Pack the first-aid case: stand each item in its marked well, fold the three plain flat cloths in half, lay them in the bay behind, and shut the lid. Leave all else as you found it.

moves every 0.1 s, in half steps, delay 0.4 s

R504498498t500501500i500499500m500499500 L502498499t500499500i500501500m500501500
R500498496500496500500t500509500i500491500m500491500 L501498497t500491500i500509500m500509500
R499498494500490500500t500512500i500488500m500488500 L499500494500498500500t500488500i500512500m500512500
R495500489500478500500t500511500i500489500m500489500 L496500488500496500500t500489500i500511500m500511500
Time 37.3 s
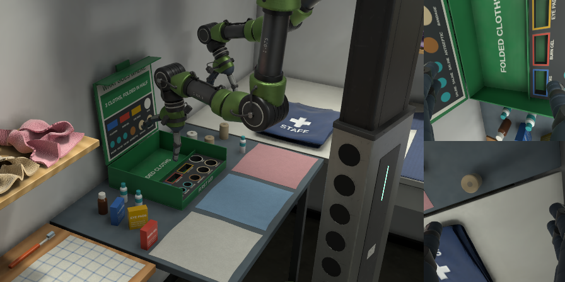C527 R520701745500600500426500567126t500425646i512574647m488574647e567615702 L468701643464588532565548441126t500575645i512426647m488426647e541642578

R492502484500468500500t500510499i500490499m500490499 L496500482500494500500t500489500i500511500m500511500
R488502481500458500500t500511500i500489500m500489500 L494500479499492498500t500489500i500511500m500511500
R487502478500454500500t500511500i500489500m500489500 L493500477499492498500t500489500i500511500m500511500
R487502478500452500500t500512500i500488500m500488500 L492502475499490498500t500489500i500511500m500511500
R487502478500452500500t500511500i500489500m500489500 L492502475499490498500t500489500i500511500m500511500
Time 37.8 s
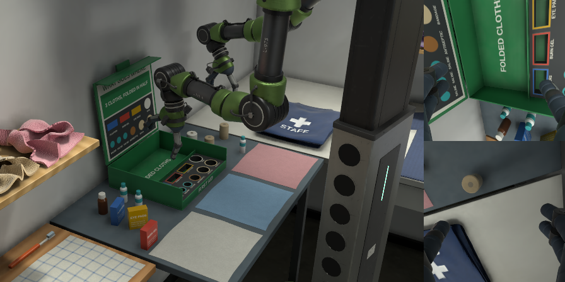C527 R520702744500600500423500564109t500436646i512562647m488562647e567615702 L468701642464588532566548442110t500564646i512437647m488437647e541642577

R487502478500452500500t500511500i500489500m500489500 L493502477499490498500t500489500i500511500m500511500
R487504478500452500500t500504500i500497500m500497500 L493502477497490499500t500489500i500511500m500511500
R487504478503452501500t500514498i500489499m500489499 L493502477497490499500t500489500i500512500m500512500
R487504478503450501500t500503500i500497500m500497500 L492502475497492499500t500488500i500512500m500512500
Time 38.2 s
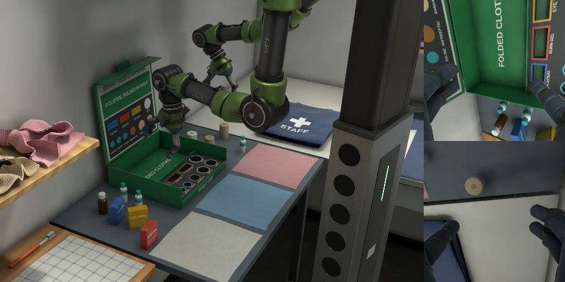C527 R517702742500600500410500544083t500449646i512549647m488549647e565615699 L467702639464588530569547444084t500551646i512450647m488450647e542642577

R487504478500450500500t500514498i500488499m500488499 L490500476499492498500t500496499i500503499m500503499
R487502478500452500500t500497500i500501500m500501500 L490500476500492500500t500485497i500511498m500511498
R487502478500452500500t500496500 L491500478500490500500t500496499i500503499m500503499
R487504478500452500500t500493501 L493502477500490500500t500487497i500510498m500510498
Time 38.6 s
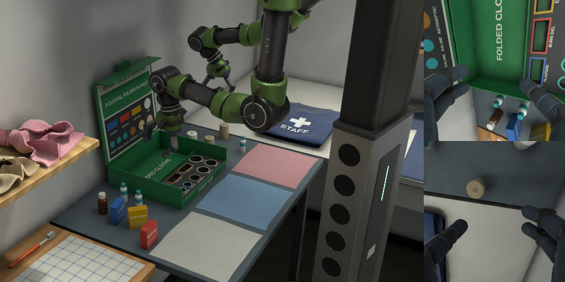C527 R515703738500600500402500520064t500460646i512540647m488540647e564617695 L465702636463589527572546448058t500538646i512463647m488463647e542642577

R488504479500452500500i500503500m500503500 L493502477499490498500t500503501i500499501m500499501
R488504479500452500500 L493502477499490498500
R488504479500452500500 L493502477499490498500
R487502478501452502500 L493500477499490498500t500503501
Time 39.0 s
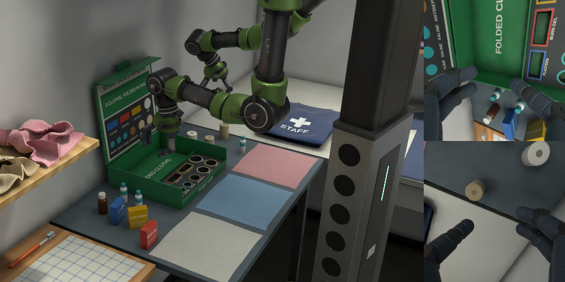C527 R513704735500600500400500494054t500464645i512535646m488535646e564619691 L463702632462589525574545451036t500526644i512473646m488473646e542642577

R487502478501450502500 L492500475499492498500
R487504478501452502500 L492500475499492498500
R488504479500450500500 L492502475497492499500
R488506481502452499500 L493502477497490499500
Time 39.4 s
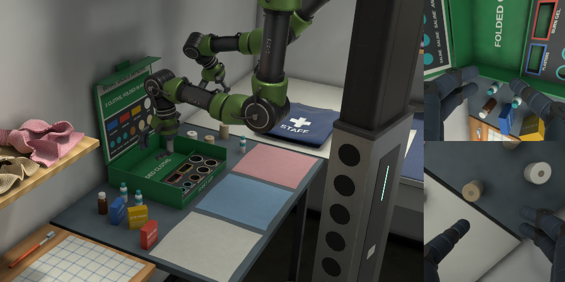C527 R510705732500600500405500468060t500461646i512538646m488538646e565622687 L462703629462590523577544455038t500528645i512473646m488473646e542642576

R487506482500452500500 L493502477497490499500
R486508485500452500500 L493500477499490498500
R488510484500452500500 L493500477499490498500
R487510487501452502500 L491500478500492500500
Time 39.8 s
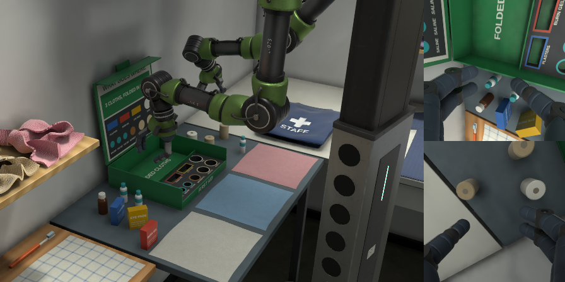C527 R508705729500600500417500445060t500461646i512538646m488538646e568625682 L460703625462590521580543458040t500529646i512472647m488472647e542642576

R487510487501450502500 L491500478500492500500
R487512487501452502500 L493500477500492500500
R487512487500452500500 L493502477499490498500
R487510487500452500500 L493502477499490498500
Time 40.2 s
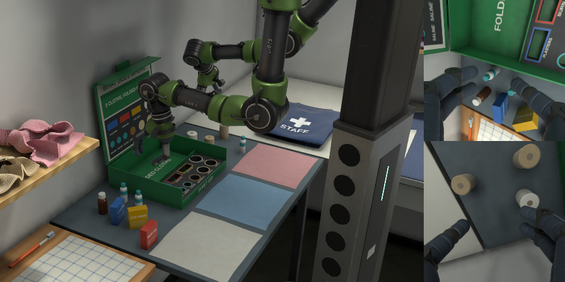C527 R505707726500600500434500425060t500461646i512538646m488538646e569627679 L459704621462591518582542462040t500529646i512472647m488472647e542642576

R488512486500452500500 L491502478499490498500
R489512487501450502500 L493500477499490498500
R487510488501452502500 L493500477499490498500
R487510488501452502500 L493500477499490498500
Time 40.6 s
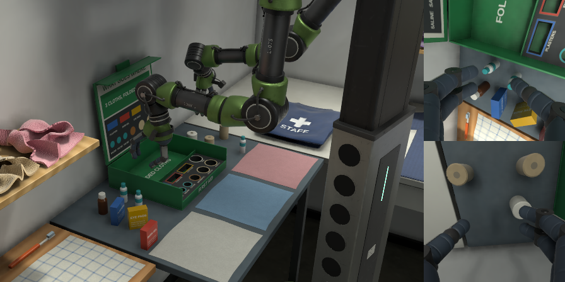C527 R503709724500600500455500411060t500461646i512538646m488538646e572629677 L457704618461591516584542466040t500529646i512472647m488472647e542642576

R487510488500452500500 L492502475499490498500
R487510487500452500500 L491502478499492498500
R487512487501452502500 L491502478499492498500
R487512487501452502500 L491500478500492500500
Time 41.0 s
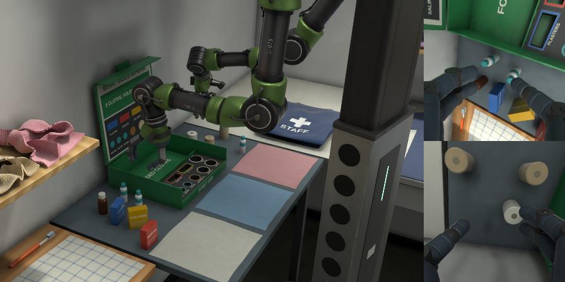C527 R500711722500600500480500402060t500461646i512538646m488538646e575631675 L456704614462591513586541470040t500529646i512472647m488472647e541642577

R487512487501450502500 L493500477500490500500
R487510487500450500500 L493500477500490500500
R487510488500450500500 L493500477499490498500
R487512488500452500500 L493500477499492498500
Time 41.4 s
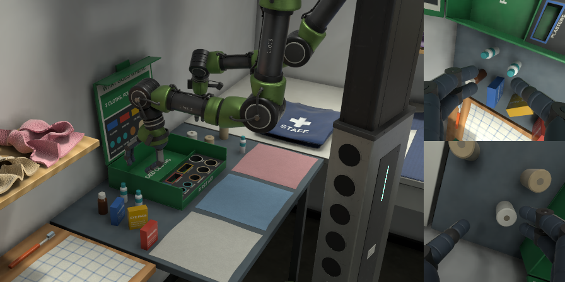C527 R498712721500600500506500400060t500461646i512538646m488538646e577632673 L454705610462592511588540474040t500529646i512472647m488472647e540642577

R487512488501452502500 L493500477499492498500
R487512488501452502500 L493502477499490498500
R487512487501452502500 L493502477499490498500
R487510487501452502500 L493502477499490498500
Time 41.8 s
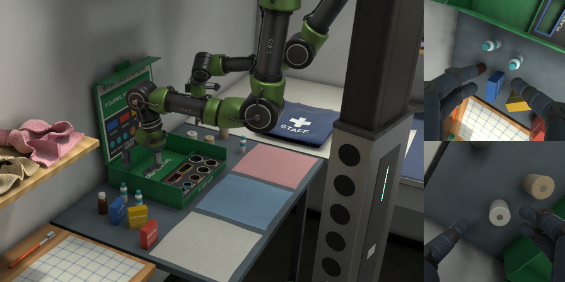C527 R496714718500600500532500405060t500461646i512538646m488538646e579633672 L453705607462592509589539479040t500529646i512472647m488472647e540642577

R487510488500458500500 L494500479499492498500
R491508491500464500500 L494500483499494498500
R496504496498476501500 L496498488500496500500
hold
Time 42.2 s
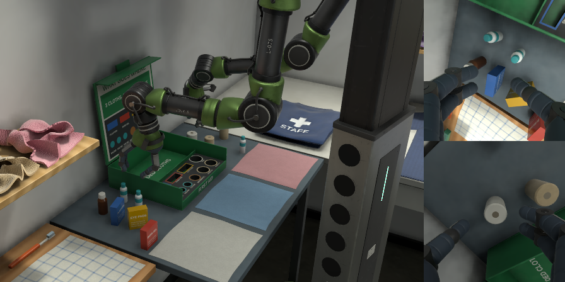C527 R493717717500600500555500417060t500461646i512538646m488538646e580634672 L451706603462592507591538483040t500529646i512472647m488472647e539642577

hold
R502498499
hold
hold
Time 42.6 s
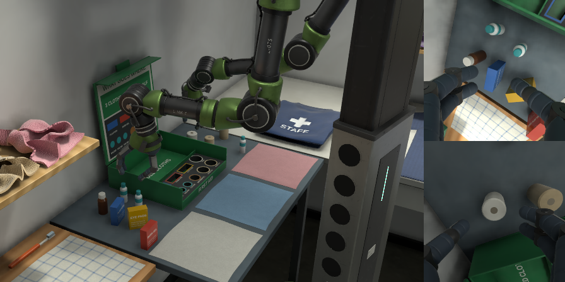C527 R491718715500600501571500430060t500461646i512538646m488538646e580634672 L450706600463593506592537486040t500529646i512472647m488472647e538642577

hold
hold
R504498498
L504498500
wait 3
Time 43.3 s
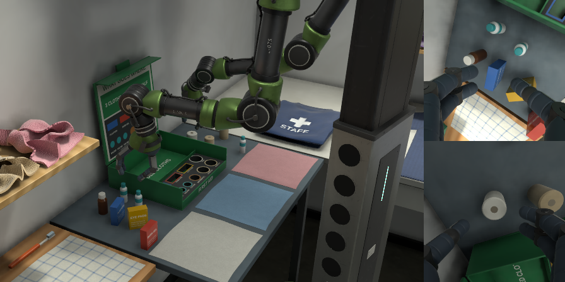C527 R491718715500600500573500431060t500461646i512538646m488538646e580634673 L450706600463593505592538487040t500529646i512472647m488472647e538642577

Rt500501500i500499500m500499500
R503504501t500503500i500498500m500498500 L502498499
R503510501t500510498i500492499m500492499
R503520501t500503500i500498500m500498500
R503528501500498500500t500511498i500491499m500491499
R503536501t500497501i500502501m500502501
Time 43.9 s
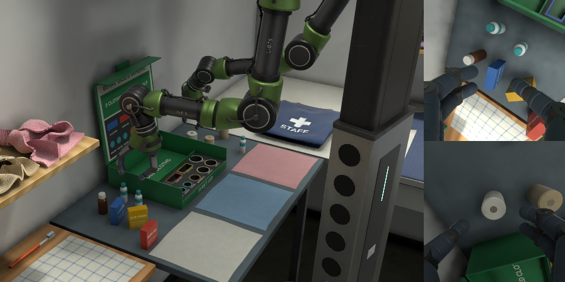C527 R491718715500600500573500431060t500461646i512538646m488538646e580634672 L450706600463593505592538487040t500529646i512472647m488472647e538642577

R501538502
R501540502
R501538502
R503532501
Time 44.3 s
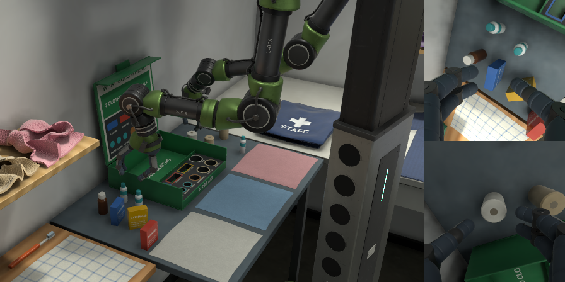C527 R491721715500600500573500432048t500467645i512533646m488533646e579633673 L450706600463593505592538487040t500529646i512472647m488472647e538642577

R503524501
hold
hold
R502502499
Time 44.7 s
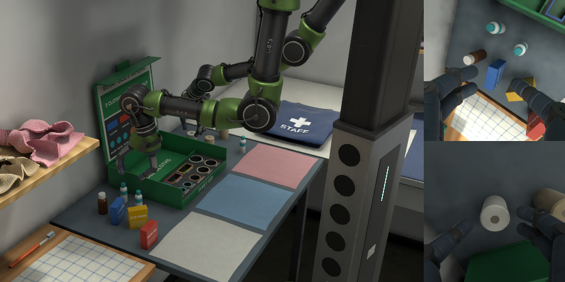C527 R491727715500600500573500432053t500465646i512535647m488535647e575631675 L450706600463593505592538487040t500529646i512472647m488472647e538642577

hold
hold
hold
Rt500504500i500496500m500496500
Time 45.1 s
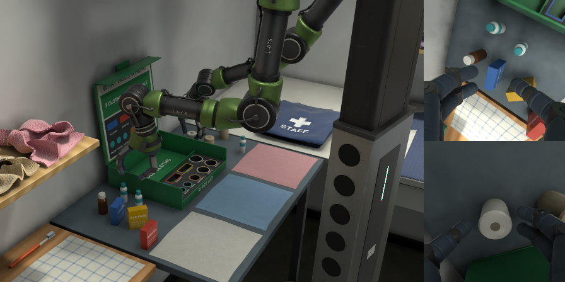C527 R491730716500600500573500432054t500464646i512535647m488535647e573630676 L450706600463593505592538487040t500529646i512472647m488472647e538642577

Rt500505500i500495500m500495500
Rt500505500i500495500m500495500
Rt500505500i500494500m500494500
Rt500505500i500494500m500494500
Rt500505500i500494500m500494500
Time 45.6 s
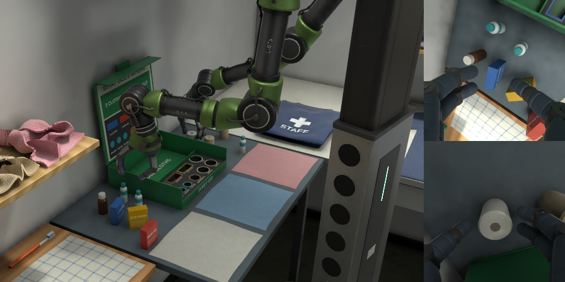C527 R491731715500600500573500432053t500465646i512534647m488534647e573629676 L450706600463593505592538487040t500529646i512472647m488472647e538642577

Rt500505500i500494500m500494500
Rt500505500i500494500m500494500
Rt500502499i500498499m500498499
Rt500506498i500496498m500496498
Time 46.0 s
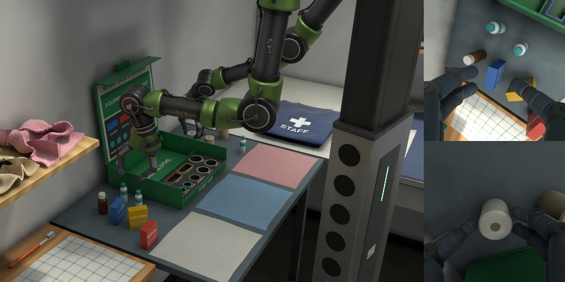C527 R491731715500600500573500432040t500471646i512528647m488528647e573629676 L450706600463593505592538487040t500529646i512472647m488472647e538642577

Rt500509497i500494498m500494498
Rt500510497i500493498m500493498
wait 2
R503486501
R503472501
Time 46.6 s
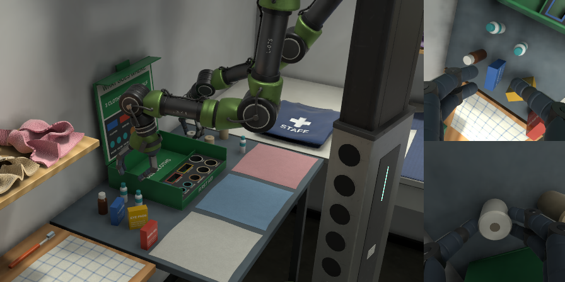C527 R491731715500600500573500432033t500474645i512525647m488524647e573629676 L450706600463593505592538487040t500529646i512472647m488472647e538642577

R502450499
R504434498
R504422498
R504416498
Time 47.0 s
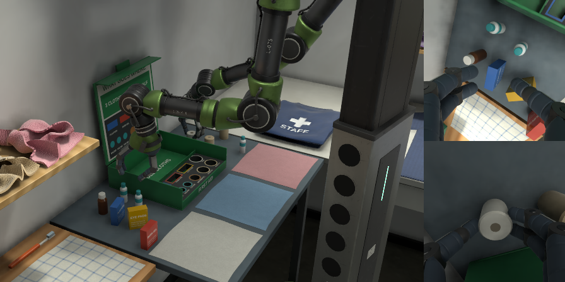C527 R491730716500600500573500432033t500475645i512525647m488524647e573630676 L450706600463593505592538487040t500529646i512472647m488472647e538642577

R504414494
R504416487502498499500
R507428461500494500500
R510444435500490500500
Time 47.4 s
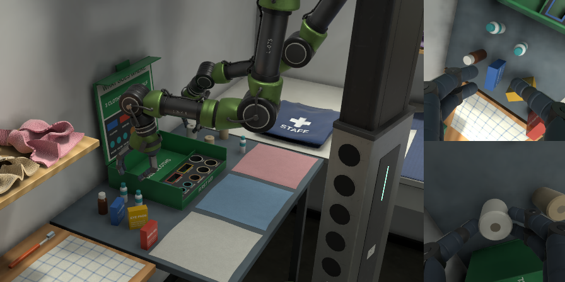C527 R491722716500600500573500432033t500475645i512525647m488524647e579633673 L450706600463593505592538487040t500529646i512472647m488472647e538642577

R513464409500486500500
R515480392500482500500
R516492385500482500500
R517498382500480500500
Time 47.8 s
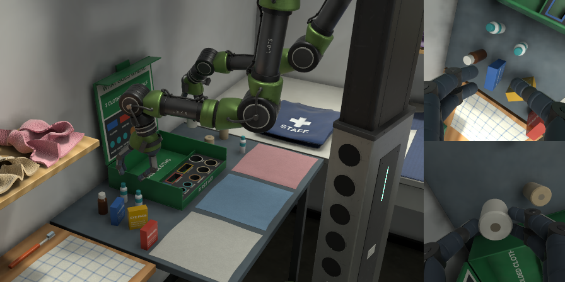C527 R491709714500600500574500433033t500475645i512525647m488524647e584635671 L450706600463593505592538487040t500529646i512472647m488472647e538642577

R515502383500480500500
R515508387499482498500
R514524406499484498500
R511540428
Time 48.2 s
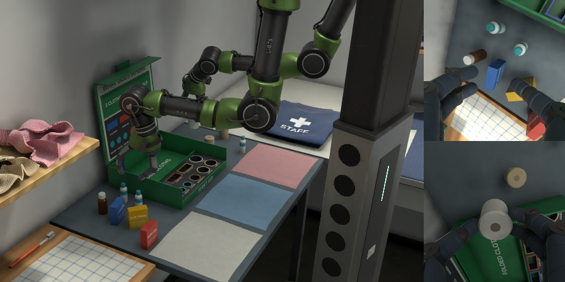C527 R493705699500600501579501439033t500475645i512525647m488524647e590638665 L450706600463593505592538487040t500529646i512472647m488472647e538642577

R509554455498492501500
R506560477
R504560491
R504558498
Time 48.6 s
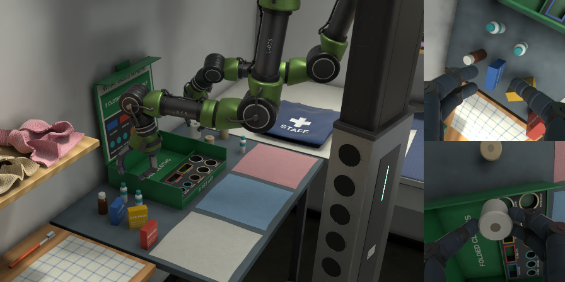C527 R495706681500600501585500447033t500475645i512525647m488524647e595640661 L450706600463593505592538487040t500529646i512472647m488472647e538642577

R502548499
R503538501
hold
hold
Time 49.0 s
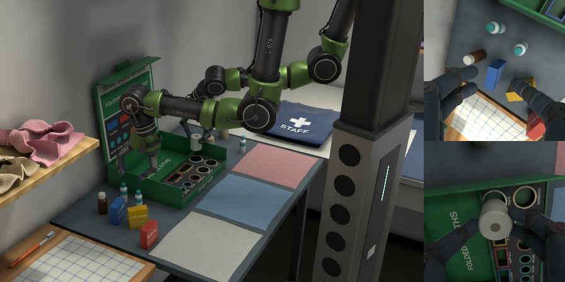C527 R496715676500600500587500450033t500475645i512525647m488524647e595640660 L450706600463593505592538487040t500529646i512472647m488472647e538642577

R502504499
hold
hold
hold
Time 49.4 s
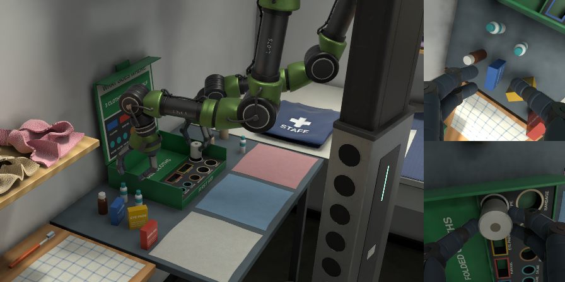C527 R496722676500600500587500450033t500475645i512525647m488524647e593639660 L450706600463593505592538487040t500529646i512472647m488472647e538642577

R503502501
R503506501
R503514501
R503520501
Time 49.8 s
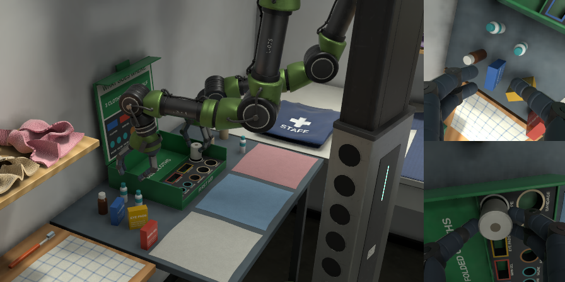C527 R496722676500600500587500450033t500475645i512525647m488524647e593639660 L450706600463593505592538487040t500529646i512472647m488472647e538642577

R503526501
R502528499
R500524500
R500518500
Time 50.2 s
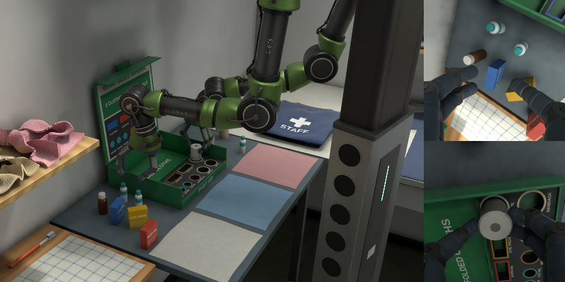C527 R496724676500600500587500450033t500475645i512525647m488524647e593639660 L450706600463593505592538487040t500529646i512472647m488472647e538642577

hold
R503504501500502500500
hold
hold
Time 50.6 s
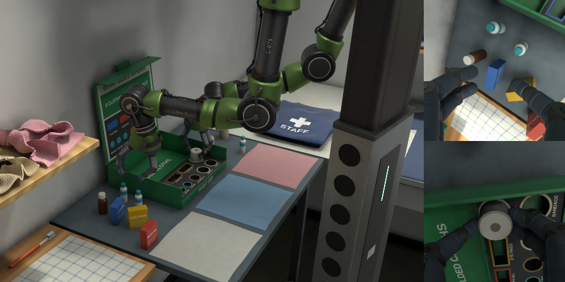C527 R496728676500600500587500450033t500475645i512525647m488524647e591639660 L450706600463593505592538487040t500529646i512472647m488472647e538642577

hold
hold
Rt500504499i500496499m500496499
Rt500501500i500499500m500499500
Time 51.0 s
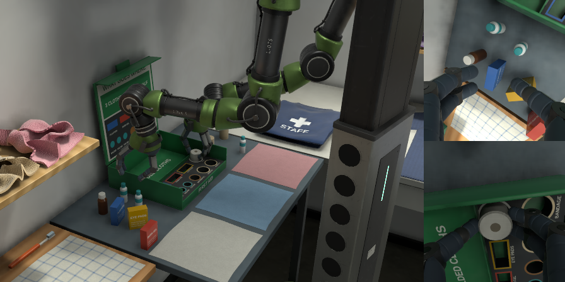C527 R496729676500600500586500449033t500475645i512525647m488524647e590638660 L450706600463593505592538487040t500529646i512472647m488472647e538642577

Rt500498500i500502500m500502500
Rt500497500i500503500m500503500
Rt500496500i500504500m500504500
Rt500494500i500507500m500507500
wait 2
Rt500498500
hold
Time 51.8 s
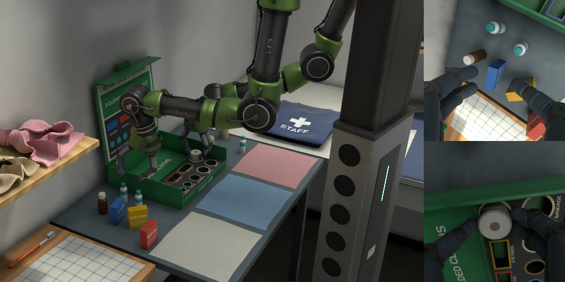C527 R496729676500600500586500449040t500471645i512528647m488528647e590638660 L450706600463593505592538487040t500529646i512472647m488472647e538642577

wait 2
R502488499
R504472498
R504450498500498500500
R505432502
R506420513500500500500
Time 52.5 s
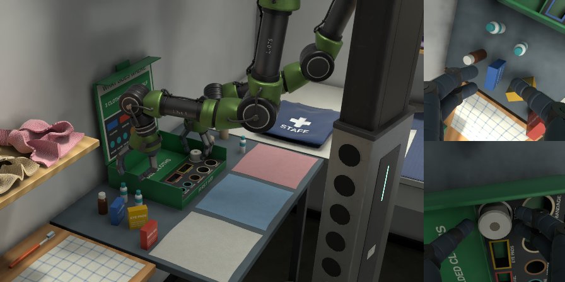C527 R496729676500600500586500449050t500466645i512533647m488533647e590638660 L450706600463593505592538487040t500529646i512472647m488472647e538642577

R514422529500502500500
R528442556500506500500
R539464583500508500500
R548484601500512500500
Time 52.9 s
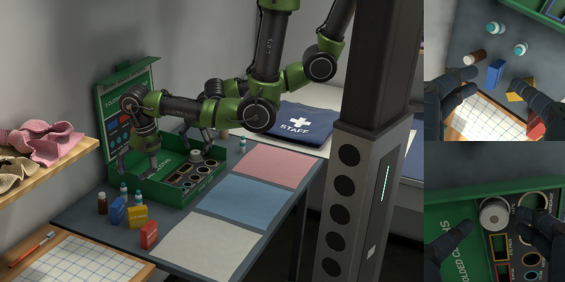C527 R496723676500600500587500450050t500466645i512533647m488533647e593639660 L450706600463593505592538487040t500529646i512472647m488472647e538642577

R550496609500512500500
R548512601500512500500
R541528587500510500500
R529542557
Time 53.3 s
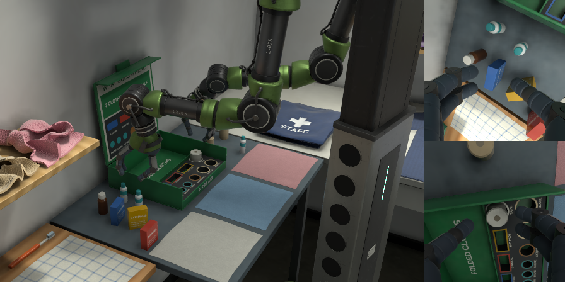C527 R499713683500600500585500448050t500466645i512533647m488533647e598640661 L450706600463593506592538487040t500529646i512472647m488472647e538642577

R516552532
R506558513
R504560504
R503552501
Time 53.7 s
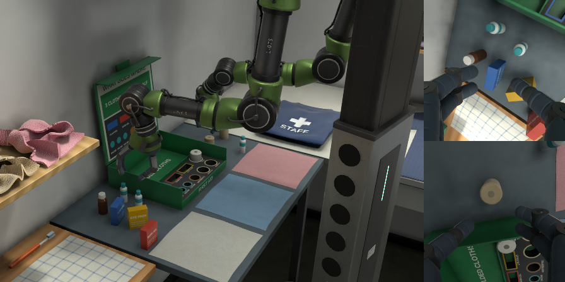C527 R506714698500600500582500443050t500466645i512533647m488533647e601641663 L450706600463593505592538487040t500529646i512472647m488472647e538642577

R504540500
R502524499
hold
hold
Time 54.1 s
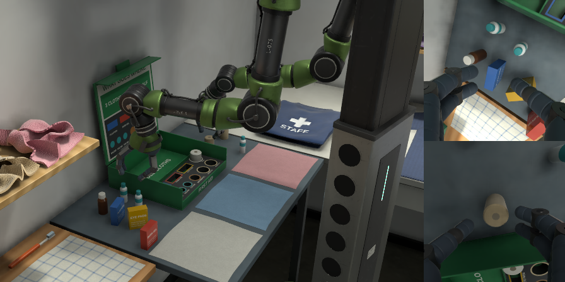C527 R507723702500600500581500442050t500466645i512533647m488533647e599640664 L450706600463593505592538487040t500529646i512472647m488472647e538642577

hold
hold
Rt500504500i500496500m500496500
Rt500505500i500495500m500495500
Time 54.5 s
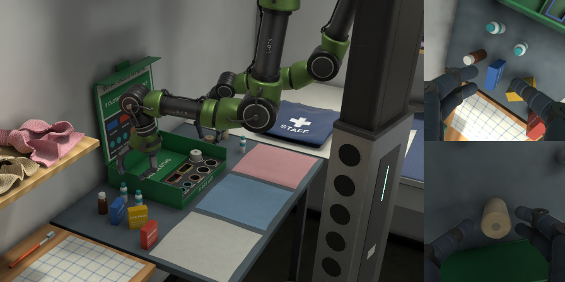C527 R507728703500600500581500442050t500466645i512533647m488533647e597640665 L450706600463593505592538487040t500529646i512472647m488472647e538642577

Ri500495500m500495500
Rt500505500i500495500m500495500
Rt500505500i500495500m500495500
Ri500495500m500495500
Rt500504500i500495500m500495500
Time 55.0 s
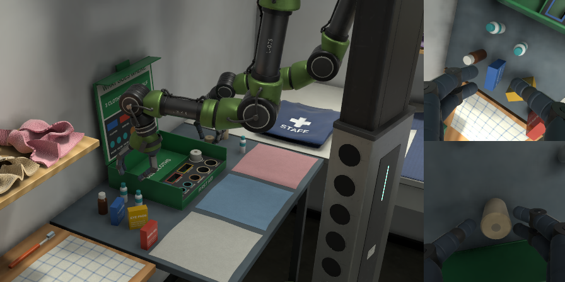C527 R507728702500600500581500442043t500470645i512530647m488530647e597640665 L450706600463593505592538487040t500529646i512472647m488472647e538642577

Rt500504500i500495500m500495500
Rt500499500i500494500m500495500
Rt500502499i500498499m500498499
Rt500506498i500497498m500496498
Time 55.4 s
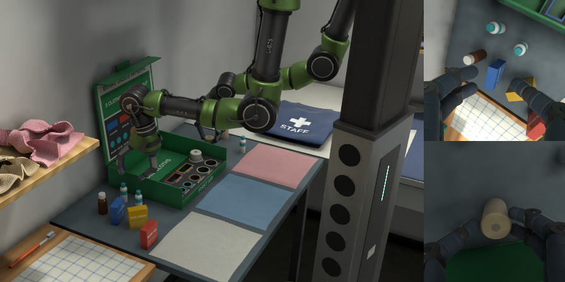C527 R507728702500600500581500442033t500475645i512524647m488524647e597640665 L450706600463593505592538487040t500529646i512472647m488472647e538642577

Rt500510497i500496498m500495498
Ri500495498
Ri500494499
Rm500494498
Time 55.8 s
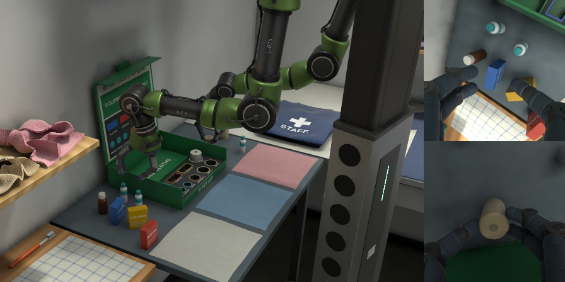C527 R508728702500600500581500442030t500474645i512522647m488522647e597640665 L450706600463593505592538487040t500529646i512472647m488472647e538642577

hold
Ri500494498
hold
hold
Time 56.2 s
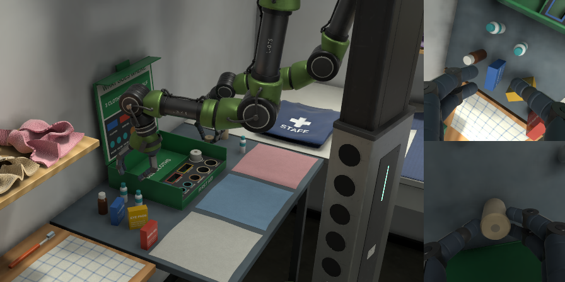C527 R508728702500600500581500442028t500477645i512522646m488522646e597640665 L450706600463593505592538487040t500529646i512472647m488472647e538642577

R502486499
R502472499
R502452499
R503434501
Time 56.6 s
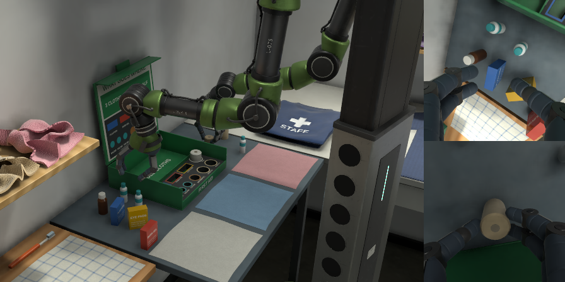C527 R508728702500600500581500442028t500477645i512522646m488522646e597640665 L450706600463593505592538487040t500529646i512472647m488472647e538642577

R502422499
R504416498
R503414492
R503414483
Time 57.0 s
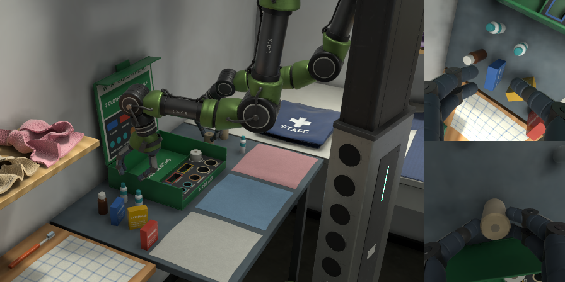C527 R507724702500600500581500442028t500477645i512522646m488522646e599640665 L450706600463593505592538487040t500529646i512472647m488472647e538642577

R505430455500498500500
R505450426500494500500
R507472398500492500500
R507486385500490500500
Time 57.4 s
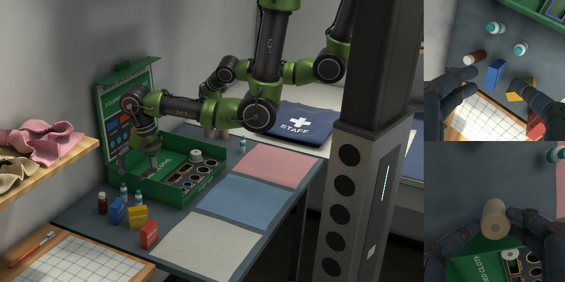C527 R507711702500600500581500442028t500477645i512522646m488522646e602641663 L450706600463593505592538487040t500529646i512472647m488472647e538642577

R507496380500490500500
R507504385500488500500
R506522401
R505538424500492500500
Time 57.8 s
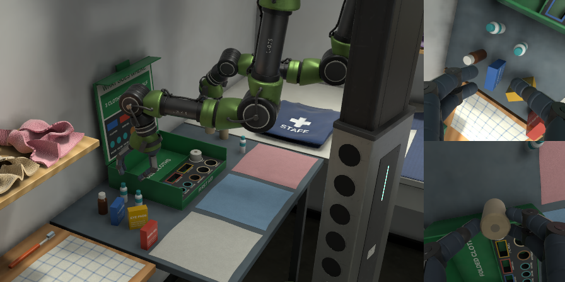C527 R508704691500600500583500444028t500477645i512522646m488522646e606642661 L450706600463593505592538487040t500529646i512472647m488472647e538642577

R505554453
R505560475
R504560489
R503558496
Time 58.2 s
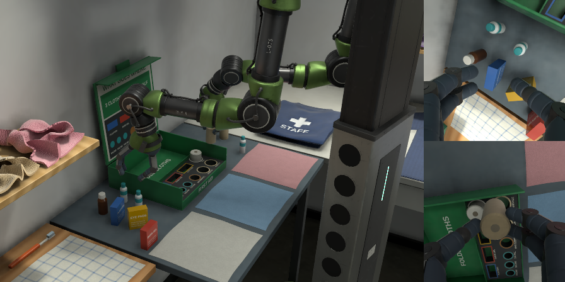C527 R509705674500600501586501448028t500477645i512522646m488522646e610642659 L450706600463593505592538487040t500529646i512472647m488472647e538642577

R502550499498500501500
R503538501
R503524501
hold
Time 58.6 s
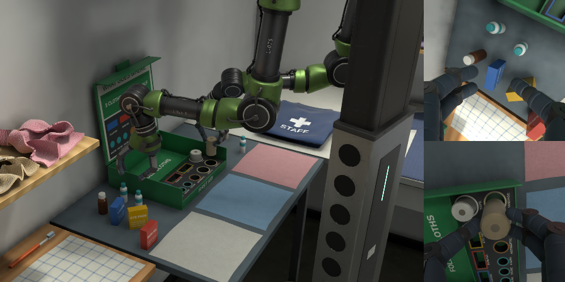C527 R509714669500600501586500450028t500477645i512522646m488522646e609642658 L450706600463593505592538487040t500529646i512472647m488472647e538642577

hold
hold
hold
R502502499
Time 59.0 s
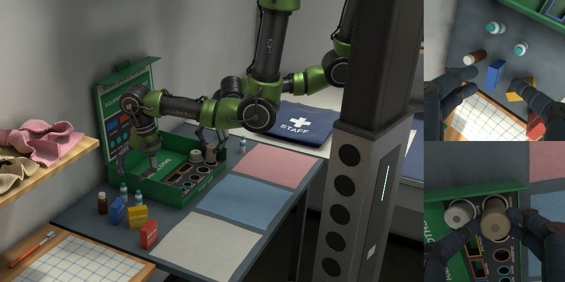C527 R509720669500600500586500450028t500477645i512522646m488522646e608642658 L450706600463593505592538487040t500529646i512472647m488472647e538642577

R502506499
R502514499
R502520499
R502526499
R502526499
R503522501
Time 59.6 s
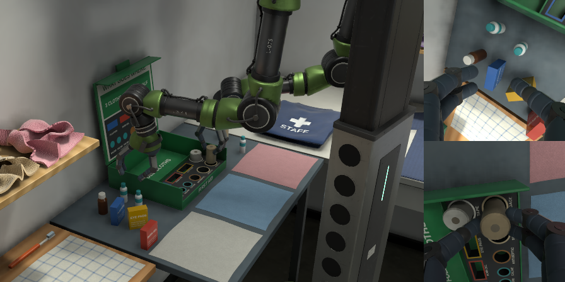C527 R509721669500600500586500450028t500477645i512522646m488522646e607642658 L450706600463593505592538487040t500529646i512472647m488472647e538642577

R503516501
R503510501
R502504499
hold
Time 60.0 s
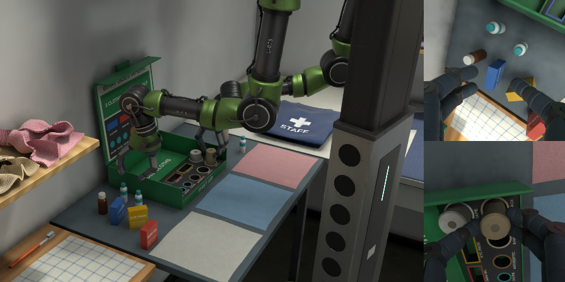C527 R509725669500600500586500450028t500477645i512522646m488522646e606642658 L450706600463593505592538487040t500529646i512472647m488472647e538642577

hold
Rt500505499i500496499m500496499
Rt500502500i500498500m500498500
Rt500499500i500501500m500501500
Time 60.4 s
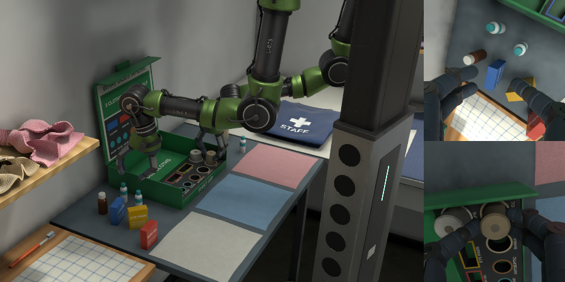C527 R509727670500600500586500450028t500477645i512522646m488522646e606642658 L450706600463593505592538487040t500529646i512472647m488472647e538642577

Rt500498500i500502500m500502500
Rt500497500i500503500m500503500
Rt500496500i500504500m500504500
Rt500495500i500505500m500505500
Rt500497500
Ri500503500m500503500
hold
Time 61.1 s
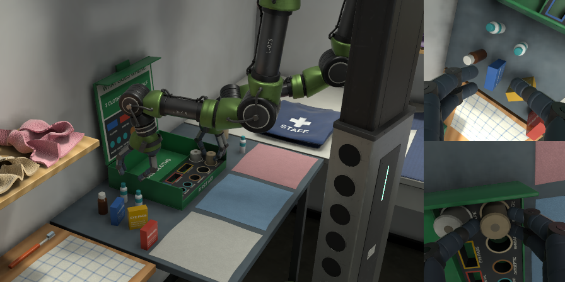C527 R509727669500600500586500450034t500474645i512524647m488524646e605642658 L450706600463593505592538487040t500529646i512472647m488472647e538642577

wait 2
R502488499t500499500
R502474499
R502454499
R502436504
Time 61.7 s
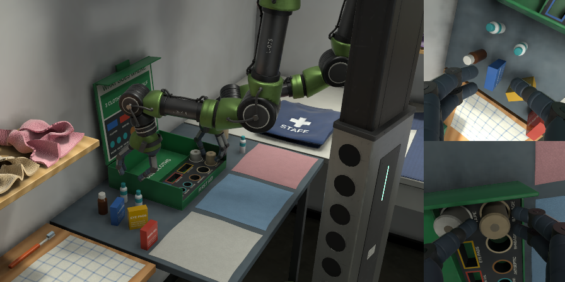C527 R509727669500600500586500450042t500470645i512529647m488529647e606642658 L450706600463593505592538487040t500529646i512472647m488472647e538642577

R506428521500502500500
R513432545499506498500
R520452577499512498500
R524472602500516500500
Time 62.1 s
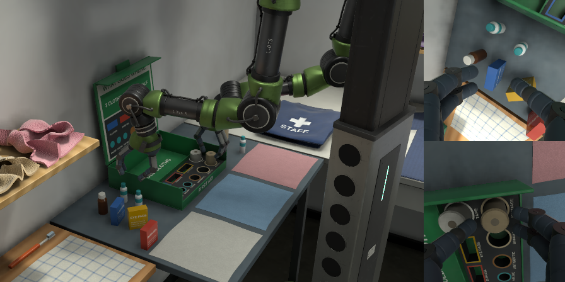C527 R509723669500600500586500450043t500469645i512529647m488529647e607642658 L450706600463593505592538487040t500529646i512472647m488472647e538642577

R528488620500520500500
R530496628500522500500
R531498630500522500500
R529498631502522499500
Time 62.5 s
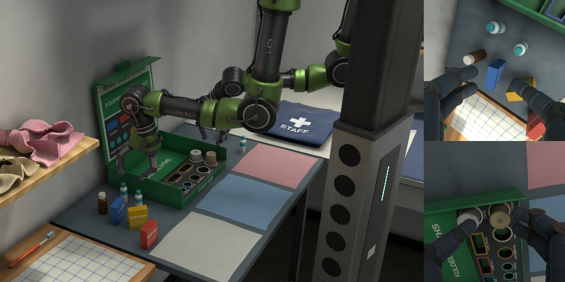C527 R510713677500600500585500447043t500469645i512529647m488529647e610642659 L450706600463593505592538487040t500529646i512472647m488472647e538642577

R529498631502522499500
R529498631502522499500
R531500630503522501500
R530502628503520501500
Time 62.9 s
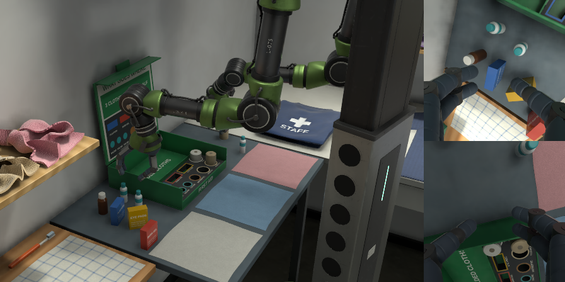C527 R515713696500600499578499437043t500469645i512529647m488529647e610642660 L450706600463593505592538487040t500529646i512472647m488472647e538642577

R527516612503518501500
R522532589500514500500
R516546559
R509554531
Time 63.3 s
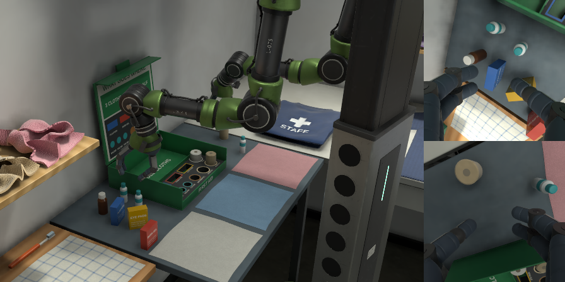C527 R519713716500600499570499429043t500469645i512529647m488529647e607642663 L450706600463593505592538487040t500529646i512472647m488472647e538642577

R504556513
R504556503
R503548501503502501500
R504538498
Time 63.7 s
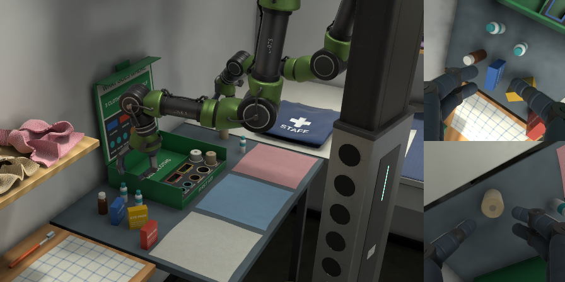C527 R522718730500600499565499424043t500469645i512529647m488529647e602641668 L450706600463593505592538487040t500529646i512472647m488472647e538642577

hold
R502512499500500500500
hold
hold
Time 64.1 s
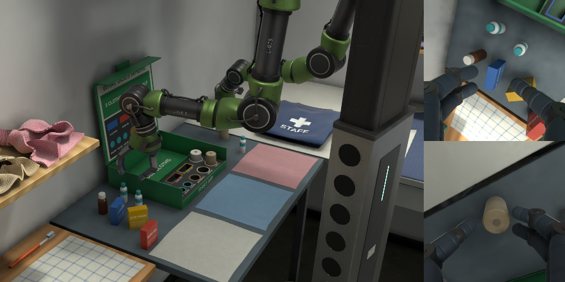C527 R522726731500600500564499423043t500469645i512529647m488529647e599640670 L450706600463593505592538487040t500529646i512472647m488472647e538642577

hold
R502498499
Rt500503500i500496500m500496500
Rt500504500i500495500m500495500
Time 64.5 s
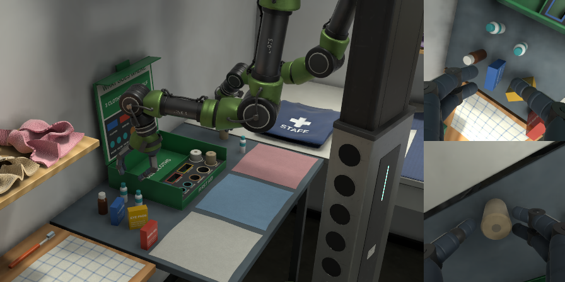C527 R522729731500600500564500423043t500469645i512529647m488529647e598640671 L450706600463593505592538487040t500529646i512472647m488472647e538642577

Ri500495500m500495500
Rt500504500i500495500m500495500
Rt500504500i500495500m500495500
Rt500504500i500495500m500495500
Rt500499500i500498500m500495500
Rt500502499i500498499m500498499
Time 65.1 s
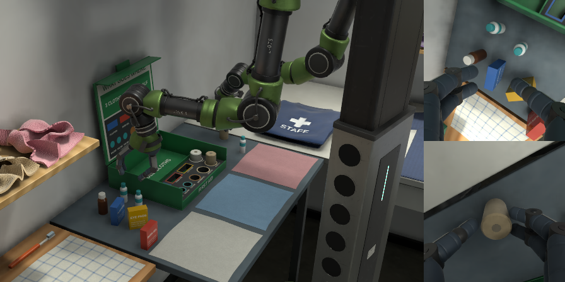C527 R522729731500600500564500423036t500473645i512525647m488525647e598640671 L450706600463593505592538487040t500529646i512472647m488472647e538642577

Rt500506498i500496498m500497498
Rt500510497i500494498m500495498
Rt500509498
hold
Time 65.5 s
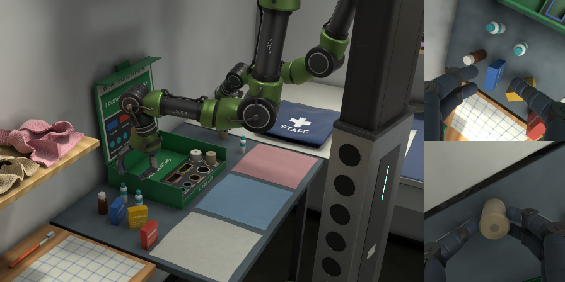C527 R522729731500600500564500423030t500474645i512522647m488521647e598640671 L450706600463593505592538487040t500529646i512472647m488472647e538642577

Rt500507499
Rm500494498
hold
hold
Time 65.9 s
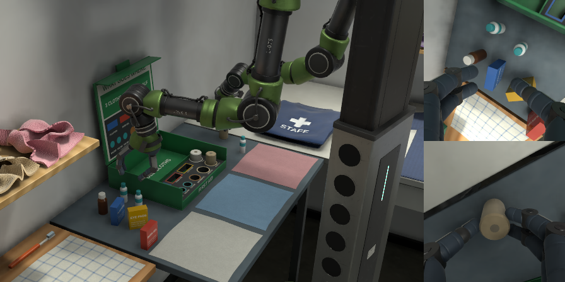C527 R522729731500600500564500423028t500476644i512521646m488521646e598640671 L450706600463593505592538487040t500529646i512472647m488472647e538642577

R502486499
R502472499
R502452499
R501434497
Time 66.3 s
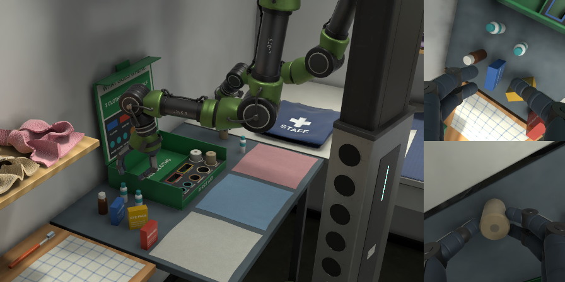C527 R522729731500600500564500423028t500476645i512521646m488521646e598640671 L450706600463593505592538487040t500529646i512472647m488472647e538642577

R499420485500498500500
R495416467500496500500
R486426436500492500500
R478442406500488500500
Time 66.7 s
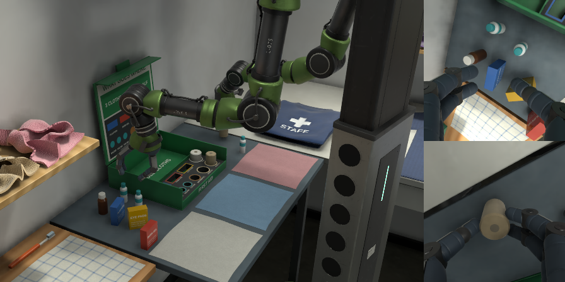C527 R522725731500600500564500423028t500476645i512521646m488521646e600640670 L450706600463593505592538487040t500529646i512472647m488472647e538642577

R472456386500486500500
R469464375500484500500
R469468370500482500500
R469472370498482501500
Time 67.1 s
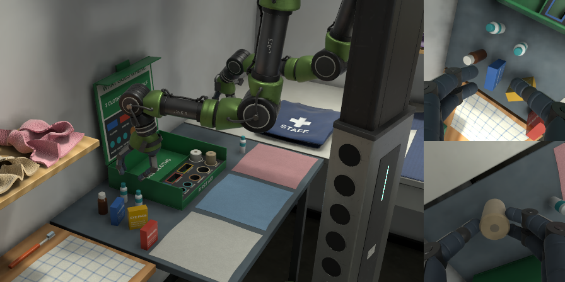C527 R521713727500600500566500424028t500476645i512521646m488521646e603641667 L450706600463593505592538487040t500529646i512472647m488472647e538642577

R469476370498482501500
R470482372498482501500
R469486375498484501500
R470492377498484501500
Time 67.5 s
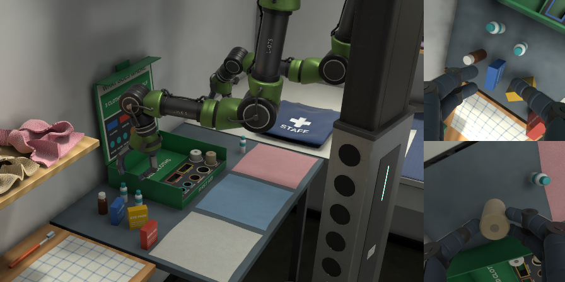C527 R516707709500600501571500430028t500476645i512521646m488521646e608642662 L450706600463593505592538487040t500529646i512472647m488472647e538642577

R469494379500484500500
R470498381500482500500
R471500383500484500500
R474506385498484501500
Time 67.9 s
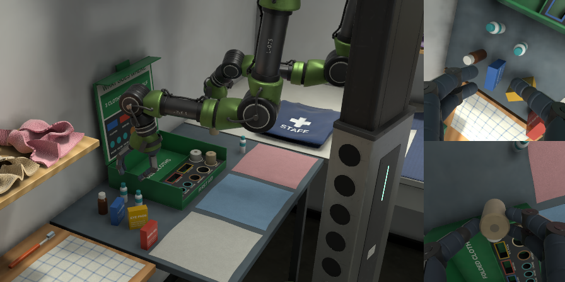C527 R511704689500600500578500437028t500476645i512521646m488521646e609642660 L450706600463593505592538487040t500529646i512472647m488472647e538642577

R480522405498486501500
R485540429
R490552458
R496558479
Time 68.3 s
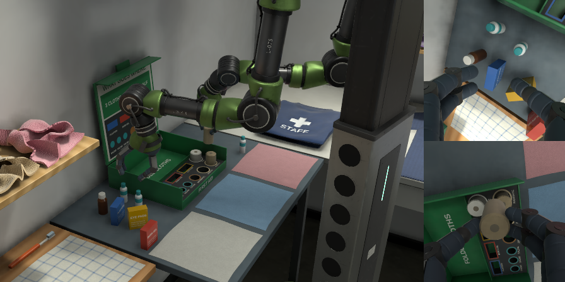C527 R506704671500600501583500444028t500476645i512521646m488521646e607642658 L450706600463593505592538487040t500529646i512472647m488472647e538642577

R500560491
R504558498
R504550500
R503538501
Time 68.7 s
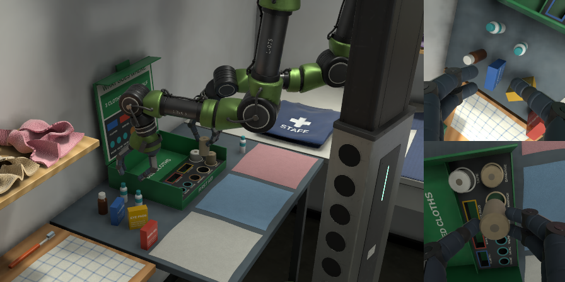C527 R503709658500600501586500449028t500476645i512521646m488521646e603641657 L450706600463593505592538487040t500529646i512472647m488472647e538642577

R502524499
hold
hold
hold
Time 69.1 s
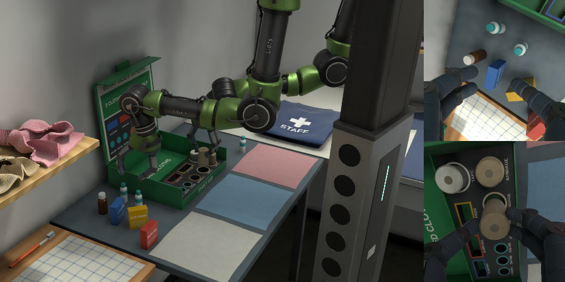C527 R502718657500600500586500449028t500476645i512521646m488521646e601641656 L450706600463593505592538487040t500529646i512472647m488472647e538642577

R503498501
hold
hold
hold
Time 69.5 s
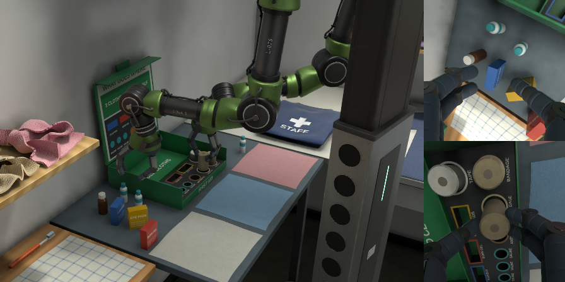C527 R502721657500600500586500449028t500476645i512521646m488521646e600641656 L450706600463593505592538487040t500529646i512472647m488472647e538642577

R503502501
R503508501
R503514501500498500500
R503520501
R502524499
R502526499
R502522499t500507497m500495499
R503518501
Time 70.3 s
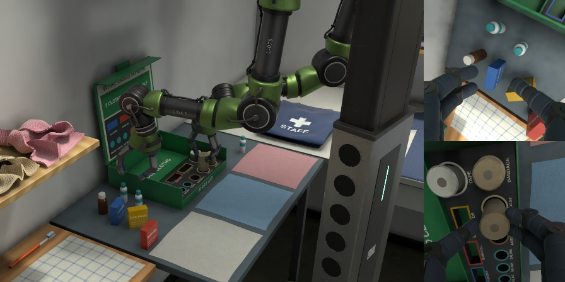C527 R502722657500600500586500450028t500476645i512521646m488521646e600641656 L450706600463593505592538487040t500529646i512472647m488472647e538642577

hold
hold
hold
hold
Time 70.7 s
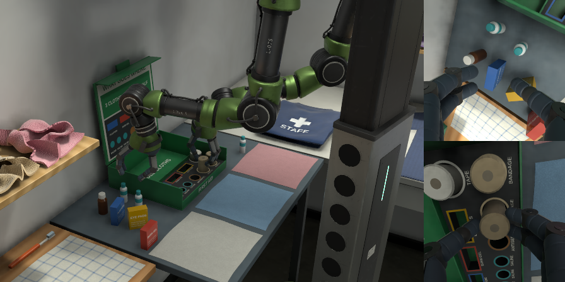C527 R502726657500600500587500450028t500476645i512521646m488521646e599641656 L450706600463593505592538487040t500529646i512472647m488472647e538642577

Rt500505499i500495499m500496499
Rt500502500i500498500m500499500
Rt500499500i500501500m500501500
Rt500498500i500502500m500502500
Rt500497500i500503500m500503500
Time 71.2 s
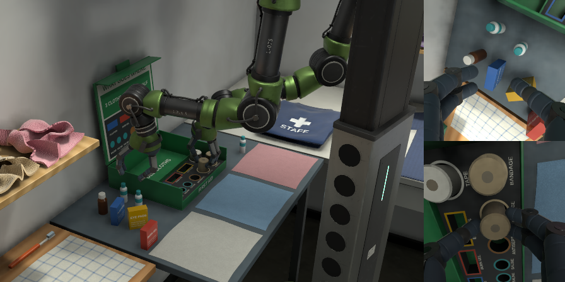C527 R502727657500600500587500450028t500477644i512521646m488521646e598640656 L450706600463593505592538487040t500529646i512472647m488472647e538642577

Rt500497500i500504500m500504500
hold
Ri500504500m500504500
Rt500498501
hold
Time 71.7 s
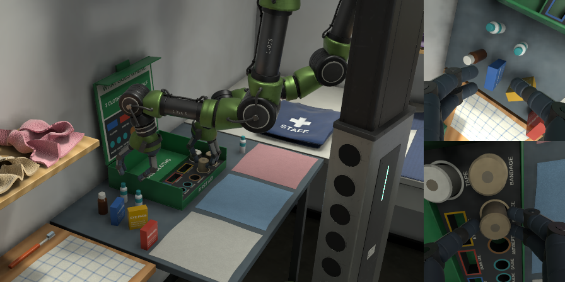C527 R502727657500600500587500450034t500474644i512524647m488524647e598640656 L450706600463593505592538487040t500529646i512472647m488472647e538642577

hold
hold
R502488499
R502474499
R502452499
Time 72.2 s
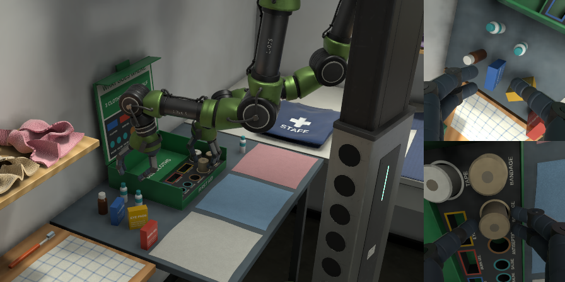C527 R502727657500600500587500450041t500470645i512529647m488528647e598640656 L450706600463593505592538487040t500529646i512472647m488472647e538642577

R505436502499502498500
R515428517499504498500
R531430536499508498500
R551450562500514500500
R568472582500518500500
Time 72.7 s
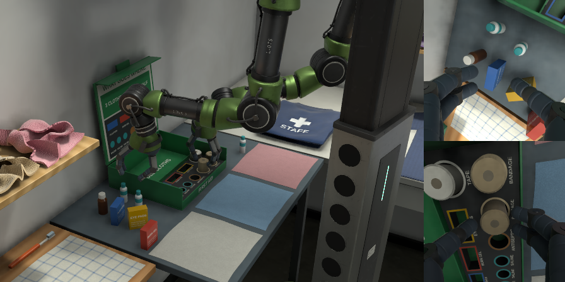C527 R502724657500600500587500450041t500470645i512529647m488529647e599641656 L450706600463593505592538487040t500529646i512472647m488472647e538642577

R581488596500522500500
R587496602500524500500
R588498606500524500500
R587500607502524499500
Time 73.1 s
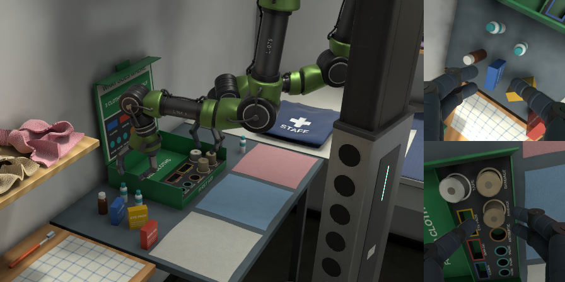C527 R506714661500600500585499447041t500470645i512529647m488529647e605642657 L450706600463593506592537487040t500529646i512472647m488472647e538642577

R586500605502524499500
R586500605502524499500
R583506599502522499500
R579516590502520499500
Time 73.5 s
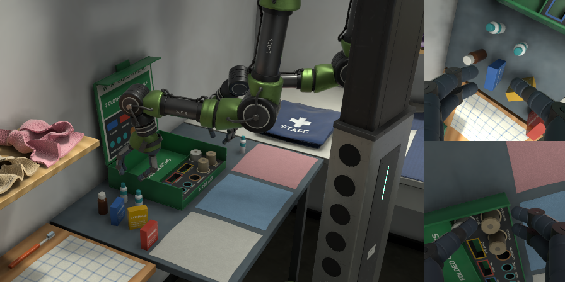C527 R518713677500600499578499437041t500470645i512529647m488529647e616642658 L450706600463593505592538487040t500529646i512472647m488472647e538642577

R558532567502516499500
R538548541
R519556520
R509560509
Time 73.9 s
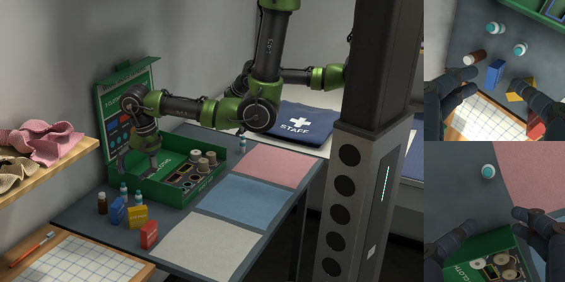C527 R531713693500600499569499428041t500470645i512529647m488529647e624642656 L450706600463593505592538487040t500529646i512472647m488472647e538642577

R504560503
R503558501
R502550499501500502500
R502538499
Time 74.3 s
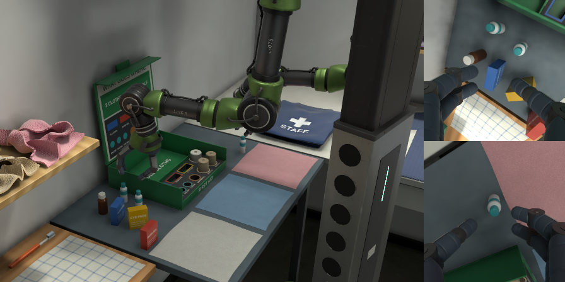C527 R538719702501600499564499423041t500470645i512529647m488529647e625642654 L450706600463593505592538487040t500529646i512472647m488472647e538642577

R502522499
hold
hold
hold
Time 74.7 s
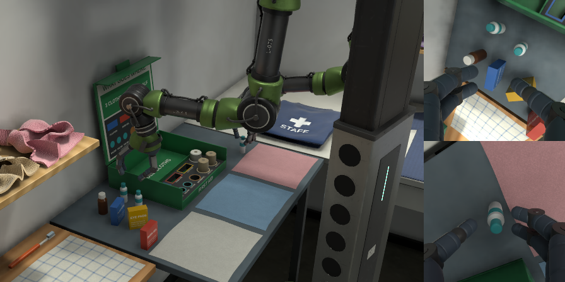C527 R539728702501600499564499423041t500470645i512529647m488529647e623642655 L450706600463593505592538487040t500529646i512472647m488472647e538642577

R502500499
hold
Rt500504500i500495500m500496500
Rt500505500m500495500
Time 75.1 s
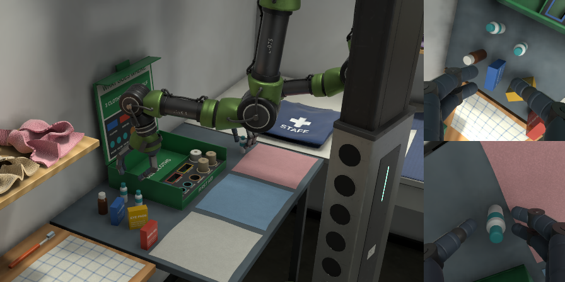C527 R539731702500600500564500423041t500470645i512529647m488529647e622642655 L450706600463593505592538487040t500529646i512472647m488472647e538642577

Rt500505500i500495500m500495500
Rt500505500i500495500m500495500
Rt500505500i500495500m500495500
Rt500505500i500495500m500495500
Rt500505500i500494500m500495500
Rt500505500i500494500m500495500
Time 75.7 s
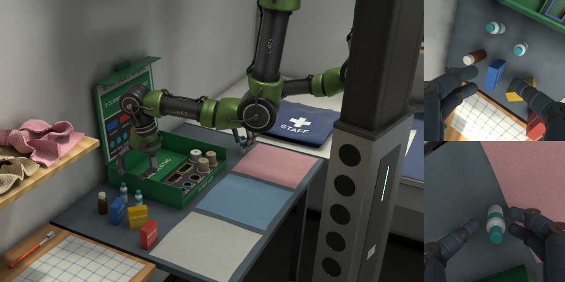C527 R539731702500600500564500423032t500475645i512524647m488524647e622642655 L450706600463593505592538487040t500529646i512472647m488472647e538642577

Rt500505500i500494500m500495500
Rt500505500i500494500m500495500
Rt500499500i500499500m500495500
Rt500502499i500497499m500498499
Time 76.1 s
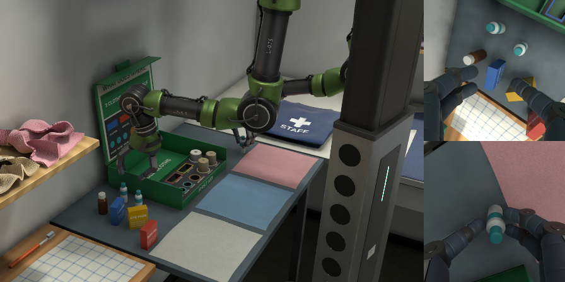C527 R539731702500600500564500423020t500481645i512518647m488518647e622642655 L450706600463593505592538487040t500529646i512472647m488472647e538642577

Rt500506497i500495497m500497498
Rt500510497i500494498m500496498
Rt500508497i500495498
Rt500506498
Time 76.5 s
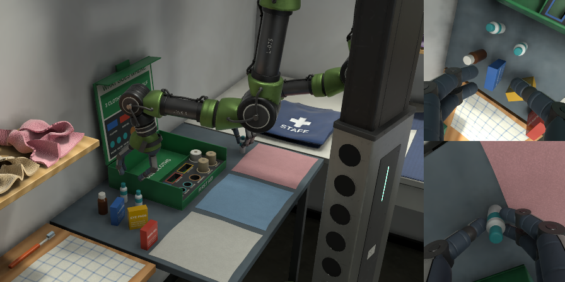C527 R539731702500600500564500423015t500482646i512515647m488515647e622642655 L450706600463593505592538487040t500529646i512472647m488472647e538642577

hold
hold
R502486499
R502472499
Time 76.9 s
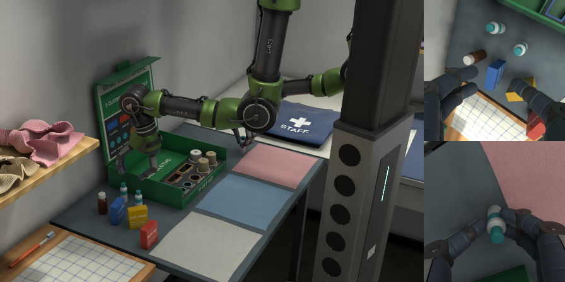C527 R539731702500600500564500423013t500484645i512515647m488515647e622642655 L450706600463593505592538487040t500529646i512472647m488472647e538642577

R502450499
R501432497
R496416491500498500500
R489412479500496500500
R470420453500492500500
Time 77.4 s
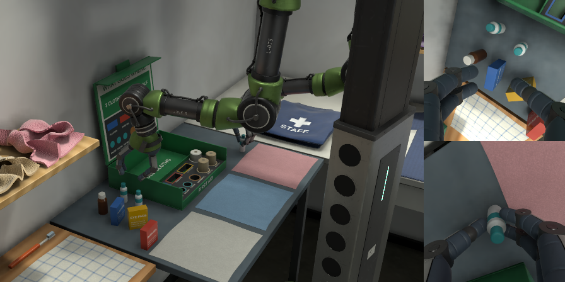C527 R539729702500600500564500423013t500484645i512515647m488515647e623642655 L450706600463593505592538487040t500529646i512472647m488472647e538642577

R453432427500488500500
R437448404500484500500
R429458393500484500500
R424470388498482501500
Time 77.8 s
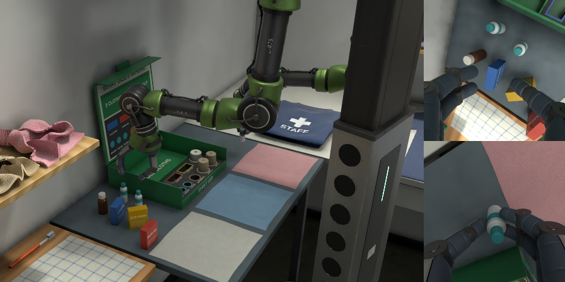C527 R537717700500600500565500424013t500484645i512515647m488515647e626642654 L450706600463593505592538487040t500529646i512472647m488472647e538642577

R423480386498484501500
R423488386498484501500t500506498i500494498m500495498
R424496388498484501500t500507498i500493498m500494498
R422498389498484501500t500508497i500492497
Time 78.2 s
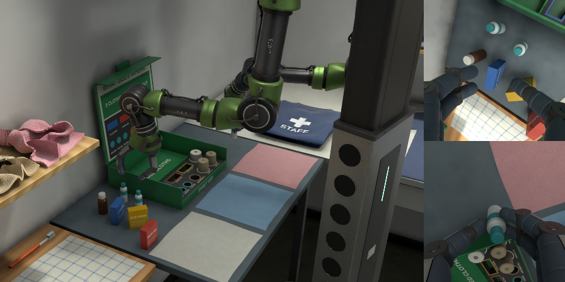C527 R528709687500600501571500429013t500484645i512515647m488515647e625642656 L450706600463593505592538487040t500529646i512472647m488472647e538642577

R423502391500484500500
R422502389500484500500
R423502391500486500500
R425502390498486501500
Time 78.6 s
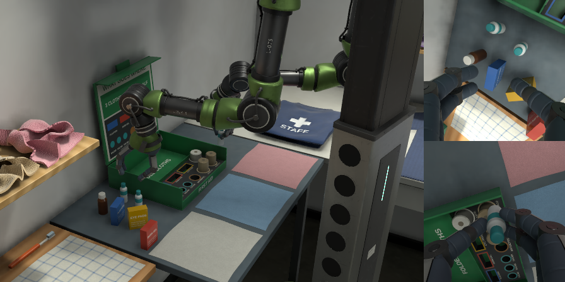C527 R515707669500600500577500436013t500484645i512514647m488515646e616642658 L450706600463593505592538487040t500529646i512472647m488472647e538642577

R426502392498486501500
R431510398498486501500
R437522409498486501500
R455538433
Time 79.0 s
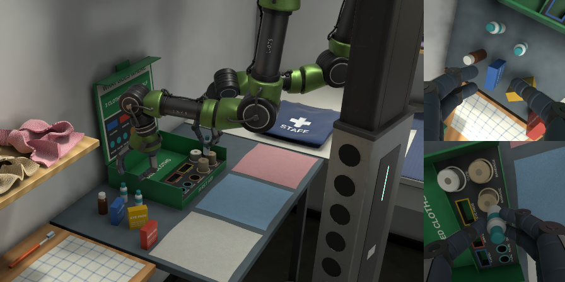C527 R503708652500600501582500442013t500485645i512514647m488515646e604641656 L450706600463593505592538487040t500529646i512472647m488472647e538642577

R473552460
R490560480
R499560494
R504552498
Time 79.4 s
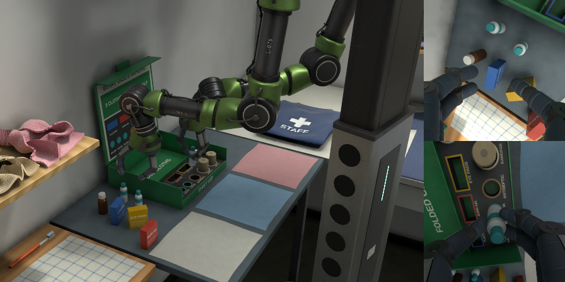C527 R492710637500600500586500448013t500485645i512514647m488515646e590638651 L450706600463593505592538487040t500529646i512472647m488472647e538642577

R502540499
hold
R502512499
hold
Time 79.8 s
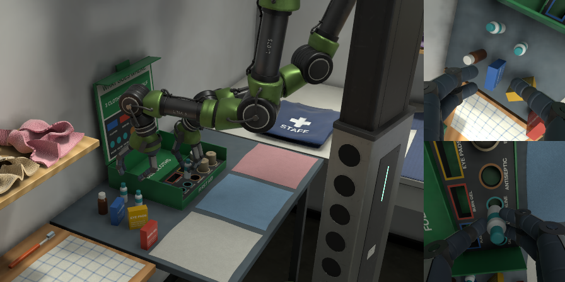C527 R489719633500600500586500450013t500485645i512514647m488515646e584636648 L450706600463593505592538487040t500529646i512472647m488472647e538642577

R503500501
hold
hold
hold
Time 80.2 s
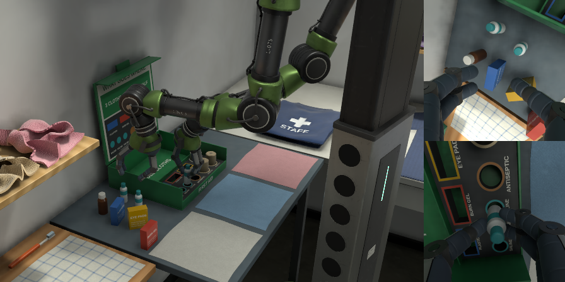C527 R489723633500600500586500450013t500485645i512514647m488515646e581635647 L450706600463593505592537487040t500529646i512472647m488472647e538642577

R503502501
R503506501
R503514501
R503520501
R503524501
R504526500
R503522501
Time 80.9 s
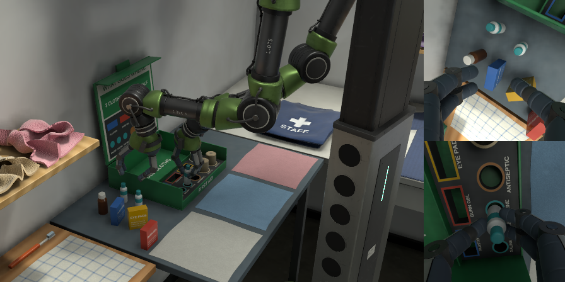C527 R489724633500600500586500450013t500485645i512514647m488515646e581635647 L450706600463593505592538487040t500529646i512472647m488472647e538642577

R503518501
R503510501501498502500
hold
hold
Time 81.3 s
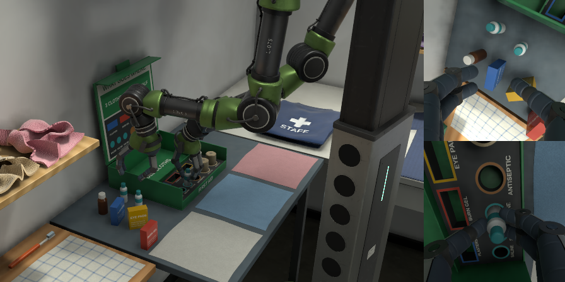C527 R490727633500600500586500450013t500485645i512514647m488515646e579634647 L450706600463593505592538487040t500529646i512472647m488472647e538642577

hold
R502498499500500500500
hold
hold
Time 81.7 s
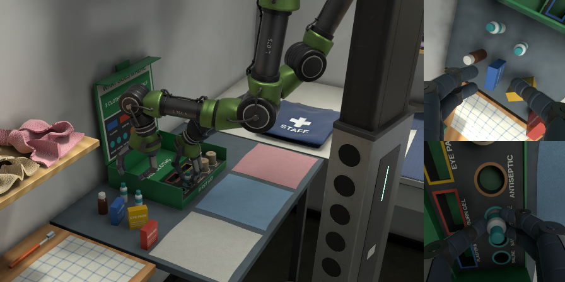C527 R490730634500600500587500450013t500485645i512514647m488515646e578633646 L450706600463593505592538487040t500529646i512472647m488472647e538642577

Rt500505498i500494498m500495498
Rt500502499i500498499m500498499
Rt500499500i500501500m500501500
Rt500498500i500502500m500503500
Rt500497500i500503500m500504500
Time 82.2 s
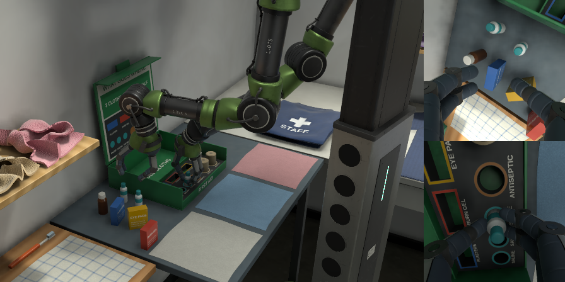C527 R490730633500600500587500450013t500485645i512514647m488515646e578633646 L450706600463593505592538487040t500529646i512472647m488472647e538642577

Rt500496500i500504500m500504500
Rt500493500i500508500m500507500
hold
hold
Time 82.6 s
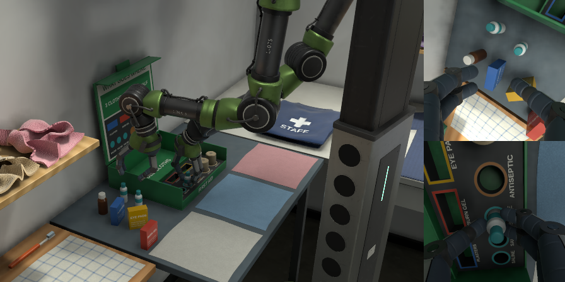C527 R490730633500600500587500450016t500483645i512516647m488516647e578633646 L450706600463593505592538487040t500529646i512472647m488472647e538642577

hold
hold
hold
R503488501t500496500i500504499m500504500
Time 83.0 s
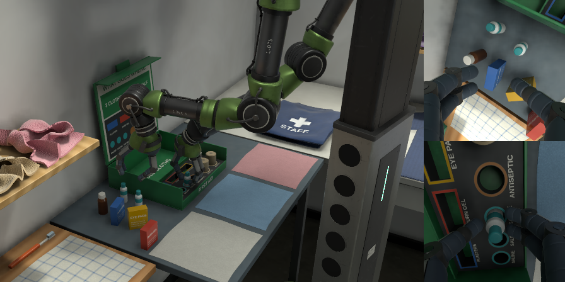C527 R490730633500600500587500450029t500477645i512522647m488522646e578633646 L450706600463593505592538487040t500529646i512472647m488472647e538642577

R503474501
R503450501i500503500
R504432500500502500500
R511420504499508498500
R521420510499514498500
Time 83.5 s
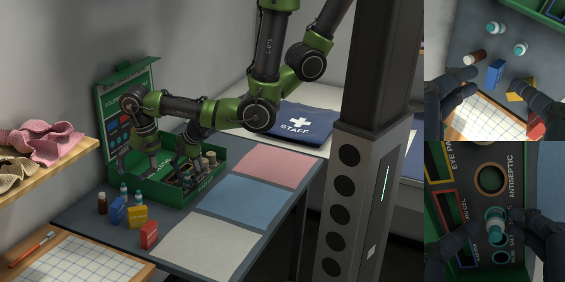C527 R490729633500600500587500450035t500473645i512526646m488525647e578633646 L450706600463593505592538487040t500529646i512472647m488472647e538642577

R534438519499526498500
R546460526499536498500
R557480530498544496500
R561488532498548496500
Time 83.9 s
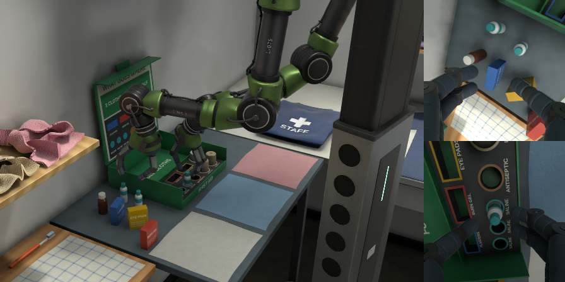C527 R490719634500600500586500448040t500471645i512528647m488528647e583635648 L450706600463593505592538487040t500529646i512472647m488472647e538642577

R562494534498548496500
R563494536498548496500
R563494536496548497500
R564496535496548497500
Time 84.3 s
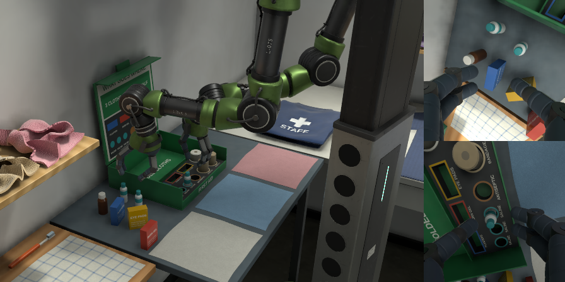C527 R497713637501600499575499434040t500471645i512528647m488528647e590638650 L450706600463593505592538487040t500529646i512472647m488472647e538642577

R562496534496548497500
R563496533496548497500
R562494534497548499500
R562494534497548499500
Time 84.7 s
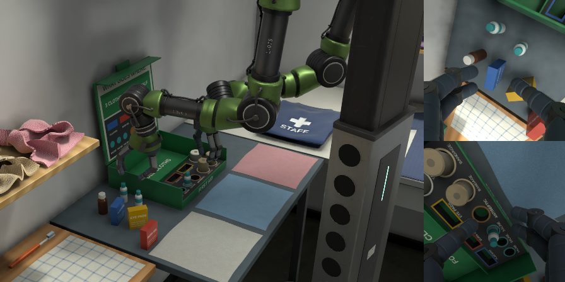C527 R506712643502600497555496417040t500471645i512528647m488528647e596640652 L450706600463593505592538487040t500529646i512472647m488472647e538642577

R562496534497548499500
R560496535497548499500
R560498535496548497500
R558498536497548499500
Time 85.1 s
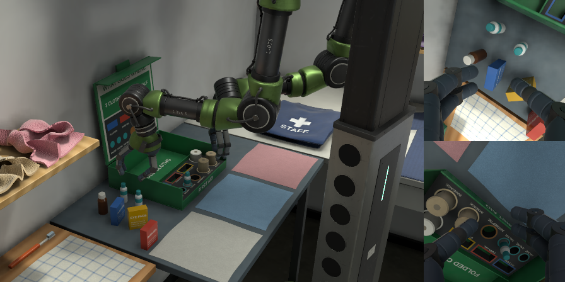C527 R515712648501600494532494405040t500471645i512528647m488528647e602641654 L450706600463593505592538487040t500529646i512472647m488472647e538642577

R556498537497548499500
R554498538497548499500
R552500537497548499500
R550500538497548499500
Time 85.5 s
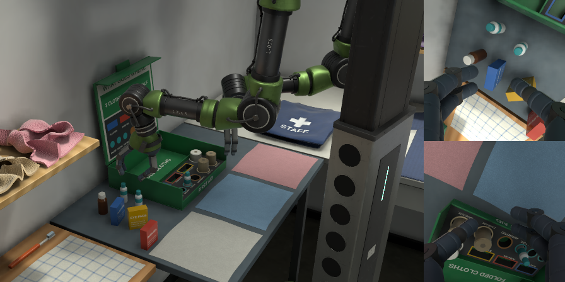C527 R524711653500600492507492401040t500471645i512528647m488528647e609642656 L450706600463593505592538487040t500529646i512472647m488472647e538642577

R548502539497548499500
R546502538498550501500
R546502538498550501500
R546502538498548501500
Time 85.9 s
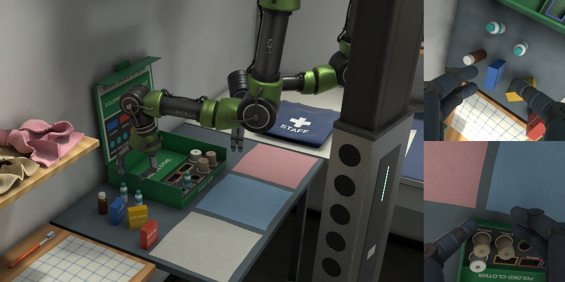C527 R532711659498600491481490402040t500471645i512528647m488528647e614642658 L450706600463593505592538487040t500529646i512472647m488472647e538642577

R546502538498548501500
R546502538498548501500
R546502538498548501500
R546502538499548503500
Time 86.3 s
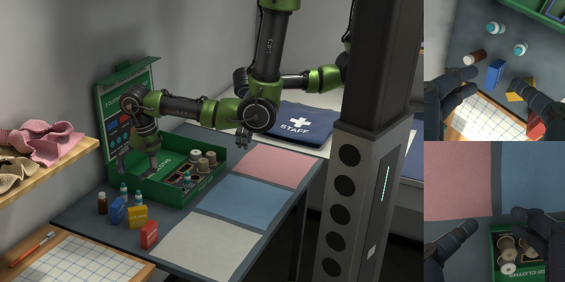C527 R539712665495599490456489411040t500471645i512528647m488528647e619642658 L450706600463593505592538487040t500529646i512472647m488472647e538642577

R546502538499548503500
R546502538499548503500
R544502539499548503500
R544502539499548503500
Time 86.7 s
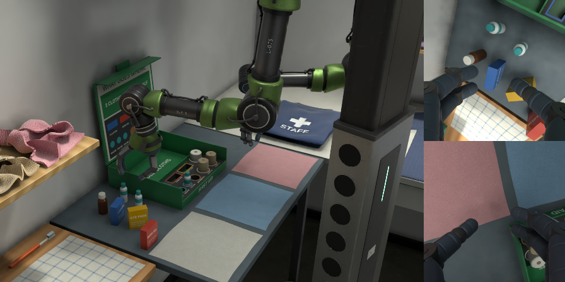C527 R546712671492599491435488425040t500471645i512528647m488528647e623642658 L450706600463593505592538487040t500529646i512472647m488472647e538642577

R546504538499548503500
R545504536499548503500
R545502536499548503500
R545502536499550503500
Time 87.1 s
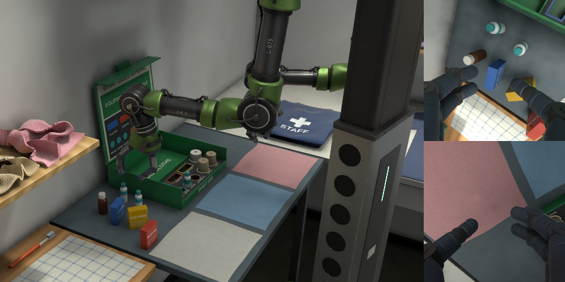C527 R552712677488599492418486444040t500471645i512528647m488528647e628642656 L450706600463593505592538487040t500529646i512472647m488472647e538642577

R546502538499550503500
R544502539499548503500
R544502539499548503500
R543502537501548502500
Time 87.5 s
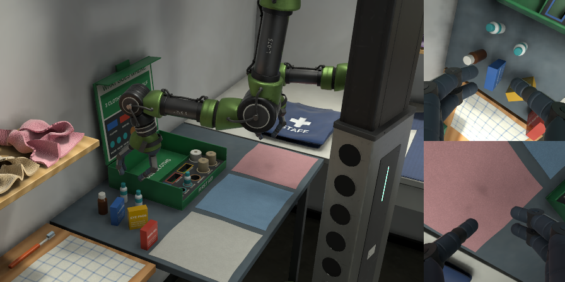C527 R559713683485599495407484467040t500471645i512528647m488528647e631641654 L450706600463593505592538487040t500529646i512472647m488472647e538642577

R545502536501548502500
R545502536501548502500
R545502536502548504500
R545502536502548504500
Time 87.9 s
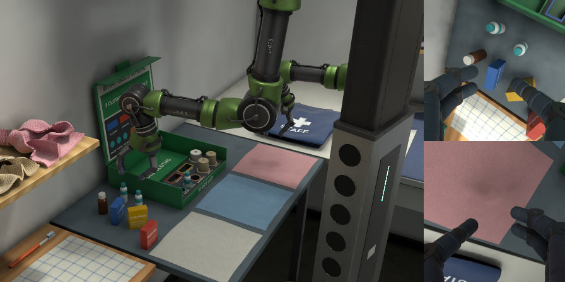C527 R565713689483598498402483493040t500471645i512528647m488528647e633640650 L450706600463593505592538487040t500529646i512472647m488472647e538642577

R545502536502548504500
R543502537501548502500
R536502531501542502500
R529502523501532502500
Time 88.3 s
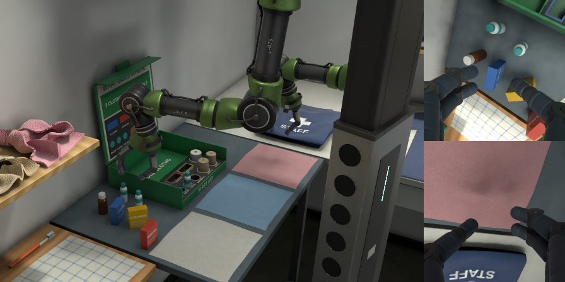C527 R572714695481598503403481518040t500471645i512528647m488528647e633640646 L450706600463593505592538487040t500529646i512472647m488472647e538642577

R518502513501520502500
hold
hold
hold
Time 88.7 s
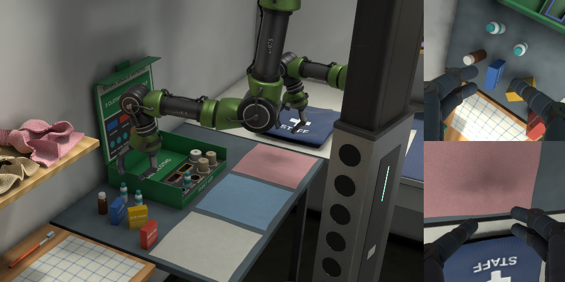C527 R578714700482598508411480541040t500471645i512528647m488528647e632640643 L450706600463593505592538487040t500529646i512472647m488472647e538642577

hold
R502494499 L502494499
R502482499e500484500 L502482499e500484500
R502468499e500468500 L502468499e500468500
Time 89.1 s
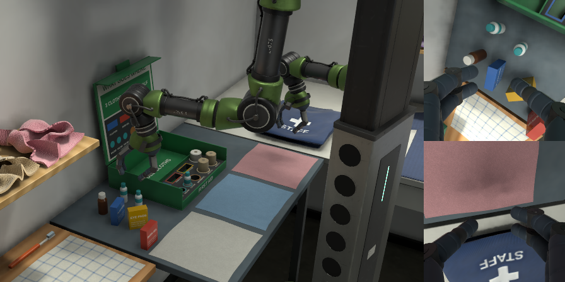C527 R579715702482598510414479546040t500471645i512528647m488528647e631640642 L450706600463593505592538487040t500529646i512472647m488472647e538642577

R502460499e498458501 L502458499e500458500
R502466499e498464501 L502464499e500462500
hold
L502490499
hold
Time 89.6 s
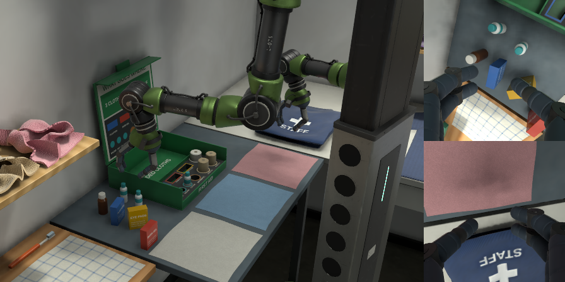C527 R579712702482598510414479546040t500471645i512528647m488528647e632638642 L450703600463593505592538487040t500529646i512472647m488472647e538641577

hold
L504510503499500494500t500497500i500503500m500503500
L506524508498500487500t500495499i500504499m500504499
L511546517497500477500t500498500i500502500m500502500
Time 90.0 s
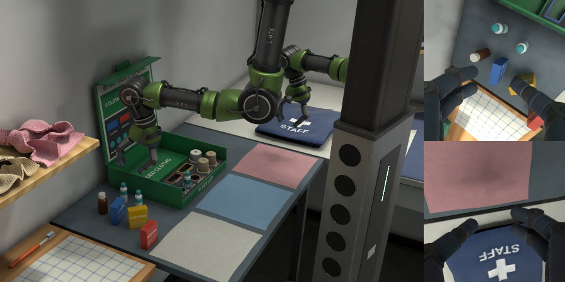C527 R579708702482598510414479546040t500471645i512528647m488528647e631633642 L450700600463593505592538487040t500529646i512472647m488472647e538636577

L514564524496498470500t500494498i500504499m500504499
L513574527495498467500t500501500i500500501m500500501
L515578526495500467500
L512574521497500472500
L509568513498500479500
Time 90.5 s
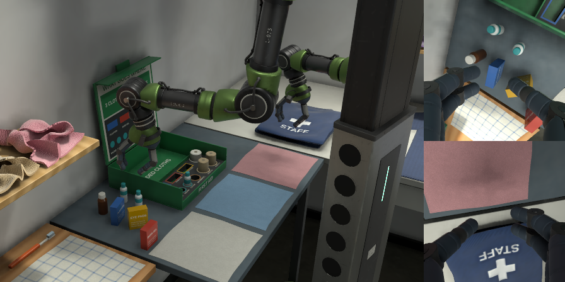C527 R579708702482598510414479546040t500471645i512528647m488528647e631633642 L451703601468595505594532486033t500525645i512475646m488475646e535636578

L505562506499500485500
L505558502499500489500
L503554501498500492500
L502552499499500494500
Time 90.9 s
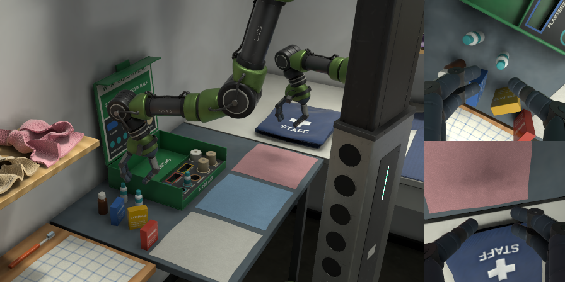C527 R579708702482598510414479546040t500471645i512528647m488528647e631633642 L453715605485599502598516486034t500526645i512475647m488475647e524634582

L502544499499500494500
L502534499
hold
hold
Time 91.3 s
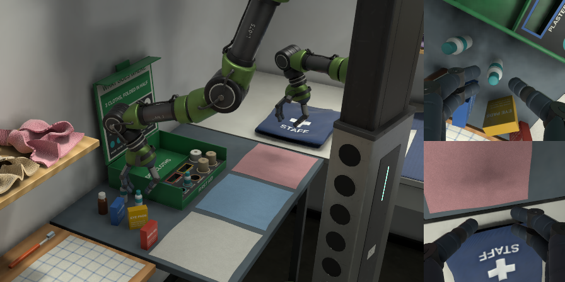C527 R579708702482598510414479546040t500471645i512528647m488528647e632633642 L454724606492600501599508486034t500526645i512475647m488475647e516632584

L502502499
hold
hold
hold
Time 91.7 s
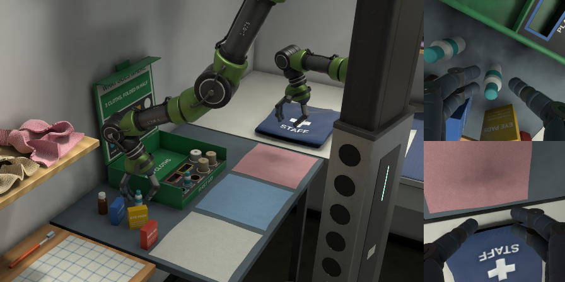C527 R579708702482598510414479546040t500471645i512528647m488528647e632633642 L454731606495600501599505486034t500526645i512475647m488475647e510630586

Lt500497501i500505500m500505500
Lt500496501i500506500m500506500
Lt500496500i500506499m500506499
Lt500494500i500506500m500506500
Lt500494500i500506500m500506500
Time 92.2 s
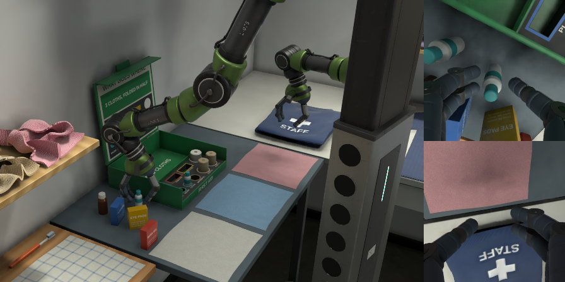C527 R579708702482598510414479546040t500471645i512528647m488528647e632633642 L454731606495600501599505486034t500526645i512475647m488475647e510629586

Lt500495500i500505500m500505500
Lt500494500i500506500m500506500
Lt500499500i500506500m500506500
Lt500498499i500502499m500502499
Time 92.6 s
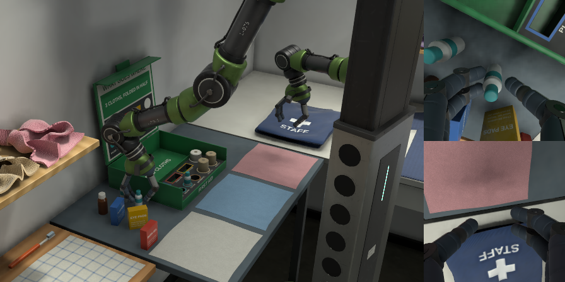C527 R579708702482598510414479546040t500471645i512528647m488528647e632633642 L454731606495600501599505486022t500521646i512482647m488482647e510629586

Lt500494498i500504498m500504498
Lt500490496i500505497m500505497
Lt500490496i500506497m500506497
Lt500490496i500507497m500507497
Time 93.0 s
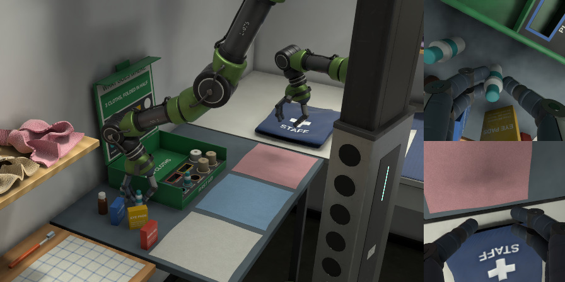C527 R579708702482598510414479546040t500471645i512528647m488528647e632633642 L454731606495600501599505486015t500518646i512486648m488486648e510629586

Lt500491497
hold
hold
L502486499501502502500
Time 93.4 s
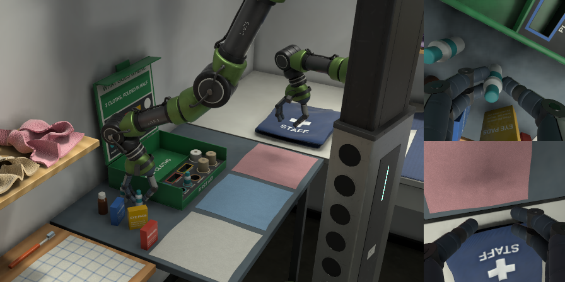C527 R579708702482598510414479546040t500471645i512528647m488528647e632633642 L454731606495600501599505486013t500516645i512486647m488486647e510629586

L502474499501502506500
L504452498501504511500
L504434500503506514500
L504422500503506519500
L506416499504508521500
L512414501504508521500
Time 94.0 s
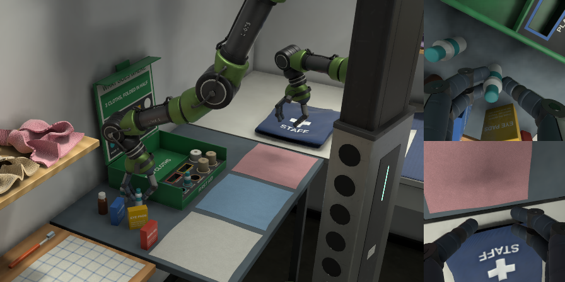C527 R579708702482598510414479546040t500471645i512528647m488528647e632633642 L453729606493600501599507486013t500516645i512486647m488486646e511630586

L520418504504512521500
L542434513504516516500
L563452520504522512500
L585472527502526508500
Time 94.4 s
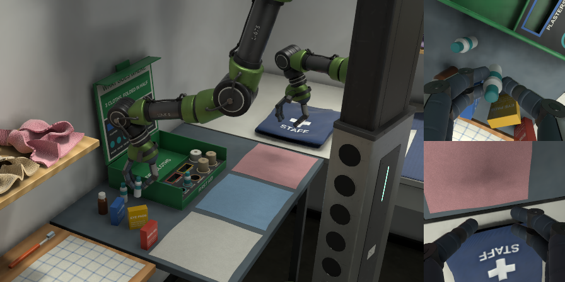C527 R579708702482598510414479546040t500471645i512528647m488528647e632633642 L454718606484599503597517482013t500516645i512486647m488486646e522634582

L596486531502528504500
L598496531501530502500
L596504531500528500500
L580520527497524495500
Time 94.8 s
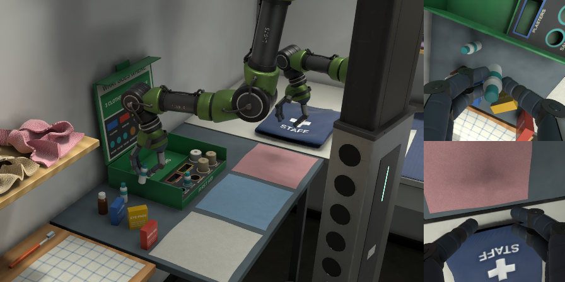C527 R579708702482598510414479546040t500471645i512528647m488528647e632633642 L460708608476597507593525474013t500516645i512486647m488486646e535636579

L564536522496518487500
L540550513493512481500
L521556507492506479500
L508558503489504479500
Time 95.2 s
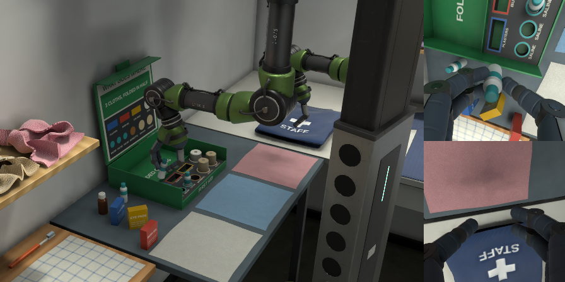C527 R579708702482598510414479546040t500471645i512528647m488528647e631633642 L474707613476597510588526460013t500516645i512486647m488486646e546636574

L501556502489502479500
L500548500491500482500
L500538500493500486500
hold
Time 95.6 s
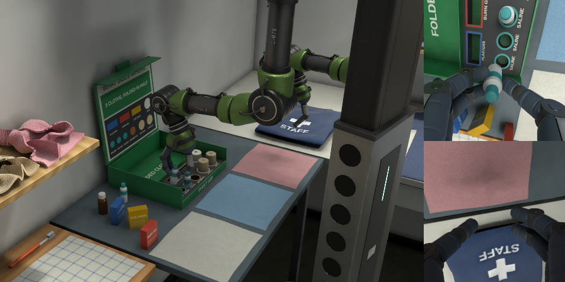C527 R579708702482598510414479546040t500471645i512528647m488528647e631633642 L481715616485599508587517454013t500516645i512486647m488486646e546636574

L502510499
hold
hold
hold
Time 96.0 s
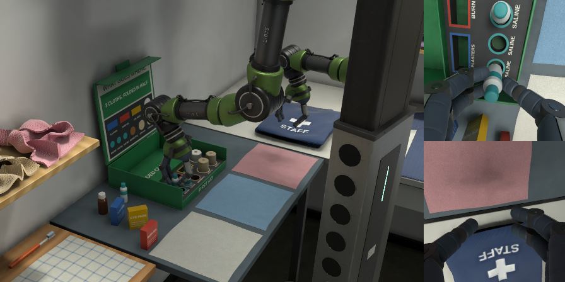C527 R579708702482598510414479546040t500471645i512528647m488528647e631633642 L481722616495600503588506453013t500516645i512486647m488486646e538636579

hold
hold
L499500498
hold
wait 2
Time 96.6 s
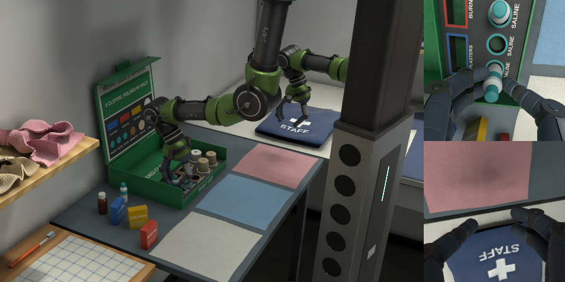C527 R579708702482598510414479546040t500471645i512528647m488528647e631633642 L481723616496600502588505453013t500516645i512486647m488486646e536636580

L502502499
L502508499
L502516499
L502522499
L502526499
L502526499501500502500
L502522499
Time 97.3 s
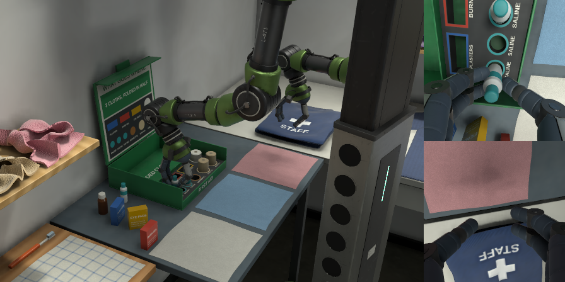C527 R579708702482598510414479546040t500471645i512528647m488528647e631633642 L481724616496600502588505453013t500516645i512486647m488486646e536636580

L502518499
hold
hold
hold
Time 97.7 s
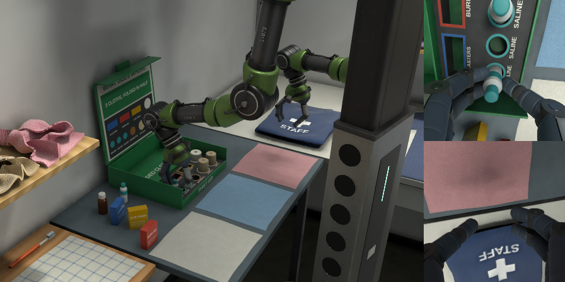C527 R579708702482598510414479546040t500471645i512528647m488528647e631633642 L481728616496600502588505453013t500516645i512486647m488486646e534635581

hold
Lt500494498i500506498m500506498
Lt500498499i500502499m500502499
Lt500501500i500499500m500499500
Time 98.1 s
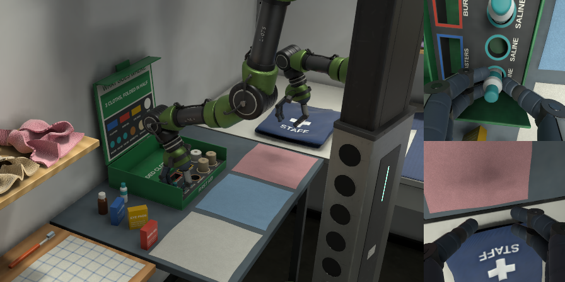C527 R579708702482598510414479546040t500471645i512528647m488528647e632633642 L481730616495600503588505453013t500516645i512486647m488486646e534635582

Lt500502500i500498500m500498500
Lt500503500i500497500m500497500
Lt500504500i500496500m500496500
Lt500508500i500491500m500491500
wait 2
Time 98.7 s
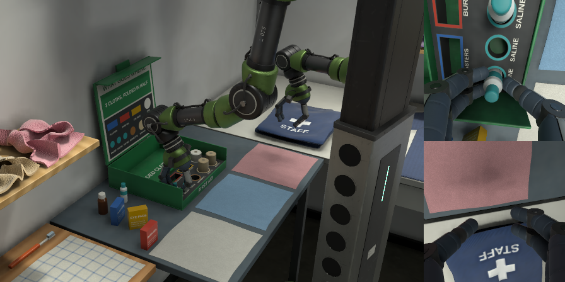C527 R579708702482598510414479546040t500471645i512528647m488528647e631633642 L481730616495600503588505453016t500518645i512484647m488485647e534635582

hold
hold
hold
L501490497501500502500
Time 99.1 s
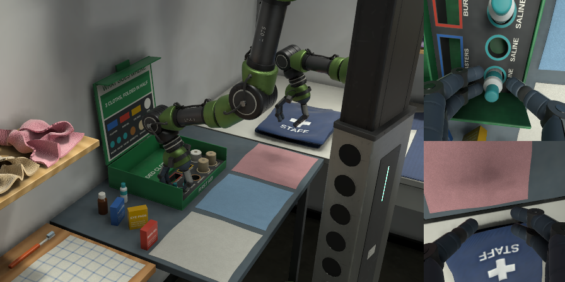C527 R579708702482598510414479546040t500471645i512528647m488528647e631633642 L481730616495600503588505453030t500525645i512477647m488478647e534635582

L503478496503500505500
L503458496505500511500
L504442498507500514500
L504430498509500518500
L501428497509498518500
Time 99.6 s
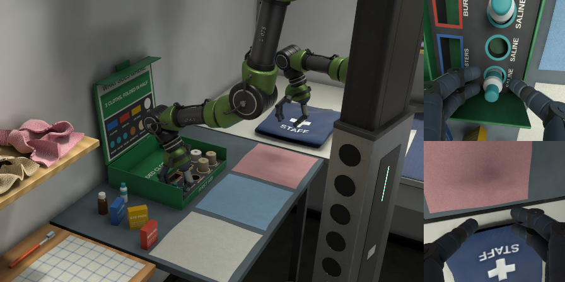C527 R579708702482598510414479546040t500471645i512528647m488528647e631633642 L481730616495600503588506453034t500526645i512475647m488475647e534635581

L481434498508492516500
L455444500507484514500
L427462501504474509500
L404478501503468505500
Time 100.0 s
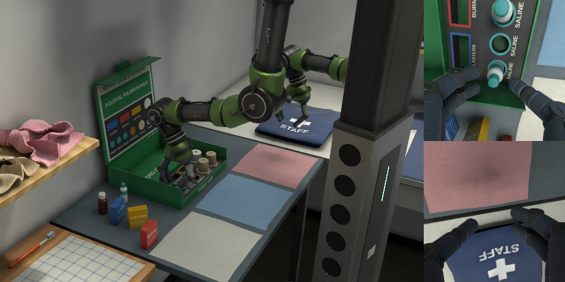C527 R579708702482598510414479546040t500471645i512528647m488528647e632633642 L481722616489599506587513453034t500526645i512475647m488475647e541636577

L389490502501462502500
L382496501501460502500
L382498501500460500500
L384500500500460500500
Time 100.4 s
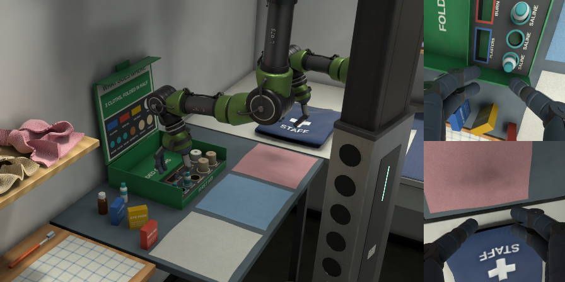C527 R580708702482598510414479546040t500471645i512528647m488528647e631633642 L476713616480598509589521460034t500526645i512475647m488475647e543636576

L395508501499464498500
L409520501499468498500
L437536500500478496500
L463548498499488494500
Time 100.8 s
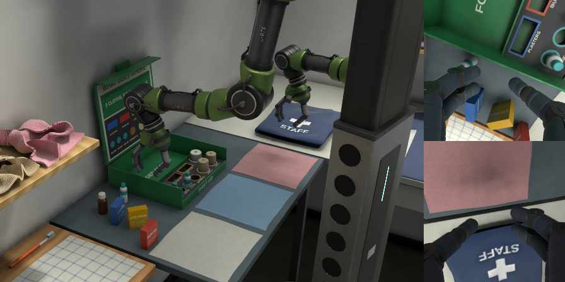C527 R579708702482598510414479546040t500471645i512528647m488528647e631633642 L458712616478597505595522479034t500526645i512475647m488475647e530635582

L484554499500494491500
L495556498500498491500
L498556501500500491500
L500556500500500491500
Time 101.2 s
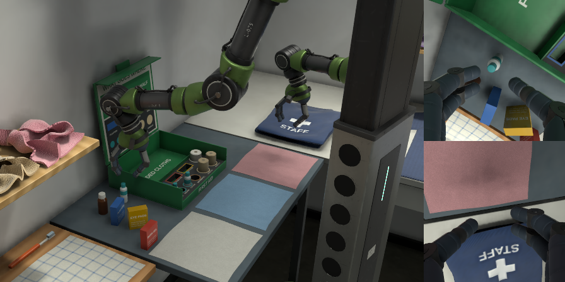C527 R579708702482598510414479546040t500471645i512528647m488528647e632633642 L443715616479598501598521496034t500526645i512475647m488475647e514631587

L500548500
L502536499500500496500
L504522498
hold
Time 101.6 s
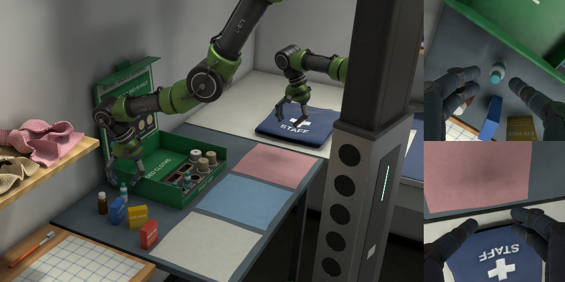C527 R579708702482598510414479546040t500471645i512528647m488528647e632633642 L441724616484599500599516498034t500526645i512475647m488475647e504627590

hold
hold
hold
hold
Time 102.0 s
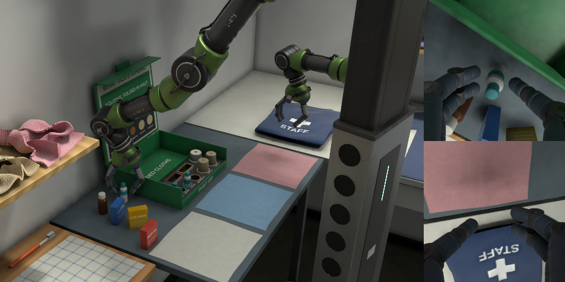C527 R579708702482598510414479546040t500471645i512528647m488528647e632633642 L440731616487599500599513498034t500526645i512475647m488475647e495621593

hold
hold
L503496501
hold
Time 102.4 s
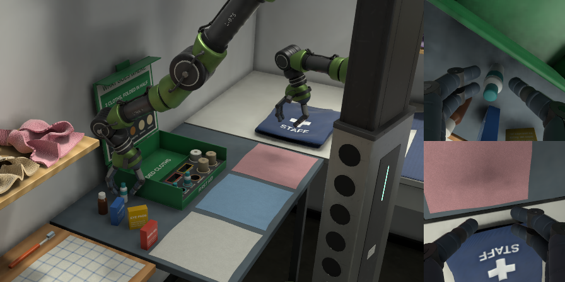C527 R579708702482598510414479546040t500471645i512528647m488528647e632633642 L441731616487599500599513498034t500526645i512475647m488475647e494621593

L504496500
hold
hold
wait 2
Lt500495500i500505500m500505500
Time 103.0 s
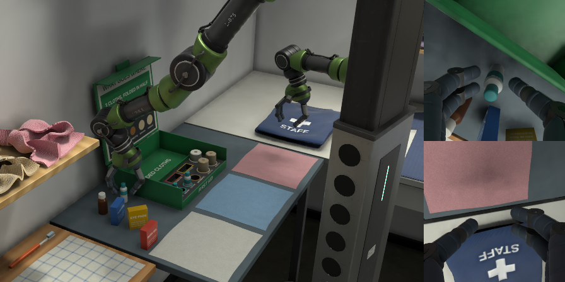C527 R579708702482598510414479546040t500471645i512528647m488528647e632633642 L441731616487599500599513498034t500526645i512475647m488475647e495621593

hold
Lt500495500i500505500m500505500
Lt500495500i500505500m500505500
Lt500495500i500505500m500505500
Lt500495500i500505500m500505500
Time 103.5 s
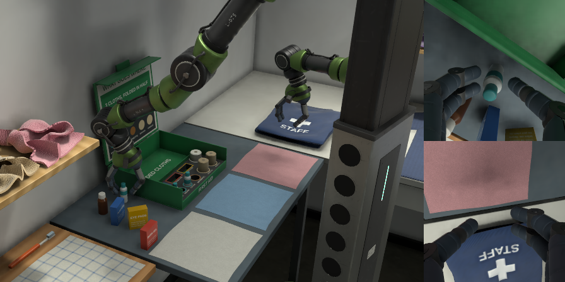C527 R579708702482598510414479546040t500471645i512528647m488528647e632633642 L441731616487599500599513498030t500524645i512477647m488477647e495621593

Lt500495500i500505500m500505500
Lt500495500i500506500m500505500
Lt500501500i500500499m500505500
Lt500497499i500503499m500502499
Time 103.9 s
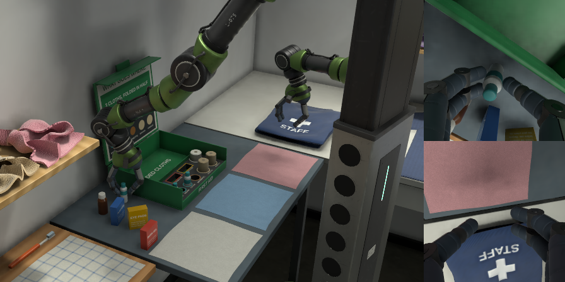C527 R579708702482598510414479546040t500471645i512528647m488528647e632633642 L441731616487599500599513498018t500518645i512483647m488483647e495621593

Lt500493497i500505498m500504498
Lt500491497i500506498
Lt500493497i500505498
Li500506498m500504498
hold
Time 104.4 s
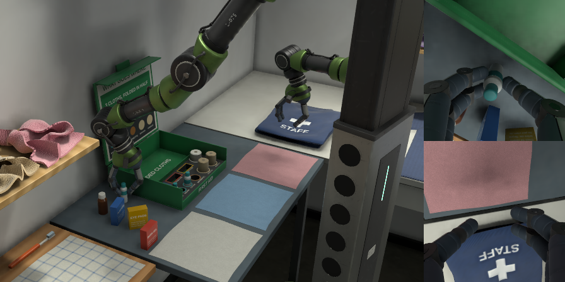C527 R579708702482598510414479546040t500471645i512528647m488528647e632633642 L441731616487599500599513498015t500518646i512484647m488486647e495621593

Lt500494498m500505498
hold
hold
L502488499
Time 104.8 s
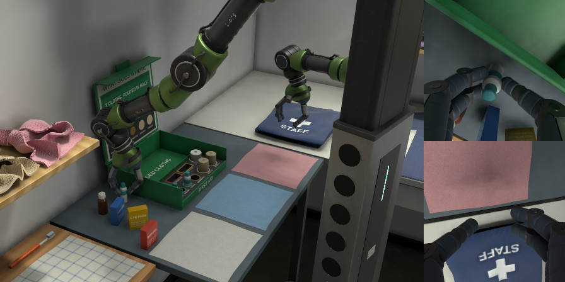C527 R579708702482598510414479546040t500471645i512528647m488528647e632633642 L441731616487599500599513498013t500516645i512485647m488486647e495621593

L502474499500502504500
L504450498500506509500
L505432497502508513500
L509418496501508515500
L512412496501508515500t500493498i500507498
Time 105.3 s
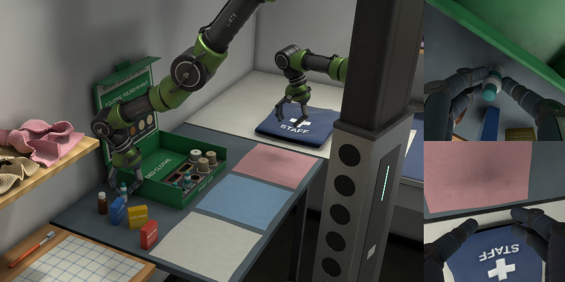C527 R579708702482598510414479546040t500471645i512528647m488528647e632633642 L441731616487599500599513498013t500516645i512485647m488486646e495621593

L517412498501510515500t500492497i500508497m500506498
L528416502501514515500t500491497
L555434506501520511500
L582454513502524508500
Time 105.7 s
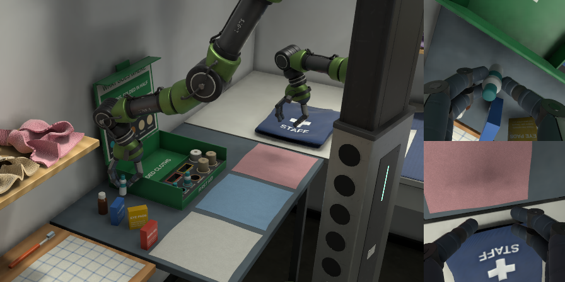C527 R579708702482598510414479546040t500471645i512528647m488528647e632633642 L441723616482598501598518495013t500516645i512485647m488486646e507628589

L605474517502528504500
L617486520501530502500
L622494522500530500500
L622498522500530500500
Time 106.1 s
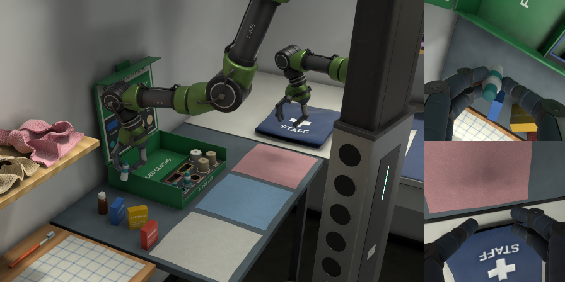C527 R579708702482598510414479546040t500471645i512528647m488528647e632633642 L444710616475597503596525489013t500515645i512485647m488486646e520633585

L622500522500530500500
L620504521499530498500
L603518518499526494500
L582534513497522490500
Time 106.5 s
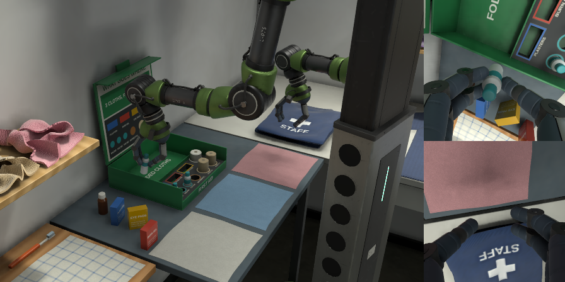C527 R579708702482598510414479546040t500471645i512528647m488528647e632633642 L461707620474596507593527474013t500515645i512485647m488486646e535636580

L553548507496514487500
L529558504493508486500
L513560503493502486500
L503560501493500486500
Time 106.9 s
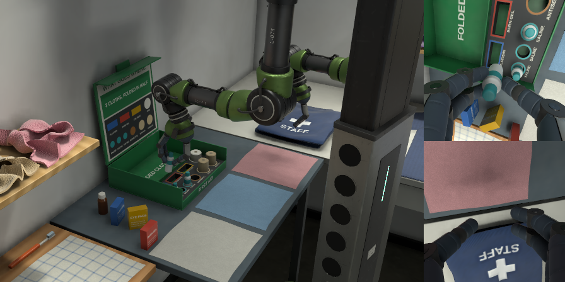C527 R579708702482598510414479546040t500471645i512528647m488528647e631633642 L479707623476596511588526460013t500515645i512485647m488486646e546636574

L502550499494500487500
L500538500495500489500
L502522499
hold
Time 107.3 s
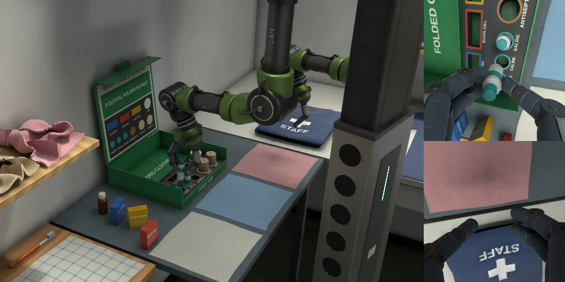C527 R579708702482598510414479546040t500471645i512528647m488528647e631633642 L486716624483598509587519454013t500515645i512485647m488486646e545636575

hold
hold
hold
hold
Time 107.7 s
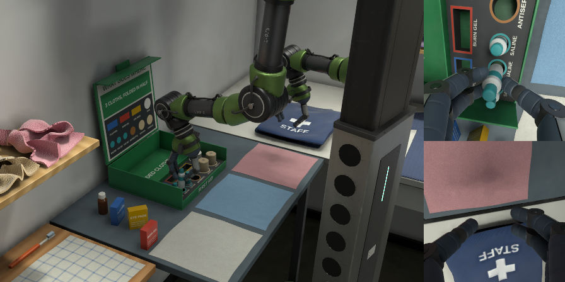C527 R579708702482598510414479546040t500471645i512528647m488528647e631633642 L486723624489599506588512453013t500515645i512485647m488486646e540636578

L502504499
L501510497
L501516497
L501522497
L502526499
L502528499501500502500
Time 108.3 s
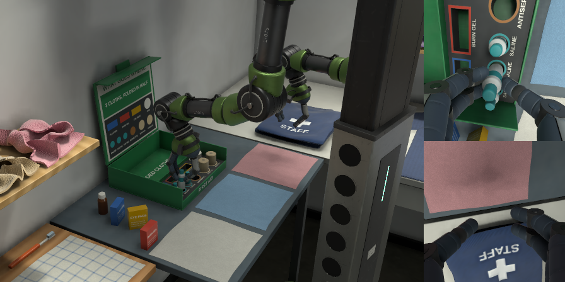C527 R579708702482598510414479546040t500471645i512528647m488528647e631633642 L486723624490599505588512453013t500515645i512485647m488486646e539636579

L502524499
L502518499
L502510499
hold
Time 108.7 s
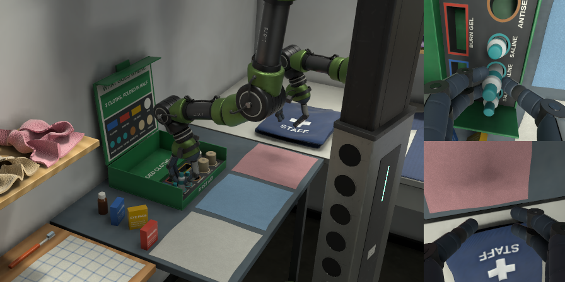C527 R579708702482598510414479546040t500471645i512528647m488528647e631633642 L486726624490599505588512453013t500515645i512485647m488486646e538636580

hold
hold
L501500497t500494498i500506498m500505498
Lt500498499i500502499m500502499
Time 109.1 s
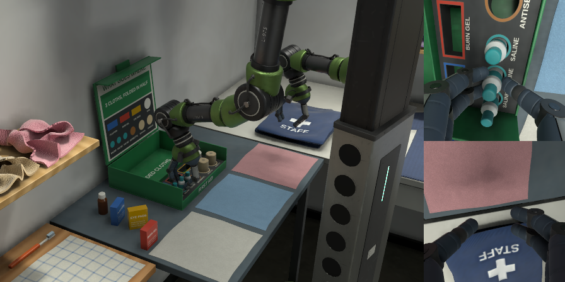C527 R579708702482598510414479546040t500471645i512528647m488528647e631633642 L486730624489599506588512453013t500515645i512485647m488486646e537636580

Lt500501500i500499500m500499500
Lt500502500i500498500m500498500
Lt500503500i500497500m500496500
Lt500504500i500496500m500495500
Lt500508500i500491500m500490500
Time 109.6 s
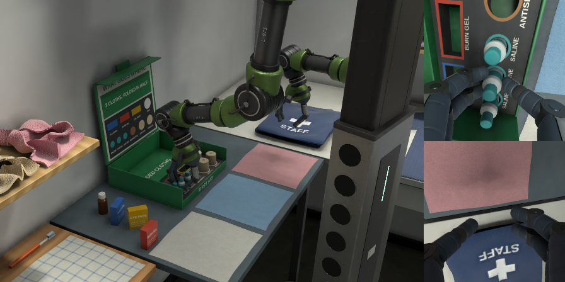C527 R579708702482598510414479546040t500471645i512528647m488528647e631633642 L486730624489599506588512453014t500516645i512484647m488486646e537636580

Li500493500m500492500
Lm500495500
hold
Lt500501500
hold
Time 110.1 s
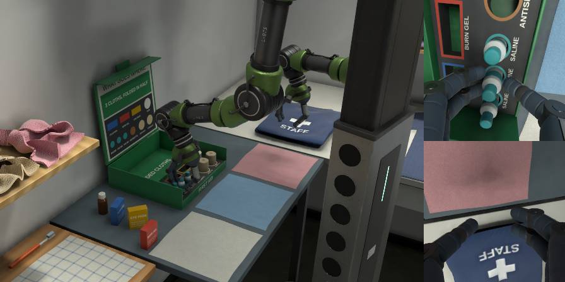C527 R579708702482598510414479546040t500471645i512528647m488528647e631633642 L486730624489599506588512453024t500521645i512480647m488480646e537636580

hold
L502488499501500502500
L502476499502500504500
L504456498504500507500
L504442498507500510500
L504430498508500512500
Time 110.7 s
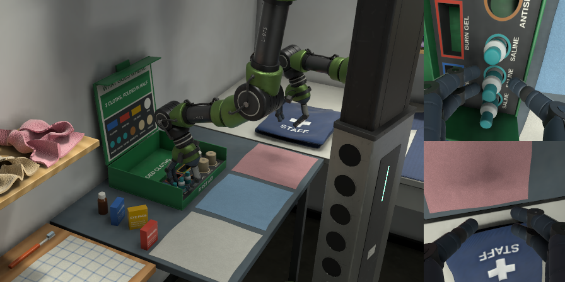C527 R579708702482598510414479546040t500471645i512528647m488528647e631633642 L486730624489599506588512453034t500526645i512475647m488475646e537636580

L500426496506498513500
L485432492505490511500
L467444487504478509500
L450464480502466504500
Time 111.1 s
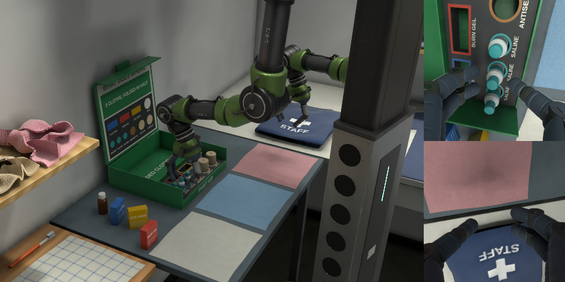C527 R579708702482598510414479546040t500471645i512528647m488528647e631633642 L486724624486599508587516454034t500526645i512475647m488475646e541636578

L437480478500458500500
L432492476499454498500
L429498475499454498500
L428498473499452498500
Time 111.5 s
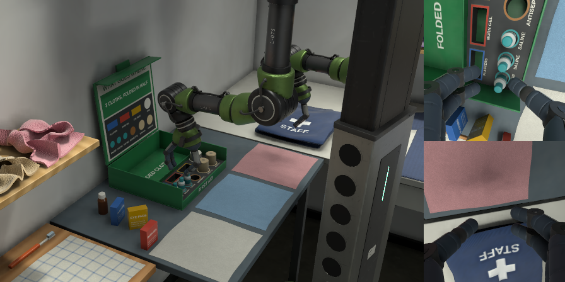C527 R579708702482598510414479546040t500471645i512528647m488528647e631633642 L483714623480597510589523460034t500526645i512475647m488475646e546636574

L430498472499452498500
L430498472499452498500
L429498475501454497500
L431498474500454496500
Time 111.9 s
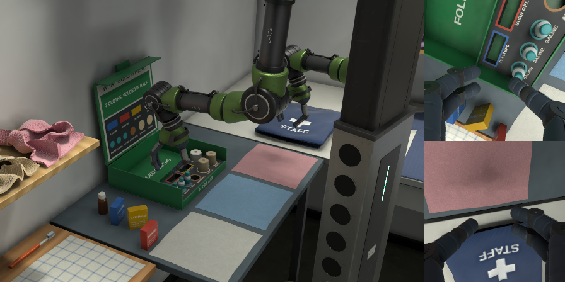C527 R579708702482598510414479546040t500471645i512528647m488528647e631633642 L473712619479598504596522482034t500526645i512475647m488475646e541636577

L431500474500452496500
L431500474500452496500
L433500473500452496500
L436502474502454495500
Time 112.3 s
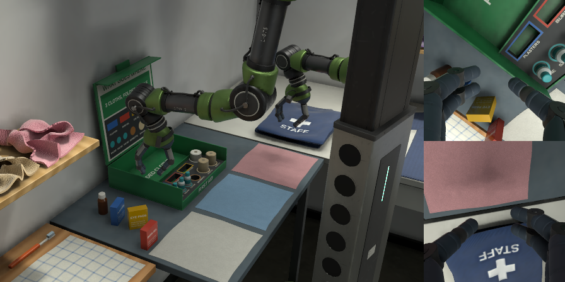C527 R579708702482598510414479546040t500471645i512528647m488528647e631633642 L461712616480598499598520507034t500526645i512475647m488475646e534635580

L437502473504454494500
L437504473504454494500
L437504473504454494500
L437504473504454494500
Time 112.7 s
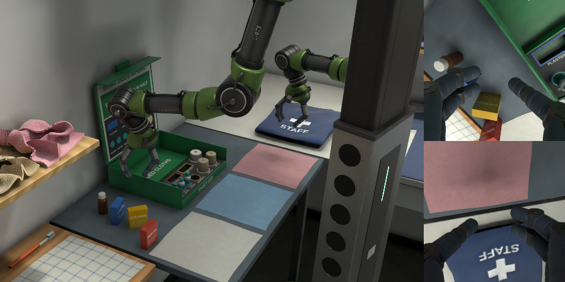C527 R579708702482598510414479546040t500471645i512528647m488528647e632633642 L451713611484598494593517531034t500526645i512475647m488475646e524634582

L437504473505454493500
L437504473506452495500
L439506472506454495500
L448520477506460495500
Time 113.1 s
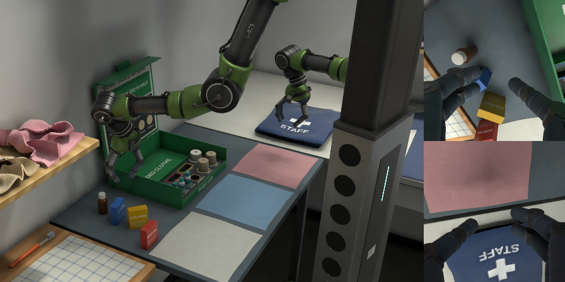C527 R579708702482598510414479546040t500471645i512528647m488528647e632633642 L441713608489599493583513554034t500526645i512475647m488475646e514631583

L459536480506468495500
L476548487
L487550493504490498500
L496544497
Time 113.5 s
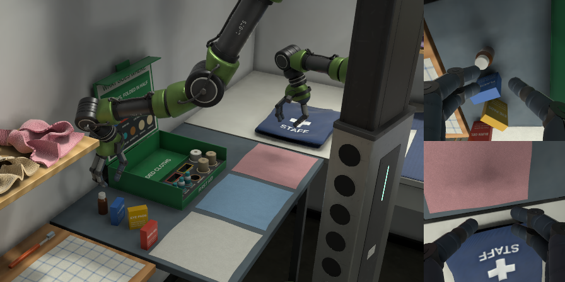C527 R579708702482598510414479546040t500471645i512528647m488528647e632633642 L431715603494600493568509573034t500526645i512475647m488475646e504627582

L500532500
L502520499
hold
hold
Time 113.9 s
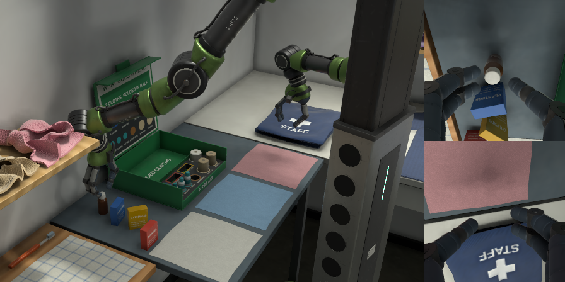C527 R579708702482598510414479546040t500471645i512528647m488528647e632633642 L427722602497600495559505580034t500526645i512475647m488475646e492621582

hold
hold
hold
Lt500495500i500505500m500505500
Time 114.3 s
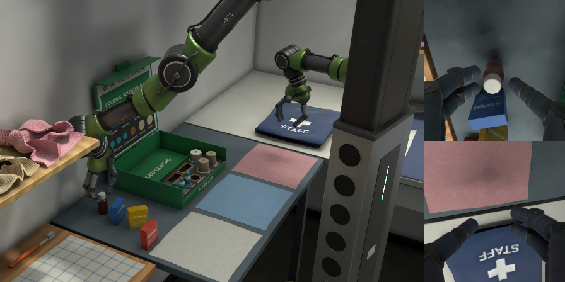C527 R579708702482598510414479546040t500471645i512528647m488528647e632633642 L426726602497600496559505580034t500526645i512475647m488475646e486617582

hold
Li500505500
Lt500495500i500505500m500505500
Lt500495500i500505500m500505500
Lt500495500i500505500m500505500
Lt500495500i500505500m500505500
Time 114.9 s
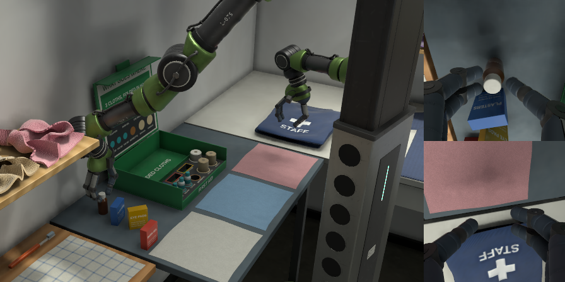C527 R579708702482598510414479546040t500471645i512528647m488528647e632633642 L426726602497600496559505580026t500522645i512478647m488479646e486617582

Lt500495500i500505500m500505500
Lt500501500i500506500m500500499
Lt500499499i500501499m500501499
Lt500494497i500503498m500504498
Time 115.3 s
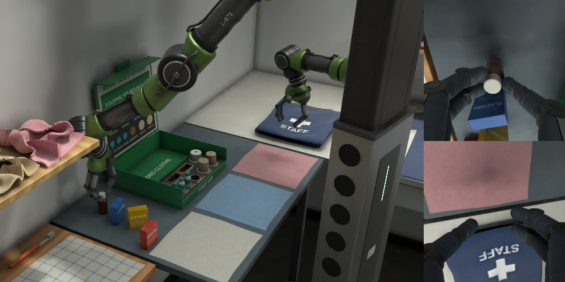C527 R579708702482598510414479546040t500471645i512528647m488528647e632633642 L426726602497600496559505580016t500517645i512484647m488484647e486617582

Lt500489496i500505497m500507498
Lt500491497
Lt500493498
Li500506498m500507498
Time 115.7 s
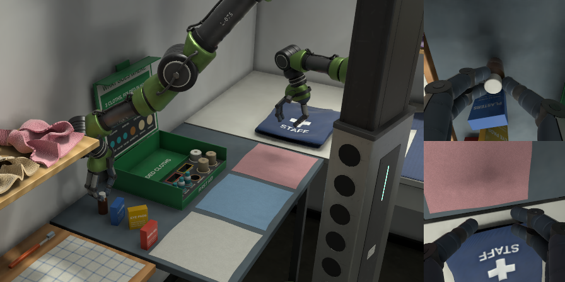C527 R579708702482598510414479546040t500471645i512528647m488528647e632633642 L426726602497600496559505580014t500517646i512487647m488485646e486617582

Lt500493498
Lt500492497
Lm500507498
Li500506498
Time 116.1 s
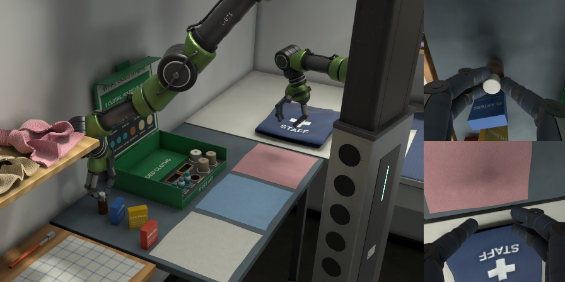C527 R579708702482598510414479546040t500471645i512528647m488528647e632633642 L426726602497600496559505580012t500515645i512487646m488485646e486617582

L503492501
L504480500499500503500i500507498m500508497
L506462499496502504500t500491497
L508442498492502506500
L511424499488504508500
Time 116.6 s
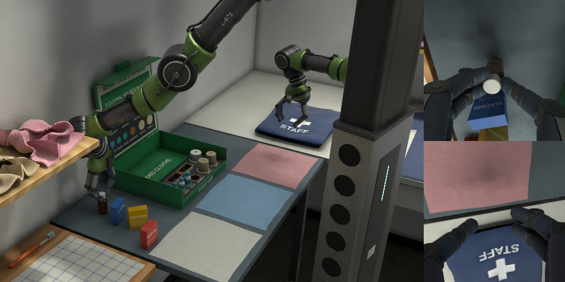C527 R579708702482598510414479546040t500471645i512528647m488528647e632633642 L426726602497600496559505580011t500514645i512487646m488485647e486617582

L514414502487504511500
L527414509487512511500t500490496i500508497m500509497
L546422522487520511500
L570438537489530510500
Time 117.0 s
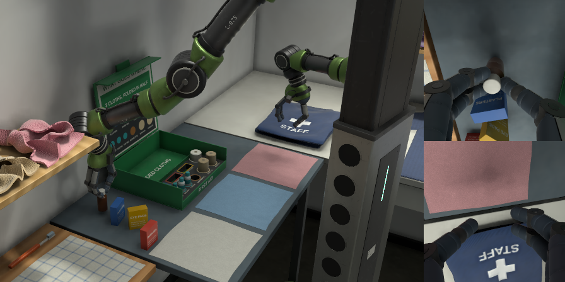C527 R579708702482598510414479546040t500471645i512528647m488528647e632633642 L427721601496600494560507580011t500514645i512487647m488485646e493622582

L589456549491536509500
L602470557493542508500
L607476558495544507500
L608482560496544504500
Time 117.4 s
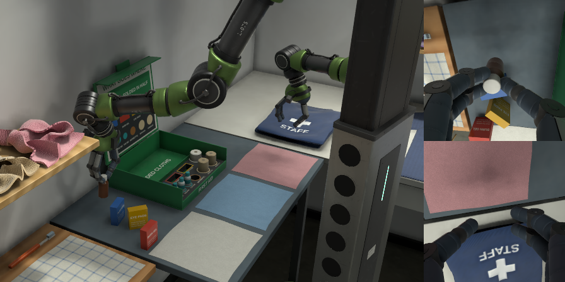C527 R579708702482598510414479546040t500471645i512528647m488528647e632633642 L429709602490599488563516576011t500514645i512487647m488486646e507629582

L608484560496542504500
L607490563497540504500
L607492563500538500500
L606496565502538499500
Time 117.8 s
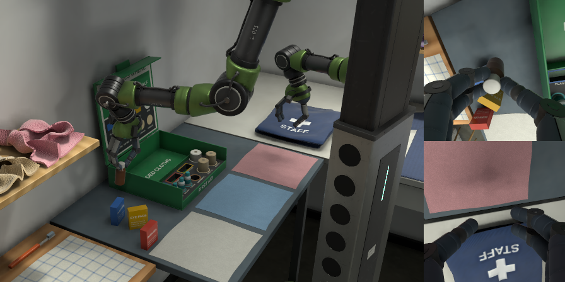C527 R579708702482598510414479546040t500471645i512528647m488528647e632633642 L443703610482597487576522561011t500514645i512487647m488485646e522633582

L605498564503536496500
L605502566502534495500
L605502566502532495500
L605502566502532495500
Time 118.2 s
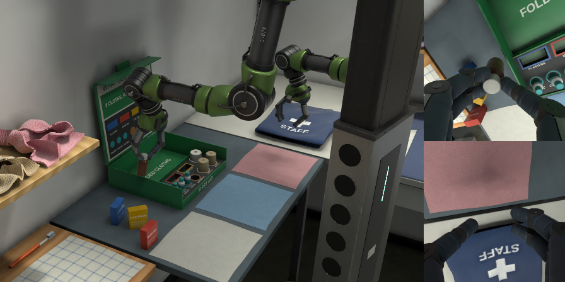C527 R579708702482598510414479546040t500471645i512528647m488528647e632633642 L460701620477597489587525542011t500514645i512487647m488485646e534635580

L605502566502532495500
L597510561503532492500
L587524553501528488500
L566538539502522486500
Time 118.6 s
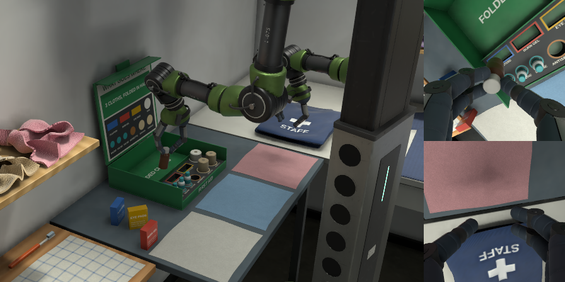C527 R579708702482598510414479546040t500471645i512528647m488528647e631633642 L476701631478597494594523525011t500514645i512487647m488485646e540636578

L542550526503514483500
L521558512503506483500
L509560504503502483500
L503556501502500486500
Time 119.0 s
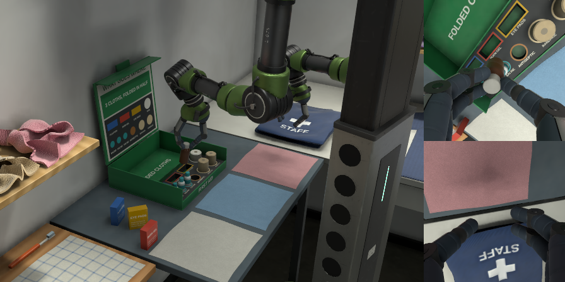C527 R579708702482598510414479546040t500471645i512528647m488528647e631633642 L491703641480598498598520509011t500514645i512487647m488485646e542636577

L501544497501500488500
L500530500500500491500
L501516497
hold
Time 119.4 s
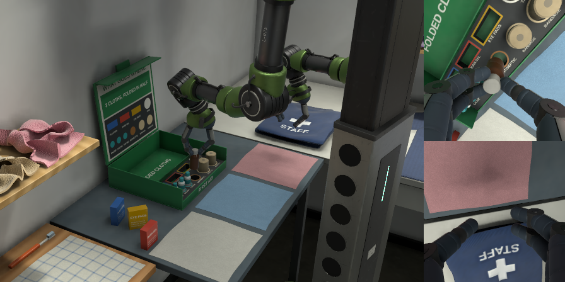C527 R579708702482598510414479546040t500471645i512528647m488528647e631633642 L496711644489599500599511504011t500514645i512487647m488485646e540636579

hold
hold
hold
hold
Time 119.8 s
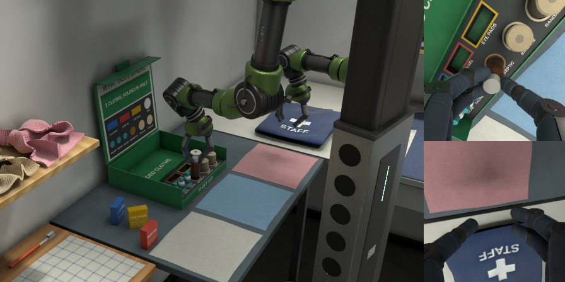C527 R579708702482598510414479546040t500471645i512528647m488528647e632633642 L496717644494600500600506504011t500514645i512487647m488485646e537636582

hold
L500500500
hold
hold
L501500497
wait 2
L501500497
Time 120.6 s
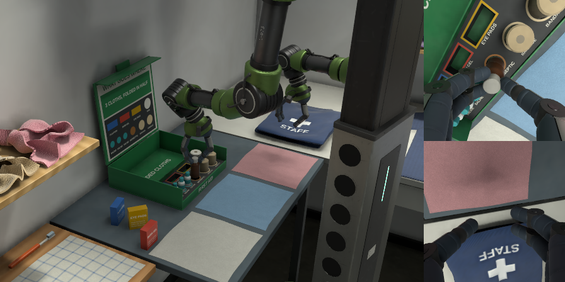C527 R579708702482598510414479546040t500471645i512528647m488528647e632633642 L496718644495600500600505504011t500514645i512487647m488485646e537636583

L501502497
L501508497
L501512497
L501518497
L501522497
L501524497
L501524497
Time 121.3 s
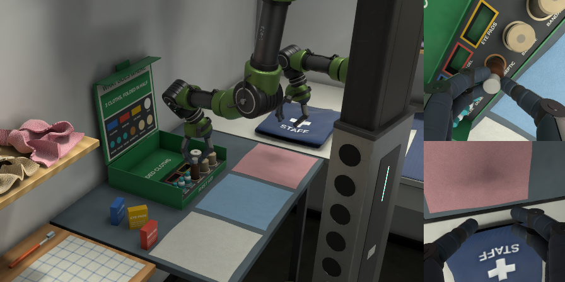C527 R579708702482598510414479546040t500471645i512528647m488528647e632633642 L496718644495600500600505503011t500514645i512487647m488485646e537636583

L501520497
L502516499
hold
hold
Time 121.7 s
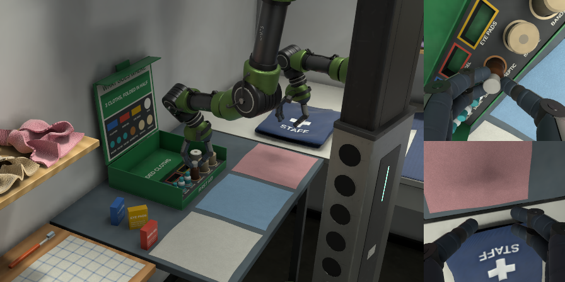C527 R579708702482598510414479546040t500471645i512528647m488528647e632633642 L496722644495600500600505504011t500514645i512487647m488485646e536635583

hold
hold
Lt500495498i500504498m500505498
Lt500499500i500501500m500501500
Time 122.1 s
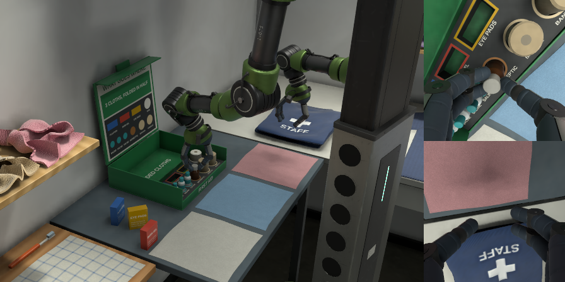C527 R579708702482598510414479546040t500471645i512528647m488528647e632633642 L496724644495600500600505503011t500514645i512487647m488485646e535635584

Lt500502500i500498500m500498500
Lt500503500i500497500m500497500
Lt500504500i500496500m500496500
Lt500508500i500491500m500492500
Lt500509500i500490500m500492500
hold
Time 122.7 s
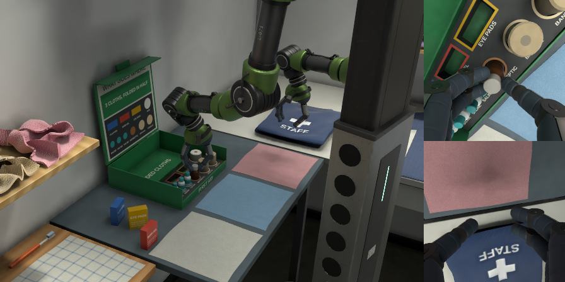C527 R579708702482598510414479546040t500471645i512528647m488528647e631633642 L496724644495600500600505503014t500516645i512486647m488484647e535635584

Li500496500
hold
hold
hold
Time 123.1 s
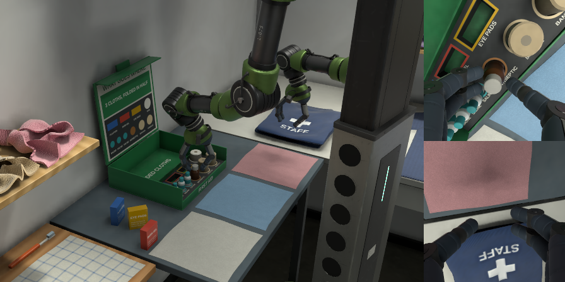C527 R579708702482598510414479546040t500471645i512528647m488528647e631633642 L496725644495600500600505504030t500524645i512477647m488477647e535635584

L501488497502500504500
L501476497501500506500
L503456496501500511500
L499442494499502516500
L481440476499506516500
L457446454499508516500
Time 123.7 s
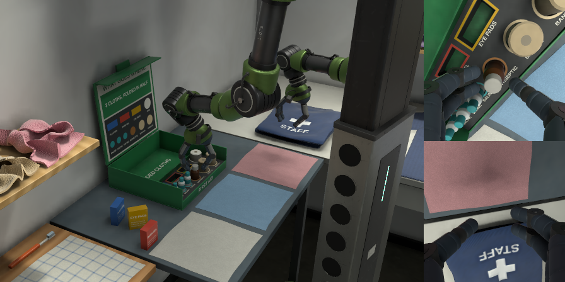C527 R579708702482598510414479546040t500471645i512528647m488528647e632633642 L496724644494600500600506504035t500527645i512475647m488475647e536635584

L433464433500512513500
L416480417499514512500
L404490407500516509500
L403496403499516507500
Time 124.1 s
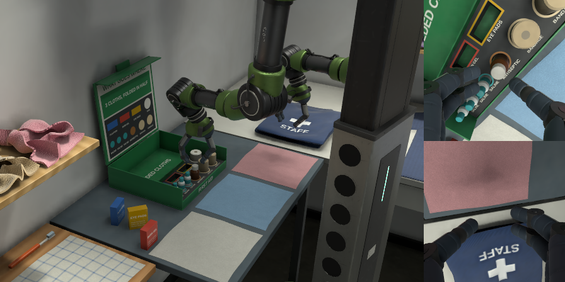C527 R579708702482598510414479546040t500471645i512528647m488528647e632633642 L495716642487599500599513502035t500527645i512475647m488475647e539636580

L400496402499516507500
L403498403498516505500
L404500405499516503500
L405504409498514501500
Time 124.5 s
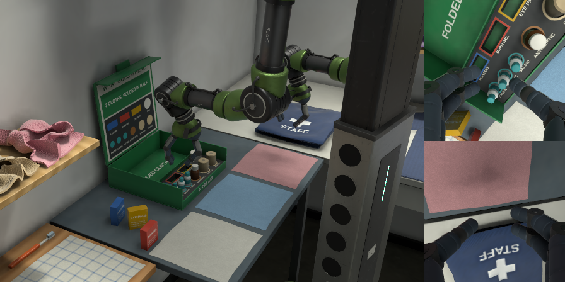C527 R579708702482598510414479546040t500471645i512528647m488528647e631633642 L482712630481598502598519495035t500527645i512475647m488475647e541636577

L404504411499514498500
L408506414498512496500
L408506414497512495500
L409508416497512495500
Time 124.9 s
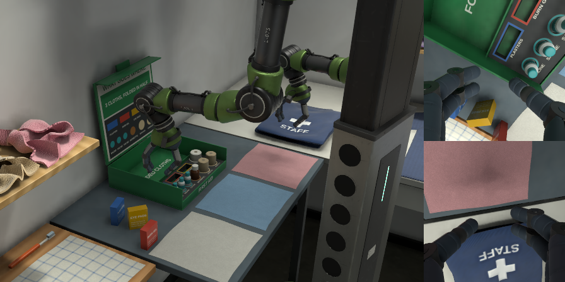C527 R579708702482598510414479546040t500471645i512528647m488528647e631633642 L466712616479598504597521486035t500527645i512475647m488475647e538636579

L413514420496510493500
L422522429496510493500
L443534448497506490500
L464544469496504488500
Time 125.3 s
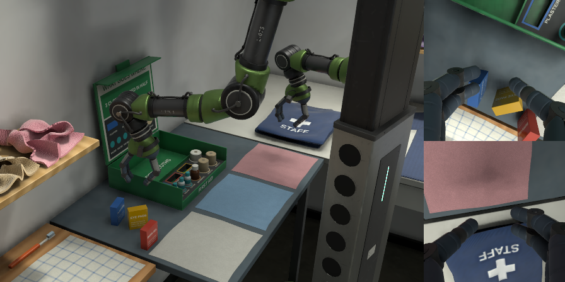C527 R579708702482598510414479546040t500471645i512528647m488528647e631633642 L452714602482598505596519480035t500527645i512475647m488475647e527635581

L486550485496502487500
L495552494494502487500
L499544498496500491500
L502532499496500493500
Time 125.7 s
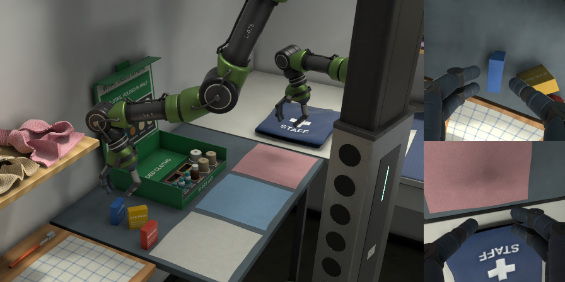C527 R579708702482598510414479546040t500471645i512528647m488528647e632633642 L440718592487599505596514475035t500527645i512475647m488475647e512631581

L503520501
hold
hold
hold
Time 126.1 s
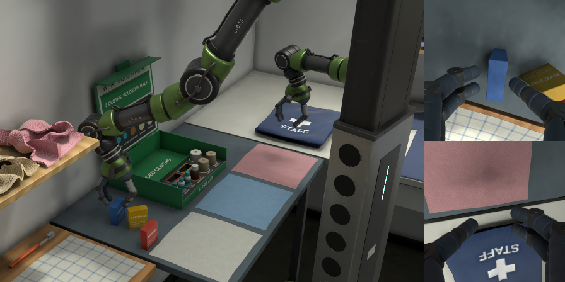C527 R579708702482598510414479546040t500471645i512528647m488528647e632633642 L438726591493600502596507474035t500527645i512475647m488475647e500626583

hold
hold
hold
hold
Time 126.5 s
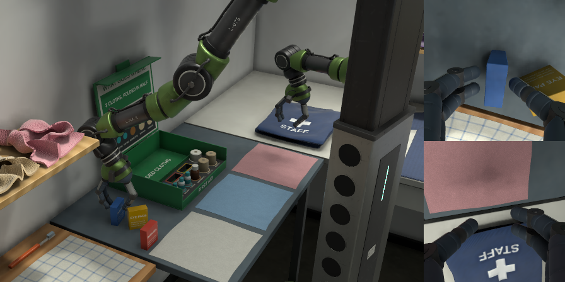C527 R579708702482598510414479546040t500471645i512528647m488528647e632633642 L439728591495600501596506474035t500527645i512475647m488475647e496623583

L503496501
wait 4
Lt500496500i500505500m500505500
hold
Lt500496500i500505500m500505500
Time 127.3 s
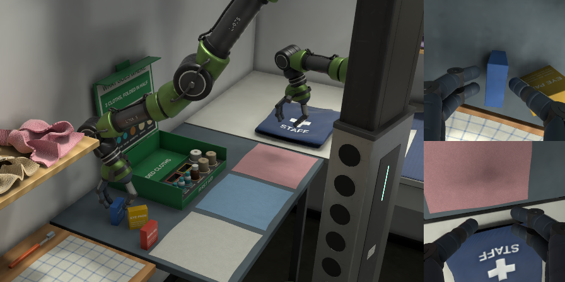C527 R579708702482598510414479546040t500471645i512528647m488528647e632633642 L439727591494600501596506474035t500527645i512475647m488475647e496623583

Lt500496500i500505500m500505500
Lt500496500i500505500m500505500
Lt500496500i500505500m500505500
Lt500496500i500505500m500505500
Lt500499500i500501500m500501500
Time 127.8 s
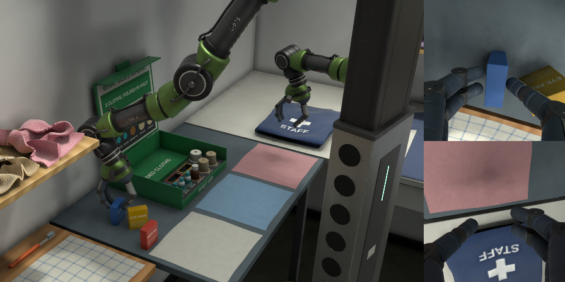C527 R579708702482598510414479546040t500471645i512528647m488528647e632633642 L439727591495600501596506474026t500523645i512480647m488480647e496623583

Lt500497499i500503499m500503499
Lt500494498i500505498m500505498
hold
Lt500493498i500506498m500506498
Li500505498
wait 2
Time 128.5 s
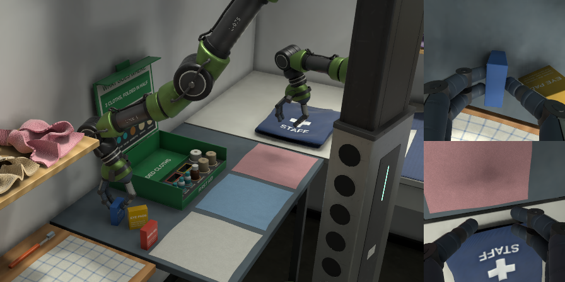C527 R579708702482598510414479546040t500471645i512528647m488528647e632633642 L439727591495600501596506474018t500519645i512484647m488484647e496623583

L502488499502500504500
L504474498503500505500
L505454497504500512500
L507436496504502518500
L510424497506502521500
L510418497506502521500
L512414501507502523500
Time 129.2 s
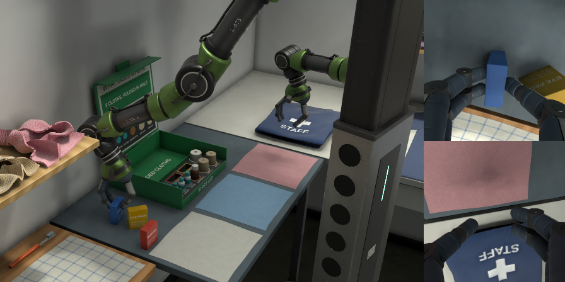C527 R579708702482598510414479546040t500471645i512528647m488528647e632633642 L439726591494600502596507474018t500519645i512484646m488484647e498625583

L517416507506504521500
L533430526505506520500
L550448547505510515500
L564468566504512512500
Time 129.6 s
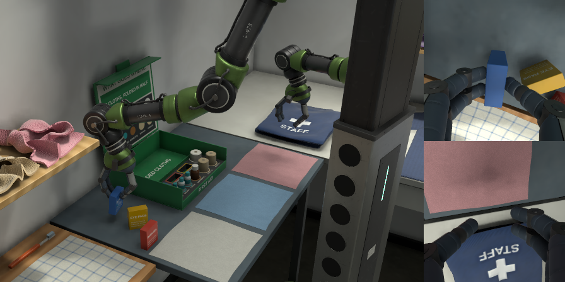C527 R579708702482598510414479546040t500471645i512528647m488528647e632633642 L439716591484599505595517474018t500519645i512484646m488484647e513631580

L572482578504514507500
L578492584502514504500
L579498586501516502500
L579500586501516502500
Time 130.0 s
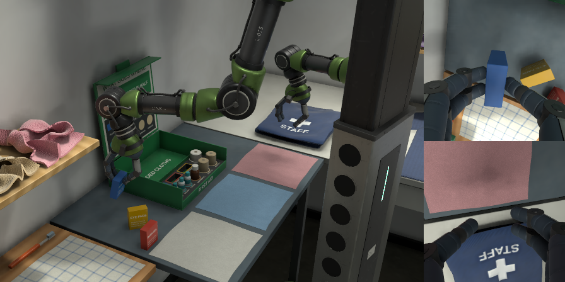C527 R579708702482598510414479546040t500471645i512528647m488528647e632633642 L443705594474596508592528472018t500519645i512484646m488484647e525634579

L579500586501516502500
L578502584503514501500
L574506582502514499500
L559522565497512490500
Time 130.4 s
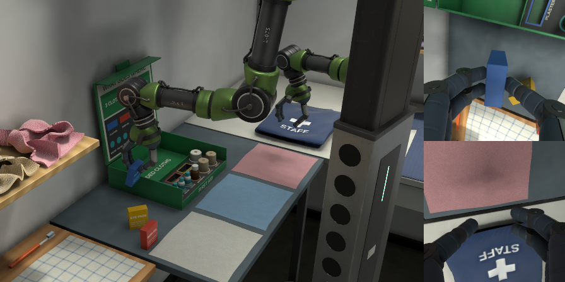C527 R579708702482598510414479546040t500471645i512528647m488528647e631633642 L454703607471595511589531465018t500519645i512484646m488484647e535636578

L538538546494508483500
L518550527489504479500
L504556513488502475500
L496558506488502475500
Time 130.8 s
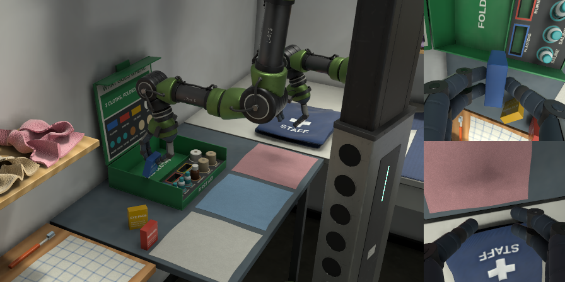C527 R579708702482598510414479546040t500471645i512528647m488528647e631633642 L466703620472595514585531458018t500519645i512484646m488484647e541636577

L495556503488500475500
L496546502489500479500
L498534501492500484500
L500520500
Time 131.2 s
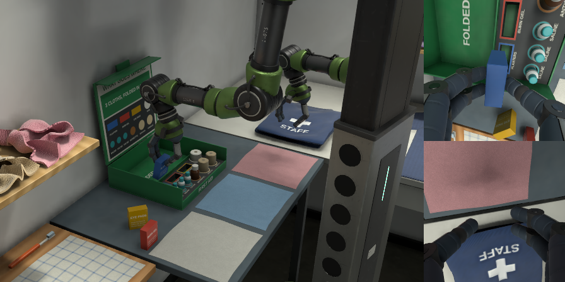C527 R579708702482598510414479546040t500471645i512528647m488528647e631633642 L470710626481598510586521454018t500519645i512484646m488484647e536636581

L502510499
hold
hold
hold
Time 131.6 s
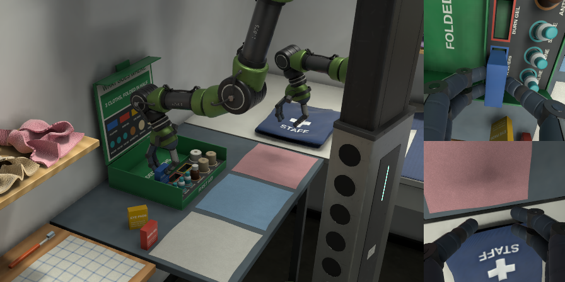C527 R579708702482598510414479546040t500471645i512528647m488528647e632633642 L470718626493600504588508453018t500519645i512484646m488484647e526634587

L502502499
L502508499
L500516500
L500522500
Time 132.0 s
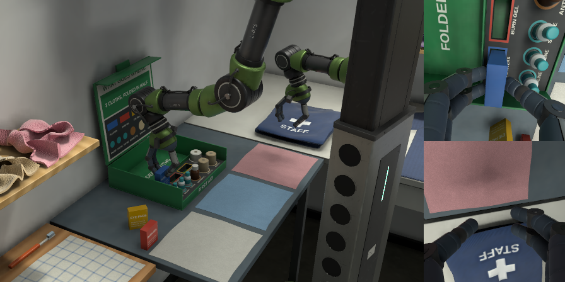C527 R579708702482598510414479546040t500471645i512528647m488528647e632633642 L470720626495600503588506453018t500519645i512484646m488484647e525633588

L500524500
L500526500500500500500
L501522497
L501518497
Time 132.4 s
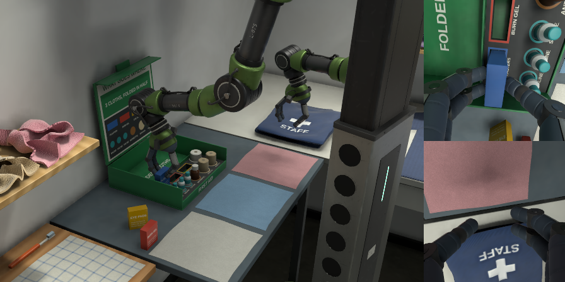C527 R579708702482598510414479546040t500471645i512528647m488528647e632633642 L470721626495600503588505453018t500519645i512484646m488484647e524633588

L502510499
hold
hold
L502500499
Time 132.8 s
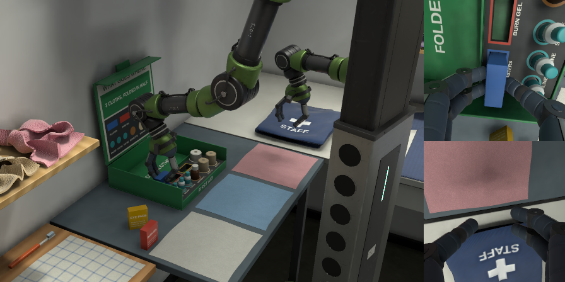C527 R579708702482598510414479546040t500471645i512528647m488528647e632633642 L470725627495600503588505453018t500519645i512484646m488484647e522633590

hold
hold
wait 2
L501500497
hold
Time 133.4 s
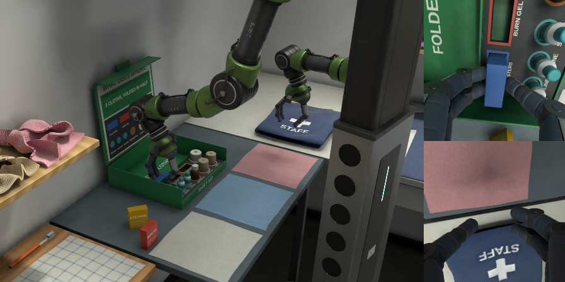C527 R579708702482598510414479546040t500471645i512528647m488528647e632633642 L470726627495600503588505453018t500519645i512484646m488484647e522632590

hold
Lt500496499i500502500m500503499
Lt500501500i500501500m500501500
Lt500502500i500499500m500498500
Lt500503500i500497500m500497500
Lt500504500i500496500m500496500
Lt500506500i500493500m500492500
Lt500504500i500494500
hold
Lm500498500
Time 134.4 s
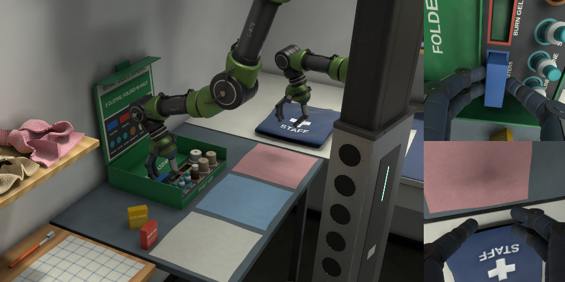C527 R579708702482598510414479546040t500471645i512528647m488528647e632633642 L470726626495600503588505453022t500522645i512482647m488482647e522632590

hold
hold
hold
L502490499502500504500
L502478499504500507500
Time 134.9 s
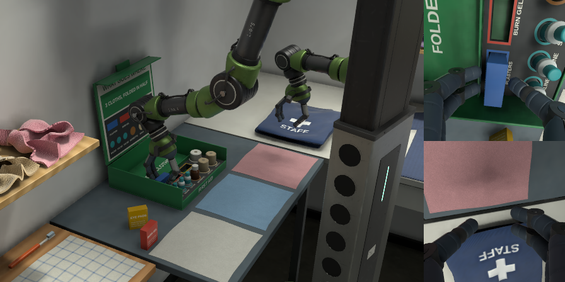C527 R579708702482598510414479546040t500471645i512528647m488528647e632633642 L470726626495600503588505453034t500526645i512475647m488475647e522632590

L504458498506500513500
L504442496509500518500
L499432485510506520500
L496434469509514518500
L485452447505526511500
L478472428501534502500
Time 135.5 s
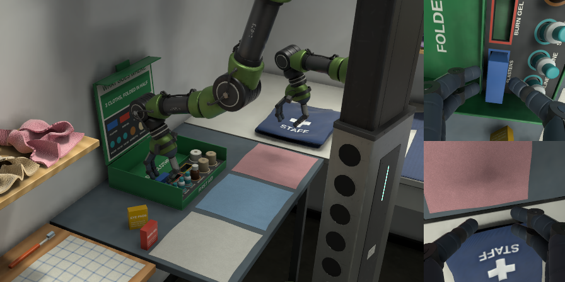C527 R579708702482598510414479546040t500471645i512528647m488528647e632633642 L469724626493600504588508453034t500526645i512475647m488475647e525633588

L472488418498540496500
L470496412495544494500
L471500410492544493500
L471500410492546493500
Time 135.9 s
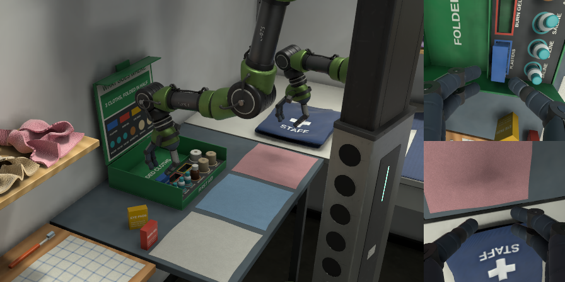C527 R579708702482598510414479546040t500471645i512528647m488528647e632633642 L469714623484598510584519449034t500526645i512475647m488475647e534635582

L471500410490546494500
L471500410490546494500
L471500410488544495500
L472502411488544495500
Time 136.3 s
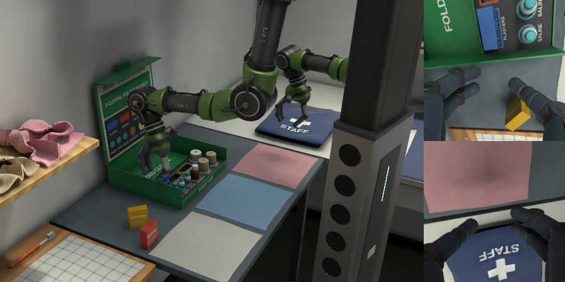C527 R579708702482598510414479546040t500471645i512528647m488528647e631633642 L464713610489599512571516431034t500526645i512475647m488475647e534635580

L474514421489540496500
L478528433489534496500
L487542455489524496500
L494548474
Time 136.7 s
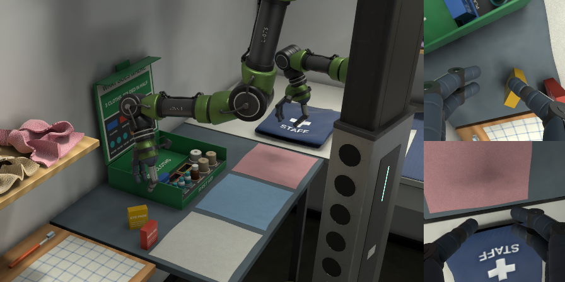C527 R579708702482598510414479546040t500471645i512528647m488528647e632633642 L459713596495599509552511415034t500526645i512475647m488475647e532635579

L499552489493506499500
L500550496493502499500
L502544499
L502534499
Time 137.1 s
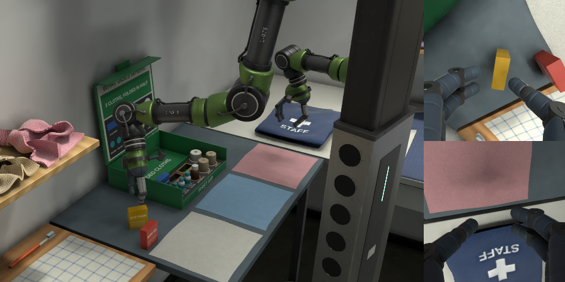C527 R579708702482598510414479546040t500471645i512528647m488528647e631633642 L455717585499600505535505407034t500526645i512475647m488475647e530635579

hold
hold
hold
L503500501
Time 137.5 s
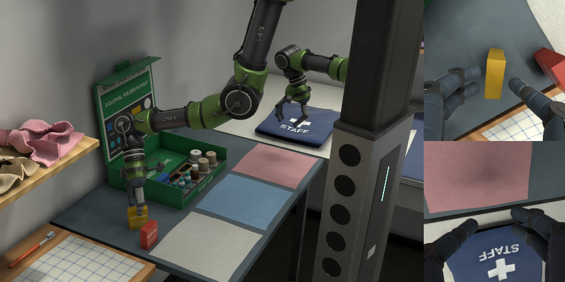C527 R579708702482598510414479546040t500471645i512528647m488528647e631633642 L455725584500600501533501405034t500526645i512475647m488475647e526634580

hold
hold
hold
hold
Lt500495500i500506500m500506500
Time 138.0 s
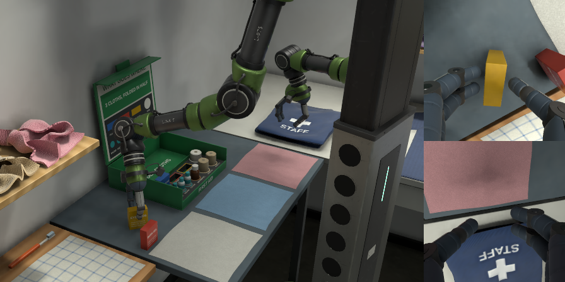C527 R579708702482598510414479546040t500471645i512528647m488528647e632633642 L455727584500600500533500405034t500526645i512475647m488475647e524634581

hold
Lt500495500
Lt500495500i500506500m500506500
Lt500495500i500506500m500506500
Lt500495500i500506500m500506500
Lt500498499i500502499m500502499
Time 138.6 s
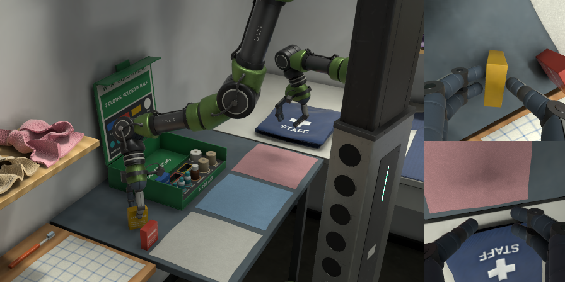C527 R579708702482598510414479546040t500471645i512528647m488528647e632633642 L455727584500600500533500405025t500522645i512480647m488479647e524634581

Lt500495498i500504498m500503498
Lt500493497i500505498m500505498
Li500505498m500505498
Li500506498m500506498
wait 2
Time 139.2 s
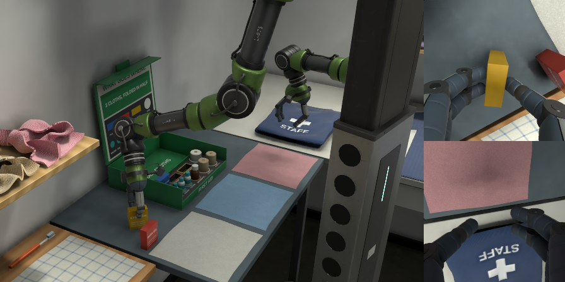C527 R579708702482598510414479546040t500471645i512528647m488528647e632633642 L455727584500600500533500405019t500519646i512484647m488483647e524634581

L502486499500498500500
L502472499503498501500
L501450497508496503500
L501432497512496505500
L504418498514494506500
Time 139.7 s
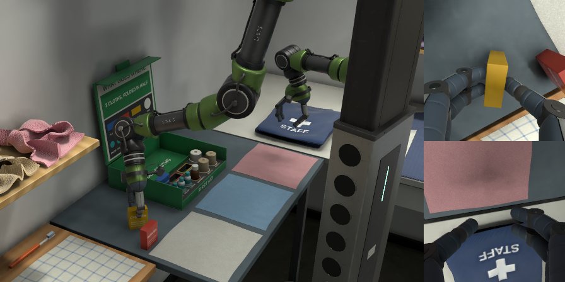C527 R579708702482598510414479546040t500471645i512528647m488528647e632633642 L455727584500600500533500405018t500518645i512484647m488483647e524634581

L506412504516492505500
L514414524519486506500
L523424547520478508500
L537442573521468510500
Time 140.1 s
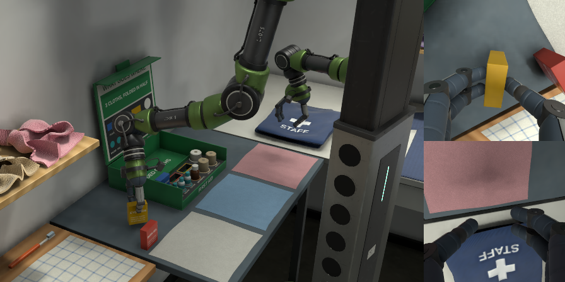C527 R579708702482598510414479546040t500471645i512528647m488528647e632633642 L455722584499600503534503406018t500518645i512484647m488483647e528635580

L544460592521462512500
L553474606519458511500
L555482615516458510500
L557488619513460507500
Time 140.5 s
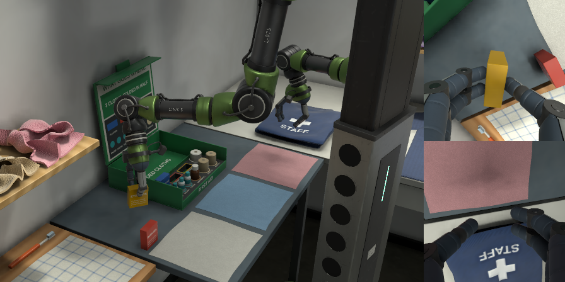C527 R579708702482598510414479546040t500471645i512528647m488528647e631633642 L456709587495599512540513409018t500518645i512484647m488483647e535636578

L558492621510464506500
L555496620506468504500
L554500618503472501500
L552502617501474497500
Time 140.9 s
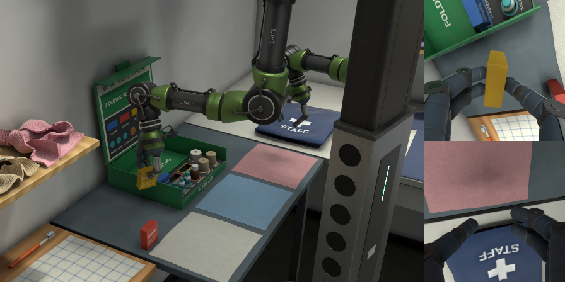C527 R579708702482598510414479546040t500471645i512528647m488528647e631633642 L463703602485597519557525421018t500518645i512484647m488483647e542636576

L552502617501476497500
L552504617500476496500
L552502617498476496500
L553502616498476496500
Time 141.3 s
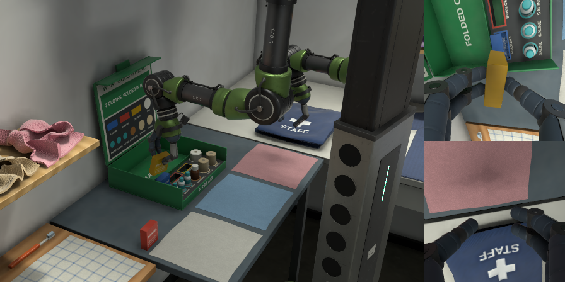C527 R579708702482598510414479546040t500471645i512528647m488528647e631633642 L471702621478596519569529434018t500518645i512484647m488483647e543636576

L553504615498476496500
L545518600496480491500
L535534583492484484500
L520548555489490479500
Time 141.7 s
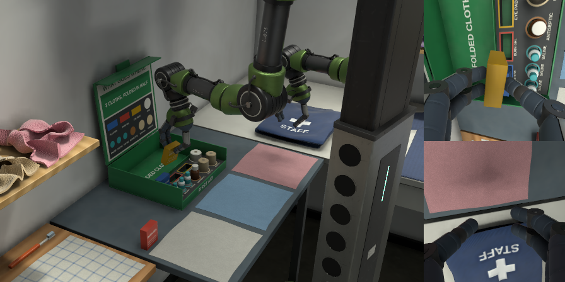C527 R579708702482598510414479546040t500471645i512528647m488528647e631633642 L479703639477596516578528443018t500518645i512484647m488483647e539636580

L509556531489494474500
L502560513489498474500
L497560504489498474500
L497550499489500479500
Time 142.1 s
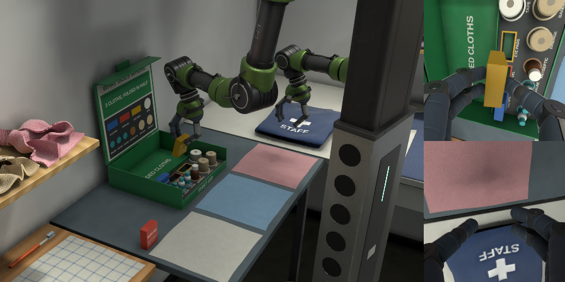C527 R579708702482598510414479546040t500471645i512528647m488528647e632633642 L486705655479597510585523452018t500518645i512484647m488483647e533635589

L499538498491500482500
hold
L502510499
hold
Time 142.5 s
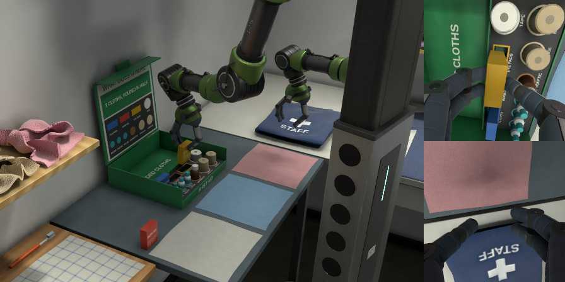C527 R579708702482598510414479546040t500471645i512528647m488528647e632633642 L487715659492600504588508453018t500518645i512484647m488483647e525631600

hold
hold
hold
L501504497
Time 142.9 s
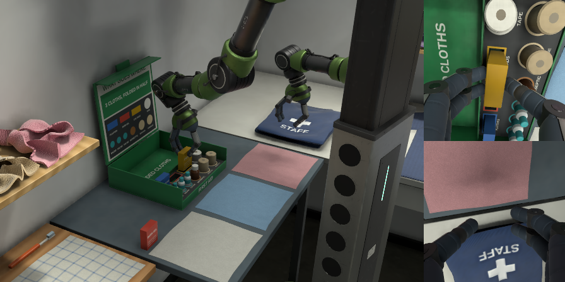C527 R579708702482598510414479546040t500471645i512528647m488528647e632633642 L487720659500600500588500453018t500518645i512484647m488483647e520628606

L501508497
L501514497
L500520500
L500524500
L502526499
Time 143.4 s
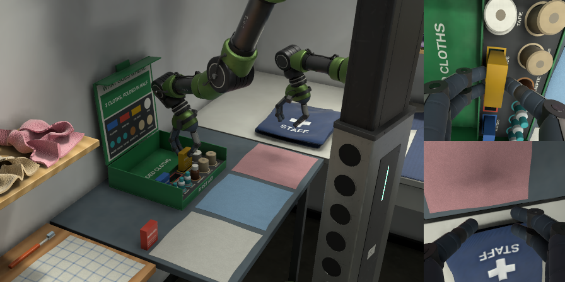C527 R579708702482598510414479546040t500471645i512528647m488528647e632633642 L487720659500600500588500453018t500518645i512484647m488483647e519628606

L500522500
L501516497
L501510497
hold
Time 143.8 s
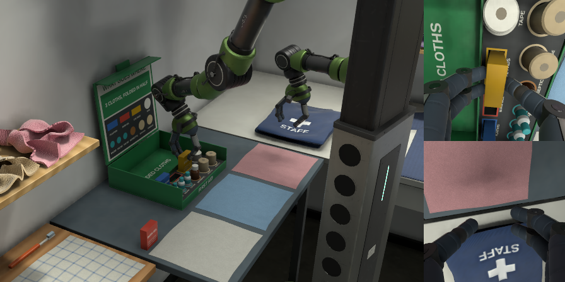C527 R579708702482598510414479546040t500471645i512528647m488528647e632633642 L487723659500600500588500453018t500518645i512484647m488483647e518627607

hold
hold
hold
Lt500497499i500503499m500503499
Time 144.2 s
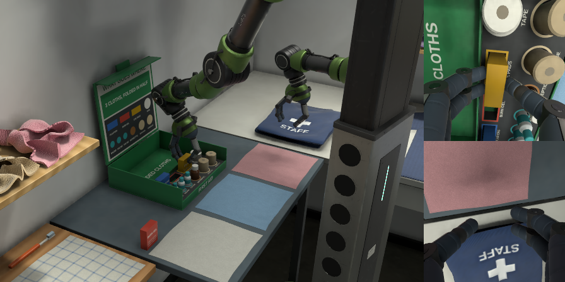C527 R579708702482598510414479546040t500471645i512528647m488528647e632633642 L487726659500600500588500453018t500518645i512484647m488483647e517626609

Lt500499500i500500501m500500501
Lt500501500i500498500m500498500
Lt500503500i500497500m500497500
Lt500504500i500496500m500496500
Lt500507500i500493500m500493500
Lt500505500
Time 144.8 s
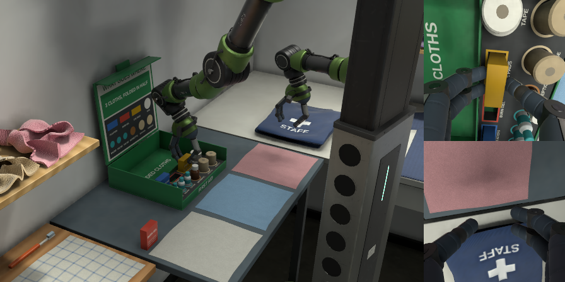C527 R579708702482598510414479546040t500471645i512528647m488528647e632633642 L487726659500600500588500453019t500519645i512483647m488483647e517626609

Lt500503500
hold
hold
hold
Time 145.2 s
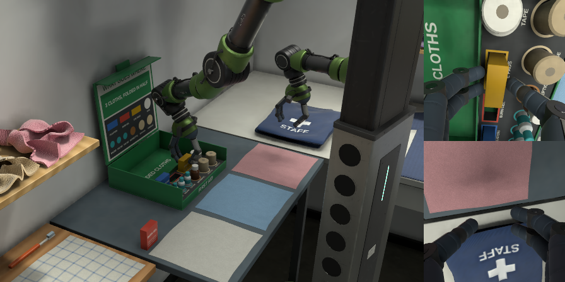C527 R579708702482598510414479546040t500471645i512528647m488528647e632633642 L487726659500600500588500453027t500523645i512479647m488479647e517626609

hold
L500488500502500504500
L502476499504500507500
L504456498507500514500
L503442492512500519500
L499434471512500521500
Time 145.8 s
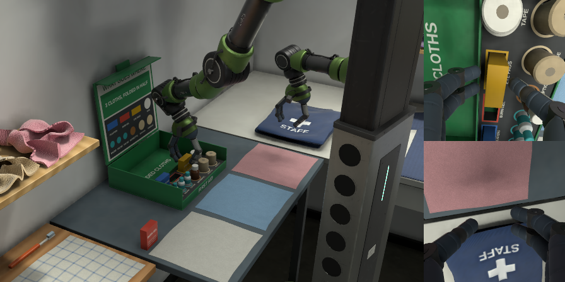C527 R579708702482598510414479546040t500471645i512528647m488528647e632633642 L487726659500600500588500453034t500526645i512475647m488475647e517626609

L493438445512500521500
L485454411509500518500
L477474386506500513500
L472486371504500509500
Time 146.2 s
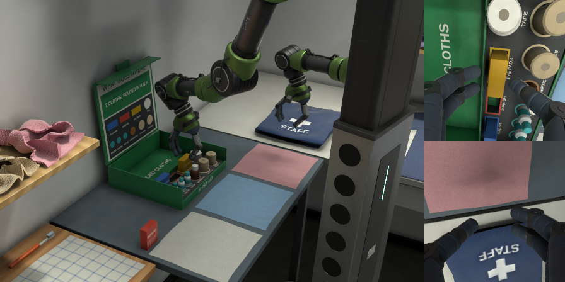C527 R579708702482598510414479546040t500471645i512528647m488528647e632633642 L486720659493600504588508453034t500526645i512475647m488475647e522630603

L471494365504500507500
L470496363504500507500
L472496362502500508500
L472496362
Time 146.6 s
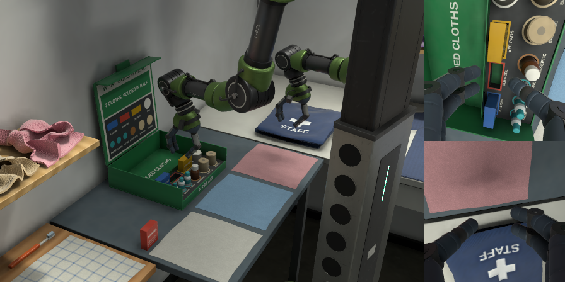C527 R579708702482598510414479546040t500471645i512528647m488528647e632633642 L484713646484598509587518454034t500526645i512475647m488475647e532634589

L473498364500500504500
L472500367
L472502367
L472502368497498499500
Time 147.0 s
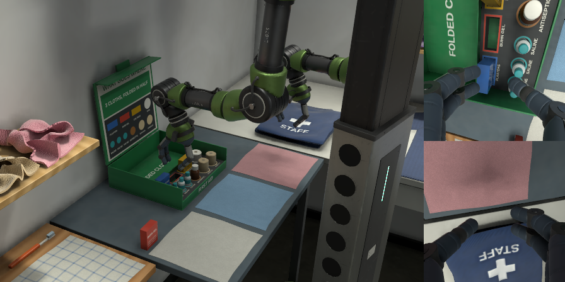C527 R579708702482598510414479546040t500471645i512528647m488528647e631633642 L479713626481598511586522454034t500526645i512475647m488475647e540636578

L473504370496498497500
L473504370496498496500
L473506370495498494500
L473506370495498494500
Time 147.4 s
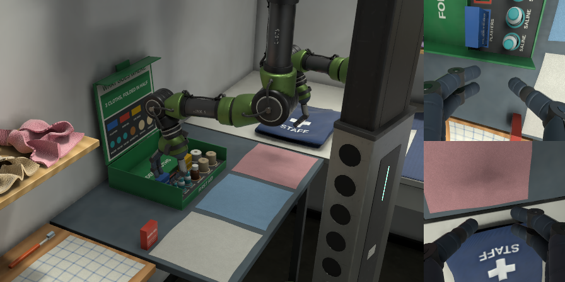C527 R579708702482598510414479546040t500471645i512528647m488528647e631633642 L474712605480597512586523454034t500526645i512475647m488475647e547636574

L474508372495498494500
L474514381494498492500
L476524394493500490500
L482536424492500488500
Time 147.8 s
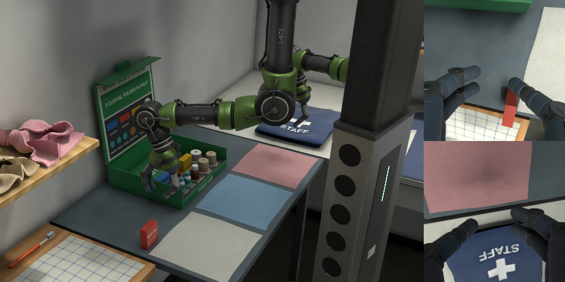C527 R579708702482598510414479546040t500471645i512528647m488528647e631633642 L470713585482598510587520455034t500526645i512475647m488475647e548636575

L488546453492500488500
L494552479491500487500
L498554492491500487500
L501546497493500490500
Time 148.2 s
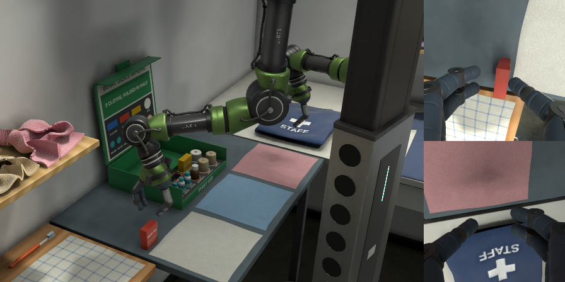C527 R579708702482598510414479546040t500471645i512528647m488528647e631633642 L466716567487599508588515455034t500526645i512475647m488475647e542636576

L500534500494500492500
L502520499
hold
hold
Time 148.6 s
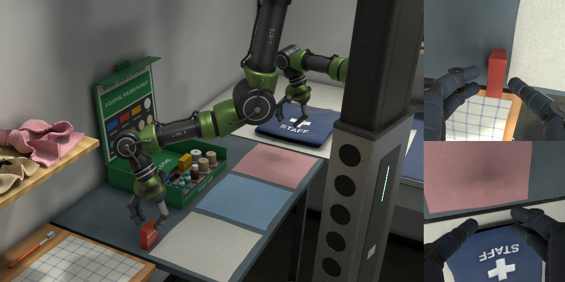C527 R579708702482598510414479546040t500471645i512528647m488528647e631633642 L465724563494600504589507454034t500526645i512475647m488475647e534636575

hold
hold
Lt500496500i500506499m500505499
Lt500495500m500506499
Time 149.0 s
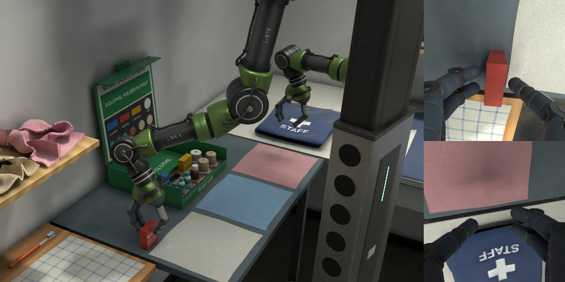C527 R579708702482598510414479546040t500471645i512528647m488528647e631633642 L465728563497600502589503454034t500526645i512475647m488475647e529635575

Li500506500
Lt500495500i500505500m500504500
Lt500495500i500505500m500504500
Lt500495500i500505500m500504500
Lt500501500i500501500m500504500
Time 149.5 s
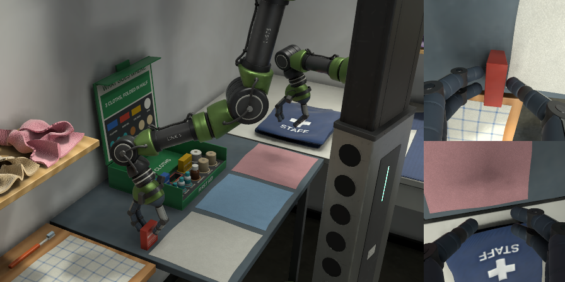C527 R579708702482598510414479546040t500471645i512528647m488528647e631633642 L465728563497600502589504454026t500522645i512480646m488479646e529635575

Lt500498499i500502499m500501500
Lt500494498i500504498m500502499
Lt500492497i500505498m500503499
hold
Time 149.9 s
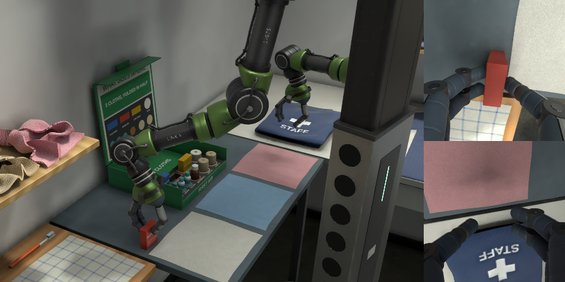C527 R579708702482598510414479546040t500471645i512528647m488528647e631633642 L465728563497600502589504454019t500519646i512483647m488482646e529635575

Li500506498m500504498
hold
hold
L502488499502500504500
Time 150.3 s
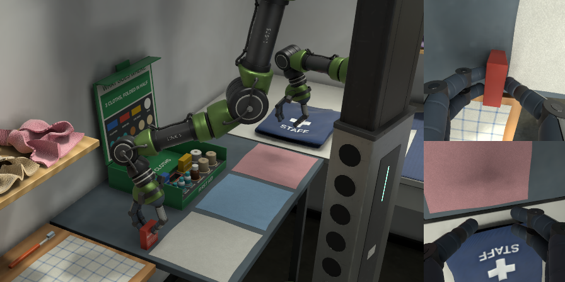C527 R579708702482598510414479546040t500471645i512528647m488528647e631633642 L465728563497600502589504454018t500518645i512483647m488482646e529635575

L502474499504500507500
L504452498506500513500
L506434499508498516500
L506420499510498520500
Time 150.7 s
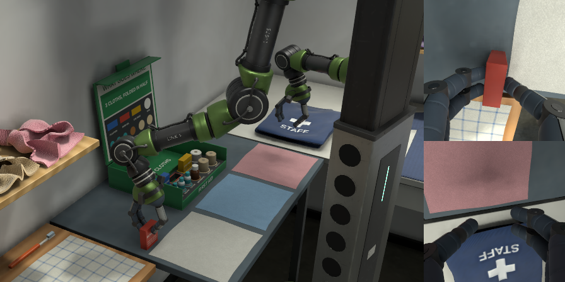C527 R579708702482598510414479546040t500471645i512528647m488528647e631633642 L465728563497600502589504454018t500518645i512483647m488482646e529635575

L506416504511500521500
L509416522511500521500
L512422546510500520500
L517440579508500516500
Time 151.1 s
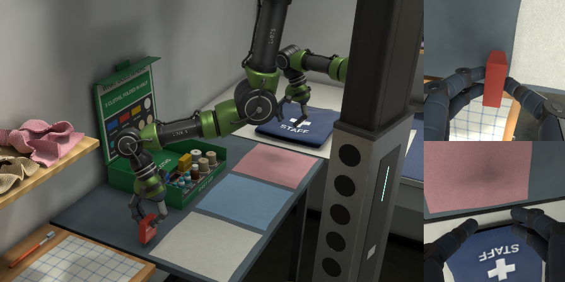C527 R579708702482598510414479546040t500471645i512528647m488528647e631633642 L465721563491599505588511455018t500518645i512483647m488482646e535636575

L521460606508502512500
L524476624507502510500
L525484631506502508500
L526488632506502508500
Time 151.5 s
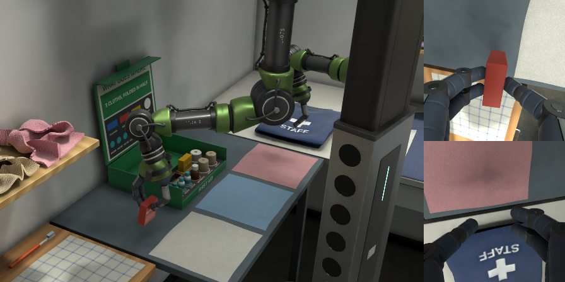C527 R579708702482598510414479546040t500471645i512528647m488528647e631633642 L466708567480597510587523456018t500518645i512483647m488482646e545636576

L524488633
L526492632504502504500
L525494631
L525498626
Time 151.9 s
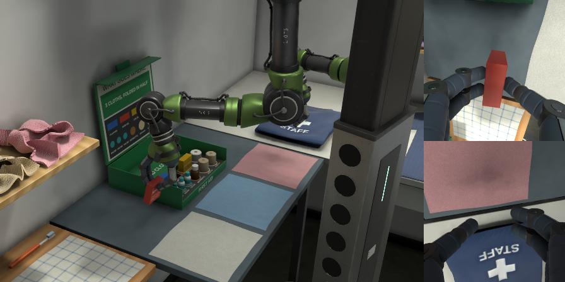C527 R579708702482598510414479546040t500471645i512528647m488528647e631633642 L469704586474596513585529456018t500518645i512483647m488482646e552636575

L524500624
L523502623501500497500
L523502623
L522504621500500496500
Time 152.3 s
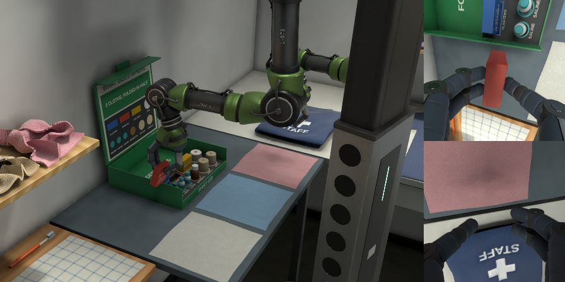C527 R579708702482598510414479546040t500471645i512528647m488528647e631633642 L472702606472595514584532455018t500518645i512483647m488482646e552635572

L523506618500500496500
L519520600496500488500
L513534581492500484500
L505548551489500479500
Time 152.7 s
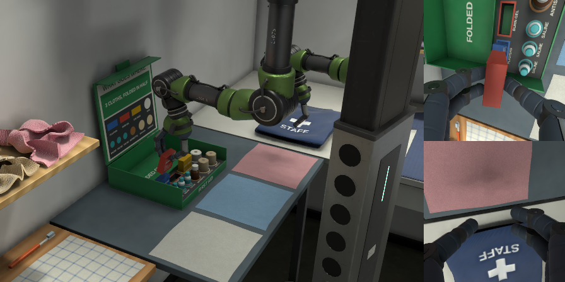C527 R579708702482598510414479546040t500471645i512528647m488528647e631633642 L475703625472595514584531456018t500518645i512483647m488482646e546636574

L501556529488500477500
L499558512488502475500
L497558504488502475500
L498548501489500479500
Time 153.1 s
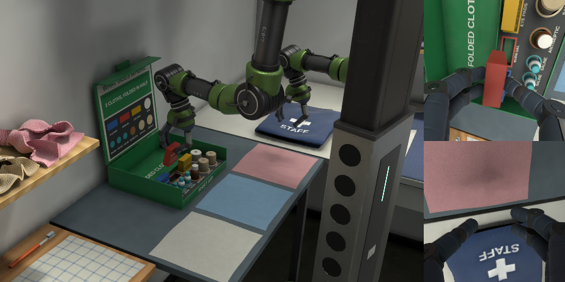C527 R579708702482598510414479546040t500471645i512528647m488528647e631633642 L478706641478597511586525455018t500518645i512483647m488482646e538636581

L499538498492500484500
hold
L501510497497500495500
hold
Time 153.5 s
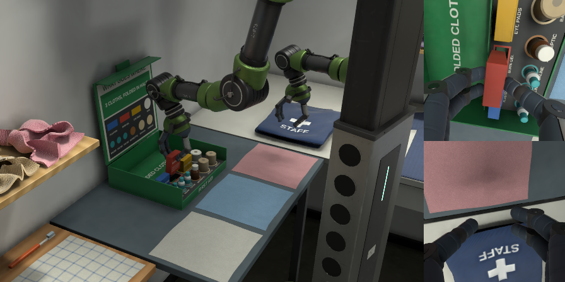C527 R579708702482598510414479546040t500471645i512528647m488528647e632633642 L478716643491599505588510453018t500518645i512483647m488482646e528634590

hold
L502500499
hold
Lt500495499m500505499
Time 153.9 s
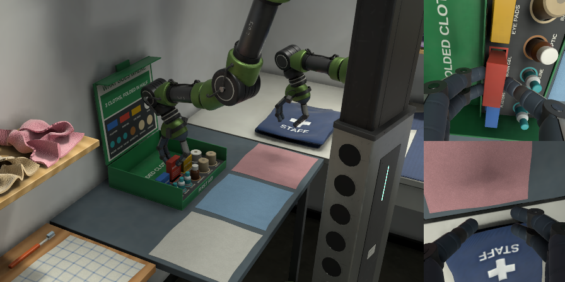C527 R579708702482598510414479546040t500471645i512528647m488528647e632633642 L478719643496600502588504453018t500518645i512483647m488482646e523632595

L502502499
L502508499
L502514499
L502520499503498501500
L501524497
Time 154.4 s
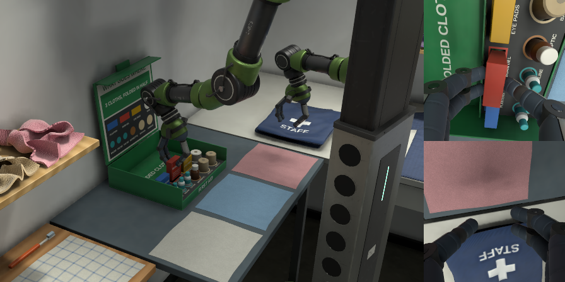C527 R579708702482598510414479546040t500471645i512528647m488528647e632633642 L478720643497600501588503453018t500518645i512483647m488482646e523632595

L501526497
L501524497
L502518499
L502512499
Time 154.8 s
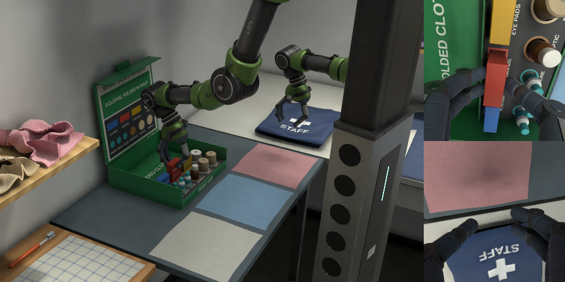C527 R579708702482598510414479546040t500471645i512528647m488528647e632633642 L478722643497600502588504453018t500518645i512484646m488483646e522632596

hold
hold
hold
hold
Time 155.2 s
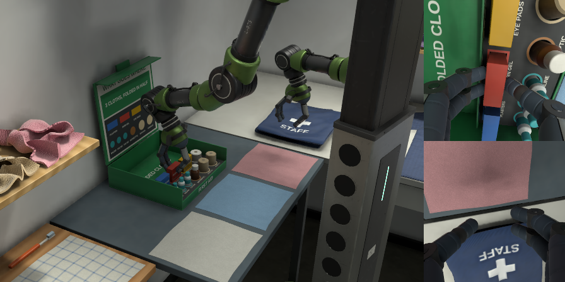C527 R579708702482598510414479546040t500471645i512528647m488528647e632633642 L478726643497600502589504454018t500518645i512484646m488483646e521631596

Lt500497499i500503499m500502499
Lt500501500i500501500m500501500
Lt500502500i500498500m500498500
Lt500503500i500497500m500497500
Lt500503500i500496500m500496500
Lt500505500i500493500m500494500
hold
Lt500503500
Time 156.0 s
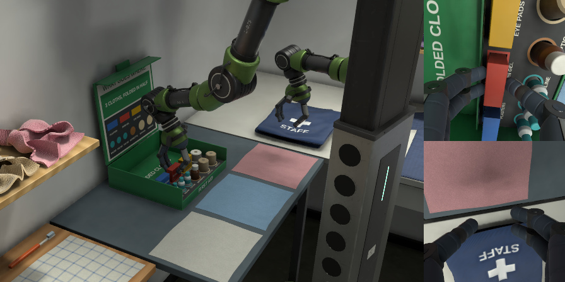C527 R579708702482598510414479546040t500471645i512528647m488528647e632633642 L478726643496600502589504454021t500520645i512482647m488482646e521631597

hold
Lt500501500
hold
hold
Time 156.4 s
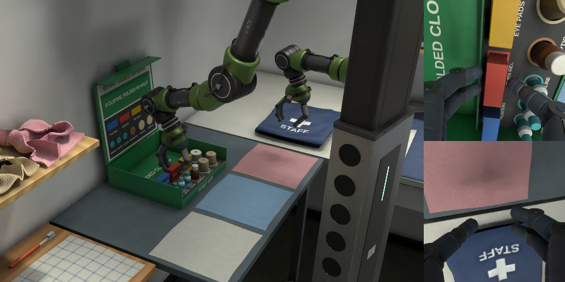C527 R579708702482598510414479546040t500471645i512528647m488528647e632633642 L478726643496600503589504454032t500525645i512476647m488476646e521631597

L502490499502500504500
L502478499503500505500
L504460498505500511500
L505444497507500514500
L513432494509502518500
L526430489509504518500
L554440478507508514500
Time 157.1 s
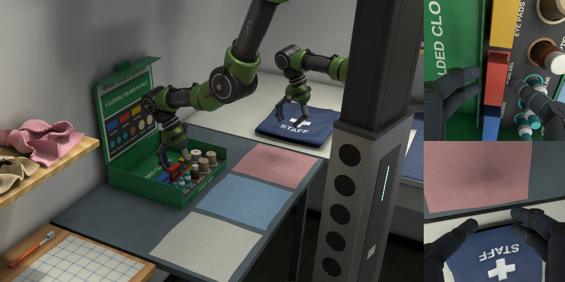C527 R579708702482598510414479546040t500471645i512528647m488528647e632633642 L478725643495600503589505454034t500526646i512475647m488476646e522631596

L581456469505510511500
L604472462503514505500
L615480456502516504500
L619484456501516502500
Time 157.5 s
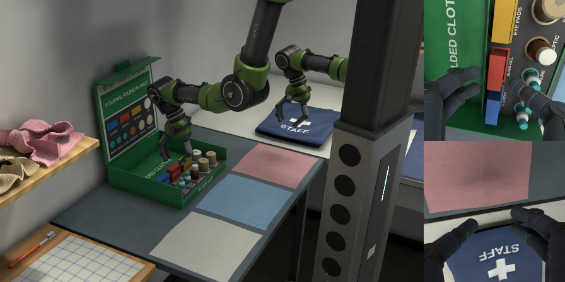C527 R579708702482598510414479546040t500471645i512528647m488528647e632633642 L479716643487599507587515454034t500526646i512475647m488475646e530634589

L620484454501516502500
L621486455500516500500
L620486454500516500500
L620486454500516500500
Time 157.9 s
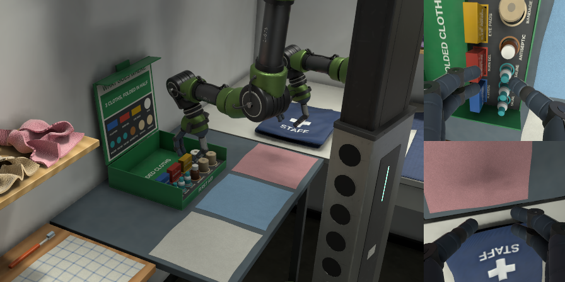C527 R579708702482598510414479546040t500471645i512528647m488528647e632633642 L493710638483598510583520449034t500526646i512475647m488475646e542636577

L616486455502516499500
L599486462502512499500
L579490470502510499500
L550494480
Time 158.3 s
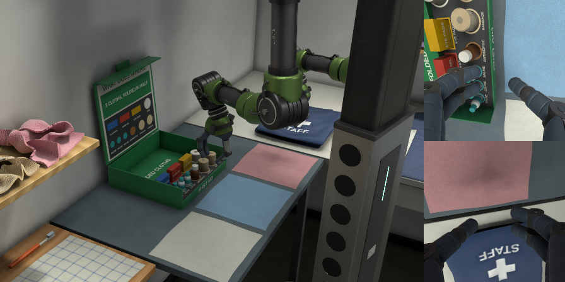C527 R579708702482598510414479546040t500471645i512528647m488528647e631633642 L511708631483598512579521442034t500526646i512475647m488475646e551635562

hold
hold
hold
hold
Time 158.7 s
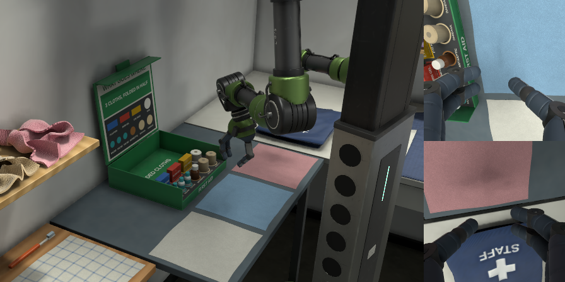C527 R579708702482598510414479546040t500471645i512528647m488528647e631633642 L527706625484598513574521436034t500526646i512475647m488475646e553632549

B500500501
B500503510
B499509527
B497515545
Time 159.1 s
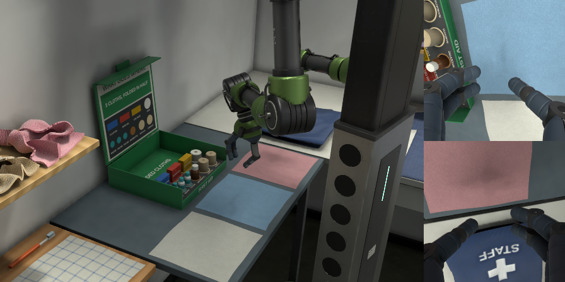C527 R579708702482598510414479546040t500471645i512528647m488528647e631633642 L531706624484598514573521435034t500526646i512475647m488475646e552631547

B496519557
B496520560
B497519554
B498514541
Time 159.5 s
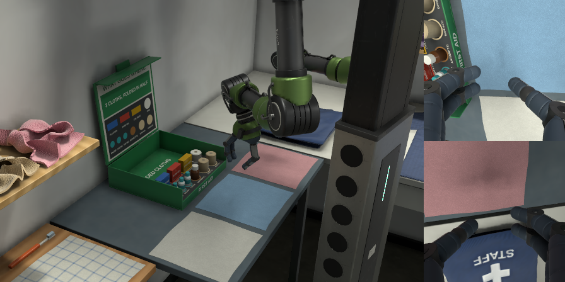C527 R574709700481598508412479542040t500471645i512528647m488528647e629633642 L529706619483598513576521439034t500526646i512475647m488475646e553631544

B499508523
hold
hold
hold
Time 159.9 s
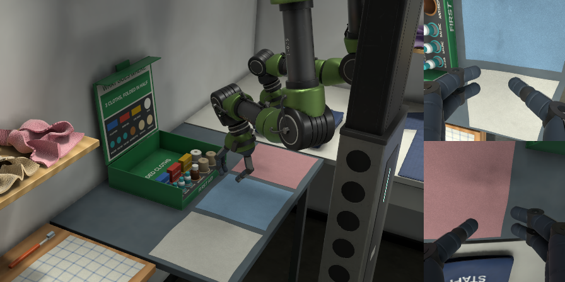C527 R554708686480598506406479527040t500471645i512528647m488528647e619633640 L522706600482598511585521452034t500526646i512475647m488475646e560631531

hold
hold
hold
hold
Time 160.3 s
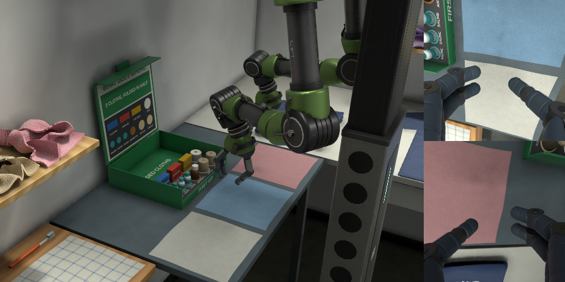C527 R551708685480598505405479525040t500471645i512528647m488528647e616633639 L522706598481598510586521454034t500526646i512475647m488475646e561631528

hold
hold
hold
R502506500 L502504500
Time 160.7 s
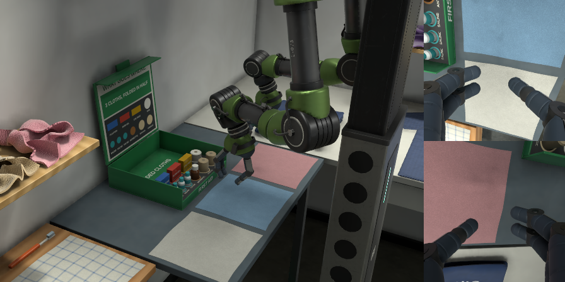C527 R551708685480598505405479525040t500471645i512528647m488528647e616633639 L522706598481598510586521454034t500526646i512475647m488475646e561631528

R500518500e500518500 L500518500e500518500
R500538498e500536500 L500538498e500536500
R500554500e498552500 L500556500e500552502
R502564500e498558500 L500566500e498558502
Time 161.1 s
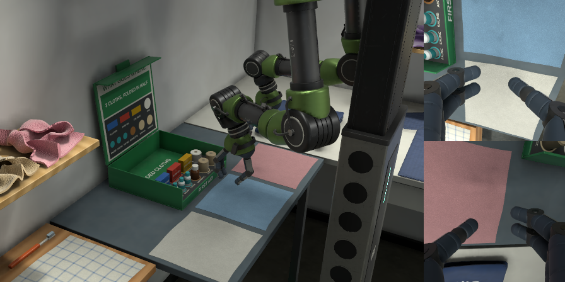C527 R551708685480598505405479525040t500471645i512528647m488528647e616633639 L522706598481598510586521454034t500526646i512475647m488475646e561631528

R502564500e500558500 L502564500e500558500
R502556500e500558500 L502556500e500558500
R500540500e502552500 L502540500e502552498
hold
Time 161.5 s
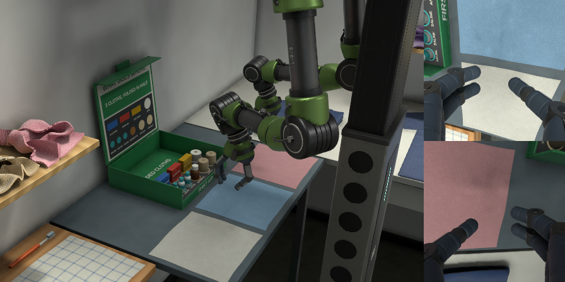C527 R551714685480598505405479525040t500471645i512528647m488528647e616637639 L522712598481598510586521454034t500526646i512475647m488475646e561635528

hold
hold
hold
L500500500
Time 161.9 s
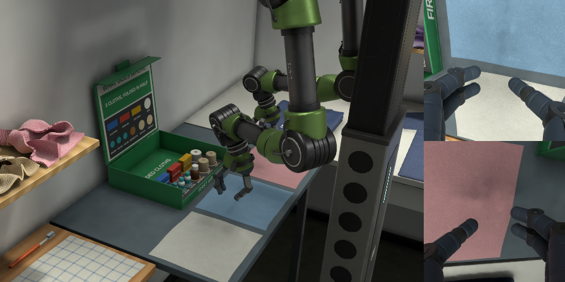C527 R551723685480598505405479525040t500471645i512528647m488528647e616646639 L522720598481598510586521454034t500526646i512475647m488475646e561644528

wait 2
R500502484500502498500t500498500i500502500m500502500 L502506502499500496500t500505500i500495500m500495500
R498506466499506496500 L505514503496500493500
R496512435498510492500 L508528508493500487500
R494516411496514491500 L510538510490500484500
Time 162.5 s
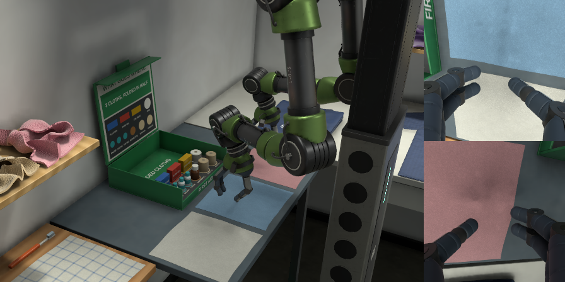C527 R551723685480598505405479525040t500471645i512528647m488528647e616648639 L522721598481598510586521454034t500526646i512475647m488475646e561646528

R494518395495516489500 L513546511489500480500m500499500
R495520388495518487500 L513548511489500480500
R495520386495518487500 L510546510492500481500
R496520384493518487500 L506540507493500485500
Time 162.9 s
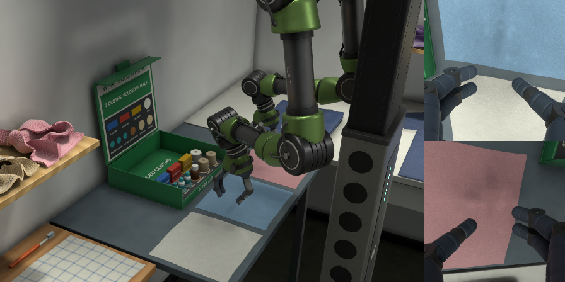C527 R551724679482598506406481528043t500469645i512530647m488529647e617648640 L523723599485599508587516454043t500531646i512471647m488471646e560647530

R496522384493518487500 L503534503495500489500
R497524388493518487500 L502530502
R496530409493516487500 L502524500
R497534433491512490500 L502520500498500498500
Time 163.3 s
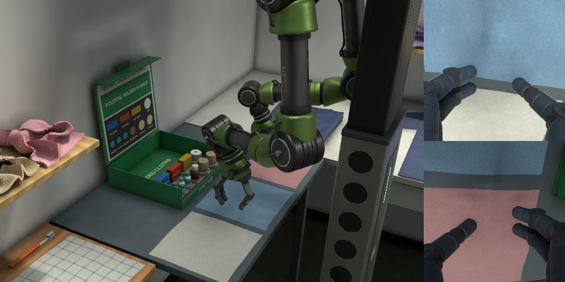C527 R549727663489599505408488537043t500469645i512530647m488530647e620648645 L525731600496600502588505453044t500531646i512470647m488470646e556649537

R497538462492506492500 L500516500
R499536480 L500512500
R500530492 L500510500
R502524498498500498500 L502510500
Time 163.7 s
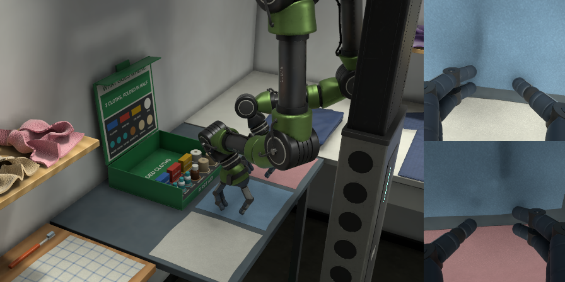C527 R549731647496600503411495545043t500469645i512530647m488530647e618649651 L525736600500600501588501453044t500531646i512470647m488470646e554650541

R500516500 L502508500
R500512500 L502506500
hold
hold
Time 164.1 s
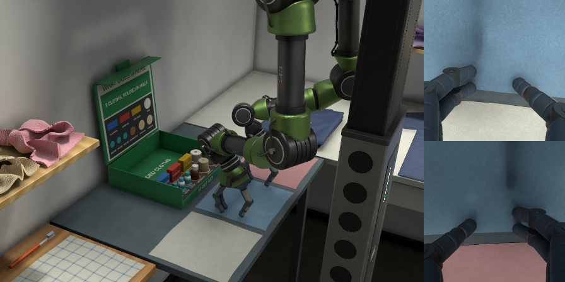C527 R549737643500600500412499547043t500469645i512530647m488530647e614650652 L525738601500600500588500453044t500531646i512470647m488470646e554650542

hold
R502504500500500500500t500504500i500496500m500497500 Lt500496500i500504500m500504500
R502504500502500502500i500495500m500496500 L502502500502500502500t500495500i500505500
Rt500505500 Lm500504500
Rt500505500i500495500m500496500 Lt500499500i500505500m500505500
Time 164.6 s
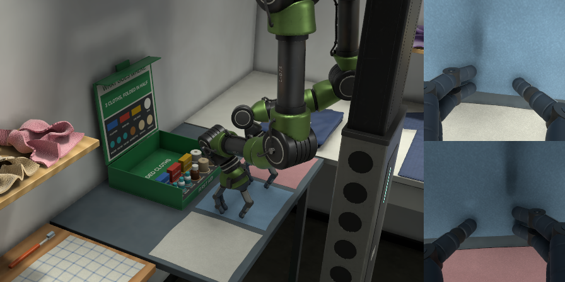C527 R549738643499600500412500547043t500469645i512529647m488529646e613650651 L525738600500600500588500453044t500531646i512470647m488470646e553650542

R504504499500500500500i500495500m500496500 L500504500i500505500
R502504500t500505500i500495500m500496500 Li500505500m500504500
Rt500505500i500494500m500496500 Li500505500m500504500
Rt500505500m500496501 Li500505500m500505500
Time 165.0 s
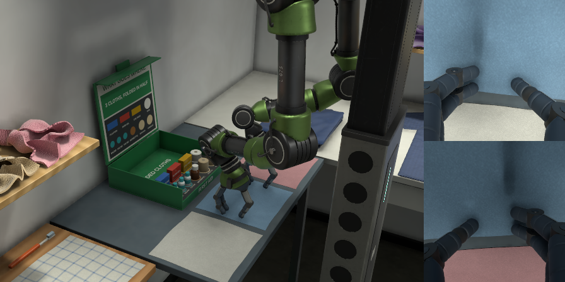C527 R549738643499600501412498547038t500472645i512527647m488528646e613650652 L526738600500600500588501453038t500529646i512474647m488474646e554650542

Rt500506499i500498499m500496500 Li500505500
Rt500506500m500495500 Li500506500m500505500
Rt500506500m500494500 Lm500505500
Rt500505500m500499500 Lt500499500i500503499m500505500
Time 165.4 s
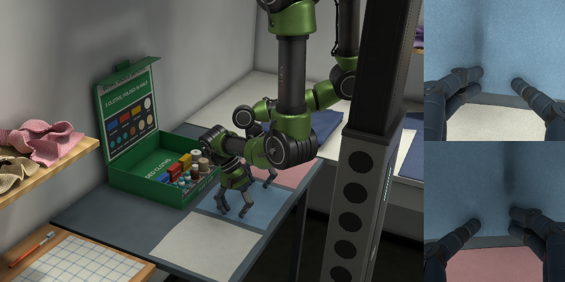C527 R549738643499600501412498547032t500475646i512526647m488523646e613650652 L525738600500600501588501453034t500529646i512479647m488478646e554650542

Rt500506499 Li500502499m500505500
Rt500506499 Lm500505500
Rt500506500 Lm500505500
Rt500505500m500499500 Lm500505500
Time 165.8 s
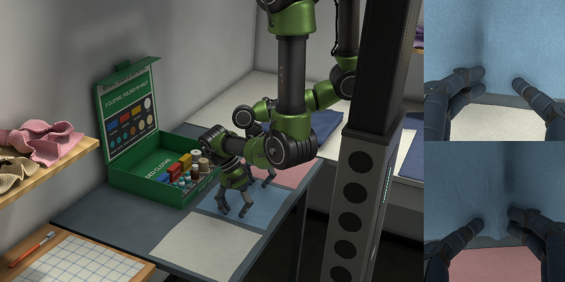C527 R549738643499600501412498547027t500479646i512524646m488522647e614650652 L525738601499600501588501453031t500530646i512481648m488483647e554650542

Rt500505500 Lm500506500
Rt500506500 Lt500494499i500504499m500505498
Lt500483495i500512496m500512494
Rt500507499 Lt500474490i500519492m500520490
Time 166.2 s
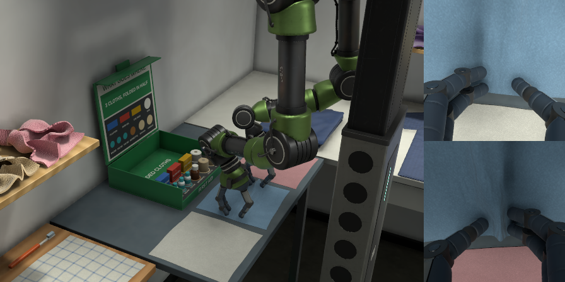C527 R549738643499600501412498547022t500485646i512524646m488523647e614650652 L525738601499600501588501453029t500530646i512482647m488486647e554650542

Rt500507499 Lt500476490i500519492m500519491
Rt500508499 Li500514495m500514495
Rt500507499 Lt500487495
Rt500507499 Lt500486495m500513495
Rt500507499 Lt500485494i500511496m500513494
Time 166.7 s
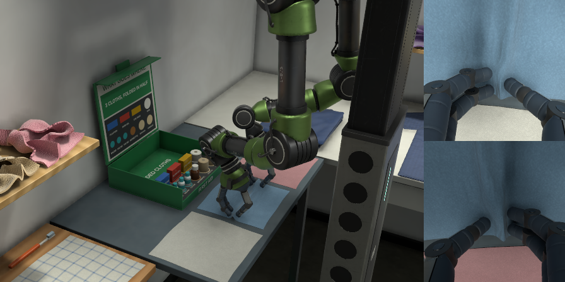C527 R549738643499600501412499547020t500487647i512524646m488523647e614650652 L526739600499600501588501453004t500516642i512492643m488497643e554650542

Rt500504499 Lt500484493m500514493
Rt500510495i500492499m500491498 Li500512495m500515493
Rt500518489i500485496m500484495 Li500512494
R502502500t500523485i500479493m500479492 Lt500483493
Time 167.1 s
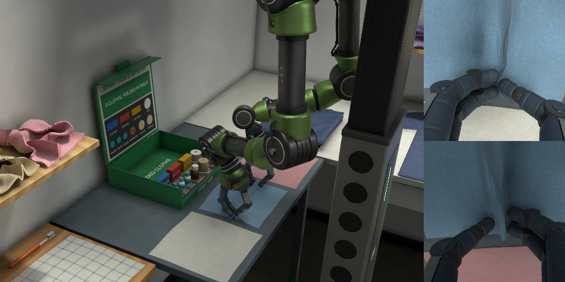C527 R549738643499600501412499547014t500493646i512524646m488523647e614650652 L525739600499600501588501453000t500513641i512497643m488499643e554650542

R502500500m500481493 Lt500483492i500512494m500515492
R504498499t500518488
Li500513494
hold
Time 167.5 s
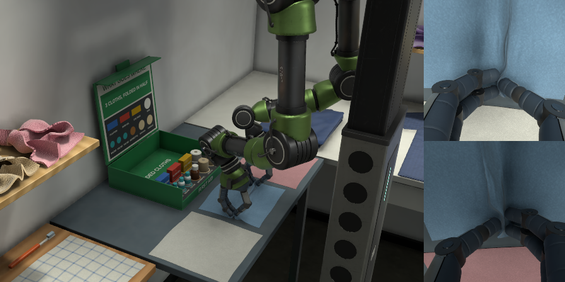C527 R548739643499600501412498547000t500502642i512519645m488519646e613650652 L525739601499600501588501453000t500514642i512497643m488500644e554650542

Lt500482492
hold
hold
hold
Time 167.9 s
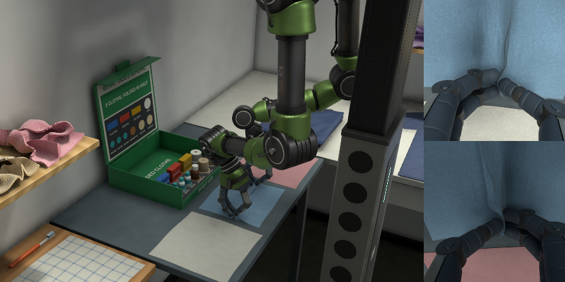C527 R549739643499600501412498547000t500502642i512517645m488518645e614650652 L525739601499600501588501453000t500513642i512497643m488500644e554650542

Lm500516492
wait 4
R500500498
hold
Li500513493
R500500500
hold
hold
R500496500 L500496498
R500490500 L500490498500500502500
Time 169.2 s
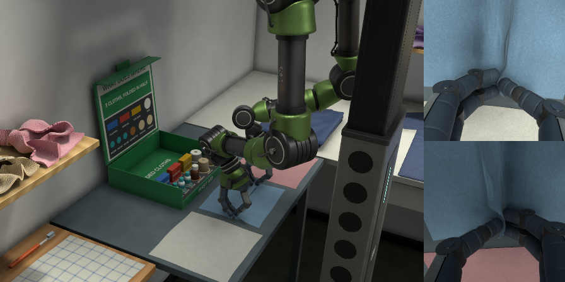C527 R549739643499600501412498547000t500502642i512517645m488518645e613650652 L525739601499600501588501453000t500514642i512498644m488500644e554650542

R500480500500500502500 L500480498501502504500
R500470502501500504500 L500470500
R500464502503500505500 L500464500503502505500t500481491m500516491
R500460502503500505500 L500460500503500505500
R500454502504500509500 L500454500504500509500
R498450502507500511500 L500450500507500513500
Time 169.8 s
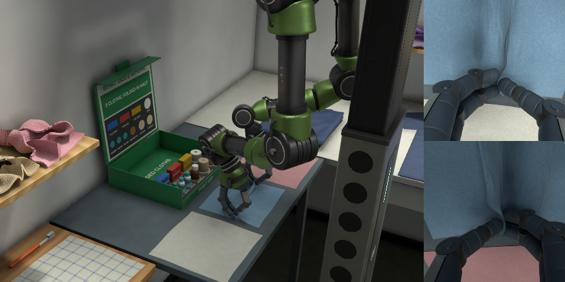C527 R548737643499600501412498547000t500502642i512517645m488518645e614650652 L525738600498600501588502453000t500514642i512498644m488500645e554650541

R498442502508500517500 L498442500508500517500
R498438500511500520500 L498438500511500520500
R498434500512500524500 L498434500513500522500
R498434500514500524500 L498432500514500524500
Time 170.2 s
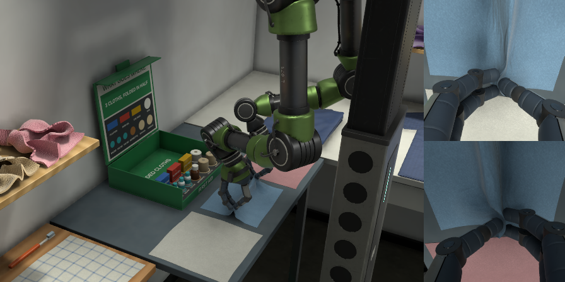C527 R548731643495600502412495547000t500502642i512517645m488518645e617649652 L525732601495600502588505453000t500513642i512498644m488500645e556649538

R497432503514500526500 L496432501514500526500i500514493
R495432503514500526500 L495432503514500526500
R491432506514500526500 L491432504514500527500
R488432509514500526500 L487432507514500526500
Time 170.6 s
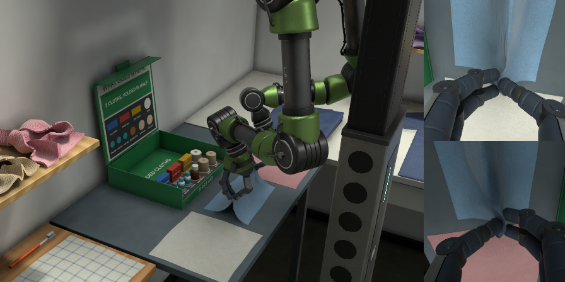C527 R547722644486599507413484546000t500502642i512517645m488518646e624647653 L524722601486599508587516453000t500513642i512498644m488500645e558647532

R478432511514500526500 L480432511514500527500
R473434514512500526500 L473434514514500526500
R467436518512500526500 L467436518514500526500
R468440520512500526500 L465438518512500524500
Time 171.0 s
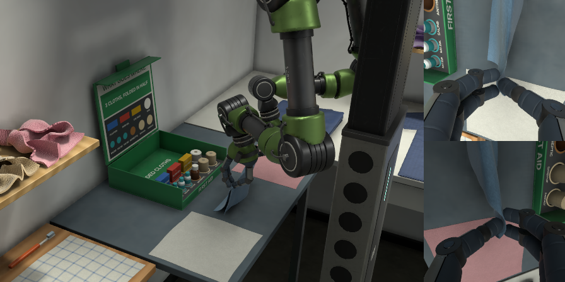C527 R546712644473595514416469545000t500502642i512517645m488518646e631645656 L523712602473595515584531455000t500513642i512498644m488500645e560645524

R469448517511500522500 L469448517511500522500m500517491
R476458514510500516500 L476458514508500517500
R485474507 L485474507
R493486504503502505500 L493486504503500505500
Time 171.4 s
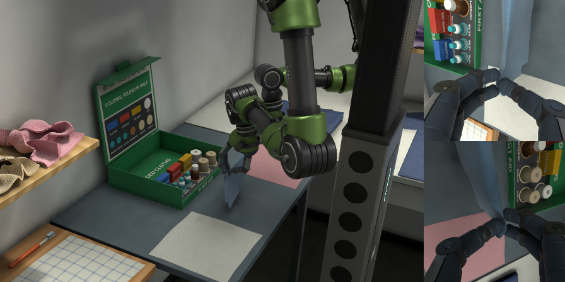C527 R542701647460589521421455542000t500502642i512517645m488518646e635643659 L519702604460589522578546458000t500513642i512498644m488500645e559643519

hold
hold
hold
hold
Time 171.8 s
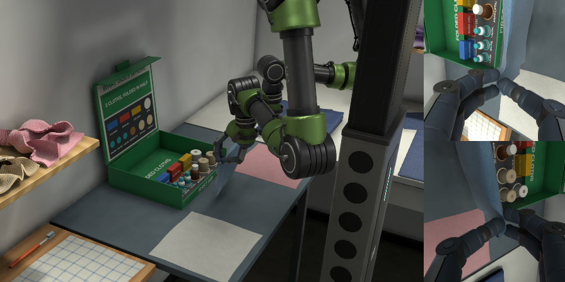C527 R538694649452584525426445539000t500502642i512517645m488518646e636643659 L515694606452584526574555460000t500513642i512498644m488500645e559643518

hold
hold
hold
hold
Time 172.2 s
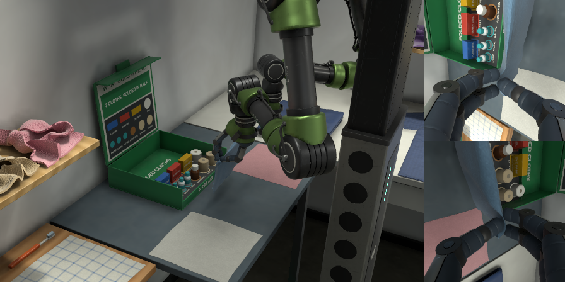C527 R537694649451583526427444540000t500502642i512517645m488518646e636643660 L514694606451583527573556461000t500513642i512498644m488500645e559643518

hold
L500500500
hold
hold
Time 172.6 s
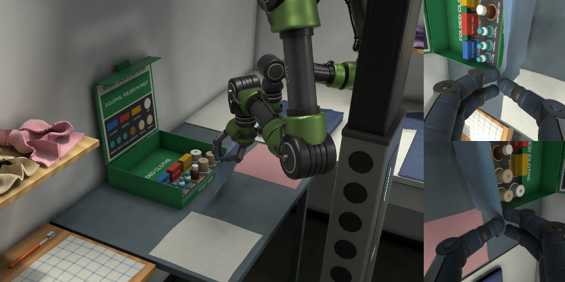C527 R537694649451583526427444540000t500502642i512517645m488518646e636643660 L514694606451583527573556461000t500513642i512498644m488500645e559643518

hold
hold
hold
hold
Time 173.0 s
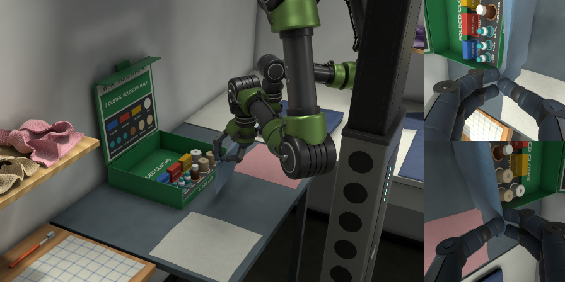C527 R537694649451583526427444540000t500502642i512517645m488518646e636643660 L514694606451583527573556461000t500513642i512498644m488500645e559643518

L500500498
hold
R498500500 L498500500
R489498507500500502500 L489496505500500502500
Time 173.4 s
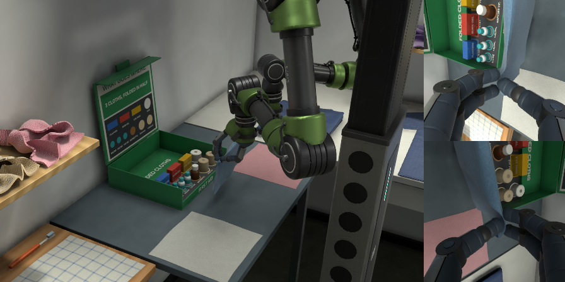C527 R537694649451583526427444540000t500502642i512517645m488518646e636643660 L514694606451583527573556461000t500513642i512498644m488500645e559643518

R474496512503500503500 L474492512501500504500
R452492523504498507500 L452486523501500506500
R432490534506498509500 L432480534504500507500
R417488541 L415478542504500507500
R408490548504500507500 L408478548504500507500
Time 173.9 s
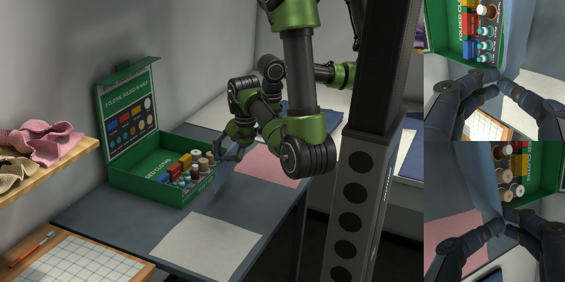C527 R537694649451583526427444540000t500502642i512517645m488518646e636643659 L514694607451583527573556461000t500513642i512498644m488500645e559643518

R404492548 L404484548
R405496550 L405488550
R407496550 L403494551
R407498550500500498500 L405496550
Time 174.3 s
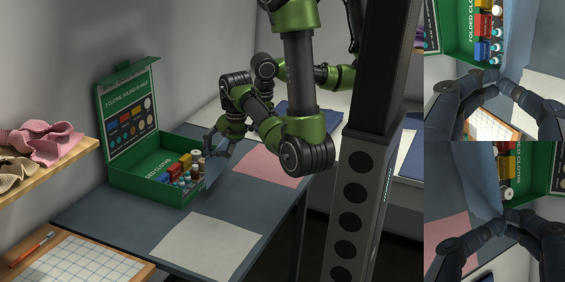C527 R528692654448581528429441538000t500502642i512517645m488518646e630645655 L505691611448581528571559462000t500513642i512498644m488500645e560645526

R414508546 L406504548498498498500
R421518542499500496500 L412510545
R436532535499500494500 L425524540497500495500
R451542528496500493500 L440536532497500495500
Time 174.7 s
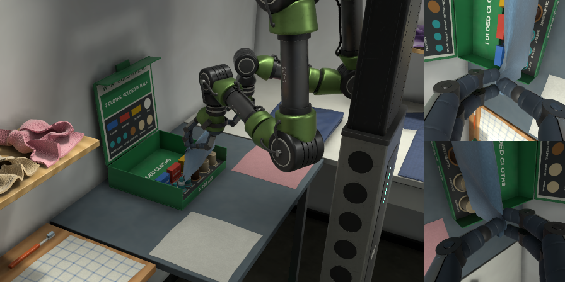C527 R513692661446579528430439537000t500502642i512517645m488518646e616649651 L490689619447579529570561462000t500513642i512498644m488500645e556649539

R463548519496500493500 L456544522496500493500
R473550514496500493500 L467550518496500493500
R478550511496500493500 L474552512496500493500
R480550511496500493500 L478552511496500493500
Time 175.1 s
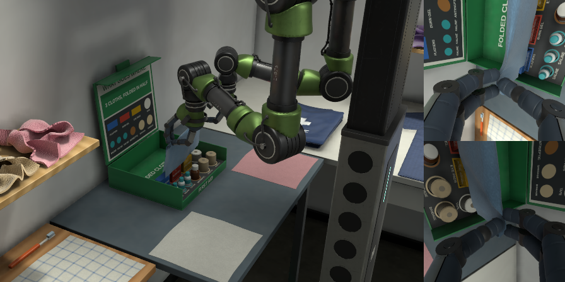C527 R500694668448581528429441538000t500502642i512517645m488518646e602651651 L476691626447580528571559462000t500513642i512498644m488500645e547651552

R482546510496500493500 L480548511496500493500
R484544510497500495500 L484546510496500493500
R486540509497500495500 L483542508
R485538507 L485540507497500497500
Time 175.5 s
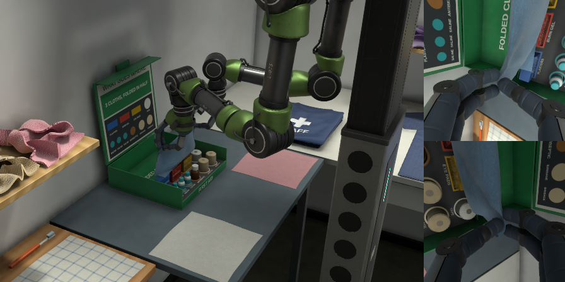C527 R495702671451583526426445539000t500502642i512517645m488518646e595651652 L470698630451583526573556461000t500513642i512498644m488500645e542651558

R483534508 L483538508497500497500
R480532511500500498500 L480534511
R474528514 L476530512
R471524517 L473526514500500498500
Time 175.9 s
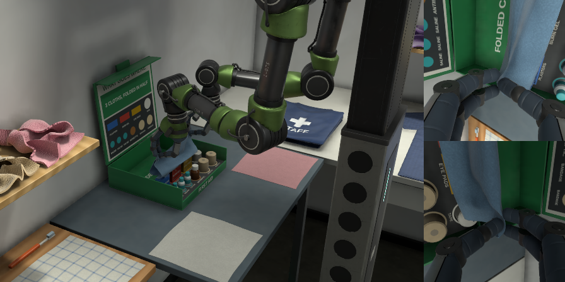C527 R492709673454586524424448540000t500502642i512517645m488518646e590651653 L466706631454585524575552460000t500513642i512498644m488500645e538650562

R471522517 L471524515
R469520517 L471522515
R471520515 L469520517
R469518515 L469520517
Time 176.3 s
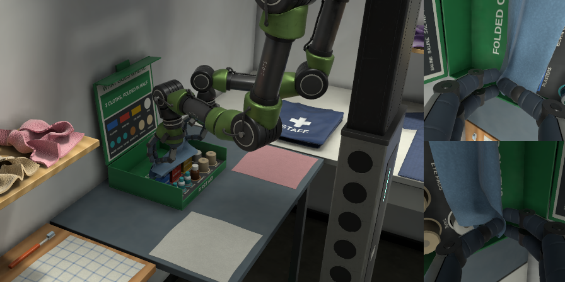C527 R489714674455586524424450540000t500502642i512517645m488518646e585650654 L463712633455586523576550459000t500513642i512498644m488500645e535650565

R471520515 L469520517
R471518515 L469520515
R473520514 L471520515500500502500
R473520514500500502500 L473520514
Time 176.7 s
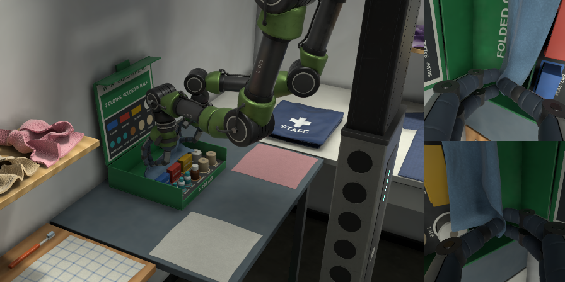C527 R484718677456586524424450540000t500502642i512517645m488518646e579649655 L459716636456587523576550459000t500513642i512498644m488500645e531649569

R476522514 L474522514502500502500
R476522514501500504500 L474522514503500503500
R478522513 L476522512
R478522513503500503500 L478522511
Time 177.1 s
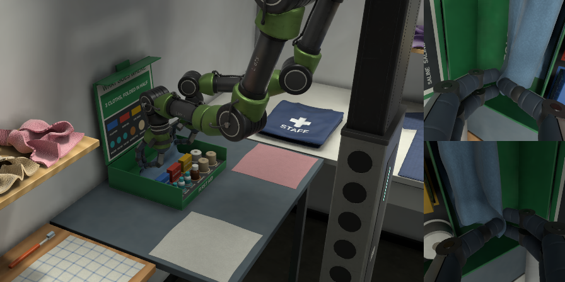C527 R479721679456586524424450540000t500502642i512517645m488518646e574648656 L453719638456587523576550459000t500513642i512498644m488500645e526647573

R478522511 L478522511501500504500
R480522511 L480522511
R480520511501500504500 L480520511503500503500
R482520510 L480520511
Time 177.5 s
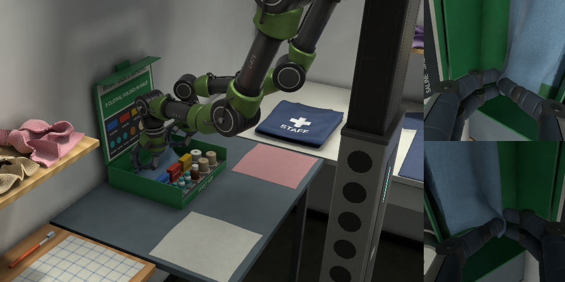C527 R475725682454586524424449540000t500502642i512517645m488518646e569646658 L449723641455586524576551460000t500513642i512498644m488500645e522645576

R482520510 L481520508
R481520508500500502500 L481520508500500502500
R481520508 L481522508
R483520508502500502500 L482520510500500502500
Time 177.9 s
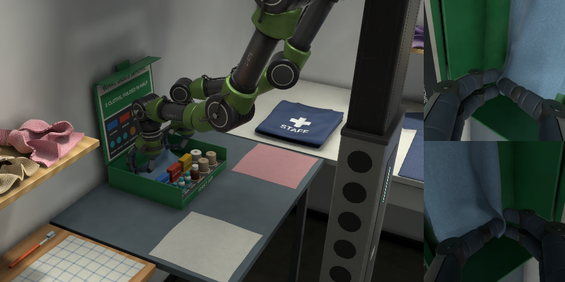C527 R471729684454585525425447540000t500502642i512517645m488518646e564645659 L446726643453585524575553460000t500513642i512498644m488500645e519644579

R485516507 L485518507
R491512506 L489512507
R495506503500500502500
R498502502 L498502500
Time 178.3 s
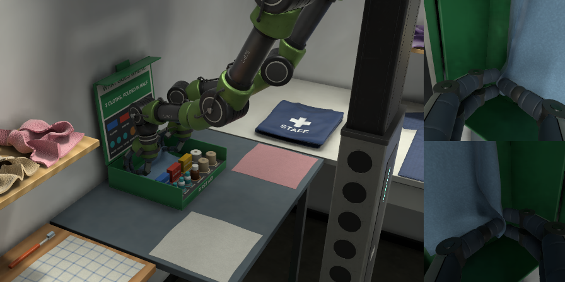C527 R468732685453584525425446540000t500502642i512517645m488518646e560642660 L442730644452584525574554460000t500513642i512498644m488500645e515641583

hold
hold
hold
hold
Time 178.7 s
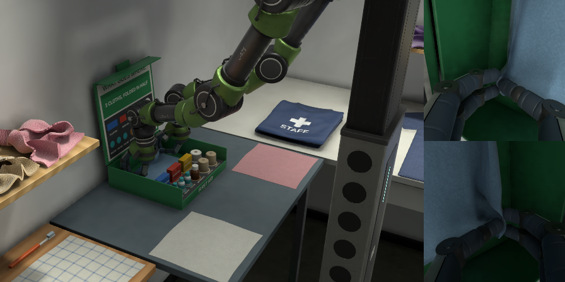C527 R466735686452584526426446539000t500502642i512517645m488518646e556641661 L440732646452584525574554460000t500513642i512498644m488500645e512639585

hold
hold
L502496500
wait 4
Rt500510493i500488496m500486495 Lt500486494i500508496m500510494
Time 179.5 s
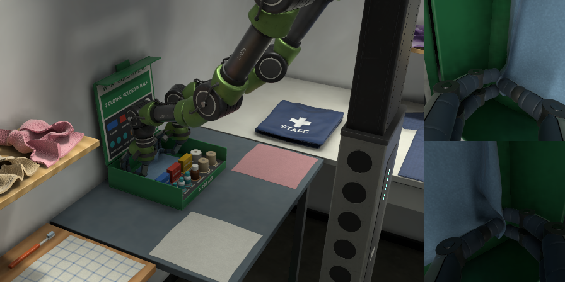C527 R466735687452584526426445539000t500502642i512517645m488518646e556640661 L440733646452584525574554460000t500513642i512498644m488500645e511639586

Rt500493500i500495499m500494498 Lt500497500i500495500m500495499
Rt500480503i500501501m500500501 Lt500506503i500485502m500483501
Rt500478504i500502502m500503502 Lt500508504i500483503m500481502
Rt500482503i500504502m500505502 Lt500509503i500486502m500483502
Rt500492502 Lt500504501i500494501m500493501
Rt500498500i500501500m500501500
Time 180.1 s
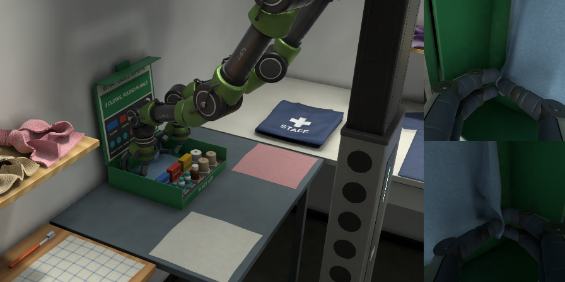C527 R466735687452584526426445539000t500499642i512516645m488515645e556640661 L440733646452584525574554460000t500512642i512495644m488497645e511639586

hold
hold
Rt500498501
hold
hold
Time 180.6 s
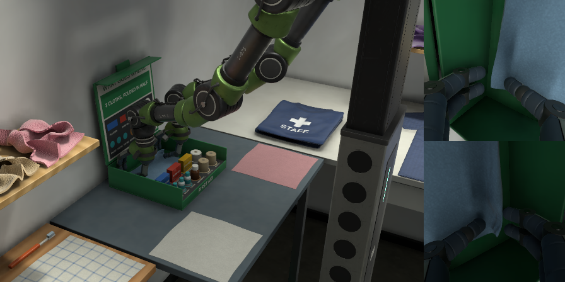C527 R466735687452584526426445539021t500481645i512519647m488519647e556640661 L440733646452584525574554460022t500520646i512481646m488481647e511639586

hold
Rt500497501
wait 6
Rt500497501
hold
hold
hold
Rt500496501
hold
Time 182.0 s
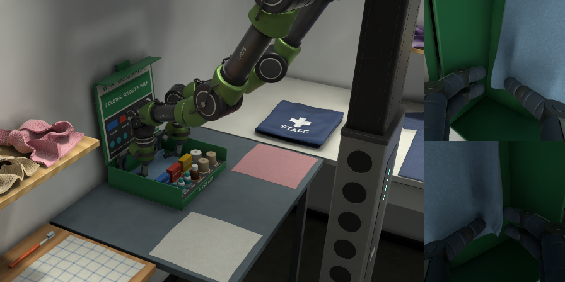C527 R466735687452584526426445539022t500480646i512519647m488519647e556640661 L440733646452584525574554460022t500520646i512481646m488481647e511639586

hold
hold
hold
hold
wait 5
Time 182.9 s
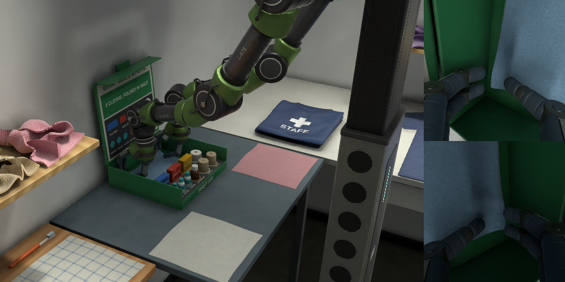C527 R466735687452584526426445539022t500480646i512519647m488519647e556640661 L440733646452584525574554460022t500520646i512481646m488481647e511639586

hold
hold
hold
hold
hold
Rt500497500
hold
hold
hold
Rt500497501
hold
hold
hold
hold
Rt500498502
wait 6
Rt500496500
hold
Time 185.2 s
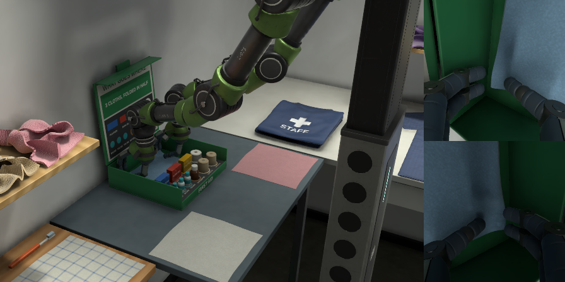C527 R466735686452584526426445539022t500480646i512519647m488519647e556640661 L440733645452584525574554460022t500520646i512481646m488481647e511639586

hold
hold
hold
hold
Rt500497501
hold
hold
hold
hold
hold
hold
Rt500498501
hold
hold
hold
hold
hold
hold
hold
hold
hold
hold
hold
hold
hold
Rt500497501
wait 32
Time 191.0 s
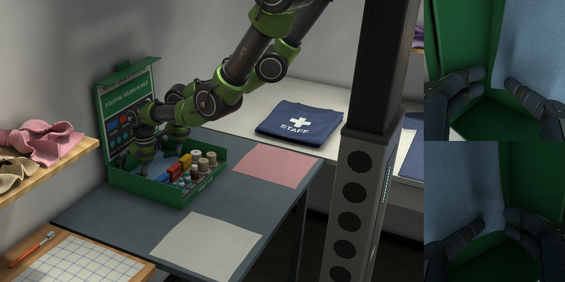C527 R466735687452584526426445539022t500480645i512519647m488519647e556640661 L440733646452584525574554460022t500520646i512481646m488481647e511639586

hold
hold
hold
hold
hold
hold
hold
hold
hold
hold
hold
hold
hold
hold
hold
hold
hold
hold
hold
hold
hold
hold
Rt500496501
hold
hold
hold
Rt500497501
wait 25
Rt500498501
hold
hold
hold
Rt500497501
hold
hold
hold
hold
hold
hold
hold
hold
hold
hold
hold
hold
hold
Rt500496500
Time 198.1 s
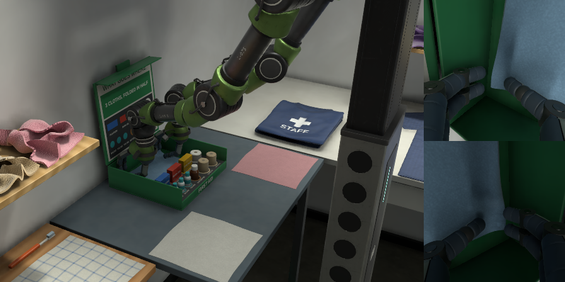C527 R466735687452584526426445539022t500480646i512519647m488519647e556640661 L440733646452584525574554460022t500520646i512481646m488481647e511639586

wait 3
Rt500497501
hold
hold
R504494499 L505492497
R504484499 L509482496
R508468498500500498500t500498501 L517470492
R507452496 L522456489
R511438495498500498500t500502500 L527446486500500498500
R517430492498500498500 L533436482
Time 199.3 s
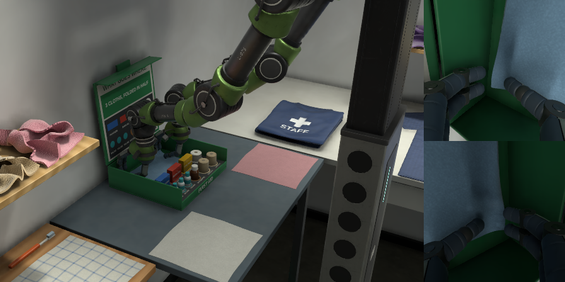C527 R466734687452584526426445539023t500479645i512519647m488519647e556641661 L440732645452584525574554460022t500520646i512481646m488481647e512639585

R526424488 L538428479
R537418481499502496500 L548422477499500496500
R556420477499500496500t500501500 L566426475497500497500
R578426474497500495500 L586434472497500495500
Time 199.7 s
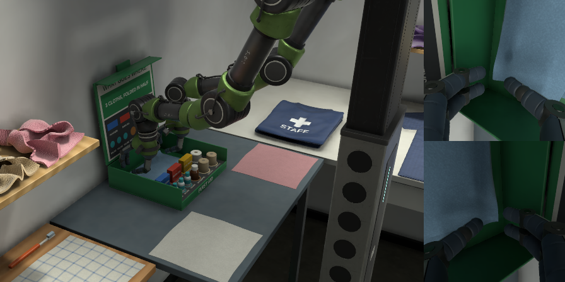C527 R467728686453584525425446540024t500478646i512519647m488519647e559642660 L443726644453584525574554460022t500520646i512481646m488481647e516642581

R603444475496500493500 L609450473497500495500
R622460476496500493500 L624464476496500493500
R635476480496500493500 L633478482496500493500
R641484487496500493500 L637486487496500491500
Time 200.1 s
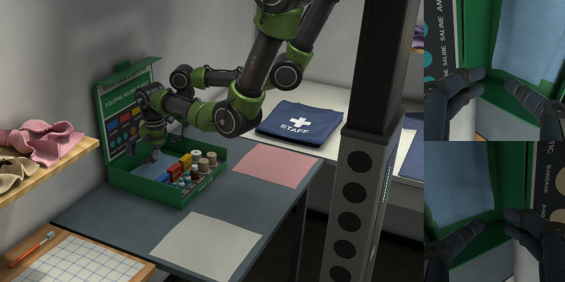C527 R473715684454585524425448540023t500479646i512519647m488519647e567646658 L451715641454585525575552460022t500520646i512481646m488481647e524646575

R641490499496500493500 L637494500496500491500
R640496511496500491500 L637498514496500493500
R638502528 L636504529496500493500
R634508541496500493500 L633508542496500493500
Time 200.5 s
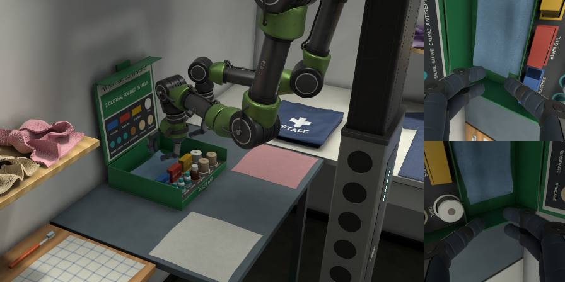C527 R491709680457588522423452541022t500480646i512519647m488519647e583650655 L469709637457587523577549459022t500520646i512481646m488481647e535650567

R632512550496500493500 L630510548496500493500
R631512552 L629512553496502493500
R629514555498502492500 L629514555
R629514555498502492500 L629514553498502492500
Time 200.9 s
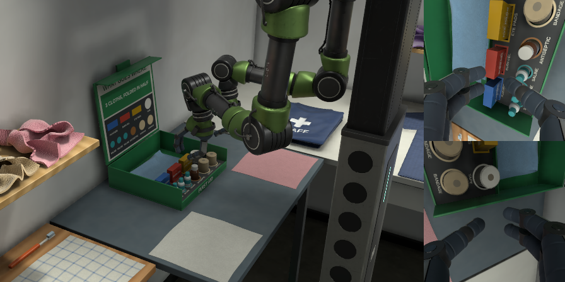C527 R513709682461590520421456542022t500480646i512519647m488519647e600651651 L491709639460589521579545458022t500520646i512481646m488481647e542651561

R628516551498502490500 L627518551498500490500
R625520545495500489500 L623522546495500489500
R620528538495500487500 L618528539493500485500
R614536532492500483500 L612534532492500483500
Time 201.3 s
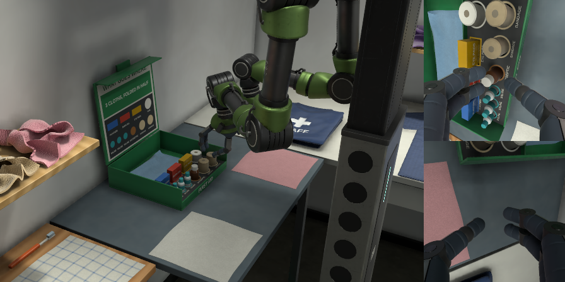C527 R533711691464591518419459543022t500480646i512519647m488519647e611650644 L510711648463591519580541457022t500520646i512481646m488481647e543651562

R608544525491500479500 L604542524491500479500
R602548518488500476500 L599546519488500476500
R598550515488500476500 L596550515488500474500
R593550512488500474500 L591550514488500474500
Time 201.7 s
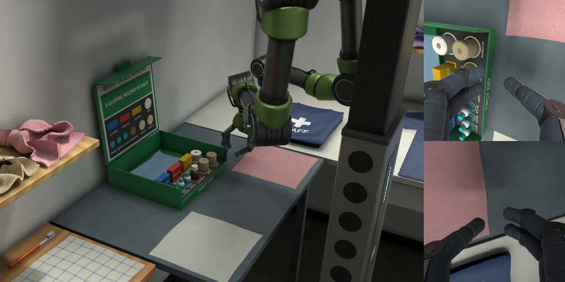C527 R552714698469594516417465544022t500480646i512519647m488519647e614648635 L529715655468593516582536456022t500520646i512481646m488481647e544650567

R580544508491500477500 L578544511491500477500
R563534506492500481500 L561536507492500483500
R542522503 L540522503495500489500
hold
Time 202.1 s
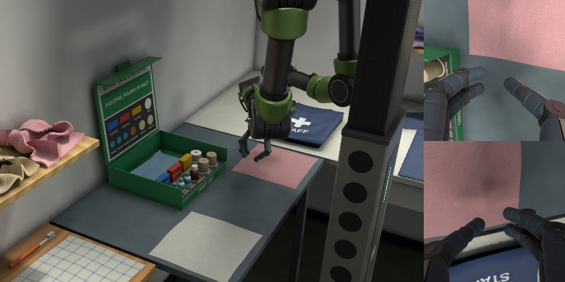C527 R568722701479597510414477546022t500480646i512519647m488519647e611648632 L545722658479597510586523454022t500520646i512481646m488481647e545649575

hold
L503500497
hold
hold
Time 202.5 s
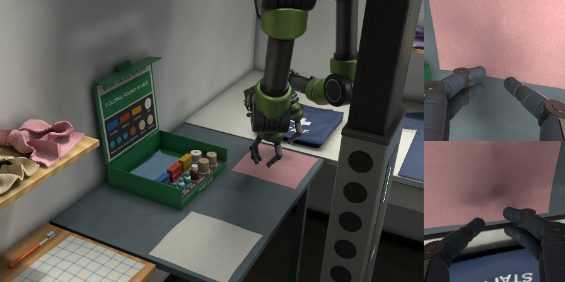C527 R578727702488599505412487547022t500480646i512519647m488519647e608649633 L554728660488599506587513453022t500520646i512481646m488481647e546647581

hold
hold
R499498496
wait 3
R502498498
hold
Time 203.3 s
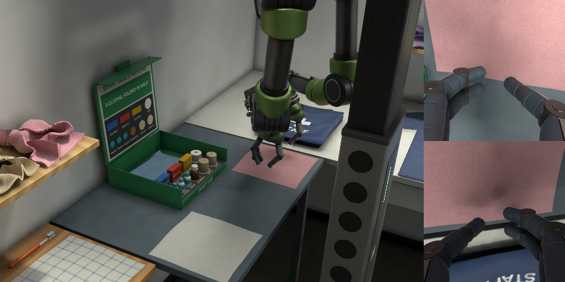C527 R578728702489599505412488547022t500480646i512519647m488519647e607649633 L555728660489599506588513453022t500520646i512481646m488481647e546647581

hold
R502504498500500498500t500493500i500507500m500507500 L502504498500500498500t500507500i500492500m500493500
R503510497499500494500t500490500i500510500m500510500 L503512495497500495500t500510500i500490500m500490500
R503520497496500491500 L503522495496500491500
R505530497495500487500 L505530495493500487500
R505536497493500485500 L505534497493500485500
R505536497493500485500 L505536497493500485500
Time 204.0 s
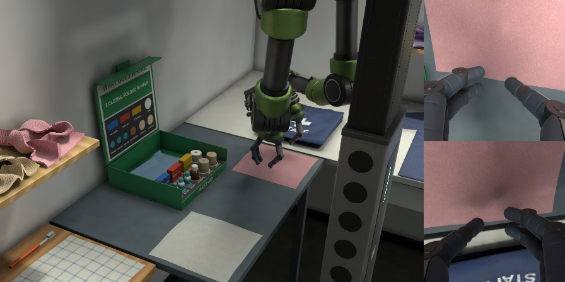C527 R578728702489599505412488547028t500477646i512522647m488522647e607649633 L555728659489599506588512453028t500524646i512478647m488478647e546647581

R505530497 L503532495
R503526497 L502526498
R503520495 L501520496
R501518496 L502516498500500498500
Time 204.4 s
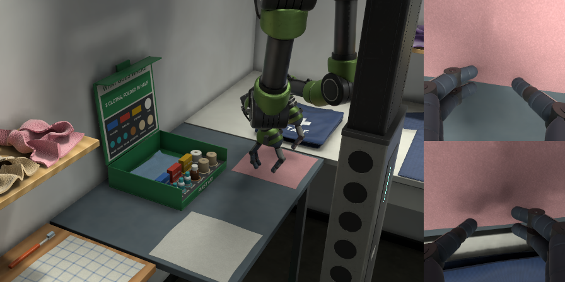C527 R579733702496600502412496547042t500470646i512529647m488529647e606649636 L556733659496600502588505453042t500530646i512471646m488471647e545646585

R501514496 L502514498
R500510498 L502510498
R500506500 L500506498
hold
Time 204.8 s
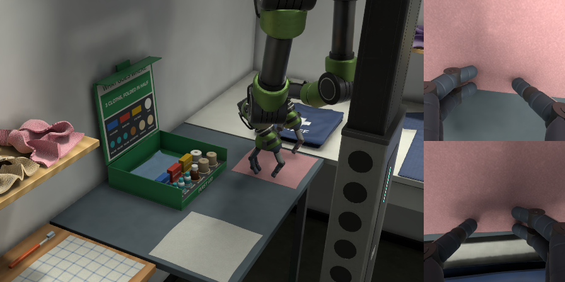C527 R580737701499600500412499547042t500470646i512529647m488529647e605650640 L556737659499600500588501453042t500530646i512471646m488471647e544645588

hold
Rt500500499 L502504498t500499500
hold
hold
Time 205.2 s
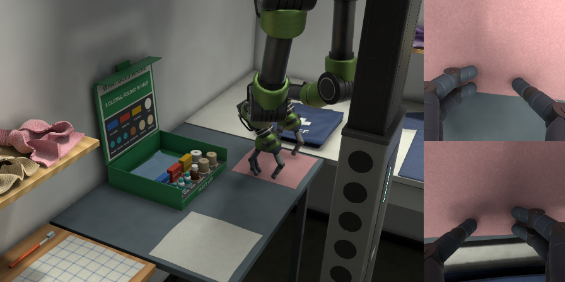C527 R580738701499600500412499547042t500470646i512529647m488528647e604650640 L556738659500600500588500453042t500531646i512471646m488471646e544644590

R502502498t500504500i500496500m500496500 Lt500495500i500504500m500504500
Ri500495500 Li500505500m500505500
Rm500495500 Lt500495500
Rt500504500i500495500 Lt500500499i500505500m500505500
Rt500504500i500495500m500495500 Li500505500
Rt500504500i500495500 Lm500505500
Rt500504500i500494500m500495500 Li500505500m500505500
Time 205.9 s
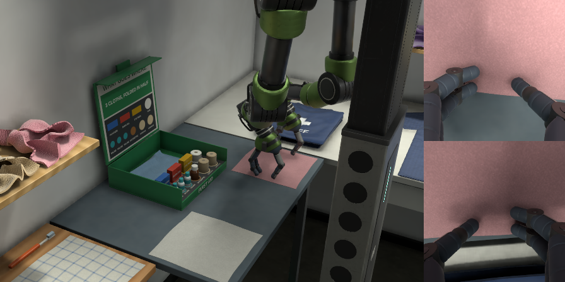C527 R579738701499600501412499547037t500473645i512527647m488527646e604650640 L556738659500600500588500453039t500530646i512475646m488472647e544644590

Rt500504501m500495500 L503504495t500501501i500505500m500505500
Rt500504500i500494499m500494499 Li500505500m500505500
Rt500505500i500498499m500494500 Li500506500m500501500
Rt500506500m500494500
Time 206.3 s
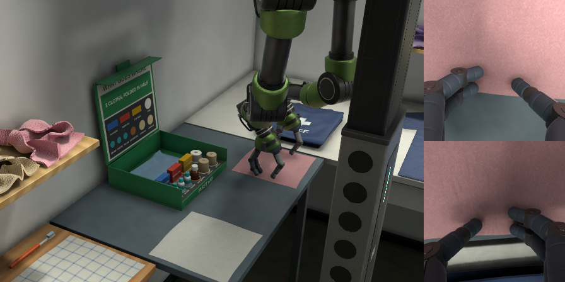C527 R579738702499600501412499547032t500477645i512525647m488526647e604650640 L556738659499600500588501453036t500530645i512479647m488474647e544644590

Rm500495500 Lt500494499i500506498m500505499
Rt500505500i500499500m500499500 Lt500483495i500514495m500513496
Rt500506500 Lt500474490i500521491m500520493
Rt500506499 Lt500476490i500521492m500520493
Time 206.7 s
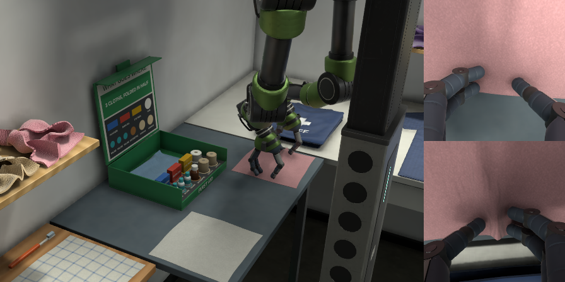C527 R579738702499600501412499547025t500481646i512524647m488522647e604650640 L556738659499600501588501453036t500530646i512480647m488475647e544644590

Rt500506500 Lt500483493i500515495m500515495
Rt500506500 Li500511497m500510498
Rt500505500m500499500 Lt500490497i500513496m500507499
Rt500506500 Lt500489496i500513495m500508498
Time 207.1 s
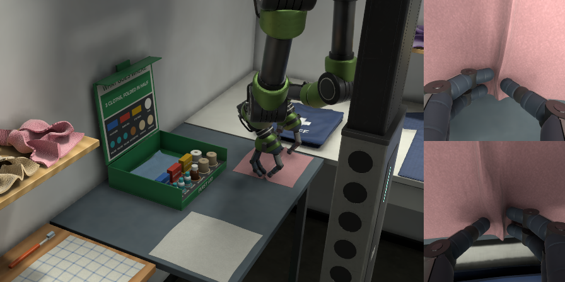C527 R580738701499600501412499547019t500487646i512523647m488523647e604650640 L556739659500600500588500453003t500511640i512494642m488489642e544644590

Rt500506500 Lt500487495i500514494m500508497
Rt500505498i500496499m500495499 Li500515493m500509496
Rt500514492i500487496m500486496 Lt500486494
Rt500522485i500480493m500478492 Li500516493m500510496
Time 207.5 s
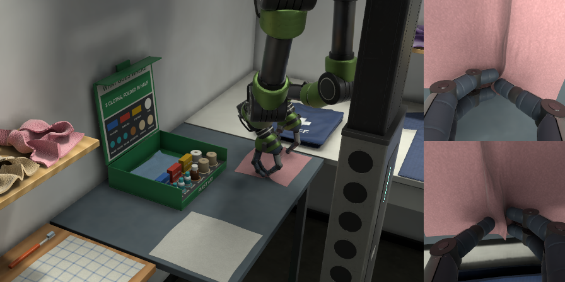C527 R580738701499600501412499547013t500493646i512523647m488523647e605650640 L556739659500600500588500453000t500508640i512496643m488496642e544644590

Rt500521486i500480493m500478492 Lt500486493
hold
Lt500485492i500517492m500511495
Ri500484494
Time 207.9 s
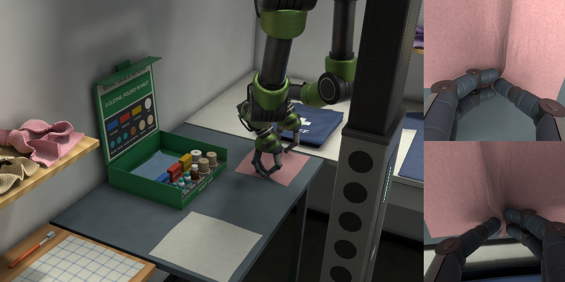C527 R580739701499600501412499547000t500502643i512517645m488519646e604650640 L556739659500600500588500453000t500508641i512496644m488496642e544644590

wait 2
Lt500486494i500515493m500509496
L501500496t500494499i500505498m500501500
L501496496t500504503i500493501m500492503
L501492496t500508504i500489502m500489503
L502476498501502504500t500510504i500488502m500488503
L500454498504500507500t500506502i500493501m500493501
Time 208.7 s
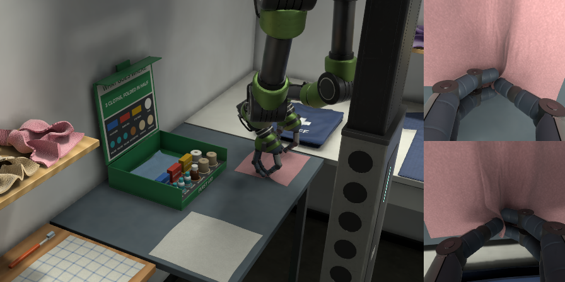C527 R580739701499600500412499547000t500502642i512516645m488518645e604650640 L556739659500600500588500453000t500508641i512496645m488497643e544644590

L498436498507500513500
L489424496507498515500
L464424488508490517500t500499500m500501500
L435428478508482519500
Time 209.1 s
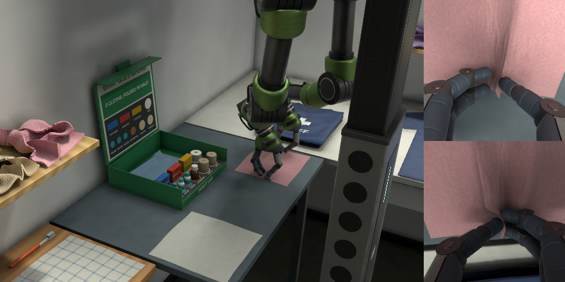C527 R580739701499600500412499547000t500502642i512516645m488518645e604650640 L556737659499600500588501453012t500516645i512486646m488486646e544644589

L406438466508474519500
L388448460508468519500
L377454456506466519500
L373458455506464519500
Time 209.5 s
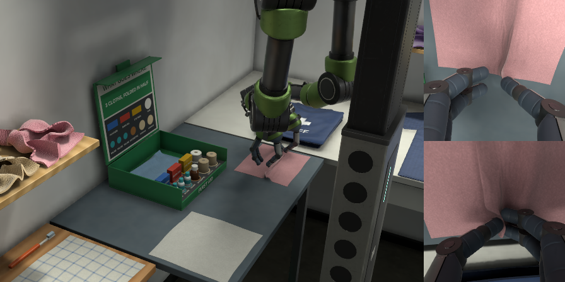C527 R580739701499600500412499547000t500502642i512516645m488518645e604650640 L553726658491600504589509455014t500516645i512485646m488485646e545647582

L373462455504464518500
L371466457504462516500
L371474464501462512500
L372482470500460508500
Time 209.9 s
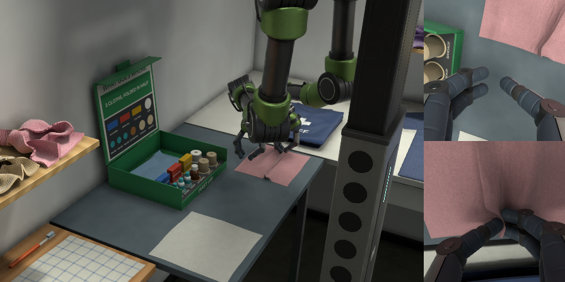C527 R580739701499600500412499547000t500502642i512516645m488517645e604650640 L536718653481598506593520470013t500516645i512485646m488486646e543650571

L371490476499460506500
L372496480499460504500
L373500482500460502500
L373502484500460500500
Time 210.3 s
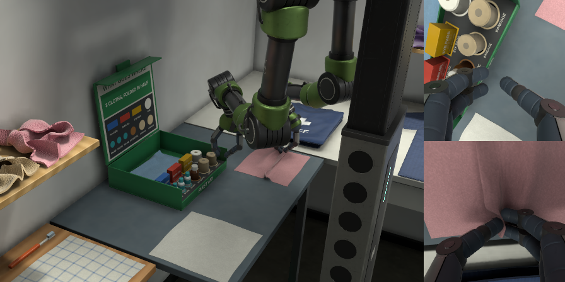C527 R580739701499600500412499547000t500502642i512516645m488517645e604650640 L516713647473596503596527490013t500516645i512485646m488486646e542650565

L375502483502458500500
L373502484500458500500
L373504484500458500500
L374504486500460498500
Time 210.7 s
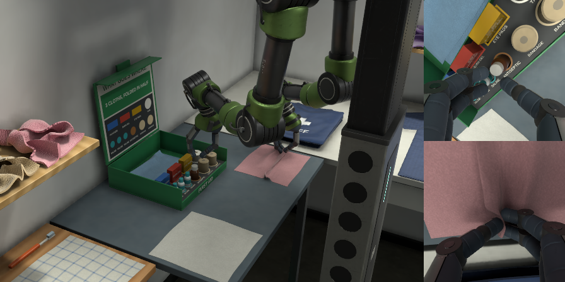C527 R580739701499600500412499547000t500502642i512516645m488517645e604650640 L496712644472596497595528511013t500516645i512485646m488486646e538650568

L378508485502460498500
L386514485502464498500
L409530486503472497500
L432542491503480497500
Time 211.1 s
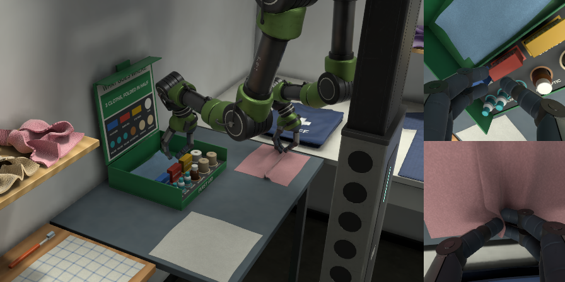C527 R580739701499600500412499547000t500502642i512516645m488517645e604650640 L476713642474596491591527532013t500516645i512485646m488486646e530648574

L457552493505490495500
L472554496
L483554496505498495500
L489554496
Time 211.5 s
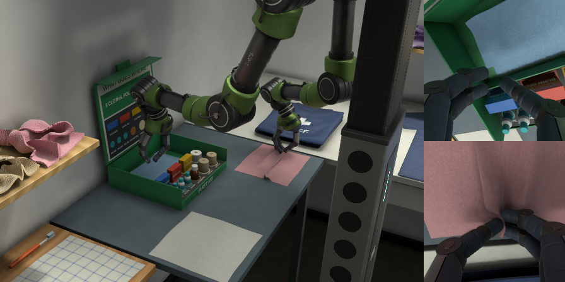C527 R580739701499600500412499547000t500502642i512516645m488517645e604650640 L459716640478597487584525548013t500516645i512485646m488486646e519644579

L489554496505500495500
L491554496503500495500
L491546498503500495500
L493536497
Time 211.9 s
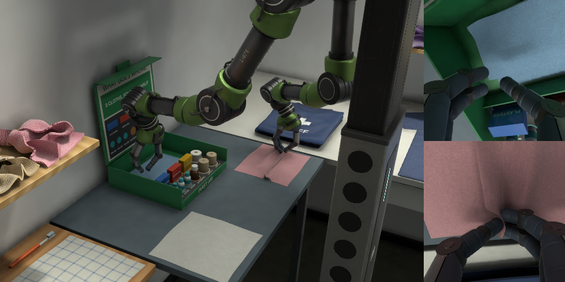C527 R580739701499600500412499547000t500502642i512516645m488517645e604650640 L454725639482598489583522551013t500516645i512485646m488486646e513641582

hold
L498508498502500500500
L502502498
hold
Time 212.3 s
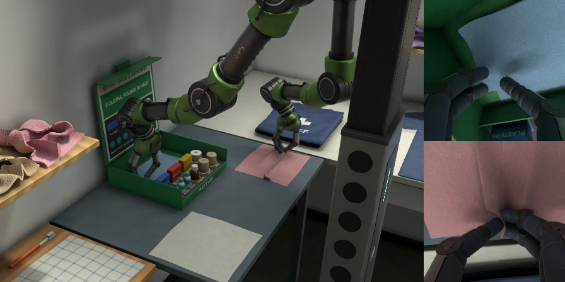C527 R580739701499600500412499547000t500502642i512516645m488517645e604650640 L453733639484598490584519552013t500516645i512485646m488486646e507637586

hold
L502502500
L502506500
L502508500
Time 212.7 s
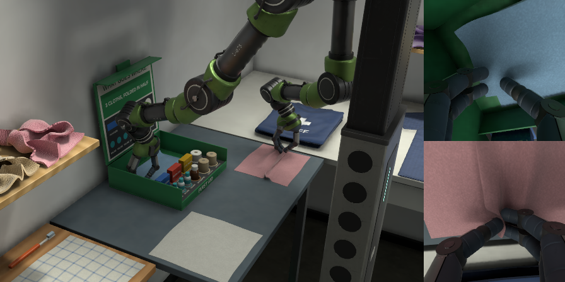C527 R580739701499600500412499547000t500502642i512516645m488517645e604650640 L452735639485598491584518552013t500516645i512485646m488486646e505635587

L502508498
hold
L502502498
hold
hold
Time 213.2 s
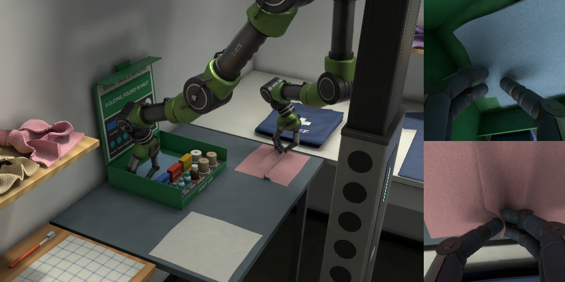C527 R580739701499600500412499547000t500502642i512516645m488517645e604650640 L452736639485598491584518552013t500516645i512485646m488486646e504635587

hold
L502500500
Lt500501500
L506500499
L508500498
L510500500
L512500499
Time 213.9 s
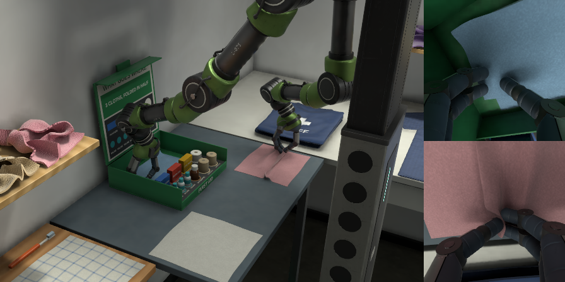C527 R580739701499600500412499547000t500502642i512516645m488517645e604650640 L452736639485598491584518552013t500515645i512485646m488486646e504634588

L512500499
L512500499t500502501
hold
L508500498t500503501
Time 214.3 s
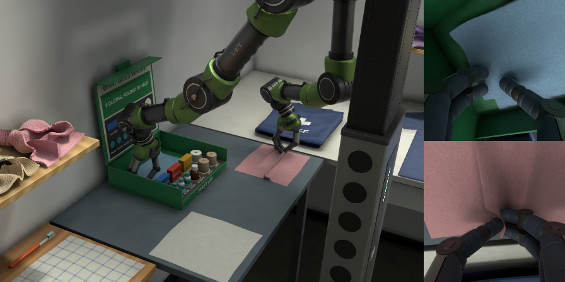C527 R580739701499600500412499547000t500502642i512516645m488517645e604650640 L453737639485598491584518552013t500515645i512485646m488486646e504635588

hold
hold
hold
Lt500504501
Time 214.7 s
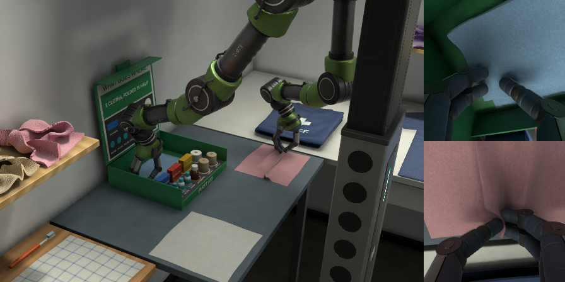C527 R580739701499600500412499547000t500502642i512516645m488517645e604650640 L454737639485598491584518552012t500515645i512485646m488486646e506636587

hold
L506500499t500504502
L508500498t500504502
L510500500t500504502
L512500499
L514500499
L516500500t500504501
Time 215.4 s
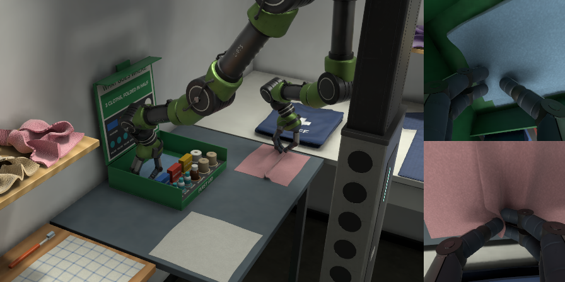C527 R580739701499600500412499547000t500502642i512516645m488517645e604650640 L455737639485598491584518552013t500515645i512485646m488486646e506636587

L516500500
L516500500
L515500501t500504501
L512500499500500498500
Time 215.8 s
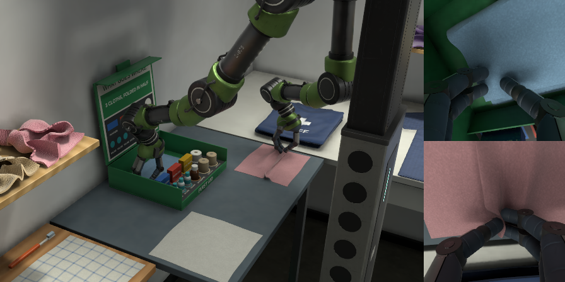C527 R580739701499600500412499547000t500502642i512516645m488517645e604650640 L456736639485598491584518552013t500516646i512485646m488486646e508637586

hold
hold
hold
hold
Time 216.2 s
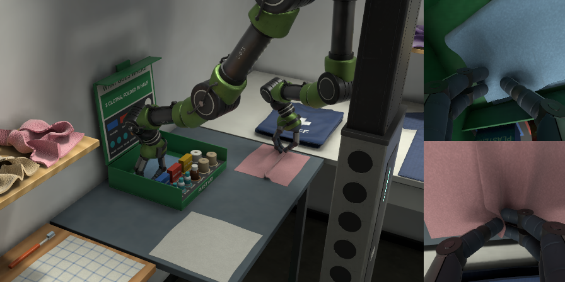C527 R580739701499600500412499547000t500502642i512516645m488517645e604650640 L458736640485598491584518552013t500516646i512485646m488486646e510638585

L504492499t500513500i500492500m500491500
L502482500498502502500t500521499i500486500m500485500
L502466500t500522499
L500452500498504502500t500512499
L502442500499506504500t500499500
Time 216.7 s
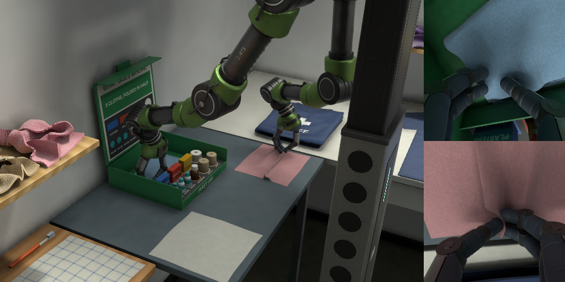C527 R580739701499600500412499547000t500502642i512516645m488517645e604650640 L459736640486599491584517552014t500516646i512485646m488486646e510638585

L502434500497508505500t500494500m500499500
L508428498495512507500t500493500
L518422500494516510500t500496500
L541424501494522512500
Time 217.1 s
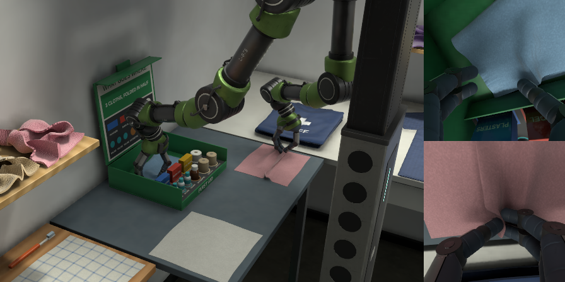C527 R580739701499600500412499547000t500502642i512516645m488517645e604650640 L459732640485598490584518551049t500537645i512472646m488472646e512640584

L565430506494528512500
L593452512496532509500
L615472517497536505500
L628488520498538502500
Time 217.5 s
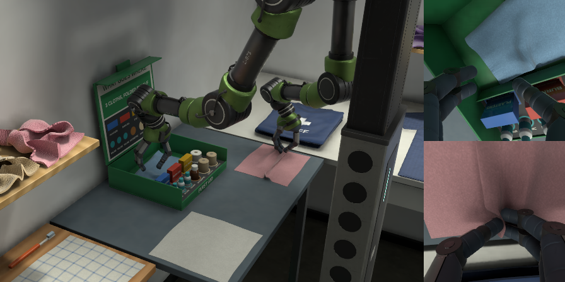C527 R580739701499600500412499547000t500502642i512516645m488517645e604650640 L460721640480597490587523544042t500530645i512471646m488471646e517643581

L632494521500538500500
L634498523500538500500
L636498522500538500500
L636498522500540500500
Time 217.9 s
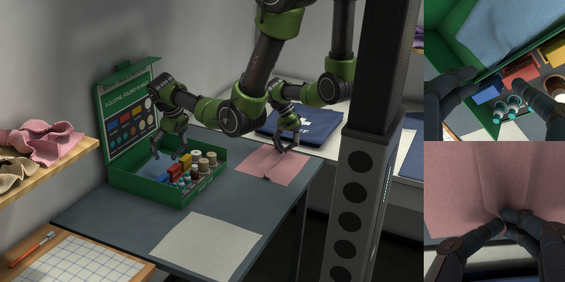C527 R580739701499600500412499547000t500503642i512515645m488516645e604650640 L474713642474596492592528529042t500530645i512471646m488471646e526646576

L636500522500540498500
L632502523501538496500
L630508524501536494500
L627514525500534490500
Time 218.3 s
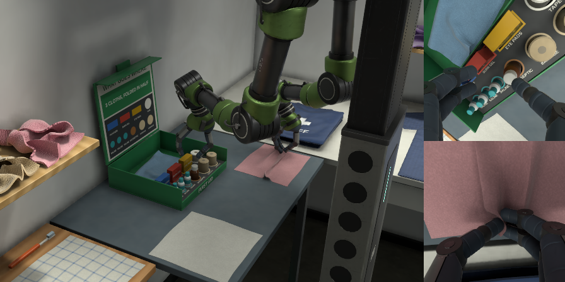C527 R580739701500600500412499547000t500503642i512515645m488516645e604650640 L494713646472596497595528509042t500530645i512471646m488471646e535649572

L623522525497534488500
L618526524497532486500
L614530525496530484500
L612534526496530482500
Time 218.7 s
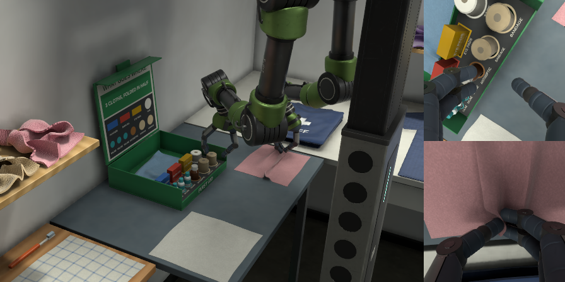C527 R580739701499600500412499547000t500503642i512515645m488516645e604650640 L515713650473596503596527490042t500530645i512471646m488471646e540650569

L612536526496530480500
L610538524494530481500
L604538524494526481500
L584544518494522483500
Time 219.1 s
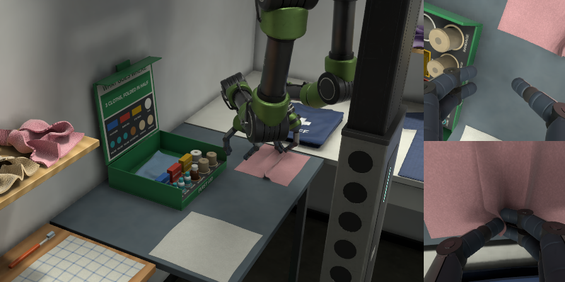C527 R580739701500600500412499547000t500503642i512515645m488516645e604650640 L533718654480598505594520473042t500530645i512471646m488471646e542649571

L562550512494516483500
L539550508495510485500
L521548503495504487500
L510544500495502489500
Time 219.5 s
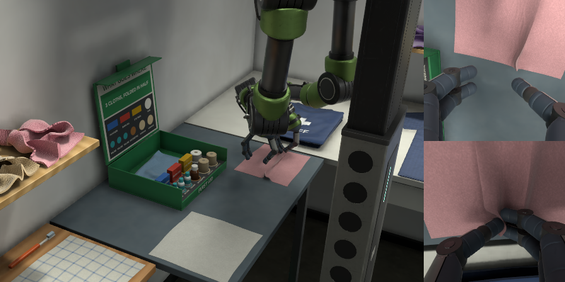C527 R580739701500600500412499547000t500503642i512515645m488516645e604650640 L550724658491599503590510458042t500530645i512471646m488471646e544648579

L506540499496500491500
L503534497496500493500
L502526498
L502516498
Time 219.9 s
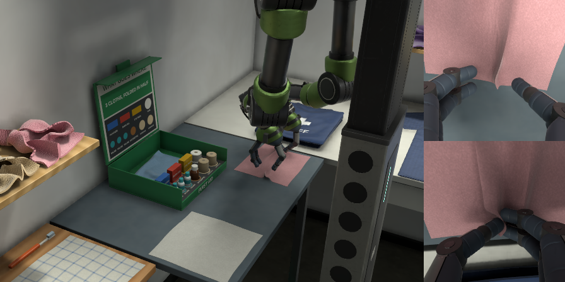C527 R580739701499600500412499547000t500503642i512515645m488516645e604650640 L557732660498600500588502453042t500530645i512471646m488471646e545645586

L502508498500500498500
hold
hold
hold
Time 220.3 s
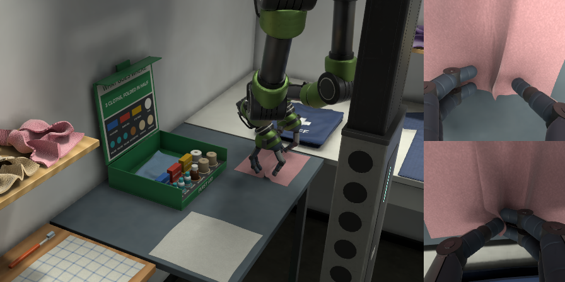C527 R580739701499600500412499547000t500503642i512515645m488516645e604650640 L557737660502600498588497453042t500530645i512471646m488471646e544643591

hold
L500500498
L500504500
L498504500
L498504500
L500504498
hold
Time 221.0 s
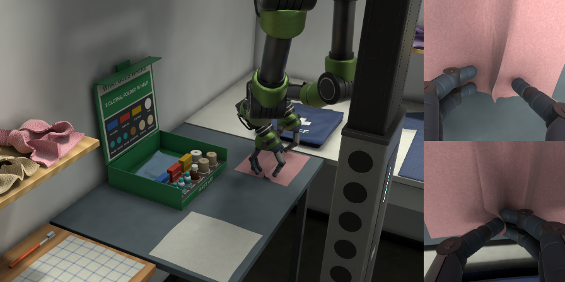C527 R580739701499600500412499547000t500503642i512515645m488516645e604650640 L557738660503600498588497453042t500530645i512471646m488471646e544643593

hold
Li500499501m500498501
hold
Li500498501
Lt500497501i500503501m500503501
Lt500496500i500504500m500504500
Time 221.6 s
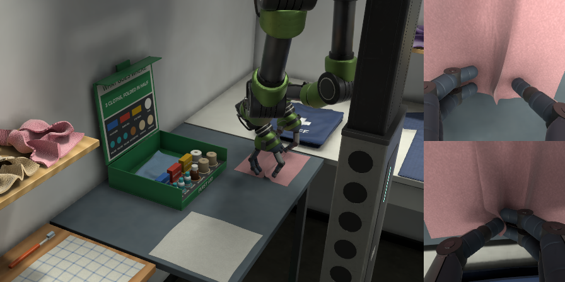C527 R580739701499600500412499547000t500503642i512515645m488516645e604650640 L557738660502600498588497453041t500530645i512472646m488472646e544642593

Lt500495500i500505500m500504500
Lt500495500i500505500m500505500
Lt500495500i500505500
Lt500495500i500505500m500505500
Lt500495500i500505500m500505500
Lt500495500i500506500m500505500
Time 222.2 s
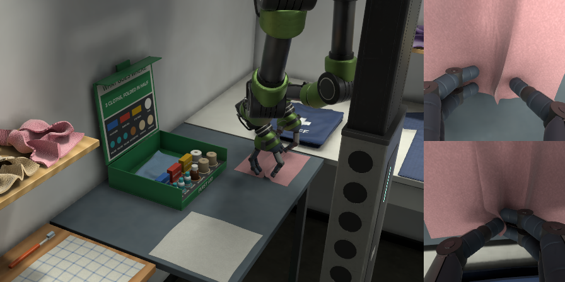C527 R580739701500600500412499547000t500503642i512515645m488516645e604650640 L557738660502600499588497453036t500527645i512474647m488474646e544643593

Lt500495500i500501500m500506500
Lt500495500
Lt500495500m500506499
Lt500495500m500502499
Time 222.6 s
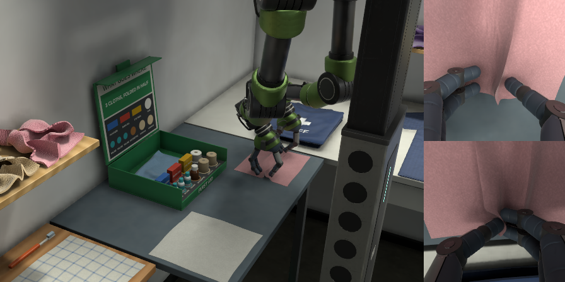C527 R580739701499600500412499547000t500503642i512515645m488516645e604650640 L556738660502600499588498453028t500521645i512475647m488476647e544643593

Lt500495500
Lt500495500
Lt500495500m500501500
Lt500495500
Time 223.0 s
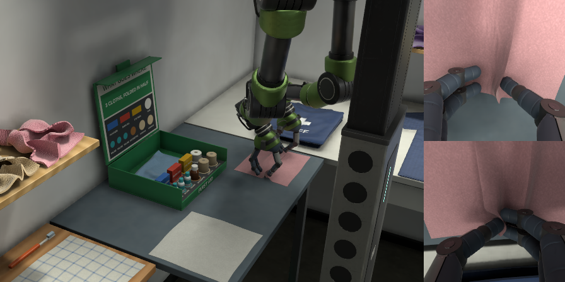C527 R580739701499600500412499547000t500503642i512515645m488516645e604650640 L556738660502600499588498453022t500515645i512475647m488477647e544643593

Lt500494500i500501500
Lt500494500
Lt500494497i500505499m500505499
Lt500485491i500514496m500514496
Lt500478486i500522493m500521493
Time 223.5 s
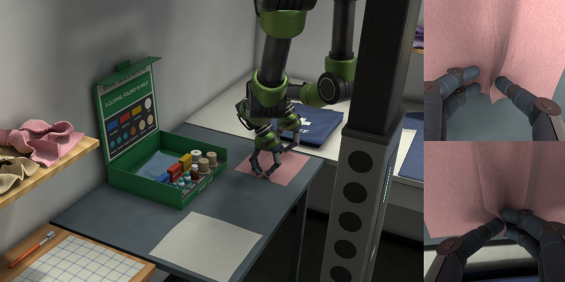C527 R580739701499600500412499547000t500503642i512515645m488516645e604650640 L557738660502600499588497453017t500509646i512474647m488476647e544643593

Lt500480487i500521493m500521493
hold
hold
hold
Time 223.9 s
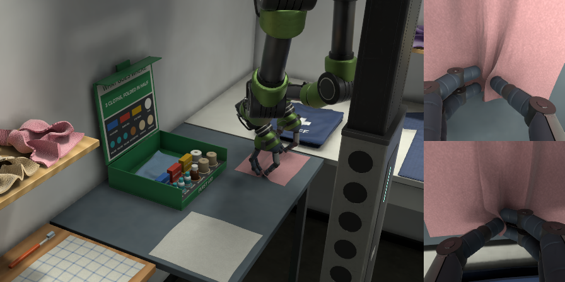C527 R580739701499600500412499547000t500503642i512515645m488516645e604650640 L557738660502600499588497453006t500501643i512477646m488479646e544643593

hold
hold
hold
hold
hold
hold
L502502498
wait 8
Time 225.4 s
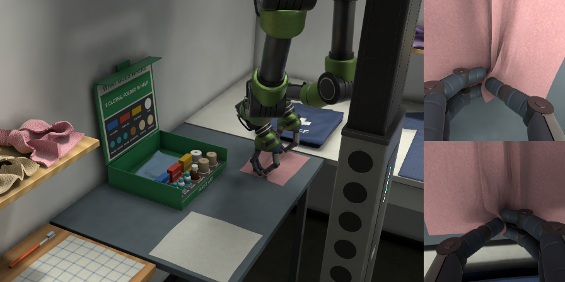C527 R580739701499600500412499547000t500503642i512515645m488516645e604650640 L557739660503600498588497453000t500498641i512482645m488483645e544642594

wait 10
R500494500 L501496496500500502500
R500488500502502502500 L501490496503500503500
R500478500503502503500 L501480496503500505500
R500470500503500505500 L501470496506500509500
R498464498504500507500 L499464496507500511500
R498460500506500509500 L497460497507500513500
R494454501507500511500 L496456499507500515500m500517493
R493450504507500513500 L494450501507500515500
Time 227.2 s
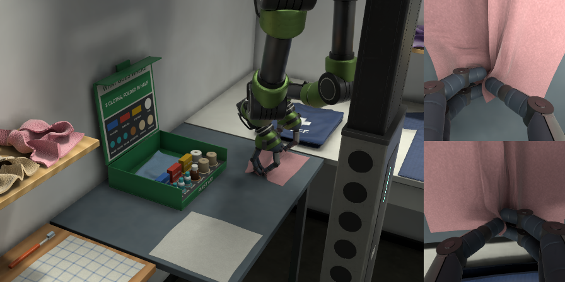C527 R580737702499600501412498547000t500503642i512515645m488515645e605650639 L557737660501600499588499453000t500498641i512482645m488484645e544643592

R487446505508500517500 L488446503510500518500
R483442508510500518500 L483440506511500520500
R479438509511500520500 L479438507511500522500
R478436511513500520500 L477436509511500522500
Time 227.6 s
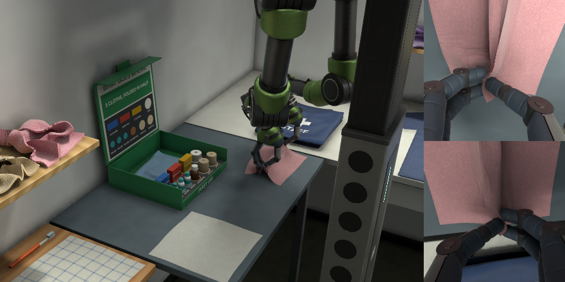C527 R579731702494600504412493547000t500503642i512515645m488515645e606649636 L556731660494600503588507453000t500498641i512482645m488484645e545646586

R474434512511500522500 L476436510511500522500
R473434514511500522500 L472436513513498522500
R467434518512500524500 L465434516511500522500
R462434521513500522500 L459434520511500522500i500516494
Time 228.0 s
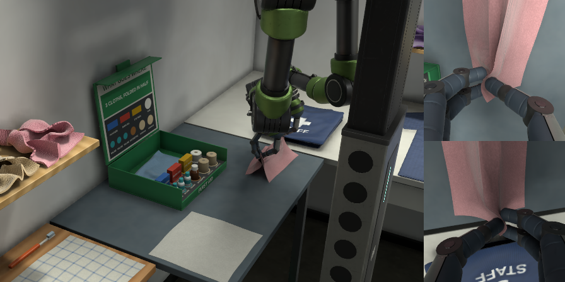C527 R576722704484598509413482547000t500503642i512515645m488515645e608648632 L554722662484598509587518454000t500498641i512482645m488484645e546647581

R454434523513500522500 L452434523511500522500
R447434527513500522500 L446436525511500522500
R438436526511500522500 L438436524511500522500
R432438524511500522500 L431438522511500522500
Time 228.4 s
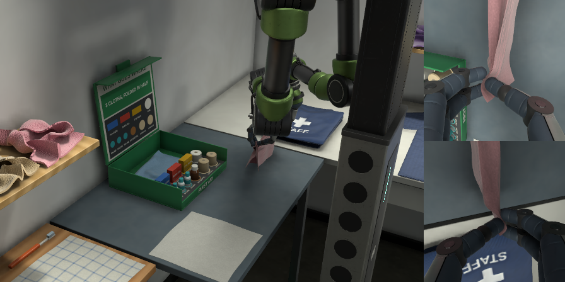C527 R571712706473595515416469545000t500503642i512515645m488515645e609648629 L549712664473595515584531455000t500497641i512482645m488484645e546648578

R422442516511500520500 L421442514511500520500
R413446505510500518500 L415448503510500518500
R406452493508500517500 L408454490510498516500
R403458481507500515500 L403460479507498515500
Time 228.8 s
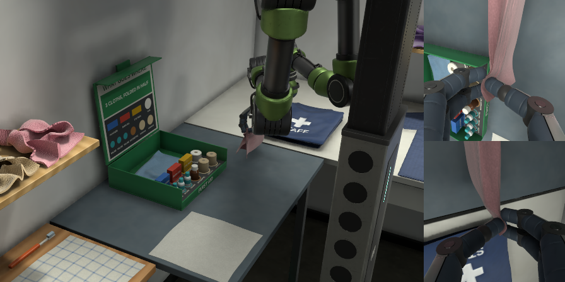C527 R563702710462590521420457543000t500503642i512515645m488515645e609648629 L540702669462590520580543457000t500497641i512482645m488484645e546648578

R402466467507500513500 L404468464507498513500
R405476454505500511500i500484494 L405476452505500511500
R410486438504500509500 L410486436504500509500
R414492429504500507500 L416492427504500507500
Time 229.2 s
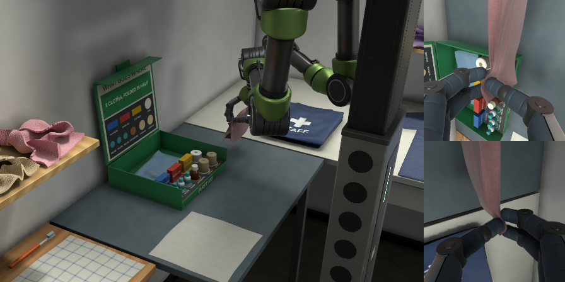C527 R549694712454585525425448540000t500503642i512515645m488515645e610649633 L527694670454585525575552460000t500497641i512482645m488484645e544648578

R417496423504500507500 L418496420502500508500
R420498420 L422496419
R420500420501500506500 L422498419501500506500
R423500421 L423498421
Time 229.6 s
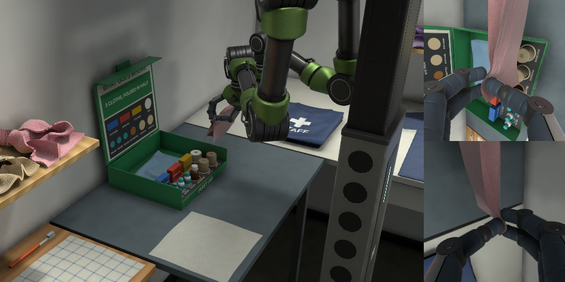C527 R534690705450582528428442539000t500503642i512515645m488515645e611649638 L512691663450582527572557462000t500497641i512482645m488484645e543649572

R425500423 L425500421
R427502424 L427500422
R429502424 L431500423500498502500
R432504425 L434502425
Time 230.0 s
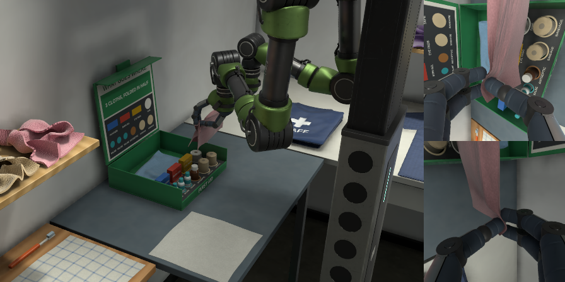C527 R521690694447580529430440538000t500503642i512515645m488515645e613649642 L499690651448580528571560462000t500497641i512482645m488484645e543651563

R434502427 L434502427
R437504430 L437502430
R447502440498500498500 L445500441498500500500
R458502452 L459500454
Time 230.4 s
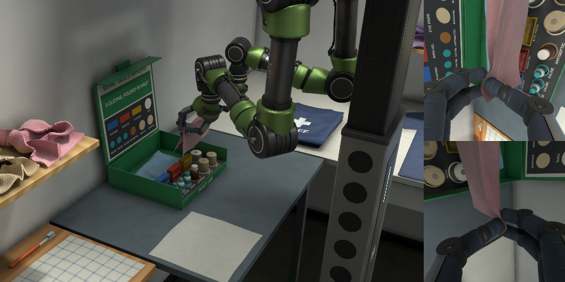C527 R510690682447579529430439538000t500503642i512515645m488515645e609650648 L488690640447580529570560462000t500497641i512482645m488484645e545651556

R477502470 L474500469
R488502484
hold
hold
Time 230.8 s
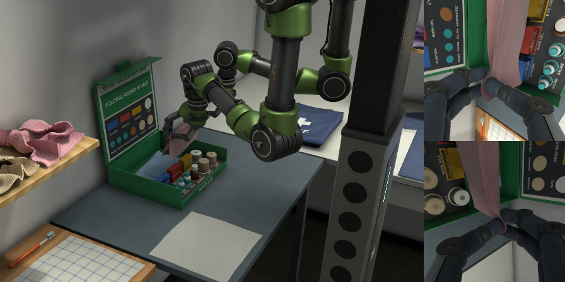C527 R500690672447580529430439538000t500503642i512515645m488515645e602651651 L478691629447580529570560462000t500497641i512482645m488484645e547651553

hold
hold
hold
R500508502500500498500 L498506500500500498500
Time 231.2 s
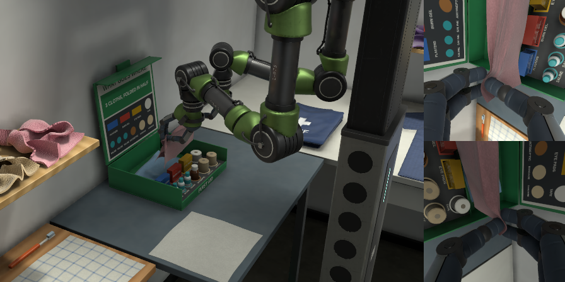C527 R498690669447580529430440538000t500503642i512515645m488515645e599651651 L476691627447580528570560462000t500497641i512482645m488484645e547651552

R499518504499500496500 L497516503499500496500
R495532507499500494500 L491530504499500494500
R492546510498500492500 L487544507496498493500
R488554511496500491500 L485552507496498493500
R488560511496500491500 L484556510496500491500
R488558511496500491500 L483554508496500493500
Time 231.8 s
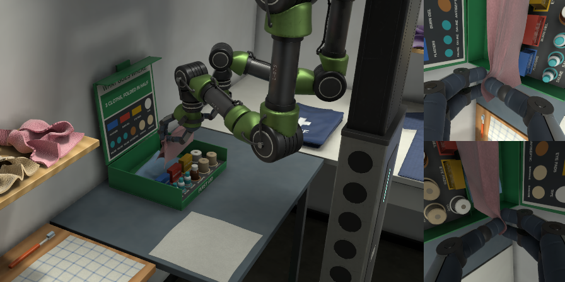C527 R497691669447580528429440538000t500503642i512515645m488515645e599651651 L475692627448580528571559462000t500497641i512482645m488484645e547651553

R488556511496500493500 L485552507496500493500
R490552510496500493500 L485548507497500495500
R488548511499500494500 L485546507497500495500
R488544511499500494500 L485542507497500495500
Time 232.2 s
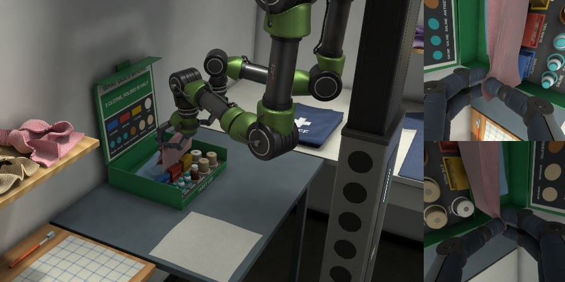C527 R495698671451583527427444539000t500503642i512515645m488515645e595651652 L473699628451583526573556461000t500497641i512482645m488484645e544651555

R486542511499500494500 L483540508
R485538514 L481536508
R481536515499500496500 L478532511500500498500
R477532516 L473528514
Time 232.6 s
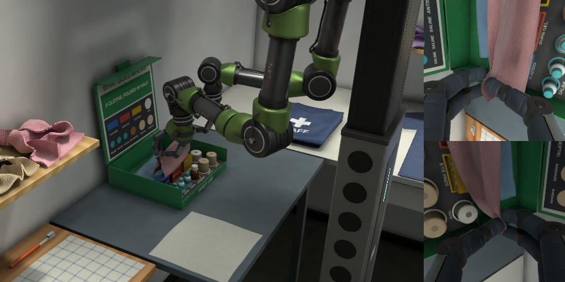C527 R493706672454585525425447540000t500503642i512515645m488515645e591651652 L471707629454585525575552460000t500497641i512482645m488484645e541651559

R473526518 L471524515
R471524519 L467522516
R470522521 L467520516
R471522519 L467518516
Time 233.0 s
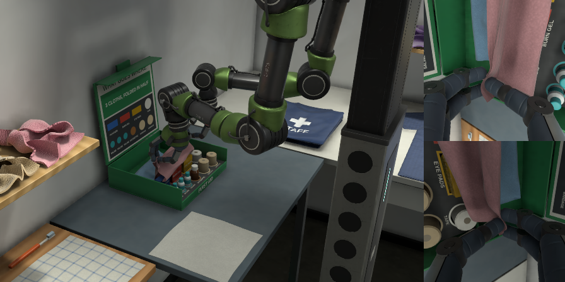C527 R490713674455586524424449540000t500503642i512515645m488515645e587650653 L468713631455586524576551459000t500497641i512482645m488484645e538650562

R470520519 L467518518
R471522519 L467518518
R471520519 L469520515
R473522518 L469520515
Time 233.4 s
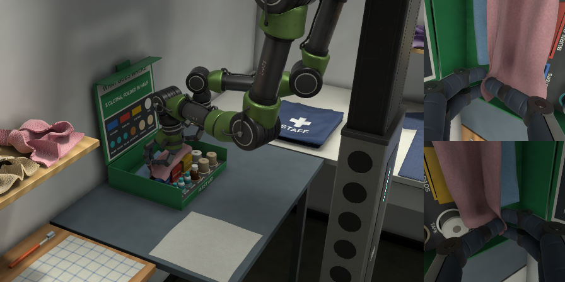C527 R485716676456587524423450540000t500503642i512515645m488515645e581649654 L463717633456586524576550459000t500497641i512482645m488484645e534650566

R473522518500500502500 L470520513
R475522518 L473518514500498502500
R475522518502500502500 L474520512501498504500
R477522517502502502500 L474520514
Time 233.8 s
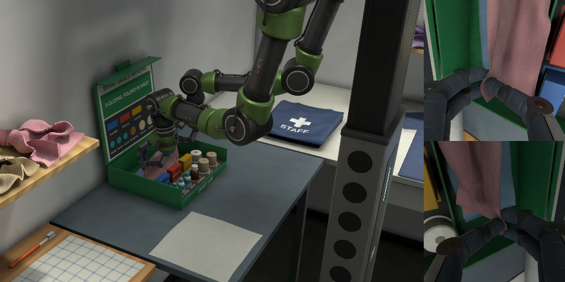C527 R480720679456587524423450540000t500503642i512515645m488515645e575648656 L458720636456586524576550459000t500497641i512482645m488484645e530648570

R479522515502502502500 L474520512501500504500
R479522515503502503500 L474518512
R479522515 L476520512503500503500
R481520515 L476518512
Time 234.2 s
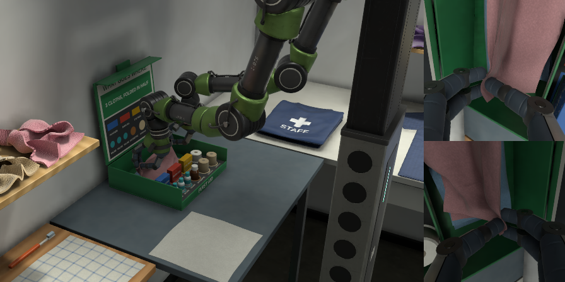C527 R476723681455586524424449540000t500503642i512515645m488515645e570647657 L453723639455586524576551460000t500497641i512482645m488484645e525647574

R481520515500500502500 L478520511
R481520515 L478518511500500502500
R483520514500500502500 L478518511
R482520512 L479518509500500502500
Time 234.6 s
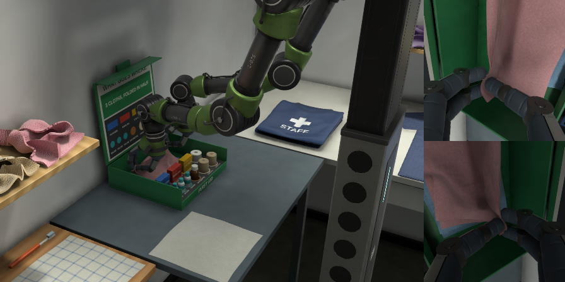C527 R472726684454585525425447540000t500503642i512515645m488515645e565645659 L449726641454585525575552460000t500497641i512482645m488484645e522645577

R484520512502500502500 L479516509
R486516511 L483514508
R492512510 L487510507500498502500
R497508507 L493506504
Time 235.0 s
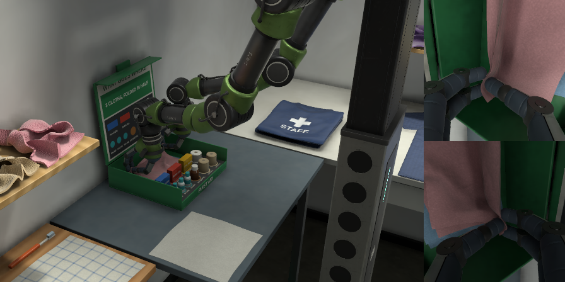C527 R468729686453584525425446540000t500503642i512515645m488515645e560643660 L446730643453585525575553460000t500497641i512482645m488484645e518643580

R501504504
hold
hold
hold
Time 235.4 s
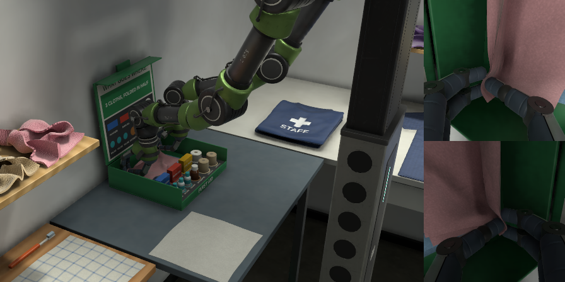C527 R465732687452584526426446539000t500503642i512515645m488515645e556641661 L443732644453584526574554460000t500497641i512482645m488484645e514641583

Rt500514491i500486495m500486495 Lt500487492i500515495m500515494
Rt500501498i500492498m500492498 Lt500500499i500509498m500509498
Rt500485503i500499501m500499501 Lt500515503i500503500m500502500
Rt500480504i500502502m500502502 Lt500520504i500500501m500499501
Rt500480503i500504502m500504502 Lt500520504
Rt500489501 Lt500511502
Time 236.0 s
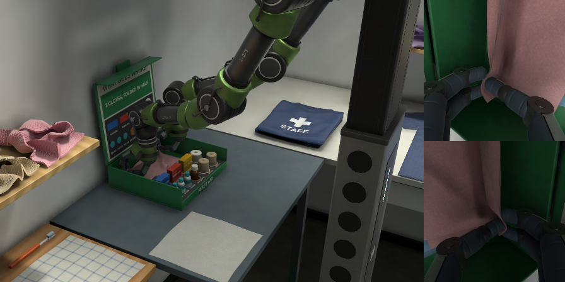C527 R464732688452584526426445539000t500503642i512515645m488515645e555640662 L442733645452584525574554461000t500498641i512482645m488484645e514640584

Rt500497500 Lt500503501
L502498500
hold
hold
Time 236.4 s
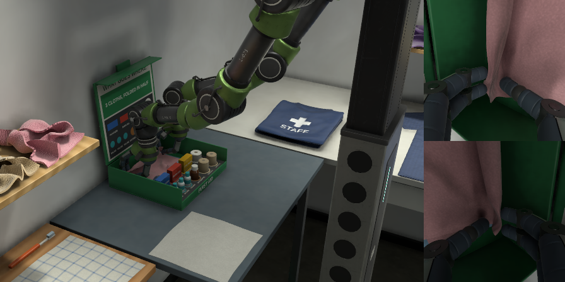C527 R465733688452584526426446539016t500483645i512516647m488516647e555640662 L442733644452584525574554461017t500517645i512484646m488484646e514640584

R502492500 L502492500
R502486500 L502484500
R502474498 L502474500500502500500
R500464498 L500464500
R502458498498500498500 L500458500
R500454498 L500454500500500498500
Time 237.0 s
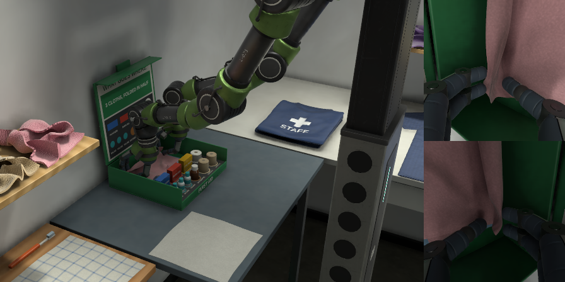C527 R465732688452584526426446539018t500482645i512517647m488517647e555640662 L442732645452584525574554461018t500518646i512483646m488483646e514640584

R502450498 L503452497
R507446494 L507446494500500498500
R524436486500500498500 L524436486500500498500
R543428474497500497500 L542428476499500496500
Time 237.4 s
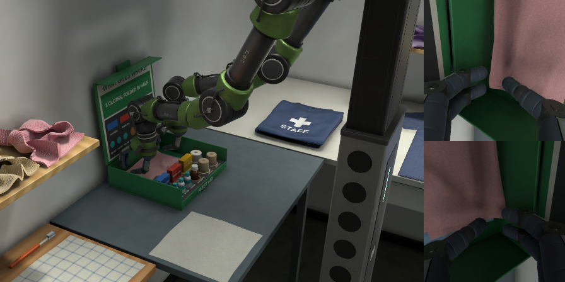C527 R465727688453584526426446539018t500482645i512517647m488517647e557641661 L442727645452584526574554460018t500518646i512483646m488483646e515641582

R562430457497500495500 L564432457497500497500
R578440439497500495500 L578440439497500495500
R589456422497500495500 L589456422497500495500
R594470409496500493500 L594472409496500493500
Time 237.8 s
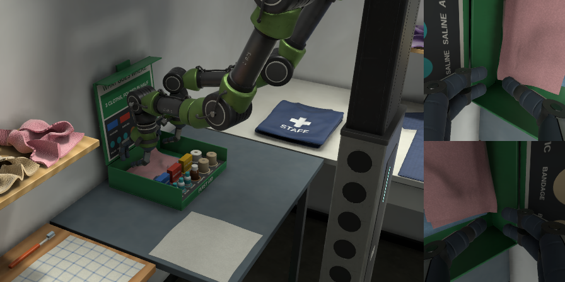C527 R466719687453585525425447540018t500482645i512517647m488517647e560643660 L443719644453585525575553460018t500518646i512483646m488483646e518643580

R596482400496500493500 L594484399496500493500
R593488395496500493500 L591490393496500493500
R583494387496500493500 L583494387496500493500
R573498381496500493500 L571498381494500493500
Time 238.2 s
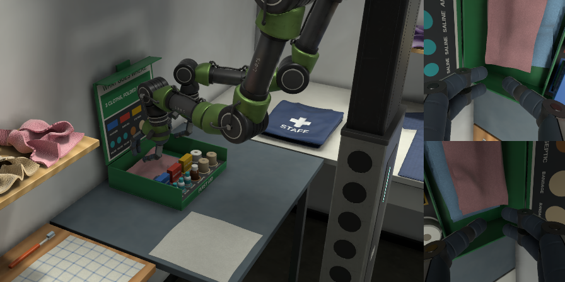C527 R478710677456587523424450541018t500482645i512517647m488517647e572647656 L455710635456586524576550459018t500518646i512483646m488483646e528648571

R557504372496500493500 L557504372494500493500
R546508367496500493500 L544508367494500493500
R535512365496500493500 L534512363
R530512362494500493500 L530512362497500495500
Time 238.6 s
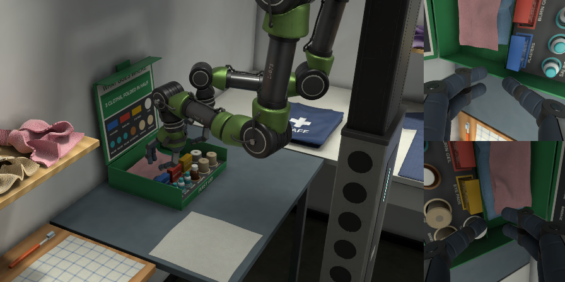C527 R491708661459589522422454542018t500482645i512517647m488517647e586650652 L468708618459589523578547458018t500518646i512483646m488483646e541651558

R530514362 L530514362497500495500
R530514362494500493500 L530514362496500493500
R531518364494498491500 L531518366494500493500
R532522370493498489500 L532522372494500491500
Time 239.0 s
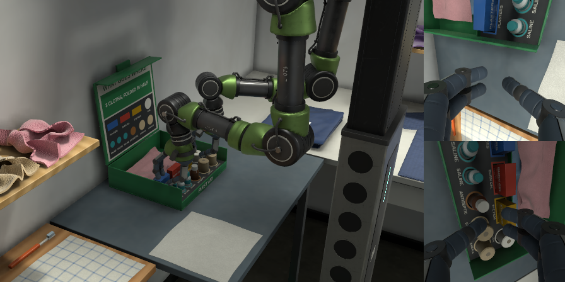C527 R498710640463590521420457543018t500482645i512517647m488517647e590651650 L475710598462590521580543457018t500518646i512483646m488483646e554651549

R536530379491500486500 L534530379491500488500
R538536389490500484500 L536536389490500484500
R540542398487500480500 L539542399487500480500
R542546406487500478500 L540548407484498477500
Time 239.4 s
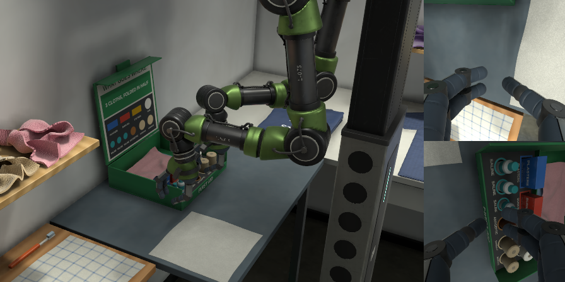C527 R503712619466592519419461543018t500482645i512517647m488517647e588650648 L479712576466592520581539456018t500518646i512483646m488483646e565649547

R544550412486500476500 L541550411484498477500
R543550416486500476500 L541552417484500477500
R537544430487500478500 L535544428487500480500
R529534446490500484500 L529534446490500484500
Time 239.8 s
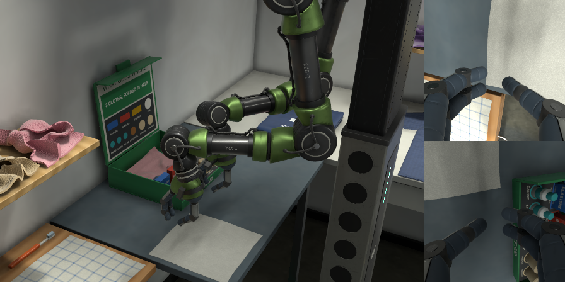C527 R508718602474596514416471545018t500482645i512517647m488517647e583650644 L485718559474595515584530455018t500518646i512483646m488483646e570648552

R519520465 L521520466493500489500
L512510483
R505502493498500498500
R504500499
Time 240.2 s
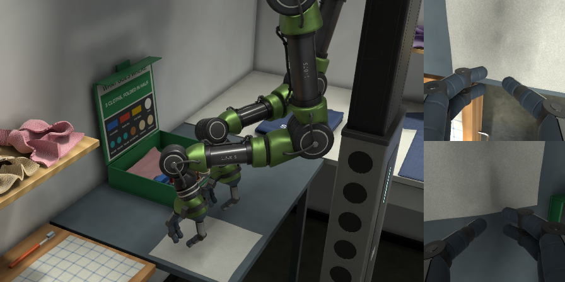C527 R514726589486599508413484547018t500482645i512517647m488517647e578648639 L491726546485599508587517453018t500518646i512483646m488483646e568648555

hold
hold
hold
hold
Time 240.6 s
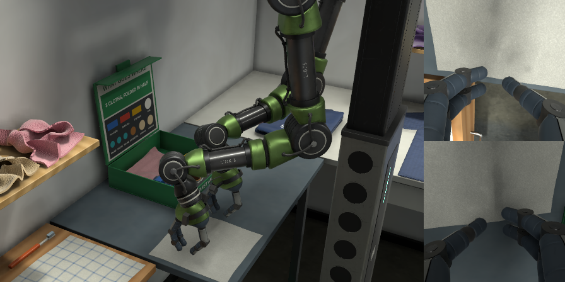C527 R516728586489599506413487547018t500482645i512517647m488517647e576647637 L492728543489599507587513453018t500518646i512483646m488483646e566649556

R503500503
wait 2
R502498502
hold
L502500502
hold
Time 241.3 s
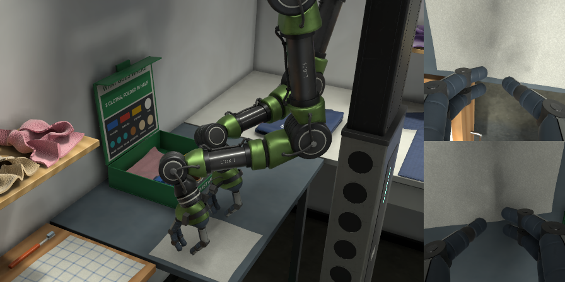C527 R516728586489599506413488547018t500482645i512517647m488517647e576647637 L492728543489599506587513453018t500518646i512483646m488483646e566649556

R502500502t500496501i500504500m500504500 Lt500504500i500496500m500496500
R504504501497500497500t500488501i500512500m500512500 L504504501497500497500t500512500i500488500m500488500
R506512499496500493500t500488500 L506510501496500493500
R508522498493500489500 L510520500493500487500
R509530496493500485500 L512528499490498484500
R509534496493500485500t500499500 L512532499490498484500
R509532496493498487500 L508530500493500487500
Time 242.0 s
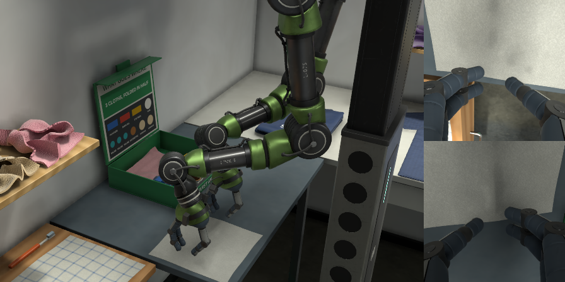C527 R516728586490599505412489547031t500475646i512523647m488523647e576647637 L493728543490599506587512453031t500525646i512477646m488477647e566649556

R506528499 L506526501
R504524501 L504522501497500497500
R502518502 L502518502
R504514501 L504514501
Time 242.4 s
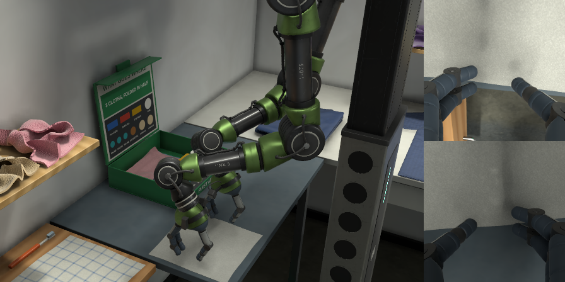C527 R517733585497600502412497547042t500470646i512529647m488529647e573646636 L494733543498600501588503453042t500530646i512471646m488471646e562649555

hold
hold
L502500502500500500500
hold
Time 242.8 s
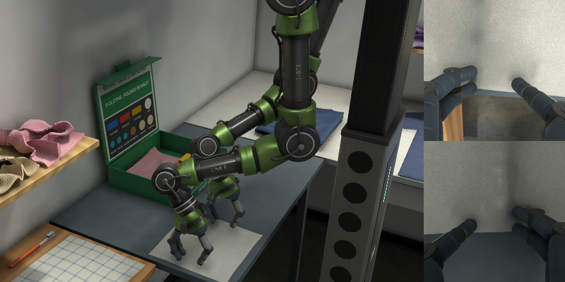C527 R518736585500600500412500547042t500470646i512529647m488529647e570645634 L495737543500600500588500453042t500530646i512471646m488471646e560650555

hold
R502504502 L502502500
R502508502 L502506500
R502510502 L502508500
R500508500 L502508502
R502506500
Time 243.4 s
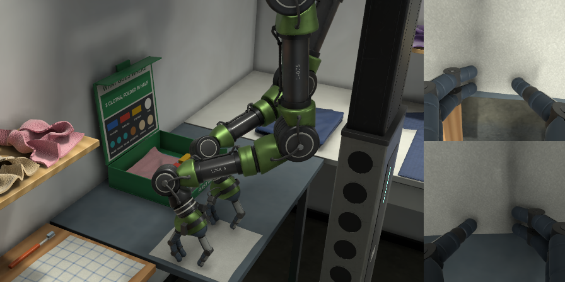C527 R518737585500600500412500547042t500470646i512529647m488529647e569645634 L495737543500600500588499453042t500530646i512471646m488471646e559650555

hold
hold
hold
Rt500504500i500495500m500496500 Lt500495500i500503501m500503501
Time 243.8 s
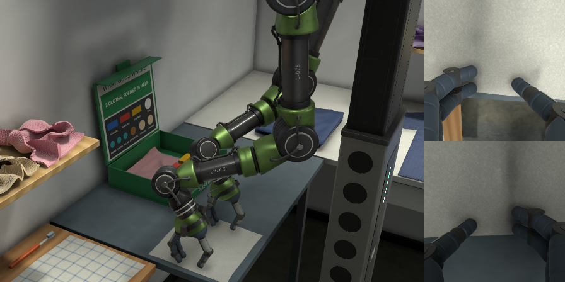C527 R518738585500600500412500547042t500470646i512529647m488529647e569645634 L495738543500600500588499453042t500530646i512471646m488471646e559650555

Rt500505500m500495500 Li500504501m500504501
Rt500505500i500495500 Li500504500
Rt500505500i500494500m500495500 Lt500494500i500506500m500505500
Rt500505500m500495500 L506504499t500495500i500506500m500506500
Rt500505500i500494500m500495500 Lt500494500
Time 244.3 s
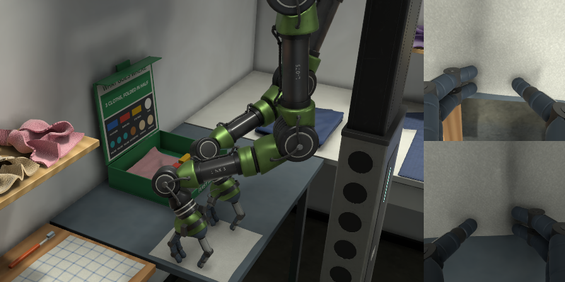C527 R518738585499600501412499547041t500470646i512529647m488529647e569645634 L495738543500600499588499453042t500530646i512472646m488472646e559650555

Rt500505500i500499500m500494500 Lt500494500i500506500m500506500
Rt500505500 Lt500494500i500507500m500501500
Rt500505500m500499500 Lt500494499i500507499m500501499
Rt500505500 Lt500494499i500507499
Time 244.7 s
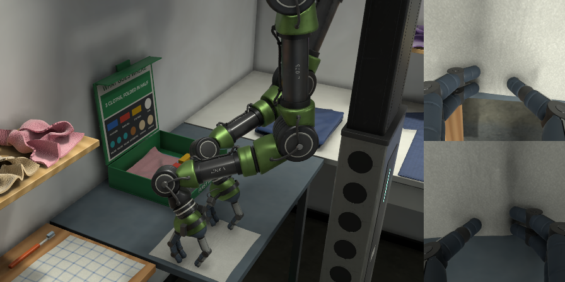C527 R518738585499600501412499547033t500476646i512526647m488526647e569645634 L494738543500600500588500453032t500523646i512475647m488474647e559650555

Rt500505500 Lt500494500i500503499
Rt500506500
Rt500506500 Lt500495500i500503499
Rt500506500m500499500 Lt500495498i500506498m500503499
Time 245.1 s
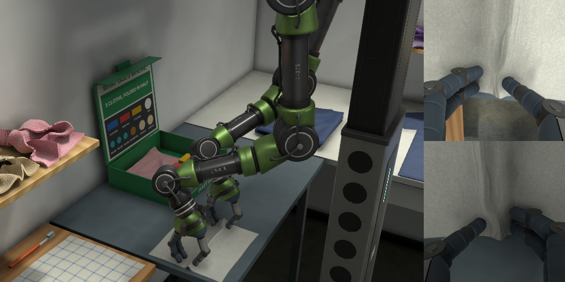C527 R518738585499600501412498547027t500482646i512526647m488526647e569645634 L494738543499600500588500453024t500517646i512478648m488474647e559650555

Rt500506499i500498499 Lt500486493i500514496m500511497
Rt500506499 Lt500478487i500521492m500518494
Rt500506499 Lt500478487i500521492m500518494
Rt500505500m500499500 Lt500485492m500513496
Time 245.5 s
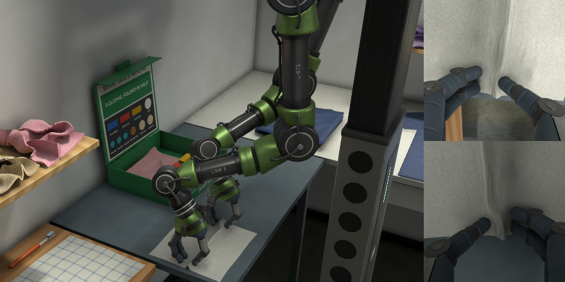C527 R518738585499600501412499547023t500488646i512527647m488528647e569645634 L495738543500600500588500453020t500513646i512477647m488476646e559650555

Rt500504500
Rt500504498i500496499m500496499 Li500514495
Rt500513492i500488497m500487497 Li500515494m500512495
Rt500520486i500481494m500479494 Lt500486492m500513495
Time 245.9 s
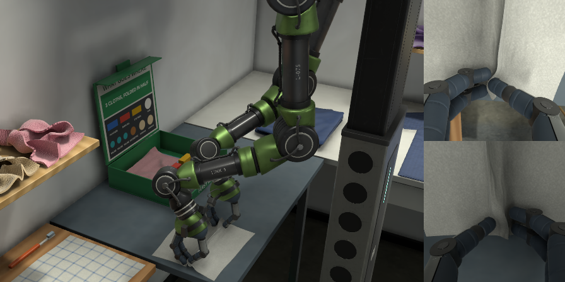C527 R518738585499600501412499547016t500494645i512526647m488528647e569645634 L495739543500600500588499453000t500501640i512488644m488486643e559650555

Rt500519487i500482494m500478494 Li500516494
Rt500515491i500485495
Rt500513492
Rt500514492 Lt500485491
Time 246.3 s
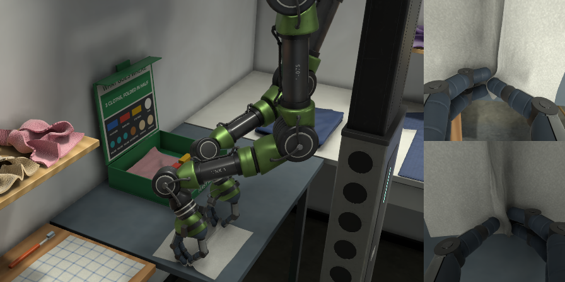C527 R518739585499600501412499547008t500500643i512522646m488527646e569645633 L495739543500600500588499453000t500500640i512487644m488486644e559650555

R502502502i500485495m500485495
Rt500514491
hold
Rt500514491i500484495
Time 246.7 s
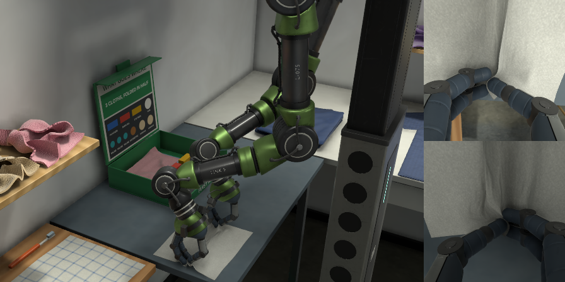C527 R518739585500600500411499547000t500506640i512518645m488518645e568645633 L495739543500600500588499453000t500501640i512488645m488487644e559650555

hold
Ri500484494 L502502500
hold
hold
Rt500515490m500485494
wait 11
R502498502 L500496502
R502492502500502502500 L500490502500500502500
R502482502503502503500 L500480502503500503500
R503472503503502505500 L498470500504500507500i500516493m500513495
R503464503504500507500 L498464500504500509500
R503460505504500509500 L497460503505500511500
R499456504505500511500i500484494 L495456503505500511500
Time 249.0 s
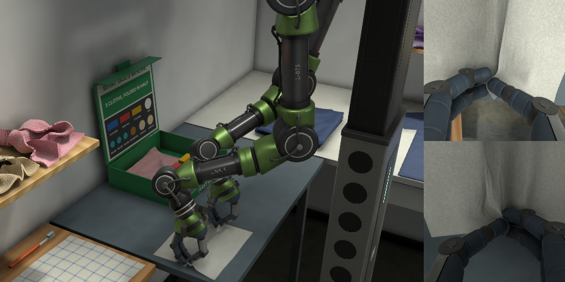C527 R518739585499600500412499547000t500506640i512518645m488518645e569645634 L495739543500600500588500453000t500501640i512488645m488487644e559650555

R495452507507500513500 L493452504507500513500
R490446509508500517500 L489446507507500515500
R486442509510500518500 L483442508510500518500
R482440512511502520500 L482440510511500520500
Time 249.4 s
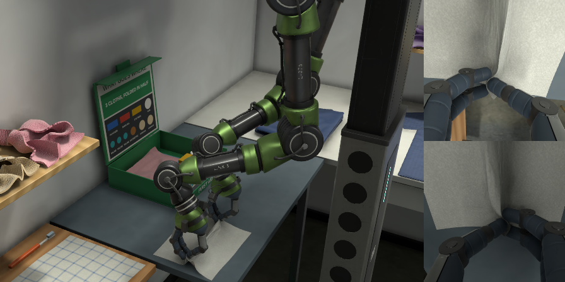C527 R518734585496600502412495547000t500507640i512518645m488518645e573646635 L494734543496600502588504453000t500500640i512488645m488487644e562650555

R478438513511502520500 L478438513511500520500
R477438516511500522500 L476436514511500522500
R473436518513500522500 L474436514511500522500
R470436519513500522500 L469434517511500522500
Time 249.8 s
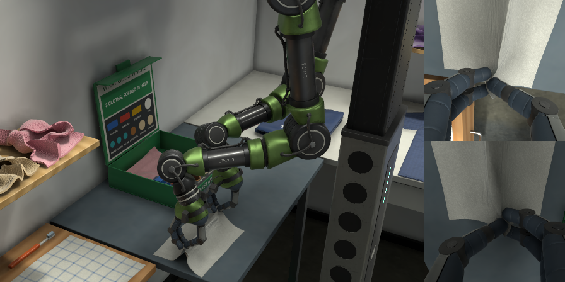C527 R516726586488599506413487547000t500507640i512518645m488518645e577648638 L492726544489599506588513453000t500500640i512488645m488487644e566649556

R462436523513500522500 L464434521511500522500
R457436526511500522500 L457434526511500522500
R449436530511500522500 L451434528511500522500
R447436537511500522500 L446434533511500522500
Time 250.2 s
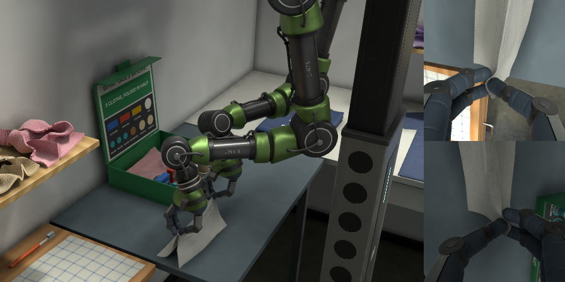C527 R512717589477597512415474546000t500507640i512518645m488518645e580648639 L488717546478597512586525455000t500500640i512488645m488487644e570648557

R444438543511500520500 L443436540511500520500
R445442554511500520500 L444440552511500520500
R447446565510500518500 L445444564510500518500
R454454578510502518500 L450450577510500518500
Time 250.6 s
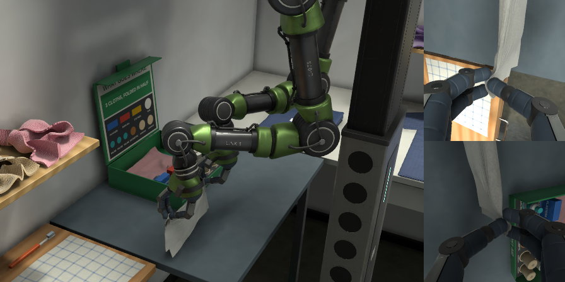C527 R505707592466593518419462544000t500507640i512518645m488518645e580649639 L481706550467593517582537457000t500500640i512488645m488487644e571647557

R461458589510502516500 L456456588508500517500
R473468598509500512500 L469464597507502515500
R485474604507500511500 L480472603507500513500
R498482607506500509500 L496482608506500509500
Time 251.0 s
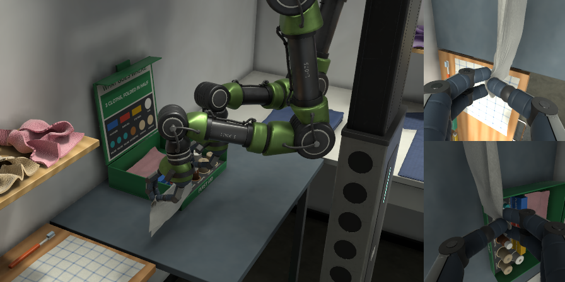C527 R496698600457587523423451541000t500507640i512518645m488518645e579648640 L472697557457588522577548459000t500500640i512488645m488487644e568648555

R508490609504500507500 L506490609506500507500
R517494611504500507500 L515494609503500505500
R521498610 L519498611503500505500
R521498610503502505500 L521498610
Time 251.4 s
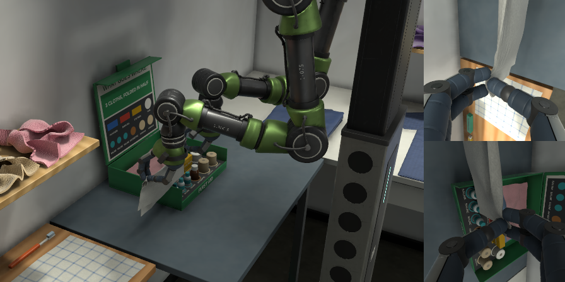C527 R490692614451583526427444539000t500507640i512518645m488518645e581649643 L466691571451583526573556461000t500500640i512488645m488487644e565649551

R520498608 L520500608503500503500
R522500604 L520500606
R523500601 L522502604
R523500599 L523502599
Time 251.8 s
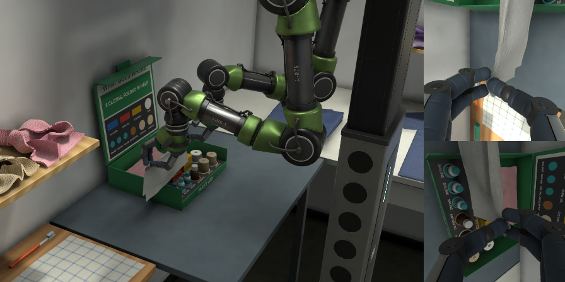C527 R491691631448581527429441538000t500507640i512518645m488518645e589651648 L467689588448581527571559462000t500500640i512488645m488487644e562649547

R524500597 L524502597
R523500593 L524502595
R525502591 L523502591500502498500
R520502578 L520504578
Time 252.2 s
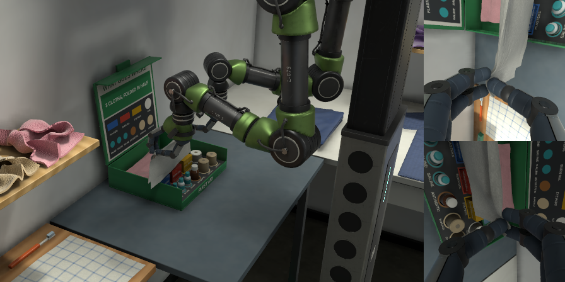C527 R494691647447580528430440538000t500507640i512518645m488518645e595651651 L469689604446580528570560463000t500500640i512488645m488487644e556650546

R516500560500500498500 L516502560
R510500537 L510502537
hold
L503502505
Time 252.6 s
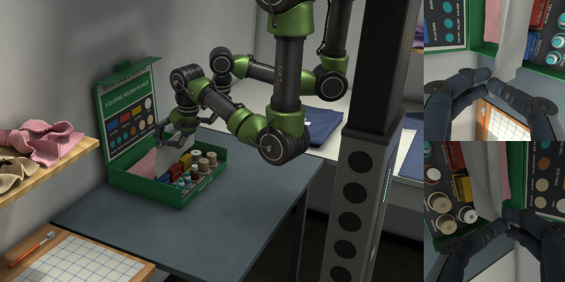C527 R497691662447580528430440538000t500507640i512518645m488518645e600651651 L473690619447580528570560463000t500500640i512488645m488487644e550651550

hold
hold
L502500500
hold
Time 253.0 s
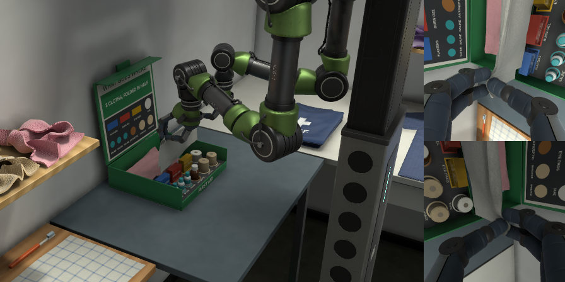C527 R499691670447580528429441538000t500507640i512518645m488518645e600651651 L475690627447580529570560462000t500500640i512488645m488487644e546651553

hold
R498506502 L498506500
R495514503500500498500 L494514501498498498500
R487528505499500496500 L486528503497498497500
R481538508497500495500 L481540506496498493500
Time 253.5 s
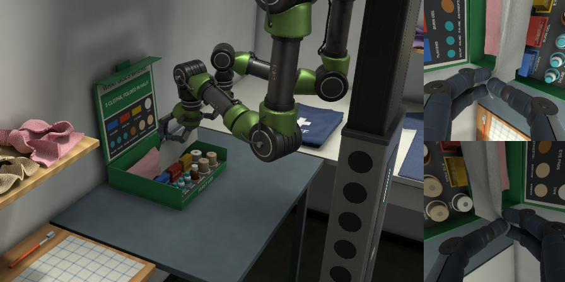C527 R499691670448580528429441538000t500507640i512518645m488518645e600651651 L475690627447580529571560462000t500500640i512488645m488487644e546651553

R476546510496500493500 L477548507496500493500
R474548510496500493500 L476552510496500491500
R476550510496500493500 L477550509496500493500
R477548509497500495500 L477548509496500493500
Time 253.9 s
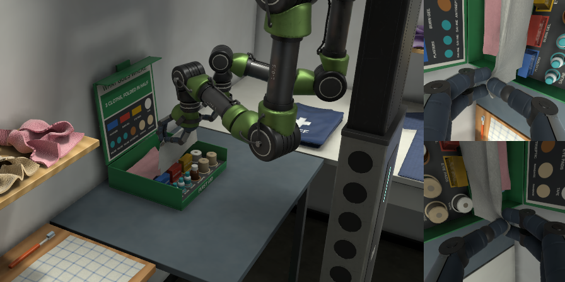C527 R498694670449581528429442538000t500507640i512518645m488518645e599651651 L473693628448581527571559462000t500500640i512488645m488487644e546651554

R482546510497500495500 L481546506497500495500
R482542510 L483542506497500495500
R486540509499500496500 L485540505
R483536508499500496500 L483538508497500497500
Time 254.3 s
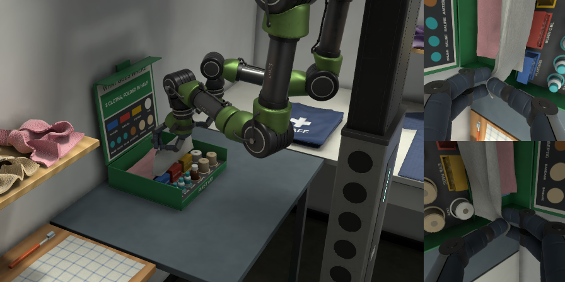C527 R494702672452584526426445540000t500507640i512518645m488518645e594651652 L470701629452584526574555461000t500500640i512488645m488487644e542651558

R484534510499500496500 L483536508497500497500
R480532511497500497500 L479532509
R476528514 L476528512
R474526514 L474526512
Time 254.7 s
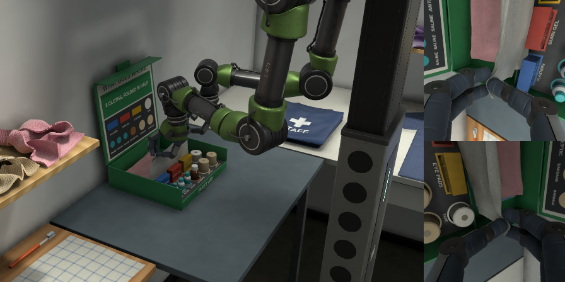C527 R491709673454585525425447540000t500507640i512518645m488518645e589651653 L467708631454585524576552460000t500500640i512488645m488487644e539651561

R473522516 L473524514
R471522517 L471522515
R471520517 L471522515
R471520517 L471520515
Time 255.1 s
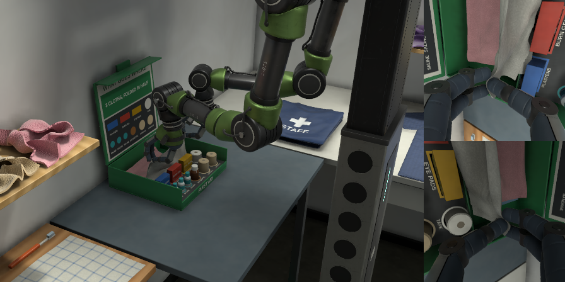C527 R487714675456586524424449541000t500507640i512518645m488518645e584650654 L463713632455586523576550459000t500500640i512488645m488487644e536650564

R473520514 L471520515
R473520514502500502500 L470520513
R474520514 L472520513
R475518516 L474520512500500502500
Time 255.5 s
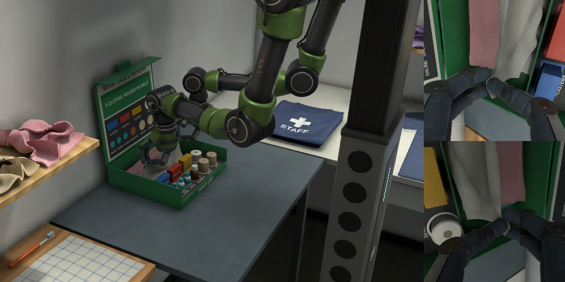C527 R483718678456586524424450541000t500507640i512518645m488518645e579649655 L459717635455586523576550459000t500500640i512488645m488487644e532649568

R475520516501500504500 L476520514
R474518514 L476520514503500503500
R476520514501500504500 L476520512
R478518513 L476518512503500503500
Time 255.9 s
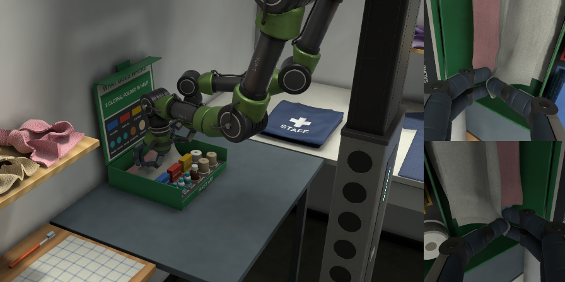C527 R478721680455586524424449540000t500507640i512518645m488518645e574648656 L454720637455586523576550459000t500500640i512488645m488487644e527648572

R480518513503500503500 L478518511
R480518511 L478518511501500504500
R480518511 L479518509
R480518511500500502500 L479520509
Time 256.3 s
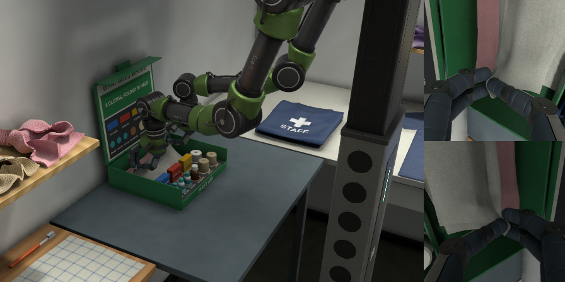C527 R474724682454585525425448540000t500507640i512518645m488518645e569646658 L450724640454586524576552460000t500500640i512488645m488487644e524646575

R480518511 L479518509500500502500
R482518510501500504500 L481518508
R486516509 L485514507502500502500
R489510507 L489512505
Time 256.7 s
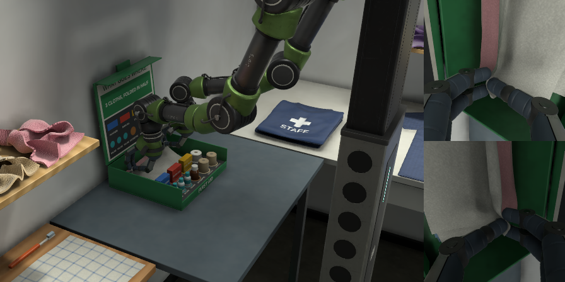C527 R470727684453584526425446539000t500507640i512518645m488518645e565645659 L446727641453585525575553460000t500500640i512488645m488487644e520644578

R495506503
hold
hold
hold
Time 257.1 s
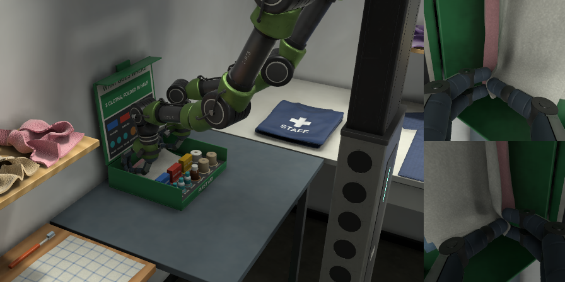C527 R467730686452584526426445539000t500507640i512518645m488518645e561643660 L443730643452584525574554460000t500500640i512488645m488487644e517642581

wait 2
Rt500511493i500485495m500486496 Lt500488493i500515494m500512496
Rt500496500i500492498m500492498 Lt500498499i500508497m500507499
Rt500479505i500500501m500499501 Lt500511504i500500501m500501502
Rt500474505i500503501m500503501 Lt500515505i500497501m500498502
Rt500474504i500506502m500505502 Lt500516505m500497502
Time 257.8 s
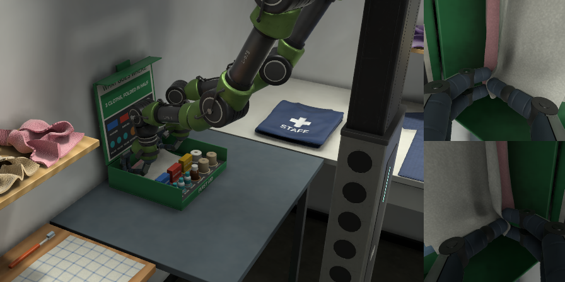C527 R466731686451583526426445539000t500507640i512518645m488518645e559642660 L442730643452584526574554461000t500500640i512488645m488487644e516642582

Rt500487501i500504501 Lt500509502i500497501
Rt500496500 Lt500503501
Lt500499500
Lt500499500
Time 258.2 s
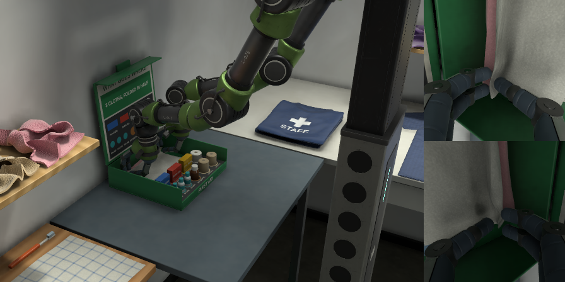C527 R467731686451583526426445539014t500486645i512517646m488518646e559642660 L442730643452584526574554461007t500511644i512487646m488487646e516642582

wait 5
R502498498 L502498498
hold
hold
R502492500 L502492500
R502486500 L502486500
R502476500 L500478500498500500500
R502468500 L500470500
R502462500 L500464500498500498500
R500460500 L500462500
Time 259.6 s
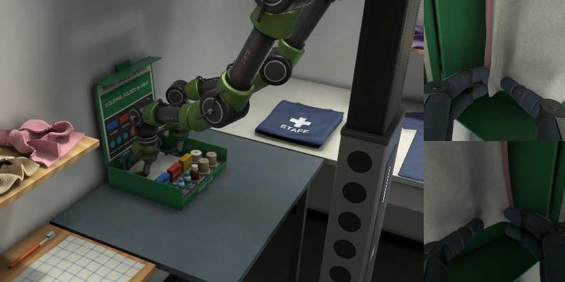C527 R466731686451583526426445539025t500478645i512520647m488520647e559642660 L442730643452584526574554461014t500516646i512485647m488485647e516642581

R500458500 L500460500499498496500
R502456500 L502460500499496496500
R511448495 L508466498496484493500
R522440489502500502500 L514476497495472489500
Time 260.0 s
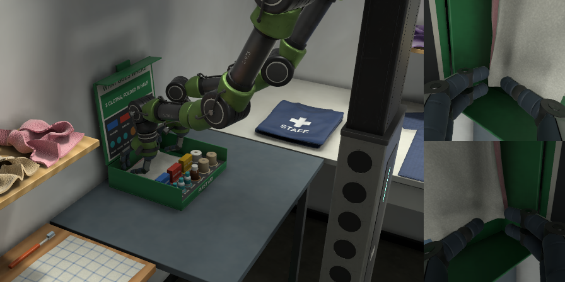C527 R466727686451583526426445539025t500478645i512520647m488520647e561643660 L442727643452584525574554460014t500516646i512485647m488485647e517642581

R537432481503500505500 L520484496495462487500
R550426476504500509500 L521490493495458487500
R559424472507502511500 L523494493497456486500
R565420469507500515500 L523496493496454484500
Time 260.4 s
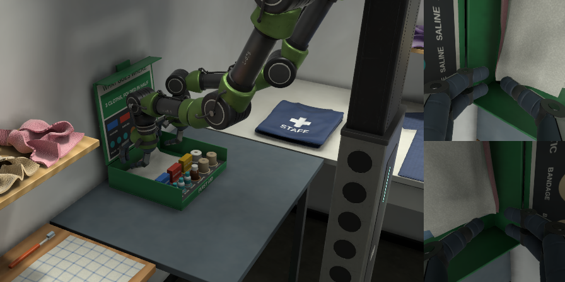C527 R467720686451583526426445539025t500478645i512520647m488520647e563644659 L442721643454586523577552461014t500516646i512485647m488485647e517643580

R567420468510500516500 L523498493498454484500
R569418468510500518500 L521500493498454484500
R571418468510500518500 L521502491500454484500
R572418465511500520500 L519506492500454484500
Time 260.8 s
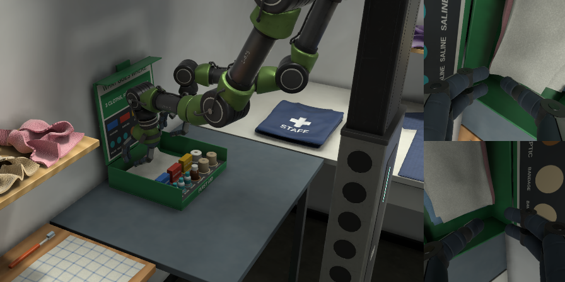C527 R473709683448581528428442538025t500478645i512520647m488520647e574648657 L445719642456589511586545477014t500516646i512485647m488485647e516642582

R573418467511500520500 L515514493502454483500
R572418465511500522500 L511522493503454485500
R573416467511500522500 L509532494505454485500
R573416467511500520500 L507538494505454485500
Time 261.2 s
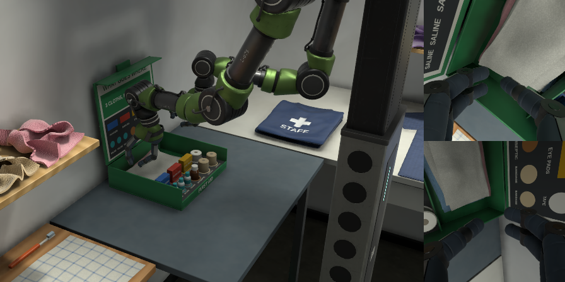C527 R483697678442575531434434535025t500478645i512520647m488520647e589651653 L449719641463593500593537499014t500516646i512485647m488485647e515641583

R573416467511500520500 L507540494507454484500
R569420468511500520500 L507540494507456484500
R559432470510500518500 L507534494508462488500
R546446477507500515500 L505524495506470490500
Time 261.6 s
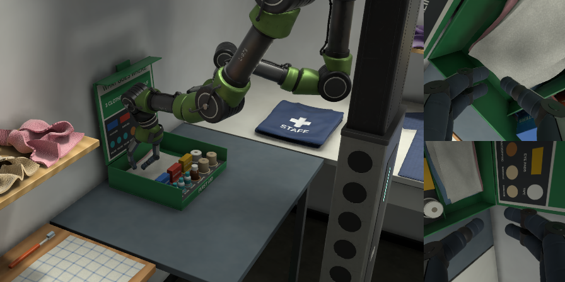C527 R494684673434566536442425531025t500478645i512520647m488520647e605651651 L451722640472596493593529523014t500516646i512485647m488485647e512640584

R529466485 L503516495
hold
hold
hold
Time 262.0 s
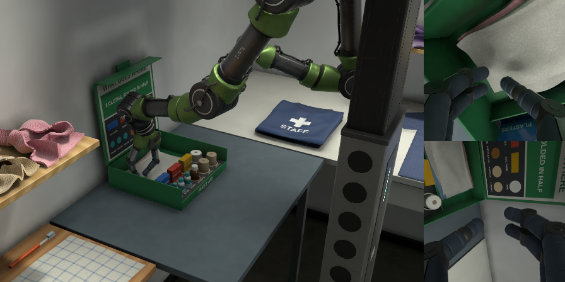C527 R504671669427557539450418527025t500478645i512520647m488520647e619649651 L452729639482598490587521545014t500516646i512485647m488485647e508637585

hold
hold
L502500500
L502504500
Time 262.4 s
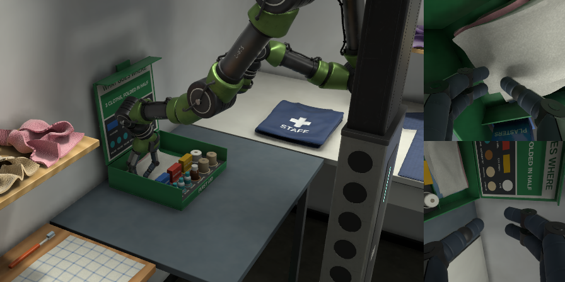C527 R507667667425553540453415525025t500478645i512520647m488520647e623648653 L452731639485598491583518552014t500516646i512485647m488485647e507637585

L502510500
L502516500
L502518500
L504518499
L506512499
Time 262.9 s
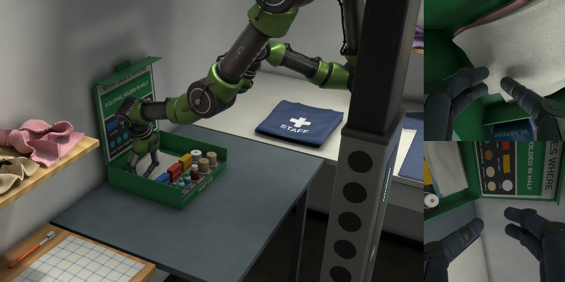C527 R507667667425553540453415525025t500478645i512520647m488520647e623647653 L452731639485598491583518552014t500516646i512485647m488485647e507637585

L510506500
L512502499
L515500501
L512500499
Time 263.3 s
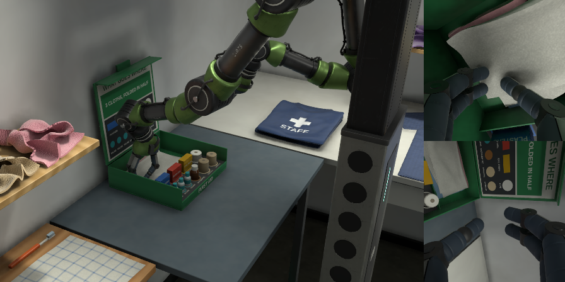C527 R507667667425553540453415525025t500478645i512520647m488520647e623647653 L452734639485598491583518552014t500516646i512485647m488485647e505636587

L510500500
hold
hold
hold
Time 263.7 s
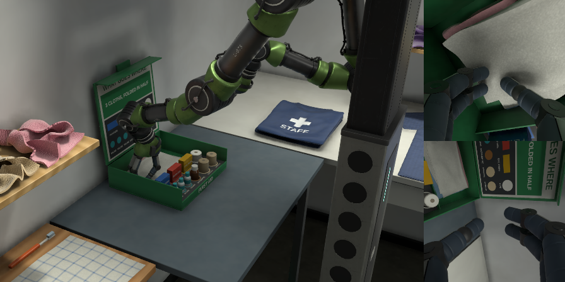C527 R507667667425553540453415525025t500478645i512520647m488520647e623647653 L453735639485598491583518552014t500516646i512485647m488485647e506636587

L504498499
L506498499
L508498500
L513498501
L513498503
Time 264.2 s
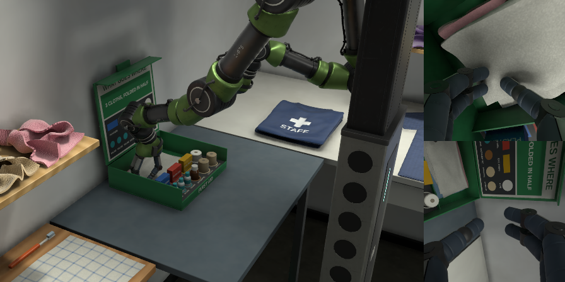C527 R507667667425553540453415525025t500478645i512520647m488520647e623647653 L454735639485598491583518552014t500516646i512485647m488485647e507637586

L515498503
L513498501
L510500500
hold
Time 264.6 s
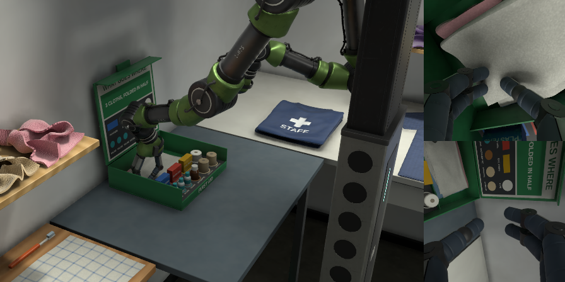C527 R507667667425553540453415525025t500478645i512520647m488520647e623647653 L455735639485598491583518552014t500516646i512485647m488485647e508637586

L504498499
hold
L502498500
hold
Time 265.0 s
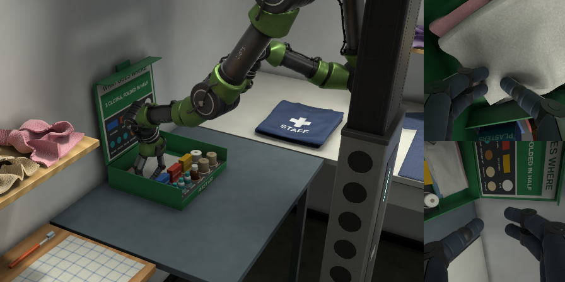C527 R507667667425553540453415525025t500478645i512520647m488520647e623647653 L457735640485598491583518552014t500516646i512485647m488485647e509638585

hold
L502490500
L502480498
L502462498
L502448498498502502500
L505432493497506505500
L508418488494514512500
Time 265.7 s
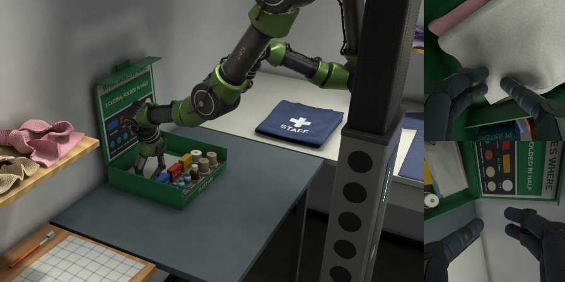C527 R507667667425553540453415525025t500478645i512520647m488520647e623647653 L457735640485598491584518552014t500516646i512485647m488485647e510638585

L510410481490520519500
L512408479487528525500
L513408477486530530500
L513412475485532532500
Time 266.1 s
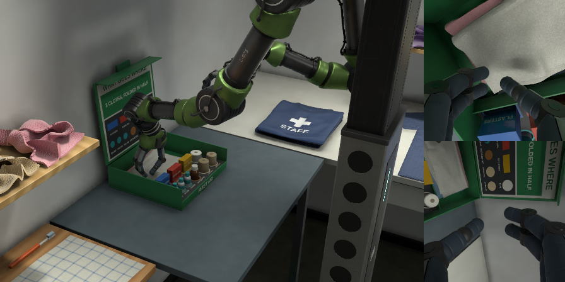C527 R507667667425553540453415525025t500478645i512520647m488520647e623647653 L457727640483598490584519551014t500516646i512485647m488485647e513641583

L511416475487532534500
L509420477487532534500
L508424480490532535500
L506428482490530537500
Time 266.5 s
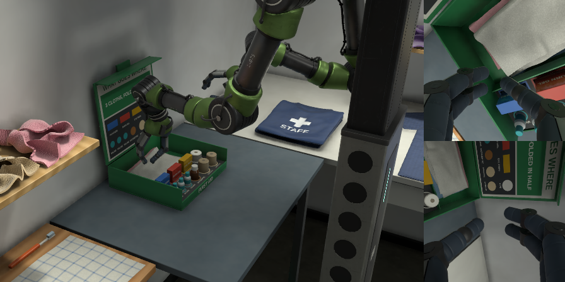C527 R507667667425553540453415525025t500478645i512520647m488520647e623647653 L459713637469594488587533537014t500516646i512485647m488485647e521645577

L503430485492530539500
L501432485492530539500
L501434485495530540500
L500434484497528540500
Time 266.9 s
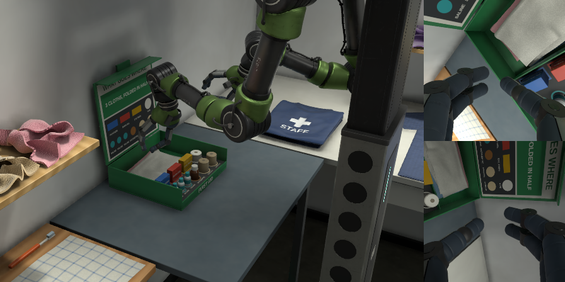C527 R507667667425553540453415525025t500478645i512520647m488520647e623647653 L459700633450586490584551519014t500516646i512485647m488485647e529648572

L501434485499528539500
L500434484501528539500
L500434484503530540500
L500436484503530540500
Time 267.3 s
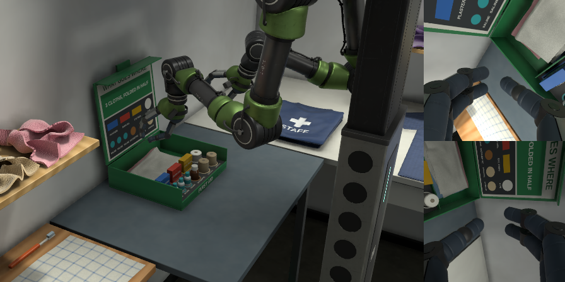C527 R507667667425553540453415525025t500478645i512520647m488520647e623648653 L459690631433574496574568505014t500516646i512485647m488485647e536650567

L497434486505530540500
L494434491507528539500
L487434497509528539500
L480434504509528541500
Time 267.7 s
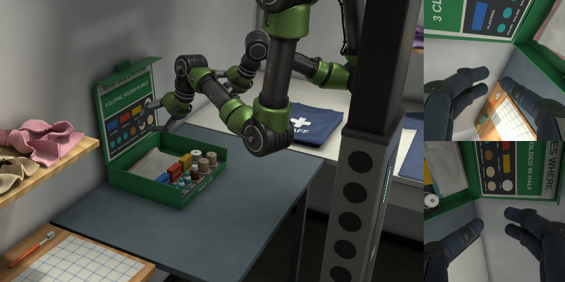C527 R507667667425553540453415525025t500478645i512520647m488520647e623648653 L458679629419558508558581495014t500516646i512485647m488485647e542651559

L472434513511528541500
L466432520513526540500
L459432528515526540500
L458434530515524540500
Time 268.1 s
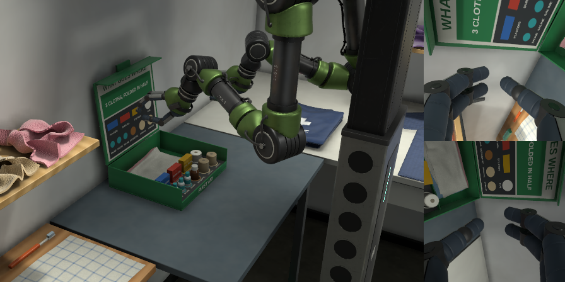C527 R507667667425553540453415525025t500478645i512520647m488520647e623648653 L457669629411540523539592490014t500516646i512485647m488485647e548651551

L461444527514520534500
L470456521512516526500
L480470513508510517500
L491484506
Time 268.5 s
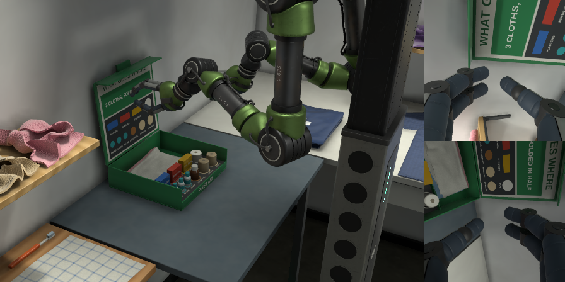C527 R507667667425553540453415525025t500478645i512520647m488520647e623648653 L451658632410519538518598493014t500516646i512485647m488485647e551651547

hold
hold
hold
L497500503t500504500i500496500m500496500
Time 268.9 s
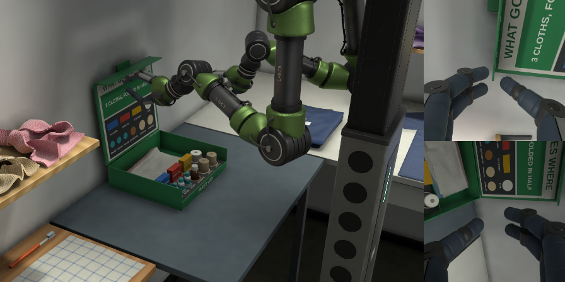C527 R507667667425553540453415525025t500478645i512520647m488520647e623648653 L446651636412504546504600498014t500516646i512485647m488485647e551651548

L487502507502502500500t500506500i500494500m500494500
L476502512
L465504518
L458504522
L454504525
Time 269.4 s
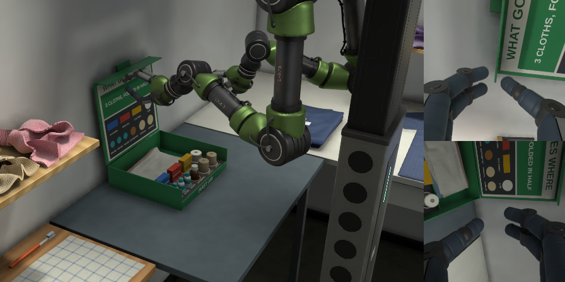C527 R507667667425553540453415525025t500478645i512520647m488520647e623648653 L445651637412503547503600498017t500518646i512484647m488484647e551651548

L454504525
L456504524
L463504519
L473502514
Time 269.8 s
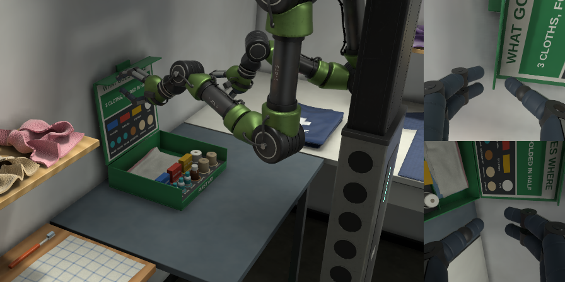C527 R507667667425553540453415525025t500478645i512520647m488520647e623648653 L440652639412503548503600499025t500522646i512479647m488480647e548651552

L483500508
hold
hold
hold
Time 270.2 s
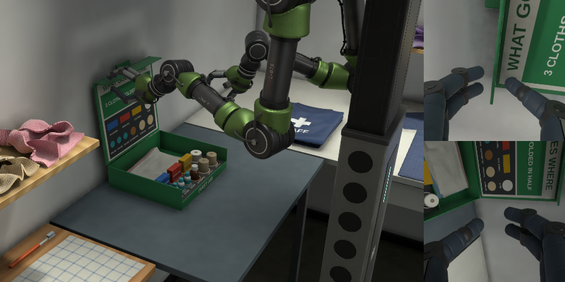C527 R507667667425553540453415525025t500478645i512520647m488520647e623648653 L433653643412503548503600499025t500522646i512479647m488479647e542651557

hold
Lt500495500i500505500m500506500
hold
Lt500495500i500505500m500506500
Lt500495500i500505500m500506500
Lt500495500i500505500m500506500
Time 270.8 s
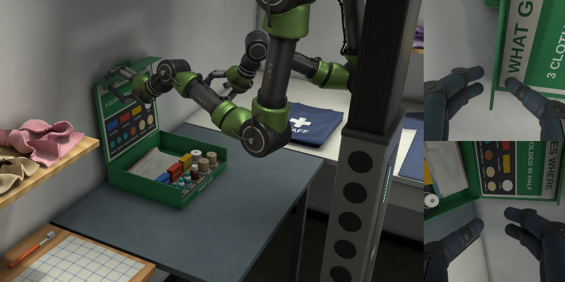C527 R507667667425553540453415525025t500478645i512520647m488520647e623648653 L431653644412503548503600499025t500522646i512479647m488479647e541651559

Lt500495500i500505500m500506500
Lt500495500i500505500m500506500
Lt500495500i500505500m500506500
Lt500495500i500505500m500502499
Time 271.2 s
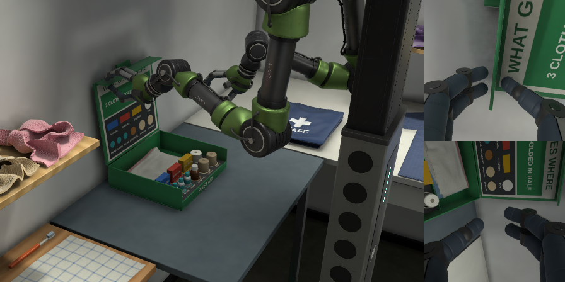C527 R507667667425553540453415525025t500478645i512520647m488520647e623648653 L431653644412503548503600499014t500516646i512485647m488486647e541651559

Lt500499500i500506500
Lt500496498i500502499m500506498
Lt500493496i500505497m500509497
Lt500489494i500508495m500512495
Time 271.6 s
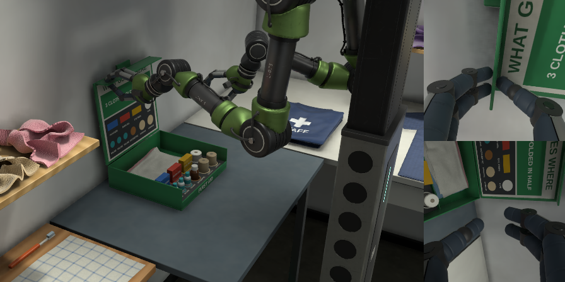C527 R507667667425553540453415525025t500478645i512520647m488520647e623648653 L431653644412503548503600499002t500510646i512490647m488491648e541651559

hold
hold
Lt500490496
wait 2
L505500497
L511500493500498500500
L520500487500498502500
L527502484501498504500
L531502483
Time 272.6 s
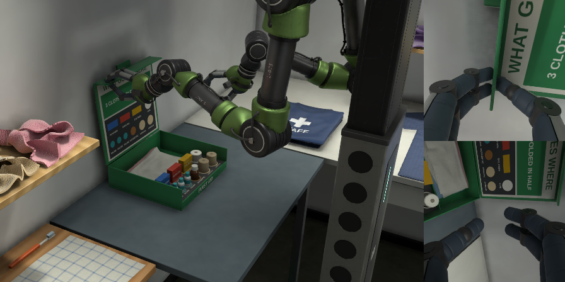C527 R507667667425553540453415525025t500478645i512520647m488520647e623648653 L431653644412503548503600499000t500508645i512492646m488492647e541651559

L532504480503500505500
L532504480
L532504480503500505500
L529504483
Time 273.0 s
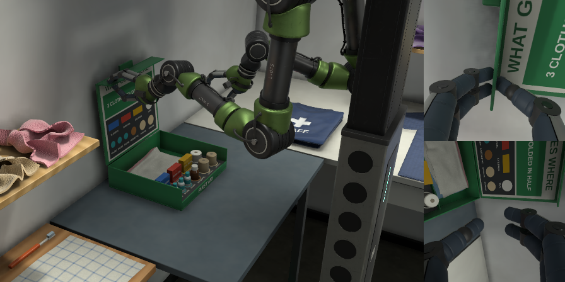C527 R507667667425553540453415525025t500478645i512520647m488520647e623648653 L434653643412502547502600499000t500508645i512492646m488492647e542651557

L522504487501500504500
L514502491
hold
L503500497
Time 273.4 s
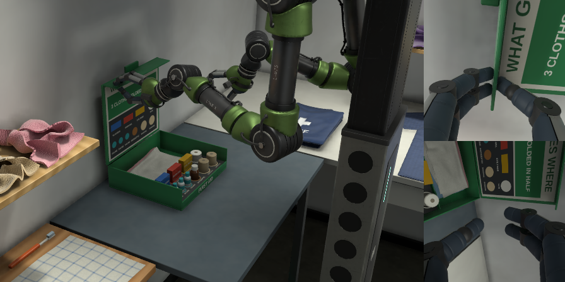C527 R507667667425553540453415525025t500478645i512520647m488520647e623648653 L439653640412499547499600500000t500508645i512492646m488492647e547651553

hold
hold
R501494496 L507502494502500502500
R500490492 L516504490505500503500
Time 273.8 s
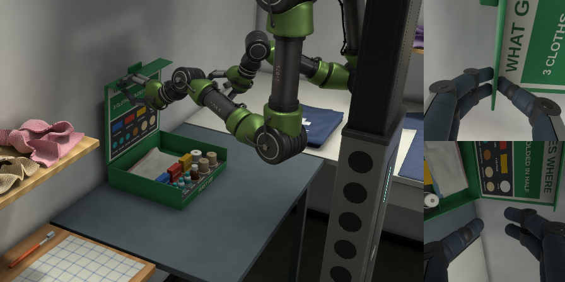C527 R507667667425553540453415525025t500478645i512520647m488520647e623648653 L441654639412498547498600501000t500509645i512492646m488492647e549651551

R497484486 L529508483505502505500
R494480483 L538512479506502509500
R491476479500500498500 L546516475507500511500
R491474477 L549518472507500511500
R490476476 L549520472507500511500
R488480474500500498500 L549522472507500511500
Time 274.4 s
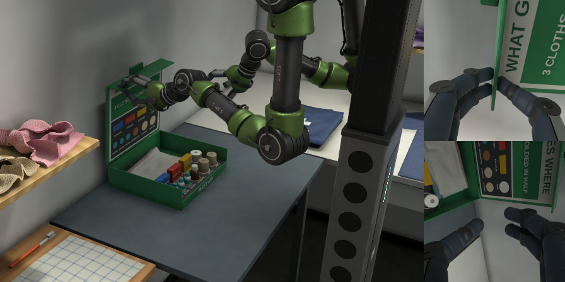C527 R507666666425553540453415525025t500478645i512520647m488520647e623648653 L443654638412496547496600502000t500508645i512492646m488492647e551651549

R486484473500500498500 L548524475507500511500
R483488471 L548526475505500511500
R481492470500500498500 L546528475505500511500
R481494470499500496500 L546530475507500511500
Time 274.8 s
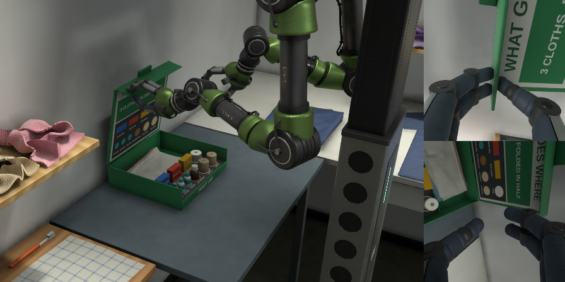C527 R506663663426554540453416525025t500478645i512520647m488520647e619649654 L450656634412489547491599505000t500508645i512492646m488492647e556650542

R481496471 L546532475507502511500
R481498471497500497500 L544534476507502511500
R481502471 L544536478507502511500
R479502472 L542536478507500511500
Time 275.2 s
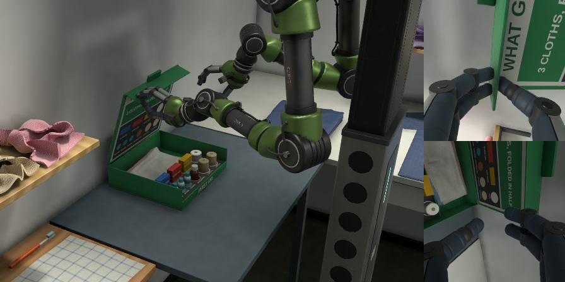C527 R503661659426554540452416525025t500478645i512520647m488520647e614650654 L457660630413483546485598508000t500509645i512492646m488492647e560648535

R479504472498500498500 L540538479507500511500
R479504472499500496500 L541540480507500511500
R481504471 L539540481507500511500
R481504471499500496500 L537542481507500511500
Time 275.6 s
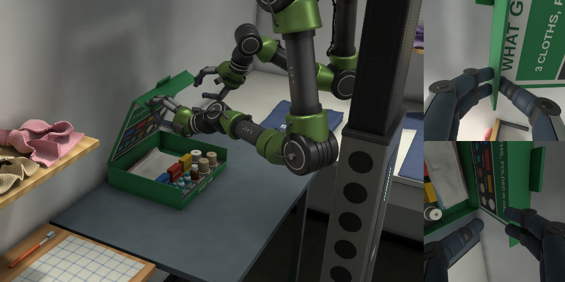C527 R500660654427556539450417526025t500478645i512520647m488520647e608650654 L464664627415476546479597512000t500509645i512492646m488492647e563646529

R479504472 L535544482505500511500
R480506474497500497500 L533544482505500511500
R483504477 L527538486504500509500
R486504483 L521530491504502507500
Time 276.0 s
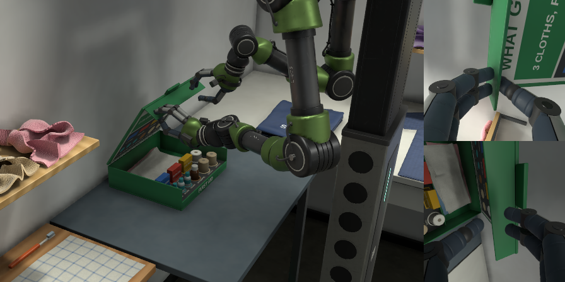C527 R497661650428557539449418527025t500478645i512520647m488520647e604651653 L470670623416469544473595515000t500509645i512492646m488492647e563645524

R491502490 L513518495
L506510499
hold
L500502502502500500500
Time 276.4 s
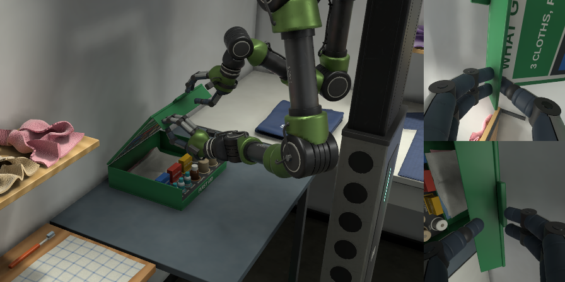C527 R494662646429559539448419528025t500478645i512520647m488520647e599651652 L476676620418463543467593517000t500509646i512492646m488492647e561644522

Lt500489494i500507498m500510496
hold
hold
hold
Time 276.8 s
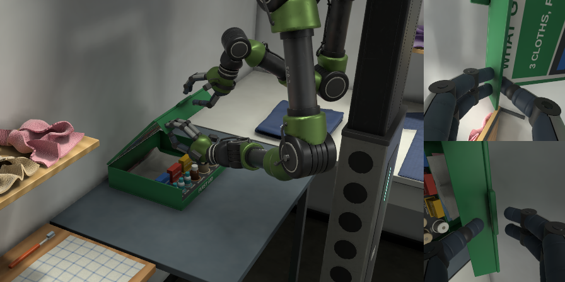C527 R493662644429559539448419528025t500478645i512520647m488520647e598651651 L477678619419461544465592519000t500509646i512492646m488492647e560644522

hold
hold
R500500502
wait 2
R497504503
R493508506498498500500
R485514507498498498500
R482518510
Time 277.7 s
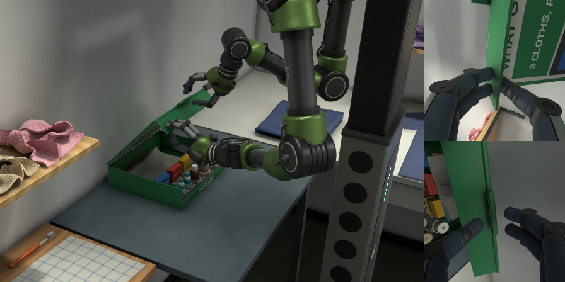C527 R493662644429559538448419528025t500478645i512520647m488520647e598651651 L477678619419460543465592519000t500509645i512492646m488492647e560644522

R478520513497500497500
R476522514
R480520513
R484516510500500498500
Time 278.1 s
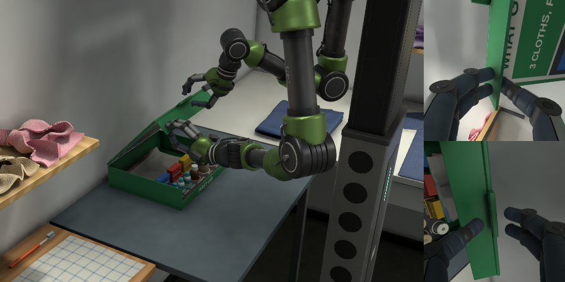C527 R492663645429560538447420528025t500478645i512520647m488520647e598651651 L477678619419460543465592519000t500509645i512492646m488492647e560644522

hold
hold
hold
hold
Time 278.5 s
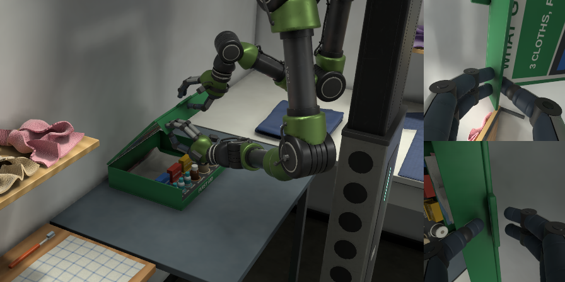C527 R488667647430561537446421529025t500478645i512520647m488520647e596651651 L477678619419460543465592519000t500509645i512492646m488492647e560644522

Rt500504501i500495500m500494500
hold
Ri500495500
Rt500505500i500495500m500494500
Rt500506500i500495500m500494500
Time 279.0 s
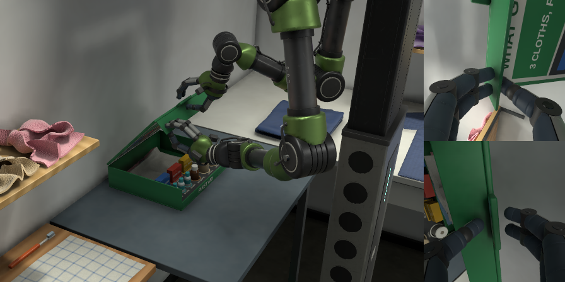C527 R488667647430562537446421529024t500479645i512520647m488520647e595651651 L477678619419460543465592519000t500510645i512492646m488492647e560644522

Ri500495500m500494500
Rt500505500i500495500m500497500
Rt500505500i500494500m500500499
Rt500502499i500498499m500497498
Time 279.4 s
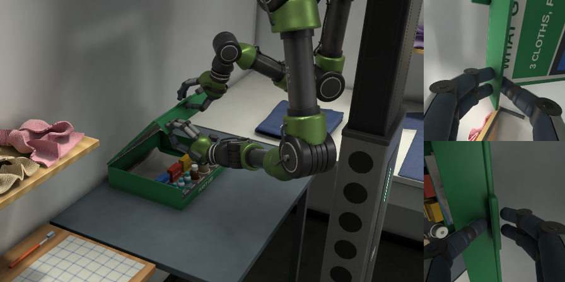C527 R488667647430562537446421529014t500483646i512515647m488514647e595651651 L477678619419460543465592519000t500510645i512492646m488492647e560644522

Rt500505497i500495497m500493497
Rt500509495i500492496m500490496
Rt500510495i500491496m500490496 Lt500488494i500506498m500509497
Ri500492497
Rm500491497
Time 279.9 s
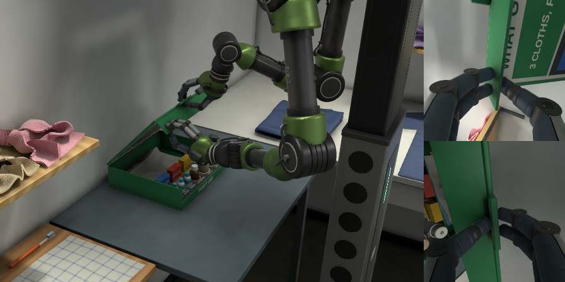C527 R488667647430561537446421529005t500489646i512511647m488511647e595651651 L477678619419460543465592519000t500509645i512492646m488492647e560644522

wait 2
Lt500494498i500503499m500505499
Lt500501500i500501500m500501500
Lt500502500i500499500m500499500
Lt500503500i500497500m500497500
Lt500503500i500496500m500496500
Lt500507500i500492500m500491500
Lt500507500i500490500m500489499
Li500493500m500493499
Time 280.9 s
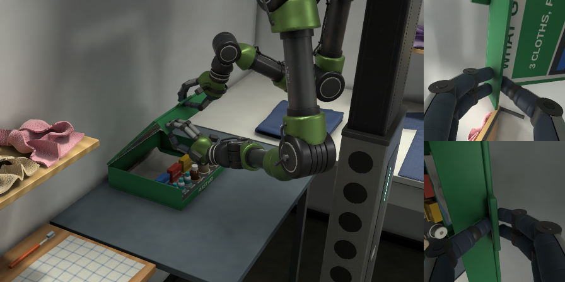C527 R488668648430561537446421529003t500490645i512510646m488510647e595651651 L477678619419460543465592519004t500511646i512491646m488491647e560644522

Lt500503500m500497500
hold
Lm500501500
hold
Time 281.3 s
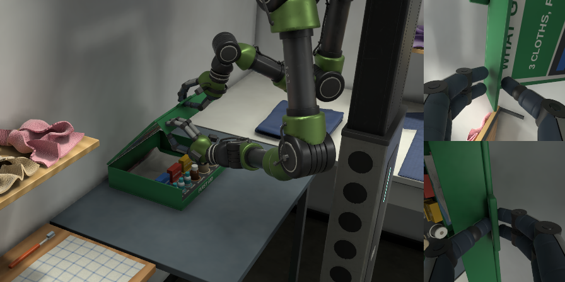C527 R488668648430561537446421529003t500489645i512510646m488509647e595651651 L477678619419460543466592519019t500518646i512483646m488482647e560644522

hold
hold
hold
L500502502
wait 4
L505504495498500500500
L507508486
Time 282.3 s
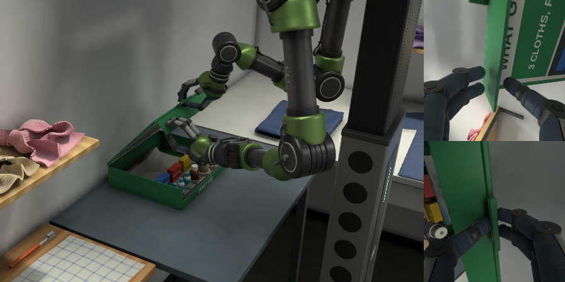C527 R488668648430561537446421529003t500489645i512510646m488509647e595651651 L477678620419460543466592519022t500520646i512480646m488481647e560644522

L515516474498500498500
L518522463497500497500
L519526448494500493500
L516526433493500487500
L507520414489498478500
L503514403486498473500
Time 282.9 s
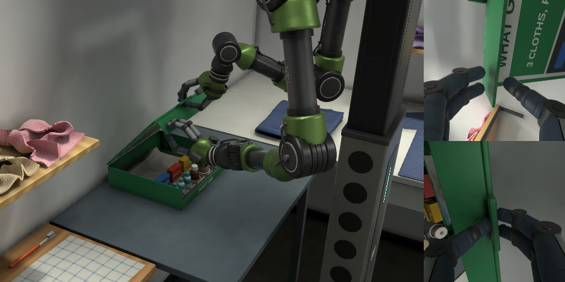C527 R488668648430561537446421529003t500489645i512510646m488509647e595651651 L478680618419461544466592519022t500520646i512480646m488481647e560644522

L499506416486500473500
L500498438489500480500
L498496457493500485500
L499496467493500487500
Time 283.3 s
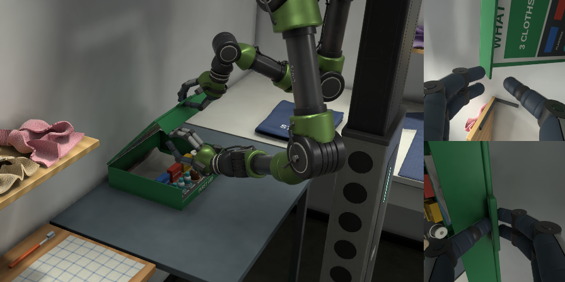C527 R488668648430561537446421529003t500489645i512510646m488509647e595651651 L480684609417468545471595515022t500520646i512480646m488481647e565641516

L497500468493500487500
L497498468493500489500
L496498464493500487500
L496496464491500486500
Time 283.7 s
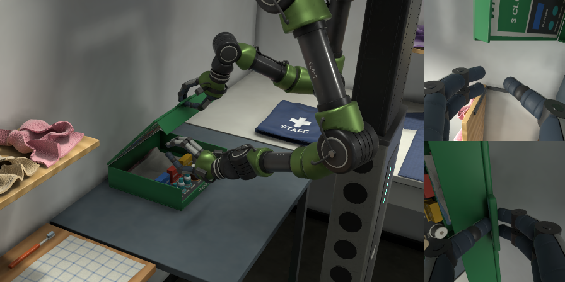C527 R488668648430561537446421529003t500489645i512510646m488509647e595651651 L479685597413482546484598508022t500520646i512480646m488481647e581635515

L494494466490500484500
L497492468492502481500
L498490474494504483500
L498490484495504487500
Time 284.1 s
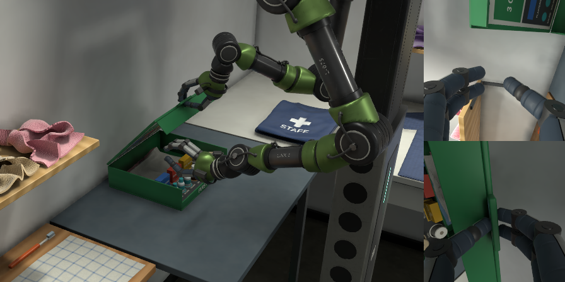C527 R488668648430561537446421529003t500489645i512510646m488509647e595651651 L479685592412490546491599504022t500520646i512480646m488481647e591633522

hold
hold
hold
hold
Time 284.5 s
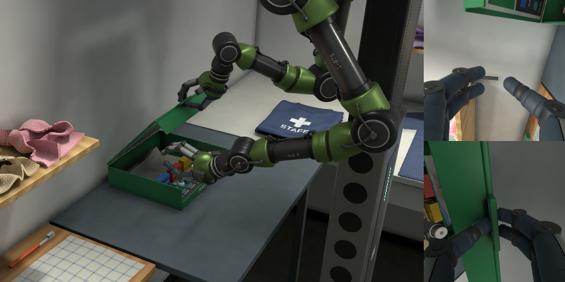C527 R488668648430561537446421529003t500489645i512510646m488509647e595651651 L477685586411501546500600499022t500520646i512480646m488481647e601631534

hold
R507506496500500502500
R515514493501500504500t500509497i500492496
R526526486504500507500
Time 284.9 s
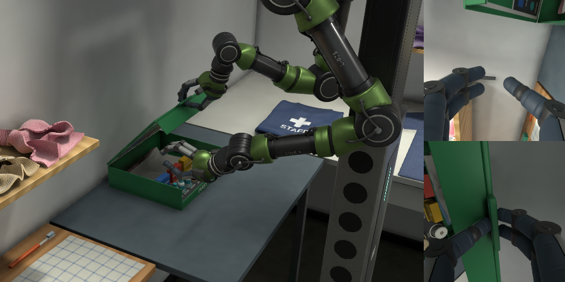C527 R488668648430561537446421529003t500489645i512510646m488509647e595651651 L477684585412504547503600498022t500520646i512480646m488481647e602630539

R533536482504500509500
R538546479507500511500 L502500500
R540552479507500513500
R540556479507500513500
R538556479507500513500
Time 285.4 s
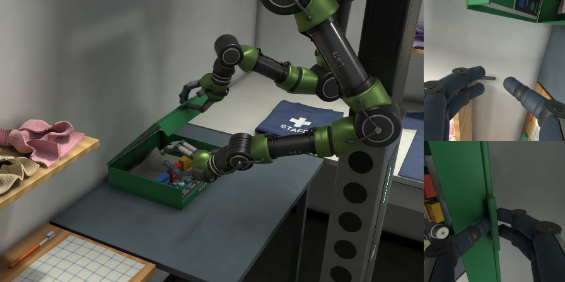C527 R489669647429560538447420528003t500489645i512509646m488509646e598651651 L477684585412504547503600498022t500520646i512480646m488481647e602630539

R537558481505500513500
R535558482505500513500
R531560485505500515500
R529562485507498513500
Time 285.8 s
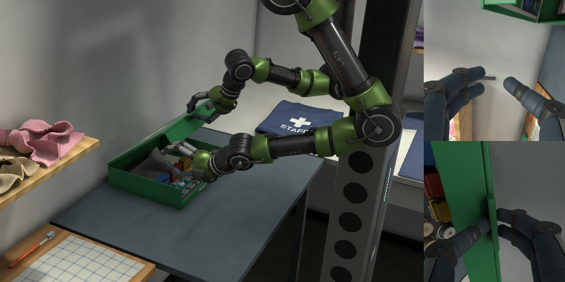C527 R495677643426554540452416525003t500489645i512509646m488509646e607651655 L477684585412504547503600498022t500520646i512480646m488481647e602630539

R527564486507498513500
R526564486507498513500t500511495m500493497
R524566488507500513500
R522566489507500513500
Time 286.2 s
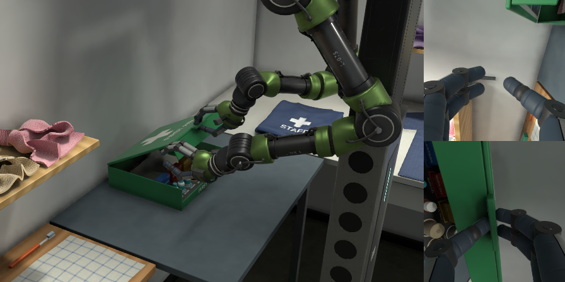C527 R500686641423547542458412523003t500488645i512509646m488509646e613649659 L477684585412504547503600498022t500520646i512480646m488481647e602630539

R520568489507500513500i500494498m500493498
R518568490505500513500
R515568493505498513500
R513566493505498513500
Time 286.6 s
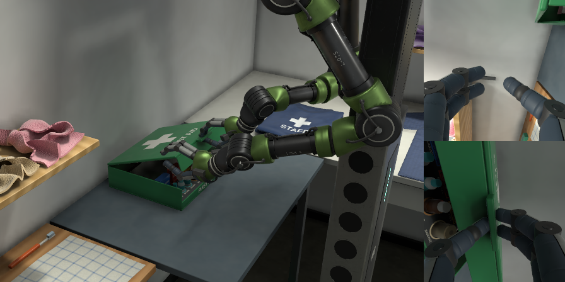C527 R504695638419540543465408519003t500488645i512509645m488508646e616649663 L478684585412504547503600498022t500520646i512480646m488481647e602630539

R509560496505498511500
R507552496504500509500
R505544497504500507500
R504538499503500505500
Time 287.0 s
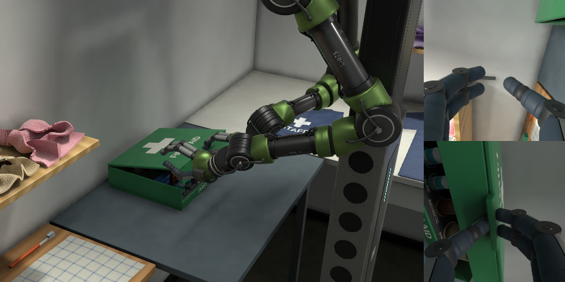C527 R507706637417532545472405515003t500488645i512509646m488509646e615649664 L477684585412504547503600498022t500520646i512480646m488481647e602630539

R502534500503500505500
R502530500
R502524500503500503500
R502520500
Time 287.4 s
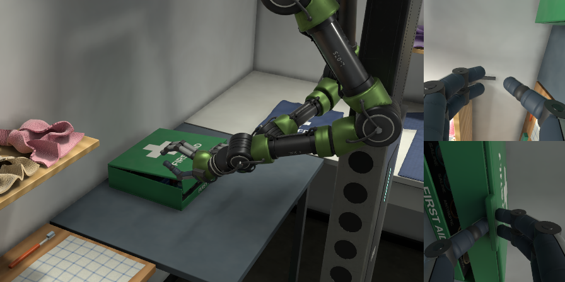C527 R508714636415526546477403513004t500488645i512509645m488509646e613649664 L478684585412504547503600498022t500520646i512480646m488481647e602630539

hold
hold
hold
hold
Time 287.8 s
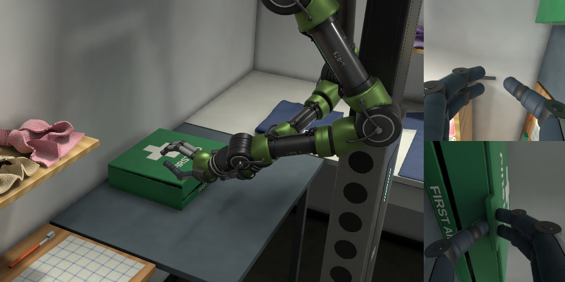C527 R509719636414522546480403511004t500488645i512509646m488509646e610649663 L478684585412504547503600498022t500520646i512480646m488481647e602630539

hold
R500504500
R500506500
R500508500
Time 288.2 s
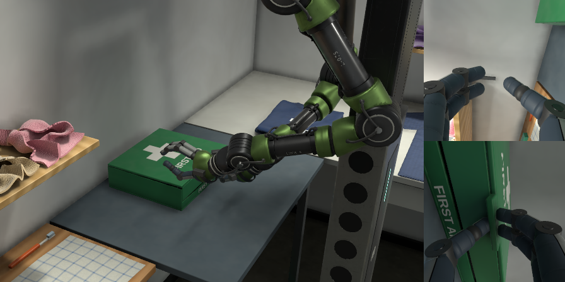C527 R509720636414521546481402510004t500489645i512510646m488510647e610650662 L478684585412504547503600498022t500520646i512480646m488481647e602630539

R500510500
R500510500
hold
R500508502
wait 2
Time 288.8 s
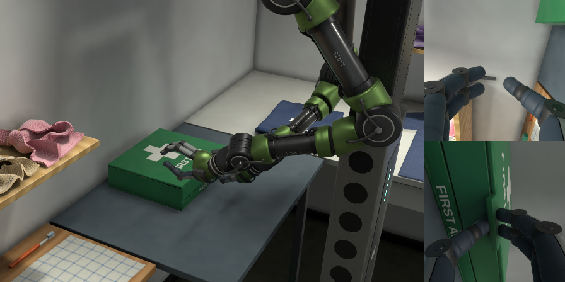C527 R509721636414521546481402510004t500489645i512510646m488510647e610650662 L478684585412504547503600498022t500520646i512480646m488481647e602630539

hold
R498504502t500505498i500496499m500495499
Rt500499500i500499500m500499500
Rt500498500i500501500m500501500
Rt500497500i500502500m500502500
Rt500496500i500503500m500503500
Rt500493500i500507500m500507499
Rt500494500i500507500m500507499
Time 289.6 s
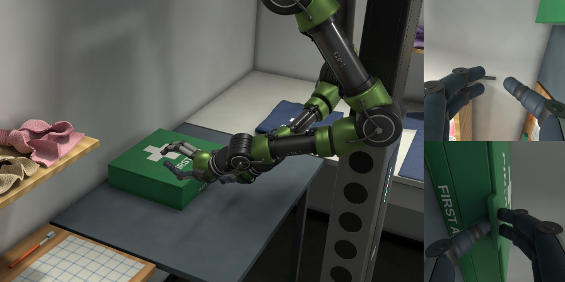C527 R509721636414521546481402510005t500489645i512511646m488511647e609650662 L478684585412504547503600498022t500520646i512480646m488481647e602630539

Rt500495500
Ri500501500m500502500
Rm500499500
hold
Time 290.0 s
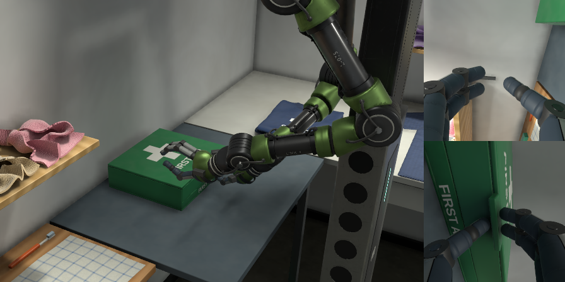C527 R509722636414522546481402510014t500485645i512515647m488516647e609650662 L477684585412504547503600498022t500520646i512480646m488481647e602630539

hold
R508498498t500491500i500509500m500509500 Lt500509500i500492500m500492500
R518494496498498500500t500482500i500517500m500517500 Lt500517500i500484500m500483500
R531490493498498498500t500476500i500524500m500525500 Lt500524500i500476500m500476500
R544482494497498495500t500476500i500525500m500525500 Lt500525500i500475500m500474500
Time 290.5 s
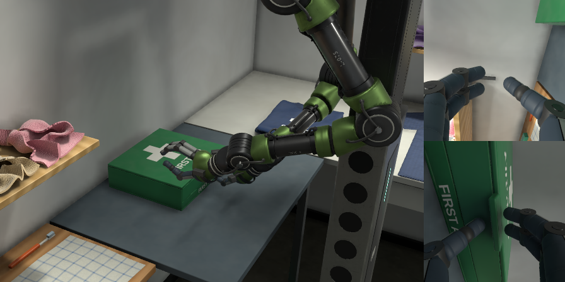C527 R509722636414522546480402510022t500480645i512519647m488519647e609650662 L477684585412504547503600498022t500520646i512480646m488481647e602630539

R555468506495500489500 Lm500482500
R559454524492500483500t500491500
R561440544489500478500
R560432558486500473500
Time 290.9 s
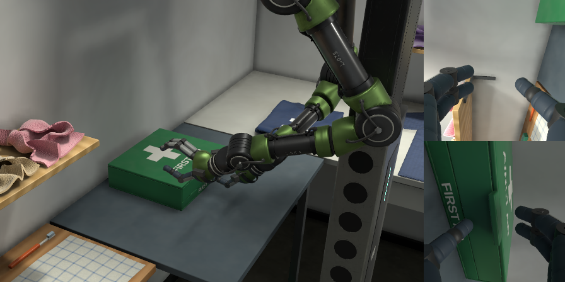C527 R511721635414523545480403511060t500461646i512537647m488538647e610649663 L477684585412504547503600498059t500539646i512463647m488463647e602630539

R559426569483500471500
R558424573483500469500
R557422579482500467500
R558422583482500465500
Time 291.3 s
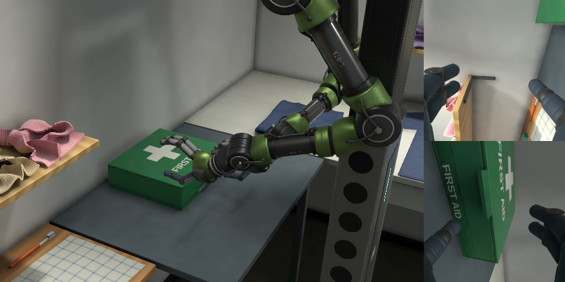C527 R520714639416533544471405515085t500449646i512550647m488550647e618647671 L477684585412504547503600498085t500552646i512450646m488450647e602630539

R558422585482500465500
R558426583482500467500
R549436571486500473500
R537450555489500478500
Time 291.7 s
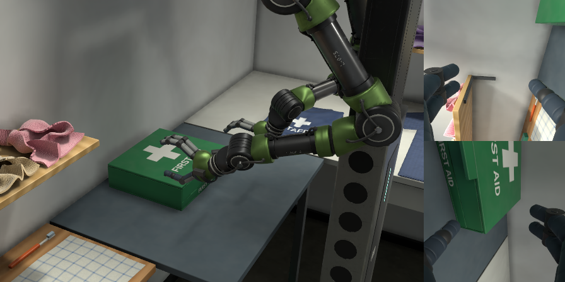C527 R530703651424551540455414524085t500448646i512551647m488551647e635640675 L478684585412504547503600498085t500552646i512450646m488450647e602630539

R523468536493500485500
hold
R504494509
hold
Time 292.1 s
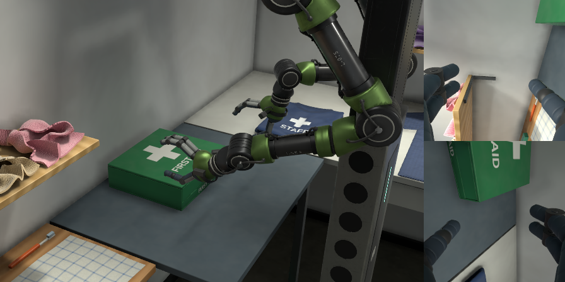C527 R539693663434567534441425531085t500448646i512551647m488551647e650635657 L478684585412504547503600498085t500552646i512450646m488450647e602630539

hold
hold
hold
hold
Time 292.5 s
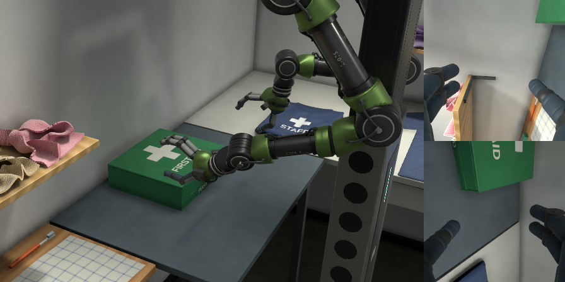C527 R541690666437571533438429533085t500448646i512551647m488551647e651635648 L478684585412504547503600498085t500552646i512450646m488450647e602630539

hold
R498502500 L498500500
hold
hold
L498500498
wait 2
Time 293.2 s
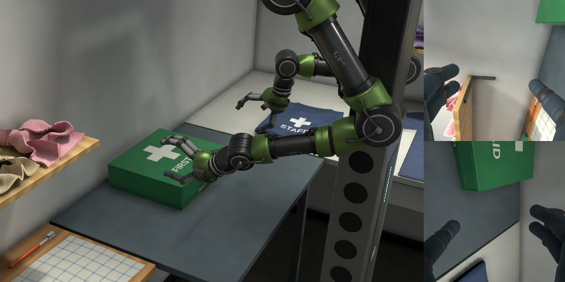C527 R541690666437571533438429533085t500448646i512551647m488551647e651635648 L478684585412504547503600498085t500552646i512450646m488450647e602630539

hold
hold
hold
hold
hold
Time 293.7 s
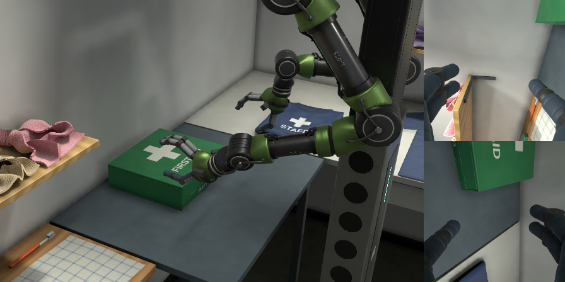C527 R541690666437571533438429533085t500448646i512551647m488551647e650635648 L477684585412504547503600498085t500552646i512450646m488450647e602630539

hold
hold
hold
hold
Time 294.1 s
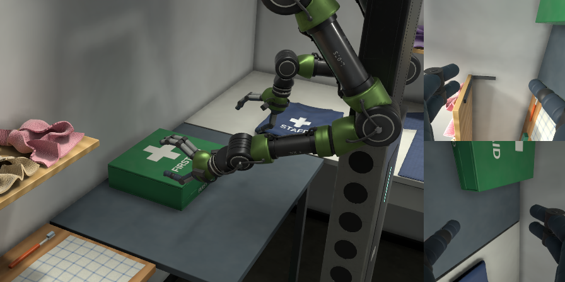C527 R541690666437571533438429533085t500448646i512551647m488551647e650635648 L477684585412504547503600498085t500552646i512450646m488450647e602630539

hold
hold
hold
hold
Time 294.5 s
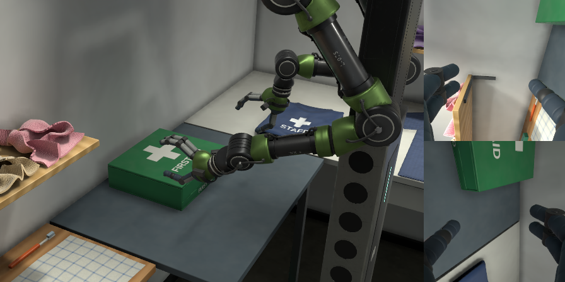C527 R541690666437571533438429533085t500448646i512551647m488551647e650635648 L477684585412504547503600498085t500552646i512450646m488450647e602630539

done
